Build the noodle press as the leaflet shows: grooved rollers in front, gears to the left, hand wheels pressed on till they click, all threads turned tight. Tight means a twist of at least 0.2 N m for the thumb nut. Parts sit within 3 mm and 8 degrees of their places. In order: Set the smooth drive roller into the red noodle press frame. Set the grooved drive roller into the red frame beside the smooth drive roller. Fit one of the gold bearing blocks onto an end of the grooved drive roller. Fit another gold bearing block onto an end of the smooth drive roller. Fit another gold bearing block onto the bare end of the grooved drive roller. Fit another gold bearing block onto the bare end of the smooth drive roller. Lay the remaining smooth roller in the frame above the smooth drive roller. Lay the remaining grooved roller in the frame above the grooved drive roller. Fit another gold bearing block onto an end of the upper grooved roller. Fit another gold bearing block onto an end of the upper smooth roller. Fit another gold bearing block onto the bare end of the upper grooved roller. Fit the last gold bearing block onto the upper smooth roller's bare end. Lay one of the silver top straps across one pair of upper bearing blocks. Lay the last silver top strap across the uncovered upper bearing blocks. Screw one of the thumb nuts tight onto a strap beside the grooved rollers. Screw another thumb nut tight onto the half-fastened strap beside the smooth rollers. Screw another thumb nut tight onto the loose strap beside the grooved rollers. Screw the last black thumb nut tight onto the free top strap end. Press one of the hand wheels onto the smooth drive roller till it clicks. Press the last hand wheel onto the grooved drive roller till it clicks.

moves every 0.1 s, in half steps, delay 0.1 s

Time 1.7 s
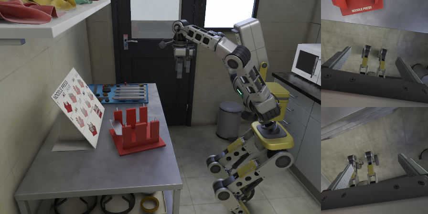C526 R542612620500600500500500600110e597574664 L523593537500600500500500600110e581563502

hold
R500496500 L500496500
R500484500e500486500 L500486500e500486500
R500470500e500468500 L500472500e500468500
R500458500e500458500 L500458500e500458500
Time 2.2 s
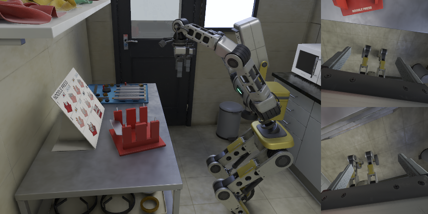C526 R542608620500600500500500600110e597571663 L523590537500600500500500600110e581560502

R500450500e499456498 L500448500e497458505
R500450500e499456498 L500450500e497460505
R500458500e500458500 L500458500e500460500
R500458500e500458500 L500460500e500460500
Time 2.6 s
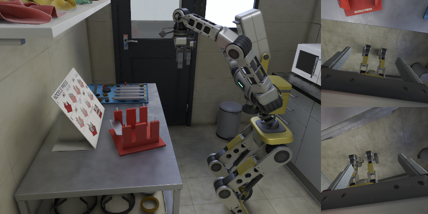C526 R542597620500600500500500600110e596561663 L523578537500600500500500600110e580551503

R500460500e500460500 L500460500e500460500
R502462499e500460500 L500462500e500460500
R500464500e500460500 L500462500e500460500
R500462500e500460500 L500460500e500460500
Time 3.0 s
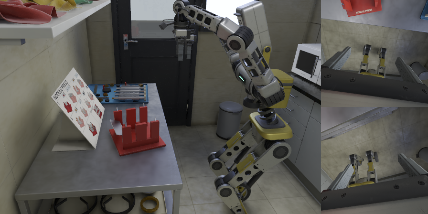C526 R542589620500600500500500600110e597552663 L523570537500600500500500600110e580542503

R500460500e500460500 L500460500e500460500
R500464500e499462503 L500466500e501460497
R500478500e499468504 L500478500e502462493
hold
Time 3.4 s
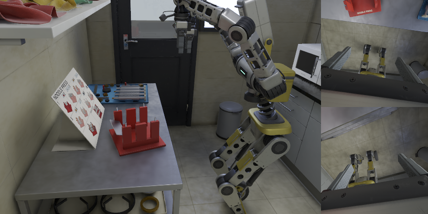C526 R542582620500600500500500600110e597544663 L523563537500600500500500600110e581534502

hold
hold
hold
hold
R500498500 B500500495
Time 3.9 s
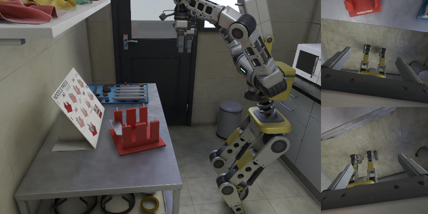C526 R542582620500600500500500600110e597544664 L523563537500600500500500600110e581533502

B500500482
B500500466
L501498504 B500500452
R501500502 B500500442
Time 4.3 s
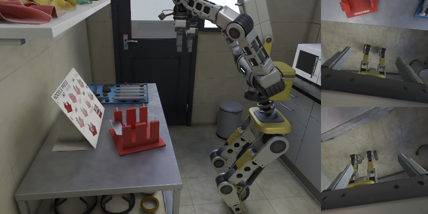C526 R546582627500600500507500600110e606544667 L521563545500600500507500600110e576533508

L499500503 B500500435
R503500501 B500500431
L501500502 B500500432
B500500437
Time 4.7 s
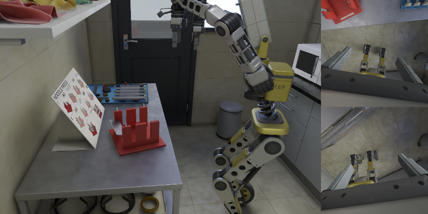C526 R562582644500600500526500596110e629544671 L521563569500600500527500596110e566533522

B500500446
L499500498 B500500458
R497498499 B500500472
L499500496 B500500488
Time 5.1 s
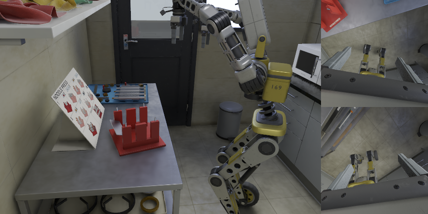C526 R575582654500600500541500591110e644544671 L524563587500600500541500591110e562533531

R497500499 B506500498
B517500502
B530500501
B542500500
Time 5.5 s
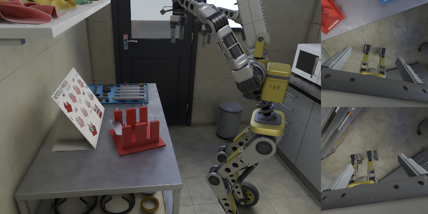C526 R572581656500600500542500591110e638544674 L520563589500600500542500591110e556533534

B551500500
B558500501
B562500501
B562500500
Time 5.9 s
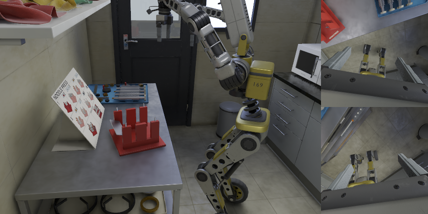C526 R551582666500600500541500591110e615544684 L499563599500600500542500591110e533533544

B560500500
B555500501
B547500501
B537500500
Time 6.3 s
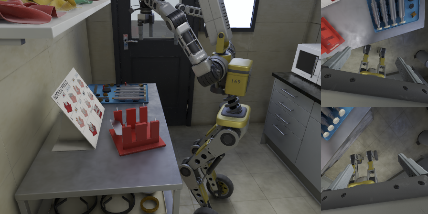C526 R527582677500600500541500591110e593544694 L475563609500600500541500591110e511533554

B526500500
B513500500
B503500503
B499500509
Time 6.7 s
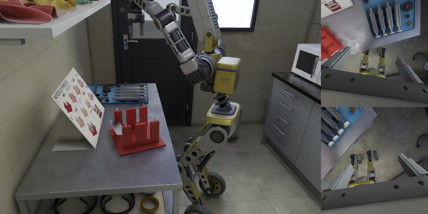C526 R518582681500600500541500591110e586544697 L466563613500600500541500591110e505533557

B499500519
B500500528
R497500499 L497500497 B500500537
B500500545
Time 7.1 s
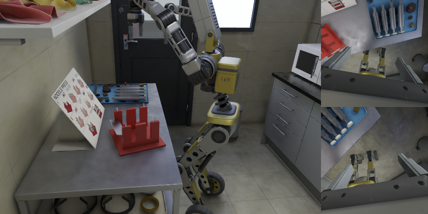C526 R511582675500600500534500594110e577544697 L465563603500600500534500594110e508533551

R499500498 B501500553
B501500559
R497500499 B500500565
L501500497 B500500571
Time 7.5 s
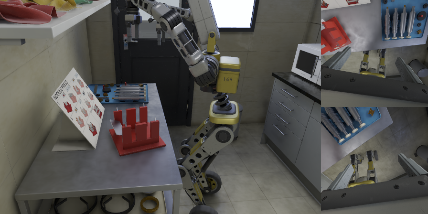C526 R498582664500600500519500598110e557544695 L463563586500600500519500598110e515533538

B500500575
B500500577
B500500579
B500500581
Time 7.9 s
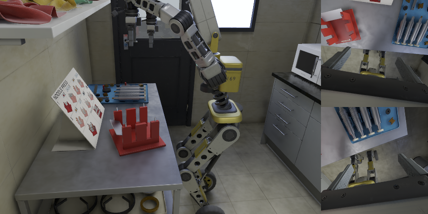C526 R482582642500600500496500600110e532544686 L467563559500600500496500600110e528533524

B500500580
B500500578
B500500576
B500500573
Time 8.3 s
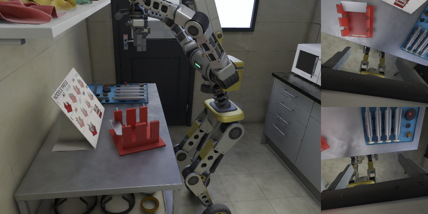C526 R472582617500600500472500596110e510544672 L477563532500600500472500596110e544533514

B500500568
B500500562
B500500556
B500500549
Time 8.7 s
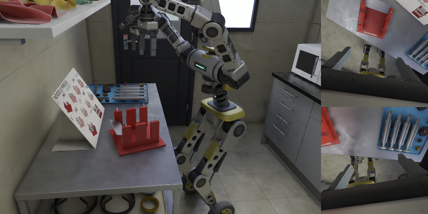C526 R467582595500600500453500588110e494544657 L490563512500600500453500588110e559533508

L498500501 B500500541
R501500502 L499500503 B500500532
B500500523
B500500514
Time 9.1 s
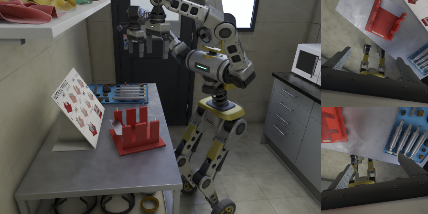C526 R467582582500600500443500582110e487544648 L499563502500600500443500582110e567533506

R499500503 L498500501
hold
hold
hold
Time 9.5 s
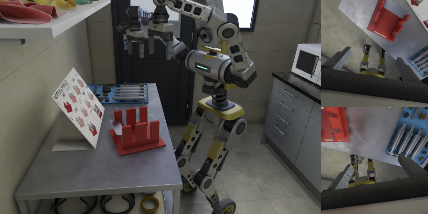C526 R467582580500600500442500581110e487544647 L500563501500600500442500581110e567533506

hold
R487512511500484500460e482522508
R473522519500468500460e473538515
R466528526500464500460
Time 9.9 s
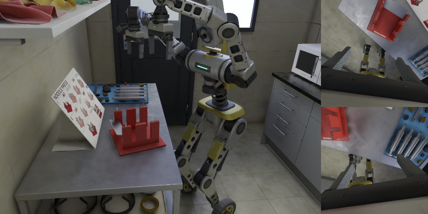C526 R464584582500600500433500574074e484548649 L500563501500600500442500581110e567533506

R468528525500464500474
R470528524500462500500
R470526524500462500500
R473526526500464500500
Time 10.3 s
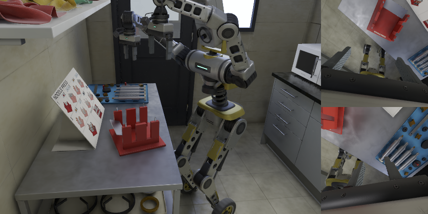C526 R457590588500600500415500552048e481555653 L500563501500600500442500581110e567533506

R475526527500464500500
R475526527501462502500
R475528527501462502500e497520518
R477528526500464500500e500518519
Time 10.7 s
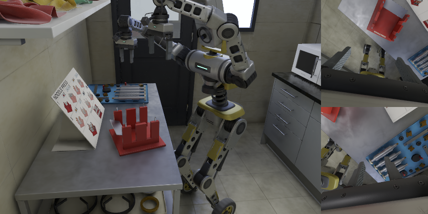C526 R452596594500600500403500526048e480561657 L500563501500600500442500581110e567533506

R478526528500464500500
R480526528500464500500
R480526530500462500500
R482526529500462500500
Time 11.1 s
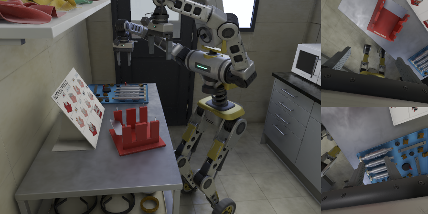C526 R447602600500600500400500499048e479566662 L500563501500600500442500581110e567533506

R482526529500464500500
R483526531501464502500
R485526532501462502500
R487528532502462499500
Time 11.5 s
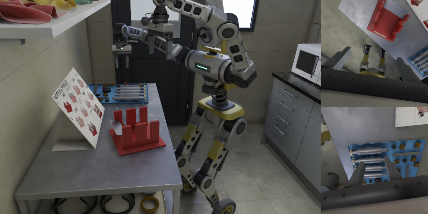C526 R444607606499600500404499471048e480572666 L500563501500600500442500581110e567533506

R487528532502464499500
R487526532500464500500
R490526533500462500500
R490526533500462500500
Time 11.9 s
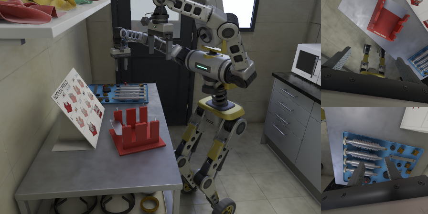C526 R441614614500600500416500445048e481577670 L500563501500600500442500581110e567533506

R492526534500464500500
R492526534500464500500
R492526534500464500500
R495526535500462500500
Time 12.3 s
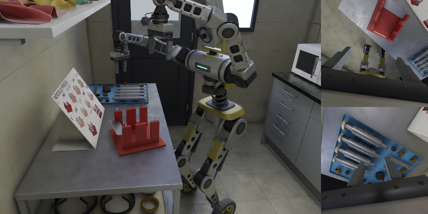C526 R439619621500600500435500424048e484583675 L500563501500600500442500581110e567533506

R497526535500462500500
R497526537500464500500
R497528537501464502500
R499528536500462500500
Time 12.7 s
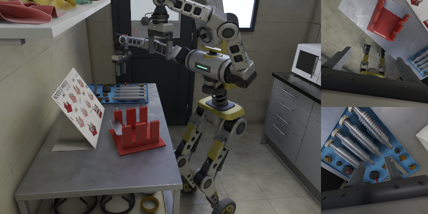C526 R438625629500600500458500409048e487588679 L500563501500600500442500581110e567533506

R502526537500462500500
R502526539500464500500
R502528539500464500500
R502534539500464500500
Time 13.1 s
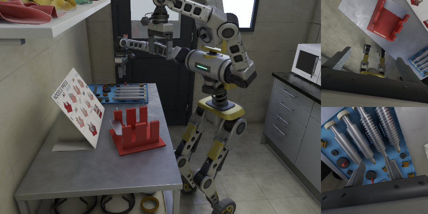C526 R439631637500600500485500401048e492594683 L500563501500600500442500581110e567533506

R503542537500464500500
R505556528501472502500
R504562518501484502500
R502542508500492500500
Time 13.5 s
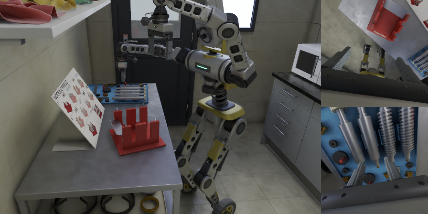C526 R440643644500600500506500400048e497599686 L500563501500600500442500581110e567533506

hold
R500500500
hold
R500502500
R500520500
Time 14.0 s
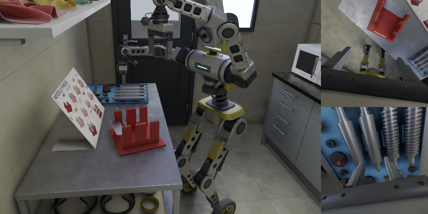C526 R440644644500600500507500400048e497599686 L500563501500600500442500581110e567533506

R500540500
R500550500
R500550500
R502548499
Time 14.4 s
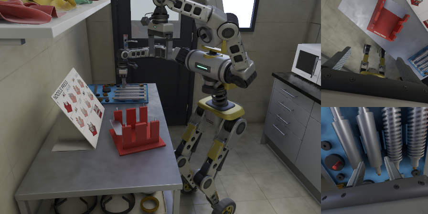C526 R440654644500600500507500400048e498599687 L500563501500600500442500581110e567533506

R502544499
R500528500
R499510498
R499502498
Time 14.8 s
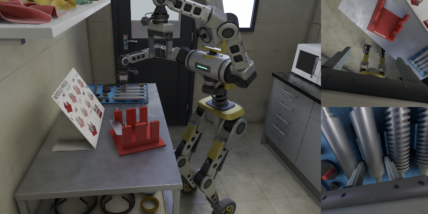C526 R440661644500600500507500400048e498599687 L500563501500600500442500581110e567533506

hold
hold
R500500500500500500460
R500500500500500500460
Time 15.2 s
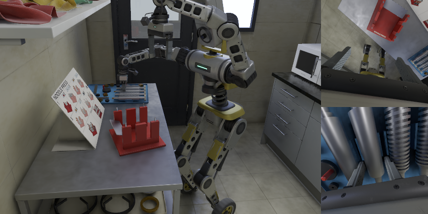C526 R440661644500600500507500400039e498599687 L500563501500600500442500581110e567533506

R500500500500500500461
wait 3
R500464500
R503428495500502500500
R505410471496508499500
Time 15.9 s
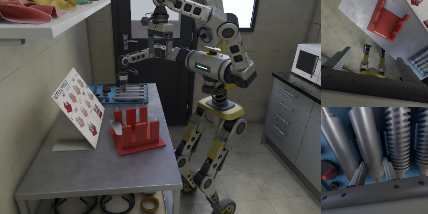C526 R440656644499600500507500400039e498599687 L499563501500600500442500581110e567533506

R511412444491514499500
R515432415489520499500
R517454398485526501500
R519464391483528499500
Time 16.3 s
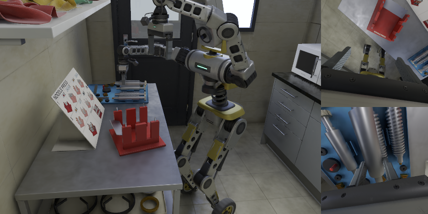C526 R443640627498600492492492401039e493595684 L500563501500600500442500581110e567533506

R519466391484528501500
R519466391484528501500
R519466391484526503500
R519466391482526504500e463462457
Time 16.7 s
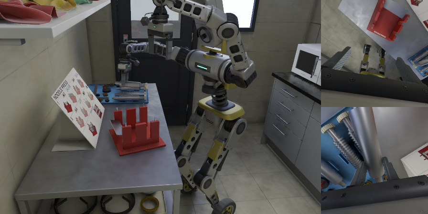C526 R446634606494598482473481405039e485588676 L500563501500600500442500581110e567533506

R519464389483528506500e464456453
R517464389483528506500e464454447
R517466391483528506500
R515466392483528507500
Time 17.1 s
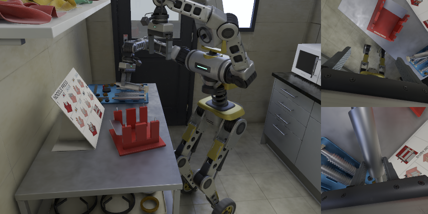C526 R450627582485595473456469416039e477579665 L500563501500600500442500581110e567533506

R517468389484528509500
R516472388484528509500e472452412
R517476389484528509500e477454404
R515480390485528511500e485456396
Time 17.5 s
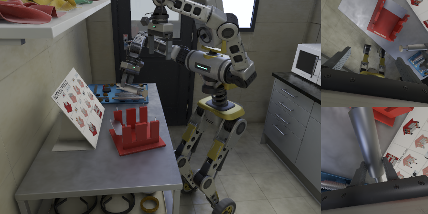C526 R454621559472591469441458431039e470569645 L500563501500600500442500581110e567533506

R514482388485528511500e492460385
R516484388485528513500e500466382
R517484389488528514500e509474377
R515482390488528514500e520480374
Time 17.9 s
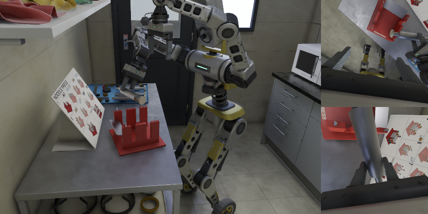C526 R458619535456584469433446449039e470561619 L500563501500600500442500581110e567533506

R515486392488528514500e531486376
R514506401490526514500e534502384
R511530417492520513500e532518397
R505552450494512508500e517528436
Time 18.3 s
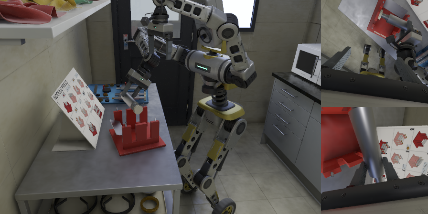C526 R462621511441577475430436468039e477561593 L500563501500600500442500581110e567533506

R499560484495504504500e501532470
R496538499e494520494
R498512501e496508499
Re500498500
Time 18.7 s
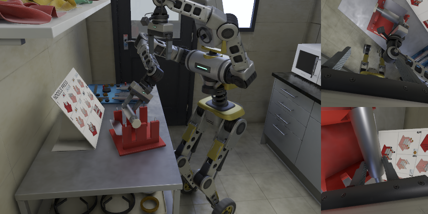C526 R462630509439576475431434470039e477566589 L499563501500600500442500581110e567533506

hold
hold
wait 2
R500494500
hold
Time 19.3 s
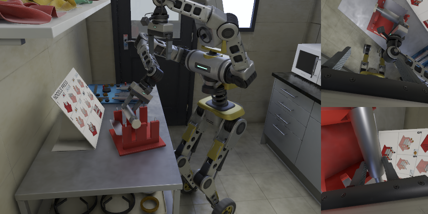C526 R461630509439576475431434470039e478566589 L500563501500600500442500581110e567533506

hold
hold
R496504499496500499500
R492512501496502499500
R494518500
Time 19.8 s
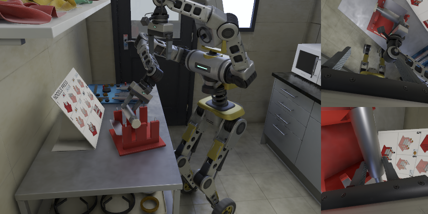C526 R461631509440575474430434471039e477567589 L500563501500600500442500581110e567533506

R500516500
R502508499
hold
hold
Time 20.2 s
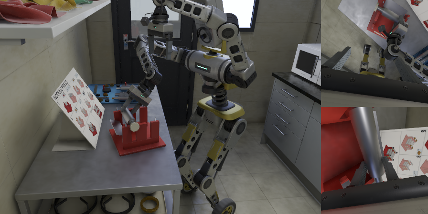C526 R460634509439575475430434471039e477568589 L500563501500600500442500581110e567533506

hold
R501524502
R501552502
R500570500
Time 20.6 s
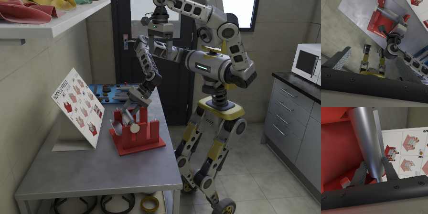C526 R460640509439575474430434471039e476571588 L500563501500600500442500581110e567533506

R502566499e499534484
R501552502e500526487
R502536499e499520492
R500516500e499510496
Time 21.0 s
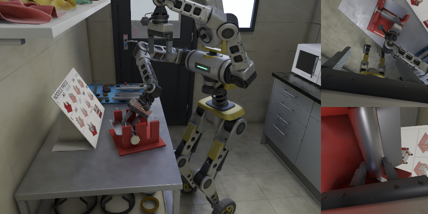C526 R460652509439575474431434472039e476578585 L500563501500600500442500581110e567533506

hold
hold
R502496499497500499500
R500498500500500500510
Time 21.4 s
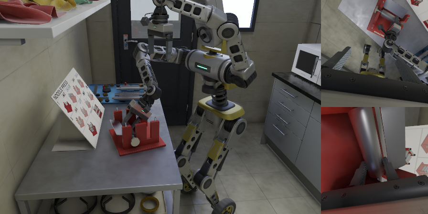C526 R460653509440575474430434471039e476578585 L500563501500600500442500581110e567533506

R500500500500500500504
hold
R497496499
R503496501
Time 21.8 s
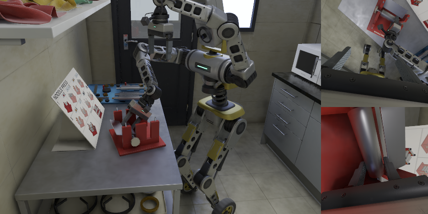C526 R460653509440576475430434471043e476578585 L500563501500600500442500581110e567533506

R510476505
R517454507
R514438506
R507426502
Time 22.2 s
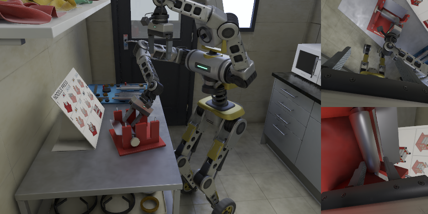C526 R463642510439575474430434471043e476573587 L500563501500600500442500581110e567533506

R501412502e509450520
R499400503500500500504e510446524
R499398509501496497500e505450534
R495412523503492495500e497458549
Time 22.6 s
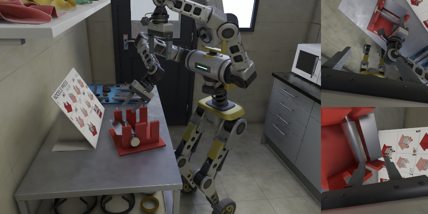C526 R463623511440576474430435470047e477562593 L500563501500600500442500581110e567533506

R489452552505482490500e480478576
R487494576508472487500e466500602
R483516585508468485500e464514610
R484522587510470484500
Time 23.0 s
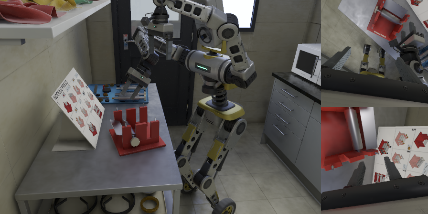C526 R460618525453582468432443455047e471561613 L500563501500600500442500581110e567533506

R485524589512470486500
R485526589513468487500
R483526590513468487500
R483526590515468487500
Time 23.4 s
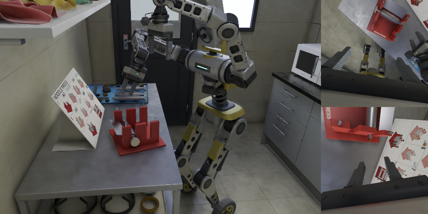C526 R456624545469589466440454435047e468568635 L500563501500600500442500581110e567533506

R485526589515468489500e509528581
R483526590516468491500e515524571
R483524592516470491500
R483526592516470491500
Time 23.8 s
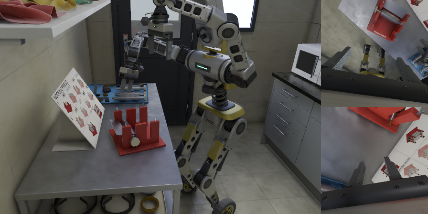C526 R453629565484594471454467418047e471575652 L500563501500600500442500581110e567533506

R481526592517468493500
R481524592519468494500
R482524594520468496500
R482524594518468496500
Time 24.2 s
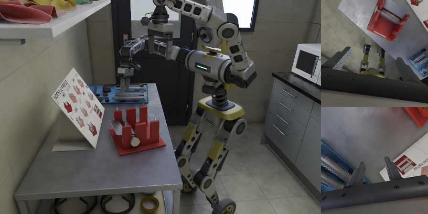C526 R449635585495598481474480405047e476581664 L500563501500600500442500581110e567533506

R480524593518468496500
R480526593518468498500
R480530593519468500500
R480538586517470501500
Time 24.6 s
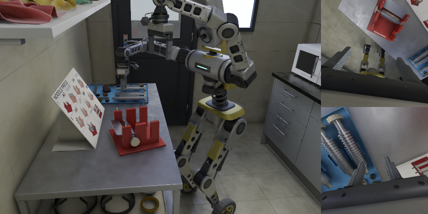C526 R445641606500600494497494400047e481587672 L500563501500600500442500581110e567533506

R486552561513480500500
R492560534508490499500
R495540512
R499514503501498502500
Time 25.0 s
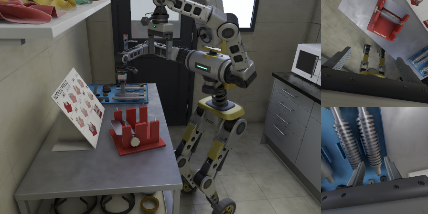C526 R442651615500600500507500400047e483590674 L500563501500600500442500581110e567533506

hold
R502498499500500500500
R500502500e502492499
R497518499
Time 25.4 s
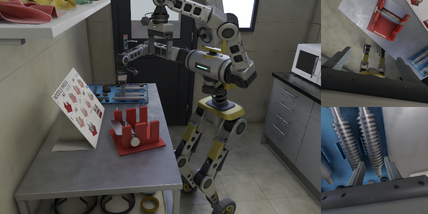C526 R443652615500600500508500400047e483589674 L500563501500600500442500581110e567533506

R497534499
R499544498
R497540499
R498524501
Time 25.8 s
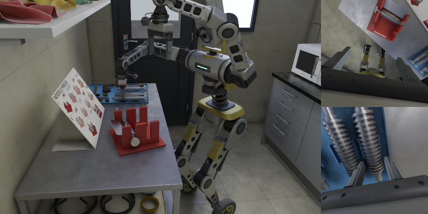C526 R442660615500600500508500400047e482590673 L500563501500600500442500581110e567533506

R500510500
hold
R500500500
R500500500500500500460
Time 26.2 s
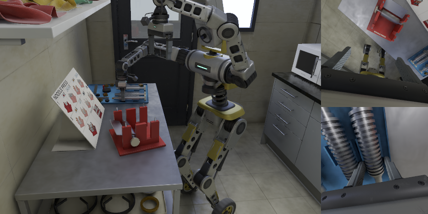C526 R442661615500600500508500400047e481590673 L500563501500600500442500581110e567533506

R500500500500500500460
R500500500500500500460
R500500500500500500490
R500500500500500500490
R500500500500500500490
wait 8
R500466500
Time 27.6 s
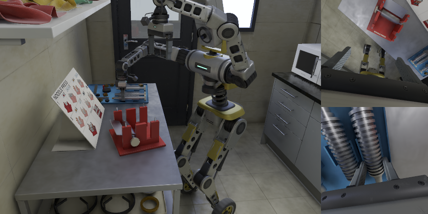C526 R442661615500600500508500400039e481590673 L500563501500600500442500581110e567533506

R503430495500502500500
R509410476500508500500
R515410455499516498500
R524428431499526498500e473464461
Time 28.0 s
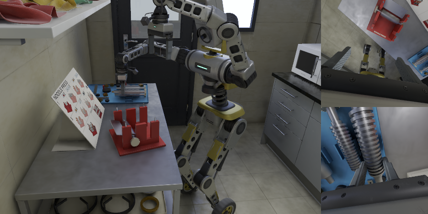C526 R444645610500600500501500400039e481587672 L500563501500600500442500581110e567533506

R530446412500532500500e466456446
R534456405500534500500e465456436
R534458405499534498500e466456429
R534458405499534498500e470460426
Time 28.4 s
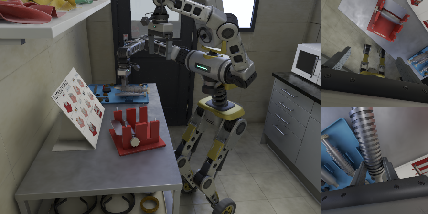C526 R451634590500600500476500403039e473578659 L500563501500600500442500581110e567533506

R534458403499534498500e475460422
R534460405499534498500e482458418
R534458405500534500500e487460416
R534462405500534500500e493464412
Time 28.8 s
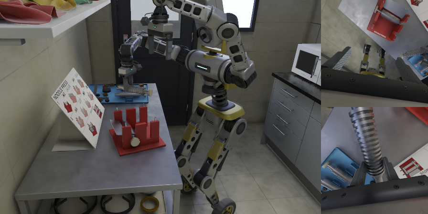C526 R458626569500600501452500412039e469569640 L500563501500600500442500581110e567533506

R534466403497536499500e498468410
R535472400497536499500e506470408
R537476400497536499500e511474404
R537480400500536500500e517480402
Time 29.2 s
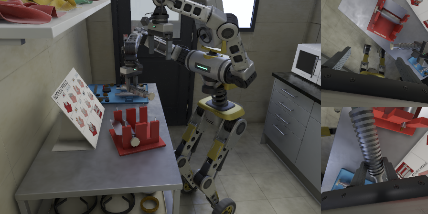C526 R466620548500600500430500429039e470562619 L500563501500600500442500581110e567533506

R535484400500536500500e523486402
R534486398497536499500e529490402
R535490400497536499500
R530512412498532501500
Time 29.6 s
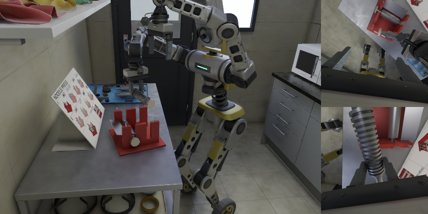C526 R474617525500600501413501451039e476560597 L500563501500600500442500581110e567533506

R523540429498526501500
R512560460497514499500
R503564489e494526487
R499542503498500501500e494512500
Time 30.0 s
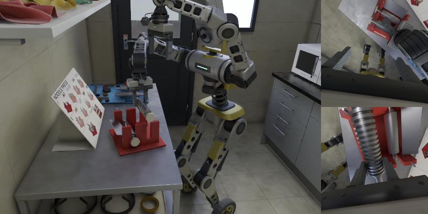C526 R477629515500600501408500462039e479566587 L500563501500600500442500581110e567533506

R499512503e497502503
Re499498503
hold
R498498501
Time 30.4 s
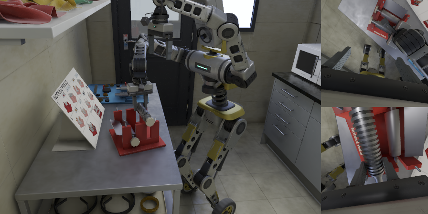C526 R477631516500600500408500462039e479566587 L500563501500600500442500581110e567533506

R498508501497500499500
R500518500
R500514500
R500504500
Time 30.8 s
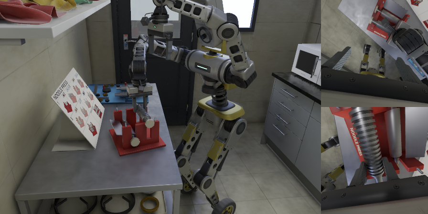C526 R477634516500600500408500462039e478568587 L500563501500600500442500581110e567533506

hold
hold
R500524500
R500554500
R500570500500500500500e495528491
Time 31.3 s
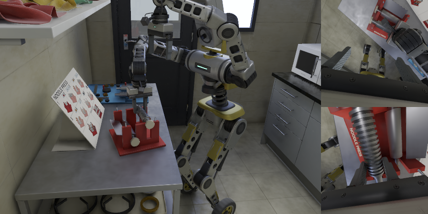C526 R477638516500600500408500462039e477571587 L500563501500600500442500581110e567533506

R500564500
R500550500
R500536500
R502516499
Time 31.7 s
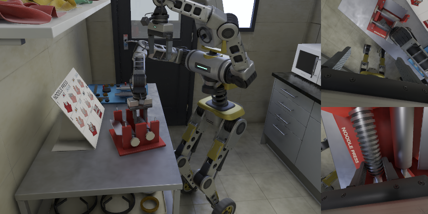C526 R477652516500600500408500461039e476577585 L500563501500600500442500581110e567533506

R500502500
hold
hold
R500500500500500500510
R500500500500500500506
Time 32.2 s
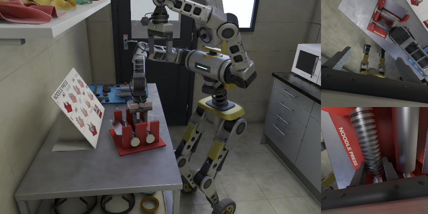C526 R477653516500600500408500461039e476577585 L500563501500600500442500581110e567533506

hold
hold
R501482502
R500446500
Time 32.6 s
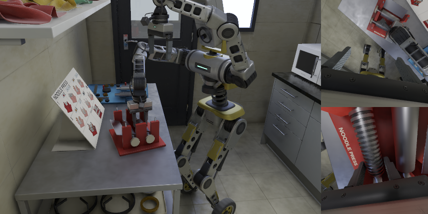C526 R477653516500600500408500461045e476576585 L500563501500600500442500581110e567533506

R500414500e508456510
R500398500e512448511
R496394508500500500492e511450515
R487400519e506456525
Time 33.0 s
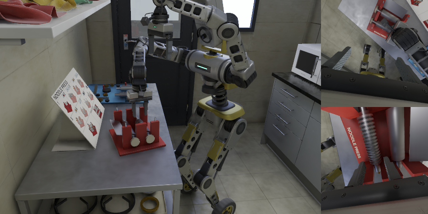C526 R477634516500600500408500461045e478566588 L500563501500600500442500581110e567533506

R472428543500498500500e491466545
R456472571e474482569
R445504589500496500500e465498587
R443516596e468506590
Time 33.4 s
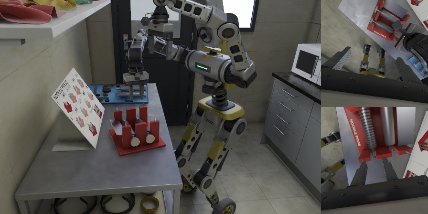C526 R469622528500600499408499460037e473562602 L500563501500600500442500581110e567533506

R447518597502496499500e475508590
R452516598e481510590
R457518600500496500500e486512593
R459518601500496500500e493516595
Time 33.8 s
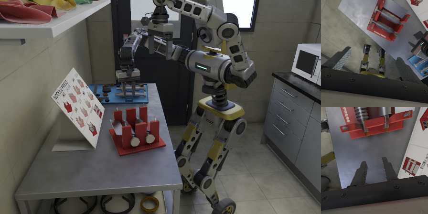C526 R458626549500600500409500458037e469564623 L500563501500600500442500581110e567533506

R462518603502496499500e500518592
R466518603502496499500e507520592
R471518606
R476518607500496500500
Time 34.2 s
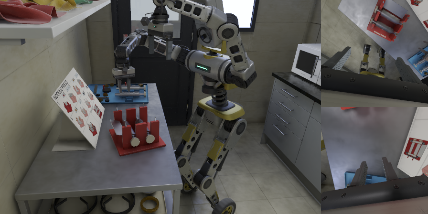C526 R450630572500600500411500455037e470569644 L500563501500600500442500581110e567533506

R480518607
R485518608502496499500
R491518608502496499500
R495518609500496500500
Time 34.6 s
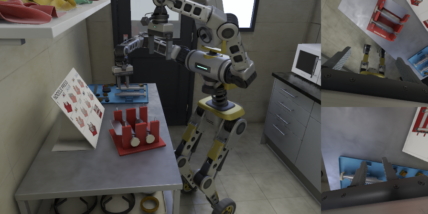C526 R446634595500600499412500452037e477578664 L500563501500600500442500581110e567533506

R499518608500496500500
R503518608503496501500
R508518609503496501500
R512518610
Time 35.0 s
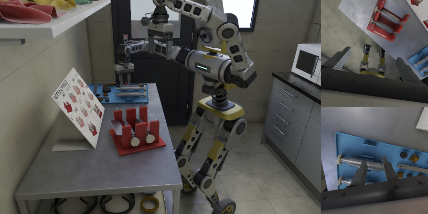C526 R446638619500600500414500449037e489592681 L500563501500600500442500581110e567533506

R518518608502496499500
R522518606
R526518605500496500500
R530518606500496500500e582530532
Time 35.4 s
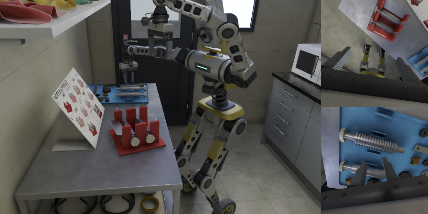C526 R451642643500600500415500447037e506606690 L500563501500600500442500581110e567533506

R534518605e584502532
R536516604502498499500e585486529
R539518601502496499500e585482523
R540522598500496500500e578488515
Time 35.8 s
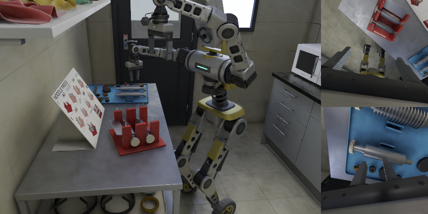C526 R458646666500600500416500445037e525604696 L500563501500600500442500581110e567533506

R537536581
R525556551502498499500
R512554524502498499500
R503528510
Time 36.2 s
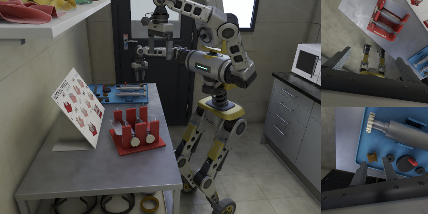C526 R465655681500600500418500443037e535605698 L500563501500600500442500581110e567533506

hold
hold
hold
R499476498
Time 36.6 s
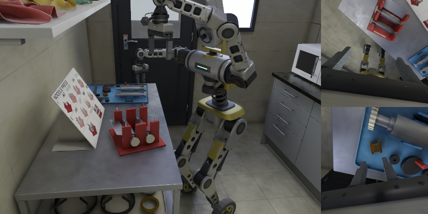C526 R465657681500600500418500443037e535605698 L500563501500600500442500581110e567533506

R501458496e498498501
R505468484500504500500e500504500
R508492472500506500500
R506520479500504500500
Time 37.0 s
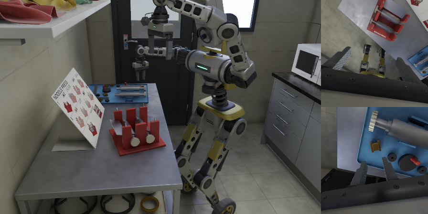C526 R466651679500600500417500445037e535605697 L500563501500600500442500581110e567534506

R502538493500502500500
R501530502
hold
hold
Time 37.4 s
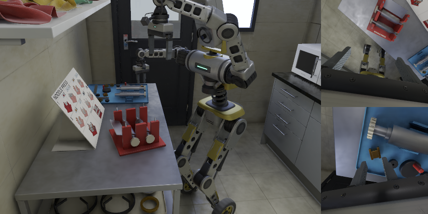C526 R466656677500600500416500446037e535605698 L500563501500600500442500581110e567534506

hold
R500476500
R501456496e496500499
R503466484500502500500
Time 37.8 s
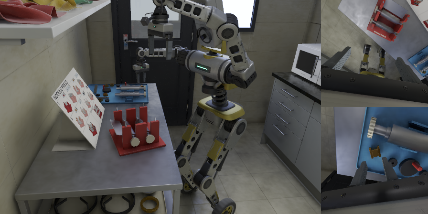C526 R466652677500600500416500446037e535605697 L500563501500600500442500581110e567533506

R507492475500504500500
R505524482
R502544493
R502532499
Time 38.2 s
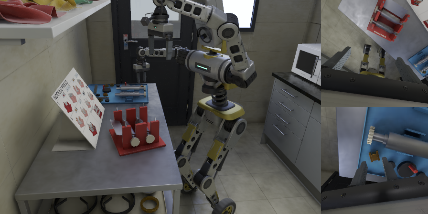C526 R467656674500600500415500448037e535605697 L500563501500600500442500581110e567533506

R500510500
hold
R500500500
R500504500
R500520500e502508499
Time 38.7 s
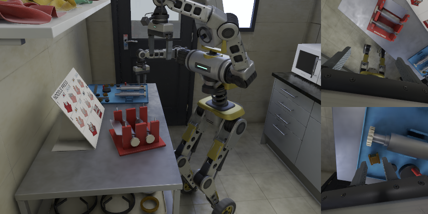C526 R467657674500600500415500448037e535605697 L500563501500600500442500581110e567533506

R500534500e499510498
R500528500
R500512500
hold
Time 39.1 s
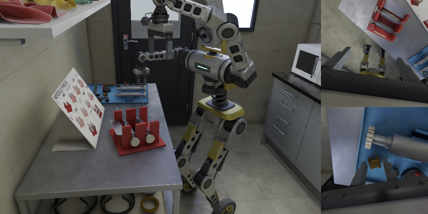C526 R467662674500600500415500448037e535606697 L500563501500600500442500581110e567533506

hold
R500500500500500500463
hold
hold
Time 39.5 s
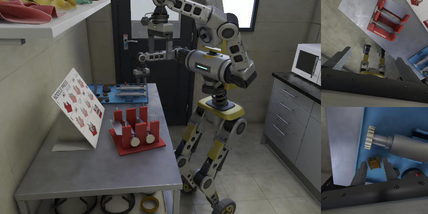C526 R467662673500600500415500448026e535606697 L500563501500600500442500581110e567533506

hold
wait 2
R500466500
R499430496500498500500
R499418471500494500500
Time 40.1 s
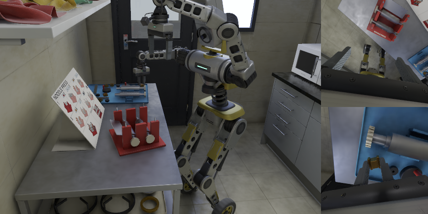C526 R467655673500600500415500447026e535604698 L500563501500600500442500581110e567533506

R497426444500488500500e469476502
R494448418500482500500
R493470401499480498500
R493480393499480498500
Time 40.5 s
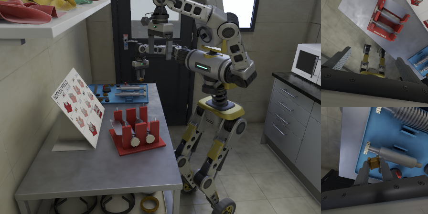C526 R466642654500600500423500436026e525600697 L500563501500600500442500581110e567533506

R493480393500478500500
R495480392498478501500
R495480394498478501500
R493480395500478500500
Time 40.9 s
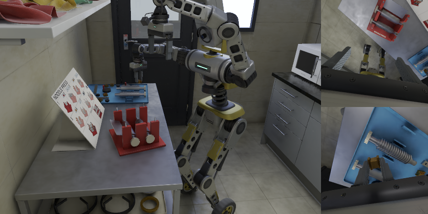C526 R465638633500600500433500425026e506596691 L500563501500600500442500581110e567533506

R493480393500478500500
R493480393498478501500
R493478393498478501500
R493478395500478500500
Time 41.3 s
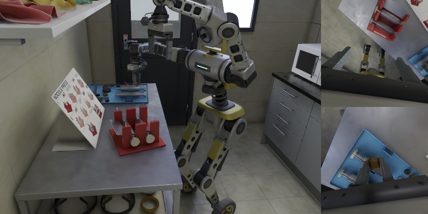C526 R463634610500600500447500415026e486591677 L500563501500600500442500581110e567533506

R495480394500478500500e430468413
R495480392498478501500e439464408
R493478395498480501500
R493480395497478499500
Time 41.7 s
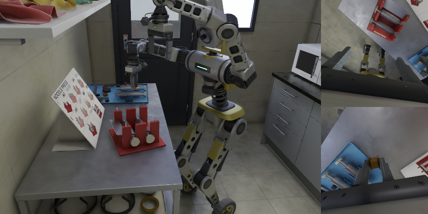C526 R462630587500600500461500408026e471584657 L500563501500600500442500581110e567533506

R493480393498478501500
R495480392500478500500
R495480394500478500500
R493480395498478501500
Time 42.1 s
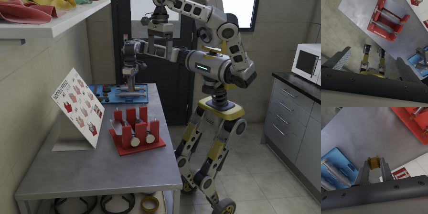C526 R461625563501600501478501403026e465580634 L500563501500600500442500581110e567533506

R493480395499478503500e498480398
R493480393499478503500e507482397
R491478396498478501500e514486394
R493482406498480501500e519490403
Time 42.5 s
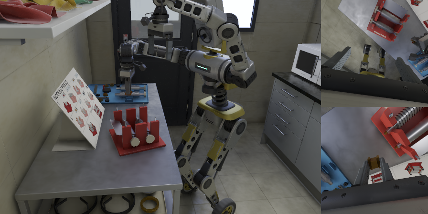C526 R460621540501600500494500400026e466577611 L500563501500600500442500581110e567533506

R494484422499484503500e522492419
R496490455e516494451
R496496487500498500500
hold
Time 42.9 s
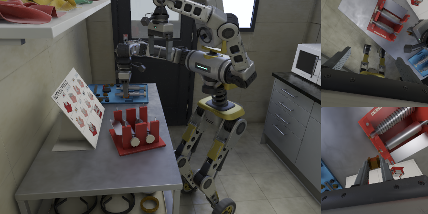C526 R459619529500600500501500400026e469576599 L500563501500600500442500581110e567533506

R499500503
B500500501
B500500509
B500500524
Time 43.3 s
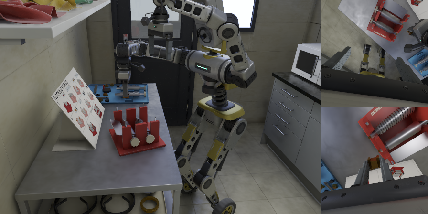C526 R460619527500600500503500400026e469576598 L501563500500600500440500580110e568533506

R502500499 B500500541
L503500497 B500500554
R501500497 B500500563
R501500497500498500500 B500500567
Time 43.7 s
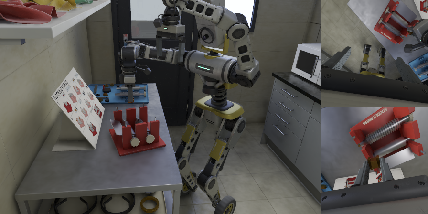C526 R470619510500600500518500402026e469576581 L515563489500600500430500571110e580533505

B500500565
R500498500 B500500559
B500500549
B500500535
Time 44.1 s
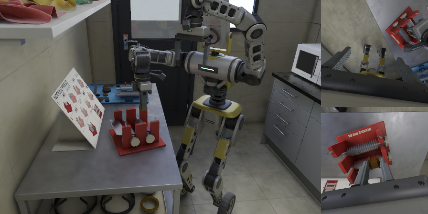C526 R486619491500600500536500407026e471576561 L533563479500600500418500557110e595533507

R499500503 B500500518
R497500503498502501500
L496500501
hold
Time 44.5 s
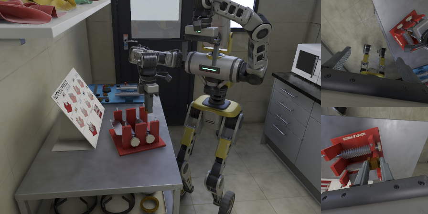C526 R488619489500600500538500407026e472576558 L536563478500600500416500554110e597533507

L500500500
hold
hold
R500502500
R500520500
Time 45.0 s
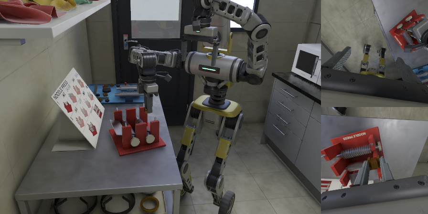C526 R488619489500600500538500408026e472576558 L536563478500600500416500554110e597533507

R500538500
R500546500
R500542500
R501526502
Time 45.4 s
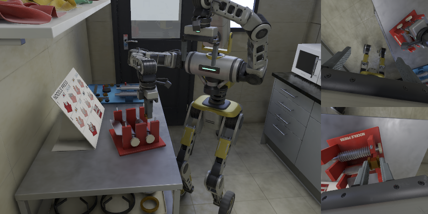C526 R488628489500600500538500408026e470581558 L536563478500600500416500554110e597533507

hold
hold
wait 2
R500506500501500502500
R500512500
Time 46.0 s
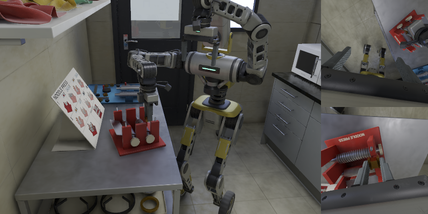C526 R488629489500600500538500408026e470581558 L536563478500600500416500554110e597533507

R500514500501498502500
R500512500
R501508497500500500500
R502506493
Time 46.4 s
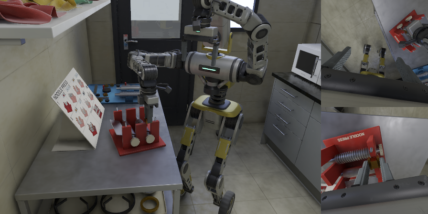C526 R488632489499600500539501408026e470583558 L536563478500600500416500554110e597533507

R501506496
R501512497
R500520500
R500524500
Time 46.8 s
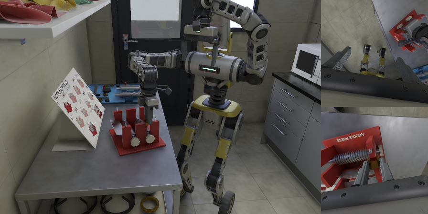C526 R488634488499600500538501408026e470584558 L536563478500600500416500554110e597533507

R501516497
hold
hold
hold
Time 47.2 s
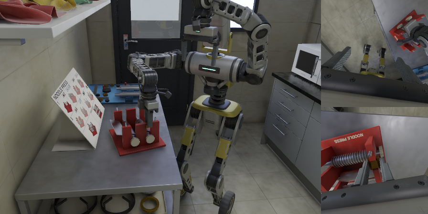C526 R488637488499600500538501408026e470585558 L536563478500600500416500554110e597533507

R499524498e498506501
R499548498e497514503
R499548498
R499534498
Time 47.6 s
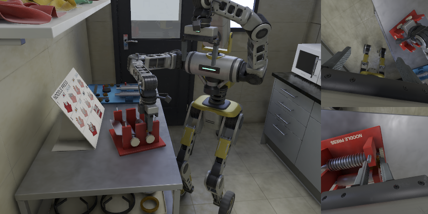C526 R488644488499600500538501408026e470588558 L536563478500600500416500554110e597534507

R499518498
hold
hold
R499500498500500500510
R499500498500500500506
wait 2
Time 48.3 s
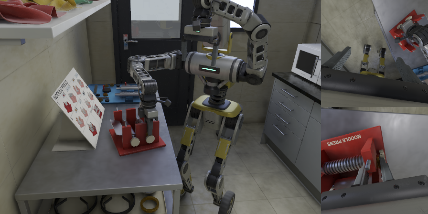C526 R488647488499600500538501408026e470589558 L536563478500600500416500554110e597534507

hold
R500500500
R501482502
R501448502
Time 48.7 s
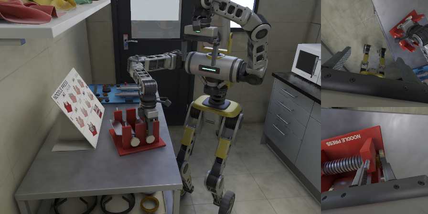C526 R488646488499600500538501408032e470588558 L536563478500600500416500554110e597534507

R500416500498500501504
R501398502
R499406521500508500500e497452516
R499430555502520499500e476460543
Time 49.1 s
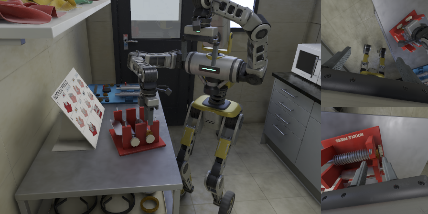C526 R488628489499600499538500407036e470579559 L536563478500600500416500554110e597533507

R495462583502530499500e459476568
R493490597500536500500
R490506600500538500500
R486510599502538499500
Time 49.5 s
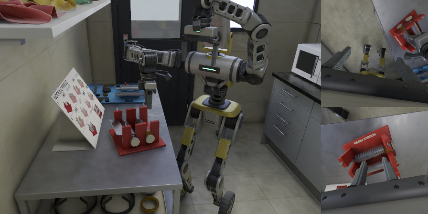C526 R487621507498600499515500401036e460577576 L536563478500600500416500554110e597533507

R483510598501538497500
R481508597501540497500
R478508593502540499500
R473510591502538499500
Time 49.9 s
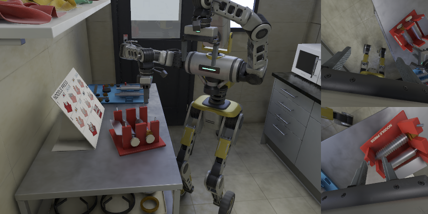C526 R483623528499600500486500401036e454579596 L536563478500600500416500554110e597533507

R470512588502538499500
R467514586500538500500
R464514583500538500500
R459516581502538499500
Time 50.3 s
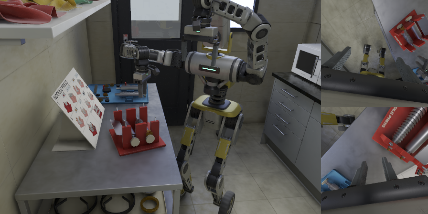C526 R476625547499600500458499409036e453584617 L536563478500600500416500554110e597533507

R456520577502538499500
R453522576500538500500
R451522575500538500500
R448520572502538499500
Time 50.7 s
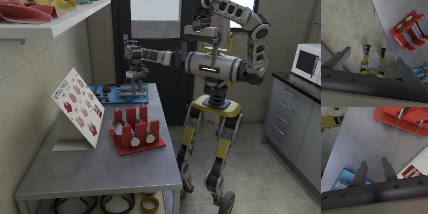C526 R466630564500600500434500425036e459591637 L536563478500600500416500554110e597533507

R444520568502536499500
R439522566501536502500
R435522565501538502500e537520549
R434522561500538500500e532520540
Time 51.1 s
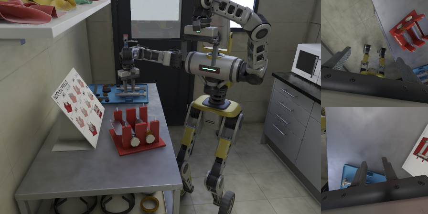C526 R454634579500600500415500447036e467595650 L536563478500600500416500554110e597534507

R431522558500538500500e524514528
R426522558501538502500e519508521
R424522556501538502500e513506513
R420522553500538500500e506504506
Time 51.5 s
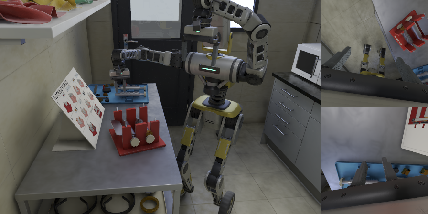C526 R438639593500600500404500473036e471597656 L536563478500600500416500555110e597533507

R417522550500538500500
R414520547501538502500
R412524545501536502500
R409530542501536502500
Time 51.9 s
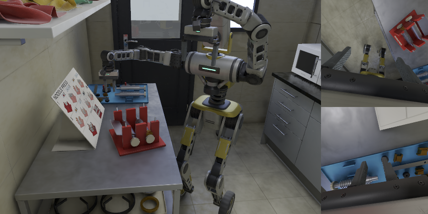C526 R420644604500600500400500502036e470597654 L536563478500600500416500554110e597533507

R423542533501530502500
R449558519501520502500
R475554508501510502500
R490528501
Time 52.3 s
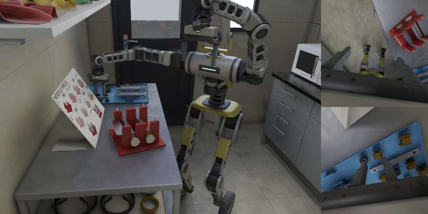C526 R406654610500600501402500522036e466595649 L536563478500600500416500554110e597533507

hold
hold
hold
hold
R500520500498502501500
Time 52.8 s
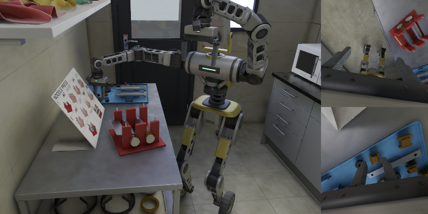C526 R405656610500600501402499522036e466595649 L536563478500600500416500554110e597533507

R498538501497504499500
R496530501
R497510499
hold
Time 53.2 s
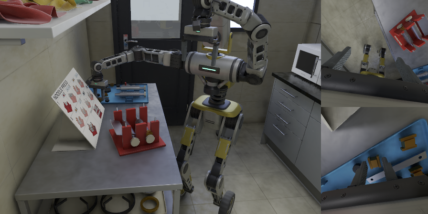C526 R404662610500600499403500524036e465595648 L536563478500600500416500554110e597533507

R502500499500500500464
hold
hold
hold
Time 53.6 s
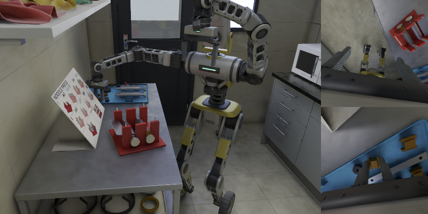C526 R405662610500600499403500524026e465595648 L536563478500600500416500554110e597533507

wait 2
R502466499
R508432493500502500500
R525420473500506500500
R542424455502510499500
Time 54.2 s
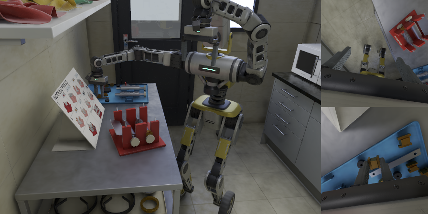C526 R407650608500600499403500526026e466595649 L536563478500600500416500554110e597533507

R554436440502514499500
R562448432500518500500
R566460424500518500500
R566468420499518498500
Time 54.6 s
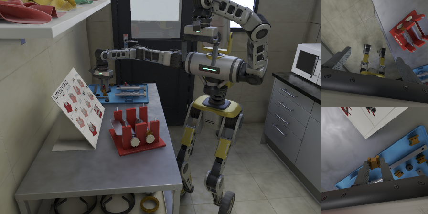C526 R420638593499600500407499537026e465594648 L536563478500600500416500554110e597533507

R564472418499520498500
R563474415499520498500
R560476413500518500500
R560476413500518500500e475484447
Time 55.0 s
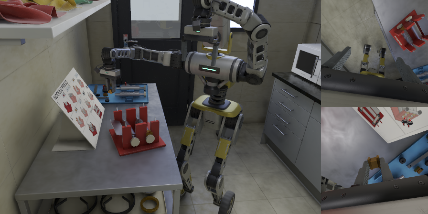C526 R434633575500600500414499550026e460592640 L536563478500600500416500554110e597533507

R556476413499520498500e475476441
R555476411497520499500e476472432 Le500502500
R553476409498520501500e478472425
R548474409500520500500e481472416
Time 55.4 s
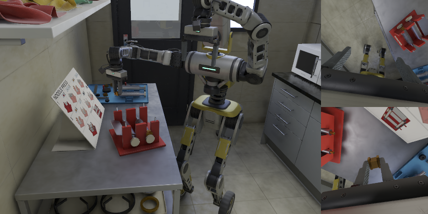C526 R446627555499600500422500562026e455587625 L536563478500600500416500554110e597533507

R548476407499520498500e486470412
R545478406498520501500
R543480404498520501500
R542484402500520500500
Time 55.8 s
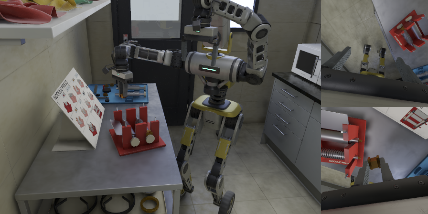C526 R456622534500600500432500574026e453581605 L536563478500600500416500554110e597533507

R539486401500520500500
R537488400500520500500
R534490398498520501500
R532490397498518501500e537482406
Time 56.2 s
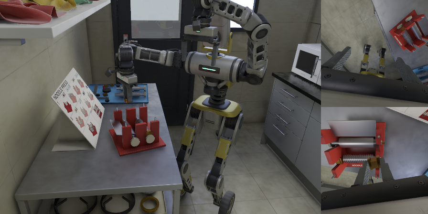C526 R465620512500600501444499583026e457577583 L536563478500600500416500554110e597533507

R527490397498518501500e546482403
R526492397498520501500
R522504400498520501500
R519520410500516500500
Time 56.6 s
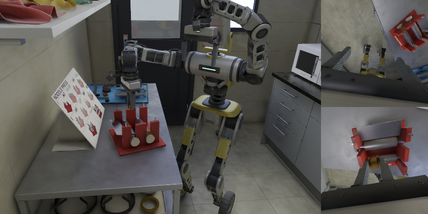C526 R471619490500600500457500590026e469575561 L536563478500600500416500554110e597533507

R511544442500510500500
R502560474
R496544495
R498516501498500501500
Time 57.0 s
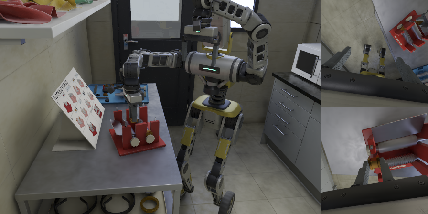C526 R472629482500600500461500592026e475581553 L536563478500600500416500555110e597533507

hold
hold
R498506501
R498512501
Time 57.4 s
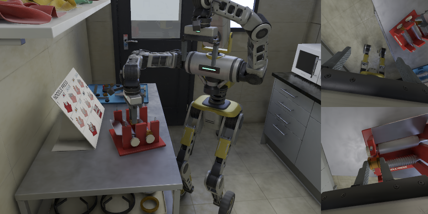C526 R472630482500600500462500592026e474581554 L536563478500600500416500554110e597533507

R498514501
R500512500
R501508496
R502504493
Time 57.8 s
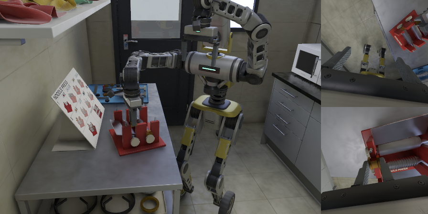C526 R472632482500600500462500592026e474582554 L536563478500600500416500554110e597533507

R503506497
R502512499500500500500
R502520499
R501522497
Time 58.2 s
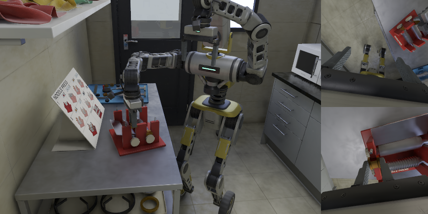C526 R472635482500600501462499593026e474584553 L536563478500600500416500554110e597533507

R501516497
hold
hold
hold
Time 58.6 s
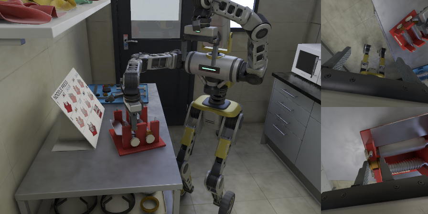C526 R472637482500600501462499593026e474585553 L536563478500600500416500554110e597533507

R501524497e499504503
R501548497
R501550497
R501534497
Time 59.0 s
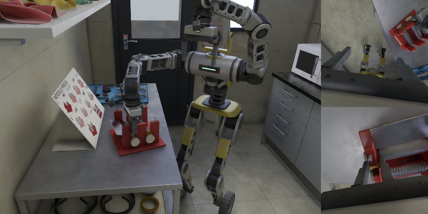C526 R472645482500600501462499593026e474587553 L536563478500600500416500554110e597533507

R502518499
hold
hold
R501500497500500500510
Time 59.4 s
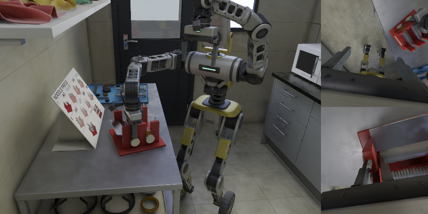C526 R472647482500600500462500593026e473589553 L536563478500600500416500554110e597533507

R501500497500500500506
R500496500
R501466502
R500432500500500500505
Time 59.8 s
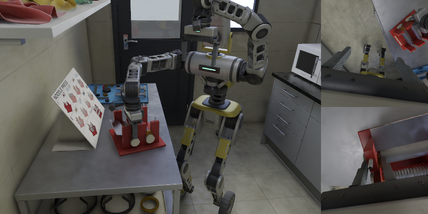C526 R472644481500600500462500592032e473587553 L536563478500600500416500554110e597533507

R498406501
R498400507e508448504
R486418534
R473446566
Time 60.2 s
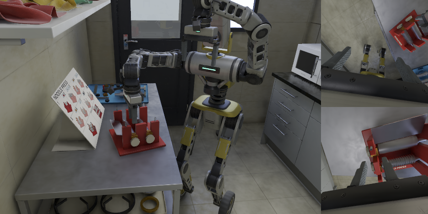C526 R471624484500600500462500592037e473578556 L536563478500600500416500554110e597533507

R461476588
R458498598
R459510600e446504599
R459510600e457504600
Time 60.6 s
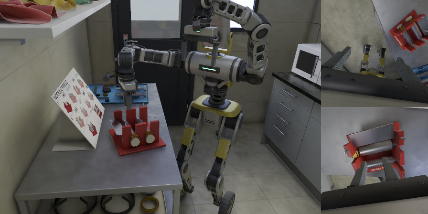C526 R462622505499600500462500592037e460577576 L536563478500600500416500554110e597533507

R459510600e465510600
R457510602e473514597
R457510600e480516601
R459510600
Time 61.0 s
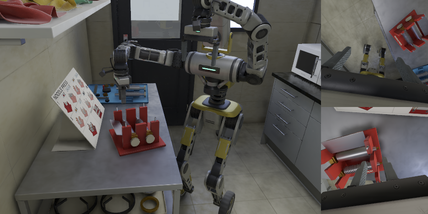C526 R453624527500600500462500592037e454579598 L536563478500600500416500554110e597533507

R459514600
R459516600
R459520600
R458522598
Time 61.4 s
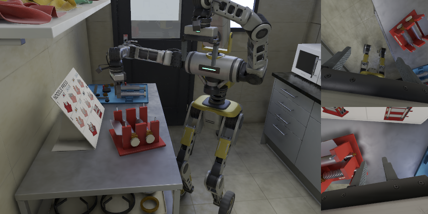C526 R444627549500600500462500592037e454585619 L536563478500600500416500554110e597533507

R458522598
R460522597500500500500
R461524599
R459524600
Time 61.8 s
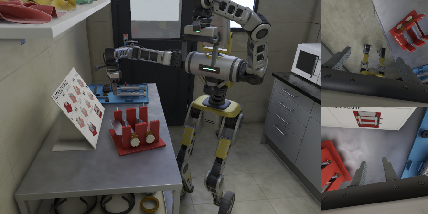C526 R434633573500600500462500592037e459591637 L536563478500600500416500554110e597533507

R458524598
R460524597
R460524597e537522549
R458524598e532524540
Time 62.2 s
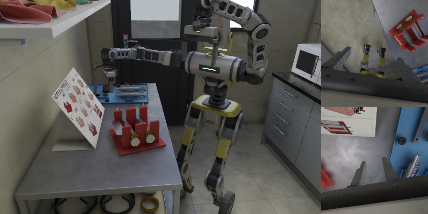C526 R426638592500600500462500592037e467596650 L536563478500600500416500554110e597533507

R458522598
R460522597
R460524597
R458526598
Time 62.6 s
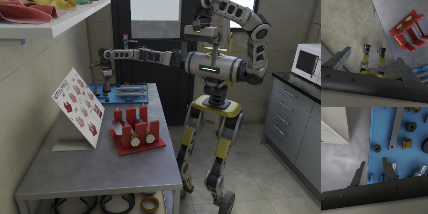C526 R417643613500600500462500592037e473599657 L536563478500600500416500554110e597534507

R460528597
R464534589e512506511
R474550563e506510504
R483560533
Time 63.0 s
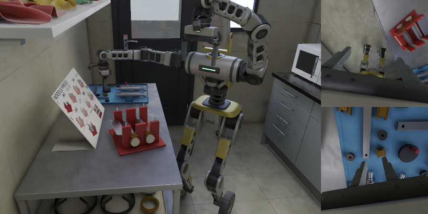C526 R410651632500600500462500592037e476600660 L536563478500600500416500554110e597534507

R494542513
hold
hold
hold
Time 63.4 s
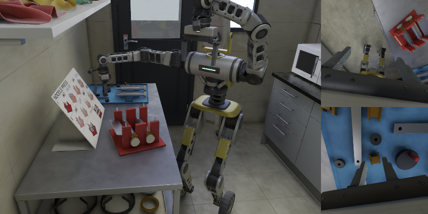C526 R409657633500600500462500592037e476600660 L536563478500600500416500554110e597534507

R498520501500502500500
R498536501500504500500
R498528501
hold
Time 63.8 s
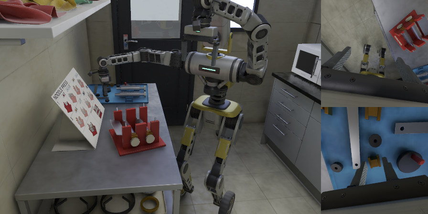C526 R408662634500600500464500593037e475600660 L536563478500600500416500554110e597534507

hold
R500500500500500500463
hold
hold
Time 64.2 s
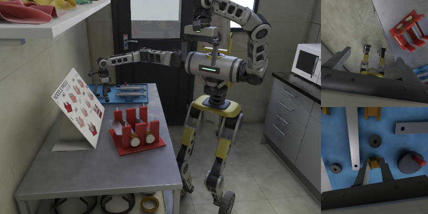C526 R408662634500600500464500593026e475600660 L536563478500600500416500554110e597534507

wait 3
R503468495
R510438484
R526434458
R539446433
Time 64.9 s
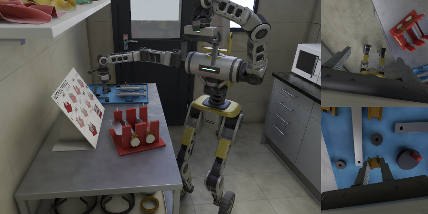C526 R410653631500600500464500593026e476600660 L536563478500600500416500554110e597534507

R547460418e499504498
R551468412e491506490
R553472411
R555472411
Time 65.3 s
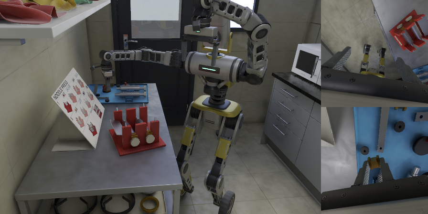C526 R421645613499600500464499593026e475600659 L536563478500600500416500554110e597533507

R553472409
R553472409
R553472411499498498500
R553472411
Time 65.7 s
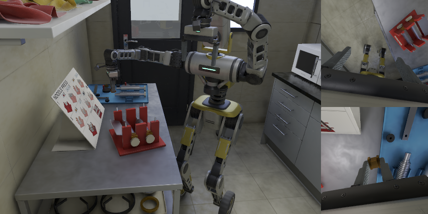C526 R432639594500600501463499593026e469597653 L536563478500600500416500554110e597533507

R551472412
R551472412
R553470411
R553472411
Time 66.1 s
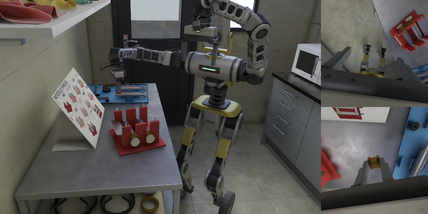C526 R444633574500600500463500593026e460592640 L536563478500600500416500554110e597533507

R553472411e470468426
R551472410498498501500
R551470410
R553472411
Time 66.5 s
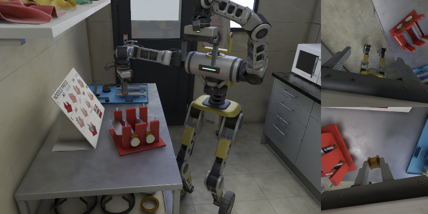C526 R455626554500600500462500593026e454585623 L536563478500600500416500554110e597533507

R553472411
R551474412e498464410
R552484414
R547500419
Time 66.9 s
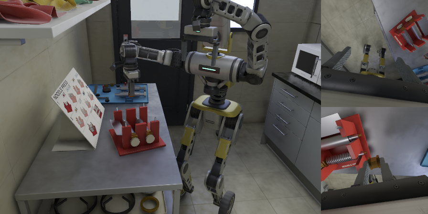C526 R467621535500600500462500593026e454578602 L536563478500600500416500554110e597533507

R531532448
R512556477
R501544496
hold
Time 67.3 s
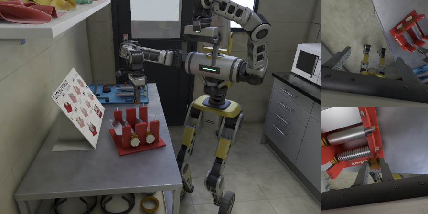C526 R473628525500600500462500593026e454580595 L536563478500600500416500554110e597533507

hold
hold
R500506500
R500512500
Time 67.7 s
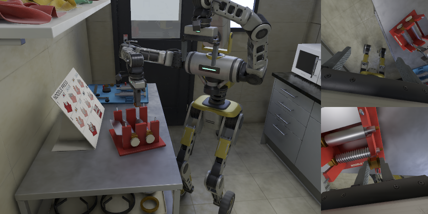C526 R473629525500600500462500592026e454580595 L536563478500600500416500554110e597533507

R500514500
R500512500
R499508504
R498504507
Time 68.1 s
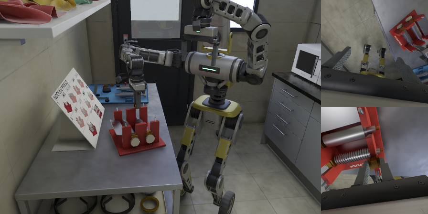C526 R473632525500600499462500593026e454581595 L536563478500600500416500554110e597533507

R499508503
R499512503
R499520503
R501524502
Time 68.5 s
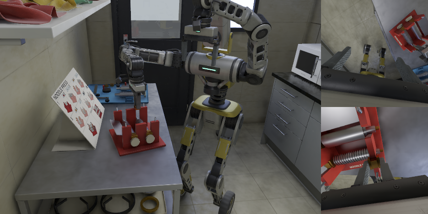C526 R473635526500600499462501592026e453583596 L536563478500600500416500554110e597533507

R501516502502500499500
hold
hold
R498526501e500500500
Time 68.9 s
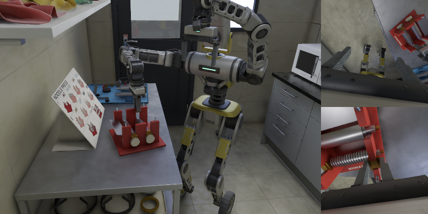C526 R473637526500600499462501592026e453583595 L536563478500600500416500554110e597533507

R498550501
R499548503
R501534502
R501518502
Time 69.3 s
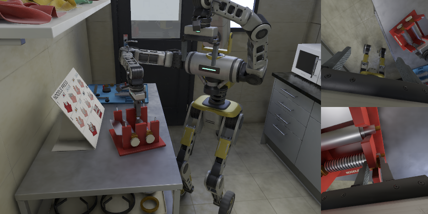C526 R473645526501600499462501592026e453586595 L536563478500600500416500554110e597534507

hold
hold
R499500503500500500510
R499500503500500500506
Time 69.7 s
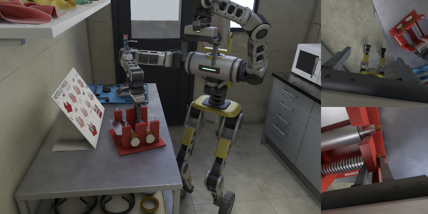C526 R473646526500600500462501592029e453586595 L536563478500600500416500554110e597534507

R500496500
R499466498
R499430498500500500505
R500406500
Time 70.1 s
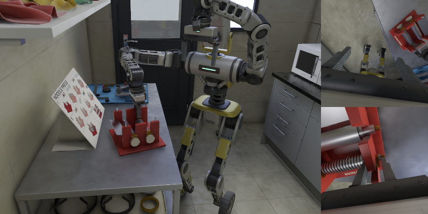C526 R473641526500600499462501592032e453584596 L536563478500600500416500554110e597534507

R498402507
R484422535500498500500
R468452565500496500500
R459486587502494499500e497506587
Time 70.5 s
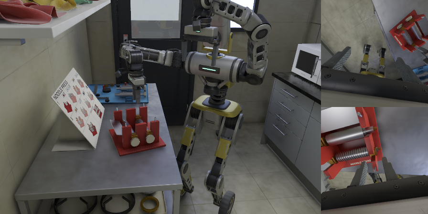C526 R470623531500600499461501592037e453580603 L536563478500600500416500554110e597534507

R456510596502494499500
R454518597500494500500
R454518597501496502500
R454518597503496501500
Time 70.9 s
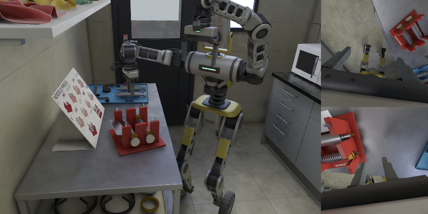C526 R460625552500600499457501590037e455585625 L536563478500600500416500554110e597533507

R454518597502494499500
R454518599500494500500
R454518597500494500500
R454518597502494499500
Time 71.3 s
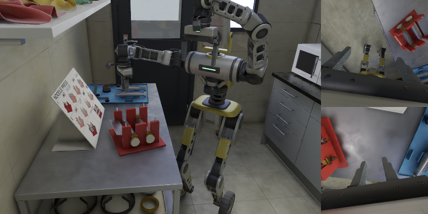C526 R450629573500600499453501588037e463593644 L536563478500600500416500554110e597533507

R454518597503494501500e545532561
R454518597501496502500e545532555
R454518597500496500500e545528548
R454520597500494500500e543508543
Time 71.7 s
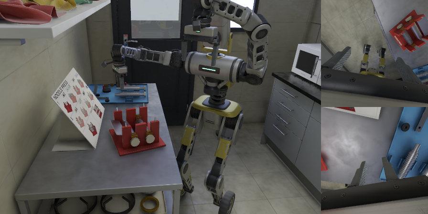C526 R439633597500600499449501586037e473600657 L536563478500600500416500554110e597534507

R456520596500494500500e546492544
R454518597501494502500e541482537
R454516597503494501500e535484529
R454516597503494501500e525492519
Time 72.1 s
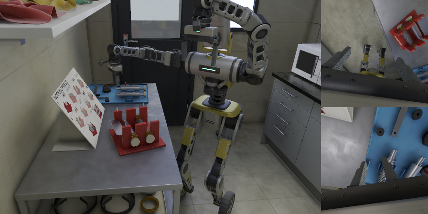C526 R430637616500600499446501584037e482597665 L536563478500600500416500555110e597533507

R454518597500494500500e516502512
R453518595500494500500
R454518597501494502500
R454518597501494502500
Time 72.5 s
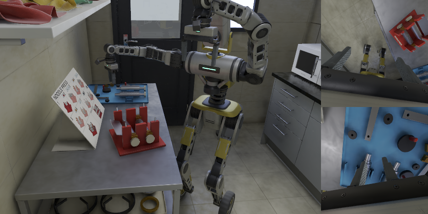C526 R420641637501600500442501582037e484597667 L536563478500600500416500555110e597533507

R454518597501494502500
R453518595503494501500
R453518595502494499500
R454522586500494500500
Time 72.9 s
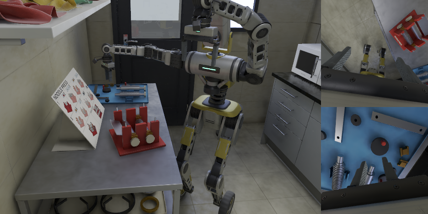C526 R410644659500600500439500579037e480595664 L536563478500600500416500554110e597533507

R458524579501496502500
R467538561501496502500
R480558536
R487550519
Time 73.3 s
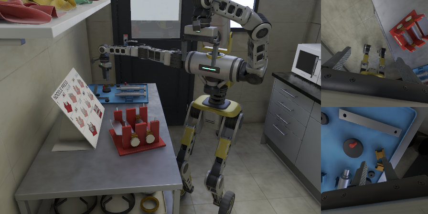C526 R402652675501600499437501577037e471596655 L536563478500600500416500554110e597533507

R494522506503500501500
hold
hold
R498502501
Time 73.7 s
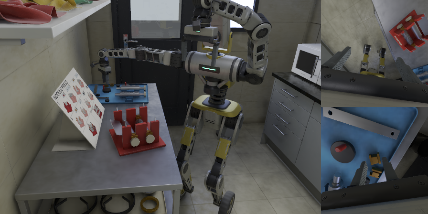C526 R401657676500600500436500577037e470596654 L536563478500600500416500554110e597533507

R498518501500502500500
R500532500
R500526500500502500500
hold
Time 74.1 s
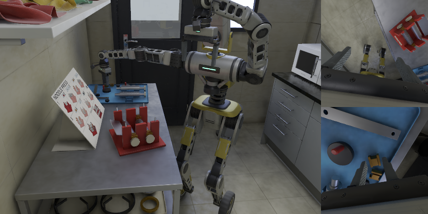C526 R401661676500600500437500578037e469597653 L536563478500600500416500554110e597533507

R500502500
R500500500
R500500500500500500463
hold
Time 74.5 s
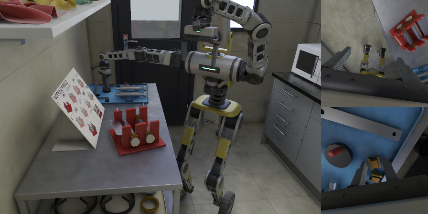C526 R401662676500600500438500578035e469597653 L536563478500600500416500554110e597533507

hold
hold
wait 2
R499468498
R504436494
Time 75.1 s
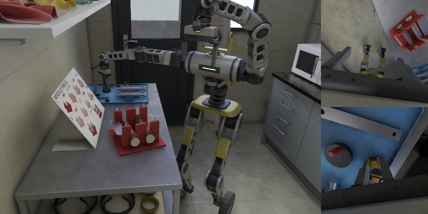C526 R401657676500600500438500578026e469597653 L536563478500600500416500554110e597533507

R515434476500502500500e536496539
R527446460
R537456444500502500500
R548468428500504500500
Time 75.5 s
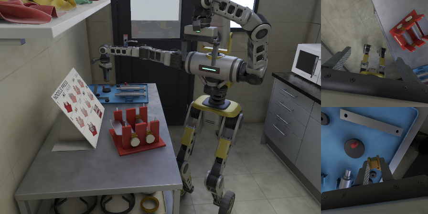C526 R406647668500600501439499579026e478596663 L536563478500600500416500554110e597533507

R554478413497506499500
R555482409497506499500
R552482407499504498500
R552482407499504498500
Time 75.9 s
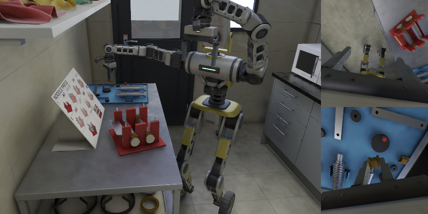C526 R418642649499600501442499581026e487596669 L536563478500600500416500554110e597533507

R550482406497504499500e505508503
R549482404497506499500
R546482403
R544482404499504498500e479484488
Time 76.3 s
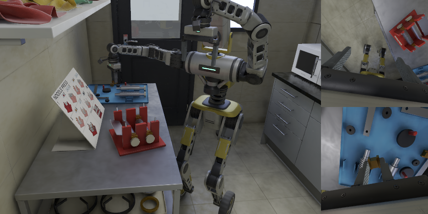C526 R428638629499600501445499583026e487597669 L536563478500600500416500554110e597533507

R542482402499506498500e472478484
R539482401497506499500e465488476
R538482402497504499500e456496468
R536480402499504498500e451498459
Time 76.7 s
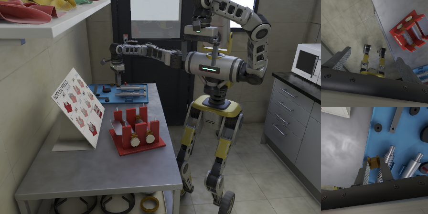C526 R437634608500600500448500585026e480594664 L536563478500600500416500554110e597533507

R535480400500506500500
R533480401500506500500
R531482402499504498500
R529480400497504499500
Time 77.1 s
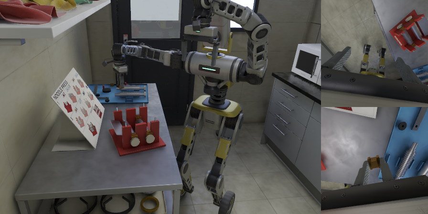C526 R445630586500600501451500587026e468593651 L536563478500600500416500554110e597533507

R526480399498506501500
R524480400500506500500
R524482400500504500500
R522482398500504500500e465486406
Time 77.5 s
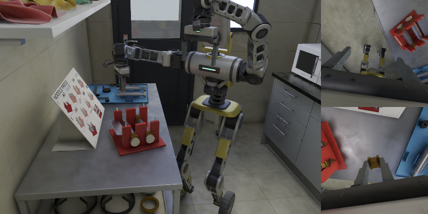C526 R450626564500600501455500589026e457591632 L536563478500600500416500554110e597533507

R520480399498506501500e474480406
R517480398498506501500
R515480398500504500500
R514480399500504500500
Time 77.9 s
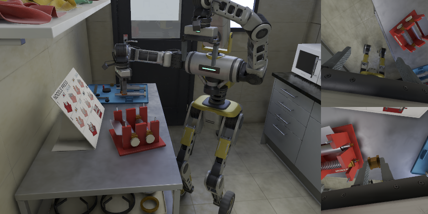C526 R454621541500600501458499591026e452588610 L536563478500600500416500554110e597533507

R514488399498504501500
R510500402498504501500
R508522420500504500500
R504552454
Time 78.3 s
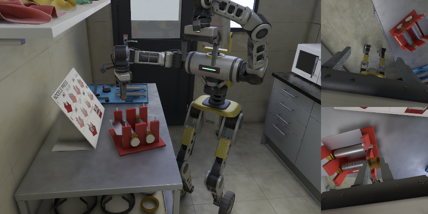C526 R457621521500600501461500592026e454586590 L536563478500600500416500554110e597533507

R499556485
R498530501498500501500
R499506503
hold
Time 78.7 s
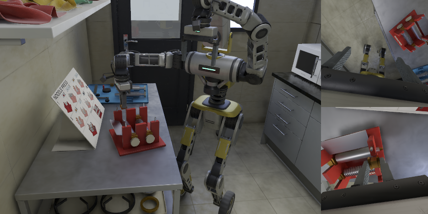C526 R457629519500600500462500592026e454589589 L536563478500600500416500554110e597533507

R500500500
R500504500
R500510500
R500514500
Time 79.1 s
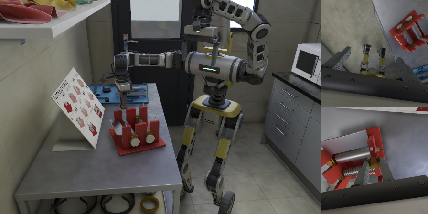C526 R457630519500600500461500592026e454590589 L536563478500600500416500554110e597533507

R500514500
R498510501
R497504505e499494509
R497504505
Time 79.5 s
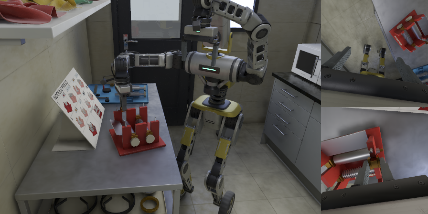C526 R457632519500600500461500592026e454590590 L536563478500600500416500554110e597533507

R499508503502500499500
R499516503
R501522502
R501522502
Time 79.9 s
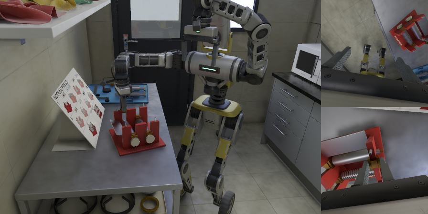C526 R457635519501600500461500592026e453591590 L536563478500600500416500554110e597533507

hold
hold
R499500503500500500500
hold
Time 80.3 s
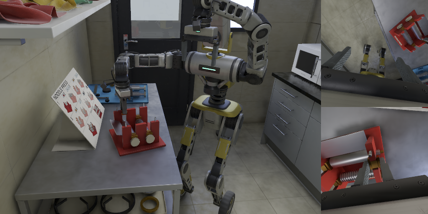C526 R457637519501600500462500592026e453592590 L536563478500600500416500554110e597533507

R499510503
R498534501
R498548501
R499544503
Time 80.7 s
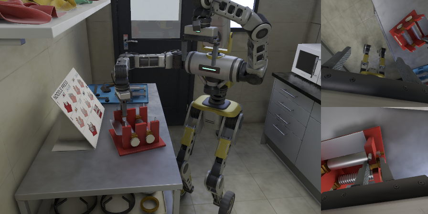C526 R457643519501600500462500592026e453594591 L536563478500600500416500554110e597533507

R499528503
R499512503
R499504503
hold
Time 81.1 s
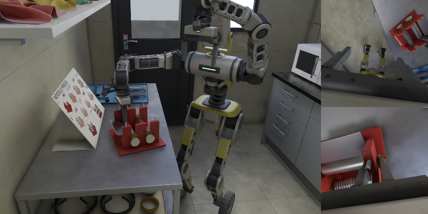C526 R457646519501600500461500592026e453596591 L536563478500600500416500554110e597533507

hold
R499502503500500500510
R499502503500500500506
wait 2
R502486499
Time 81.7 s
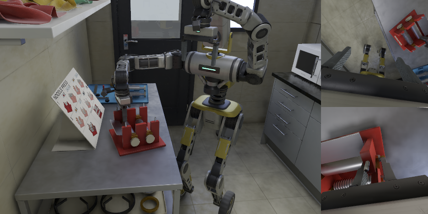C526 R456647519501600500462500592032e453596591 L536563478500600500416500555110e597533507

R502456499
R501430497
R500420500
R500420500502500499515e504460492
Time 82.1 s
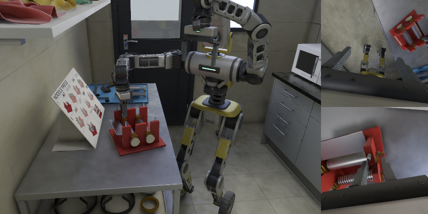C526 R457636519501600500462500592032e453591590 L536563478500600500416500554110e597533507

R500424500e505460490
R500440500e505474488
R500470500
hold
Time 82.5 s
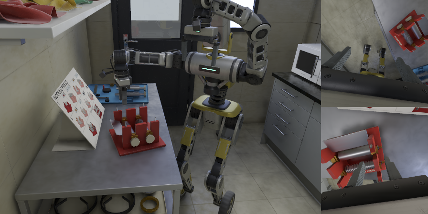C526 R457621519501600500462500592047e454585588 L536563478500600500416500555110e597533507

hold
hold
hold
B500500496
B500500482
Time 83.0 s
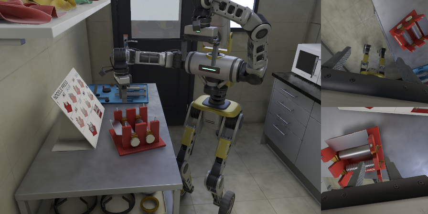C526 R456622520501600501462500592047e454585589 L536563478500600500416500555110e597533507

L498500501 B500500465
R497500503 B500500452
B500500450
B500500458
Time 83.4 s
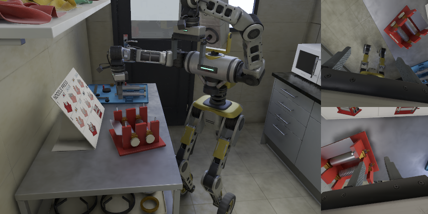C526 R449622536501600500474500597047e456585605 L522563485500600500424500565110e586533506

B500500474
hold
R501500497
hold
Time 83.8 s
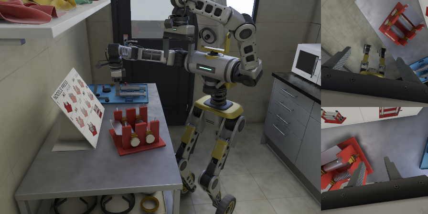C526 R447621542501600500478500598047e457585611 L518563487500600500427500568110e583533505

hold
L500500500
hold
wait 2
R503506535
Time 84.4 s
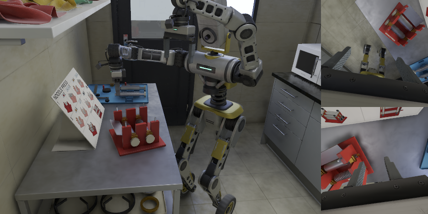C526 R447622542501600500478500598047e457585611 L518563487500600500427500568110e583533505

R506512572500502500500
R507516594500504500500
R510518602500504500500
R511518606500504500500
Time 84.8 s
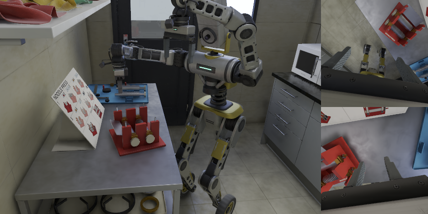C526 R448625561500600500481500598047e458589629 L518563487500600500427500568110e583533505

R510518608
R510518608500504500500
R510520608
R510520608502504499500
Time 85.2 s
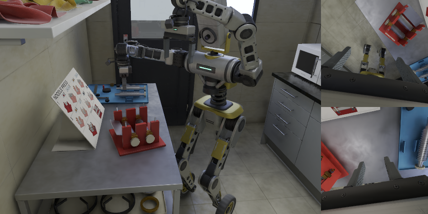C526 R450629584500600500483500599047e467592653 L518563487500600500427500568110e583533505

R510518608502504499500
R509518606501504497500
R509518606500504500500e578508578
R510518608500504500500e584510572
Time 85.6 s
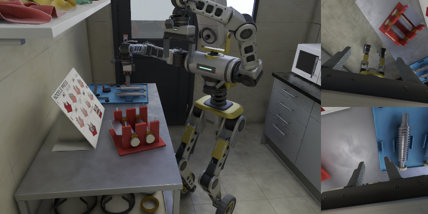C526 R453634611500600500486500599047e483593672 L518563487500600500427500568110e583534505

R510518608e589508561
R510520608502504499500e591508553 Le500498500
R510520608e589510543
R509518606500504500500e586508533
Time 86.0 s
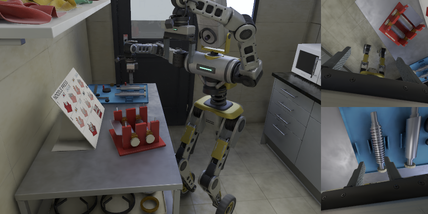C526 R455637632500600500488500599047e503595684 L518563487500600500427500568110e583534505

R509520606500504500500e585506527
R509524606501504502500e578506519
R509530600503504501500e567508512 Le498502501
R506546572
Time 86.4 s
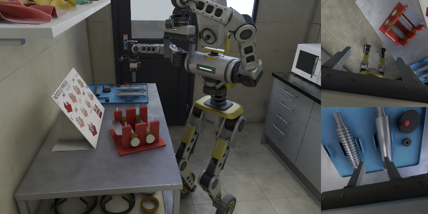C526 R457643655500600500492500600047e520597688 L518563487500600500427500568110e583534505

R502560539
R501542515
hold
R500500500
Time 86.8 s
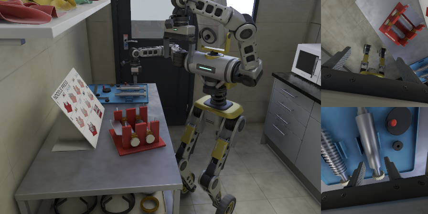C526 R457651660500600500492500600047e523597689 L518563487500600500427500568110e583533505

hold
R500504500
R499518498
R501534497500502500500
R501542497e502514499
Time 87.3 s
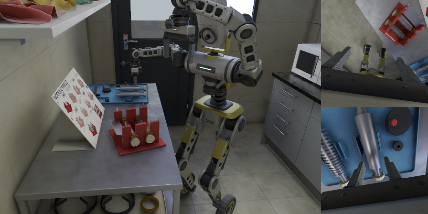C526 R457654660500600501492499600047e523598689 L518563487500600500427500568110e583533505

R502540499
R500526500
R500510500
hold
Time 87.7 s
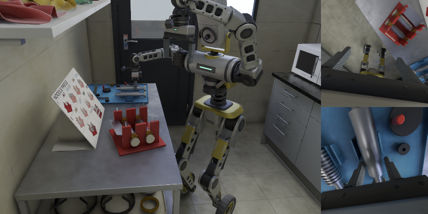C526 R457661660500600500493500600047e523600689 L518563487500600500427500568110e583533505

hold
R500500500500500500460
R500500500500500500460
R500500500499500498460
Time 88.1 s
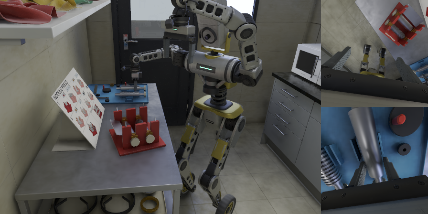C526 R458661660500600500493500600039e523600689 L518563487500600500427500568110e583533505

R500500500499500498490
R500500500500500500490
R500500500500500500490
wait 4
R500464500
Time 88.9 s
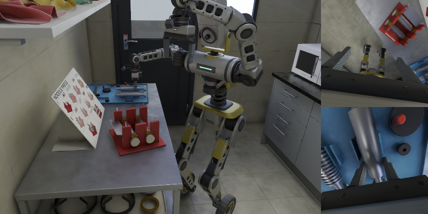C526 R458661660500600500493500600039e523600689 L518563487500600500427500568110e583533505

R498430494500502500500
R493414471500506500500e481488500
R488416445501512502500e461492496
R484438419501516502500e444494491 Le500498500
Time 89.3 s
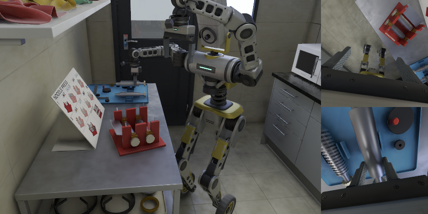C526 R457647655501600500496500600039e519597688 L518563487500600500427500568110e582534506

R485462402498520501500e430494485
R484474394498522501500e422494479
R486476393500522500500e415494471
R486476393501522502500e412494463
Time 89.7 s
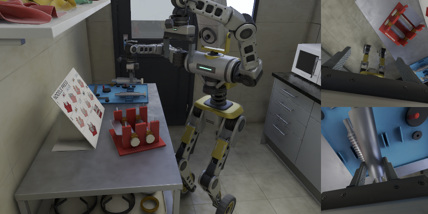C526 R454639634501600500511500599039e501595683 L518563487500600500427500568110e583533505

R490476392499524503500
R492474391499524503500
R493474393500522500500
R495474394500522500500
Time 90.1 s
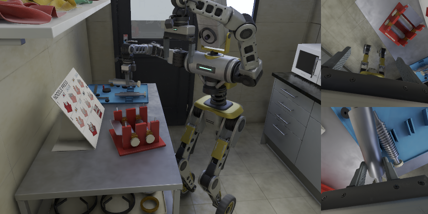C526 R451634610500600500528500596039e482593671 L518563487500600500427500568110e583533505

R497474394501524502500
R501474392499524503500
R503474392499522503500
R503474394501522502500
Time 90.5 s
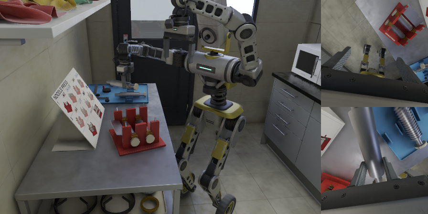C526 R451629587501600500545500589039e466591652 L518563487500600500427500568110e583533505

R505474393501522502500e455480399
R507474393498524501500
R510474394499524503500
R512476393501522502500
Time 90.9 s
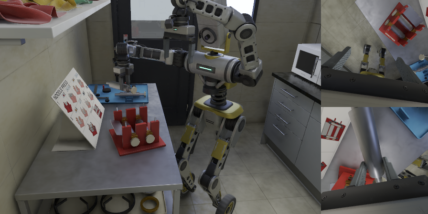C526 R453624561501600500562499579039e458588630 L518563487500600500427500568110e583533505

R514478393501522502500
R518482393498522501500
R520486393498522501500
R520486393501524502500e516478394
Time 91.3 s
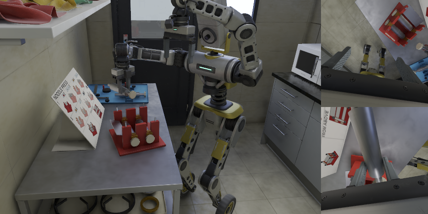C526 R456621540501600500573499569039e457585606 L518563487500600500427500568110e583533505

R521488395501524502500e524478393
R523486396499522503500e532484397
R525488395499522503500e542486396
R529488394501522502500e556482394
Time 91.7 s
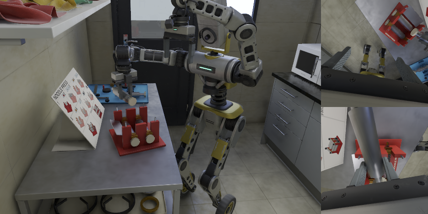C526 R461618516501600500584500555039e464581583 L518563487500600500427500568110e583533505

R530492398501522502500e566484399
R525514410501520502500e567498409
R521540428500516500500e558512431
R512560458
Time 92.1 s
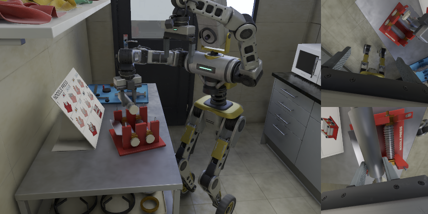C526 R467620495501600500591499541039e478581563 L518563487500600500427500568110e583533505

R502564487499502503500
R496542501
hold
R499496503
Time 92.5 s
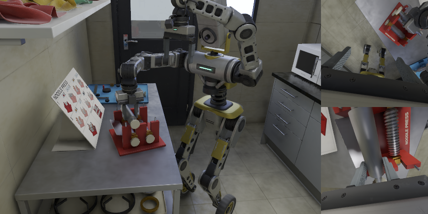C526 R468631491500600499592500539039e478586563 L518563487500600500427500568110e583533505

hold
R499500503502500499500
R501510502
R503518501503500501500
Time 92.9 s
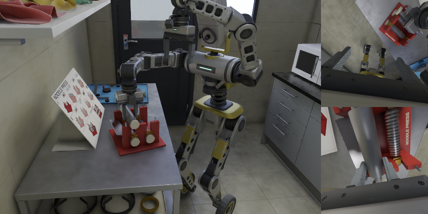C526 R468632492500600499592500539039e478586563 L518563487500600500427500568110e583533505

R501514502
hold
hold
hold
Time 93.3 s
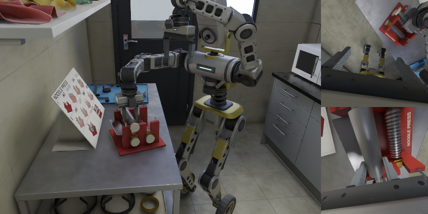C526 R468635492500600500592500539039e477587563 L518563487500600500427500568110e583533505

hold
R500518500
R500538500
R501540502
R501526502
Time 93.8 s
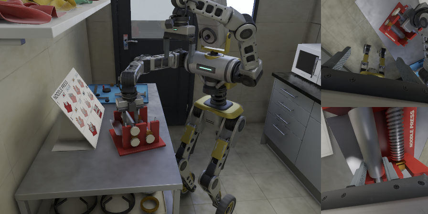C526 R468641492500600500592500539039e477591563 L518563487500600500427500568110e583533505

R503512501
hold
hold
hold
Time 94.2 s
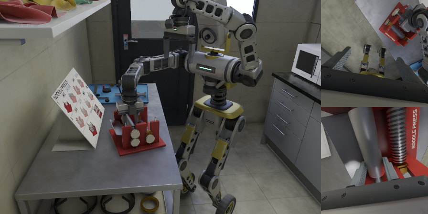C526 R468643492500600500592500538039e477592563 L518563487500600500427500568110e583533505

R500502500500500500510
R500502500500500500506
hold
hold
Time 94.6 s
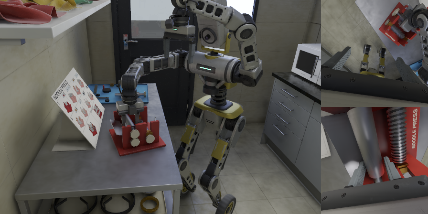C526 R468643492500600500592500538045e477592563 L518563487500600500427500568110e583533505

R500482500
R500448500
R501418502500498500500
R502406506500496500503e508446499
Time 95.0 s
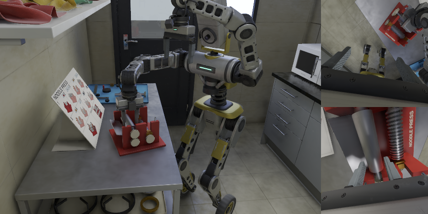C526 R468633492500600500592500539045e477587563 L518563487500600500427500568110e583533505

R501420516500486500500
R502448533502474499500
R503476541502466499500
R503494543500462500500
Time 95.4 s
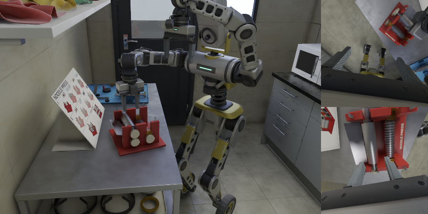C526 R469621498500600500584500554048e474581568 L518563487500600500427500568110e583534505

R503502543500462500500
R503504543500462500500
R503504543499462498500
R502506544501462497500
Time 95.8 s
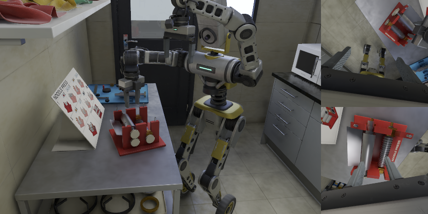C526 R469621507500600499565501576048e467582578 L518563487500600500427500568110e583534505

R502504544502464499500
R501504542500464500500
R501504542500462500500e482498542
R501504542500462500500e483502539
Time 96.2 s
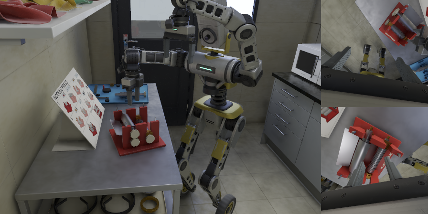C526 R470622517500600500540500591048e462583587 L518563487500600500427500568110e583534505

R501502542500464500500e485506538
R499504542502464499500e487506538
R499504542502462499500
R499504542500462500500
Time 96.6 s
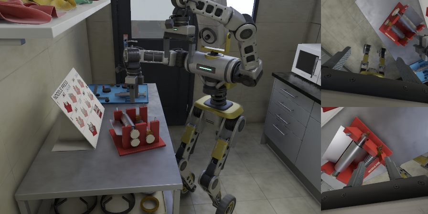C526 R470623526500600500513500599048e459585595 L518563487500600500427500568110e583533505

R497504543500464500500
R496504541502464499500
R498504540502462499500
R496504541500462500500
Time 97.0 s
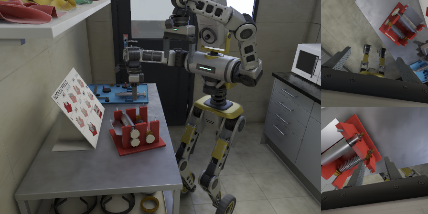C526 R469624535500600500484500599048e457587604 L518563487500600500427500568110e583533505

R497504543500462500500
R497506543500464500500
R496506541502464499500
R495506542501462497500
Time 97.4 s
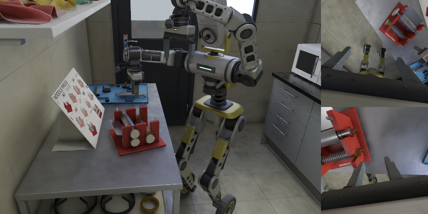C526 R468625545499600500457500590048e456588613 L518563487500600500427500568110e583533505

R495506542499462498500
R495506542500462500500
R494506540500462500500e503502543
R494508540500464500500e505500542
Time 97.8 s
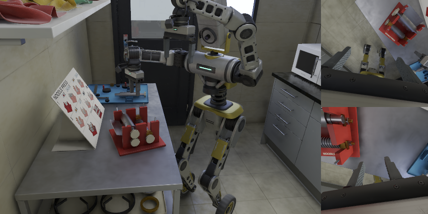C526 R467627554500600500433500574048e457590623 L518563487500600500427500568110e583533505

R495506531500472500500
R497502516
hold
hold
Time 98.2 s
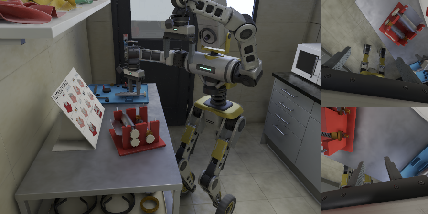C526 R466627558500600500424500565048e457590628 L518563487500600500427500568110e583534505

hold
R497504518500484500500
R494508533500468500500
R492508540500462500500
R492508540500462500500
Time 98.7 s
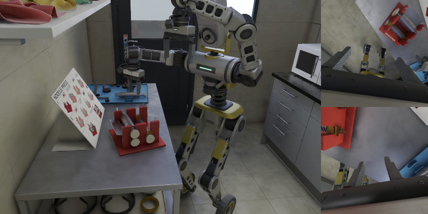C526 R466628563500600500415500553048e459591634 L518563487500600500427500568110e583534505

R490508541500462500500
R490510541500462500500
R490508541500462500500
R490508541500462500500
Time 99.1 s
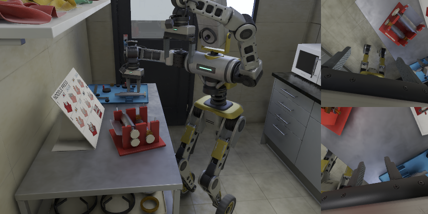C526 R464630572500600500403500526048e462592643 L518563487500600500427500568110e583534505

R490508539500462500500
R490508539501462502500
R488508542503464501500
R488508542502464499500
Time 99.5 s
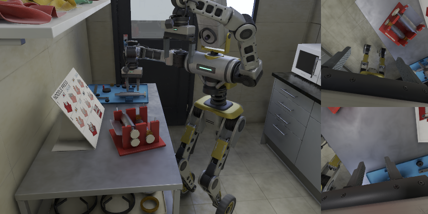C526 R461632580500600500400500498048e466593652 L518563487500600500427500568110e583534505

R488508540500462500500
R488508540500462500500
R488508540500462500500
R488510540500462500500
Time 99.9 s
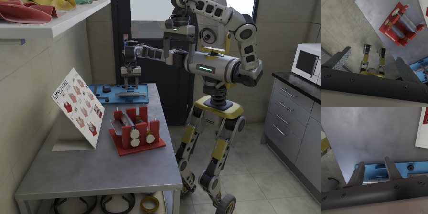C526 R458634589500600500405500470048e472593660 L518563487500600500427500568110e583534505

R486510540500462500500
R485508538500462500500
R485508538500462500500
R486508540500462500500
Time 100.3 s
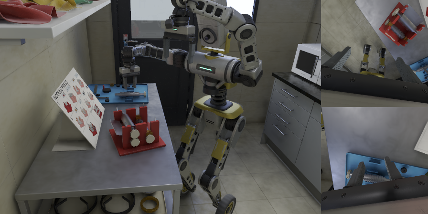C526 R455636598500600500417500444048e477592667 L518563487500600500427500568110e583534505

R484508541500462500500
R483508539500462500500
R483508539500462500500
R483508539501462502500e521502519
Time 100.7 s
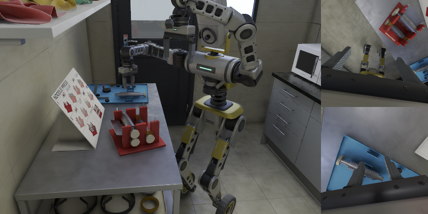C526 R451638608500600500440500420048e483591672 L518563487500600500427500568110e583534505

R483508539501462502500e520506517
R483508537500462500500
R481508540500464500500
R481508540500462500500
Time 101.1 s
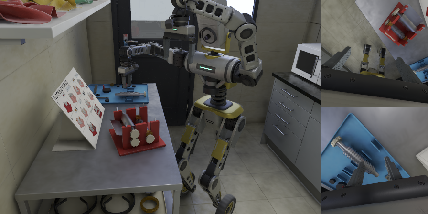C526 R448639615500600500461500408048e488592676 L518563487500600500427500568110e583533505

R481508538500462500500
R481510538500462500500
R481516540500462500500
R483524537500464500500
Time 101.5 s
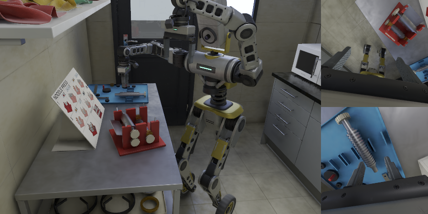C526 R444642624500600500489500401048e492591678 L518563487500600500427500568110e583533505

R484542528501472502500
R489554518501482502500
R495538510500490500500
hold
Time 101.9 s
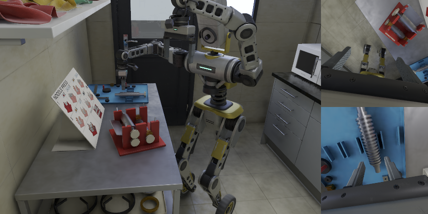C526 R441651629500600500507500400048e493591679 L518563487500600500427500568110e583533505

R500500500
hold
hold
hold
R500518500
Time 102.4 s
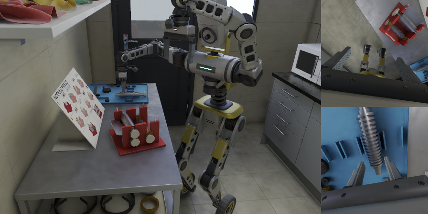C526 R441652629500600500508500400048e493591679 L518563487500600500427500568110e583533505

R499536498
R499544498500502500500
R499540498e492508496
R500526500
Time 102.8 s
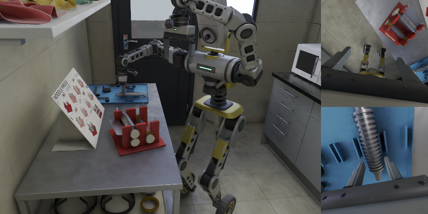C526 R441660629500600500507500400048e492591678 L518563487500600500427500568110e583533505

hold
R500502500
R500500500500500500460
R500500500500500500460
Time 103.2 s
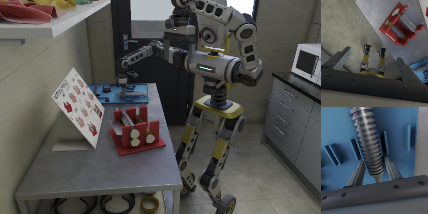C526 R441661629500600500507500400039e492591678 L518563487500600500427500568110e583533505

R500500500500500500461
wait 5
R500464500
R503428497500502500500
R518412477500508500500
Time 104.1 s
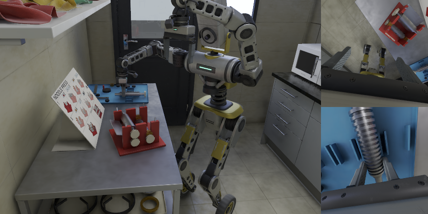C526 R441656629500600500507500400039e493591679 L518563487500600500427500568110e583533505

R534416455500516500500
R545436433502522499500
R556458419501528497500
R557468410499530498500
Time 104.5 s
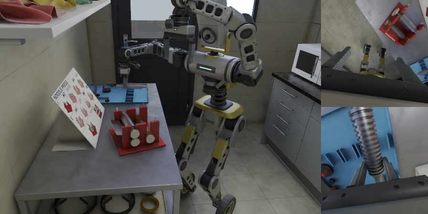C526 R449641618499600500494500400039e489591676 L518563487500600500427500568110e583533505

R556470408499530498500
R553470405499532498500
R549470404499532498500
R544468404499532498500
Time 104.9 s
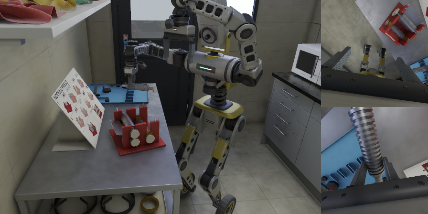C526 R460634598499600501470500405039e476592665 L518563487500600500427500568110e583533505

R541468400499532498500
R539468399499532498500e438492398 Le501500502
R534468398499532498500
R530468398497534499500
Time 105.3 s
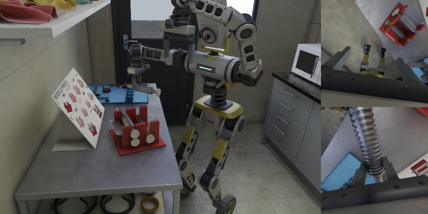C526 R469628576499600501448500414039e461591642 L518563487500600500427500568110e583533506

R527470397497532499500
R522472394497532499500
R520474393499532498500e490470392
R515478392500532500500e502460394
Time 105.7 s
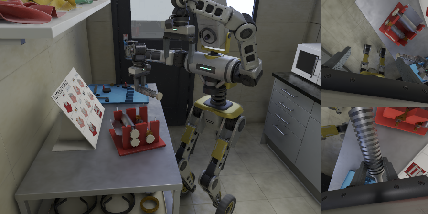C526 R475622554500600501429500430039e457586617 L518563487500600500427500568110e583533506

R511478391498532501500e510464400
R507480391496532499500e517476402
R503488392496532499500e522484407
R500512403498528501500e524498419
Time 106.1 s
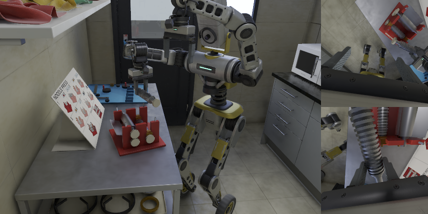C526 R477618530500600501414500449039e460580594 L518563487500600500427500568110e583533506

R497536419498522501500e522512432
R495558453497514499500e508526468
R497564484e497530497
R498542501e495520504
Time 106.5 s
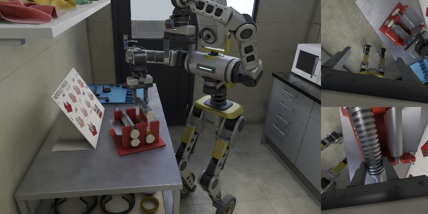C526 R477627516500600501407500462039e463585585 L518563487500600500427500568110e583533506

R498514501
R500498500
hold
R500498500
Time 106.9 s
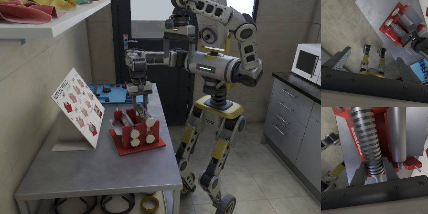C526 R477631516500600501408500462039e463586585 L518563487500600500427500568110e583533506

R498508501
R498520501
R501516502
hold
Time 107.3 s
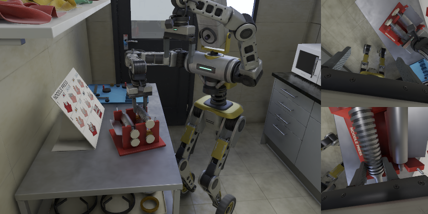C526 R477635516500600501408500462039e462588586 L518563487500600500427500568110e583533506

hold
hold
R500518500
R500538500
R500540500
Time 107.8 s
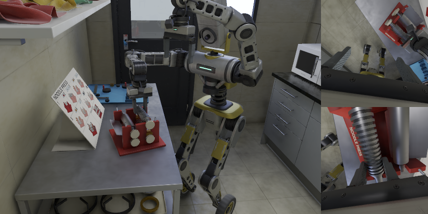C526 R477638516500600501408500462039e462590586 L518563487500600500427500568110e583533506

R500526500
R502512499
hold
R500500500
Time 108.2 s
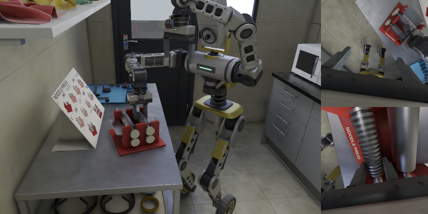C526 R477643516500600500408500462039e462592586 L518563487500600500427500568110e583533506

hold
R500502500500500500510
R500502500500500500506
hold
hold
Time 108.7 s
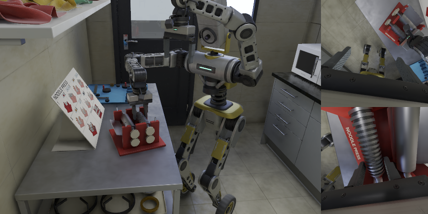C526 R477643516500600500408500462045e462592586 L518563487500600500427500568110e583533506

R500494500
R500466500
R498432501500500500490
R497410505e503452503
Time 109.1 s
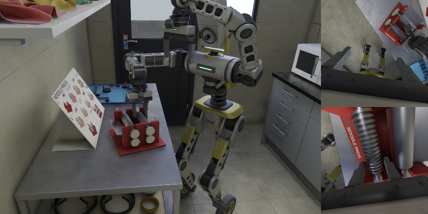C526 R477636516500600500408500462035e462589586 L518563487500600500427500568110e583533506

R494406514
R482436548500502500500
R469476579500504500500
R462502596500504500500
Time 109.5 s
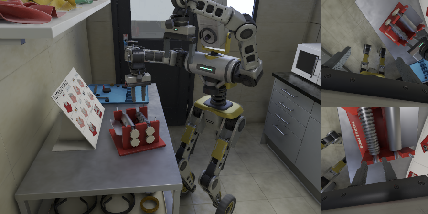C526 R473622526500600500407500463035e460583595 L518563487500600500427500568110e583533506

R461514599502504499500
R461518599502504499500e488512605
R461516599500504500500
R461516599500506500500
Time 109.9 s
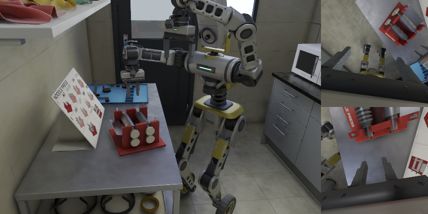C526 R464625548500600500406500466035e457586618 L518563487500600500427500568110e583533506

R462518598
R462516598502504499500
R461516599502506499500
R461516599
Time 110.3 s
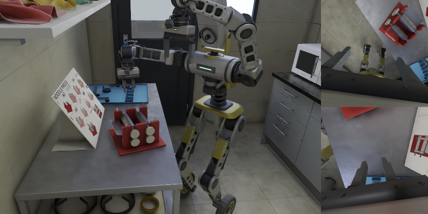C526 R456629569500600500405500470035e461590640 L518563487500600500427500568110e583533506

R461516599501504502500
R461516599500506500500
R462516598
R460516597502504499500
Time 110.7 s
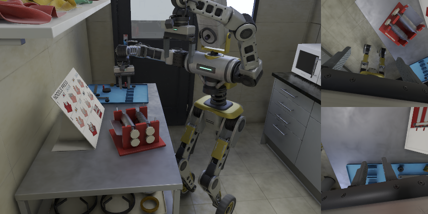C526 R447633591500600499404500473035e470592658 L518563487500600500427500568110e583533506

R460516597503506501500
R461516599501506502500
R462516598500504500500
R462516598500504500500e541510537 Le499500498
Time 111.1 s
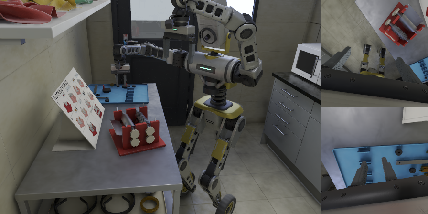C526 R439636613500600500403500476035e481593670 L518563487500600500427500568110e583533506

R460518597500504500500
R460518597500506500500
R462516598
R461516599503504501500
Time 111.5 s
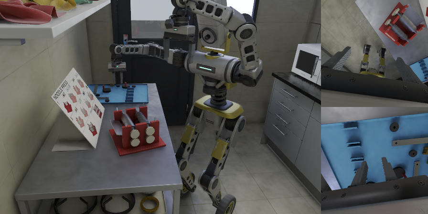C526 R430640634501600499402501480035e488594676 L518563487500600500427500568110e583533505

R461516599501506502500
R462516598501506502500
R461516599e501504497
R460516597500504500500e491506492
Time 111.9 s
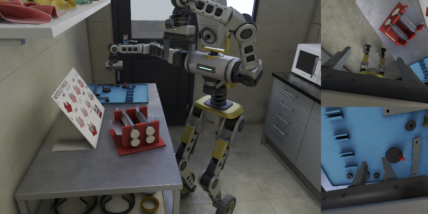C526 R422643656500600500401500483035e490594677 L518563487500600500427500568110e583534505

R460518597500506500500
R462522596
R464530589503504501500
R474546561
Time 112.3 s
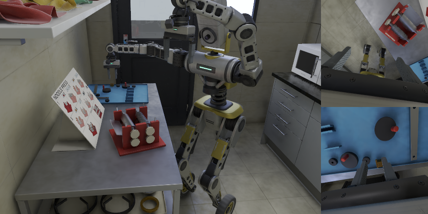C526 R413649677500600499401500487035e485594674 L518563487500600500427500568110e583533505

R485558532
R492540513
hold
hold
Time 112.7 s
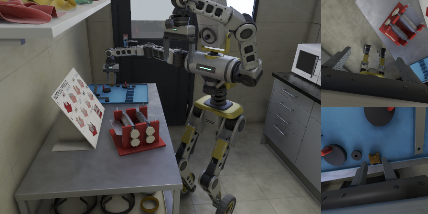C526 R411657682500600500401500487035e482594671 L518563487500600500427500568110e583533505

hold
hold
hold
R500520500500502500500
R500536500500504500500
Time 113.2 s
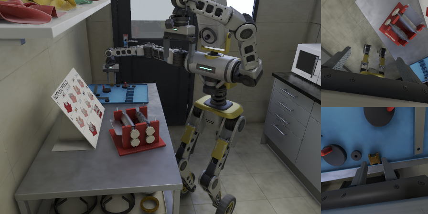C526 R411658682500600500401500488035e482594671 L518563487500600500427500568110e583533505

R500528500
R500510500
hold
hold
R499500498500500500465
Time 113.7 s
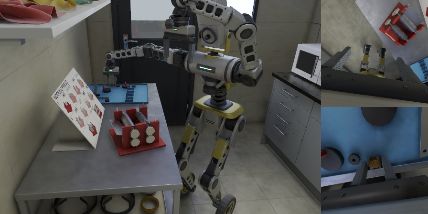C526 R411662682500600500401500489035e482595671 L518563487500600500427500568110e583533505

hold
R500500500
hold
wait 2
R502468493
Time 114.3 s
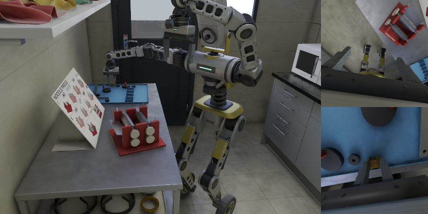C526 R411662682500600500401500489026e482595671 L518563487500600500427500568110e583533505

R507438483500504500500
R519438456500510500500
R530454425500514500500e535504522
R536468409500516500500
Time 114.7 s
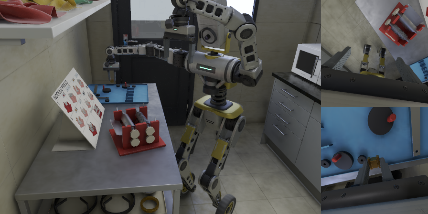C526 R415650672500600501400500495026e487594675 L518563487500600500427500568110e583533505

R538476404497518499500
R539480401497520499500
R539480401499520498500
R539480401499518498500
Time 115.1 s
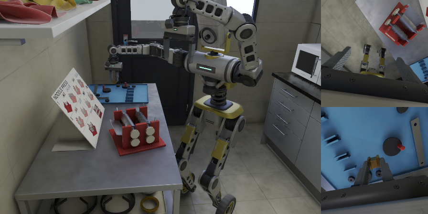C526 R423645651499600501400499510026e491594678 L518563487500600500427500568110e583533505

R539480401499518498500
R539480401497518499500
R539482401497518499500e478504484
R538480402499520498500e470504478
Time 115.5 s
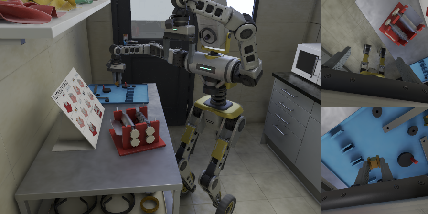C526 R432641630500600500403500523026e488594675 L518563487500600500427500568110e583534505

R538480402499520498500e464498472
R538480404500518500500e460496469
R538480404500518500500
R538478404500520500500
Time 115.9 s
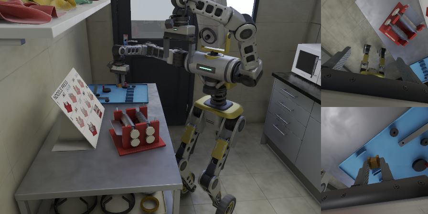C526 R441636608500600501407499537026e479593668 L518563487500600500427500568110e583534505

R538480404497520499500
R540480403497518499500
R538480404500518500500
R538480402500518500500e454484424
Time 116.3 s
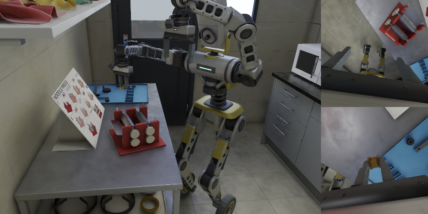C526 R449632587500600500413500549026e468592655 L518563487500600500427500568110e583534505

R538478402500520500500
R538478404500520500500
R540480403499518498500
R538480404497518499500
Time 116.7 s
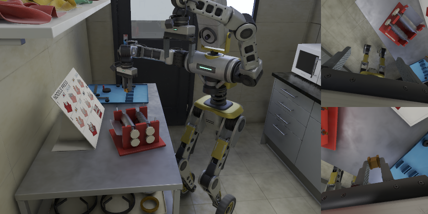C526 R458627566500600501421500561026e459588636 L518563487500600500427500568110e583533505

R538480404498520501500
R538480404498520501500e489478403
R538482404500518500500e497476400
R538484404500518500500e504480402
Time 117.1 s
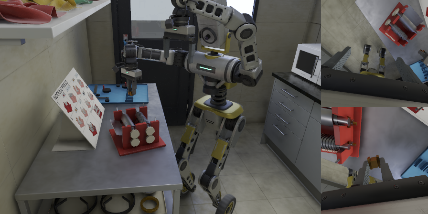C526 R466623544500600500431500572026e457584614 L518563487500600500427500568110e583533505

R539488401498518501500e512480401
R539488401498520501500
R538488404498520501500
R538490404500518500500
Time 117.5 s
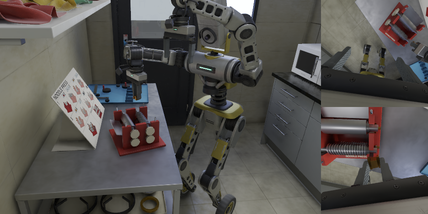C526 R475620523500600500442500582026e461580592 L518563487500600500427500568110e583534505

R538492402500518500500
R539492401498518501500
R538492404498518501500
R537504406498518501500
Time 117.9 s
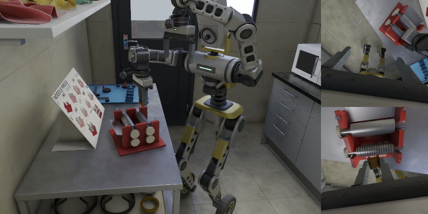C526 R483619501500600500454500589026e472579571 L518563487500600500427500568110e583534505

R533520414498516501500
R520546445498510501500e540512454
R507562477
R498542494
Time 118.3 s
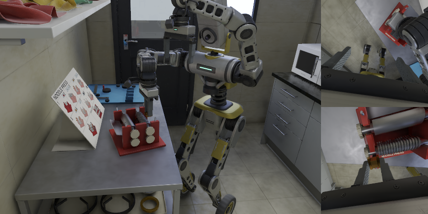C526 R489627489500600500461500592026e481582560 L518563487500600500427500568110e583533505

R498514501500500500500
hold
hold
R498508501
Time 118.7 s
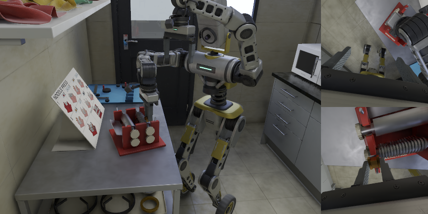C526 R488629489500600500461500592026e481583560 L518563487500600500427500568110e583533505

R499514503501502497500
R501514502
R500512500
R501508497
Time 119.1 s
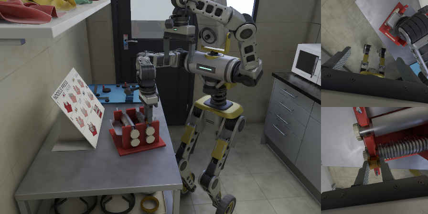C526 R488632489501600500462500593026e481584560 L518563487500600500427500568110e583533505

R503506495
R503510495
R499514498
R500516500
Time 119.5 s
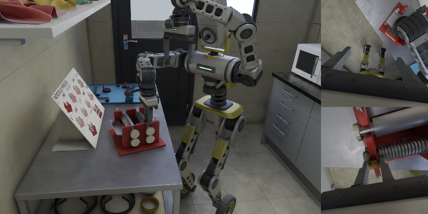C526 R488634488501600501462500593026e481585560 L518563487500600500427500568110e583533505

R500520500
R500514500
hold
hold
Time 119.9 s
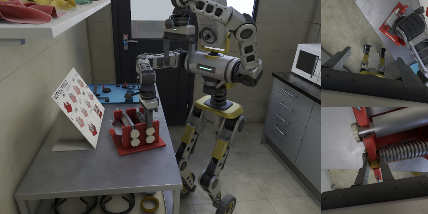C526 R488636489501600500462500593026e481587560 L518563487500600500427500568110e583533505

R500502500500498500510
R500502500500498500506
R500502500500500500500
hold
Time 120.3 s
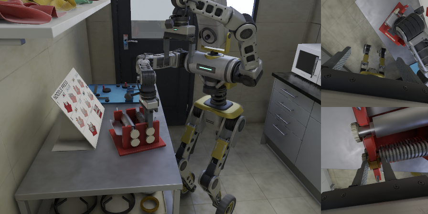C526 R488637489501600500462500592032e481587560 L518563487500600500427500568110e583533505

R502484499
R502456499
R500436500
R500430500500500500497
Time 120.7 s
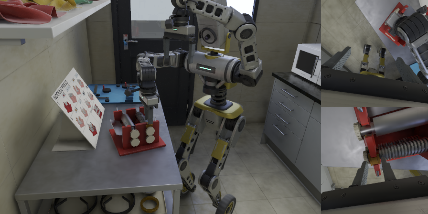C526 R489629488501600500462500592032e482583560 L518563487500600500427500568110e583533505

R500446500500500500497
R500476500
R500496500
hold
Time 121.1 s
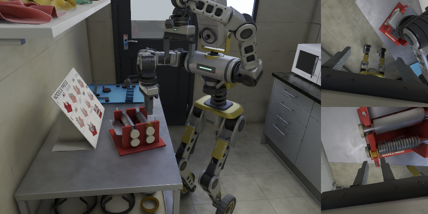C526 R489622489501600500462500592029e483580559 L518563487500600500427500568110e583533505

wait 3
B500500503
B500500510
B500500520
B500500531
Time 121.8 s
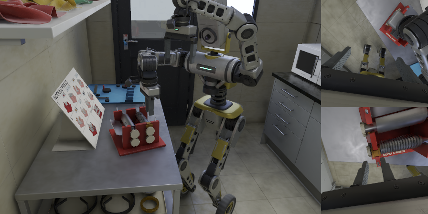C526 R491622486501600500459500591029e484580556 L521563485500600500425500566110e585533506

R501500497 L502500499 B500500542
B500500551
R502500499 B500500559
R502500499 L502500499 B500500565
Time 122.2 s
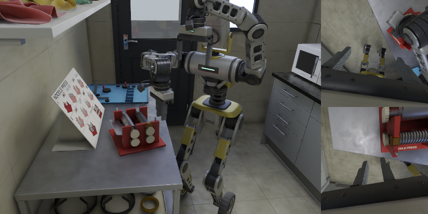C526 R508622473501600500446500584029e490580542 L537563478500600500416500554110e597533507

B500500571
B500500575
L502500499 B500500577
B500500578
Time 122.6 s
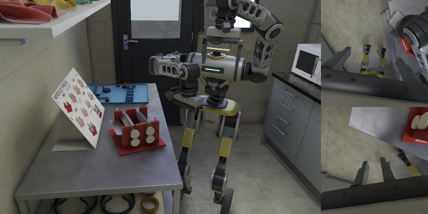C526 R535622460501600501428500570029e502580523 L562563471500600500406500534110e615533513

B500500577
B500500575
B500500572
B500500567
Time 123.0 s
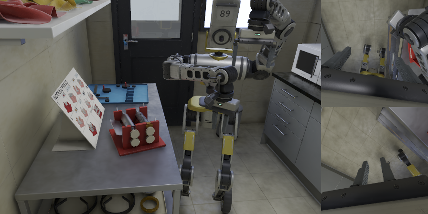C526 R565622453500600501414500551029e519580507 L589563470500600500401500511110e631533523

B500500560
B500500551
B500500543
R498500501 L497500499 B500500533
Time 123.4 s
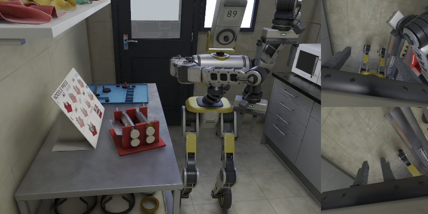C526 R587622453500600501407500537029e532580498 L608563473500600500400500495110e640533532

B500500523
R497500499 B500500512
R497500499 L496500501 B496500504
B485500501
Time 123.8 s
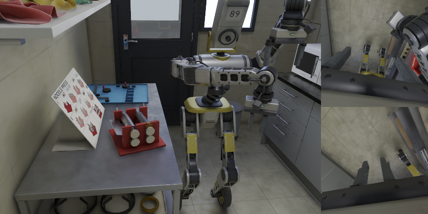C526 R592622453500600501405500533029e536580496 L613563474500600500400500491110e642533535

R499498503 L499498503 B470500502
B456500503
B447500504
B444500505
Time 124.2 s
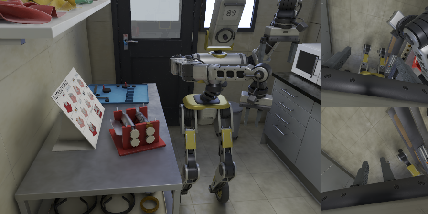C526 R592622471500600501405500532029e535580513 L612563492500600500401500490110e641533553

B446500505
B452500504
B463500503
B477499502
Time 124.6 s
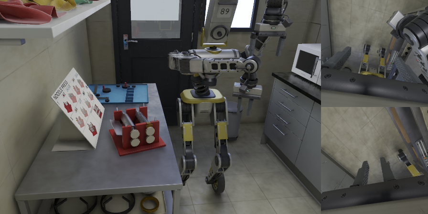C526 R591621492500600500405500531029e534580533 L611563514500600500401500489110e639533575

hold
hold
hold
L500500500
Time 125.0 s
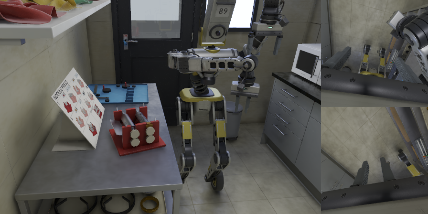C526 R591622493500600501405500530029e533580535 L611563515500600500401500488110e639533577

hold
hold
hold
R468504512500504500500
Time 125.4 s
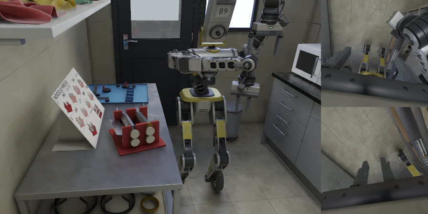C526 R590622494500600501405500531029e533580535 L611563515500600500401500488110e639533577

R435506527500510500500
R411508537500514500500
R403510544500514500500
R400512547500516500500e383508517
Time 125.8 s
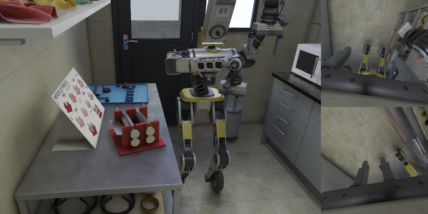C526 R574623501501600500408501538029e511582535 L611563515500600500401500488110e639533577

R400512547502516499500e392506524
R402510547503516501500e397508533
R402512548503516501500
R400512549500516500500
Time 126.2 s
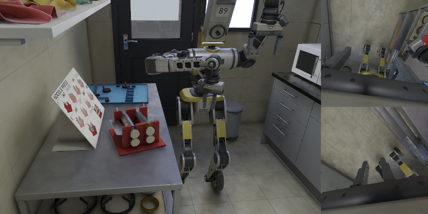C526 R553626511500600500413500549029e488584542 L611563515500600500401500488110e639533577

R401510551500516500500
R403510550503514501500
R403512552503514501500
R403512552502516499500
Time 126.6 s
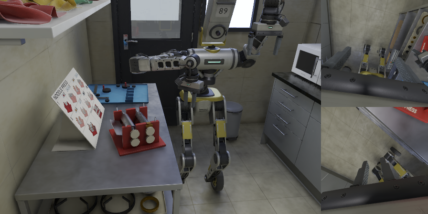C526 R531628522501600500419500559029e468587556 L611563515500600500401500488110e639533577

R403510552500516500500
R406510554501516502500
R407510555501516502500
R407510555501514502500
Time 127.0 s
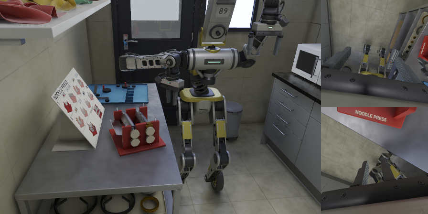C526 R510631534501600500427501568029e454590577 L611563515500600500401500488110e639533577

R407510555502514499500
R408512555502516499500
R409512557501516502500
R409510557501516502500e493518616 Le500502500
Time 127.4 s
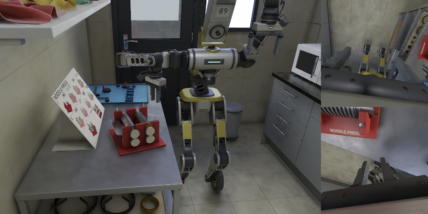C526 R488633548500600500436500577029e447593603 L611563515500600500401500488110e639533577

R410510559500514500500e505522612
R410510559500514500500
R410512561501516502500
R410512561501516502500e526492594
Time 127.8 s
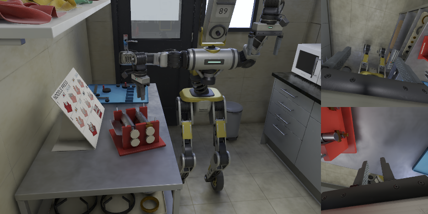C526 R470635559501600500444501583029e450596627 L611563515500600500401500488110e639533577

R411512562503516501500e528478588
R411510562501516502500e534476579
R413508562500514500500e533482563
R413508564500514500500e530496553
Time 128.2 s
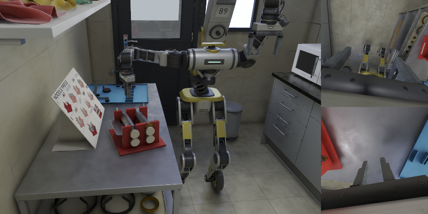C526 R451638573501600500454500589029e457592644 L611563515500600500401500488110e639534577

R413510564501516502500
R414512566501516502500
R414512566501516502500
R417510567500516500500
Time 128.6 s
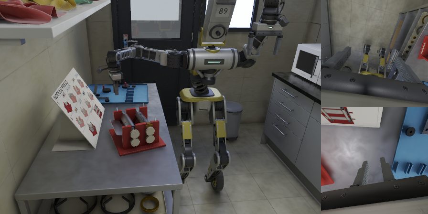C526 R432640588500600500465500594029e462592652 L611563515500600500401500488110e639533577

R417510567500514500500e511506515
R417510567501514502500e504508505
R417512569501516502500
R417512569501516502500
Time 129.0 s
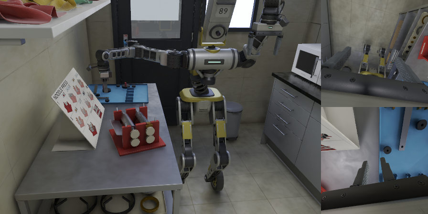C526 R413642603501600500476500597029e463593654 L611563515500600500401500488110e639533577

R418512571501514502500
R419512568501514502500
R419516568501516502500
R422520570500516500500
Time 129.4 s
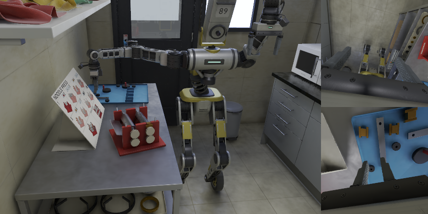C526 R396645618500600500488500599029e460593650 L611563515500600500401500488110e639533577

R426528564500514500500
R447546544501508502500
R472560524501504502500e486538471
R488540508e493526485
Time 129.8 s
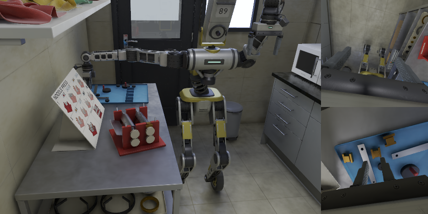C526 R384655629501600499495501600029e455598641 L611563515500600500401500488110e639533577

R496514499e498510494
R497500499503500501500
hold
R499504498
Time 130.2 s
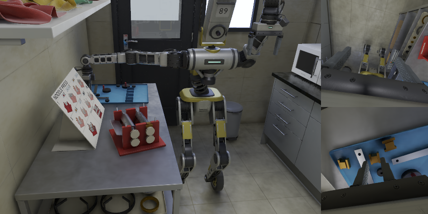C526 R384657629500600500495500600029e455599640 L611563515500600500401500488110e639533577

R498518501500502500500
R499532503
R498526501500502500500
hold
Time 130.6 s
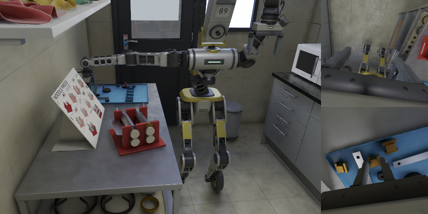C526 R383662629500600500496500600029e455602639 L611563515500600500401500488110e639533577

R499502498
R500500500500500500471
hold
R500500500
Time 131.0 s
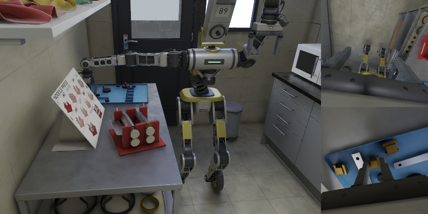C526 R383662629500600500496500600026e454602639 L611563515500600500401500488110e639533577

hold
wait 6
R501464497
R503426495501500502500
R508406487500498506500
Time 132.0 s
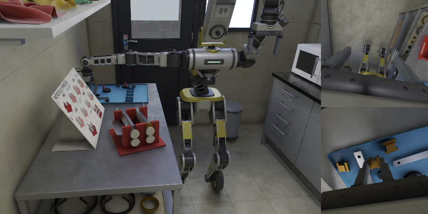C526 R383654629500600500496500600026e455598640 L611563515500600500401500488110e639533577

R515404474502498512500
R521410455502498518500
R529416440502496525500
R533420435500494527500
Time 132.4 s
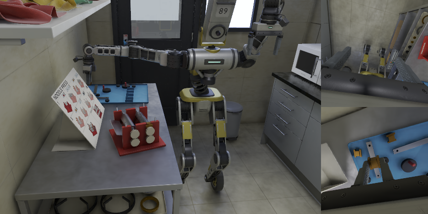C526 R388634620486599502494497600026e460591650 L611563515500600500401500488110e639533577

R535422432498494526500
R533422433497494524500
R534426430498494526500
R539442420494494527500
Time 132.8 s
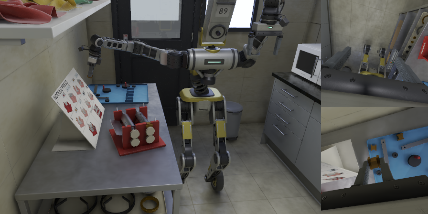C526 R395617605466594500491497600026e464586654 L611563515500600500401500488110e639533577

R543462412490494528500
R546480407490492526500
R549494404487490523500
R552500401485490519500
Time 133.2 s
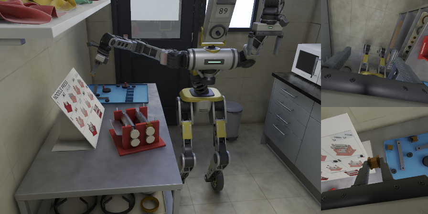C526 R406612585448585490485502599026e463586653 L611563515500600500401500488110e639533577

R554500401484490516500
R554502401482488510500
R556502400483488506500
R557502402484488501500
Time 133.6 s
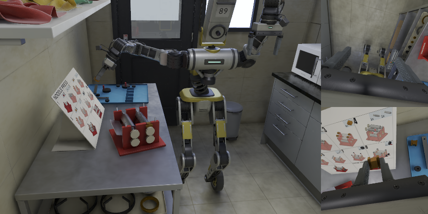C526 R418612563442578476477513596026e458587646 L611563515500600500401500488110e639533577

R558504401486488496500
R559504403489488491500
R559506403490488489500e469510424
R560506405493488485500e472512414
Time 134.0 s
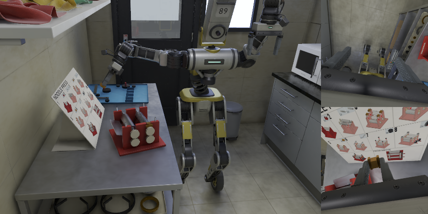C526 R431613542449578464469523592026e451588631 L611563515500600500401500488110e639533577

R562506404498488482500e476508407
R562506406503490478500e482512392
R563506408507490477500e490514390
R563508408511490475500
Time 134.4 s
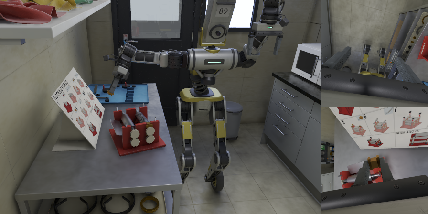C526 R444614521465586462466526590026e447590608 L611563515500600500401500488110e639534577

R563506410515492476500
R563508410520492477500
R563506410524492477500
R560506413527492479500
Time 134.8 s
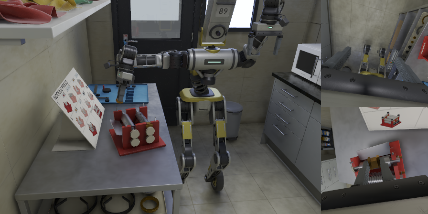C526 R458616501484595475465519592026e453593580 L611563515500600500401500488110e639533577

R560508418529494480500
R556516425529494484500
R550526433525494488500
R533544453518496492500
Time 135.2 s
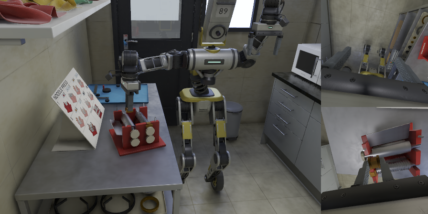C526 R470620485498600496462503592026e470591554 L611563515500600500401500488110e639533577

R515562476510498497500
R502552493
R500524500
R500502500
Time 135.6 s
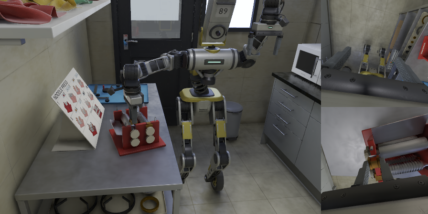C526 R472629482500600500461500592026e473594551 L611563515500600500401500488110e639533577

hold
hold
R498504501501502497500
R498510501
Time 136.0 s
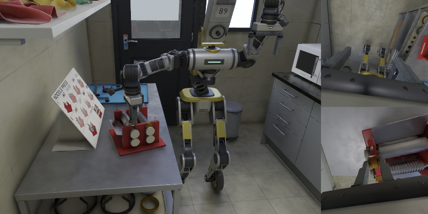C526 R472630482500600500462500592026e473594551 L611563515500600500401500488110e639533577

R498514501
R498512501
R501508497
R503504495
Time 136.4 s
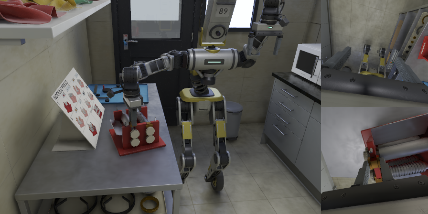C526 R472632482501600501462500593026e473596551 L611563515500600500401500488110e639533577

R503506495
R501510497
R501518497e492502509
R501522497
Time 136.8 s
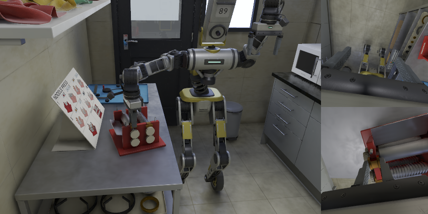C526 R472635482501600501462499592026e473596551 L611563515500600500401500488110e639534577

R501516497
hold
hold
R501502497500500500510
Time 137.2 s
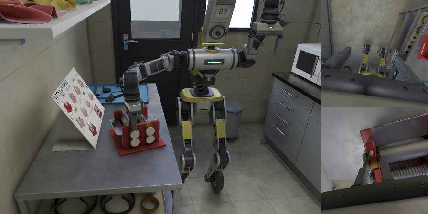C526 R472636482501600501462500592026e472597552 L611563515500600500401500488110e639534577

R501502497500500500506
hold
hold
R498488501
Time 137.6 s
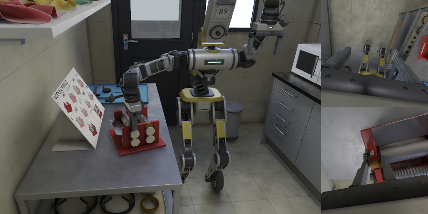C526 R472637481501600501462500592032e473597551 L611563515500600500401500488110e639534577

R500456500
R503430510
R509426539500502500497
R510442568500504500497
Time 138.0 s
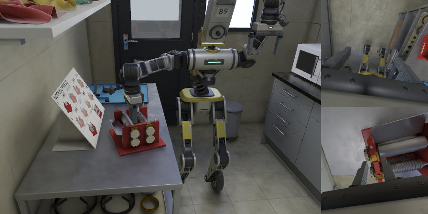C526 R473624485501600501462500593032e471593553 L611563515500600500401500488110e639534577

R511472591500506500500e434498576
R514496607501508497500e428500590
R514506613501508497500
R509508613502508499500
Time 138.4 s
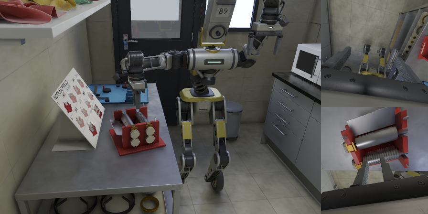C526 R475621506500600499467501594029e457593571 L611563515500600500401500488110e639534577

R503508613502510499500
R499508614502510499500
R493508614501510497500
R486508612501510497500
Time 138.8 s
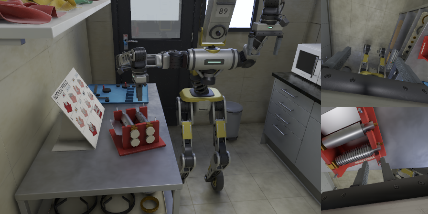C526 R475622531500600499474501597029e448592594 L611563515500600500401500488110e639534577

R479508610502510499500
R474508607502510499500
R465508606502510499500
R455508603502510499500e529470629
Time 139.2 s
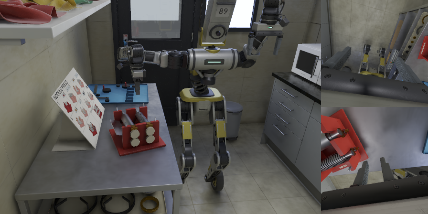C526 R469624554500600500481500598029e449588621 L611563515500600500401500488110e639534577

R448506599502510499500e541470626
R442506592500510500500
R433506587500510500500
R425506581502510499500
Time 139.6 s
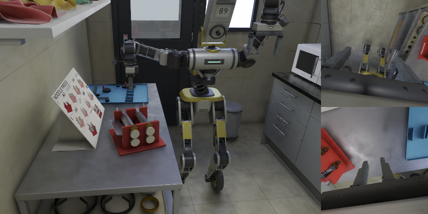C526 R456626575500600500489500599029e459584646 L611563515500600500401500488110e639533577

R419506575500512500500
R413508568501512502500e531508543
R409508563501510502500e518510524
R405506556502508499500e508504510
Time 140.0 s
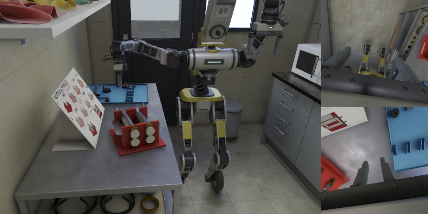C526 R438627590501600499497501600029e465585656 L611563515500600500401500488110e639533577

R400506549503510501500e497502497
R398506543501510502500
R397506538501508502500
R395510532501508502500
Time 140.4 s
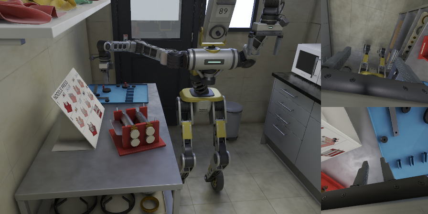C526 R416628601501600500504500600029e463585653 L611563515500600500401500488110e639533577

R395518526501508502500
R395528521501508502500
R400542516501506502500
R407558511501506502500
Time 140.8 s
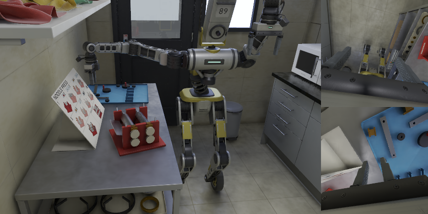C526 R393635606501600500510500600029e456587641 L611563515500600500401500488110e639533577

R424574506501506502500
R446584503
R472584498
R490568495
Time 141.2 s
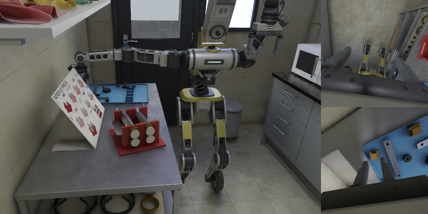C526 R382652608501600500512500599029e450594629 L611563515500600500401500488110e639533577

R498536494
R499510496
hold
hold
R498518501500502500500
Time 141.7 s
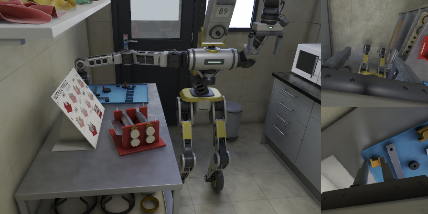C526 R381657608500600500512500599029e450596628 L611563515500600500401500488110e639533577

R497534503500504500500
R497526503
R498510501
R499504498500500500471
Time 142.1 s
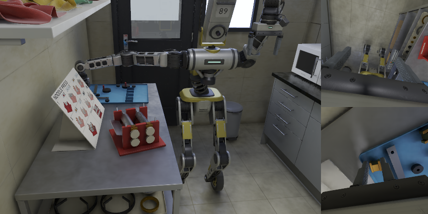C526 R381662608500600500514500599029e450598627 L611563515500600500401500488110e639533577

R500500500
hold
hold
hold
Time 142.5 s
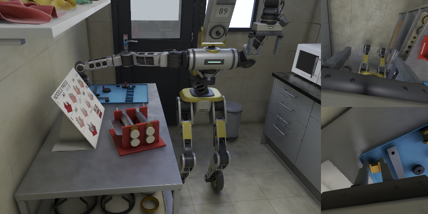C526 R381662608500600500514500599026e450598626 L611563515500600500401500488110e639533577

hold
R500482500
R500466500
R502460499
R502462499
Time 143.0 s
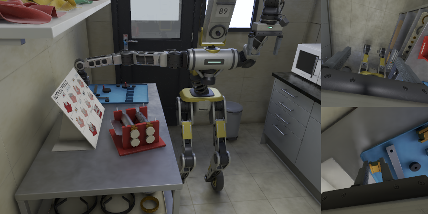C526 R381656608500600500514500599026e450596627 L611563515500600500401500488110e639533577

R500476500
hold
R500500500
hold
R500498500 L500498500
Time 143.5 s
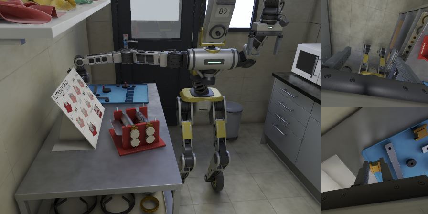C526 R381653608500600500514500599026e450594628 L611563515500600500401500488110e639533577

R500490500e501490502 L500490500e500490500
R500474500e501472502 L500474500e500472500
R500458500e501458502 L500458500e500460500
R500452500e501454502 L500452500e497456499
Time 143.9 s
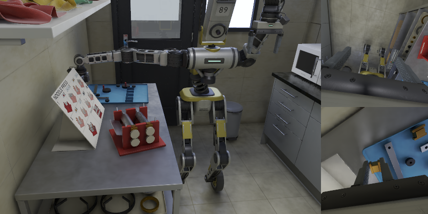C526 R381649608500600500514500599026e450589628 L611559515500600500401500488110e639528577

R500452500e501456502 L500454500e498458501
R500462500e501460502 L500464500e503458501
R500478500e501474502 L500478500e505468503
hold
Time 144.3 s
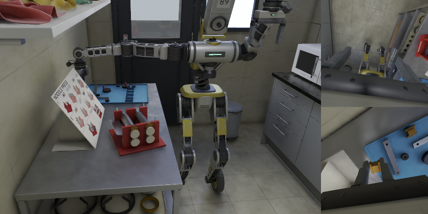C526 R381640608500600500514500599026e450581628 L611550515500600500401500488110e639520577

hold
hold
hold
hold
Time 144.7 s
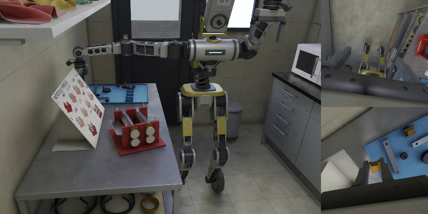C526 R381640608500600500514500599026e450581628 L611549515500600500401500488110e639520577

B496500500
B485500501
R501498502500500500500 B469500502
B455500503
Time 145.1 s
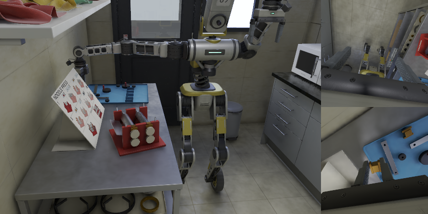C526 R380640613500600500514500599026e449581634 L610550521500600500401500488110e638520583

R500500506 B449500503
B451500502
B459500502
B473500502
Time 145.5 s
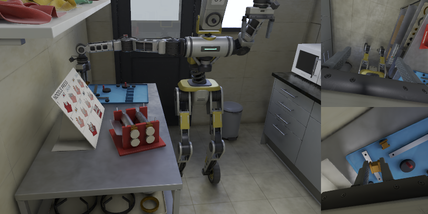C526 R377640635500600500513500599026e447581654 L608549545500600500401500487110e636520605

hold
hold
R503498491 B500500500
R520488477500496500500
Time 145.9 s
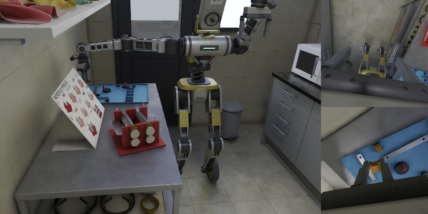C526 R378640634500600500513500599026e446581656 L609550545500600500401500487110e636520608

R540478460500494500500
R555470436500492500500
R563468421499490498500
R563468423499490498500
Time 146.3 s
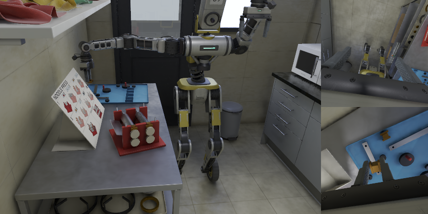C526 R388634622500600500507500600026e448578663 L609549546500600500401500487110e636520608

R564468425499490498500
R567472422500490500500
R568478417500488500500
R566482418499488498500
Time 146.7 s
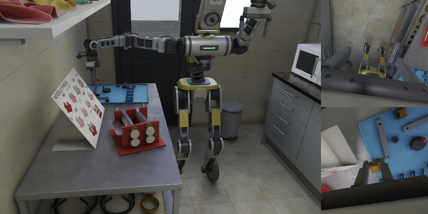C526 R403628605499600500499500600026e448576662 L608549546500600500401500487110e636520608

R566486420499490498500
R566488420499490498500
R566490418500488500500
R566490418500488500500e488512451
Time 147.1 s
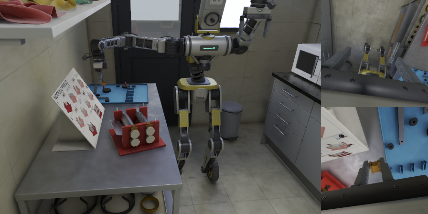C526 R417625587500600500490500600026e446576653 L608549546500600500401500487110e636520608

R566490420500490500500
R566490420499490498500
R566492420500490500500
R568490419500488500500
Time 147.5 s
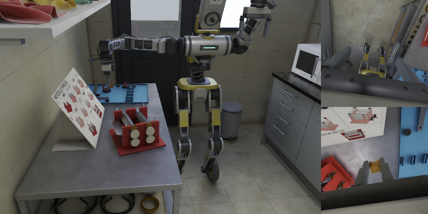C526 R432623570500600501483499598026e444577640 L608549546500600500401500487110e636519608

R568490419500488500500
R566490420500490500500
R566490418499490498500
R566490420499488498500
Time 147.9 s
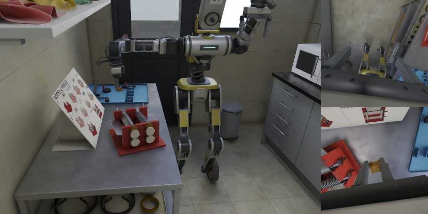C526 R447621552500600501474499597026e445579622 L608549546500600500401500487110e636519608

R566492420498488501500
R566490420498490501500
R566492420500490500500
R565504422500490500500
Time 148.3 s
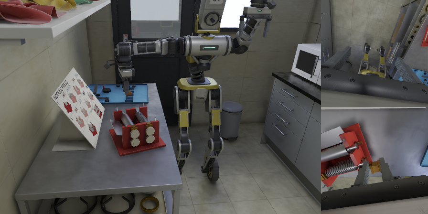C526 R461619534500600501466499594026e452580603 L608549546500600500401500487110e636519608

R559520428500490500500
R536544455
R515560482498498501500e504510494
R501544497
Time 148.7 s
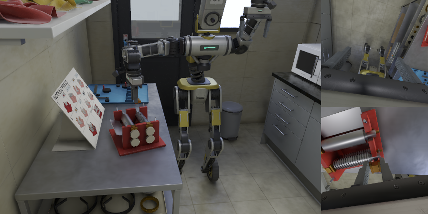C526 R470628524500600501462499593026e458582594 L609549546500600500401500487110e636520608

hold
hold
hold
hold
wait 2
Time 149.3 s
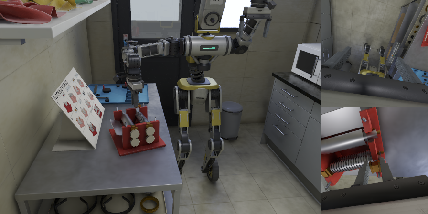C526 R470630524500600500462500593026e457582594 L608549546500600500401500487110e636520608

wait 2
R501504502
R501510502499498498500
R501512502
R500510500
R499506503
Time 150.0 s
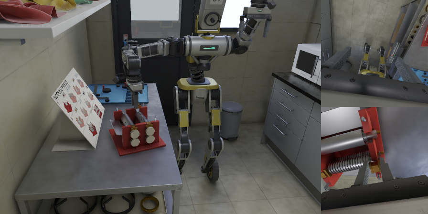C526 R470632524501600500461500592026e457583595 L608549546500600500401500487110e636520608

R498504507
R497510505
R499514503
R500518500
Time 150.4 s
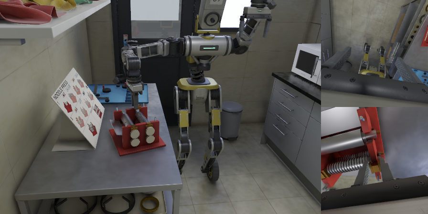C526 R470633524501600499461501592026e457584596 L608549546500600500401500487110e636520608

R501520502
R501514502
hold
hold
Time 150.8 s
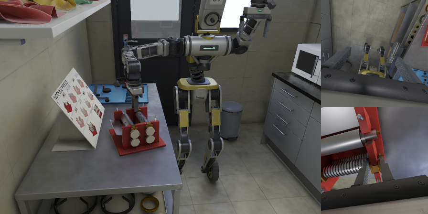C526 R470636524501600500461501592026e457584596 L608549546500600500401500487110e636520608

R498502501502500499510
R498502501502500499506
hold
hold
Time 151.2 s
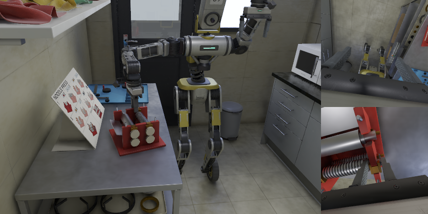C526 R470637525501600500462500592032e457585595 L608549546500600500401500487110e636520608

R502494499
R500464500
R497434503500498500497
R482426523500492500500
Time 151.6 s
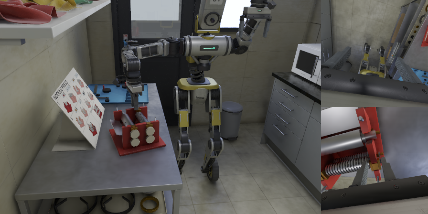C526 R470629525501600500461500592029e457583595 L608549546500600500401500487110e636520608

R464438545500486500500
R446470566500480500500
R435498578500474500500
R432510583500472500500
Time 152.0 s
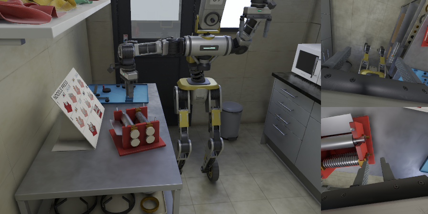C526 R459622538501600500448500585029e450580608 L608549546500600500401500487110e636520608

R432512583500472500500
R432512583500472500500
R432512583500472500500
R432512583502472499500
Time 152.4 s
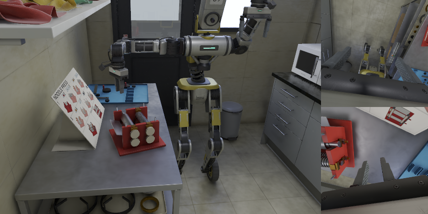C526 R444624556501600500431501572029e444578628 L608549546500600500401500487110e636520608

R432512583502472499500e494494580
R432512583500472500500e499498576
R432510583500472500500
R432510583501472502500
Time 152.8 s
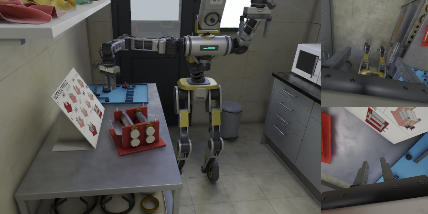C526 R429627574501600500417501556029e444577645 L608549546500600500401500487110e636520608

R432512583501472502500
R432512583500472500500
R432514583500472500500
R434518580500472500500
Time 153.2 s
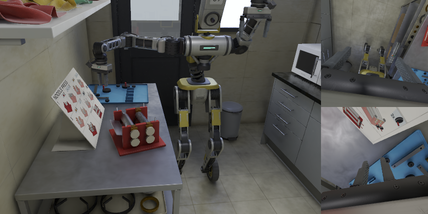C526 R414630593501600500407501537029e447575657 L608549546500600500401500487110e636520608

R434522580501472502500e508506531
R434526580501472502500
R435530580500472500500
R435532580500472500500
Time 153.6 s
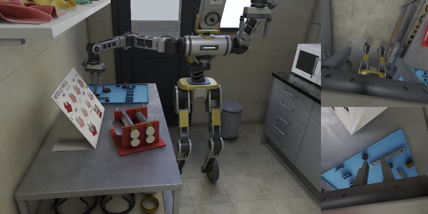C526 R398636613501600500401501515029e448576663 L608549546500600500401500487110e636519608

R435532578501474502500
R435534578501474502500
R435534578500472500500
R439538577500472500500
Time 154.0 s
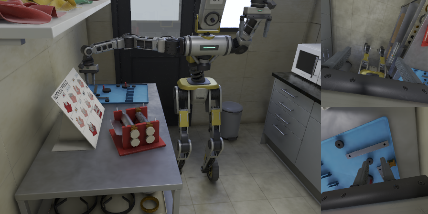C526 R385643628501600500400501497029e448579662 L608549546500600500401500487110e636519608

R442546569501476502500
R458558547501482502500
R478562524501490502500
R490540508
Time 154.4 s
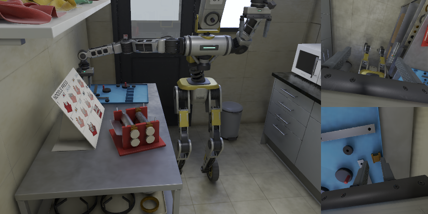C526 R377655639500600500401500484029e446587654 L608549546500600500401500487110e636519608

R496514501
hold
hold
R499518503500498500500
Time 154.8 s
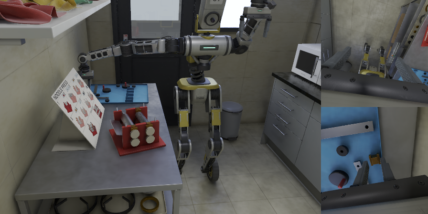C526 R376657639500600500401500484029e446588652 L608549546500600500401500487110e636519608

R499534503
R498526501
R500510500
hold
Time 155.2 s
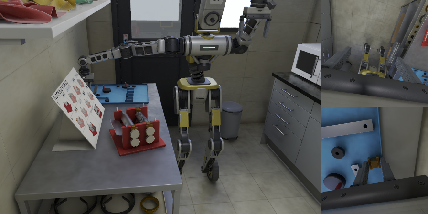C526 R376662640500600500401500483029e446591650 L608549546500600500401500487110e636519608

hold
hold
R500500500500500500471
hold
hold
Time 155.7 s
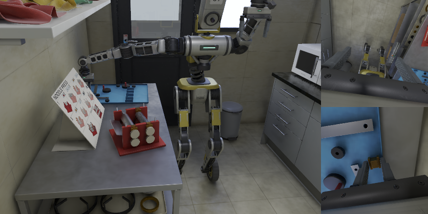C526 R376662640500600500401500483026e446591650 L608549546500600500401500487110e636519608

hold
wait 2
R503470497500502500500
R511440490500504500500
R532438475500510500500
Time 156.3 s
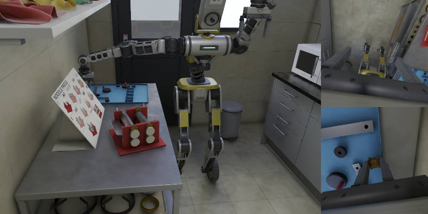C526 R377655639500600500401500484026e446587655 L608549546500600500401500487110e636519608

R552452458500516500500
R564464444499522498500
R571472435499524498500
R574478430499526498500
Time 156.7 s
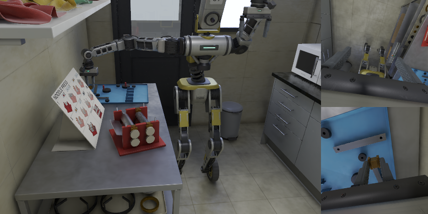C526 R390647627500600501400500499026e450579666 L608549546500600500401500487110e636519608

R575478425497528499500
R574478423497528499500
R572478422499528498500
R569476421499526498500
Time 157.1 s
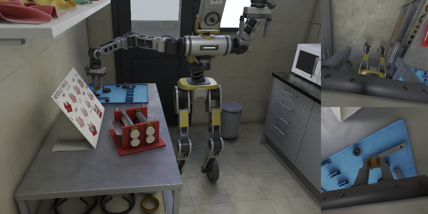C526 R406642611500600500402500520026e450576667 L608549546500600500401500487110e636519608

R566476420500526500500e489500474
R565476420500528500500
R562476419499528498500
R561476415499528498500
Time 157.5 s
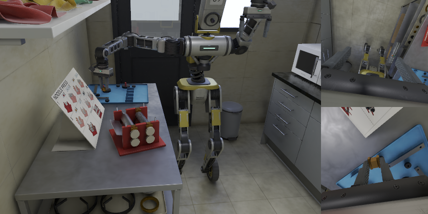C526 R420636594500600500408500540026e447575660 L608549546500600500401500487110e636520608

R558476414500528500500
R556476414500528500500
R554476413500528500500
R551476412500528500500
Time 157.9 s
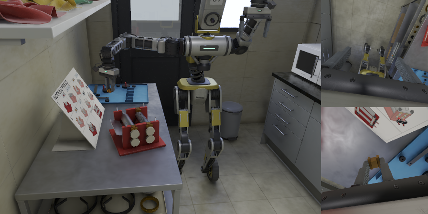C526 R433631575500600500418500558026e444576646 L608549546500600500401500487110e636520608

R549476411500528500500
R548476409500528500500
R546476407500528500500
R543476406498526501500
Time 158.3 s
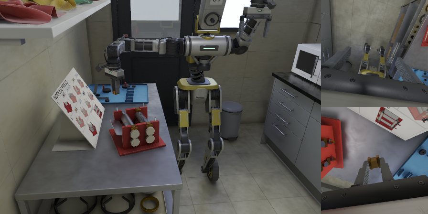C526 R443626555500600501433499574026e445579626 L608549546500600500401500487110e636520608

R541476407498526501500
R539476405500526500500e529502402
R536476404500526500500e538494402
R534486405498526501500e546494407
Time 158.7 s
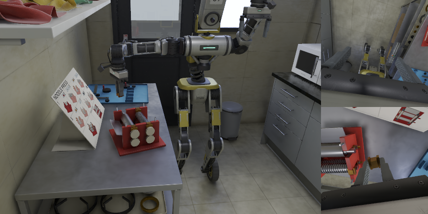C526 R452620534501600501449500586026e451580604 L608549546500600500401500487110e636519608

R531500408498526501500e553498411
R523524429498520501500e542504434
R511554463e520512472
R501552489498502501500e503514495
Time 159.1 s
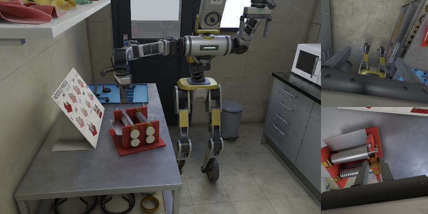C526 R457626519500600500461500592026e460581590 L609549546500600500401500487110e636520608

R497524499e500512500
R498504501500500500500e500504500
hold
hold
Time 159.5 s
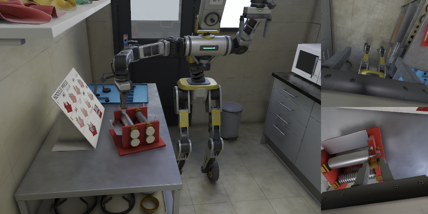C526 R457629519500600500461500592026e460582590 L608549546500600500401500487110e636520608

R500504500
R500512500
R500516500501500497500
R500514500
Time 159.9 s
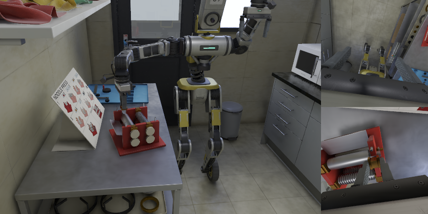C526 R457631519501600501461500592026e461583590 L608549546500600500401500487110e636520608

R499508503
R497502505
R497504505
R499510503
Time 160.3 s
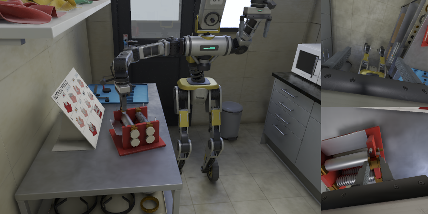C526 R457632519502600500461501592026e460583591 L609549546500600500401500487110e636520608

R498516501
R498522501
R499518503
hold
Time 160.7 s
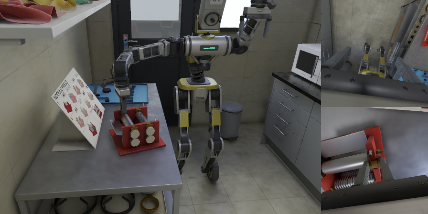C526 R457636519501600500461500592026e460584591 L608549546500600500401500487110e636520608

hold
R501502502501500502510
R501502502501500502506
hold
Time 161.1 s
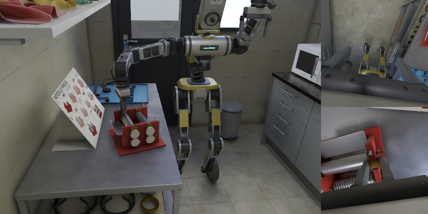C526 R457636519500600500461500592032e460585591 L608549546500600500401500487110e636520608

hold
R500492500500500500497
R500462500
R496434506499498498500
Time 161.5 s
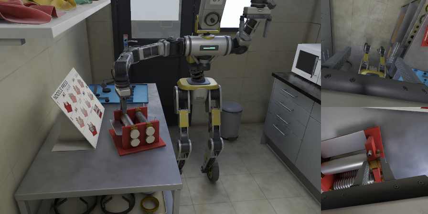C526 R457633519500600500461500592029e460584591 L608549546500600500401500487110e636520608

R486430528499492498500
R474446555500486500500
R462480577500480500500
R455508588502476499500
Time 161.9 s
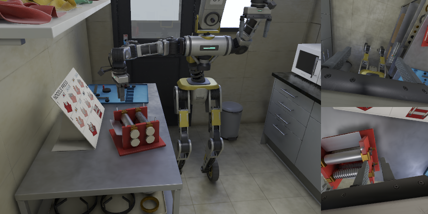C526 R451622530501600500453501588029e453581601 L608549546500600500401500487110e636520608

R452520593502474499500
R454520593500474500500
R455518594500474500500
R453518595500474500500
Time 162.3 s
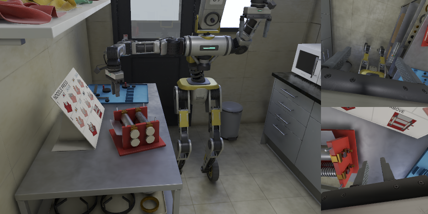C526 R441627550500600500436500577029e445579622 L608549546500600500401500487110e636520608

R452520593500474500500e485488589
R454520593502474499500e494492586
R454520593502474499500
R452520593500474500500
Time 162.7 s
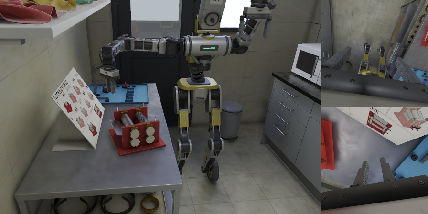C526 R431631571500600500422500563029e444577641 L608549546500600500401500487110e636520608

R452520593500476500500
R454518593500476500500
R454518593500474500500
R452520593500474500500e518502562
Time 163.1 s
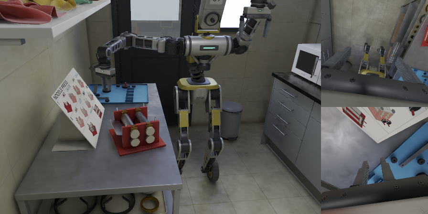C526 R420635591500600500412500547029e447574658 L608549546500600500401500487110e636520608

R452520593500474500500
R452518593500474500500
R453518595501474502500
R454520593501474502500
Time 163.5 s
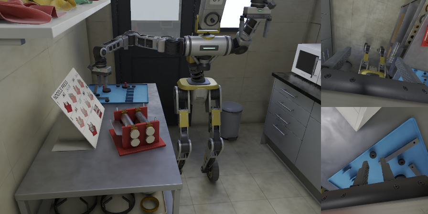C526 R410640612500600500404500529029e452574670 L608549546500600500401500487110e636520608

R454520593500474500500
R454520593500474500500
R452518593500474500500e514514525
R452518593500474500500e510518518
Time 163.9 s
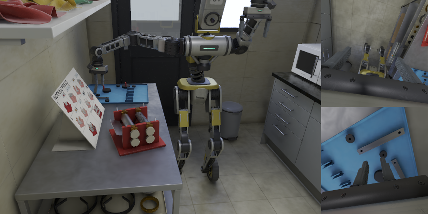C526 R400644632500600500400500509029e455576677 L608549546500600500401500487110e636520608

R454520593503474501500e509518514
R454520593501474502500
R454526591500474500500
R458534583500476500500
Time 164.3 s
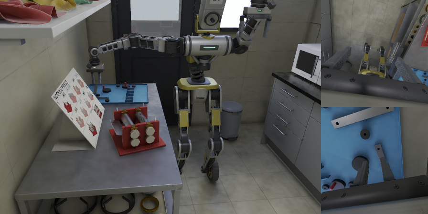C526 R390649653501600500400501490029e456581678 L609549546500600500401500487110e636519608

R472550555501484502500
R484558528501490502500
R494536508
R498510501
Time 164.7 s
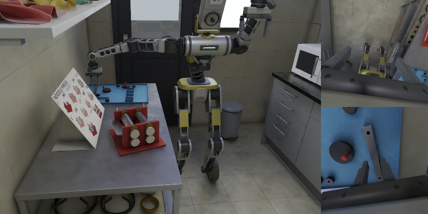C526 R386659661500600499402500482029e454587675 L608549546500600500401500487110e636519608

hold
R500500500
hold
R500500500
R500500500
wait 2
R500520500500502500500
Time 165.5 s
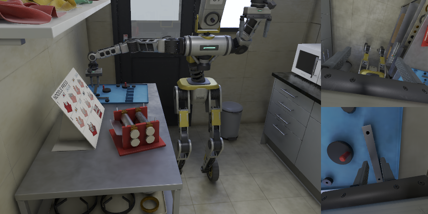C526 R386659661500600500402500482029e454587675 L608549546500600500401500487110e636519608

R500536500
R500528500
R500510500
hold
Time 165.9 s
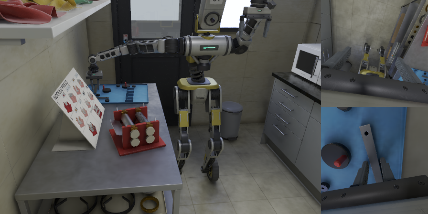C526 R386664661500600500402500483029e454590674 L608549546500600500401500487110e636519608

hold
R500500500500500500493
hold
R500500500
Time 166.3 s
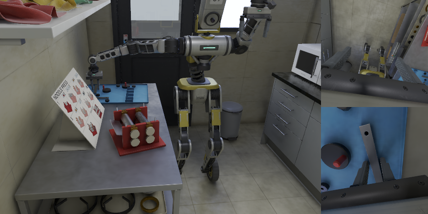C526 R386664661500600500402500483022e454590674 L608549546500600500401500487110e636519608

R500500500500500500493
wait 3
R500500500500500500493
R500500500500500500504
hold
hold
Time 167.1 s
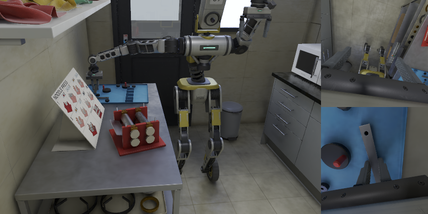C526 R386664661500600500402500483020e454590674 L608549546500600500401500487110e636519608

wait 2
R502466493
R507434483500502500500
R517424457502506499500
R528432430500508500500
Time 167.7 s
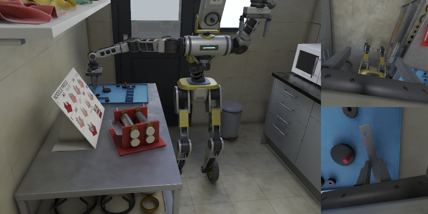C526 R387653657500600500401500485020e455584677 L608549546500600500401500487110e636519608

R535442413500510500500
R541450411499510498500
R544452408499510498500
R544454410500510500500
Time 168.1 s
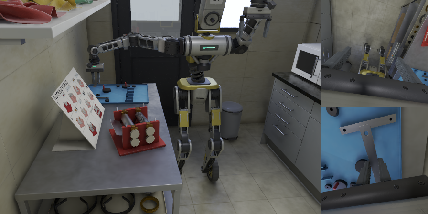C526 R396642637500600500400500492020e455577677 L608549546500600500401500487110e636519608

R546456409500512500500
R549458411497512499500
R553462409497512499500
R556470408500512500500
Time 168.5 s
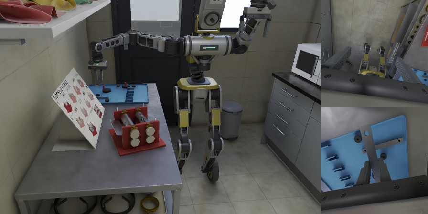C526 R407633617500600500400500501020e453573673 L608549546500600500401500487110e636519608

R559480409500512500500
R561486411500512500500
R564488412499512498500
R568490413499512498500
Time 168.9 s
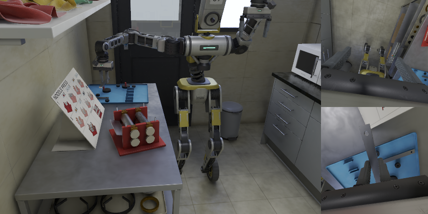C526 R420629598500600500400500510020e449571664 L608549546500600500401500487110e636519608

R571492414500514500500
R572492416500514500500
R575490419500512500500e484518438
R578490422500512500500
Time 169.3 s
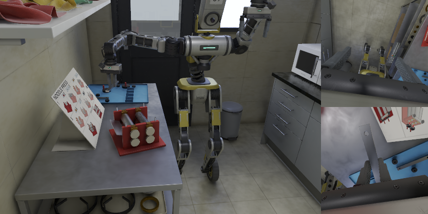C526 R436627579500600501402500520020e445573650 L608549546500600500401500487110e636520608

R578490424498514501500
R581492425498514501500
R584492429499512498500
R587492432499512498500
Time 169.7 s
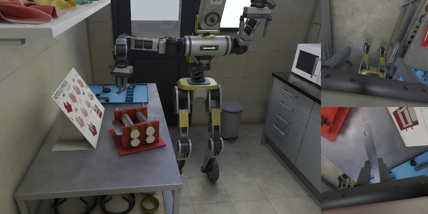C526 R454626563500600500404500529020e444576634 L608549546500600500401500487110e636520608

R588492434500514500500
R588492436500514500500
R591492437500512500500
R592492441500512500500
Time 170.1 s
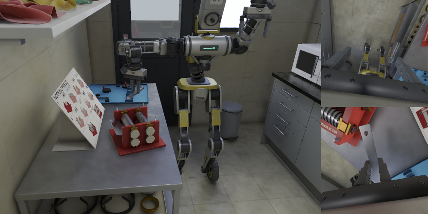C526 R474624549500600501408500538020e447581614 L608549546500600500401500487110e636520608

R595494444500512500500
R596494446497512499500e541508417
R597494450497512499500e547502419
R600494451500512500500e554506421
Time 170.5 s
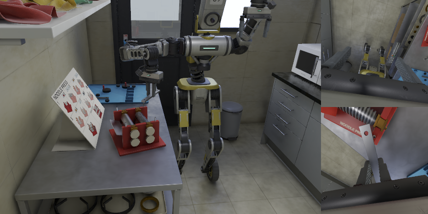C526 R495623537500600500412500547020e456583596 L608549546500600500401500487110e636520608

R601494455500512500500e561506423
R602494457500512500500e564502431
R602494459500512500500e569498435
R601494461498512501500
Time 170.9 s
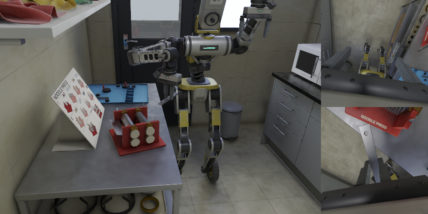C526 R517622527500600501417499555020e471584579 L608549546500600500401500487110e636520608

R593494468497510499500
R578494475499508498500
R546496485
hold
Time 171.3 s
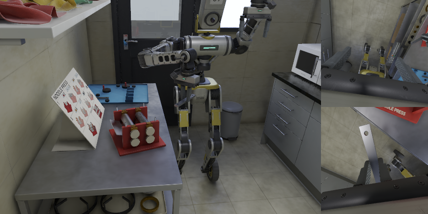C526 R534621521500600501420500560020e484584571 L609549546500600500401500487110e636519608

hold
hold
hold
B506500500
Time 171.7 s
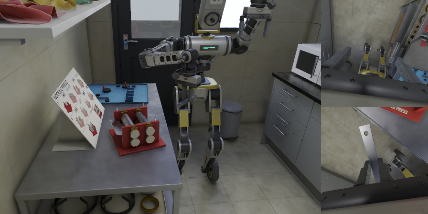C526 R533621521500600500420500560020e484584571 L608549546500600500401500487110e636519608

B517500499
B530500498
B542500498
B551500498
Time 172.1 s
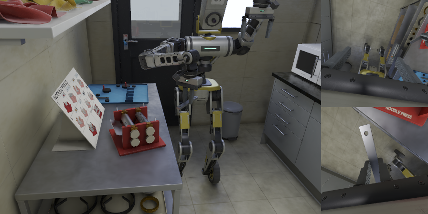C526 R534621510500600500420500560020e485584560 L609549535500600500401500488110e637519596

B557500497
B561500497
B564500497
B564500497
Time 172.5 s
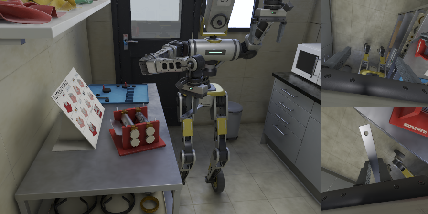C526 R536621484500600500421500561020e488584534 L612549508500600500401500488110e640519569

B560499496
B554499497
B547500498
R501496502 B538500498
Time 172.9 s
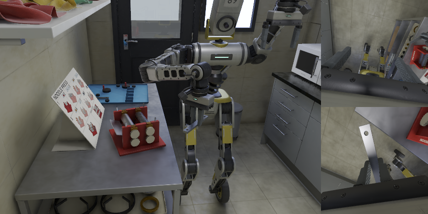C526 R538622460500600500421500562020e490584511 L613549483500600500401500489110e642520544

B527500498
B515500499
B504500497
B499500488
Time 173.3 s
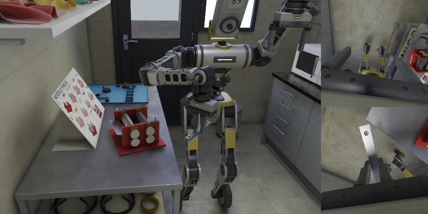C526 R538622452500600501422500562020e490584503 L614550475500600500401500490110e643520536

B499500474
B500500459
R496500499 L497500497 B500500447
R496498501500502500500 L496500501 B501500438
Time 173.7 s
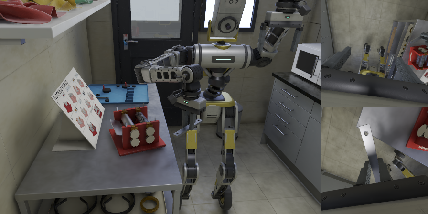C526 R523621458500600500429500571020e481584515 L600549472500600500400500501110e636520530

R499498503 B501500432
B500500429
B500500429
B500500432
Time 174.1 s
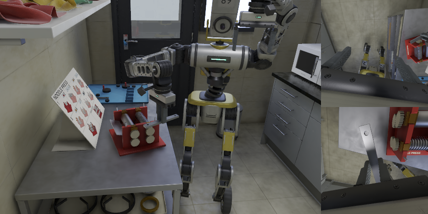C526 R496621474500600500447500585020e468584538 L575549471500600500403500523110e623520519

B500500439
B500500448
B500500460
B500500473
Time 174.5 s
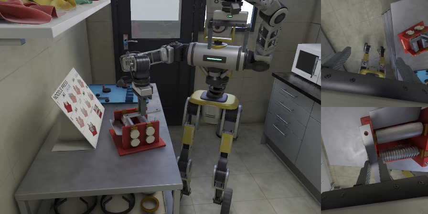C526 R479621489500600500461500592020e461584556 L556549473500600500408500538110e611520513

R502498499 B500500488
R503498497 L504500499
R503498497501498502500
hold
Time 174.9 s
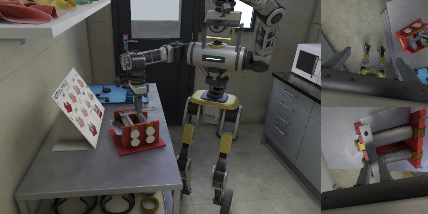C526 R478621490500600500462500593020e461584558 L555549473500600500408500540110e610519512

R500498500500500500500
hold
hold
R505518496
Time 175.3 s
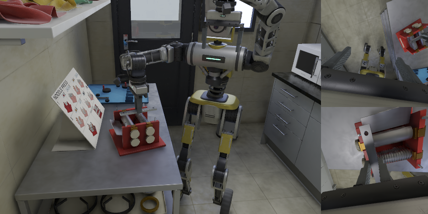C526 R477621490500600500462500593020e461584558 L554549473500600500408500540110e610519512

R507536496500498500500
R505528496
hold
hold
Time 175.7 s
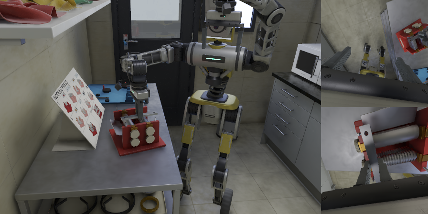C526 R479627490500600500462500592020e461586558 L554549473500600500408500540110e610519512

hold
R505500484
R511500469
R509502476498500501500
R504506492
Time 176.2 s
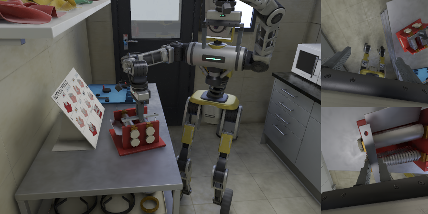C526 R480627485500600500462500592020e464586554 L554549473500600500408500540110e610519512

R501510502
R500514500
R500524500
R500528500
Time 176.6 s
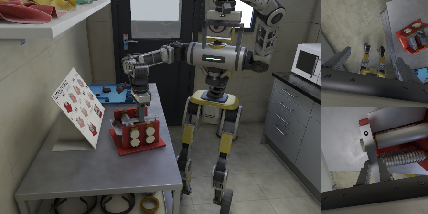C526 R480630485500600499462500592020e464588555 L554549473500600500408500540110e610519512

R498518501
R500506500
hold
hold
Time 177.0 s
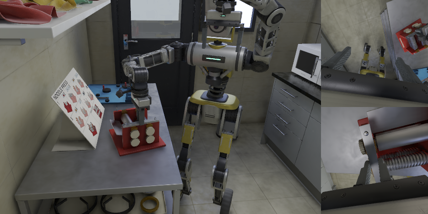C526 R480633485500600499462500592020e464589555 L554549473500600500408500540110e610519512

R500502500500500500510
R500502500500500500505
hold
hold
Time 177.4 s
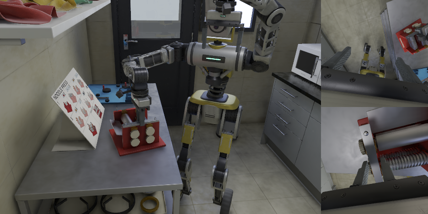C526 R480633485500600500461500592025e464589555 L554549473500600500408500540110e610519512

R501480502500500500504
R499446503
R486434521500502500500
R467450555500504500500
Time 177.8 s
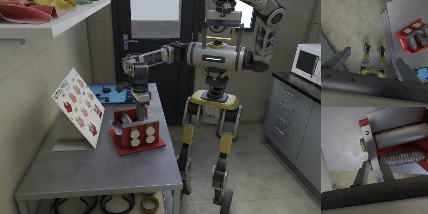C526 R479624487500600499462500592029e462586556 L555549473500600500408500540110e610519512

R451476581500506500500e455488576
R444496592502506499500
R442506592502506499500
R442510594502506499500
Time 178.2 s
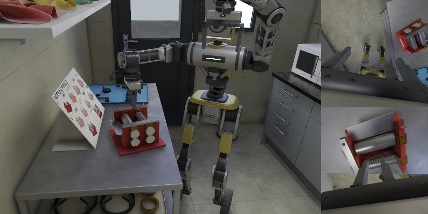C526 R467622506500600500466500594029e453585575 L554549473500600500408500540110e610519512

R442510594500506500500
R442510594500506500500
R442508594500506500500
R442510592502506499500
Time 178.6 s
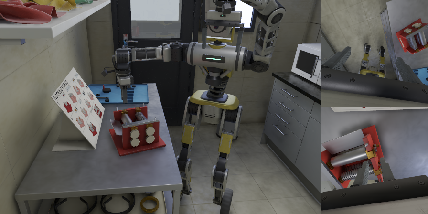C526 R454624527500600499471501596029e450584598 L554549473500600500408500540110e610519512

R442510594502506499500
R444510592500506500500
R442510594500506500500
R442510594502506499500
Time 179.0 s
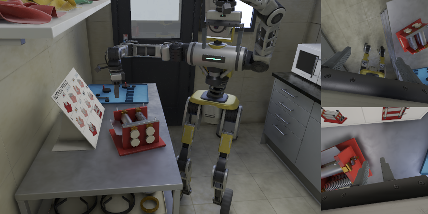C526 R442626547500600499475501597029e452580619 L554549473500600500408500540110e610519512

R442510594502506499500
R442510592500506500500
R442510592500508500500e530482562
R442510594500508500500e529488551
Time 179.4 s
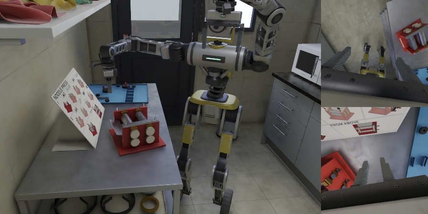C526 R429628568500600500480500598029e459575634 L554549473500600500408500540110e610519512

R444510594500506500500
R442510594501506502500
R442510592501506502500
R442510592500506500500
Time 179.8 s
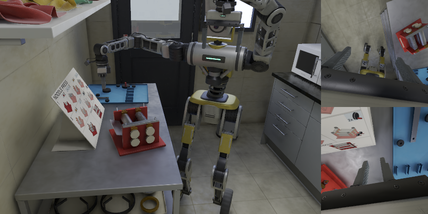C526 R416631589500600499484501599029e465572642 L554549473500600500408500540110e610519512

R444512592500506500500
R444516594503506501500
R445528589503506501500
R447544584500506500500
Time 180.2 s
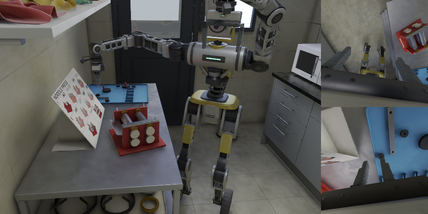C526 R404635609500600500489500599029e466572644 L555549473500600500408500540110e610519512

R457564569500504500500
R468580550501504502500
R481586531
R492584513
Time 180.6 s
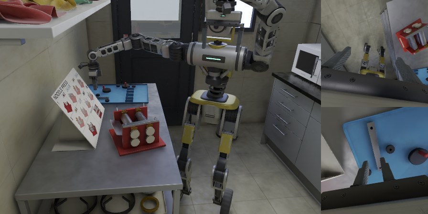C526 R397651621500600499492501600029e463575640 L554549473500600500408500540110e610519512

R498560501
R499526498
hold
R500500500
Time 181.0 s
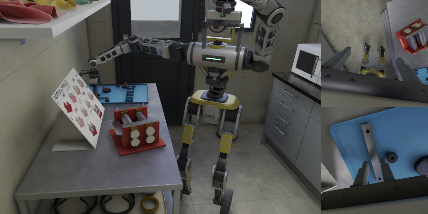C526 R396659621500600500492500600029e461576638 L555549473500600500408500540110e610519512

hold
hold
R500518500
R498534501500502500500
R496526501
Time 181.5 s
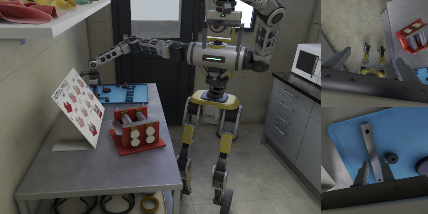C526 R396663621500600500492500600029e460577636 L555549473500600500408500540110e610519512

R498510501
hold
hold
R500500500500500500493
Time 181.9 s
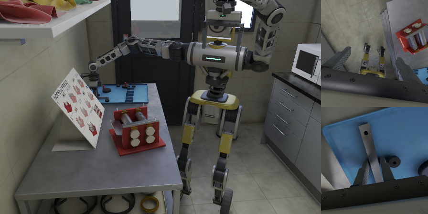C526 R396664621500600500493500600029e460578635 L554549473500600500408500540110e610519512

hold
R500500500500500500493
hold
hold
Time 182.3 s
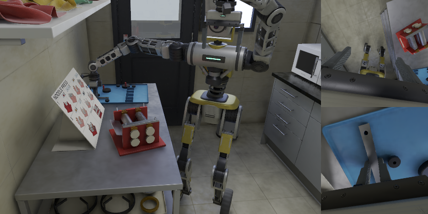C526 R396664621500600500493500600020e460578635 L554549473500600500408500540110e610519512

hold
R504468499500500500493
R509434495500500500504e522488535
R526418483500498500500
R543416469500496500500
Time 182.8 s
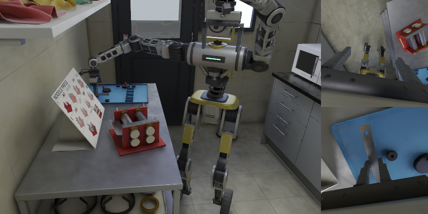C526 R399653619500600500492500600020e464575641 L554549473500600500408500540110e610519512

R556422459500494500500
R564430452499494498500
R567434447499494498500
R566436443499492498500
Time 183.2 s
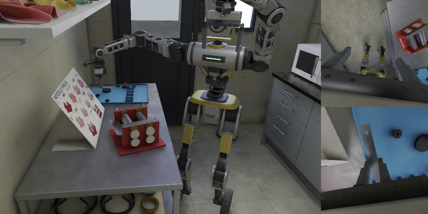C526 R412637609499600500488500599020e471570649 L554549473500600500408500540110e610519512

R566444439499492498500
R567452434499494498500
R570464429499492498500e497502497
R570472423499492498500e489510491
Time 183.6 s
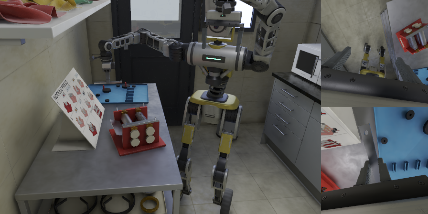C526 R427626596500600500482500598020e473568651 L554549473500600500408500540110e610519512

R566480420500492500500
R563486416500492500500
R562488413499490498500
R560488411499490498500
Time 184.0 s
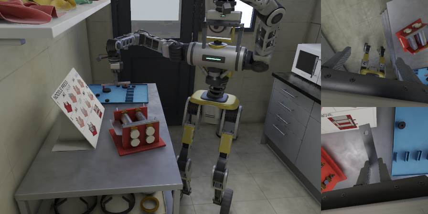C526 R441623577500600500476500597020e467570644 L554549473500600500408500540110e610519512

R555488411499492498500
R550488408498492501500
R547486405498492501500
R545486406499492498500
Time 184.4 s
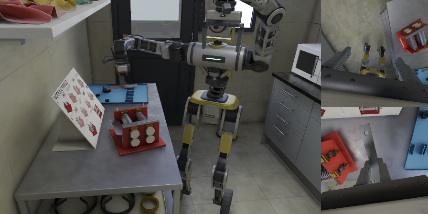C526 R452620557500600500470500595020e456576628 L554549473500600500408500540110e610519512

R540488403499492498500
R538490402500492500500
R533494401500492500500e481524390
R529506409500492500500
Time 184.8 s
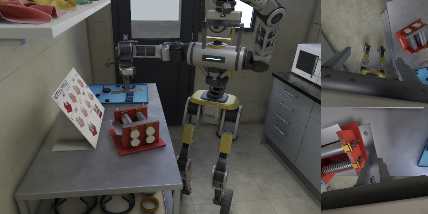C526 R460618536500600501464500593020e450584604 L554549473500600500408500540110e610519512

R519532435498494501500
R510552467
R503538491
R502514499
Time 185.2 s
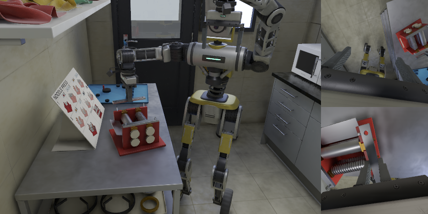C526 R463626527500600500462500592020e450587596 L554549473500600500408500540110e610519512

R500500500
hold
hold
hold
R507500483
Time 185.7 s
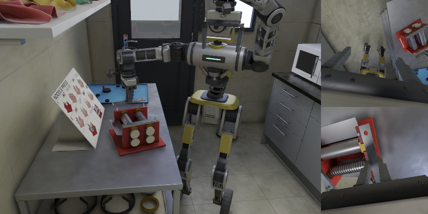C526 R463626527500600500462500592020e450587596 L554549473500600500408500540110e610519512

R513502468
R509504476
R504506492
R500510500
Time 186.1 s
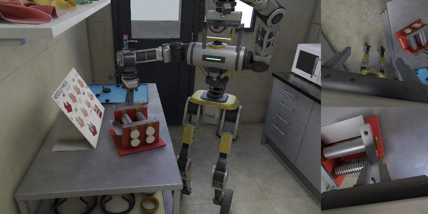C526 R465628522500600500462500592020e450588591 L554549473500600500408500540110e610519512

R501514502
R500522500
R500528500
R500520500
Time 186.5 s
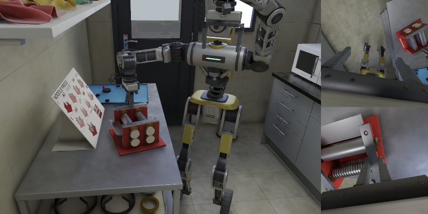C526 R465632522500600500462500592020e450590592 L554549473500600500408500540110e610519512

hold
hold
R500502500500500500510
R500502500500500500505
hold
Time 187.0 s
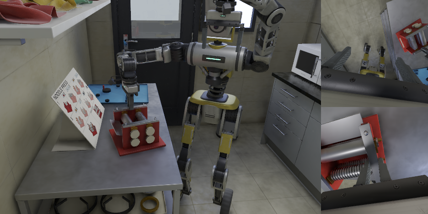C526 R465633522500600500462500592030e450590592 L554549473500600500408500540110e610519512

hold
R500482500500500500512
R500450500
R491440518500492500500
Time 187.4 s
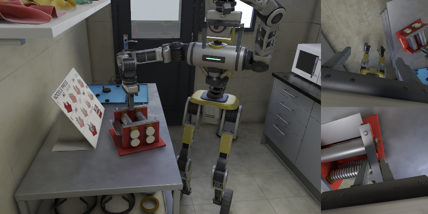C526 R465631522500600500462500592037e450589591 L554549473500600500408500540110e610519512

R474458548500480500500
R459486574500470500500
R454512586500466500500
R453526589500464500500
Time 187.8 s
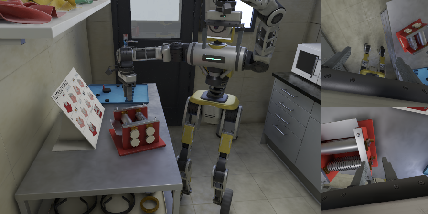C526 R458624534500600499447501585037e450585607 L554549473500600500408500540110e610520512

R451530589500464500500
R451530589502464499500
R451530589503462501500
R452530587500462500500
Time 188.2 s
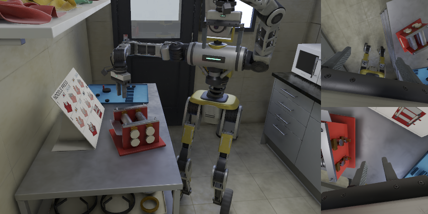C526 R448630553500600500426500567037e456577627 L554549473500600500408500540110e610520512

R453530589500464500500e537468568
R451530589500464500500
R451530587500462500500
R451530589501462502500
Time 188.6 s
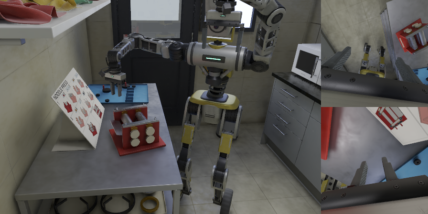C526 R437637573501600500410501544037e464570641 L554549473500600500408500540110e610519512

R453530589501462502500
R453530589500462500500
R451530587500464500500
R452534587500464500500
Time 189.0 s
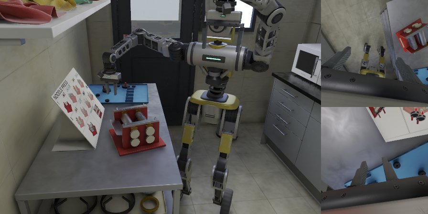C526 R425645595500600499401500515037e469566647 L554549473500600500408500540110e610519512

R454538584501464502500
R463548569501470502500
R476560543500482500500
R489552518500490500500
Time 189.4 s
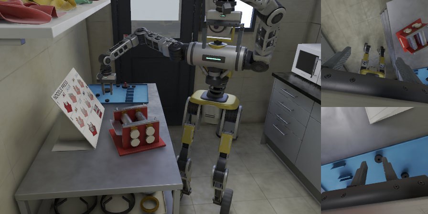C526 R418653609500600499400500495037e469568647 L554549473500600500408500540110e610519512

R497526505
R500506500
hold
hold
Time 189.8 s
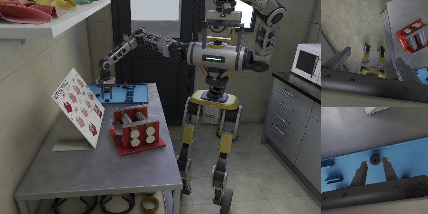C526 R417659610500600500400500492037e468568646 L555549473500600500408500540110e610519512

hold
hold
R501498497
hold
hold
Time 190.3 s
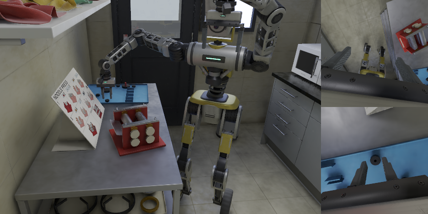C526 R417658610500600500400500492037e468568646 L554549473500600500408500540110e610519512

hold
R498520501
R496536501
R498528501
R498510501
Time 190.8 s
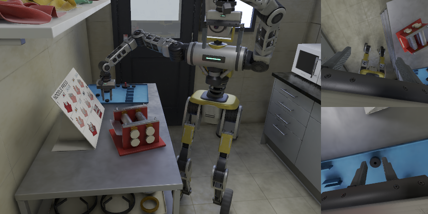C526 R417663610500600500400500492037e467570644 L554549473500600500408500540110e610519512

hold
hold
R500500500500500500496
hold
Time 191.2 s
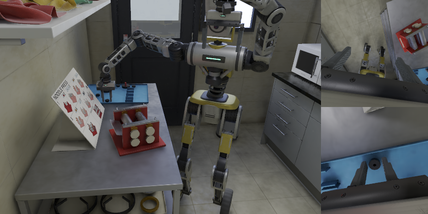C526 R416664610500600500400500492036e467570644 L554549473500600500408500540110e610519512

R500500500500500500496
hold
R500500500500500500496
hold
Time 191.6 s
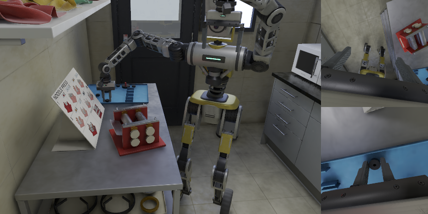C526 R417664610500600500400500492026e467570644 L554549473500600500408500540110e610519512

R500500500500500500496
hold
R500500500500500500496
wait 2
R504466494500496500500e513498515
R508434487500490500500
R519436475500478500500
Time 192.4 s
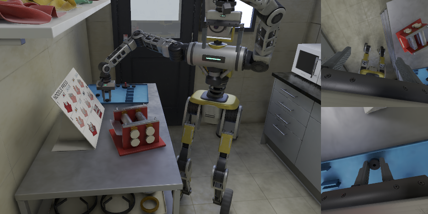C526 R417659609500600499401500490026e469569647 L554549473500600500408500540110e610520512

R528454462500468500500
R529470455502464499500
R531478454502462499500
R533482453500462500500
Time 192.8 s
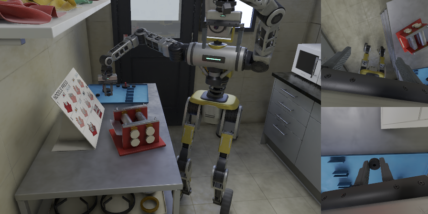C526 R423649601500600500406500466026e470567648 L554549473500600500408500540110e610520512

R533482453499462498500
R531482452499462498500
R531482454500462500500
R531482454500462500500
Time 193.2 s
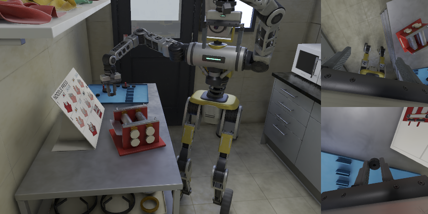C526 R430645590500600500420500441026e469568646 L554549473500600500408500540110e610520512

R531480454500462500500
R531482454500462500500
R531482454497462499500
R531482454499462498500
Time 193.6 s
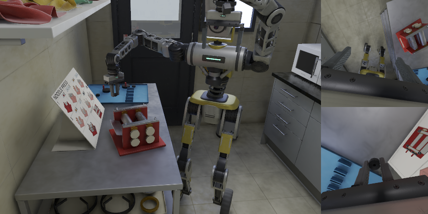C526 R437641580500600500440500420026e466569643 L554549473500600500408500540110e610520512

R531480454500462500500
R531480454500462500500
R531482454500462500500
R531482454500464500500
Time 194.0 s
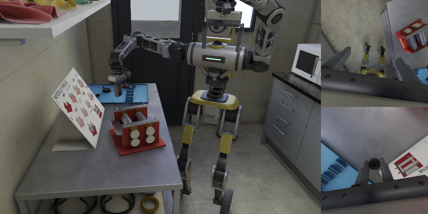C526 R444637570500600500466500406026e462572638 L554549473500600500408500540110e610520512

R531482454499464498500
R531480454499462498500
R531480454500462500500
R531482454498462501500
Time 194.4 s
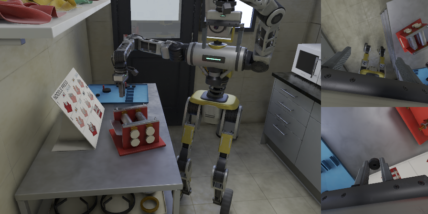C526 R451632560500600500494500400026e457576631 L554549473500600500408500540110e610520512

R531482454500462500500
R531480454500462500500
R531480452500462500500
R531482452500462500500
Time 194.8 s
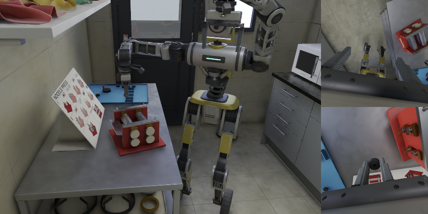C526 R458628550500600500523500403026e453580620 L554549473500600500408500540110e610520512

R531482454500462500500e484512444
R531484454499464498500
R531486454499464498500
R531490454500462500500
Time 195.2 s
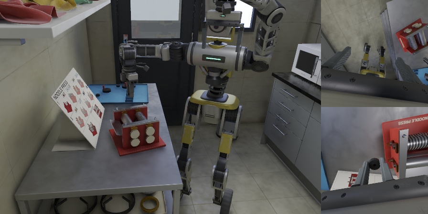C526 R465624540500600500550500413026e450583608 L554549473500600500408500540110e610519512

R531490454498462501500
R531492454498462501500
R531492454500462500500
R531492454500462500500
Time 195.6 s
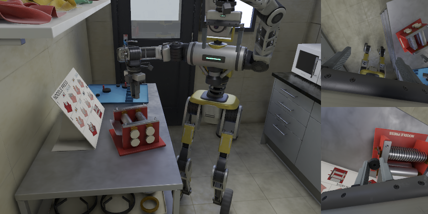C526 R472622530500600500573500431026e450586594 L554549473500600500408500540110e610519512

R531492454500462500500
R532492456500462500500e508498441
R531492454498462501500e509486444
R531492454498462501500e511482448
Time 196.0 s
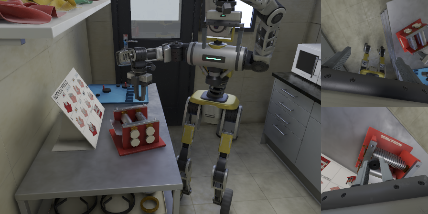C526 R479621520500600500589500455026e451586582 L554549473500600500408500540110e610520512

R531492454499462498500e512484452
R531492454499464498500e514480451
R531492454500464500500e516478451
R531492454498462501500
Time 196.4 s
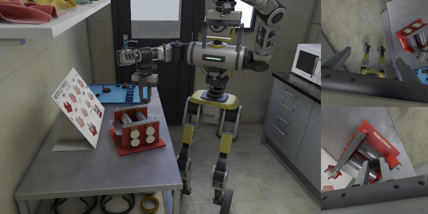C526 R485619510500600500598500482026e454581571 L554549473500600500408500540110e610520512

R531492454498462501500
R531498454500462500500
R530510457500464500500
R523536467500474500500
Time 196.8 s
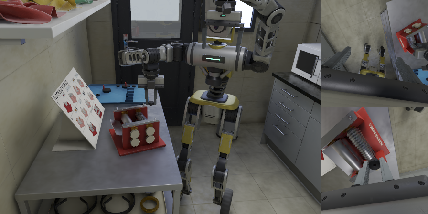C526 R492618500500600500599500512026e460581560 L554549473500600500408500540110e610520512

R513554481500484500500
R506540492498492501500
hold
hold
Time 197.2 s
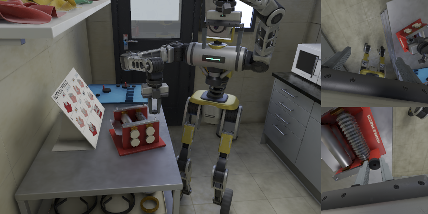C526 R495626496500600500597501522026e461584558 L554549473500600500408500540110e610520512

hold
hold
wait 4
R503502484502492499500
R505504471502484499500
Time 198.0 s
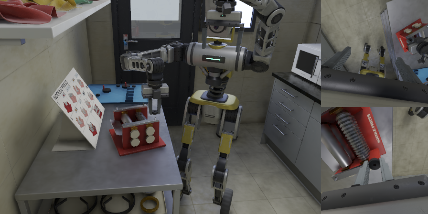C526 R495626496500600500597500523026e462584557 L554549473500600500408500540110e610520512

R505504477500488500500
R502506493
R498508501
R499510503
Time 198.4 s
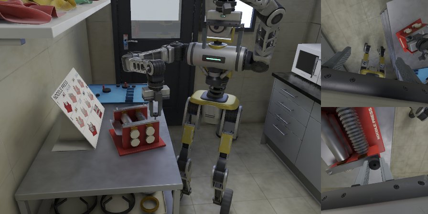C526 R496628492500600500595500530026e463585555 L554549473500600500408500540110e610520512

R500512500
R500512500
hold
hold
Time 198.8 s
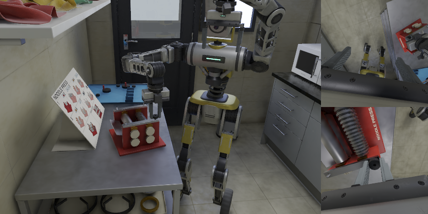C526 R496629492500600500596500530026e463586555 L554549473500600500408500540110e610520512

R500502500500546500500
R500502500500592500500e500500500
R500502500500608500500
R500502500500610500500
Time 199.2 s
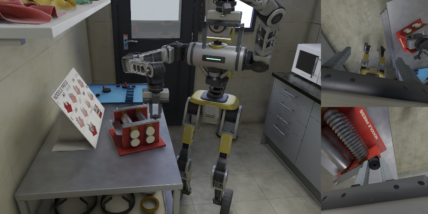C526 R496630492500600500599500486026e463586555 L554549473500600500408500540110e610520512

R500502500500610500500
R498502501500610500500e500502500
R498502501500610500500
R498502501500610500500
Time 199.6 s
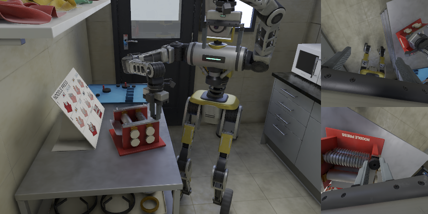C526 R496630492500600500557500418026e463587555 L555549473500600500408500540110e610520512

R498502501500610500500
R498502501500610500500
R498502501500612500500e500500500
R499502503500612500500
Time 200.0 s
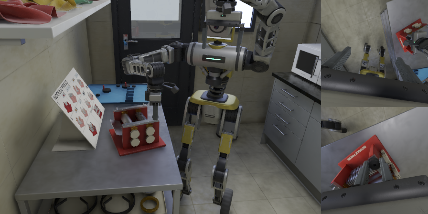C526 R496630492500600500478500402026e463588555 L555549473500600500408500540110e610519512

R499502503500610500500
R499502503502610499500
R499502503502610499500
R499502503503610501500e500500500
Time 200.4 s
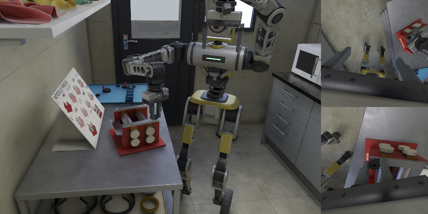C526 R496630492500600499413500451026e464590555 L555549473500600500408500540110e610519512

R499502503502610499500
R499502503502610499500
R499502503502610499500
R499502503502610499500
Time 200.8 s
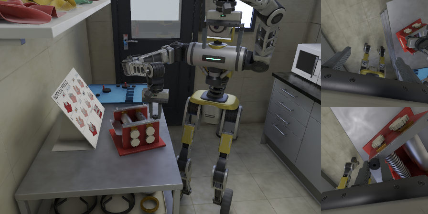C526 R496630492500600500405500531026e464590555 L555549473500600500408500540110e610520512

R501502502502610499500e500500500
R501502502502610499500e496484501
R501502502502610499500
R501502502502610499500
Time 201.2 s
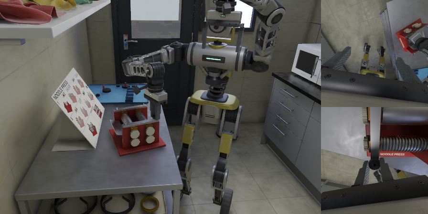C526 R496630492500600500458500591026e464589555 L554549473500600500408500540110e610520512

R501502502503610501500
R501502502503610501500e502504499
R501502502500610500500
R501500502500604500500
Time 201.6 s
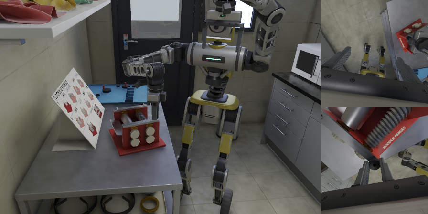C526 R496630492500600500539500592026e464591555 L554549473500600500408500540110e610519512

R501500502502566499500
hold
hold
hold
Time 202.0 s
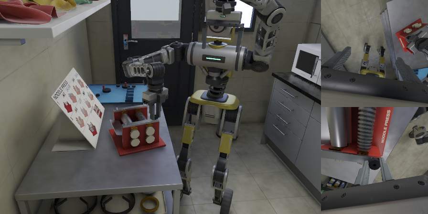C526 R496630492500600500571500570026e464591555 L554549473500600500408500540110e610519512

R500502500500484500510
R500504500500464500506
R500502500500434500500
R500500500500406500500e496486501
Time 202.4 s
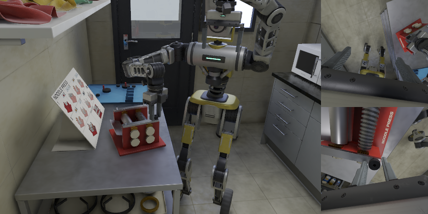C526 R496630492500600500557500582032e464591555 L554549473500600500408500540110e610519512

R500500500500394500500
R500498500500392500500
R500500500500392500500
R500500500500392500500
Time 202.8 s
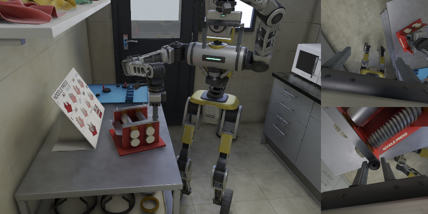C526 R496630492500600500481500598032e464589555 L554549473500600500408500540110e610519512

R500500500500392500500
R500500500500392500500
R500500500500392500500e498490501
R500500500500392500500
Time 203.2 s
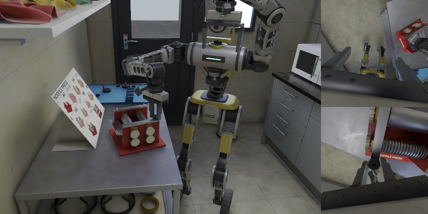C526 R496630492500600500416500554032e463588555 L554549473500600500408500540110e610519512

R499500498500392500500
R500500500500392500500
R500500500500392500500
R500500500500392500500e498490501
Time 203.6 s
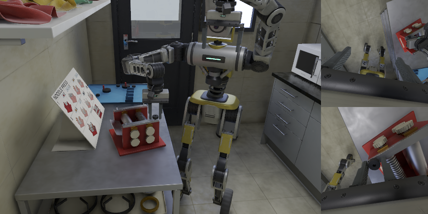C526 R496630492500600500403500476032e463588555 L554549473500600500408500540110e610519512

R500500500500392500500
R498498501500392500500
R500500500500392500500
R500500500500392500500
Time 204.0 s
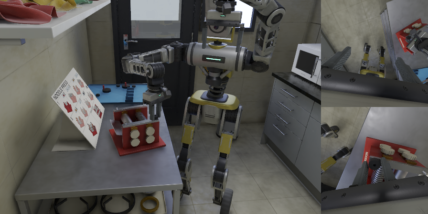C526 R496630492500600500451500413032e463586555 L554549473500600500408500540110e610520512

R500500500500392500500
R500500500500392500500e500494500
R500500500500392500500
R500500500500392500500
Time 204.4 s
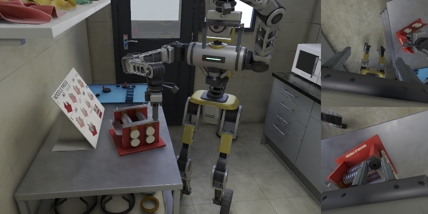C526 R496630492500600500530500405032e463586555 L554549473500600500408500540110e610519512

R500502500499392498500
R500500500499392498500e498492501
R500500500500392500500
R500500500498392501500
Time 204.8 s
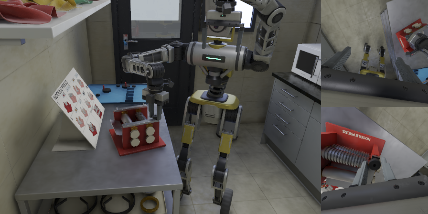C526 R496630492500600500590500456032e463585555 L554549473500600500408500540110e610519512

R500500500498392501500
R500500500500408500488
R500500500500484500500
R500500500500566500500e500498500
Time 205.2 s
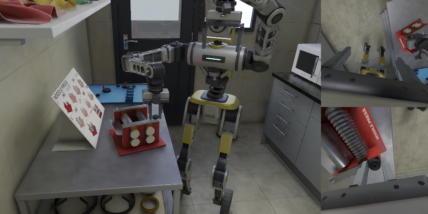C526 R496630492500600500597500522026e463585555 L554549473500600500408500540110e610519512

R500500500500604500500
R500500500500610500500
R500500500500610500492e501500497
R500500500500612500500
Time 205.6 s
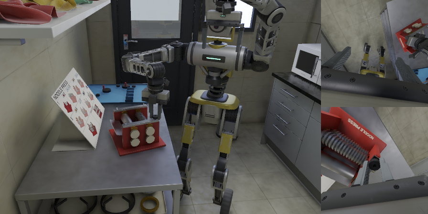C526 R496630492500600500587500450026e463585555 L554549473500600500408500540110e610519512

R498500501500612500500
R498500501500610500500
R498500501500610500500e500502500
R498500501500612500500
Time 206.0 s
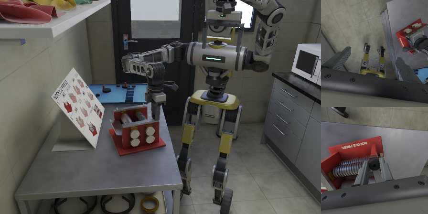C526 R496630492500600500521500402026e463586555 L555549473500600500408500540110e610519512

R498500501500612500500
R498500501502612499500e500500500
R498498501502610499500
R499498503500610500500
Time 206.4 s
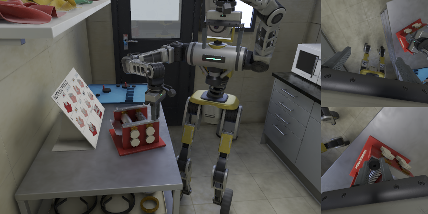C526 R496630492500600500442500419026e463587555 L555549473500600500408500540110e610520512

R499498503500612500500
R499498503502612499500
R499498503502610499500e500500500
R499498503502610499500
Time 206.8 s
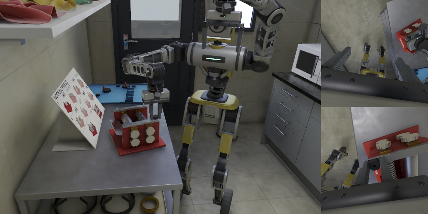C526 R496630491500600500401500489026e463588555 L554549473500600500408500540110e610520512

R499498503502612499500
R499498503500612500500
R501498502500610500500
R501498502502610499500e500498500
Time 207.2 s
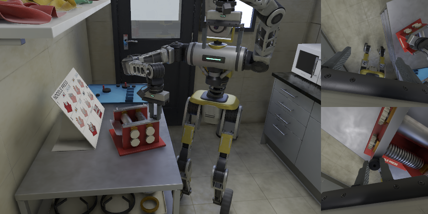C526 R496630492500600500425500566026e464589555 L554549473500600500408500540110e610520512

R501498502500610500500
R501498502500612500500
R501498502502612499500
R501498502500610500500
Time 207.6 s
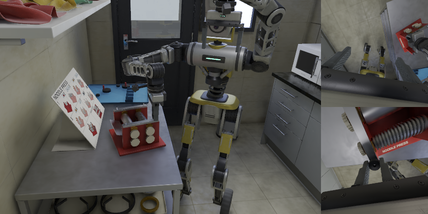C526 R496630492500600500499500600026e464590555 L554549473500600500408500540110e610520512

R501498502500610500500
R503498501502604499500e503504497
R502498499500564500500
R500498500500522500500
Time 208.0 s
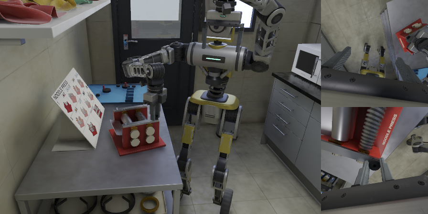C526 R496630492500600500568500573026e464591555 L554549473500600500408500540110e610519512

hold
hold
R500498500500454500510
R500498500500408500506
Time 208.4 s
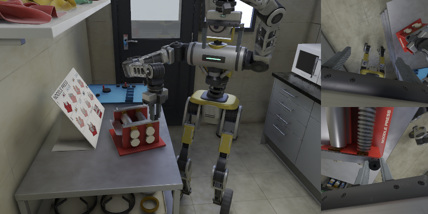C526 R496630492500600500568500573026e464591555 L554549473500600500408500540110e610519512

R500498500500390500500e496486501
R500500500500390500500
R500500500500390500500
R500500500500390500500
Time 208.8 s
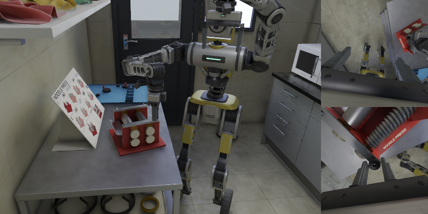C526 R496630492500600500494500600032e464589555 L554549473500600500408500540110e610520512

R500500500500390500500
R500500500500388500500
R500500500500388500500e498490501
R500500500500390500500
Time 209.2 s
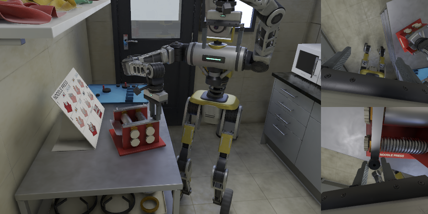C526 R496630492500600500422500562032e463588555 L554549473500600500408500540110e610520512

R500500500500390500500
R500502500500390500500
R500500500500390500500
R500500500500388500500e498488501
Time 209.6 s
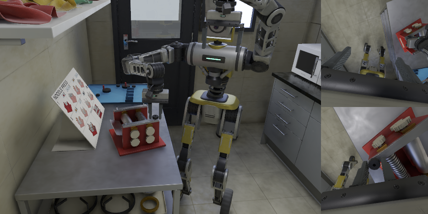C526 R496630492500600500401500484032e463588555 L554549473500600500408500540110e610520512

R500500500500388500500
R500500500500390500500
R500500500500390500500
R500500500500390500500
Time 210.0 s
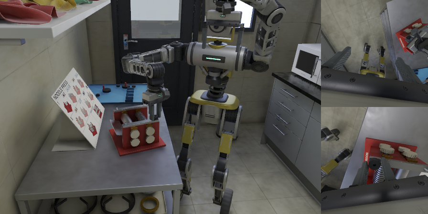C526 R496630492500600500446500416032e463586555 L554549473500600500408500540110e610519512

R500500500500390500500
R500500500500388500500
R500500500500388500500e498488501
R500500500500390500500
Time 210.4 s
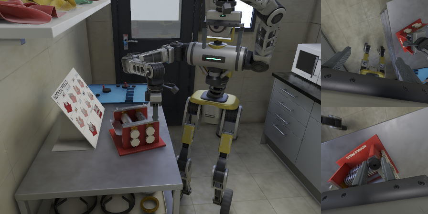C526 R496630492500600500526500403032e463585555 L554549473500600500408500540110e610520512

R500498500500390500500
R500500500499390498500
R500500500499390498500
R498500501500390500500
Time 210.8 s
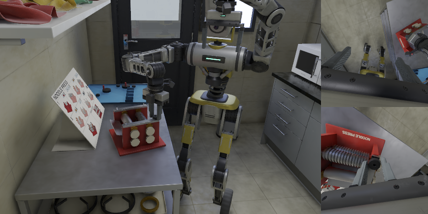C526 R496630492500600500589500454032e463585555 L554549473500600500408500540110e610520512

R500500500498388501500e499494503
R500500500498404501488 Le502498499
R500500500500482500500
R500502500502564499500e500500500
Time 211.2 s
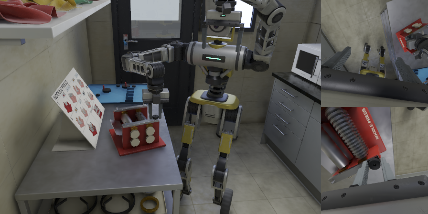C526 R496630492500600500597500522026e463585555 L555549473500600500408500540110e610520512

R500502500500604500500
R500502500500612500492
R500502500500612500500
R500502500500610500500e501500497
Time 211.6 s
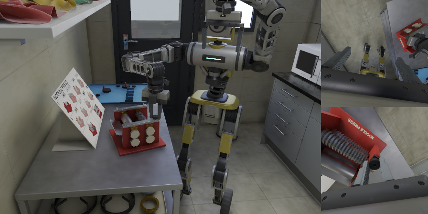C526 R496630492500600500586500450026e463585555 L555549473500600500408500540110e610519512

R500502500500610500500
R498502501500610500500
R498502501500610500500
R498502501500612500500
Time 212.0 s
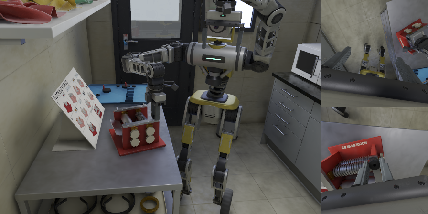C526 R496630492500600500522500402026e463586555 L555549473500600500408500540110e610519512

R498500501500612500500e500500500
R498500501500612500500
R498500501500612500500
R499500503500610500500
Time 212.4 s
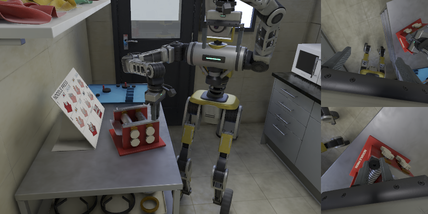C526 R496630492500600500441500419026e463587555 L555549473500600500408500540110e610519512

R499500503500610500500e500502500
R499500503500610500500
R499500503500612500500
R499500503502612499500e500502500
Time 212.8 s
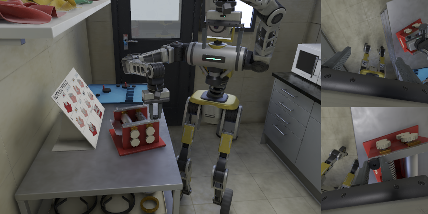C526 R496630492500600500401500488026e463588555 L555549473500600500408500540110e610519512

R501500502502610499500
R501500502500610500500
R501500502500612500500
R501500502500612500500
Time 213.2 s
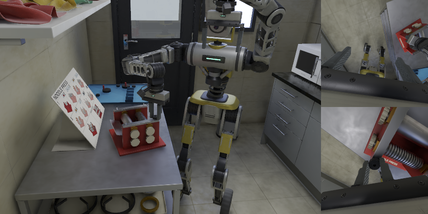C526 R496630492500600500425500566026e464589555 L554549473500600500408500540110e610520512

R501500502500610500500e500500500
R501500502500610500500
R501500502500610500500
R501500502500610500500
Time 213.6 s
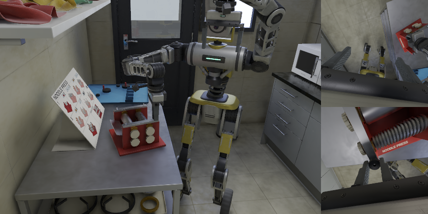C526 R496630492500600500499500600026e464590555 L554549473500600500408500540110e610520512

R501500502500610500500
R501500502500604500500e500500500
R500500500500566500500
hold
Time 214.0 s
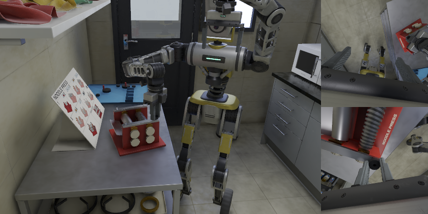C526 R496630492500600500570500571026e464591555 L554549473500600500408500540110e610520512

hold
hold
R500500500500454500510
R500500500500408500506
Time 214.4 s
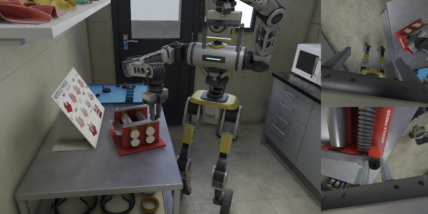C526 R496630492500600500568500573029e464591555 L554549473500600500408500540110e610520512

R500500500500390500500
R500500500500388500500
R500500500499390498500
R500500500499390498500e498492501
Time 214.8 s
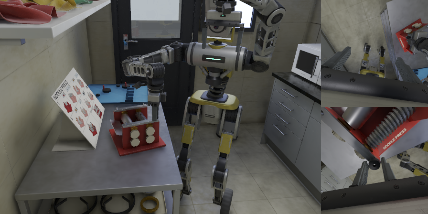C526 R496630492500600500493500600032e464590555 L554549473500600500408500540110e610520512

R500500500500390500500
R500500500500390500500
R500500500500388500500
R500498500500388500500e498488501
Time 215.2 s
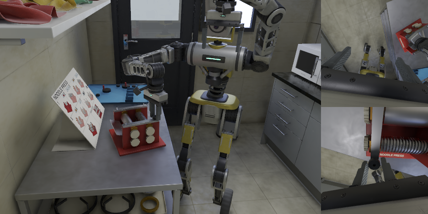C526 R496630492500600500422500562032e464589555 L554549473500600500408500540110e610519512

R500498500500390500500
R500500500500390500500
R500502500500390500500
R500500500500390500500
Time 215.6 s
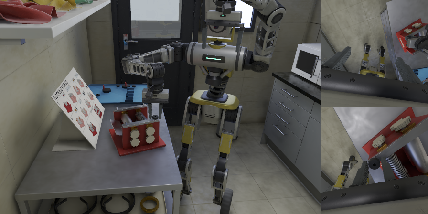C526 R496630492500600500401500484032e463587555 L554549473500600500408500540110e610519512

R500500500500388500500
R500500500500388500500e497490503
R500500500500390500500
R500500500500390500500
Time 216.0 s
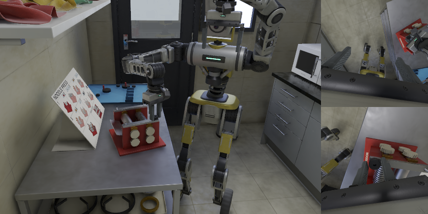C526 R496630492500600500446500416032e463586555 L554549473500600500408500540110e610519512

R500500500499390498500
R500500500499390498500
R500500500500388500500e497490503
R500500500500388500500
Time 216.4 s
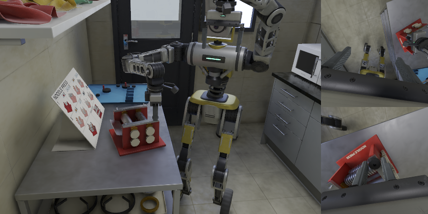C526 R496630492500600500526500403032e463585555 L554549473500600500408500540110e610520512

R498498501500390500500
R500500500500390500500
R500502500500390500500
R500500500499390498500
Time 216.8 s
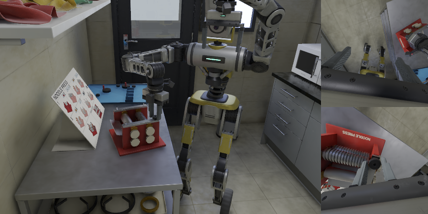C526 R496630492500600500593500463032e463585555 L554549473500600500408500540110e610520512

R500500500499388498500e499494503
R500500500498404501488
R500500500498482501500
R500502500500564500500
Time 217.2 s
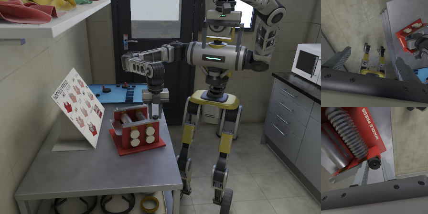C526 R496630492500600500597500522026e463584555 L554549473500600500408500540110e610519512

R500502500502604499500
R500502500500612500492e501500497
R500502500500612500500
R500502500500610500500
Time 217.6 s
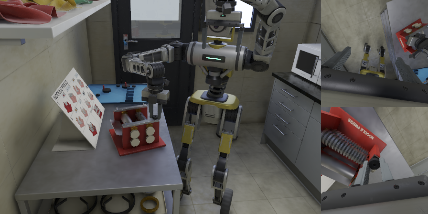C526 R496630492500600500587500450025e463585555 L555549473500600500408500540110e610519512

R498502501500610500500
R498502501502612499500e500502500
R498502501502612499500
R498502501500612500500
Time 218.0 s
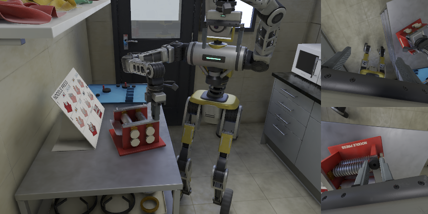C526 R496630492500600500521500402025e463586555 L555549473500600500408500540110e610519512

R498502501501610502500
R498502501503610501500e500498500
R498502501502612499500
R499502503502612499500
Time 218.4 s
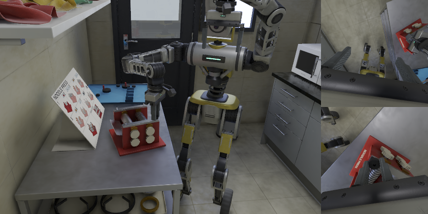C526 R496630492500600500442500419025e463586555 L555549473500600500408500540110e610520512

R499500503502610499500
R499500503502610499500
R499500503502612499500
R499500503502612499500e500500500
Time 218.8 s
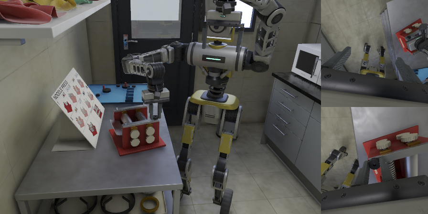C526 R496630492500600499400500499025e463588555 L555549473500600500408500540110e610520512

R501500502502610499500
R501500502502610499500
R501500502502612499500
R501500502500612500500
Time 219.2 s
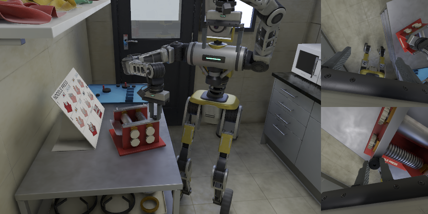C526 R496630492500600500432500574025e464589555 L554549473500600500408500540110e610519512

R501500502500610500500e500502500
R501500502500610500500
R501500502500610500500
R501500502500610500500
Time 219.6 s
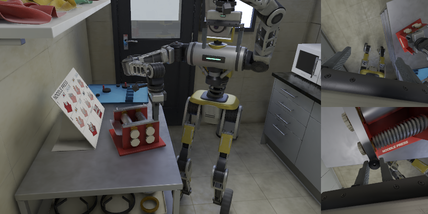C526 R496630492500600500498500600025e464590555 L555549473500600500408500540110e610520512

R501500502500610500500e500502500
R501500502500604500500
R500500500500566500500
hold
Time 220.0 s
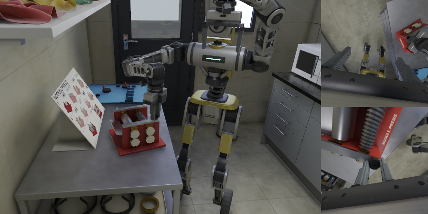C526 R496630492500600500568500573025e464591555 L555549473500600500408500540110e610520512

hold
R500500500500500500500
R500500500500492500510
R500500500500454500507
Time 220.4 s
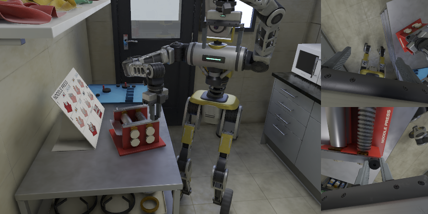C526 R496630492500600500571500570025e464591555 L554549473500600500408500540110e610520512

R500500500500412500500
R500500500500394500500
R500500500499390498500e498492501
R500500500499388498500
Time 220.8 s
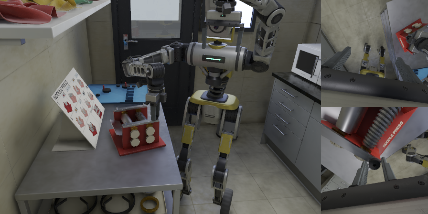C526 R496630492500600500515500599032e464590555 L554549473500600500408500540110e610520512

R500498500500388500500
R500500500500390500500
R500500500500390500500e498490501
R500500500500390500500
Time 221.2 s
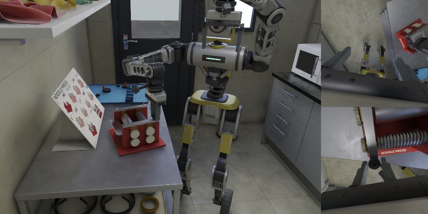C526 R496630492500600500436500577032e463589555 L554549473500600500408500540110e610519512

R500500500500390500500
R500502500500388500500
R500500500500388500500
R500498500500390500500e498490501
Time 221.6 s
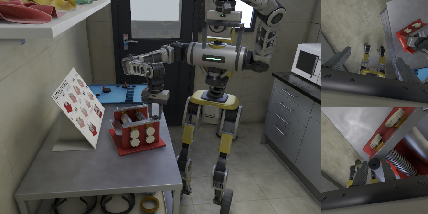C526 R496630492500600500400500494032e463588555 L554549473500600500408500540110e610519512

R500500500500390500500
R500500500500390500500
R500500500500390500500
R500500500500388500500
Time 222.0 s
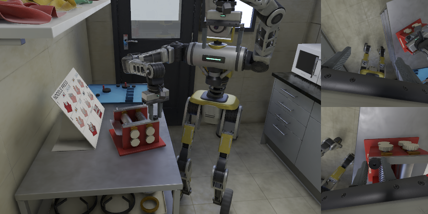C526 R496630492500600500429500429032e463587555 L554549473500600500408500540110e610520512

R500500500499388498500e497488503
R500500500499390498500
R500500500500390500500
R500500500498390501500
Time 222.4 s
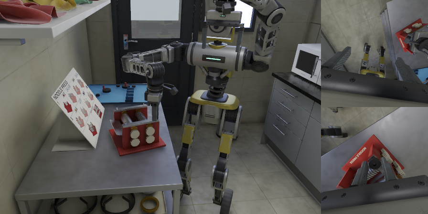C526 R496630492500600500505500400032e463585555 L554549473500600500408500540110e610519512

R500500500498390501500
R498500501500390500500
R500500500500388500500
R500500500500388500500e500494500
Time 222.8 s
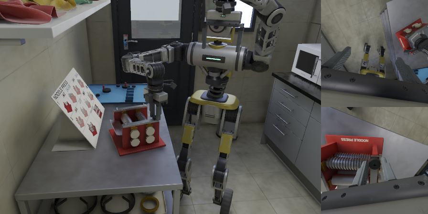C526 R496630492500600500577500437032e463585555 L554549473500600500408500540110e610519512

R500500500500390500500 Le500500500
R500500500500390500500
R500500500500404500487e498492501
R500498500500482500500 Le498500501
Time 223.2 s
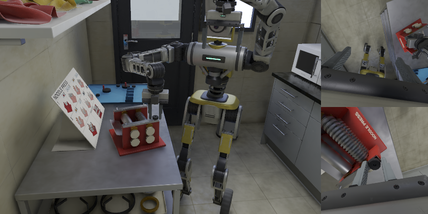C526 R496630492500600500599500514032e463584555 L554549473500600500408500540110e610520512

R500500500500564500500
R500500500500602500500
R500500500500610500500
R500500500500610500492
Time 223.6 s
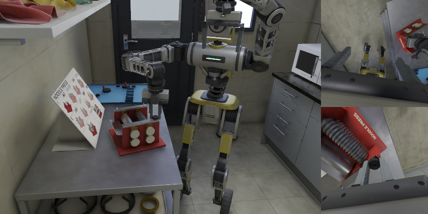C526 R496630492500600500595500470025e463584555 L554549473500600500408500540110e610520512

R500500500500610500500
R498498501500610500500
R498498501500610500500
R498498501500610500500e500500500
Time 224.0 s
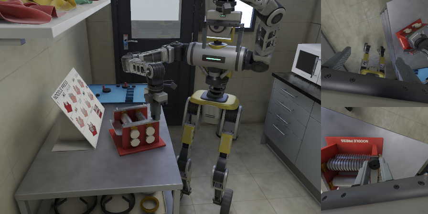C526 R496630492500600500542500409025e463586555 L555549473500600500408500540110e610520512

R498498501500610500500
R498498501500612500500
R498498501500612500500e500502500
R498498501500610500500
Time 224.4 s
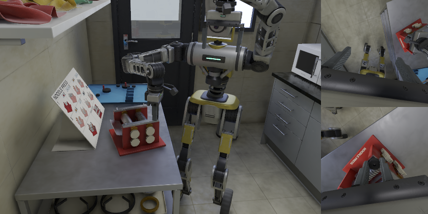C526 R496630492500600500461500408025e463587555 L555549473500600500408500540110e610519512

R499498503500610500500
R499498503502610499500e500500500
R499498503502612499500
R501498502502614499500
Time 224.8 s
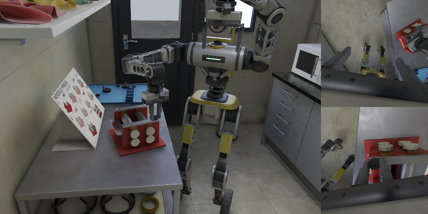C526 R496630492500600500406500465026e463587555 L554549473500600500408500540110e610519512

R500498500500614500500
R499498498500612500500
R500500500500612500500e500500500
R498500501500614500500
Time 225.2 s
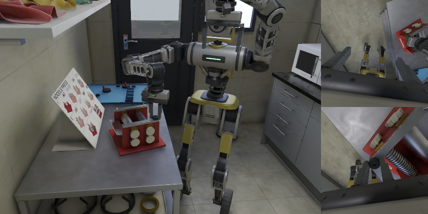C526 R496630492500600500411500545027e463588555 L554549473500600500408500540110e610519512

R498500501500614500500
R498500501502612499500
R498500501502606499500
R498500501501566502500e500500500
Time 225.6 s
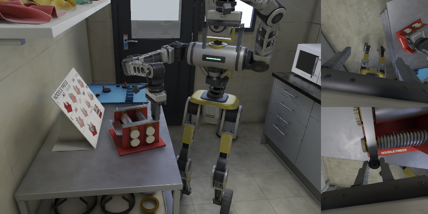C526 R496630492501600500473500596026e464590555 L555549473500600500408500540110e610519512

R501500502501526502500
R501500502500508500500
hold
R501500502500502500510
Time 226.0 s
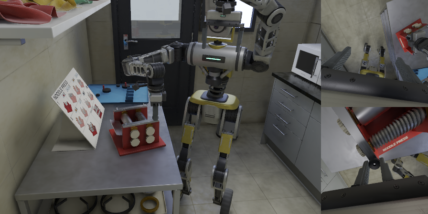C526 R496630492500600500492500600026e464589555 L554549473500600500408500540110e610519512

R501500502500502500505
hold
hold
R500496500500500500506
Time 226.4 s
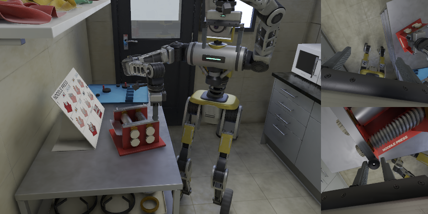C526 R496630492500600500493500600031e464589555 L554549473500600500408500540110e610519512

R497468503500498500500e496478501
R491442511500494500500e490456508
R472448538500482500500e474462536
R454472565500472500500e460482565 Le500502500
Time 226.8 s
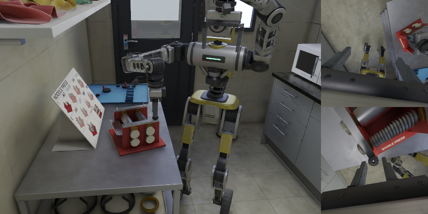C526 R494622494500600500489500599037e461583558 L555549473500600500408500540110e610519512

R442492582502466499500
R441502584502464499500
R441506584500464500500
R441510584500464500500
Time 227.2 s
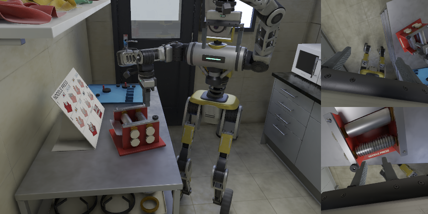C526 R482621511500600500464500593037e452583578 L554549473500600500408500540110e610519512

R439508585502464499500
R439508585502464499500
R441508584500464500500
R441510584500464500500
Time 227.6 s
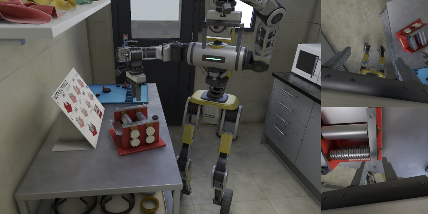C526 R469622530500600500440500580037e450582601 L554549473500600500408500540110e610519512

R441512584502462499500
R440514582502462499500
R440518582500464500500
R441520584500464500500
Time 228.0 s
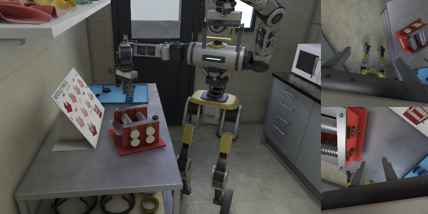C526 R456625549500600500420500560037e454579623 L554549473500600500408500540110e610519512

R441522584501464502500
R441524584501464502500
R441524584500462500500
R441524584500462500500e536486552
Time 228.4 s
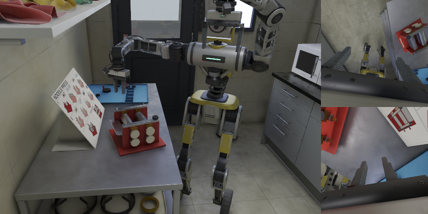C526 R443630567500600500407500537037e462574639 L554549473500600500408500540110e610519512

R439524583500464500500e533490544
R439524583500464500500e528494535
R441526584501462502500
R441524584501462502500
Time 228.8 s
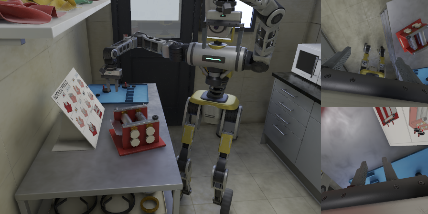C526 R429636586501600500401501510037e468572647 L554549473500600500408500540110e610520512

R441524584501464502500
R440524582500464500500
R440524582500462500500
R440524582501462502500
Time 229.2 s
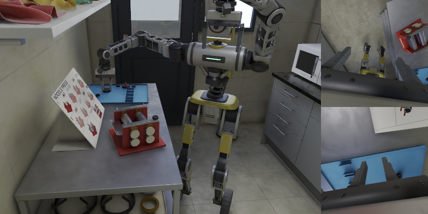C526 R416641604501600500401501483037e471571649 L554549473500600500408500540110e610520512

R441524584501464502500
R442526582500464500500
R442530580501464502500
R446538574501466502500
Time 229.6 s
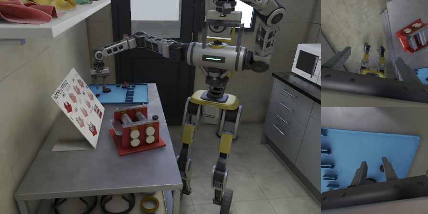C526 R404647622501600499410500457037e468574646 L554549473500600500408500540110e610520512

R463552554501476502500
R480560528503486501500
R491540511
hold
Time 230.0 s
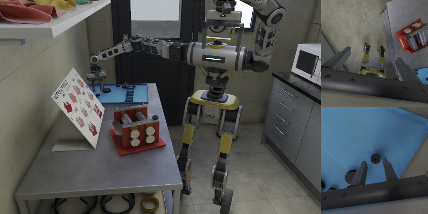C526 R397658632500600500418500443037e463578641 L554549473500600500408500540110e610520512

R502500499500500500500
hold
R500504500
R498518501
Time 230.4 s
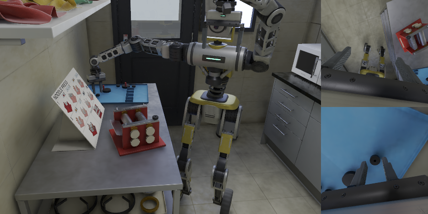C526 R397659632500600500418500443037e463578641 L554549473500600500408500540110e610520512

R497532499
R499526498
R500512500
hold
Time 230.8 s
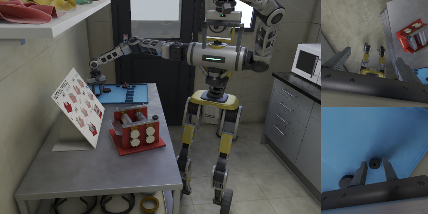C526 R396664632500600500418500443037e462579639 L554549473500600500408500540110e610520512

hold
R499500498500500500496
hold
R500500500500500500496
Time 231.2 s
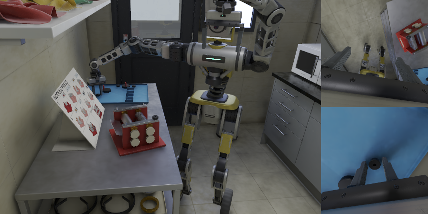C526 R396664632500600500418500443033e462579639 L554549473500600500408500540110e610520512

R500500500500500500496
R500500500500500500496
R500500500500500500496
R500500500500500500496
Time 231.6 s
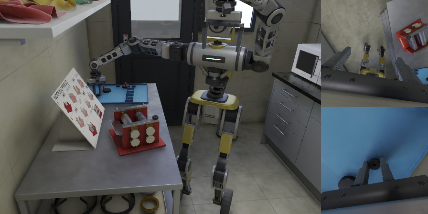C526 R396664632500600500418500443026e462579639 L554549473500600500408500540110e610520512

hold
R500500500500500500496
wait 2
R505468496500498500500
R512438486500494500500
R531436465500482500500
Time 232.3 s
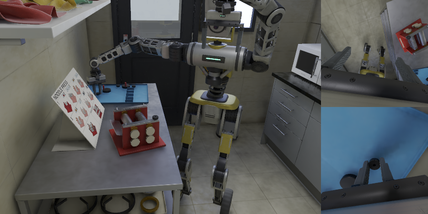C526 R397657631500600500419500442026e464577642 L554549473500600500408500540110e610520512

R547448443500470500500e534482540
R555462430500466500500e529488533
R558470425499464498500
R558476425499464498500
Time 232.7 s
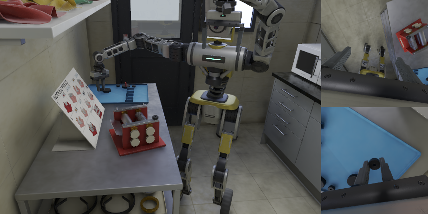C526 R409648617499600501435500424026e470573649 L555549473500600500408500540110e610520512

R555476423499464498500
R553476422499464498500
R551476423499464498500
R551476423497464499500
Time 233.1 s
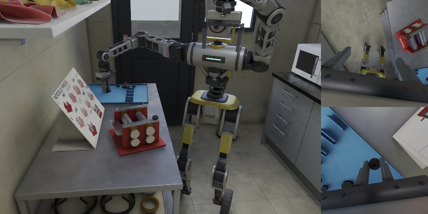C526 R422642598500600500462500408026e470572649 L554549473500600500408500540110e610520512

R550474421497464499500
R547474419500464500500
R546476420500464500500
R543476419499464498500
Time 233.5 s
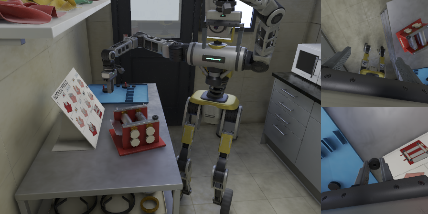C526 R431637582500600500485500401026e466573645 L554549473500600500408500540110e610520512

R543474419499464498500
R542474417500464500500
R541476417500462500500
R539476418500464500500
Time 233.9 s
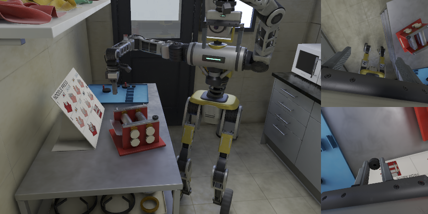C526 R440631564500600500513500401026e459576634 L554549473500600500408500540110e610520512

R538476416500464500500
R536474415500464500500
R534476416499464498500
R533478414497464499500e477510415
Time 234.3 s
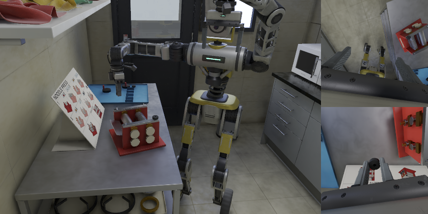C526 R448626546500600501540500408026e452581617 L554549473500600500408500540110e610520512

R533478414498464501500e482506413
R530482412500464500500e487500409
R529488413500464500500e496506409
R528490411498464501500e501504407
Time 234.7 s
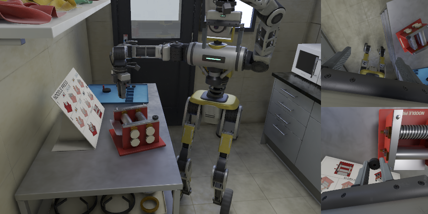C526 R455622527500600500564500423026e449582597 L554549473500600500408500540110e610519512

R526490412500464500500
R525488410500464500500
R524490410498464501500
R522490411498464501500
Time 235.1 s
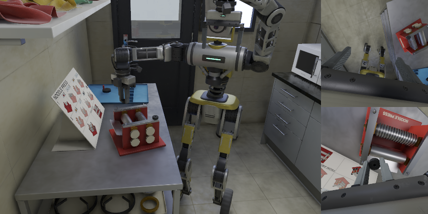C526 R461619507500600501582500443026e453582576 L554549473500600500408500540110e610520512

R521488409498464501500
R520496407498464501500
R518508412498466501500
R511534437498476501500
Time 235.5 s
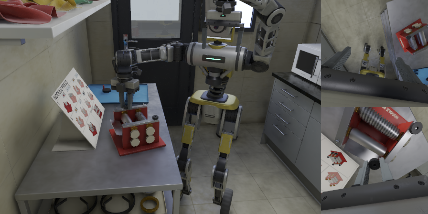C526 R465619487500600500595500467026e461580557 L554549473500600500408500540110e610520512

R504554467498488501500
R499542490
R499514498
R500500500500500500500
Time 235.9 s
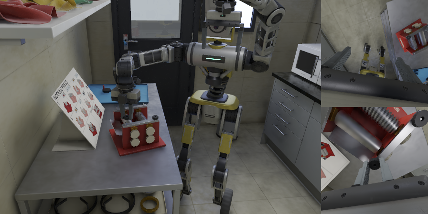C526 R466626483500600500596500473026e463583554 L554549473500600500408500540110e610520512

hold
hold
R494502483500492500500
R490502470500486500500
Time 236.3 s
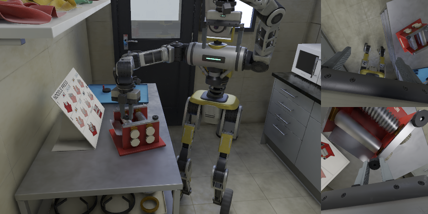C526 R465626482500600500597500475026e465583553 L554549473500600500408500540110e610520512

R495504478500490500500
R498506494
R501508502
R501510502
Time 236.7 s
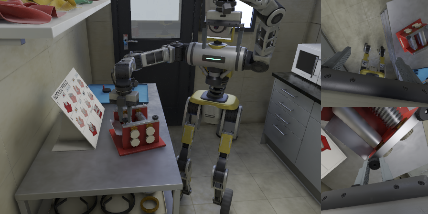C526 R465628479500600500598500479026e466583550 L554549473500600500408500540110e610520512

R500512500
R500512500
R500508500
Re499496503
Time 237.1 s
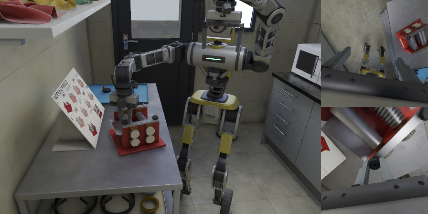C526 R465629479500600500598500479026e466584550 L554549473500600500408500540110e610520512

hold
hold
R500504500500546500500
R500504500500592500500
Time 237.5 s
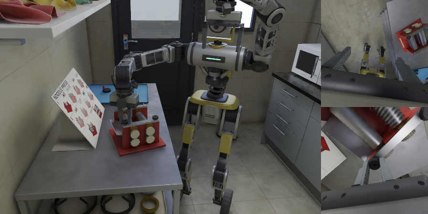C526 R465629479500600500594500467026e466583551 L555549473500600500408500540110e610520512

R500504500500610500500
R500504500502610499500e501500502
R500504500502612499500
R500504500503612501500
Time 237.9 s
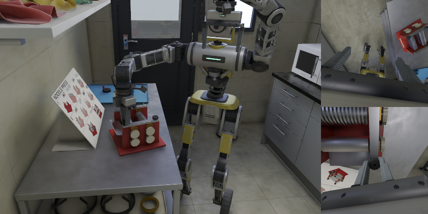C526 R465629479500600499540499408026e466584551 L555549473500600500408500540110e610520512

R498504501502612499500
R499504503502612499500
R499504503502612499500
R499504503502612499500e500502500
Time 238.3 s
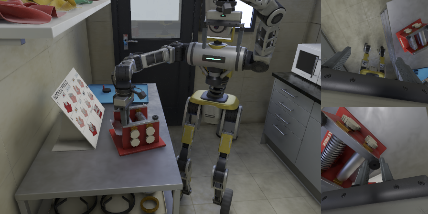C526 R465630479500600499450500413026e467586550 L555549473500600500408500540110e610520512

R499504503503612501500
R499504503502612499500
R499502503502612499500
R501502502502612499500e501502502
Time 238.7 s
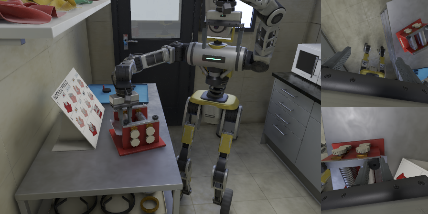C526 R465630479500600499405500468026e467586550 L554549473500600500408500540110e610520512

R501502502502612499500
R501502502502610499500
R501502502502610499500
R501502502502610499500
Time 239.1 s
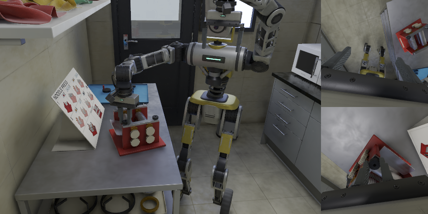C526 R464630479500600500413500549026e467587550 L554549473500600500408500540110e610520512

R501502502500610500500e499504504
R501502502500610500500
R501502502499610498500
R501502502499610498500
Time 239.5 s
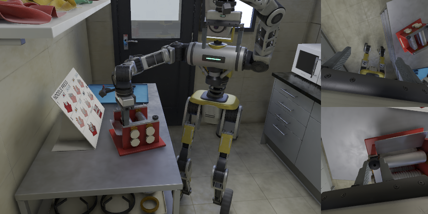C526 R464630479499600500477500597026e468588550 L554549473500600500408500540110e610519512

R501502502502610499500
R501502502502610499500e502502499
R501502502500610500500
R501502502500610500500
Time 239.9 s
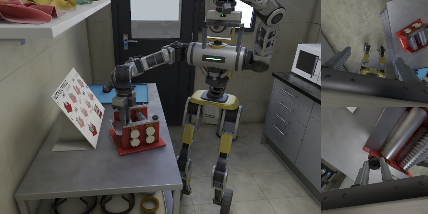C526 R464630479500600500556500583026e468590549 L555549473500600500408500540110e610520512

R501502502500610500500
R501502502500604500500
R500502500500564500500
R500502500500522500500
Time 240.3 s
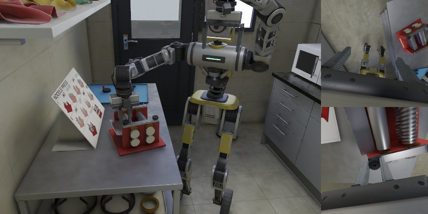C526 R464630479500600500596500528026e469592549 L554549473500600500408500540110e610520512

R500502500500504500500
hold
R500502500500498500510
R500504500500484500506
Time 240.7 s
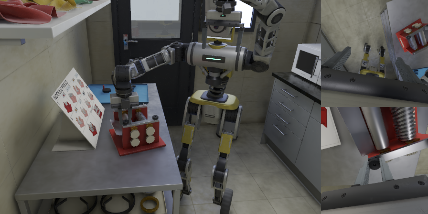C526 R464630479500600500596500527036e469592549 L554549473500600500408500540110e610520512

R500502500500464500500
R500500500500434500500e495488504
R499500498500408500500
R500500500500396500500
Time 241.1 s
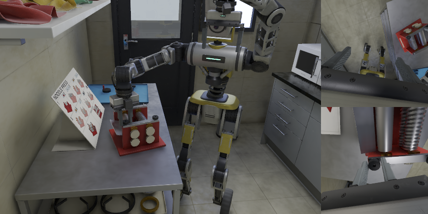C526 R464630479500600500574500567032e468590549 L554549473500600500408500540110e610520512

R502500499499392498500
R500498500499392498500
R500500500500392500500
R500500500500392500500e497492505
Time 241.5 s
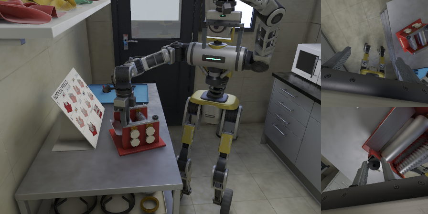C526 R465630479500600500502500600032e468589549 L554549473500600500408500540110e610520512

R500500500500392500500
R500498500500392500500
R500500500500392500500
R500500500500392500500e497490503
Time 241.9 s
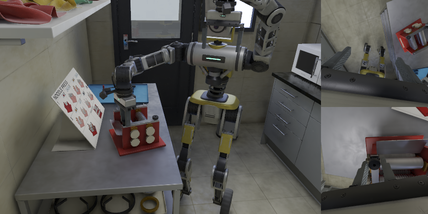C526 R465630479500600500429500570032e468588550 L554549473500600500408500540110e610519512

R500500500500392500500
R500500500499392498500
R500500500499392498500
R498500501500392500500
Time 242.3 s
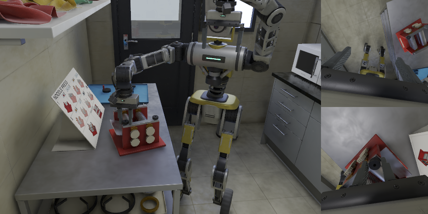C526 R465630479500600500400500496032e467587550 L554549473500600500408500540110e610519512

R500500500500392500500
R500500500500392500500e498490501
R500500500500392500500
R500500500498392501500
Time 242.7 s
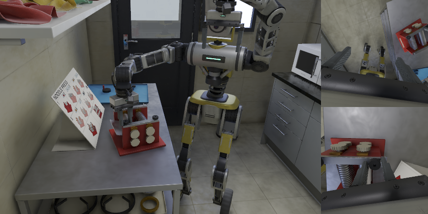C526 R464630479500600500434500425032e467585550 L554549473500600500408500540110e610519512

R499500498500392500500
R500500500500392500500
R502500499500392500500
R500500500500392500500e498490501
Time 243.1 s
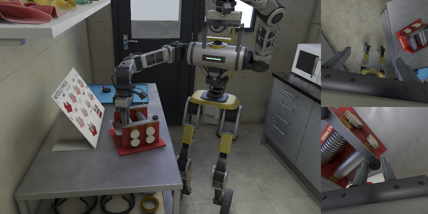C526 R465630479500600500509500400032e467585550 L554549473500600500408500540110e610519512

R500500500500392500500
R500500500499392498500
R500500500499392498500
R500500500500392500500
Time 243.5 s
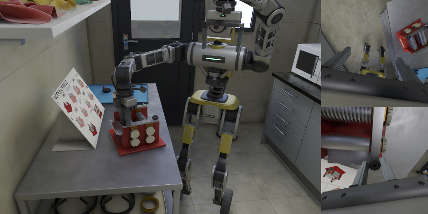C526 R465630479500600500579500439032e467584550 L554549473500600500408500540110e610520512

R500500500500406500488
R500500500500482500500
R500500500500566500500e499496503
R500500500500604500500
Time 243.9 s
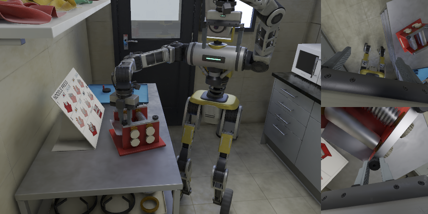C526 R465630479500600500587500451026e467584550 L554549473500600500408500540110e610519512

R500500500500610500492
R500500500500612500500
R500500500500612500500
R500500500501610502500e500498500
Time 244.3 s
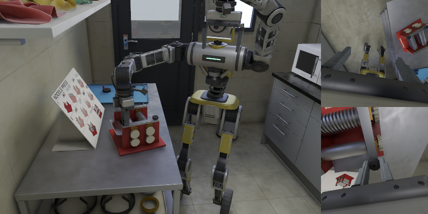C526 R465630479500600500522500402025e467585550 L554549473500600500408500540110e610519512

R498500501501610502500
R498500501500612500500
R498500501500612500500
R498500501500610500500
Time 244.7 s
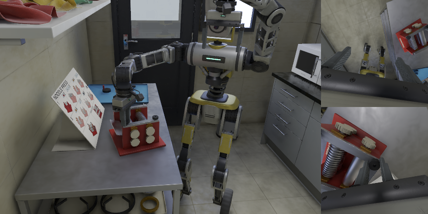C526 R465630479500600500443500418025e467586550 L555549473500600500408500540110e610520512

R498500501500610500500
R501500502502612499500e501500502
R501500502502612499500
R501498502500610500500
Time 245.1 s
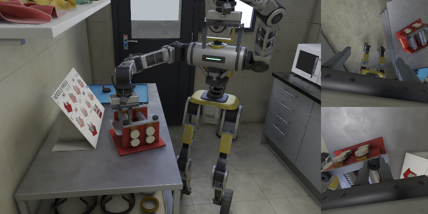C526 R465630479500600500401500488025e467586550 L554549473500600500408500540110e610520512

R501498502500610500500
R501498502502612499500
R501498502502612499500e502498499
R501498502500610500500
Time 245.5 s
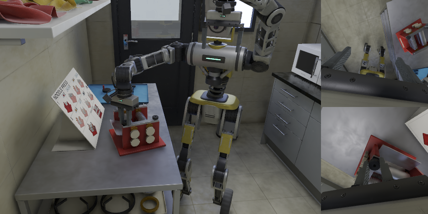C526 R464630479500600500424500565025e467587550 L554549473500600500408500540110e610519512

R501498502500610500500
R501498502500610500500
R501498502500610500500
R501498502500612500500
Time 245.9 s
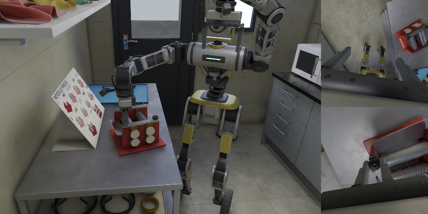C526 R464630479500600500497500600025e468589550 L554549473500600500408500540110e610519512

R503498501500612500500e500502500
R502498499500610500500
R502498499500610500500
R500498500500610500500
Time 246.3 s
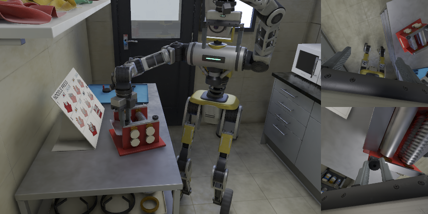C526 R464630479500600500572500569025e468590549 L554549473500600500408500540110e610520512

R500498500500604500500
R500498500500566500500
hold
hold
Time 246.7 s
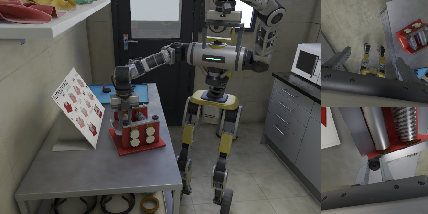C526 R464630479500600500596500526025e469592549 L554549473500600500408500540110e610520512

hold
R500498500500454500510
R500498500500408500507e495486504
R500498500500390500500
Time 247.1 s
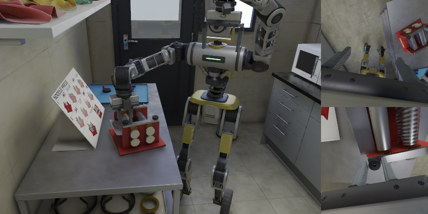C526 R465630479500600500582500557033e468590549 L554549473500600500408500540110e610519512

R500500500500390500500
R500502500500390500500
R500502500500390500500
R500500500500388500500
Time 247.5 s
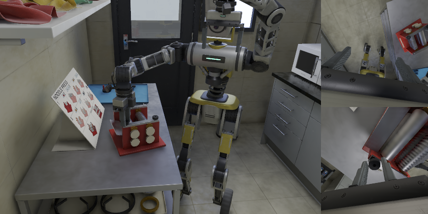C526 R464630479500600500514500599032e468589549 L554549473500600500408500540110e610520512

R500500500500388500500e496488501
R500500500500390500500
R500498500499390498500
R500500500499390498500
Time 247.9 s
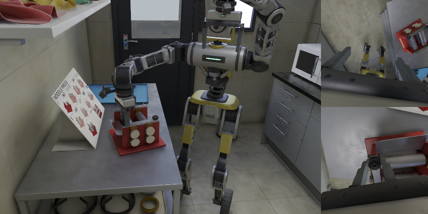C526 R465630479500600500435500576032e467588550 L554549473500600500408500540110e610520512

R500500500500390500500
R500500500500388500500
R500500500500388500500e498490501
R500500500500390500500
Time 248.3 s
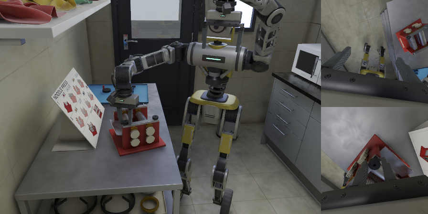C526 R465630479500600500400500503032e467587550 L554549473500600500408500540110e610520512

R500500500500390500500
R500500500500390500500
R500500500500390500500
R500500500500390500500e497490505
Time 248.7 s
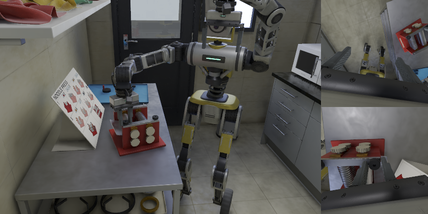C526 R465630479500600500430500428032e467586550 L554549473500600500408500540110e610519512

R500500500498388501500
R500498500500388500500
R500500500500390500500
R500500500499390498500
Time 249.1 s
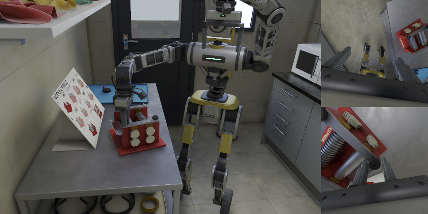C526 R464630479500600500506500400032e467584550 L554549473500600500408500540110e610519512

R500500500500390500500
R500500500500390500500
R502500499500388500500e499492503
R500500500500388500500
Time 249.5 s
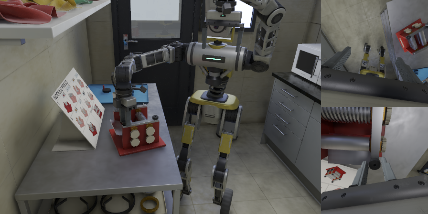C526 R465630479500600500578500438032e467584550 L554549473500600500408500540110e610519512

R500500500500404500487
R500500500500482500500
R500500500500566500500
R500500500500604500500e499502504
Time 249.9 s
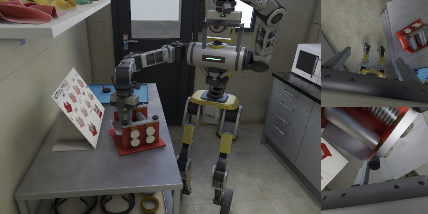C526 R465630479500600500581500442026e467584550 L554549473500600500408500540110e610520512

R500500500500610500492
R500500500500610500500
R500500500500612500500
R500500500500612500500e499498498
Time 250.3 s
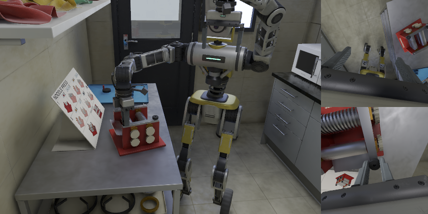C526 R465630479500600500522500402026e467585550 L554549473500600500408500540110e610519512

R500500500500610500500
R500500500500610500500
R500500500500612500500
R500500500500612500500
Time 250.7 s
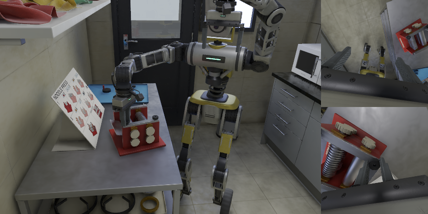C526 R465630479500600500442500418026e467585550 L554549473500600500408500540110e610519512

R500500500502610499500
R501500502502610499500e500496500
R501500502500610500500
R501500502502610499500
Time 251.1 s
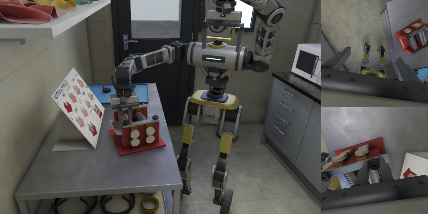C526 R465630479500600500401500487026e467586550 L554549473500600500408500540110e610519512

R501500502502612499500
R501500502500612500500
R501500502500610500500
R501500502500610500500
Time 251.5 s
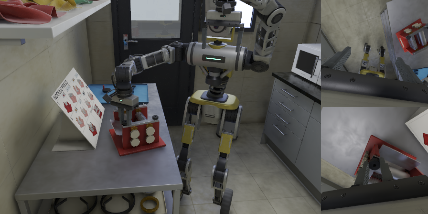C526 R464630479500600500424500565026e467588550 L554549473500600500408500540110e610519512

R501500502500612500500e499500498
R501498502502612499500
R501498502502610499500
R501498502500610500500
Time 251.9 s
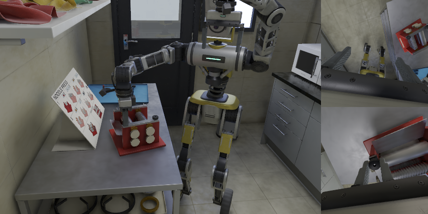C526 R464630479500600500497500600026e468589550 L554549473500600500408500540110e610519512

R501498502500612500500
R500498500500612500500
R500498500500610500500e501500497
R500498500500610500500
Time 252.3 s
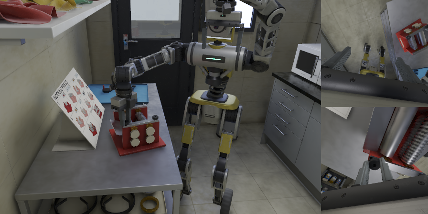C526 R464630479500600500572500569026e468590549 L554549473500600500408500540110e610519512

R500498500500604500500
R500498500500564500500
R500498500500522500500
R500498500500504500500
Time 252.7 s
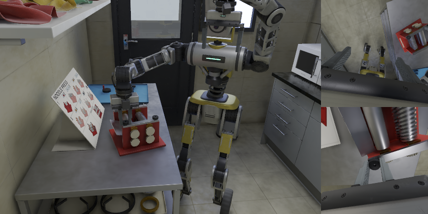C526 R464630479500600500596500527026e468591549 L554549473500600500408500540110e610519512

hold
R500498500500492500510
R500498500500454500506
R500500500500412500500
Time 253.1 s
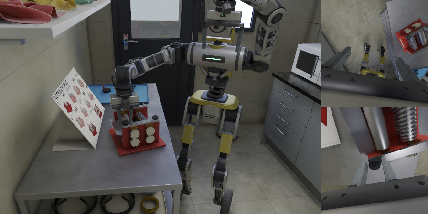C526 R464630479500600500592500540032e468591549 L554549473500600500408500540110e610519512

R500502500502394499500
R500500500500390500500e496490501
R502500499500388500500
R500500500500390500500
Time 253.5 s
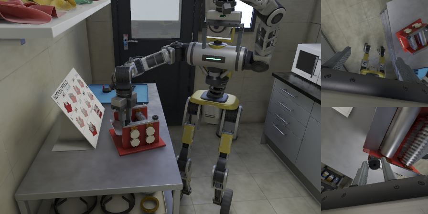C526 R464630479500600500533500594032e468589549 L554549473500600500408500540110e610519512

R500500500500390500500
R498500501500390500500e495488504
R500500500500388500500
R500498500500388500500
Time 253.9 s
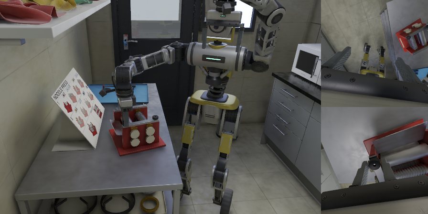C526 R464630479500600500453500588032e467588550 L554549473500600500408500540110e610520512

R500500500500390500500
R500500500500390500500
R500500500500390500500
R500500500500390500500e498492501
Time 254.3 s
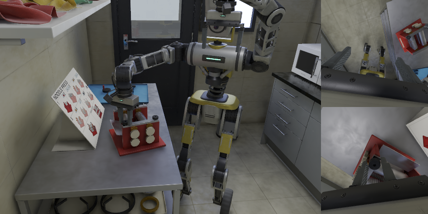C526 R465630479500600500403500524032e467587550 L554549473500600500408500540110e610520512

R500500500500390500500
R500500500500388500500
R500500500500388500500
R500500500500390500500e498488501
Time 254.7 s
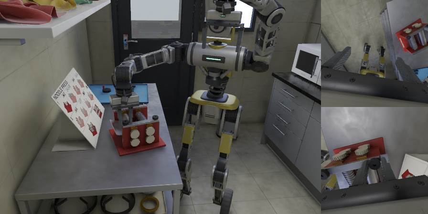C526 R464630479500600500417500444032e467586550 L554549473500600500408500540110e610520512

R500500500500390500500
R500500500500390500500
R500500500500390500500
R500500500500388500500
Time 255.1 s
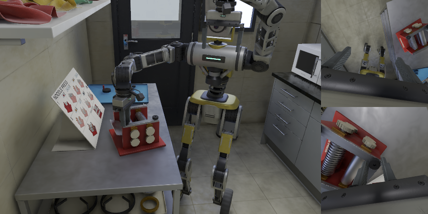C526 R464630479500600500485500401032e467585550 L554549473500600500408500540110e610519512

R500500500500388500500
R500500500500390500500
R500500500500390500500e499494503
R500500500500390500500
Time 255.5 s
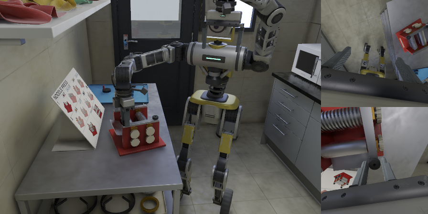C526 R465630479500600500563500423032e467584550 L554549473500600500408500540110e610519512

R500500500500390500500
R500500500499404498488
R500500500500480500500
R500500500500564500500e499496503
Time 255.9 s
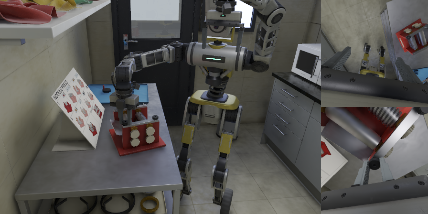C526 R465630479500600500594500467026e467584550 L554549473500600500408500540110e610519512

R500500500500604500500
R500500500500612500492
R500500500500612500500
R500500500500610500500
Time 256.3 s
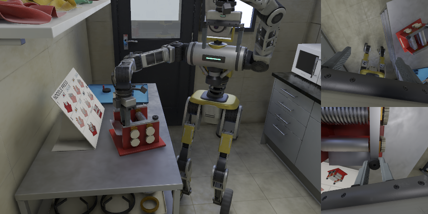C526 R465630479500600500542500409026e467584550 L554549473500600500408500540110e610519512

R500500500500610500500e499500498
R500500500501610502500
R500500500501612502500
R500500500500612500500
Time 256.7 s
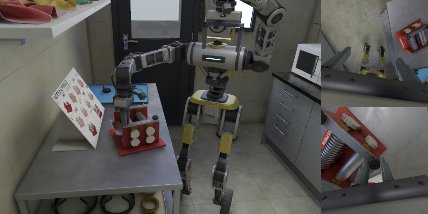C526 R465630479500600500461500408026e467585550 L554549473500600500408500540110e610520512

R500500500500610500500
R500500500500610500500e500500500
R500500500500610500500
R500500500502612499500
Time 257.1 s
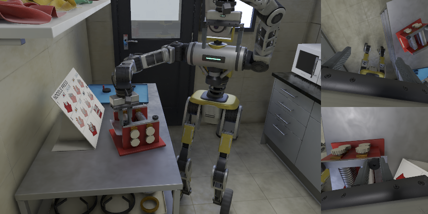C526 R465630479500600500406500467026e467586550 L554549473500600500408500540110e610519512

R501500502502612499500
R501500502500610500500
R501500502500610500500e499502498
R501498502500612500500
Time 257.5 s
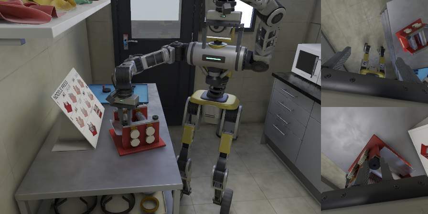C526 R464630479500600500412500548026e467587550 L554549473500600500408500540110e610519512

R500498500500612500500
R500498500500610500500
R501498502500610500500e499500503
R501498502500610500500
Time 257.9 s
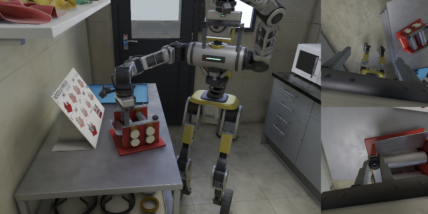C526 R464630479500600500476500597026e467588550 L554549473500600500408500540110e610519512

R500498500500612500500
R500498500500612500500
R500498500500610500500
R500498500500610500500
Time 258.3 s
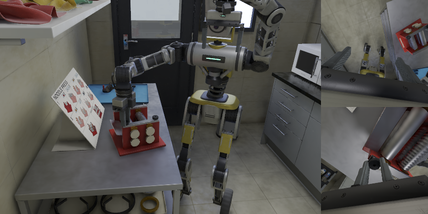C526 R464630479500600500556500583026e468590549 L554549473500600500408500540110e610519512

R500498500500612500500e502504499
R500498500500604500500
R500498500500564500500
R500498500500522500500
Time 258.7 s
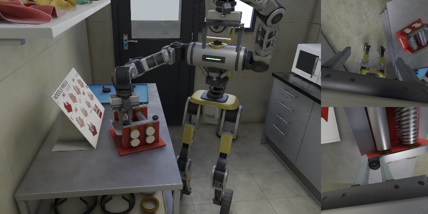C526 R464630479500600500596500528026e469591549 L554549473500600500408500540110e610520512

hold
hold
R500498500500454500510
R500498500500408500506
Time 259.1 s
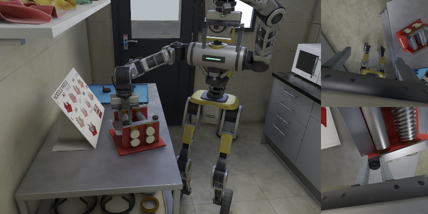C526 R464630479500600500592500539031e468591549 L554549473500600500408500540110e610520512

R500498500500390500500e495486504
R500500500500390500500
R500500500500390500500
R501502502502390499500
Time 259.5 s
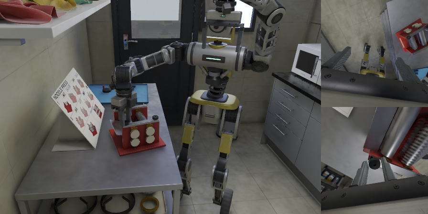C526 R465630479500600500534500594032e468589550 L554549473500600500408500540110e610519512

R500500500500388500500
R500500500500388500500
R500500500500390500500e496486501
R500500500500390500500
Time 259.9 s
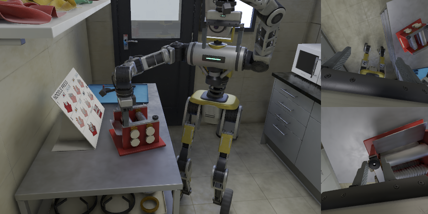C526 R465630479500600500453500588032e467588550 L554549473500600500408500540110e610519512

R500500500500390500500
R500500500500390500500
R500500500500390500500
R500500500500388500500
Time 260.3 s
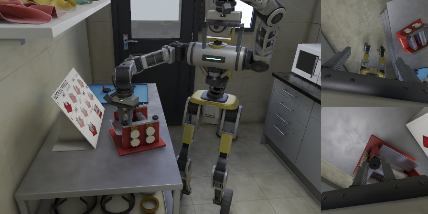C526 R464630479500600500403500524032e467587550 L554549473500600500408500540110e610519512

R500500500500388500500
R500500500500390500500e498492501
R500500500500390500500
R500500500500390500500
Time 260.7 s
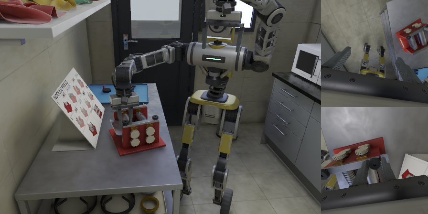C526 R464630479500600500417500444032e467586550 L554549473500600500408500540110e610519512

R500500500500390500500
R500500500500388500500
R500500500500388500500e498488501
R500500500500390500500
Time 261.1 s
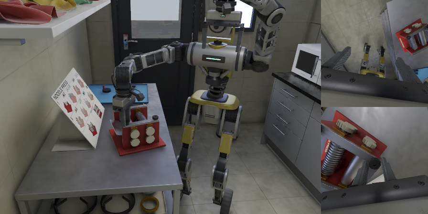C526 R465630479500600500486500401032e467585550 L554549473500600500408500540110e610519512

R500498500500390500500
R500500500500390500500
R500500500500390500500
R500500500500388500500
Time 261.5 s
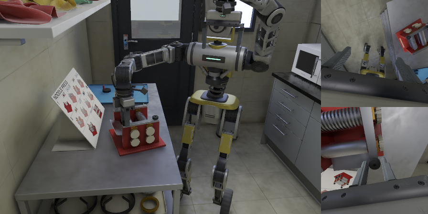C526 R464630479500600500563500423032e467584550 L554549473500600500408500540110e610520512

R500500500500388500500
R500500500500404500488e499494503
R500500500500482500500
R500500500499564498500
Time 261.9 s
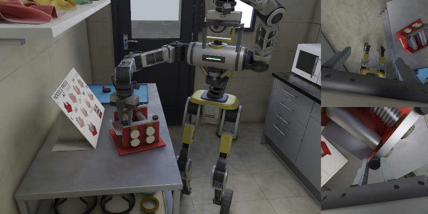C526 R465630479500600500594500467026e467583550 L554549473500600500408500540110e610519512

R500500500500604500500
R500500500500610500500e499498503
R500500500500610500492
R500500500500610500500
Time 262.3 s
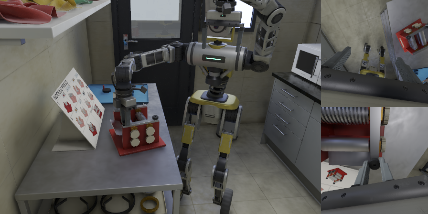C526 R465630479500600500543500410026e466584550 L555549473500600500408500540110e610519512

R500500500500610500500
R498500501500610500500
R498500501500610500500
R498500501500610500500e499500498
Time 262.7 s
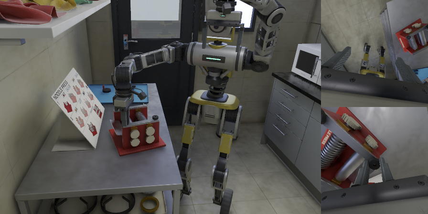C526 R465630479500600500462500407026e467585550 L555549473500600500408500540110e610519512

R498500501500610500500
R498500501502610499500
R499500503502610499500
R501500502502610499500
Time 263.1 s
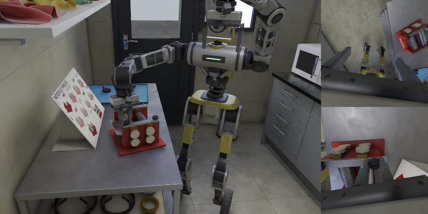C526 R465630479500600500406500465026e467586550 L555549473500600500408500540110e610519512

R501500502502612499500e501500497
R500500500500612500500
R500500500500612500500
R500500500500614500500
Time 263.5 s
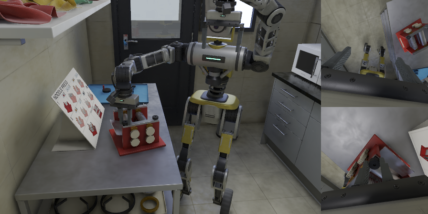C526 R465630479500600500410500544027e467587550 L554549473500600500408500540110e610519512

R500500500500614500490
R500500500500612500490e500502500
R500500500500612500500
R498500501500614500500
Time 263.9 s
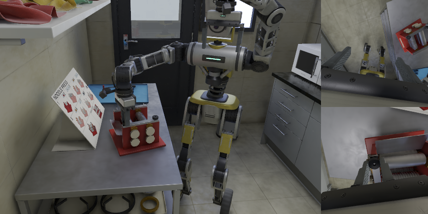C526 R465630479500600500472500596026e467588550 L555549473500600500408500540110e610519512

R498500501500614500500
R498500501500606500500e501504497
R500500500502568499500
R500500500500526500500
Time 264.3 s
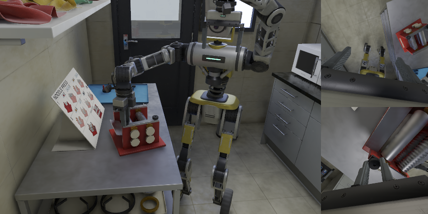C526 R464630479500600500539500592026e468589549 L554549473500600500408500540110e610520512

hold
hold
R500500500500502500510
R500500500500502500506
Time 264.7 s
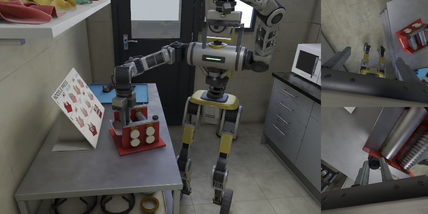C526 R464630479500600500541500591025e468589549 L554549473500600500408500540110e610520512

hold
hold
R501494502500500500506
R497466505500498500500
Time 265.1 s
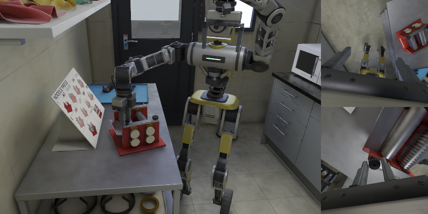C526 R464630479500600500542500591036e468589550 L554549473500600500408500540110e610520512

R489440510500492500500
R471448528500480500500
R456474546500468500500
R450494554500462500500
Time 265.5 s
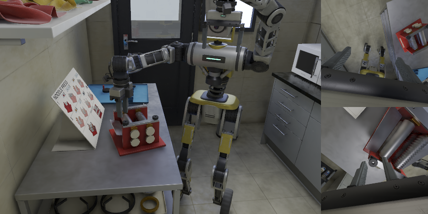C526 R459620485500600500528500596037e464585554 L555549473500600500408500540110e610520512

R450504554500462500500e465500555
R453508555500462500500
R455508555502462499500
R457510556502462499500
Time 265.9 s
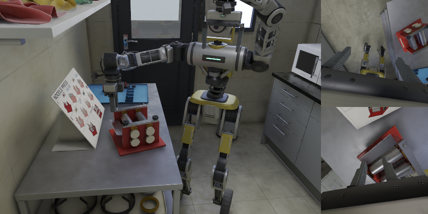C526 R448621497500600500500500600037e457586566 L554549473500600500408500540110e610519512

R459510555500462500500
R462508557500462500500
R463508556500462500500
R463508556500462500500
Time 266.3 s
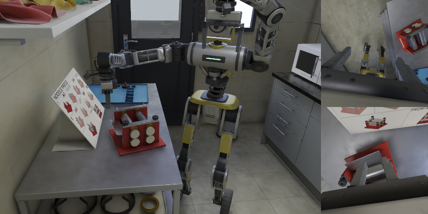C526 R440623509500600500471500596037e452587578 L554549473500600500408500540110e610519512

R464508558500462500500
R469508559502462499500
R470508558500462500500
R470508558500462500500
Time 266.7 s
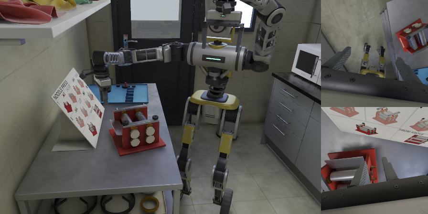C526 R432625522500600500445500583037e450587590 L554549473500600500408500540110e610519512

R473508559500462500500
R475508561500462500500
R477508560500462500500
R480508561502462499500
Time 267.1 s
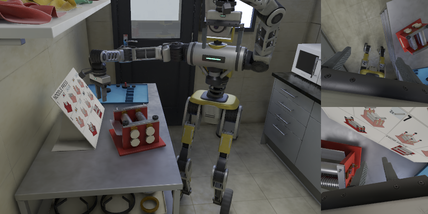C526 R427627535500600500423500564037e450585602 L554549473500600500408500540110e610519512

R480508561502462499500
R482508561500462500500
R484508562500462500500
R487508563500462500500
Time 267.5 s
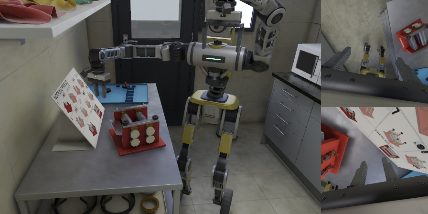C526 R423629549500600500408500539037e451583614 L554549473500600500408500540110e610519512

R487508563500462500500
R489508563500462500500
R491508562500462500500
R493508563500462500500
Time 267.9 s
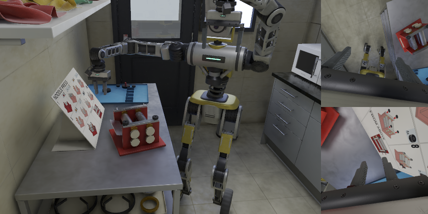C526 R420631562500600500401500511037e455578626 L554549473500600500408500540110e610519512

R496508564500462500500
R498508564500462500500e523484545
R498510566500462500500
R500510565500462500500
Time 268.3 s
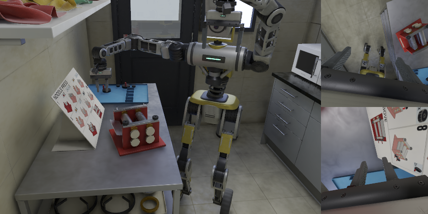C526 R420633577500600499402500482037e460573636 L554549473500600500408500540110e610520512

R503510566502462499500
R504510566500462500500
R505514568500462500500
R507518567500462500500
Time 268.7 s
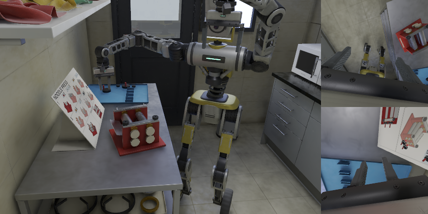C526 R420635591500600500411500455037e467569645 L554549473500600500408500540110e610520512

R509522566500462500500
R511526568500462500500
R514530569500462500500
R516534568502462499500
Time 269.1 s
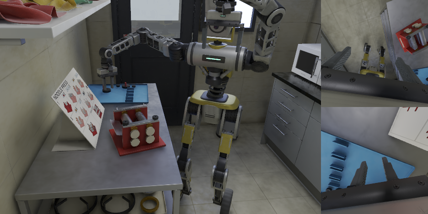C526 R423641606500600499427500431037e475565652 L554549473500600500408500540110e610520512

R516534570502462499500
R518534570500462500500e534500527
R520534569500462500500e536506528
R520532567500462500500
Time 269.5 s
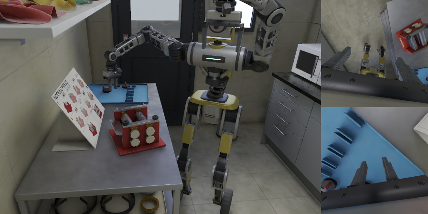C526 R427649621500600500450500414037e482565658 L554549473500600500408500540110e610520512

R520528561500466500500
R512516536500480500500
R504506513
hold
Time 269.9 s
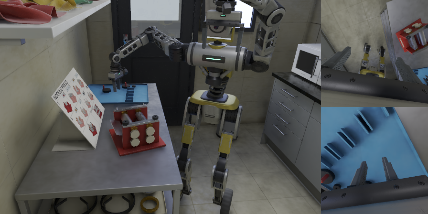C526 R430653630500600500464500407037e486566661 L554549473500600500408500540110e610520512

hold
B500500499
B500500491
B500500475
R501500502 L498500501 B500500458
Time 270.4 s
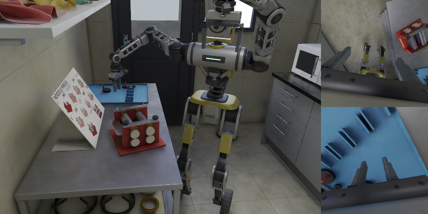C526 R430653633500600500462500407037e489566664 L552549474500600500409500542110e607520511

B500500445
R501500502 B500500438
R501500502 L498500501 B500500436
B500500439
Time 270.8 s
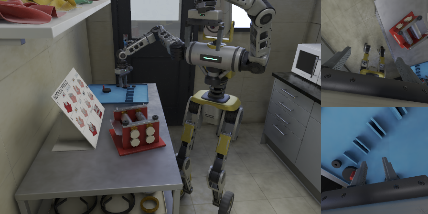C526 R441653658500600500447500415037e504566679 L533549480500600500417500556110e593520507

B500500447
R499500498 B500500461
L502500499 B500500478
R499500496
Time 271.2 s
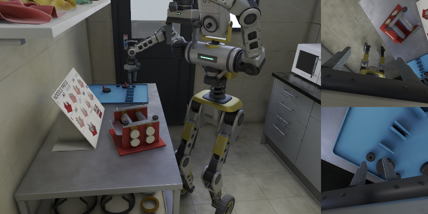C526 R452653677500600500435500424037e516566687 L518549488500600500427500568110e583520507

L503500497
hold
hold
hold
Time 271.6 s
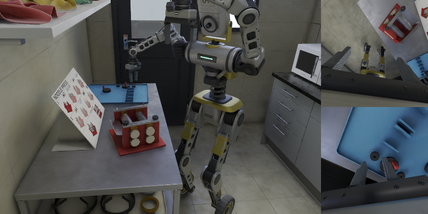C526 R452653677500600500435500424037e516566687 L518549488500600500427500568110e583520506

R501522502
R501542502
R501532502
R500510500
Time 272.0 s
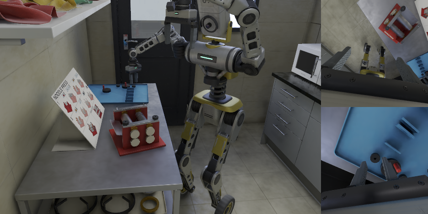C526 R452658677501600500435500424037e514567687 L518549488500600500427500568110e583520506

hold
hold
R499518498
R499534496501500502500
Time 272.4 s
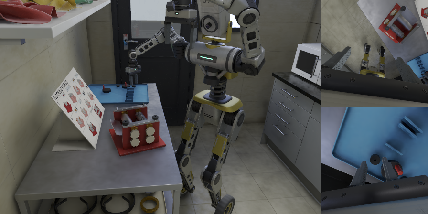C526 R452659677500600500435500424037e513568687 L518549488500600500427500568110e583520506

R499528498
R500512500
R500502500
hold
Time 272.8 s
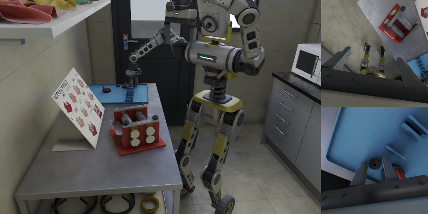C526 R452664677499600500435500424037e512569687 L518549488500600500427500568110e583520506

R500500500500500500496
R500500500
R500500500500500500496
hold
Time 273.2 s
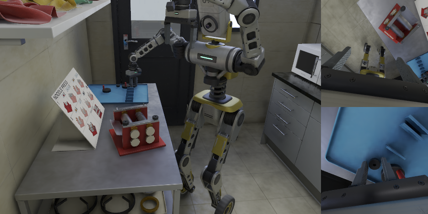C526 R452664677499600500435500424029e512569687 L518549488500600500427500568110e583520506

R500500500500500500496
hold
R500500500500500500496
hold
R500500500500500500496
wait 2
R499464498
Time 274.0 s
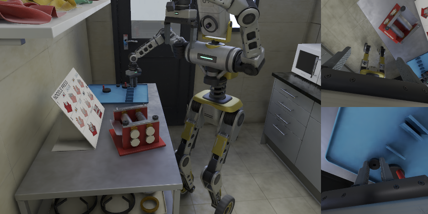C526 R452664677499600500435500424026e512569687 L518549488500600500427500568110e583520506

R496432489500496500500
R488430462499484498500
R474444433499472498500
R468462416500466500500
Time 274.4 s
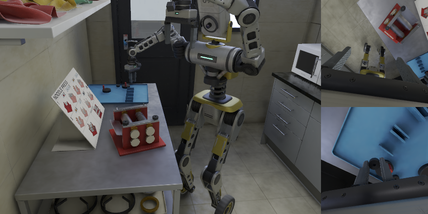C526 R449650669500600500444500417026e513565686 L518549488500600500427500568110e583520506

R469476411500464500500e459512490
R473482410500462500500
R475482411500462500500
R481482414500462500500
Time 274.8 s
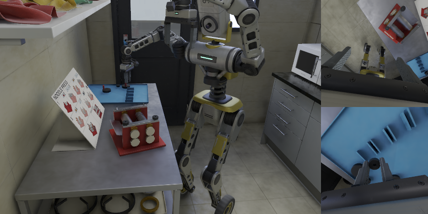C526 R443645650500600500470500405026e503567684 L518549488500600500427500568110e583520506

R484482413500464500500
R486480412500464500500
R489480413500462500500
R494482416500462500500
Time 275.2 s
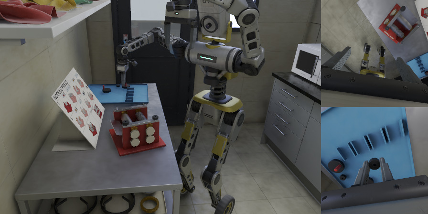C526 R440641630500600501498501400026e492571678 L518549488500600500427500568110e583520506

R498482416500462500500
R501482418497464499500
R503482417497464499500
R507480418500462500500
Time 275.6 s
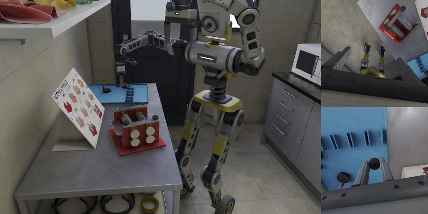C526 R440637612500600500526500403026e481575671 L518549488500600500427500568110e583520506

R511480417500462500500
R513482418500462500500
R516482419500462500500
R520482420500464500500
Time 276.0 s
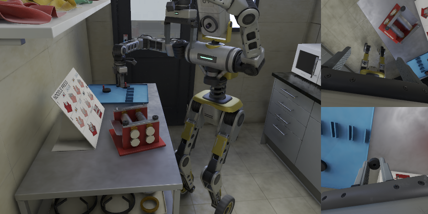C526 R443632594500600501553501415026e471581660 L518549488500600500427500568110e583520506

R525480421500464500500e461516443
R527480422498462501500e466512440
R530482423500462500500e467510437
R534482424499464498500e470508432
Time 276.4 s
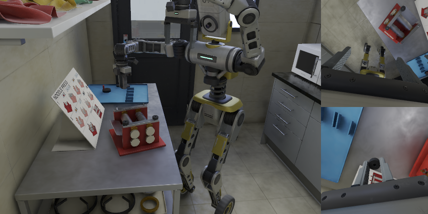C526 R449628577499600500575501433026e463584647 L518549488500600500427500568110e584519506

R538480423499464498500e472504427
R542482423500462500500e477508428
R545482424500462500500e480508420
R547482426500464500500e485504421
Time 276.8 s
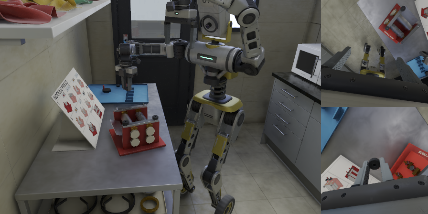C526 R458624560500600501590500457026e458585630 L518549488500600500427500568110e583519506

R550480427498464501500e489494421
R554482428500462500500e493482420
R558482427499462498500e498476421
R563486427499462498500
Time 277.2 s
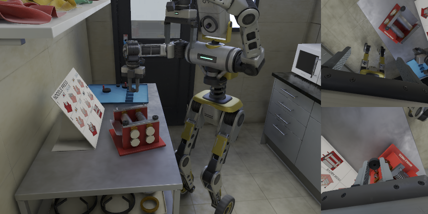C526 R470620544500600500599500484026e456582612 L518549488500600500427500568110e583520506

R561498434498464501500e508486422
R546528454500474500500e506492454
R525550473499486498500e505504475
R510540491e502514493
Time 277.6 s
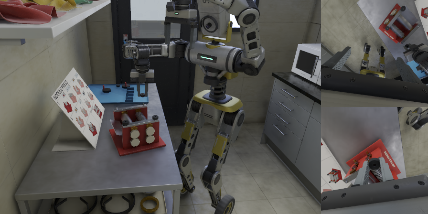C526 R480625533500600501600500504026e458581601 L518549488500600500427500568110e583520506

R501516497
R500500500
hold
R499500498501498502500
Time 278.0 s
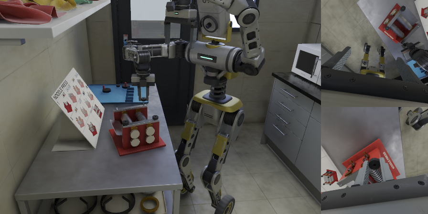C526 R480627533500600500600500505026e458582601 L518549488500600500427500568110e583520506

R501500483501490502500
R503500470500484500500
R501502479500488500500
R500506494
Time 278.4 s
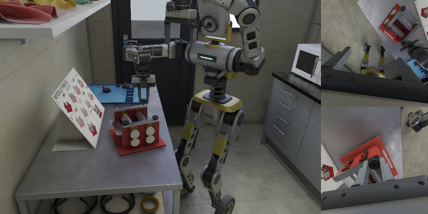C526 R481627529500600501599500513026e459582596 L518549488500600500427500568110e583520506

R501508502498498501500
R501510502
R500512500
R500512500
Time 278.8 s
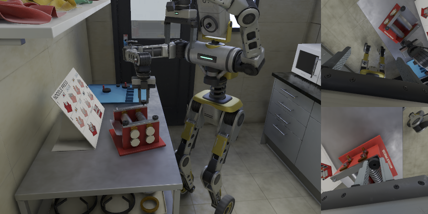C526 R481629529499600500599501514026e459583597 L518549488500600500427500568110e583520506

R500508500
hold
hold
hold
R500504500500546500500
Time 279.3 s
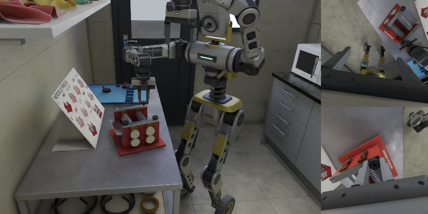C526 R481630529499600500599501514026e459584597 L518549488500600500427500568110e583520506

R500504500500592500500
R500504500500610500500e500500500
R500504500500612500500
R500504500500612500500
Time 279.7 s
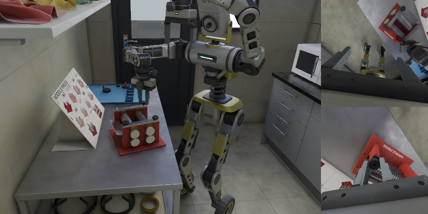C526 R481630529499600500582500443026e459584597 L518549488500600500427500568110e583519506

R500504500500612500500
R500504500500612500500
R500504500500612500500e499496503
R500504500500612500500
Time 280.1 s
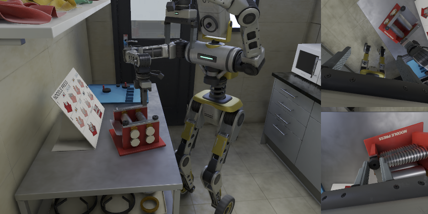C526 R481630529500600500513500401026e459584597 L518549488500600500427500568110e583520506

R500504500500612500500
R500504500500612500500
R501504502500612500500
R501504502500612500500
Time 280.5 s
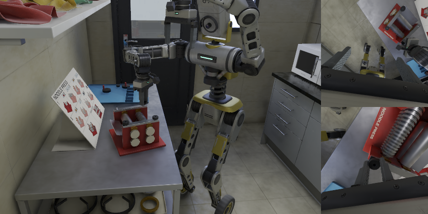C526 R481630529500600500436500423026e459585597 L518549488500600500427500568110e583520506

R501504502500612500500
R501504502500612500500e500498500
R501502502500612500500
R501502502500612500500
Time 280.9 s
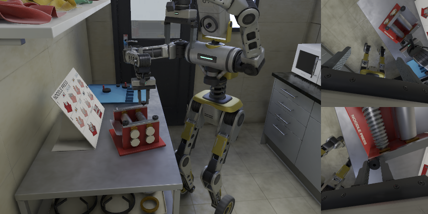C526 R481630529500600500400500496026e459585597 L518549488500600500427500568110e583520506

R501502502500612500500
R501502502500610500500
R501502502500610500500
R501502502500612500500e500500500
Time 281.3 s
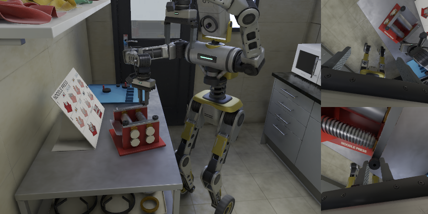C526 R481630529499600500430500571026e459587597 L518549488500600500427500568110e583520506

R501502502500612500500
R501502502500610500500
R501502502500610500500
R501502502500612500500e500500500
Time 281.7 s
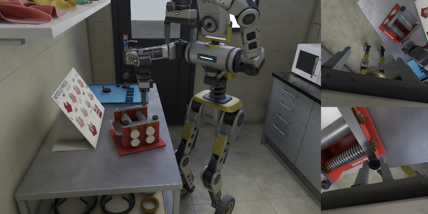C526 R481630529499600500505500600026e459587596 L518549488500600500427500568110e583520506

R501502502500612500500
R501502502500610500500
R500502500500602500500
R500502500500564500500
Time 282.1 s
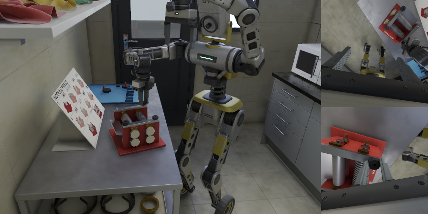C526 R481630529500600500576500565026e459588596 L518549488500600500427500568110e583520506

R500502500500524500500
hold
hold
R501504502500484500510
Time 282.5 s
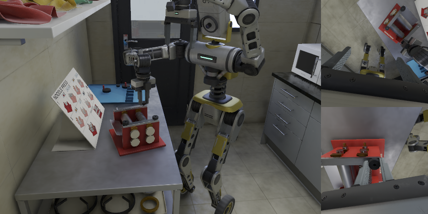C526 R481630529500600500582500557026e459588596 L518549488500600500427500568110e583520506

R501504502500464500506
R500504500500434500500
R499500498500406500500e497490505
R500500500500394500500
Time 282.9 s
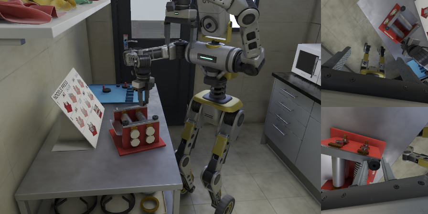C526 R481630529500600500547500588032e459588596 L518549488500600500427500568110e583520506

R500500500500392500500
R500500500500392500500
R500498500500392500500
R500498500500392500500
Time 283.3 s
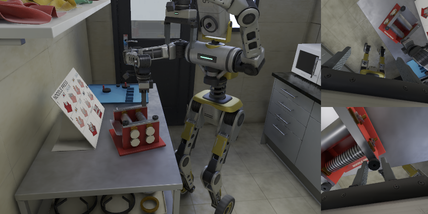C526 R481630529499600500469500595032e459587597 L518549488500600500427500568110e583520506

R500500500500392500500e499492503
R500500500500392500500
R500500500502392499500
R500502500502392499500
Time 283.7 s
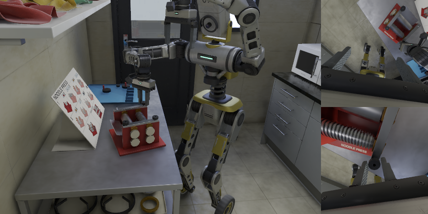C526 R481630529500600500409500542032e459586597 L518549488500600500427500568110e584519506

R500502500500392500500
R500500500500392500500e499494503
R500500500500392500500
R500500500500392500500
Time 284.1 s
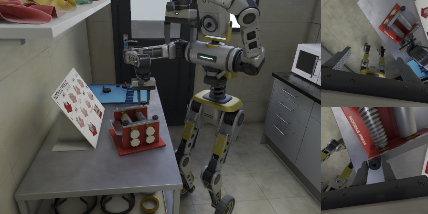C526 R481630529500600500407500463032e459586597 L518549488500600500427500568110e584519506

R500500500500392500500
R500498500500392500500
R500500500500392500500e499492503
R500500500500392500500
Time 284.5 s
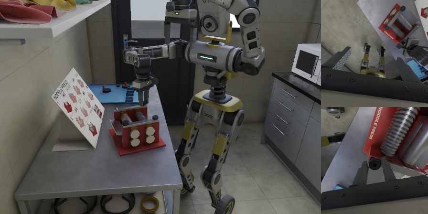C526 R481630529500600500463500407032e459585597 L518549488500600500427500568110e584519506

R500500500500392500500
R500500500500392500500
R500500500500392500500
R500500500500392500500
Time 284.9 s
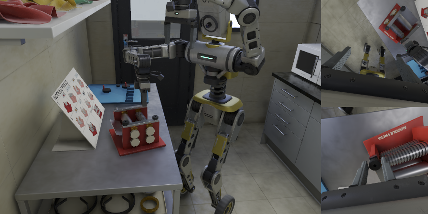C526 R481630529500600500542500409032e459585597 L518549488500600500427500568110e584519506

R500500500500392500500e499492503
R500500500500392500500
R499500498500392500500
R500500500500392500500
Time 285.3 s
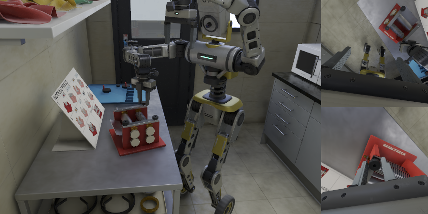C526 R481630529500600500595500468032e459584597 L518549488500600500427500568110e584519506

R500500500500408500488
R500500500500484500500
R500500500500566500500e499496503
R500500500500604500500
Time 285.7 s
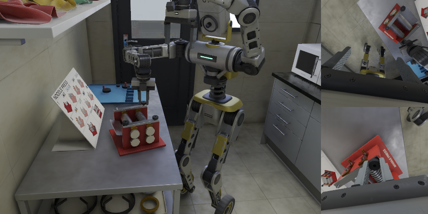C526 R481630529500600500598500482026e459584597 L518549488500600500427500568110e584519506

R500500500500610500492
R500500500500610500500
R500500500500610500500
R500500500500612500500e500500500
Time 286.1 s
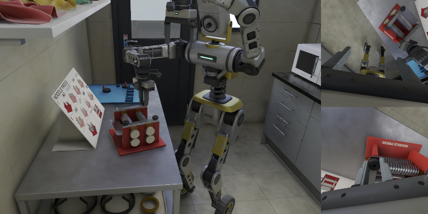C526 R481630529500600500553500415025e459585597 L518549488500600500427500568110e583520506

R500500500500612500500
R498500501500610500500
R498500501500610500500e500500500
R498500501500612500500
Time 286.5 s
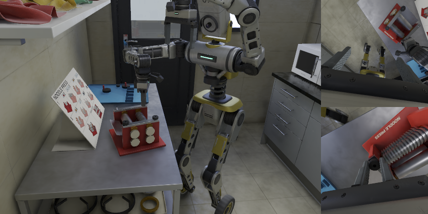C526 R481630529500600500473500404025e459585597 L518549488500600500427500568110e584519506

R499500503500612500500
R499500503501610502500
R499500503501610502500e499498503
R499500503500612500500
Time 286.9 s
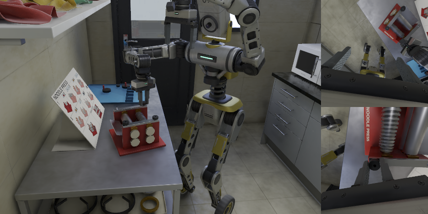C526 R481630529500600500411500455025e459585597 L518549488500600500427500568110e583520506

R501500502500612500500
R501500502501610502500
R501500502500610500500
R501500502500610500500e500498500
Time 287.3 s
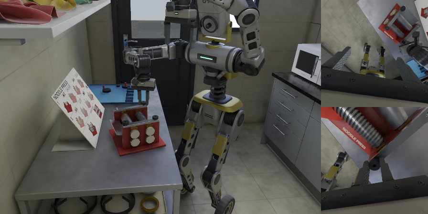C526 R480630529500600500407500536025e459587597 L518549488500600500427500568110e583520506

R501500502500610500500
R501500502500612500500
R501500502500612500500
R501500502500610500500
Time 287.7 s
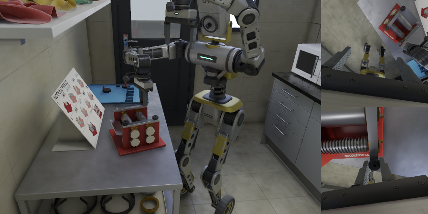C526 R480631529500600500465500594025e459587597 L518549488500600500427500568110e583520506

R503498501500610500500e500500500
R503498501500610500500
R503498501500610500500
R503498501500612500500
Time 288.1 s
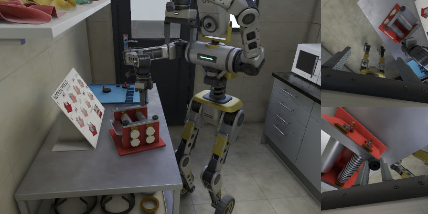C526 R480631529500600500545500589025e459588597 L518549488500600500427500568110e583520506

R503498501500604500500e500500500
R502498499500564500500
R502498499500522500500
hold
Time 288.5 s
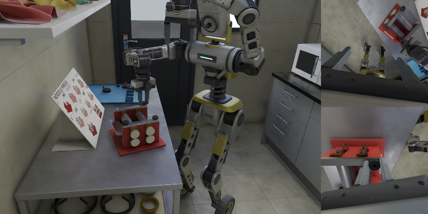C526 R480631529499600500582501557025e459588597 L518549488500600500427500568110e583520506

hold
R502498499500454500510
R502498499502408499507
R500498500502390499500
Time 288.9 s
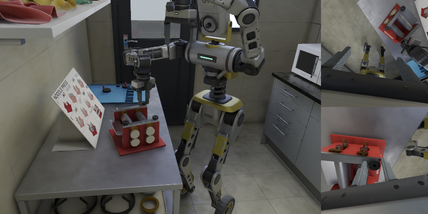C526 R481630529500600500550500586032e459588596 L518549488500600500427500568110e583520506

R498502501500388500500e499494503
R498502501500388500500
R501500502500390500500
R500498500500390500500
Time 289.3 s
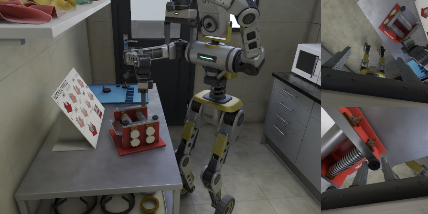C526 R481630529500600500480500598032e459587597 L518549488500600500427500568110e583520506

R500500500500390500500e499492503
R500500500500390500500
R500500500500388500500
R500500500502388499500
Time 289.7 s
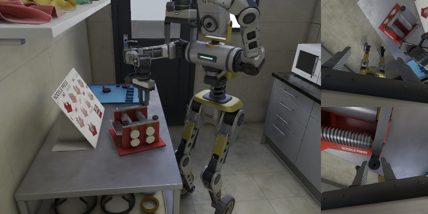C526 R481630529500600500414500550032e459586597 L518549488500600500427500568110e584519506

R500500500500390500500
R500500500500390500500
R500500500500390500500e499490498
R500500500500390500500
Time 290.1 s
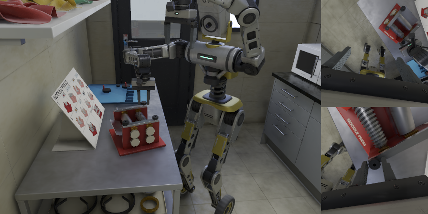C526 R481630529500600500405500470032e459585597 L518549488500600500427500568110e583520506

R500500500500390500500
R500500500500388500500
R500500500500388500500
R500500500500390500500e500496500
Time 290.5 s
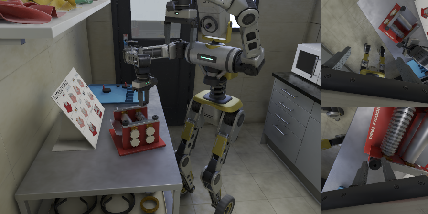C526 R481630529500600500458500409032e459585597 L518549488500600500427500568110e583520506

R500500500500390500500
R500500500500390500500
R500500500500390500500
R500500500500388500500e499492503
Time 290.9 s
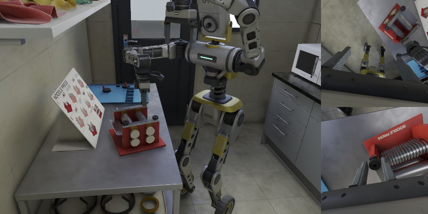C526 R481630529500600500539500408032e459585597 L518549488500600500427500568110e583520506

R500500500500388500500
R500500500500390500500
R500500500500390500500
R500500500500390500500
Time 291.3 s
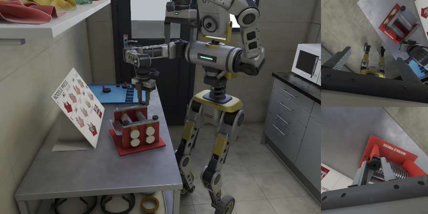C526 R481630529500600500594501467032e459584597 L518549488500600500427500568110e583520506

R500500500500404500487
R500500500500480500500e499494503
R502500499499564498500
R500500500499604498500
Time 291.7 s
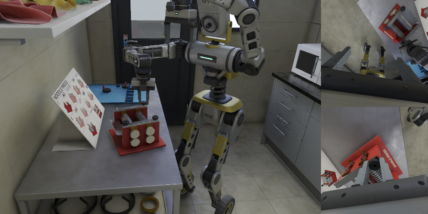C526 R481630529499600500598501483026e459584597 L518549488500600500427500568110e583520506

R500500500500612500492
R499500498500612500500
R499500498498610501500e500498500
R500500500500610500500
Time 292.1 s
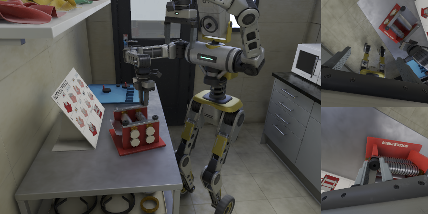C526 R481630529500600500553500415026e459584597 L518549488500600500427500568110e583520506

R498500501500612500500
R498500501500612500500
R498500501501610502500
R498500501501610502500e500498500
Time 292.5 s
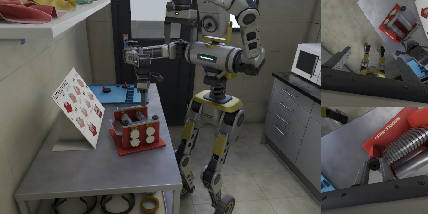C526 R481630529500600500473500404026e459585597 L518549488500600500427500568110e583520506

R499500503500612500500
R499500503500612500500
R499500503500610500500
R499500503500610500500e500500500
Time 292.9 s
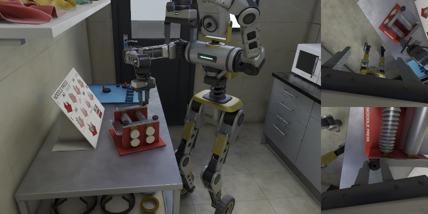C526 R481631528500600500411500455026e459586597 L518549488500600500427500568110e584519506

R499500503500612500500
R499498504500612500500
R501498504502610499500e500500500
R501498504502610499500
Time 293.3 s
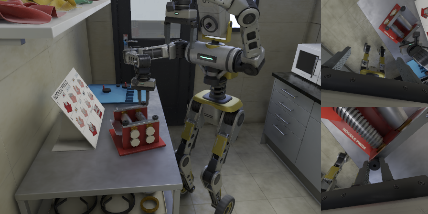C526 R480631528500600499407500536026e459586597 L518549488500600500427500568110e583520506

R501498504500610500500
R501498504500610500500
R503498503502612499500e499498503
R503498503500612500500
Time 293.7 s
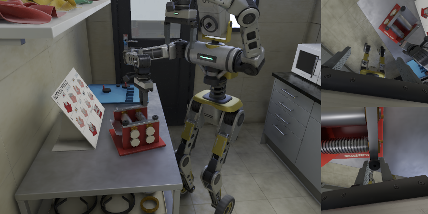C526 R480631529499600500465500594026e459587597 L518549488500600500427500568110e583520506

R503498501500610500500
R503498501500610500500
R503498501500610500500
R503498501500610500500e500500500
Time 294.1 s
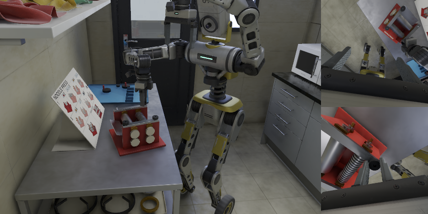C526 R480631529499600500545500589026e459588596 L518549488500600500427500568110e583520506

R503498501500602500500
R502498499500564500500
R502498499500524500500
hold
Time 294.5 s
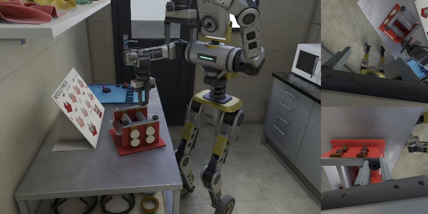C526 R480631529500600500582500557026e459588596 L518549488500600500427500568110e583520506

hold
R502498499500452500510
R502498499500406500506
R500500500500390500500
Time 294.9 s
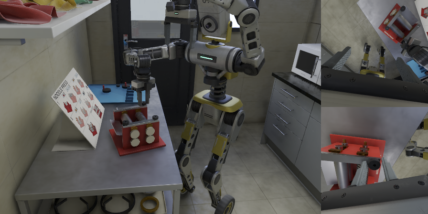C526 R481630529499600500559500581032e459588596 L518549488500600500427500568110e583520506

R498500501500390500500e499494503
R498500501500390500500
R500500500500390500500
R500500500500390500500e499494503
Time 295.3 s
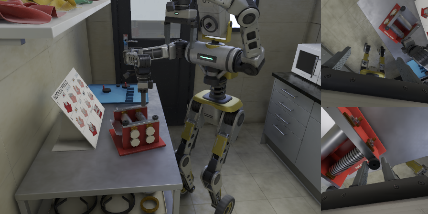C526 R481630529499600500480500598032e459587597 L518549488500600500427500568110e583520506

R500500500500390500500
R500500500500388500500
R500502500502388499500
R500500500502390499500e499492498
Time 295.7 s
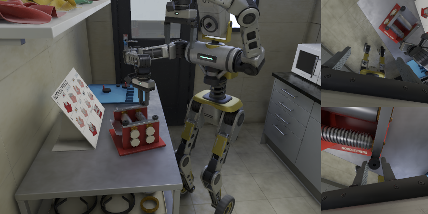C526 R481631529500600500409500541032e459587597 L518549488500600500427500568110e583520506

R500500500500390500500
R500500500500390500500
R500500500500390500500
R500500500500388500500
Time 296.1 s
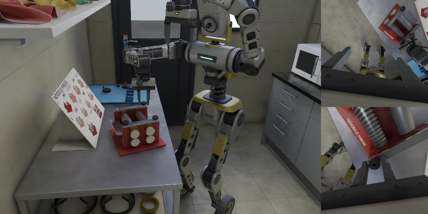C526 R481631529500600500404500471032e459586597 L518549488500600500427500568110e583520506

R500500500500388500500e499492503
R500498500500390500500
R500498500500390500500
R500500500500390500500
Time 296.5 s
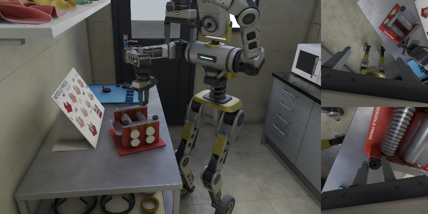C526 R481630529500600500458500409032e459585597 L518549488500600500427500568110e583520506

R500502500500390500500
R500500500500388500500e499494503
R500500500500388500500
R500500500500390500500
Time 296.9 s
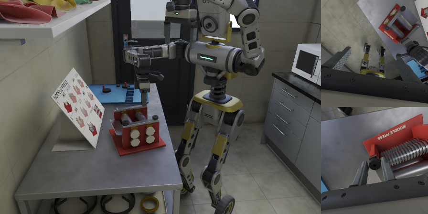C526 R481630529500600500539500408032e459584597 L518549488500600500427500568110e583520506

R500500500500390500500
R500500500500390500500
R500500500500390500500e500494500
R500500500500388500500
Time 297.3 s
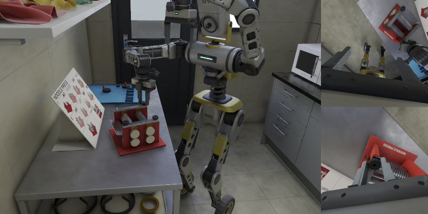C526 R481630529500600500594500467032e459584597 L518549488500600500427500568110e583520506

R500500500500404500488
R500500500500482500500
R500500500500564500500
R500500500500604500500e499498503
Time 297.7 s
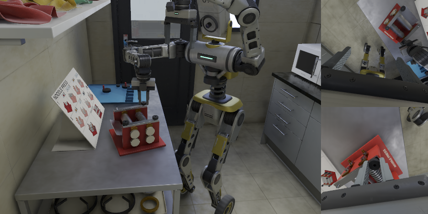C526 R481630529499600500598501483026e459584597 L518549488500600500427500568110e584519506

R500500500500612500492
R500500500500612500500
R500500500498610501500
R500500500498610501500
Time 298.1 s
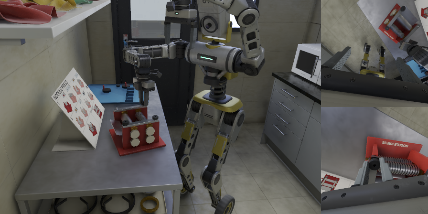C526 R481630529500600500553500415026e459585597 L518549488500600500427500568110e583520506

R500500500500610500500e500498500
R498500501500612500500
R498500501500612500500
R498500501500612500500
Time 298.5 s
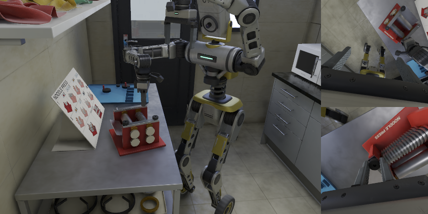C526 R481631529500600500473500404026e459585597 L518549488500600500427500568110e584519506

R499500503500610500500e499496503
R499498503500610500500
R499498503500612500500
R499498503500612500500
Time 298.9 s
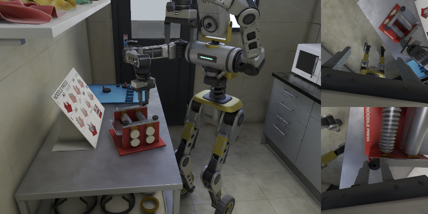C526 R481631529500600500410500456026e459585597 L518549488500600500427500568110e583520506

R499498503501610502500
R501498502501610502500
R501498502500610500500e500498500
R501498504500610500500
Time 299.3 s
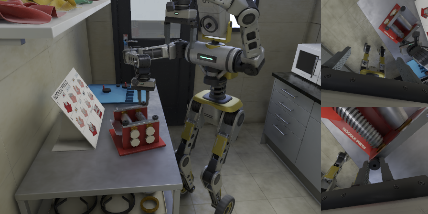C526 R480631528500600500407500536026e459586597 L518549488500600500427500568110e583520506

R501498504500612500500
R501498504500612500500
R501498502500610500500
R503498501500610500500e500500500
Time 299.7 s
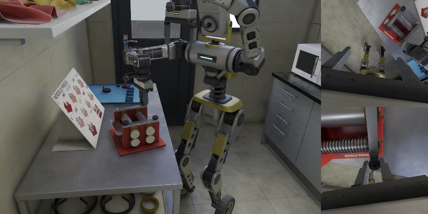C526 R480631529500600500464500593026e459587597 L518549488500600500427500568110e583520506

R503498501500610500500
R503498501500610500500
R503498501500610500500
R503498501500612500500e500502500
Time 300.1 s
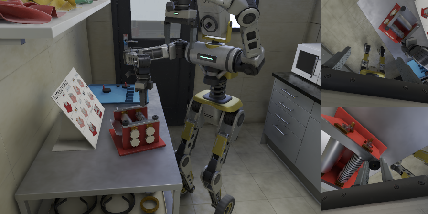C526 R480631529500600500545500589026e459588597 L518549488500600500427500568110e583519506

R503498501500604500500
R502498499500564500500
R502498499500522500500
hold
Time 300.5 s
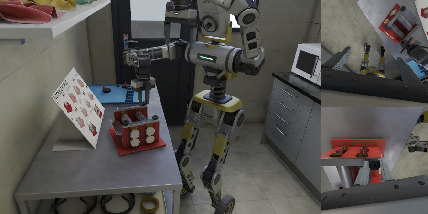C526 R480631529500600500582500557026e459588597 L518549488500600500427500568110e583520506

hold
R502498499500454500510
R502498499500408500506e499490498
R500498500500390500500
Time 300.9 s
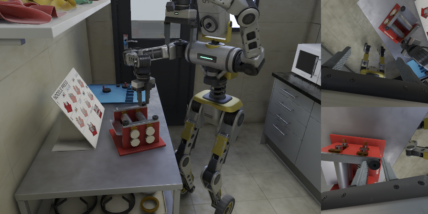C526 R481630529500600500559500581032e459588596 L518549488500600500427500568110e583520506

R498500501500388500500
R498500501500390500500
R500500500500390500500
R500500500500390500500e499492503
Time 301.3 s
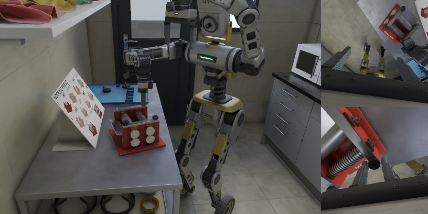C526 R481630529500600500480500598032e459587597 L518549488500600500427500568110e583520506

R500500500500388500500
R500500500500388500500
R500502500502390499500
R500500500500390500500
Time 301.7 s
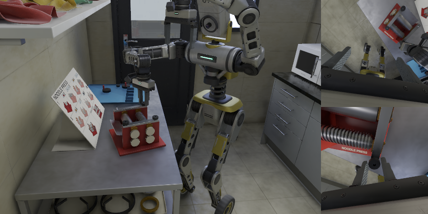C526 R481630529500600500414500551032e459586597 L518549488500600500427500568110e583520506

R500500500500390500500e499494503
R500500500501390502500
R500500500500388500500
R500500500500388500500
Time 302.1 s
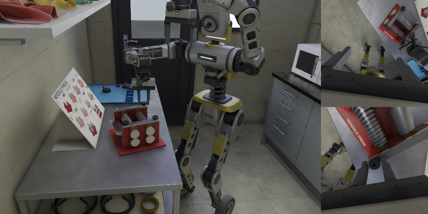C526 R481630529500600500405500470032e459586597 L518549488500600500427500568110e583520506

R500500500500390500500
R500500500500390500500e499492503
R500500500500390500500
R500498500500390500500
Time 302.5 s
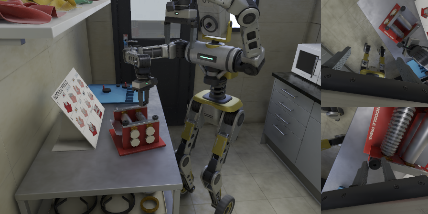C526 R481630529500600500458500409032e459585597 L518549488500600500427500568110e584519506

R500500500500388500500
R500500500500388500500
R500500500500390500500e499494503
R500500500500390500500
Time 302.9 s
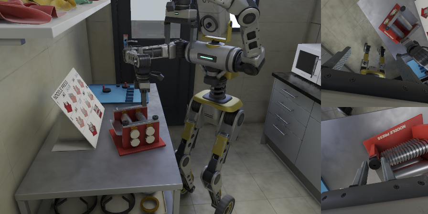C526 R481630529500600500539500408032e459584597 L518549488500600500427500568110e584519506

R500500500500390500500
R500500500500390500500
R500500500500388500500
R500500500500388500500e499494503
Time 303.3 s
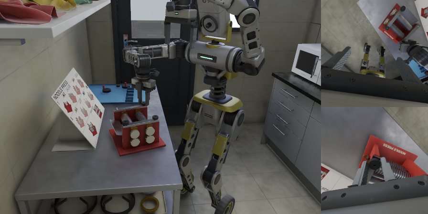C526 R481630529500600500594500467032e459584597 L518549488500600500427500568110e583520506

R500500500500404500488
R500500500500482500500
R500500500500564500500
R500500500500602500500
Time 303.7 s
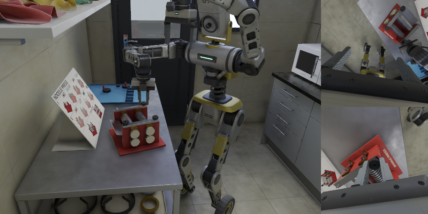C526 R481630529499600500599501483026e459584597 L518549488500600500427500568110e583520506

R500500500500610500492e500500500
R500500500500612500500
R500500500500610500500
R500500500500610500500
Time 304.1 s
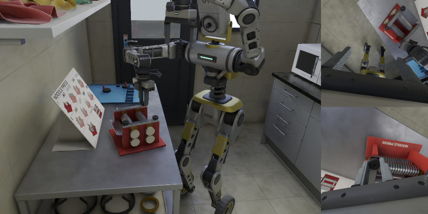C526 R481630529500600500554500416026e459585597 L518549488500600500427500568110e583520506

R500500500498610501500e500496500
R500500500500610500500
R500500500500610500500
R500500500500610500500
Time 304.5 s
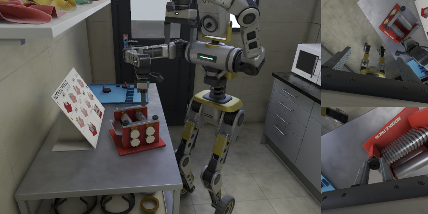C526 R481630529500600500474500403026e459585597 L518549488500600500427500568110e583520506

R501500502500610500500
R501500502500610500500e500498500
R501500502500610500500
R501500502500610500500
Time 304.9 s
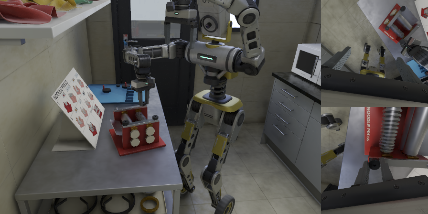C526 R481631529500600500412500453026e459585597 L518549488500600500427500568110e584519506

R501500502500610500500
R501500502500612500500
R500500500500614500500e499498503
R500500500500614500500
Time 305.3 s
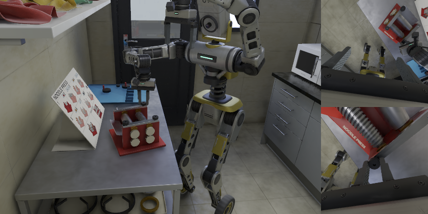C526 R481631529500600500405500532027e459586597 L518549488500600500427500568110e583520506

R500498500500612500500
R500498500500612500500
R500500500500614500500
R498500501500612500500e500498500
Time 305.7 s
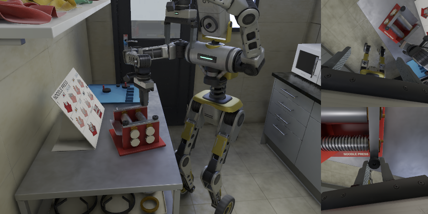C526 R481630529500600500460500592026e459587597 L518549488500600500427500568110e583520506

R498500501500604500500
R498500501500568500500
R498500501500526500500
hold
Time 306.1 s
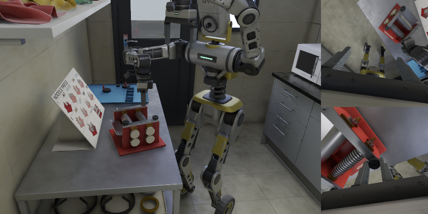C526 R481630529500600500508500600026e459587597 L518549488500600500427500568110e583520506

hold
R499500503500502500510
R499500503501502502506
R500500500
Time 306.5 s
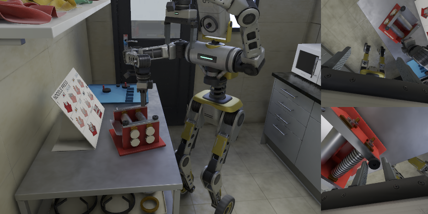C526 R480630529500600500509500600035e459587597 L518549488500600500427500568110e583520506

hold
hold
hold
hold
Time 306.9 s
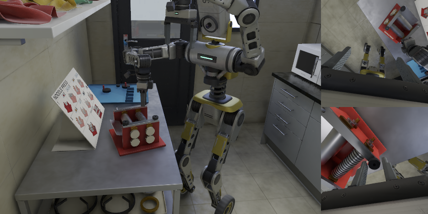C526 R481630529499600500509500600031e459587597 L518549488500600500427500568110e583520506

hold
R499482503499500498504
R498452507499498498500
R490446526500488500500
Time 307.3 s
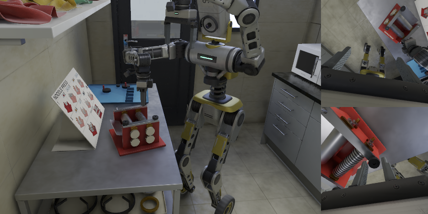C526 R480626529500600500508500600035e459585597 L518549488500600500427500568110e583520506

R478466555501474502500
R470490577500466500500
R468508584500464500500
R468516584502464499500
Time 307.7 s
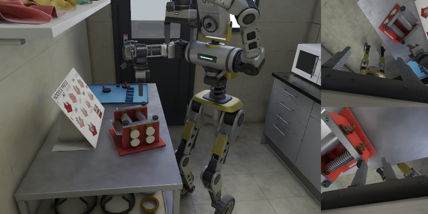C526 R475622544499600499486501599035e456584612 L518549488500600500427500568110e583520506

R468518584502464499500
R468518584502464499500
R468516584500464500500
R468516582500464500500
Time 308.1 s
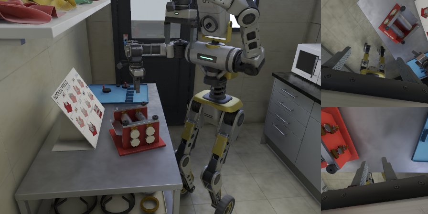C526 R468626563500600500459500591035e458585633 L518549488500600500427500568110e583520506

R468518582500464500500
R468518582502464499500
R468516584502464499500
R468516582500464500500
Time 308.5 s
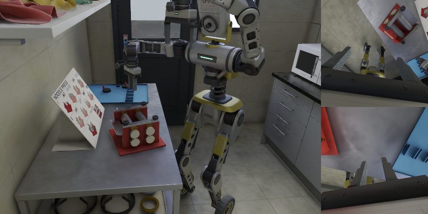C526 R461630581500600500436500577035e466582652 L518549488500600500427500568110e583520506

R468516582500462500500
R468516584501462502500
R466518584501464502500
R468518584502464499500
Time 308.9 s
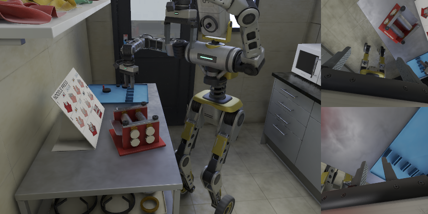C526 R453633599499600499418500557035e477577668 L518549488500600500427500568110e583520506

R468516582502464499500e548484545
R468516582500462500500e546492538
R468516582500462500500
R468516584500464500500
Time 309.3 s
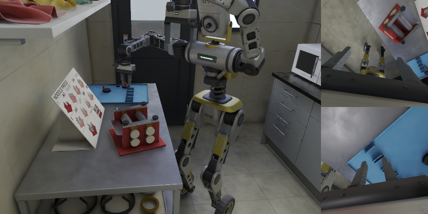C526 R446637617500600500405500532035e487574676 L518549488500600500427500568110e583520506

R468518584501464502500
R468518582501462502500
R468516582502462499500
R466516584502464499500
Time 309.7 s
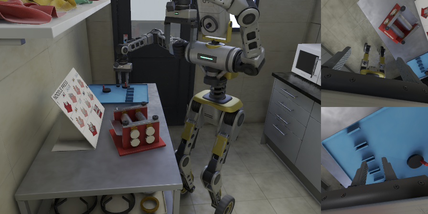C526 R439641636500600500400500505035e494572680 L518549488500600500427500568110e583520506

R468516584501464502500
R468516582501462502500
R468518582500462500500e503510503
R468518582500462500500
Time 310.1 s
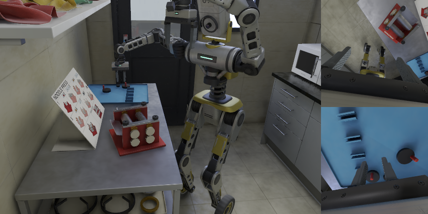C526 R432645654500600500403500477035e496572681 L518549488500600500427500568110e583520506

R468516584501462502500
R468520584501464502500
R468526582500464500500
R473538566502470499500
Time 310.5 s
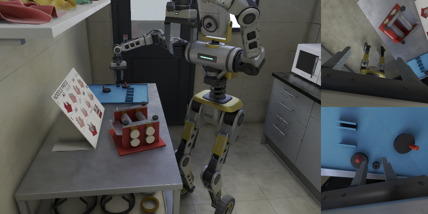C526 R425649672500600499412500452035e494574680 L518549488500600500427500568110e584519506

R482556542503480501500
R490550522501490502500
R496524508
hold
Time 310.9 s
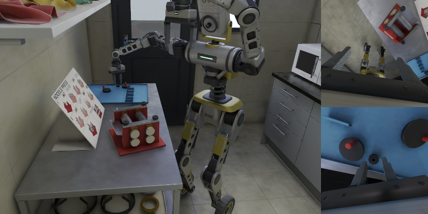C526 R422658678500600500417500444035e490576678 L518549488500600500427500568110e584519506

R502500499
hold
R502510499
R504528499
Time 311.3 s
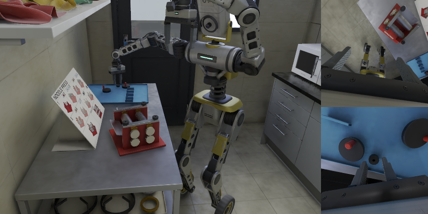C526 R423660678499600500417499444035e490576678 L518549488500600500427500568110e583519506

R504532499
R500518500
R500506500
hold
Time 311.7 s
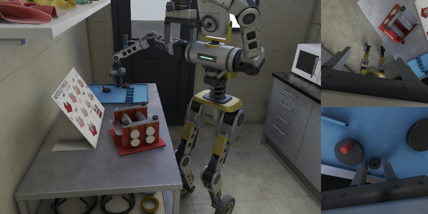C526 R423664678499600500417499444035e488577677 L518549488500600500427500568110e583520506

hold
R500500500500500500496
hold
R500500500500498500496
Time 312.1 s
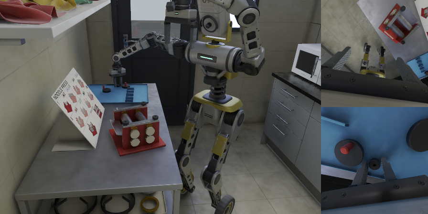C526 R423664678499600500417499444031e488577677 L518549488500600500427500568110e583520506

R500500500500500500496
R500500500500500500496
R500500500500500500496
hold
R500500500500500500496
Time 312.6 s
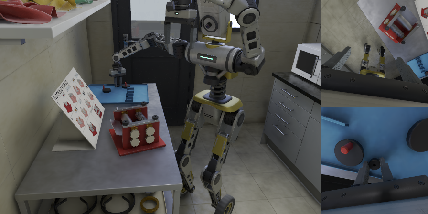C526 R423664678499600500418499443026e488577677 L518549488500600500427500568110e583520506

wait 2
R501466497500500500505
R501434491500496500500
R507430464500486500500
R512442433499474498500
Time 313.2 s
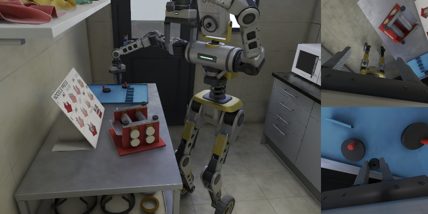C526 R424653675499600500420499440026e492574679 L518549488500600500427500568110e583520506

R514458413501468497500e510498505
R516474407500464500500
R515480405498464501500
R517480404499464498500
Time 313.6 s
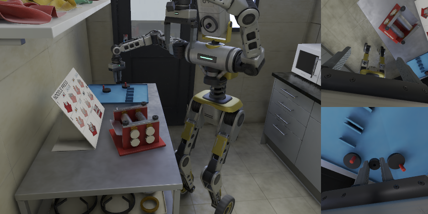C526 R427646655499600500439500421026e493574680 L518549488500600500427500568110e583520506

R517480404499464498500
R517480404500464500500
R517480404500464500500
R517480404500464500500
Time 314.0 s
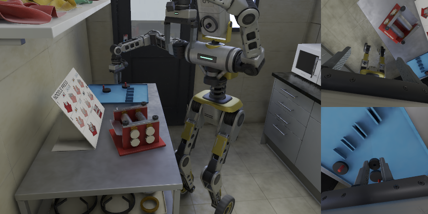C526 R431641634500600500463500407026e488575677 L518549488500600500427500568110e583520506

R515480405500462500500
R515480405499462498500
R515480405497464499500
R517480404498464501500
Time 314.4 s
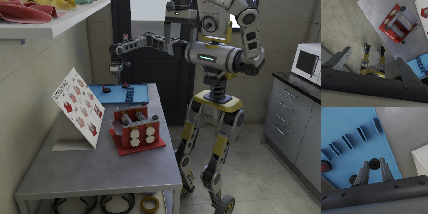C526 R435637613500600500490500400026e479578669 L518549488500600500427500568110e583520506

R517480404500464500500
R517480404500464500500
R515478405500464500500
R516478407500464500500e453508433
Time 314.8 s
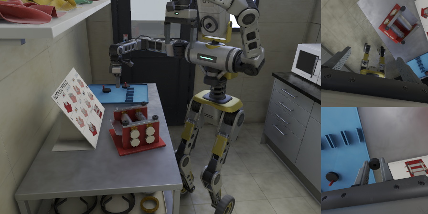C526 R438632592500600500518500402026e469581657 L518549488500600500427500568110e583520506

R515480405500464500500
R517480404500464500500
R517480404500464500500
R515480405498464501500
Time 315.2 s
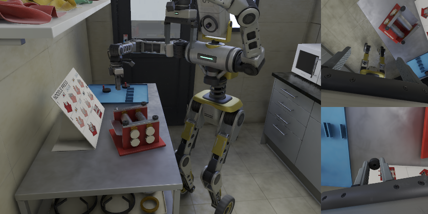C526 R442628571500600501544501410026e460583640 L518549488500600500427500568110e583520506

R515480405497464499500
R518478406499464498500
R518480406500464500500e488488411
R517480404499464503500
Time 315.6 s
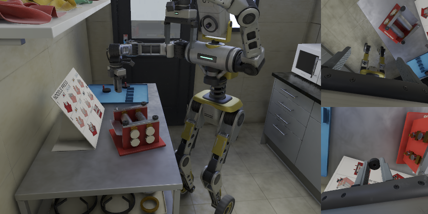C526 R446623550500600500567500426026e456582620 L518549488500600500427500568110e583520506

R517478404498464501500
R517480404500464500500
R515486405500464500500
R515498411498466501500
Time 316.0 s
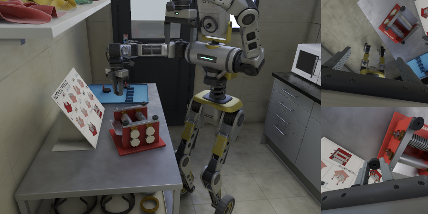C526 R450619529500600501585500447026e458579598 L518549488500600500427500568110e583520506

R511526437498476501500
R506552467498488501500
R500542487500496500500
hold
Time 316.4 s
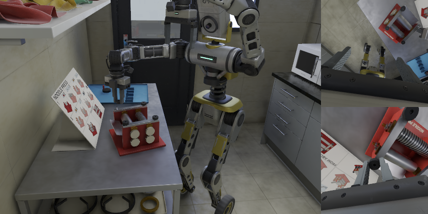C526 R451626520500600500591500458026e461582590 L518549488500600500427500568110e583520506

hold
hold
R493502485500492500500
R487502473500484500500
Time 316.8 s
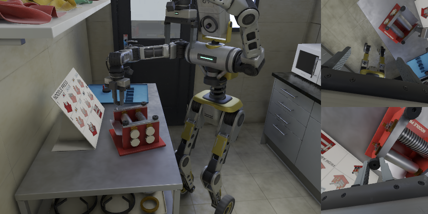C526 R450627517500600500592500462026e461582589 L518549488500600500427500568110e583520506

R491504480500488500500
R496504495
R499508503
R501510502
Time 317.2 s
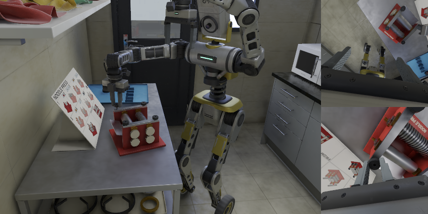C526 R449628516500600500594500465026e462582586 L518549488500600500427500568110e583520506

R500512500
R500512500
hold
hold
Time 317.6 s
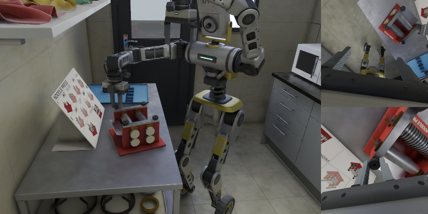C526 R449629516500600500594500465026e462583586 L518549488500600500427500568110e583520506

hold
R501504502500546500500e498494501
R501504502500592500500
R501504502500608500500
R501504502500610500500
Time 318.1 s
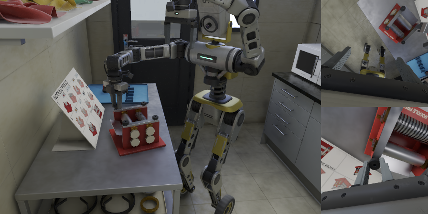C526 R449629516500600500570500429026e462583586 L518549488500600500427500568110e583520506

R501504502500612500500
R501504502502612499500
R501504502502610499500e501504497
R501504502500610500500
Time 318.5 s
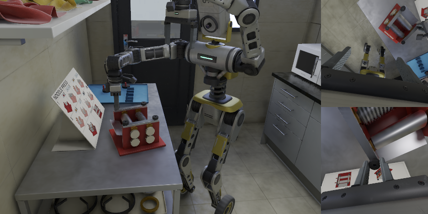C526 R449629516500600500495500400026e462584586 L518549488500600500427500568110e583520506

R501504502500612500500
R501504502502612499500e502504499
R501502504501610497500
R501502504499610498500
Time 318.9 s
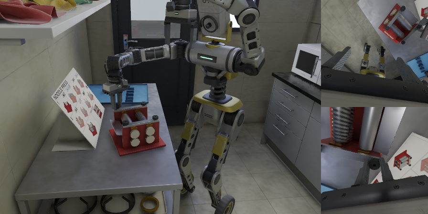C526 R449629516499600500423499437026e462585586 L518549488500600500427500568110e583520506

R501502504502612499500e501502502
R501502504502612499500
R501502504502612499500
R501502504502610499500
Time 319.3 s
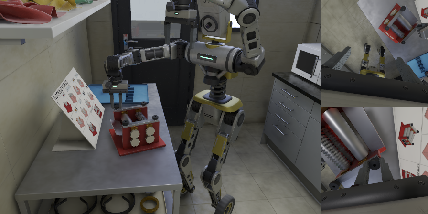C526 R449630515499600500401499514026e463586586 L518549488500600500427500568110e583519506

R503502503500610500500
R503502503499612498500e499506498
R503502503501612497500
R503502503501610497500
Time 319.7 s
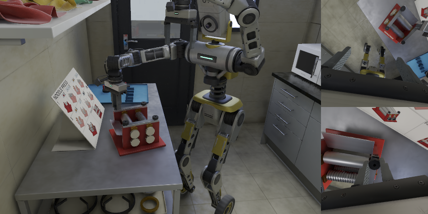C526 R449630516499600499444500583026e463587586 L518549488500600500427500568110e583520506

R503502503502610499500e501504497
R503502503500610500500
R503502503500610500500
R503502501501612497500
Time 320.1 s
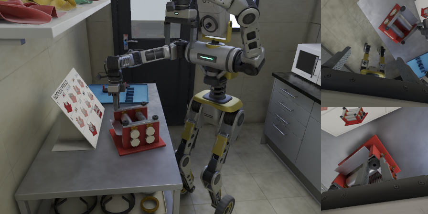C526 R449630516499600499523501597026e463589585 L518549488500600500427500568110e583520506

R503502501501612497500e502504499
R503502501500610500500
R503502501500610500500
R503502501500604500500
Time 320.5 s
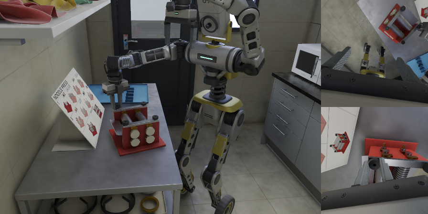C526 R449630516499600500587501549026e463590585 L518549488500600500427500568110e583520506

R503502501500566500500
hold
hold
hold
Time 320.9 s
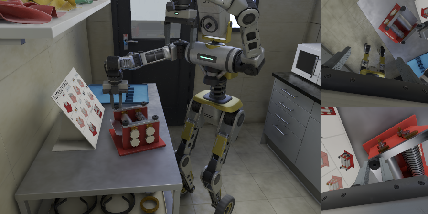C526 R449630516499600500599501511026e464591585 L518549488500600500427500568110e583520506

R503502501500484500510
R503504501500464500506
R500504500500434500500
R497500499500406500500e497486503
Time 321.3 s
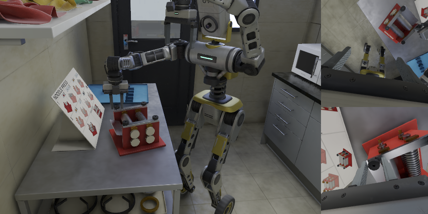C526 R450630516500600500595500530032e464591585 L518549488500600500427500568110e583520506

R499498498500394500500
R500498500500392500500
R500500500500392500500
R500500500500392500500
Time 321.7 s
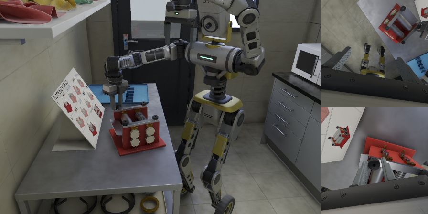C526 R449630516500600500546500589032e463589585 L518549488500600500427500568110e583520506

R500500500500392500500
R500500500500392500500e497488503
R500500500500392500500
R500500500500392500500
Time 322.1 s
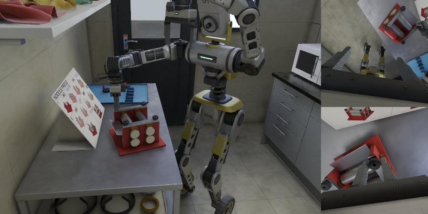C526 R449630516499600500467500594032e463587586 L518549488500600500427500568110e583520506

R500500500500392500500
R500500500500392500500
R500500500502392499500e500490500
R500500500502392499500
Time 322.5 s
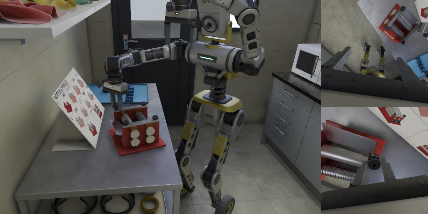C526 R449630516500600500409500541032e463586586 L518549488500600500427500568110e583520506

R500500500500392500500
R500500500500392500500
R500500500500392500500
R500500500500392500500e499492503
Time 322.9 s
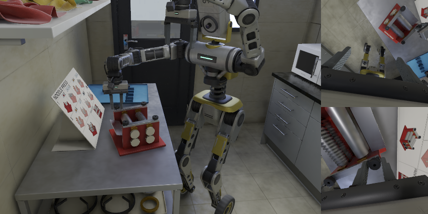C526 R449630516500600500408500462032e463586586 L518549488500600500427500568110e583520506

R500500500500392500500
R500498500500392500500
R500500500500392500500
R500500500500392500500
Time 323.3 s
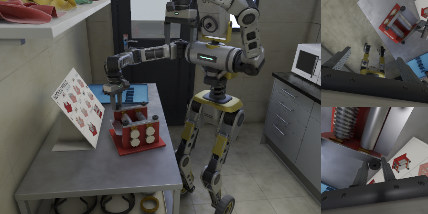C526 R449630516500600500464500407032e462585586 L518549488500600500427500568110e583520506

R500500500500392500500e499492503
R500500500500392500500
R500500500500392500500
R500500500500392500500
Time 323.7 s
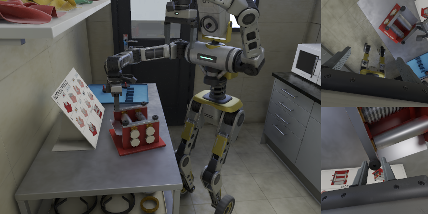C526 R449630516500600500544500410032e462584586 L518549488500600500427500568110e583520506

R500500500500392500500
R500500500500408500488e499490503
R500500500500484500500
R500500500500564500500
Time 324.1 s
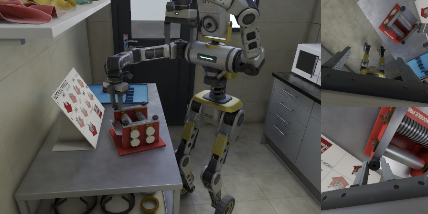C526 R449630516499600500590501457026e462583586 L518549488500600500427500568110e583520506

R500500500500604500500
R500500500500612500492
R500500500500612500500
R500500500500610500500e500500500
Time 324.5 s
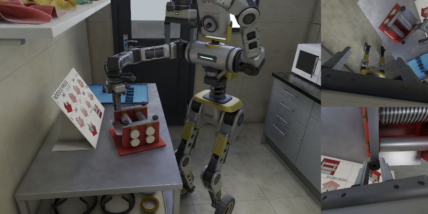C526 R449630516500600500537500407025e462584586 L518549488500600500427500568110e583520506

R500500500500610500500
R498500501500610500500
R498500501500612500500
R499500503500612500500
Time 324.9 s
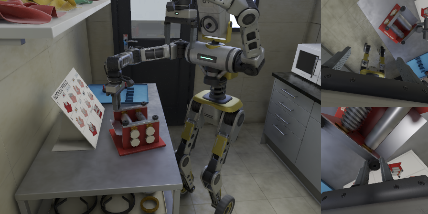C526 R449630516500600500457500410025e462585586 L518549488500600500427500568110e583520506

R499500503500610500500e499502504
R501498502500610500500
R501498502501612502500
R501498502500612500500
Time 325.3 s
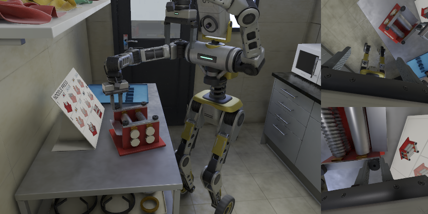C526 R449630515500600500404500472025e463586586 L518549488500600500427500568110e583520506

R501498504500610500500e499500503
R501498504500610500500
R501498504502610499500
R503498503502610499500
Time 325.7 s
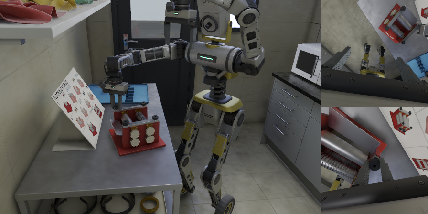C526 R449630515500600499415500552025e463587586 L518549488500600500427500568110e583520506

R503498503500612500500e499502498
R503498503500612500500
R503498503500610500500
R503498501500610500500
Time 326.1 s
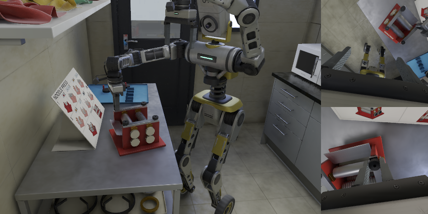C526 R449630516499600500482500598025e463588586 L518549488500600500427500568110e583520506

R504498501500610500500e501504497
R504498501500610500500
R504498501500610500500
R503498501500610500500
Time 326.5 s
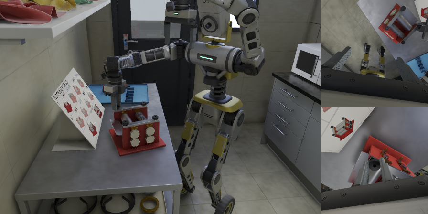C526 R449630516499600500561500580025e463590585 L518549488500600500427500568110e583520506

R502498499500610500500e502504499
R502498499498604501500
R502498499498564501500
R502498499500522500500
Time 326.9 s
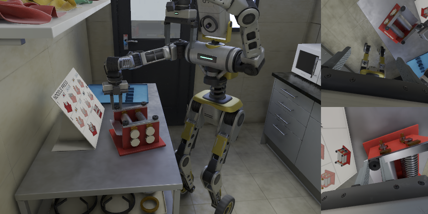C526 R449630516500600500599500515025e464591585 L518549488500600500427500568110e583520506

R502498499500504500500
hold
hold
R502498499500452500510
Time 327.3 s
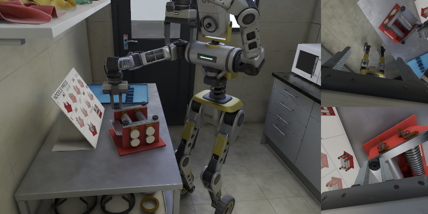C526 R449630516500600500599500511025e464591585 L518549488500600500427500568110e583520506

R502498499500406500507
R500500500500390500500
R498502501500390500500e496486508
R498500501500390500500
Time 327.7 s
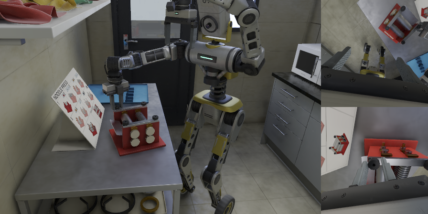C526 R449630516500600500564500576032e463589585 L518549488500600500427500568110e583520506

R500498500500390500500
R500500500500390500500
R500500500500390500500
R500500500500390500500
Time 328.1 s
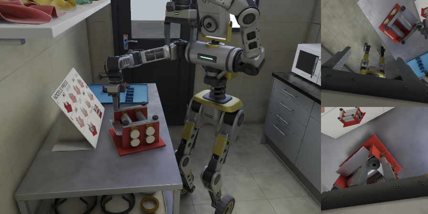C526 R449630516500600500487500599032e463588586 L518549488500600500427500568110e583520506

R500500500500388500500e498492501
R500500500500388500500
R500500500500390500500
R500500500500390500500
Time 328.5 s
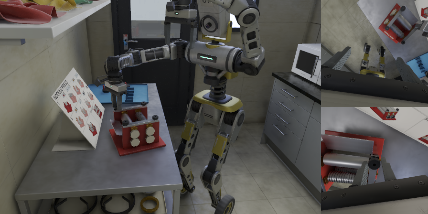C526 R449630516500600500418500557032e463587586 L518549488500600500427500568110e583520506

R500500500500390500500e498490501
R500500500500390500500
R500500500500390500500
R500500500500388500500
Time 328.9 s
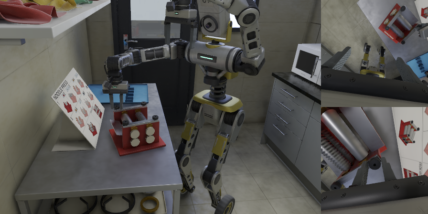C526 R449630516500600500403500478032e462586586 L518549488500600500427500568110e583520506

R500500500500388500500
R500500500500390500500e499490503
R500500500501390502500
R500498500501390502500
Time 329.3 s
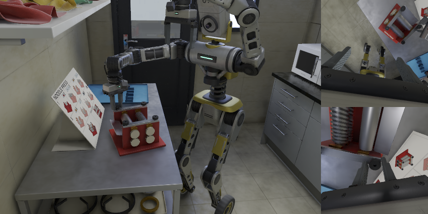C526 R449630516500600500451500413032e462584586 L518549488500600500427500568110e583520506

R500500500500390500500
R500500500500388500500
R500500500500388500500
R500500500500390500500e499490503
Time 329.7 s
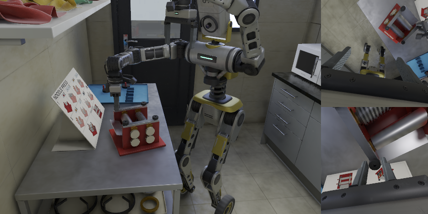C526 R449630516499600500532500405032e462584586 L518549488500600500427500568110e583520506

R500500500500390500500
R498500501500390500500
R500502500500404500488
R500500500500482500500
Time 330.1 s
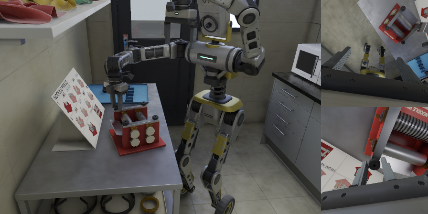C526 R449630516500600500590500456027e462583587 L518549488500600500427500568110e583520506

R500500500500564500500
R500500500500604500500e500498500
R500500500500612500500
R500500500500610500492
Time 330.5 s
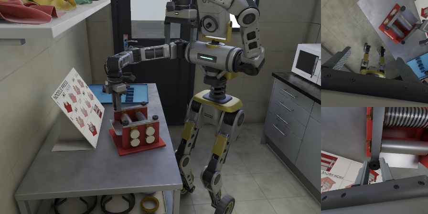C526 R449630516499600500547500411026e462583586 L518549488500600500427500568110e583520506

R500500500500610500500
R500500500500612500500
R500500500500612500500e501502502
R501498502500610500500
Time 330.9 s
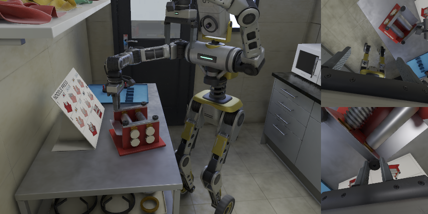C526 R449630516500600500466500406026e462585586 L518549488500600500427500568110e583520506

R501498502500610500500
R501498502500612500500
R501498502500612500500e499498504
R501498502500610500500
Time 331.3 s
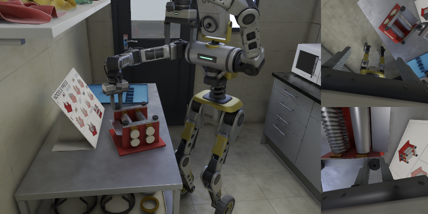C526 R449630515500600500407500463026e462585586 L518549488500600500427500568110e583520506

R501498502500610500500
R501498502500610500500
R501498502500610500500
R501498502500612500500
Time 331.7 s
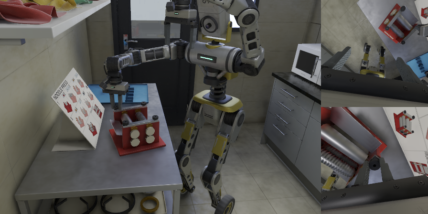C526 R449630515500600500410500543026e463587586 L518549488500600500427500568110e583520506

R503498501500612500500e500502500
R503498501500610500500
R503498501500610500500
R503498501500610500500
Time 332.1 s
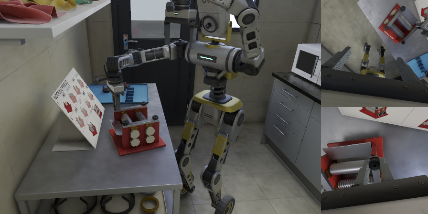C526 R449630516500600500472500596026e463588586 L518549488500600500427500568110e583520506

R503498501500610500500e500502500
R503498501502610499500
R503498501502610499500
R503498501500612500500
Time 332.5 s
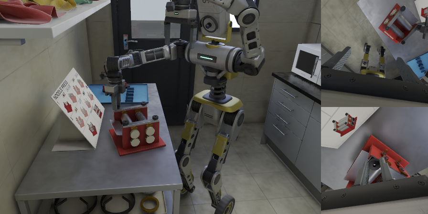C526 R449630516500600500552500586026e463589585 L518549488500600500427500568110e583520506

R503498501500612500500
R502498499500610500500e501502497
R502498499500602500500
R502498499500564500500
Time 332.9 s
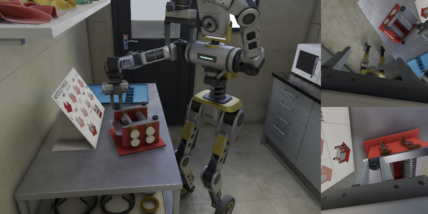C526 R449630516499600500598501521026e463591585 L518549488500600500427500568110e583520506

R502498499500524500500
hold
hold
R502498499500452500510
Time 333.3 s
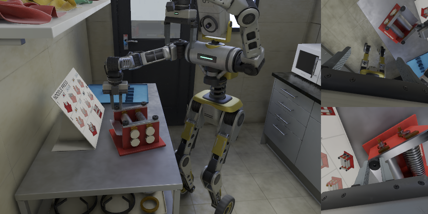C526 R449630516499600500599501511026e464591585 L518549488500600500427500568110e583520506

R502498499500406500506
R500498500500390500500
R498500501500390500500e497488503
R498502501500390500500
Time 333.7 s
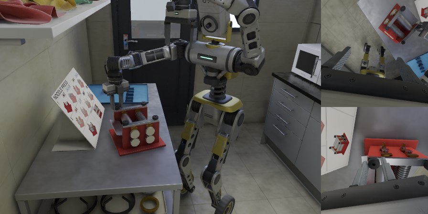C526 R449630516500600500565501576032e463589585 L518549488500600500427500568110e583520506

R501500502500390500500
R500500500500390500500
R500500500500390500500
R500500500502388499500e499486503
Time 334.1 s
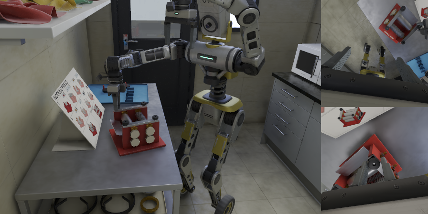C526 R449630516500600500487500599032e463589586 L518549488500600500427500568110e584519506

R500500500500388500500
R500500500500390500500
R500500500500390500500
R500500500500390500500
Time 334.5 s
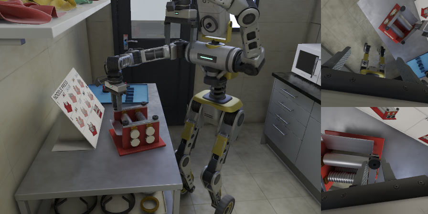C526 R449630516500600500418500557032e463587586 L518549488500600500427500568110e583520506

R500500500500390500500
R500500500500388500500e499490503
R500500500500388500500
R500500500500390500500
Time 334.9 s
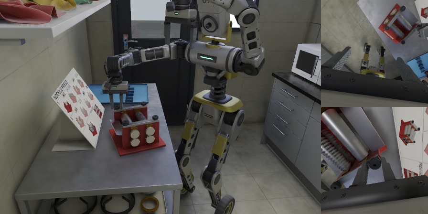C526 R449630516500600500403500477032e462585586 L518549488500600500427500568110e583520506

R500500500500390500500
R500500500500390500500
R500500500500390500500e499490503
R500500500500388500500
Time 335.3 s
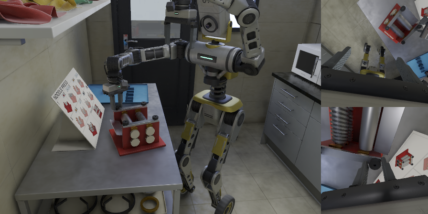C526 R449630516500600500451500413032e462584586 L518549488500600500427500568110e583520506

R500498500500388500500
R500500500500390500500
R500500500498390501500
R500500500500390500500
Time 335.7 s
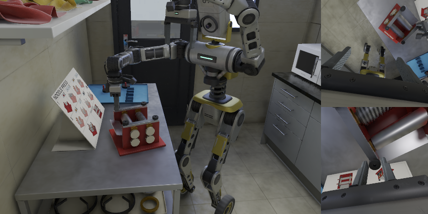C526 R449630516500600500532500405032e462584586 L518549488500600500427500568110e583520506

R498500501500390500500e499494498
R500500500500388500500
R500500500500404500488
R500500500500482500500
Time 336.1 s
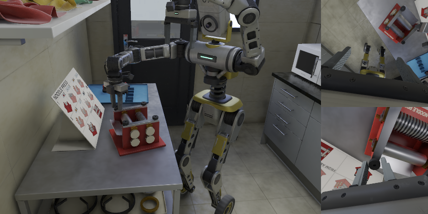C526 R449630516499600500590501456026e462583586 L518549488500600500427500568110e584519506

R499500498500564500500e501498502
R500500500500604500500
R500500500500612500492
R500500500500612500500
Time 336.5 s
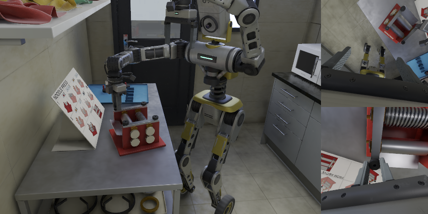C526 R449630516500600500547501412026e462584586 L518549488500600500427500568110e583520506

R500500500500610500500e501502502
R500500500498610501500
R498500501498612501500
R498500501500612500500e501502502
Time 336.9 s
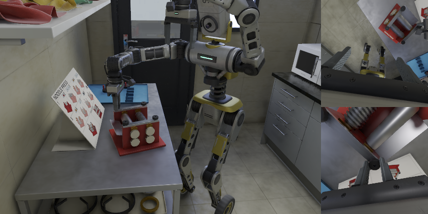C526 R449630516500600500466500406026e462585586 L518549488500600500427500568110e583520506

R499500503500610500500
R499500503500610500500
R499500503500612500500
R501500502500612500500e499500504
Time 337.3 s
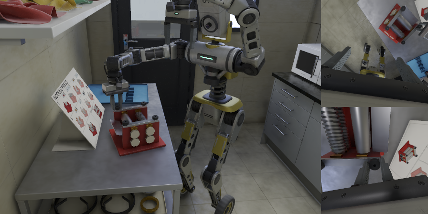C526 R449630515500600500407500462026e463586586 L518549488500600500427500568110e583520506

R501500504500610500500
R501498504500610500500
R501498504500612500500
R501498504500612500500
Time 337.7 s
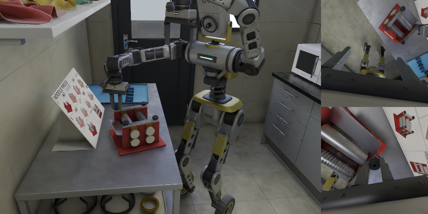C526 R449630515500600499410500543026e463586586 L518549488500600500427500568110e583520506

R503498503502610499500
R503498503502610499500e501498502
R503498503500610500500
R503498503500610500500
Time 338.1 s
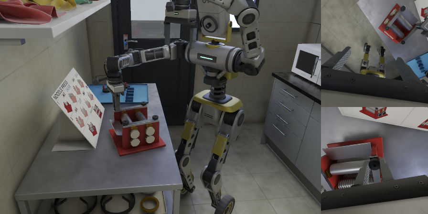C526 R449630516499600500472500596026e463587586 L518549488500600500427500568110e583520506

R503498503500610500500
R504498501500610500500
R504498501499610498500
R504498501499610498500e500502500
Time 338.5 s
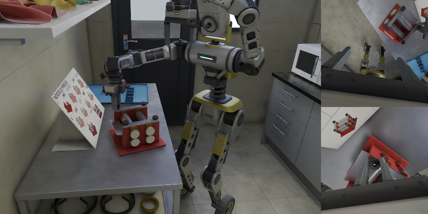C526 R449630516499600500552500586026e463589585 L518549488500600500427500568110e583520506

R504498501500610500500
R504498499500610500500
R502498499500604500500
R502498499500566500500
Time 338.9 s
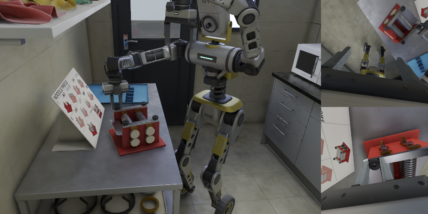C526 R449630516499600500598500521026e464591585 L518549488500600500427500568110e583520506

hold
hold
hold
hold
R502498499500454500510
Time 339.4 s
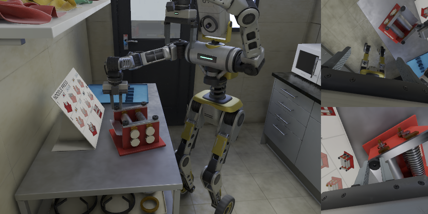C526 R449630516499600500599500511026e464591585 L518549488500600500427500568110e583520506

R502498499500408500506e497488503
R500500500500390500500
R498500501499390498500
R498500501499390498500
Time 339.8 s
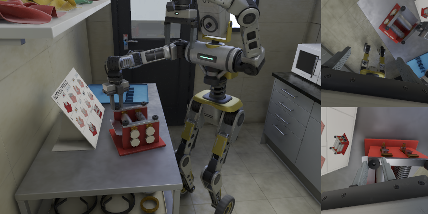C526 R449630516500600500565500576032e463589585 L518549488500600500427500568110e583520506

R500500500500390500500
R500500500501388502500e498492501
R500500500500388500500
R500500500500390500500
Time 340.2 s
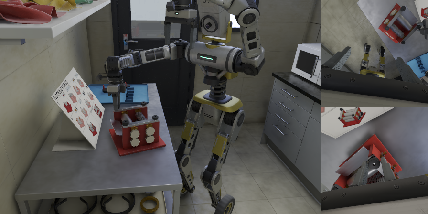C526 R449630516500600500487500599032e463588586 L518549488500600500427500568110e583520506

R500500500500390500500e498490501
R500500500500390500500
R500500500500390500500
R500502500500388500500
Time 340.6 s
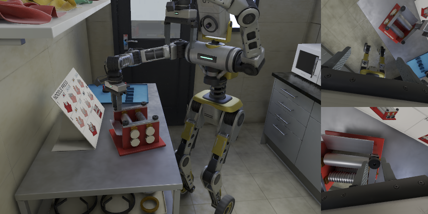C526 R449630516500600500418500557032e463587586 L518549488500600500427500568110e583520506

R500500500500388500500
R500500500500390500500e498488501
R500500500500390500500
R500500500500390500500
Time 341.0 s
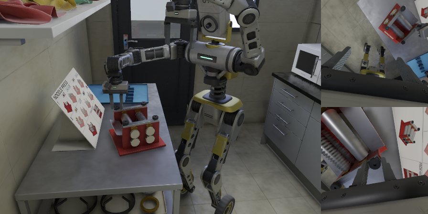C526 R449630516500600500403500477032e462585586 L518549488500600500427500568110e583520506

R500500500500390500500
R500500500500388500500
R500500500500388500500
R500500500501390502500e499490503
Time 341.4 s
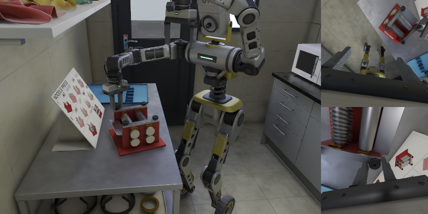C526 R449630516500600500452500413032e462585586 L518549488500600500427500568110e583520506

R500500500501390502500
R500498500500390500500
R500500500499390498500
R500500500500388500500
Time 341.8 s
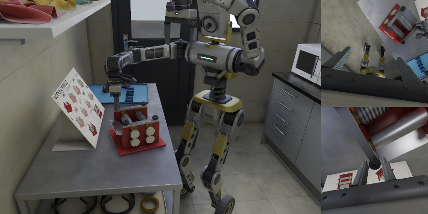C526 R449630516500600500532500405032e462584586 L518549488500600500427500568110e583520506

R500500500500388500500e499492504
R500500500500390500500
R500500500500406500488
R500502500500482500500
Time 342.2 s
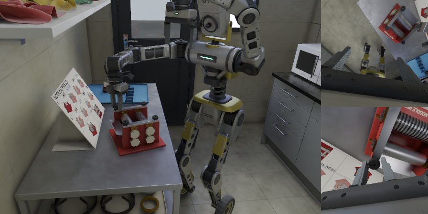C526 R449630516499600500590501456026e462583586 L518549488500600500427500568110e583520506

R500500500500564500500
R500500500500602500500
R500500500500610500492e500500500
R500500500500610500500
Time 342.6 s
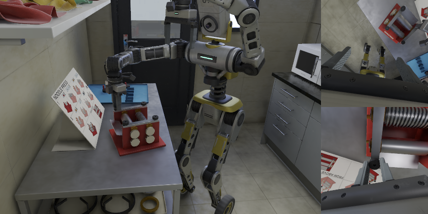C526 R449630516500600500547500412026e462584586 L518549488500600500427500568110e583520506

R500500500500610500500
R500500500500610500500
R500500500500610500500e501502502
R501500502500610500500
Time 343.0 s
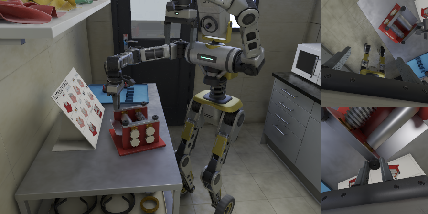C526 R449630516500600500467500406026e462584586 L518549488500600500427500568110e583520506

R501500502500610500500
R501500502500610500500
R501500502500610500500e499500504
R501500502500610500500
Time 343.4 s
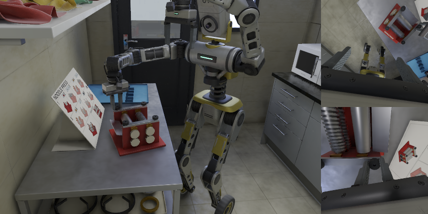C526 R449630515500600500408500461026e462585586 L518549488500600500427500568110e583520506

R501500502501610502500
R501500502501610502500
R503500501500610500500
R502500499500612500500e501500502
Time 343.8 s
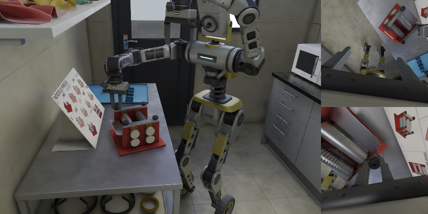C526 R449630516499600500408499540026e463587586 L518549488500600500427500568110e583520506

R500500500500612500500
R500500500500614500500
R500500500500614500500
R500500500500612500500
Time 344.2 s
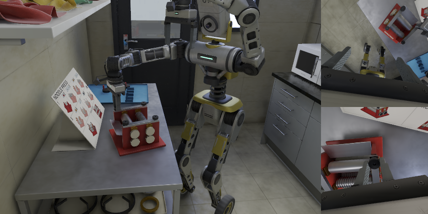C526 R449630516500600500467499594027e463588585 L518549488500600500427500568110e583520506

R498500501498614501500e499504503
R498500501498612501500
R498500501500606500500
R501500502502568499500
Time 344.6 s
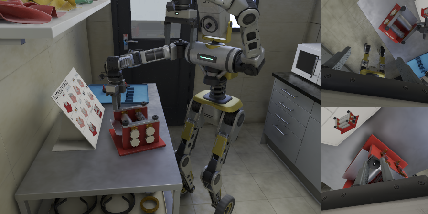C526 R449630516500600500546500589026e463589585 L518549488500600500427500568110e583520506

R501500502500524500500
R501500502500506500500
hold
R501500502500502500510
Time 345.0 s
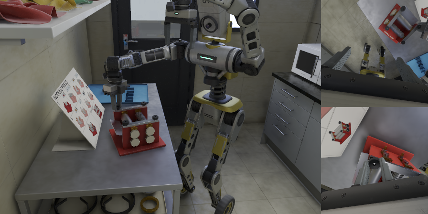C526 R449630516500600500554500584025e463589585 L518549488500600500427500568110e583520506

R501500502500502500506
hold
hold
R498494501500500500540
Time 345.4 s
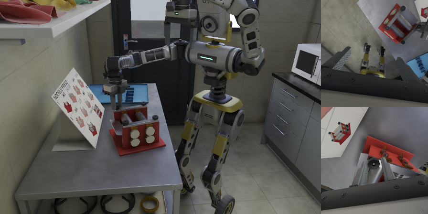C526 R449630516500600500555500584031e463589586 L518549488500600500427500568110e583520506

R497466505
R495442516501500502500
R485456551504500505500e482478542
R473486586507498508500e471480581
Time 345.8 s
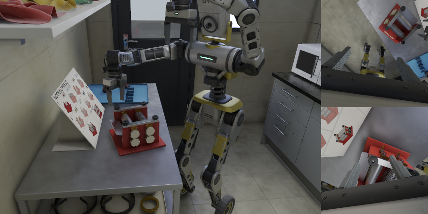C526 R448622521498600501555501584071e461585589 L518549488500600500427500568110e583520506

R466510603507498508500e472490595
R469518605507498508500e480502595
R471522604507498508500e488510594
R468522603507498508500e495506596
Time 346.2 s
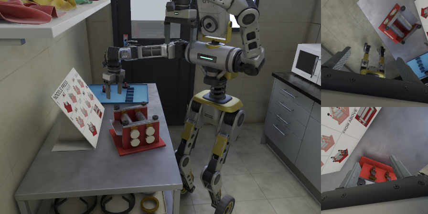C526 R441625544491599506554500584071e456585611 L518549488500600500427500568110e583520506

R466524603505498509500
R466524603505498509500
R469522605507498508500
R468520603508498510500
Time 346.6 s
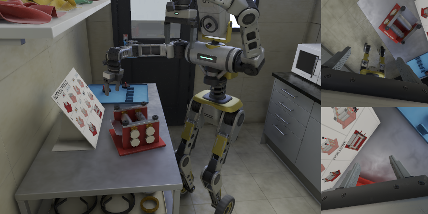C526 R434630567484598509552501585071e458586631 L518549488500600500427500568110e583520506

R468522603508498510500
R466522603507498508500
R467522605505498509500
R469522605505498509500
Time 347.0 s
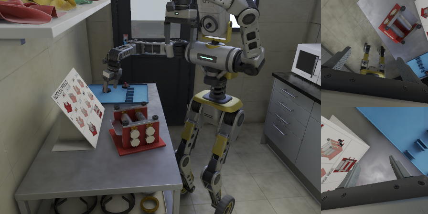C526 R426635590476596513551500586071e465584650 L518549488500600500427500568110e583520506

R468520603507498508500
R466520603508498510500
R468522603506498511500
R468522603506498511500
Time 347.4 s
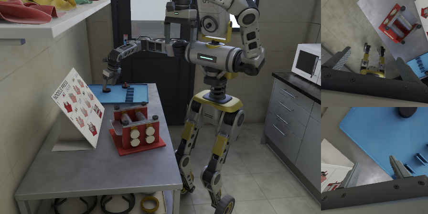C526 R419640612469594517549500587071e474580664 L518549488500600500427500568110e583520506

R468520603506498511500
R469520605505498509500
R469520605505498509500
R468522603506498511500
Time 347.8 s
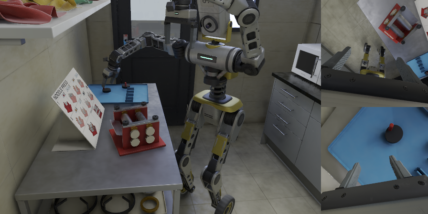C526 R412644635462590520548500588071e483574672 L518549488500600500427500568110e583520506

R468526601506498511500e525490519
R469534594505500509500
R479550566504500507500
R489560537
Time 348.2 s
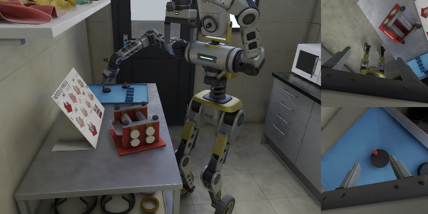C526 R406652655456587523547500588071e486573675 L518549488500600500427500568110e583520506

R496540514
hold
R501500497
hold
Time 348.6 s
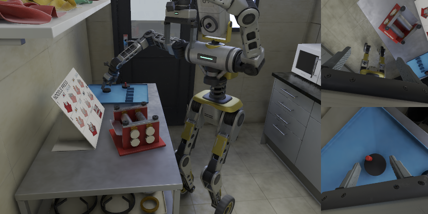C526 R406657656456587524547500588071e484574674 L518549488500600500427500568110e583520506

hold
R500500500
R500510500
R498530501
R497534499500502500500
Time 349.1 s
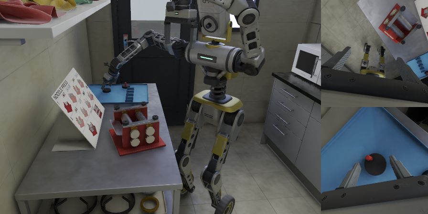C526 R405659656456587524547500588071e483574673 L518549488500600500427500568110e583520506

R497518499
R500504500
hold
hold
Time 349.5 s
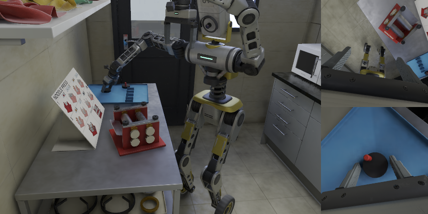C526 R405663656456587524548500588071e482575672 L518549488500600500427500568110e583520506

R500500500500500500460
R500500500500500500460
R500500500500500500460
R500500500500500500490
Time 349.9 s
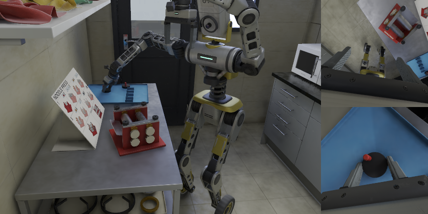C526 R405663656456587524548500588059e482575672 L518549488500600500427500568110e583520506

R500500500500500500490
R500500500500500500490
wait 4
R502468493497500499500
R508440480494502496500
R520446451487506485500
R532470422480510477500
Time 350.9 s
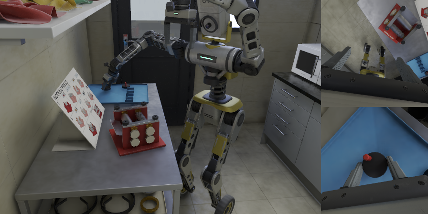C526 R407654651461590520550502587059e484573674 L518549488500600500427500568110e583520506

R537490406477510474500
R538498404477510474500
R536500404475510474500
R536500404475510474500
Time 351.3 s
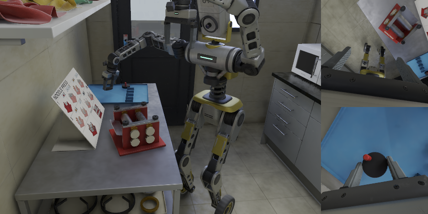C526 R415652633478597508556506583059e480576670 L518549488500600500427500568110e583520506

R536500404474512477500
R538498404474512477500
R538496404472510478500
R536496404472510478500
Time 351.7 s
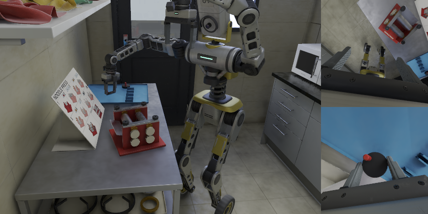C526 R423652612496599490564511576059e475579665 L518549488500600500427500568110e583520506

R536496402472510478500
R534496403470510478500
R534496405470510480500
R534494405470512480500
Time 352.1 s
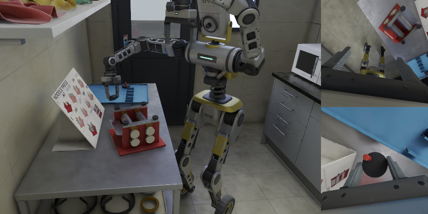C526 R431651591510594468572515567059e471583660 L518549488500600500427500568110e583520506

R536494402470512480500
R534494403469510481500e481510475
R534492405469510483500
R532490405469510483500
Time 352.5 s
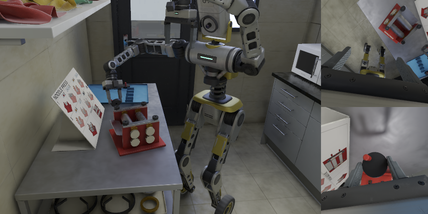C526 R438650569520582447580518557059e467585654 L518549488500600500427500568110e583520506

R534494405469510483500
R532492404468512485500
R531490406468512485500
R530496410468510485500
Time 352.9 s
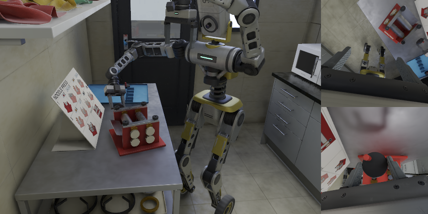C526 R446648548524564427587520546059e464591648 L518549488500600500427500568110e583520506

R523518429475508489500
R516538451483506493500
R507528475491504497500
hold
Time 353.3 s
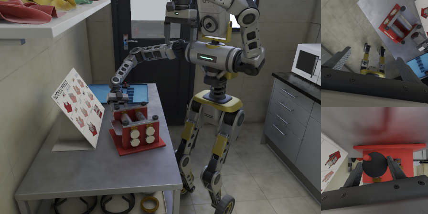C526 R450653534524549417590520538059e463599641 L518549488500600500427500568110e583520506

R501500502
hold
hold
hold
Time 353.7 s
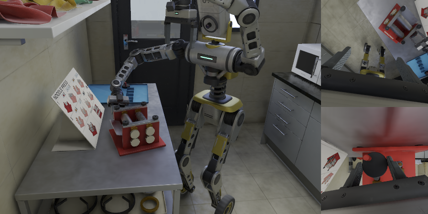C526 R450653534524549416591520537059e463599642 L518549488500600500427500568110e583520506

R508500479
R515500462
R514500466
R508500479
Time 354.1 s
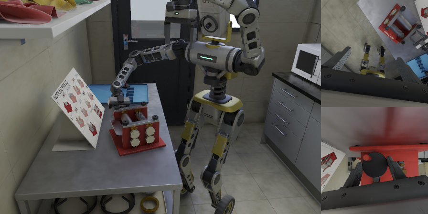C526 R452653528524549416591520537059e462600638 L518549488500600500427500568110e583520506

R506500487e494494487
R505500490e494494489
R504500492
hold
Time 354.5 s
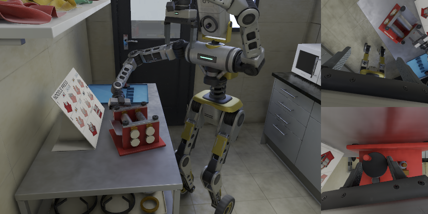C526 R454653526524549416591520537059e462600636 L518549488500600500427500568110e583520506

R500500500500498500500
hold
hold
R502500493
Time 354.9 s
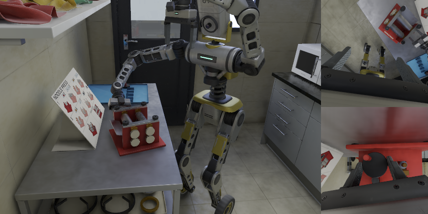C526 R454653526525549416590520538059e462600635 L518549488500600500427500568110e583520506

R505500488
R507500483
R510500478
R508500480
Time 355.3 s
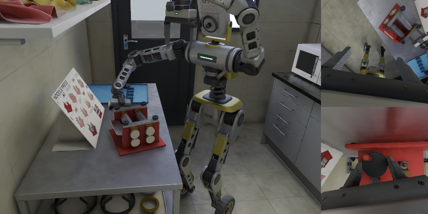C526 R454653524524549417590520538059e461600634 L518549489500600500427500568110e583520506

R509500482
R508500480 L503502495
hold
hold
R513498477
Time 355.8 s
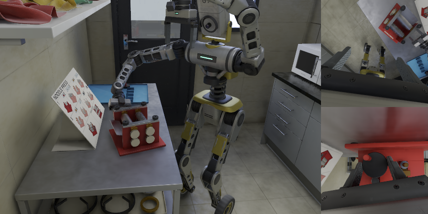C526 R454653524524550417590520538059e461600634 L519549489500600500427500568110e584520506

R519494475
L499502496
R517494475
R511496482
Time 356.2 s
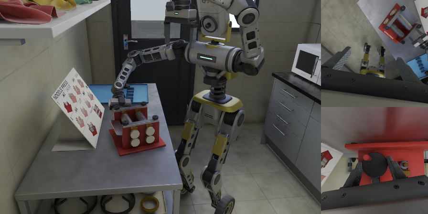C526 R454653524523551417590520538059e461599634 L518549489500600500427500568110e583520506

R506500487
R506500487
hold
hold
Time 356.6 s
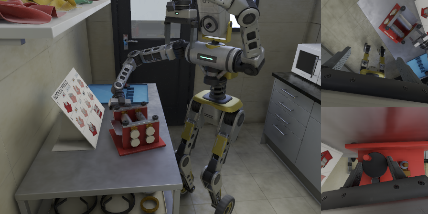C526 R454653524524550417590520538059e461599634 L518549488500600500427500568110e584520506

R504500492
R500500500
R499500504
R496500508
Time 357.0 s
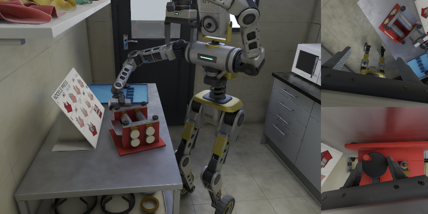C526 R454653524524550417590520538059e461600634 L519550488500600500427500568110e584520506

hold
R498500507
hold
R498500507
hold
R499500503
R501500497500500500510
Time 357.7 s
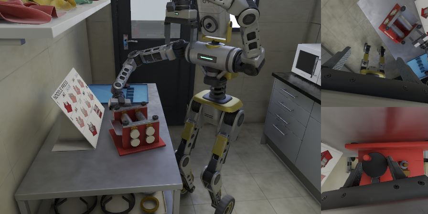C526 R454653525524549416590520538059e461600635 L518549488500600500427500568110e583520506

hold
hold
hold
R499498504
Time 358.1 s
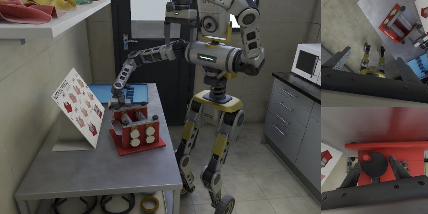C526 R454653524524549416590520538069e461600634 L518549488500600500427500568110e583520506

R495488523
R488476542
R485470551
R486470549
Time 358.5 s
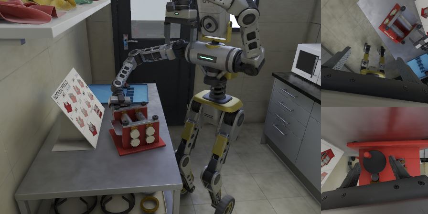C526 R452650531524549416590520538069e463597641 L518549488500600500427500568110e583520506

R491482530
hold
hold
R500500500
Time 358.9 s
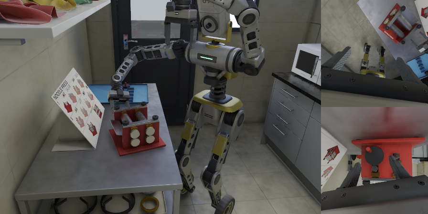C526 R451647536524549416590520538069e464595644 L518549488500600500427500568110e583520506

R500494500500500500503
R498464501
R498436507503500501500
R498436539512502505500
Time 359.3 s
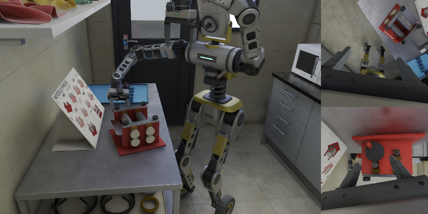C526 R451639536524550417590520538072e464592646 L518549488500600500427500568110e583520506

R494456573522504510500
R490486600529504512500
R490510611533504512500
R489518615535504512500
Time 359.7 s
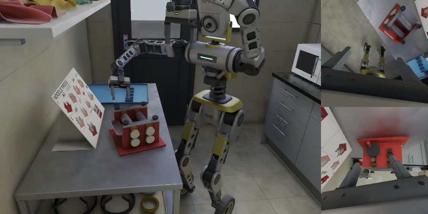C526 R449635556516568428590520539072e470583659 L518549488500600500427500568110e583520506

R487518616535504512500
R488518618536504514500
R490520617535504512500
R490518617535504512500
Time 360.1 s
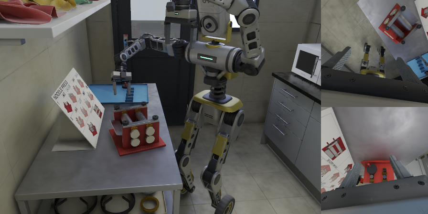C526 R446639582507585448590518541072e480576670 L518549488500600500427500568110e583520506

R488516618535504512500e543480535
R488516618537504511500e542486533
R488516618537504511500e537478524
R490514619537504509500e536472520
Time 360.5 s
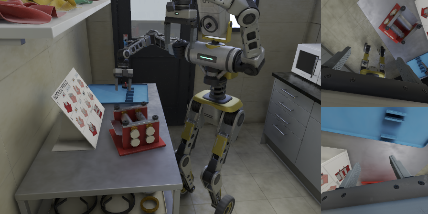C526 R443642608497596473590514542072e489572677 L518549488500600500427500568110e584520506

R490514619537504509500e536478520
R488514619537506509500
R488512618537506509500
R490512619537504509500
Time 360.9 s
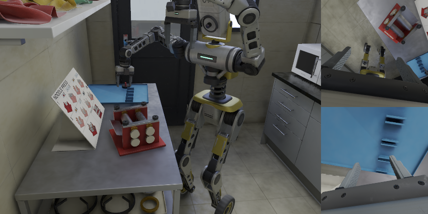C526 R441645634490599500590509542072e496566681 L518549488500600500427500568110e584519506

R490512619537504509500
R490510619537506509500
R490510619537506509500
R490512617537504509500e506490500
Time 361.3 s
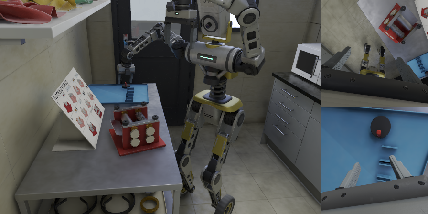C526 R439648660484595528591504540072e500561681 L518549488500600500427500568110e584519506

R491520610534504508500
R494542578525504505500
R497556543513502502500
R497540516507500502500
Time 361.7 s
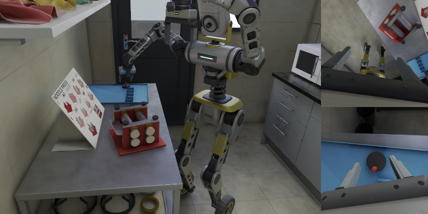C526 R437656678481587545592500538072e497562680 L518549488500600500427500568110e584519506

R499514504
hold
hold
R499518498
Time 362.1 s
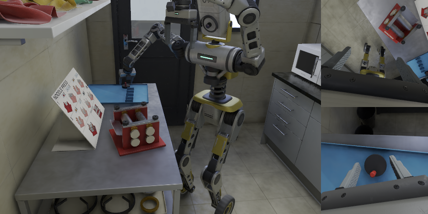C526 R437658679480586546592500539072e496563679 L518549488500600500427500568110e584519506

R499534498
R499528498
R500512500
hold
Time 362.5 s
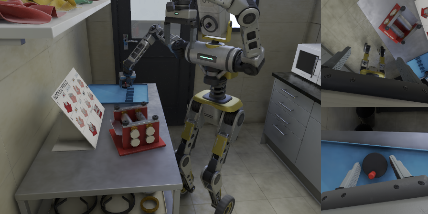C526 R437663679480586546592500538072e493565678 L518549488500600500427500568110e584519506

hold
R499500498500500500460
R499500498500500500460
R500500500500500500460
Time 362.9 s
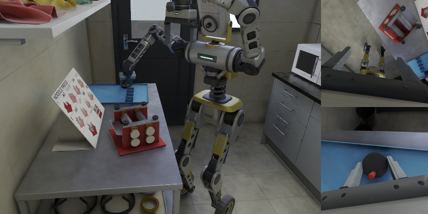C526 R437663678480586546592500538059e493565678 L518549488500600500427500568110e584519506

R500500500500500500490
R500500500500500500490
R500500500500500500490
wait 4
R500484500
R500466500
R502460499
R500464500
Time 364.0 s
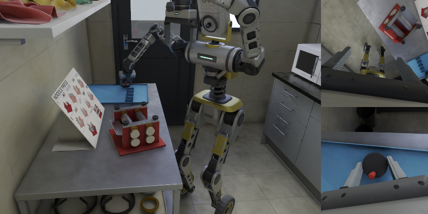C526 R437658678480586546592500538059e496563679 L518549488500600500427500568110e584519506

R500478500
hold
hold
hold
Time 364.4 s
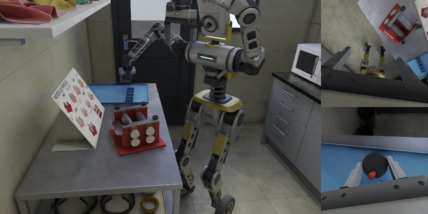C526 R437654678480586546592500538059e497561680 L518549488500600500427500568110e584519506

B500500495
B500500482
B500500468
R501500504 B500500464
L498500501 B500500474
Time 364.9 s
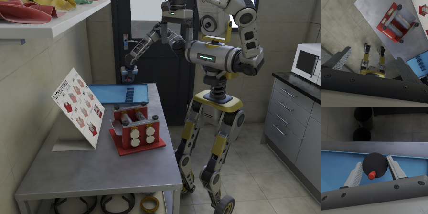C526 R445654690484586548595500531059e505561686 L511549493500600500432500574110e577519506

B497500489
R499498496 L501500497 B486500496
B471500493
B457501487
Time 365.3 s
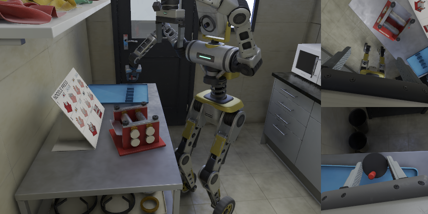C526 R450654695486586548596500529059e512561692 L510550497500600500434500575110e579520510

B448501483
B445501482
R500500500 B448501483
B456500485
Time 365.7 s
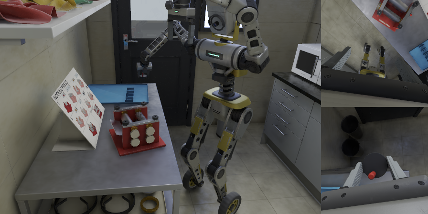C526 R474654716488586549597500524059e536561710 L524549516500600500438500579110e593519525

B469500489
B485500495
hold
hold
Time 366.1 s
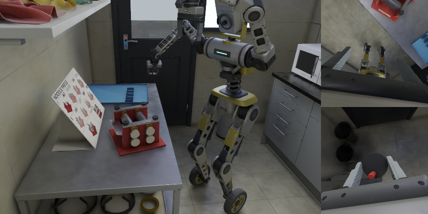C526 R486654727489586549598501521059e545561717 L531549525500600500440500580110e598519531

hold
hold
hold
hold
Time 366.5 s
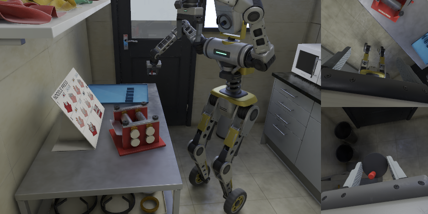C526 R485654726489586549598500521059e544561717 L530549524500600500440500580110e598519530

R487496466493494504500
R473492431486490509500
R464490409481486512500
R462490397476484512500
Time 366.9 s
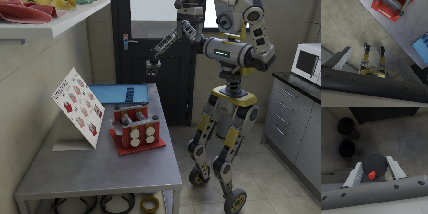C526 R481653717483589543596506526059e544562717 L531549524500600500440500580110e598519531

R463488392476484512500
R463486392476484512500
R467486391474482511500
R469488390474482511500
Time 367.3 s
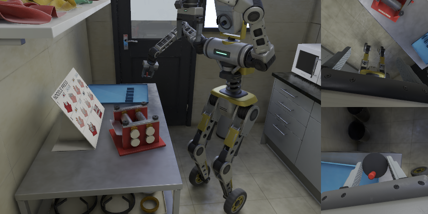C526 R473650693471593523591520535059e541565717 L530549524500600500440500580110e598519531

R471486390474484511500
R472486389473484509500
R474486388473482509500e470528491
R476484388473482509500e467530488
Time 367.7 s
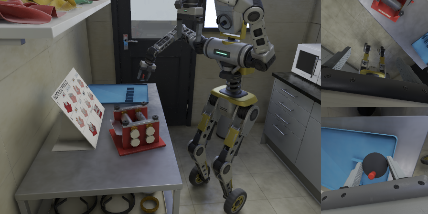C526 R467647669463593500585534541059e535570715 L530549524500600500440500580110e598519531

R481484389473484507500
R483486390474484504500
R485484387474482504500
R486484387472482505500
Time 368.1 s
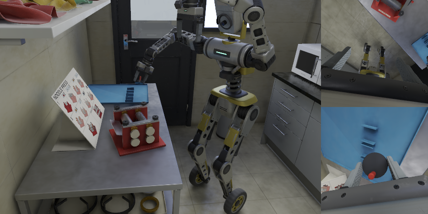C526 R463644644460589477577546544059e526576711 L531549524500600500440500580110e598519530

R489484388472482503500
R489482388473484500500
R493482387473484500500
R495482388473484500500
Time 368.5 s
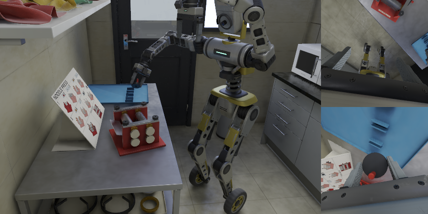C526 R460640619463581455571556543059e516581703 L530549525500600500440500580110e598519530

R498482389473482500500
R500480389472482498500
R502482388472484498500
R504482389472484497500
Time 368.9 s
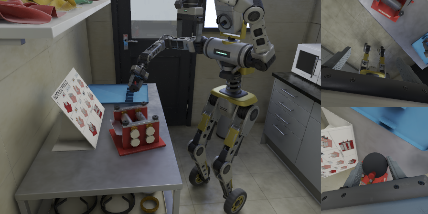C526 R460636594471570434566564539059e507587693 L530549525500600500440500580110e598519530

R507480391473484496500e464526442
R509480390473484496500e464522434
R509480390473484494500
R511482391475484493500
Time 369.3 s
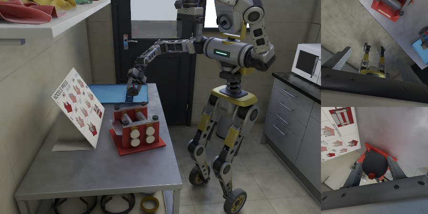C526 R462632570483555419564569534059e499593678 L530549524500600500440500580110e598520531

R514482393475484493500
R515486396474484492500
R514514413479486492500
R511548436484490495500
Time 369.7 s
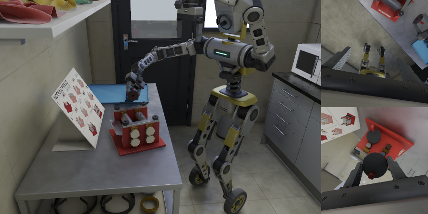C526 R465629547496540408564571528059e497605661 L531549524500600500440500580110e598520531

R506572467
R501582491
R500582500
R501574502
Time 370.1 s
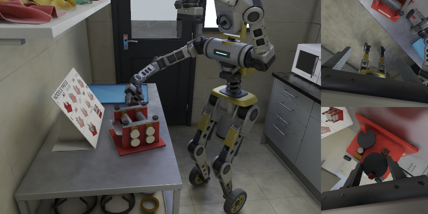C526 R466645540500535406565572526059e502617654 L530549525500600500440500580110e598520531

R501544502
hold
R500500500
hold
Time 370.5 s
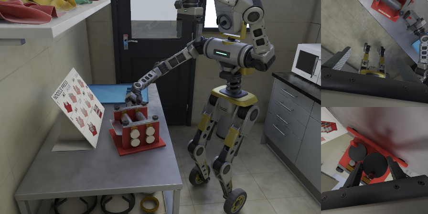C526 R466653540500535406564572526059e503621652 L530549524500600500440500580110e598520531

hold
hold
R508498479
R517498461
R515500463
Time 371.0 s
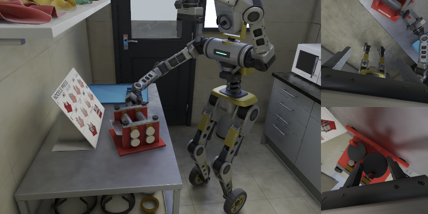C526 R468653536500535406564572527059e503621649 L530549525500600500440500580110e598520531

R508500480
R505500488e497492490
R505500488
hold
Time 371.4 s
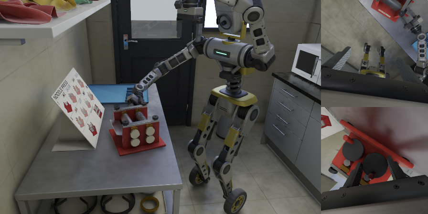C526 R469653532500535406565572526059e503620646 L530549525500600500440500580110e598519530

hold
hold
R503498495
R506498487
R508500480
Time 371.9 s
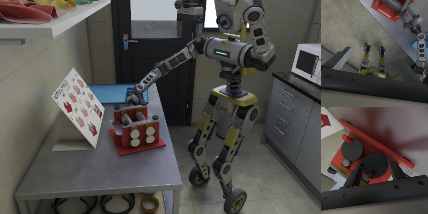C526 R469653531500535406564572526059e503620645 L530549525500600500440500580110e598519530

R510500480
R510500480
hold
R512500479 L503502495
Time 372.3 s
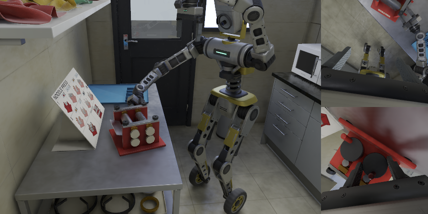C526 R469653531499535407564572526059e503619645 L530549525500600500440500580110e598519531

hold
L501500496
R510498480 L499500496
hold
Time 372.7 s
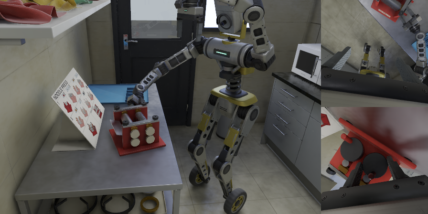C526 R469653531499536407564572527059e503619645 L530549525500600500440500580110e598519530

R512498479
R517498475
R522496470
R524496469
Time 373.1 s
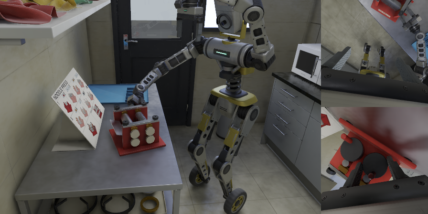C526 R469653531498536407565572526059e502619645 L530549525500600500440500580110e598519530

R522496472
R515498481
R508498487
R508498487
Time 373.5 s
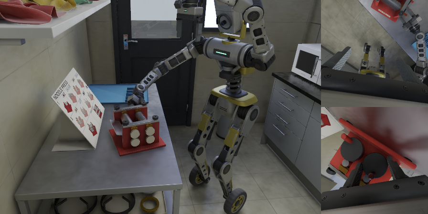C526 R469653531499536407564572527059e503619645 L531549525500600500440500580110e598519530

R508498487
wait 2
R506498494
R503498501
R499500504
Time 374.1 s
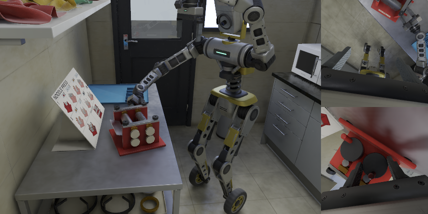C526 R469653531499535406564572527059e503620645 L531549524500600500440500580110e598519530

R498500507
R498500507
hold
hold
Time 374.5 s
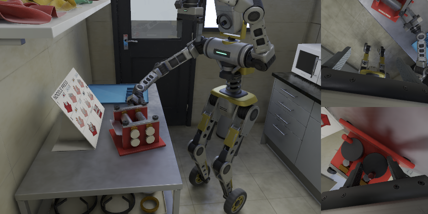C526 R469653532500535406564572527059e503620646 L531549524500600500440500580110e598519530

hold
R497500509
R492500520
R493500517
hold
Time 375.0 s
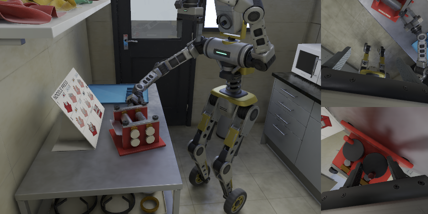C526 R468653535500535406565572526059e503620648 L531549524500600500440500580110e598519530

R503500495
R503500491
R505500488
R505500488
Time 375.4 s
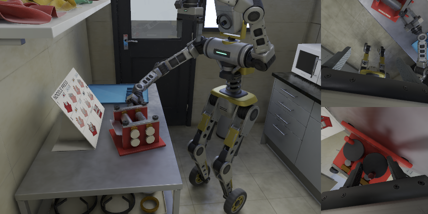C526 R468653534500535406564572527059e503620647 L531549524500600500440500580110e598519530

hold
R501500497
hold
hold
R505498490
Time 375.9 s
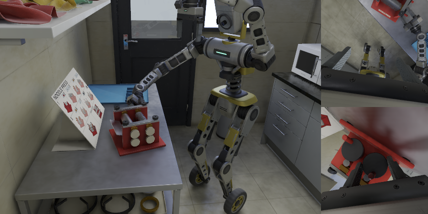C526 R469653532500535406564572527059e503620646 L531549524500600500440500580110e598519530

R507498483
R503500491
R501500497500498500510
R502500499
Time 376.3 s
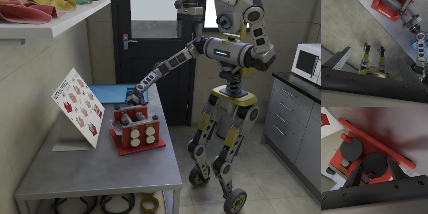C526 R469653531499535406564572527062e503620645 L530549525500600500440500580110e598519530

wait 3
R502504499500500500500
R501504502
R497504509
R494504519
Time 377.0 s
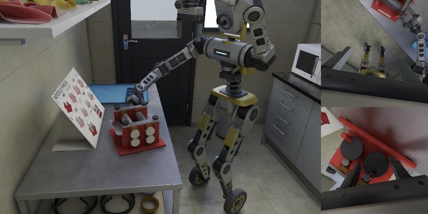C526 R469652531500535406564572527069e503620645 L531549524500600500440500580110e598519530

R490504526
R489504525
R494498513
hold
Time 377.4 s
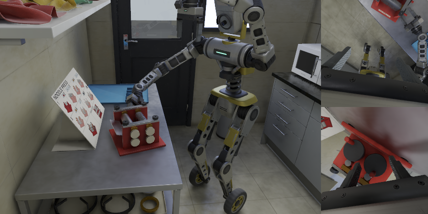C526 R468653535500535406564572527069e503620648 L530549524500600500440500580110e598519530

hold
R500500500500500500471
hold
hold
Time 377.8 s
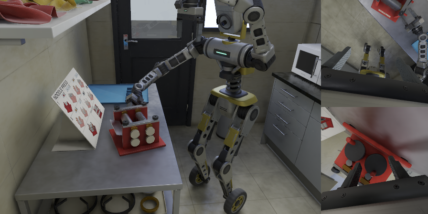C526 R468653536500535406564572527040e503620648 L531549524500600500440500580110e598519530

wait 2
R501500497
R502500493
R506500486
R508500480
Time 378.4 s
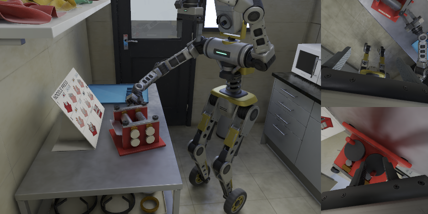C526 R468653535500535406564572527040e503620647 L531549524500600500440500580110e598519530

R506500486
hold
hold
R516498484
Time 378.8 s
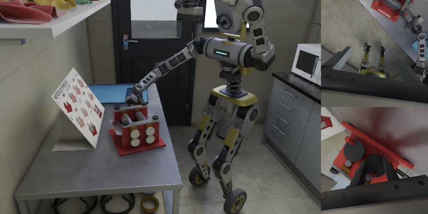C526 R468653534499535406564572527040e503620647 L530549525500600500440500580110e598519530

R520496477
R522496472
R526496469e497496484
R527496468 L503502495
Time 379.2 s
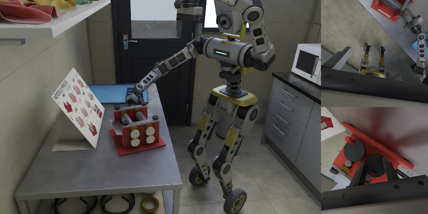C526 R468653534498536407564572526040e502619647 L530549525500600500440500580110e598520531

hold
hold
hold
R518498477
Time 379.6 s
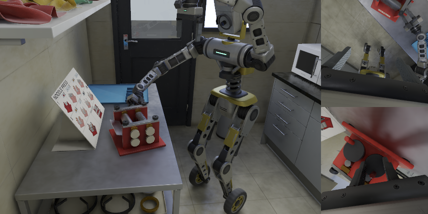C526 R468653533498536407564572526040e502619647 L530549525500600500440500580110e598520530

R510498486 L501500496
R505500496
R503498503
R500500506
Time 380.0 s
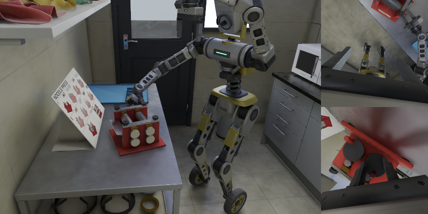C526 R469653534500535406564572527040e503620647 L531549524500600500440500580110e598520530

R494500508500500500530
R494500508 L499500503
R499500504
L500500500
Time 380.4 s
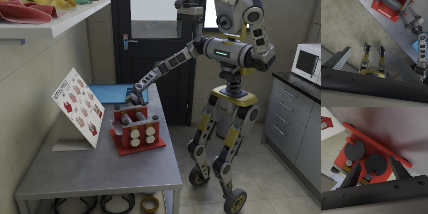C526 R468653535500535406564572527070e503620648 L530549525500600500440500580110e598520531

R501502497 L501500497
R501500496
R502500493
R506500487
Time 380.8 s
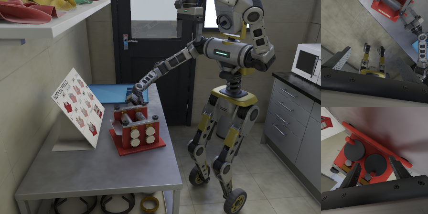C526 R468653534500535406564572527070e503620648 L530549524500600500440500580110e598520531

R510500480
R506500481
R506500486
R506500486498500501460 L499502498
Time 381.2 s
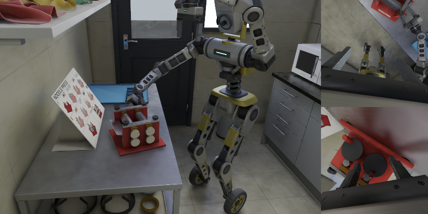C526 R469653533500536407564572528070e503620646 L530549525500600500440500580110e598520531

R506500486498500501460
R505500488497500499460
R505500488497500499490
R506500487497500499490
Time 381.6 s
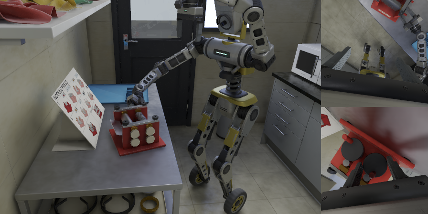C526 R469653532500536407564572527059e503620646 L530549525500600500440500580110e598520531

R506500487497500499490
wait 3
R505500488
R505500490
R504500492
R503500497
hold
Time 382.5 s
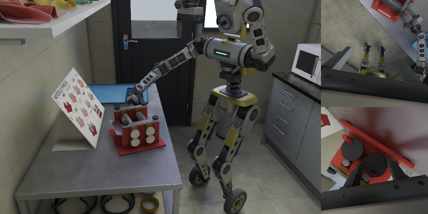C526 R469653532500536407564572527059e503620646 L531549524500600500440500580110e598520530

hold
hold
R498500507
R495500516
R493500517
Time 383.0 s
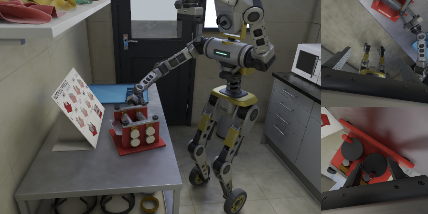C526 R469653533500535406564572527059e503620647 L531550524500600500440500580110e598520530

hold
R494500508
R497500503
R497500499
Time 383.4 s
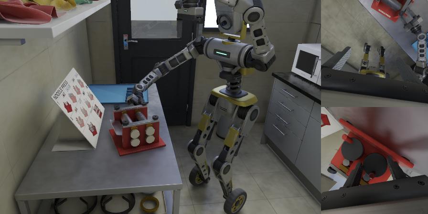C526 R469653533500535406564572527059e503621646 L531549524500600500440500580110e598520530

R501500496
R501500496
hold
hold
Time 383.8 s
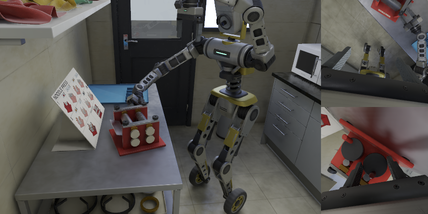C526 R469653533500535406564572527059e503620646 L530549525500600500440500580110e598520531

R504500486
R508500479
R507500483
R506500487498500501510
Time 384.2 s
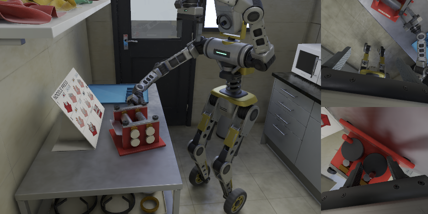C526 R469653532500536407564572527059e503620646 L530549525500600500440500580110e598520531

hold
hold
hold
R500504500
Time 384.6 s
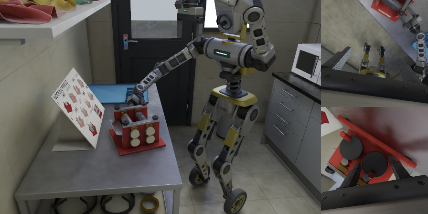C526 R470652531500535406564572527069e503620645 L531549525500600500440500580110e598520530

R495504510
R490504520
R486504528
R488504527
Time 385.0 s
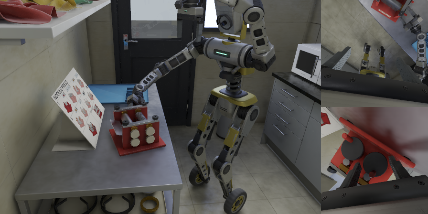C526 R468653534500535406564572526069e503621647 L531549524500600500440500580110e598520530

hold
hold
R500500500
R500500500500500500471
hold
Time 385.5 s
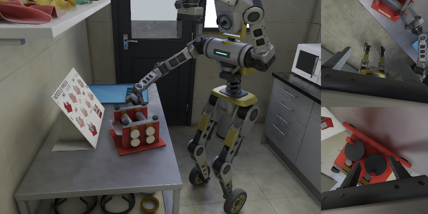C526 R468653536500535406564572526069e503621649 L530549524500600500440500580110e598520530

hold
hold
hold
R501500497
R503500491
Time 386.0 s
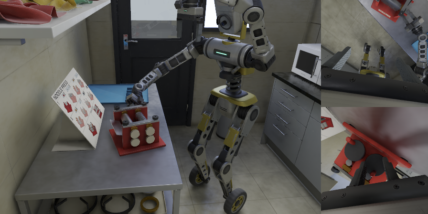C526 R468653535500535406564572526040e503621648 L530549524500600500440500580110e598520530

R508500480
R508500480
hold
R507498489
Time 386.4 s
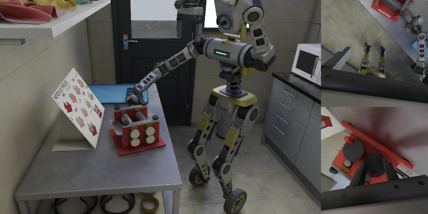C526 R468653533499535406564572526040e503621647 L530549525500600500440500580110e598520531

hold
hold
R517498480e496492489
R522496472e496492482
R529494465
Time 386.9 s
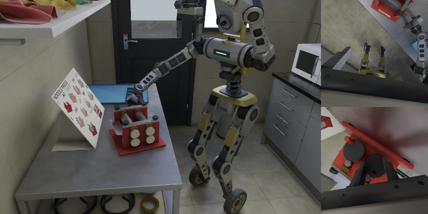C526 R468653533498536407564572526040e503619647 L530549525500600500440500580110e598519530

R529494461
R531494459 L504502492
R533494458
hold
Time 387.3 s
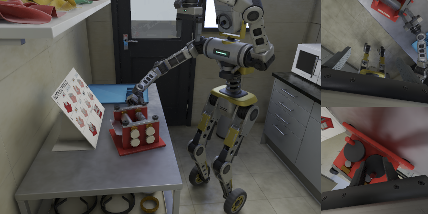C526 R468653533497537407564572526040e502619647 L530549525500600500440500580110e598519530

hold
R536492455
hold
hold
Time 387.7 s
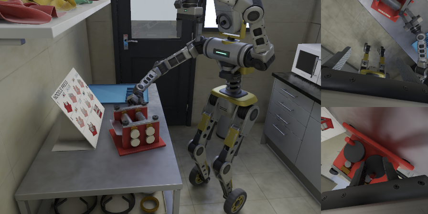C526 R468653533496537407564572526040e502618647 L530549525500600500440500580110e598519530

R536492455 L501500496
hold
L502502493
hold
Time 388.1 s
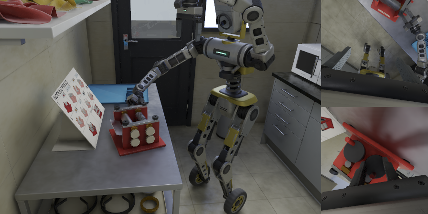C526 R468653533496537407564572526040e502618647 L530549526500600500440500580110e598519530

hold
R538492450
R542492447
hold
hold
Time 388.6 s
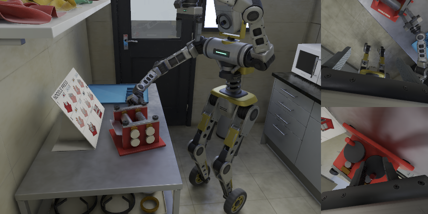C526 R468654533496537407564572526040e502618647 L530549526500600500440500580110e598519530

R542490447
hold
hold
R529492465
R516494484
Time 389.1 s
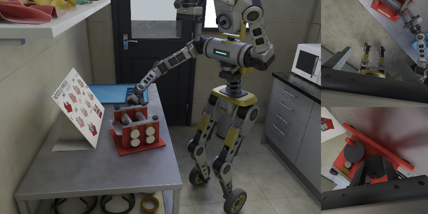C526 R468653533497537407564572526040e502618647 L530549525500600500440500580110e598519530

R508498493
R504498501
R501498504 L500500500
R498500507499500498530 L499500503
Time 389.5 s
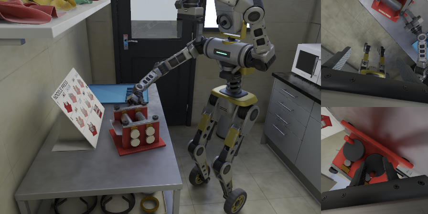C526 R468653534500535406564572527040e503620647 L531549524500600500440500580110e598519530

R496502508
hold
R500500500
L501500497
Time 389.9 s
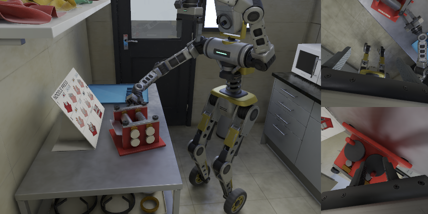C526 R468653535499535406565572526040e503620648 L530549525500600500440500580110e598519530

R503500497 L503500497
hold
hold
hold
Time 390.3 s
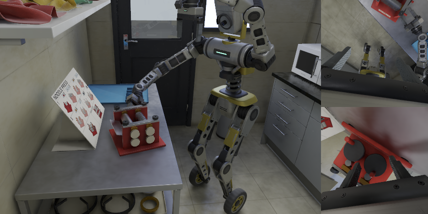C526 R468653535500535406565572526070e503620648 L531549524500600500440500580110e598519530

R499500498
R501498496
R506498487
R510500480
R508502480
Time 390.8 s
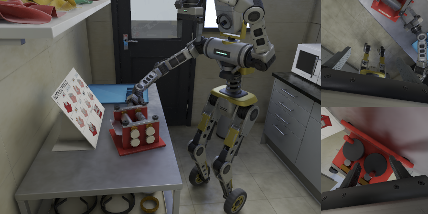C526 R469653532499535406565572526070e503620646 L531549525500600500440500580110e598519530

R505500484
R505500484498498501460
R506500486498500501460
R505502488498500501460
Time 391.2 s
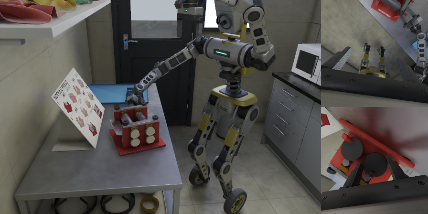C526 R469653532500536407564572527059e503620645 L531549525500600500440500580110e598519530

R505502488498500501490
R505502488498500501490
R505502488497500499490
hold
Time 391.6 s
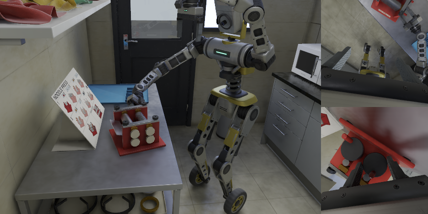C526 R469653532500536407564572527059e503620645 L531549525500600500440500580110e598519530

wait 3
R503502491
R502502493
R501502496
hold
hold
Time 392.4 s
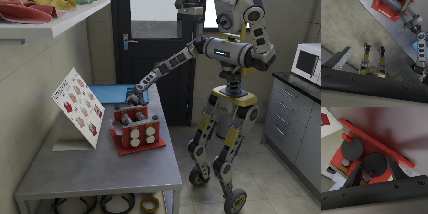C526 R469653532500535406564572527059e503620645 L531549525500600500440500580110e598519530

R497502505
R492502515
R491502518500502500500
L499500503
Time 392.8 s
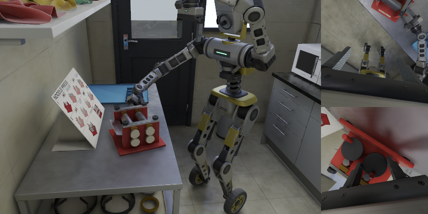C526 R469653532501535406564572527059e503620646 L531549524500600500440500580110e598519530

R494502508
R496502506
R499502498
R501502496
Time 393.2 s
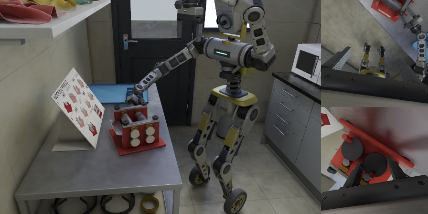C526 R469653532500535406564572527059e503620646 L531549525500600500440500580110e598519530

R501502496
R501502496
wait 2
R504502486
R508502479
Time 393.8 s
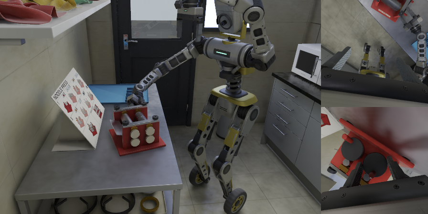C526 R469653532500535406564572527059e503620645 L531549525500600500440500580110e598519530

hold
R506502486497500499510
hold
R505502488
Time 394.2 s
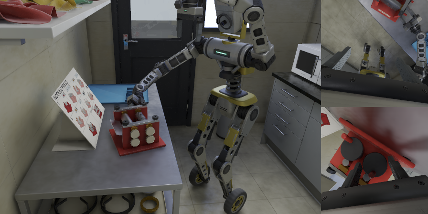C526 R470652530500535406564572527069e503620644 L531549525500600500440500580110e598519530

hold
hold
hold
R500504500
R495504510
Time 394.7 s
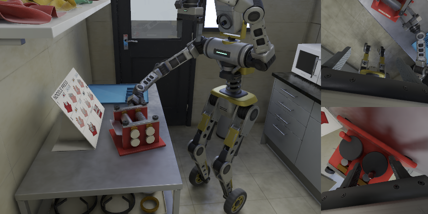C526 R470652530500535406564572527069e503620644 L531549525500600500440500580110e598519530

R490504522
R486504530
R488504527e494492521
R494498513501500502500e494492513
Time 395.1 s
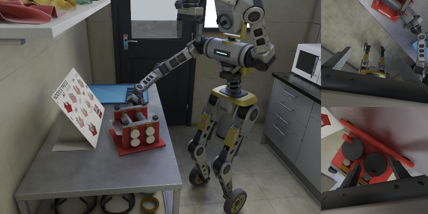C526 R468653535500535406565572526069e503620648 L531549525500600500440500580110e598519530

hold
R500500500
R501500502500500500471
hold
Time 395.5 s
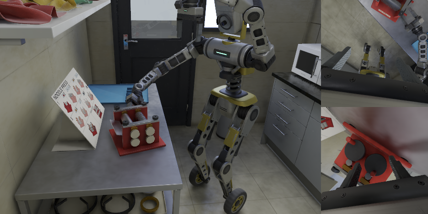C526 R468653536500535406564572527068e503620649 L531549524500600500440500580110e598520530

R500500500
hold
hold
R501500497
R502500493
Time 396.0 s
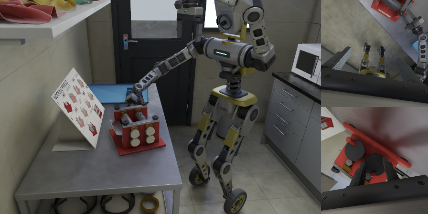C526 R468653536500535406564572527040e503620649 L530549525500600500440500580110e598520530

R506502486
R508500479
R506500486
hold
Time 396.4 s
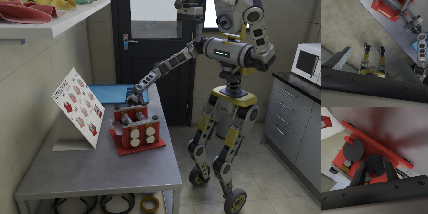C526 R468653533499535406564572526040e503620647 L530549525500600500440500580110e598520530

hold
R516496478
R525496467
R533494460
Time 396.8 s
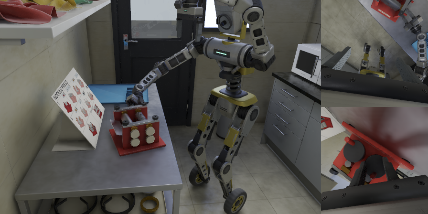C526 R468654533497536407564572526040e503619647 L530549526500600500440500580110e598520530

R536492455
R535490453 L504502492
R537492452 L505502490
hold
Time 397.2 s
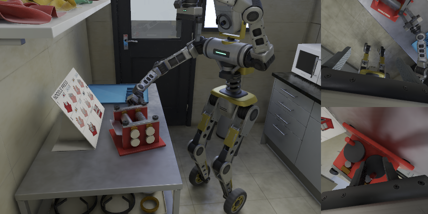C526 R468654533496537407564572526040e502619647 L530549525500600500440500580110e598520530

hold
hold
R540490449 L502502493
hold
L501502496
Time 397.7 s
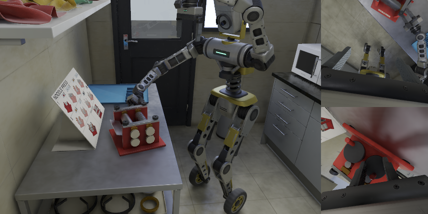C526 R468654533496537407564572526040e502618647 L530549525500600500440500580110e598520530

hold
hold
hold
R527492466
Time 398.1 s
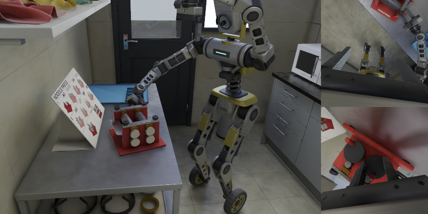C526 R468654533496537407564572526040e502618647 L530549526500600500440500580110e598520530

R516494484
R508498493 L504500492
R504498499
R501498504 L500500500
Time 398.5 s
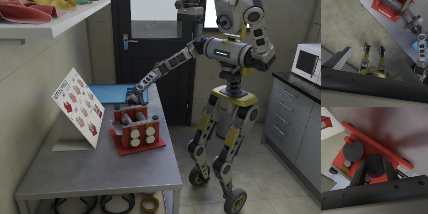C526 R468653533499535406564572527040e503620647 L531549524500600500440500580110e598520530

R499500509499500498530 L498500501
hold
hold
hold
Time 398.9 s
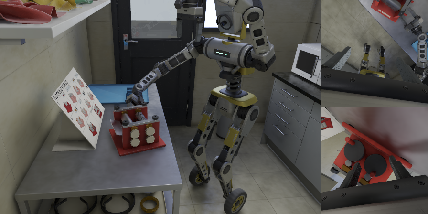C526 R468653535499535406565572526070e503620648 L530549525500600500440500580110e598520530

R501500497
R503500495 L501500497
R502498493
R504498486 L502500499
R508500480
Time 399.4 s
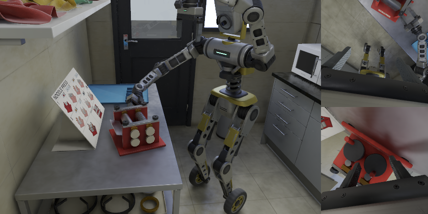C526 R468653534499535406565572526070e503620647 L530549524500600500440500580110e598520530

R509502482 L500500500
R508500485
R508500485
R508500485498498501460
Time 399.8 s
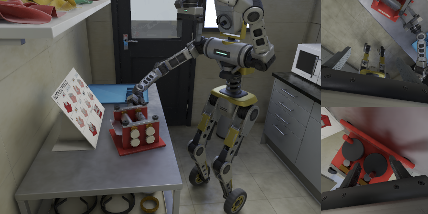C526 R469653532499536407564571527070e503620646 L530549525500600500440500580110e598520530

R508500485496498501460
R505500488496500499460
R505500488497500499490
R505500488497502499490
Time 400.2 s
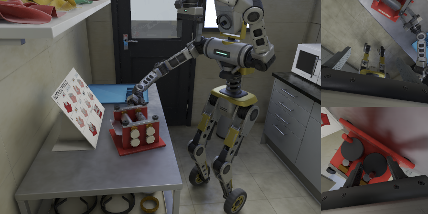C526 R469653532500536407564572528059e503620645 L530549525500600500440500580110e598520530

R505500488497502499490
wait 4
R503500491
R503500495
hold
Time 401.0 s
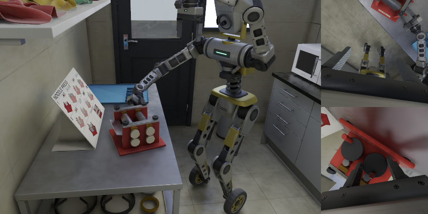C526 R469653532500536407564572527059e503620646 L531549525500600500440500580110e598520530

hold
R503500495
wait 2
R501500497
R501500502
R497500505
R496500508
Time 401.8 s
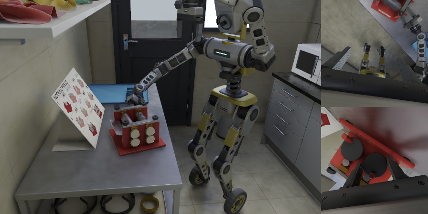C526 R469653532500535406564572527059e503620646 L531549524500600500440500580110e598520530

R496500508
R496500508
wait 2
R497500503
R499500498500502500510
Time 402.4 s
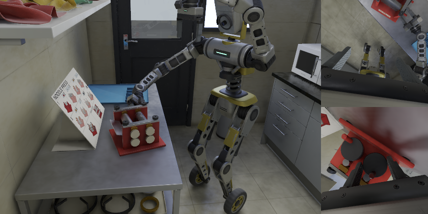C526 R469653532500535406564572527059e503621646 L531549524500600500440500580110e598520530

hold
hold
hold
R501502504
R502494525e494490527
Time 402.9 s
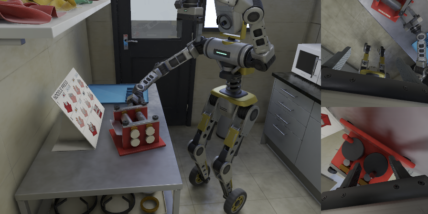C526 R469653532499535406564572527069e503620646 L530549525500600500440500580110e598520530

R500482546e491484551
R498476558e494484561
R501480554e499486555
R500486534e500490534
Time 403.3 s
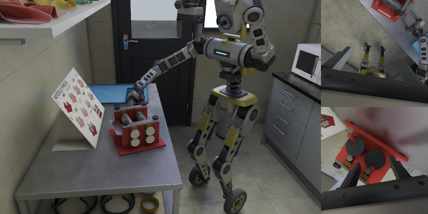C526 R469649542499535406564572527069e502617658 L530549525500600500440500580110e598520530

R499494511e499498511
Re500502500
hold
R500496500
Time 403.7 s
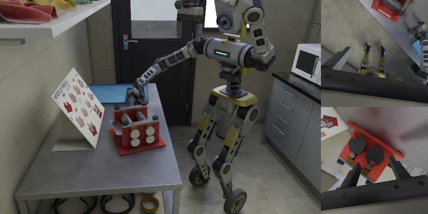C526 R469648545499535406564572527069e502617660 L530549524500600500440500580110e598520530

R500474500
R501444502
R502424508
R504418520
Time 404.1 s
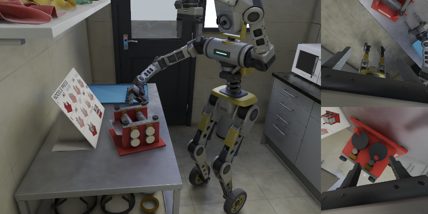C526 R469640545499535406564572527069e499610662 L530549524500600500440500580110e598520530

R511424541e491446549
R516436556e501452563
R517450558e509464560
R514462550e512474551
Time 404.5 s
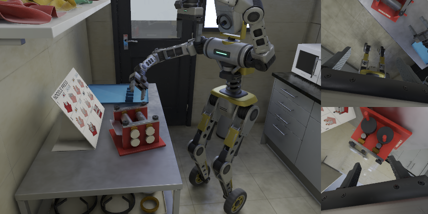C526 R472624555499535406564572526069e499600675 L530549524500600500440500580110e598520530

R509478529
hold
hold
hold
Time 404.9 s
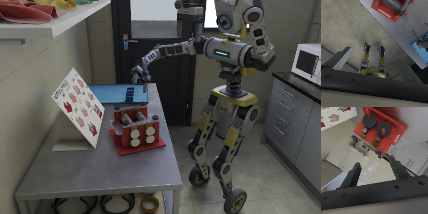C526 R473620560499535406564572527069e500598678 L530549524500600500440500580110e598520530

hold
hold
R498502501
hold
hold
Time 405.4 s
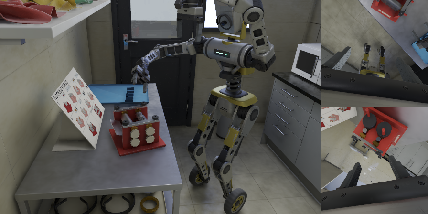C526 R473621560499535406564572527069e500598678 L530549524500600500440500580110e598520530

hold
hold
hold
hold
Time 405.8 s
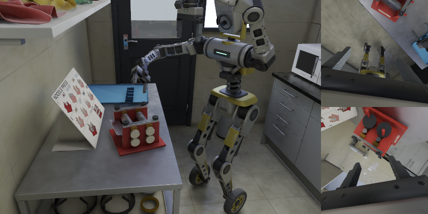C526 R473621560499535406564572527069e500599678 L530549524500600500440500580110e598520530

hold
hold
hold
hold
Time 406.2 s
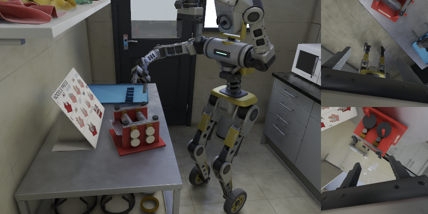C526 R473621560499535406564572527069e500599678 L530549524500600500440500580110e598520530

done
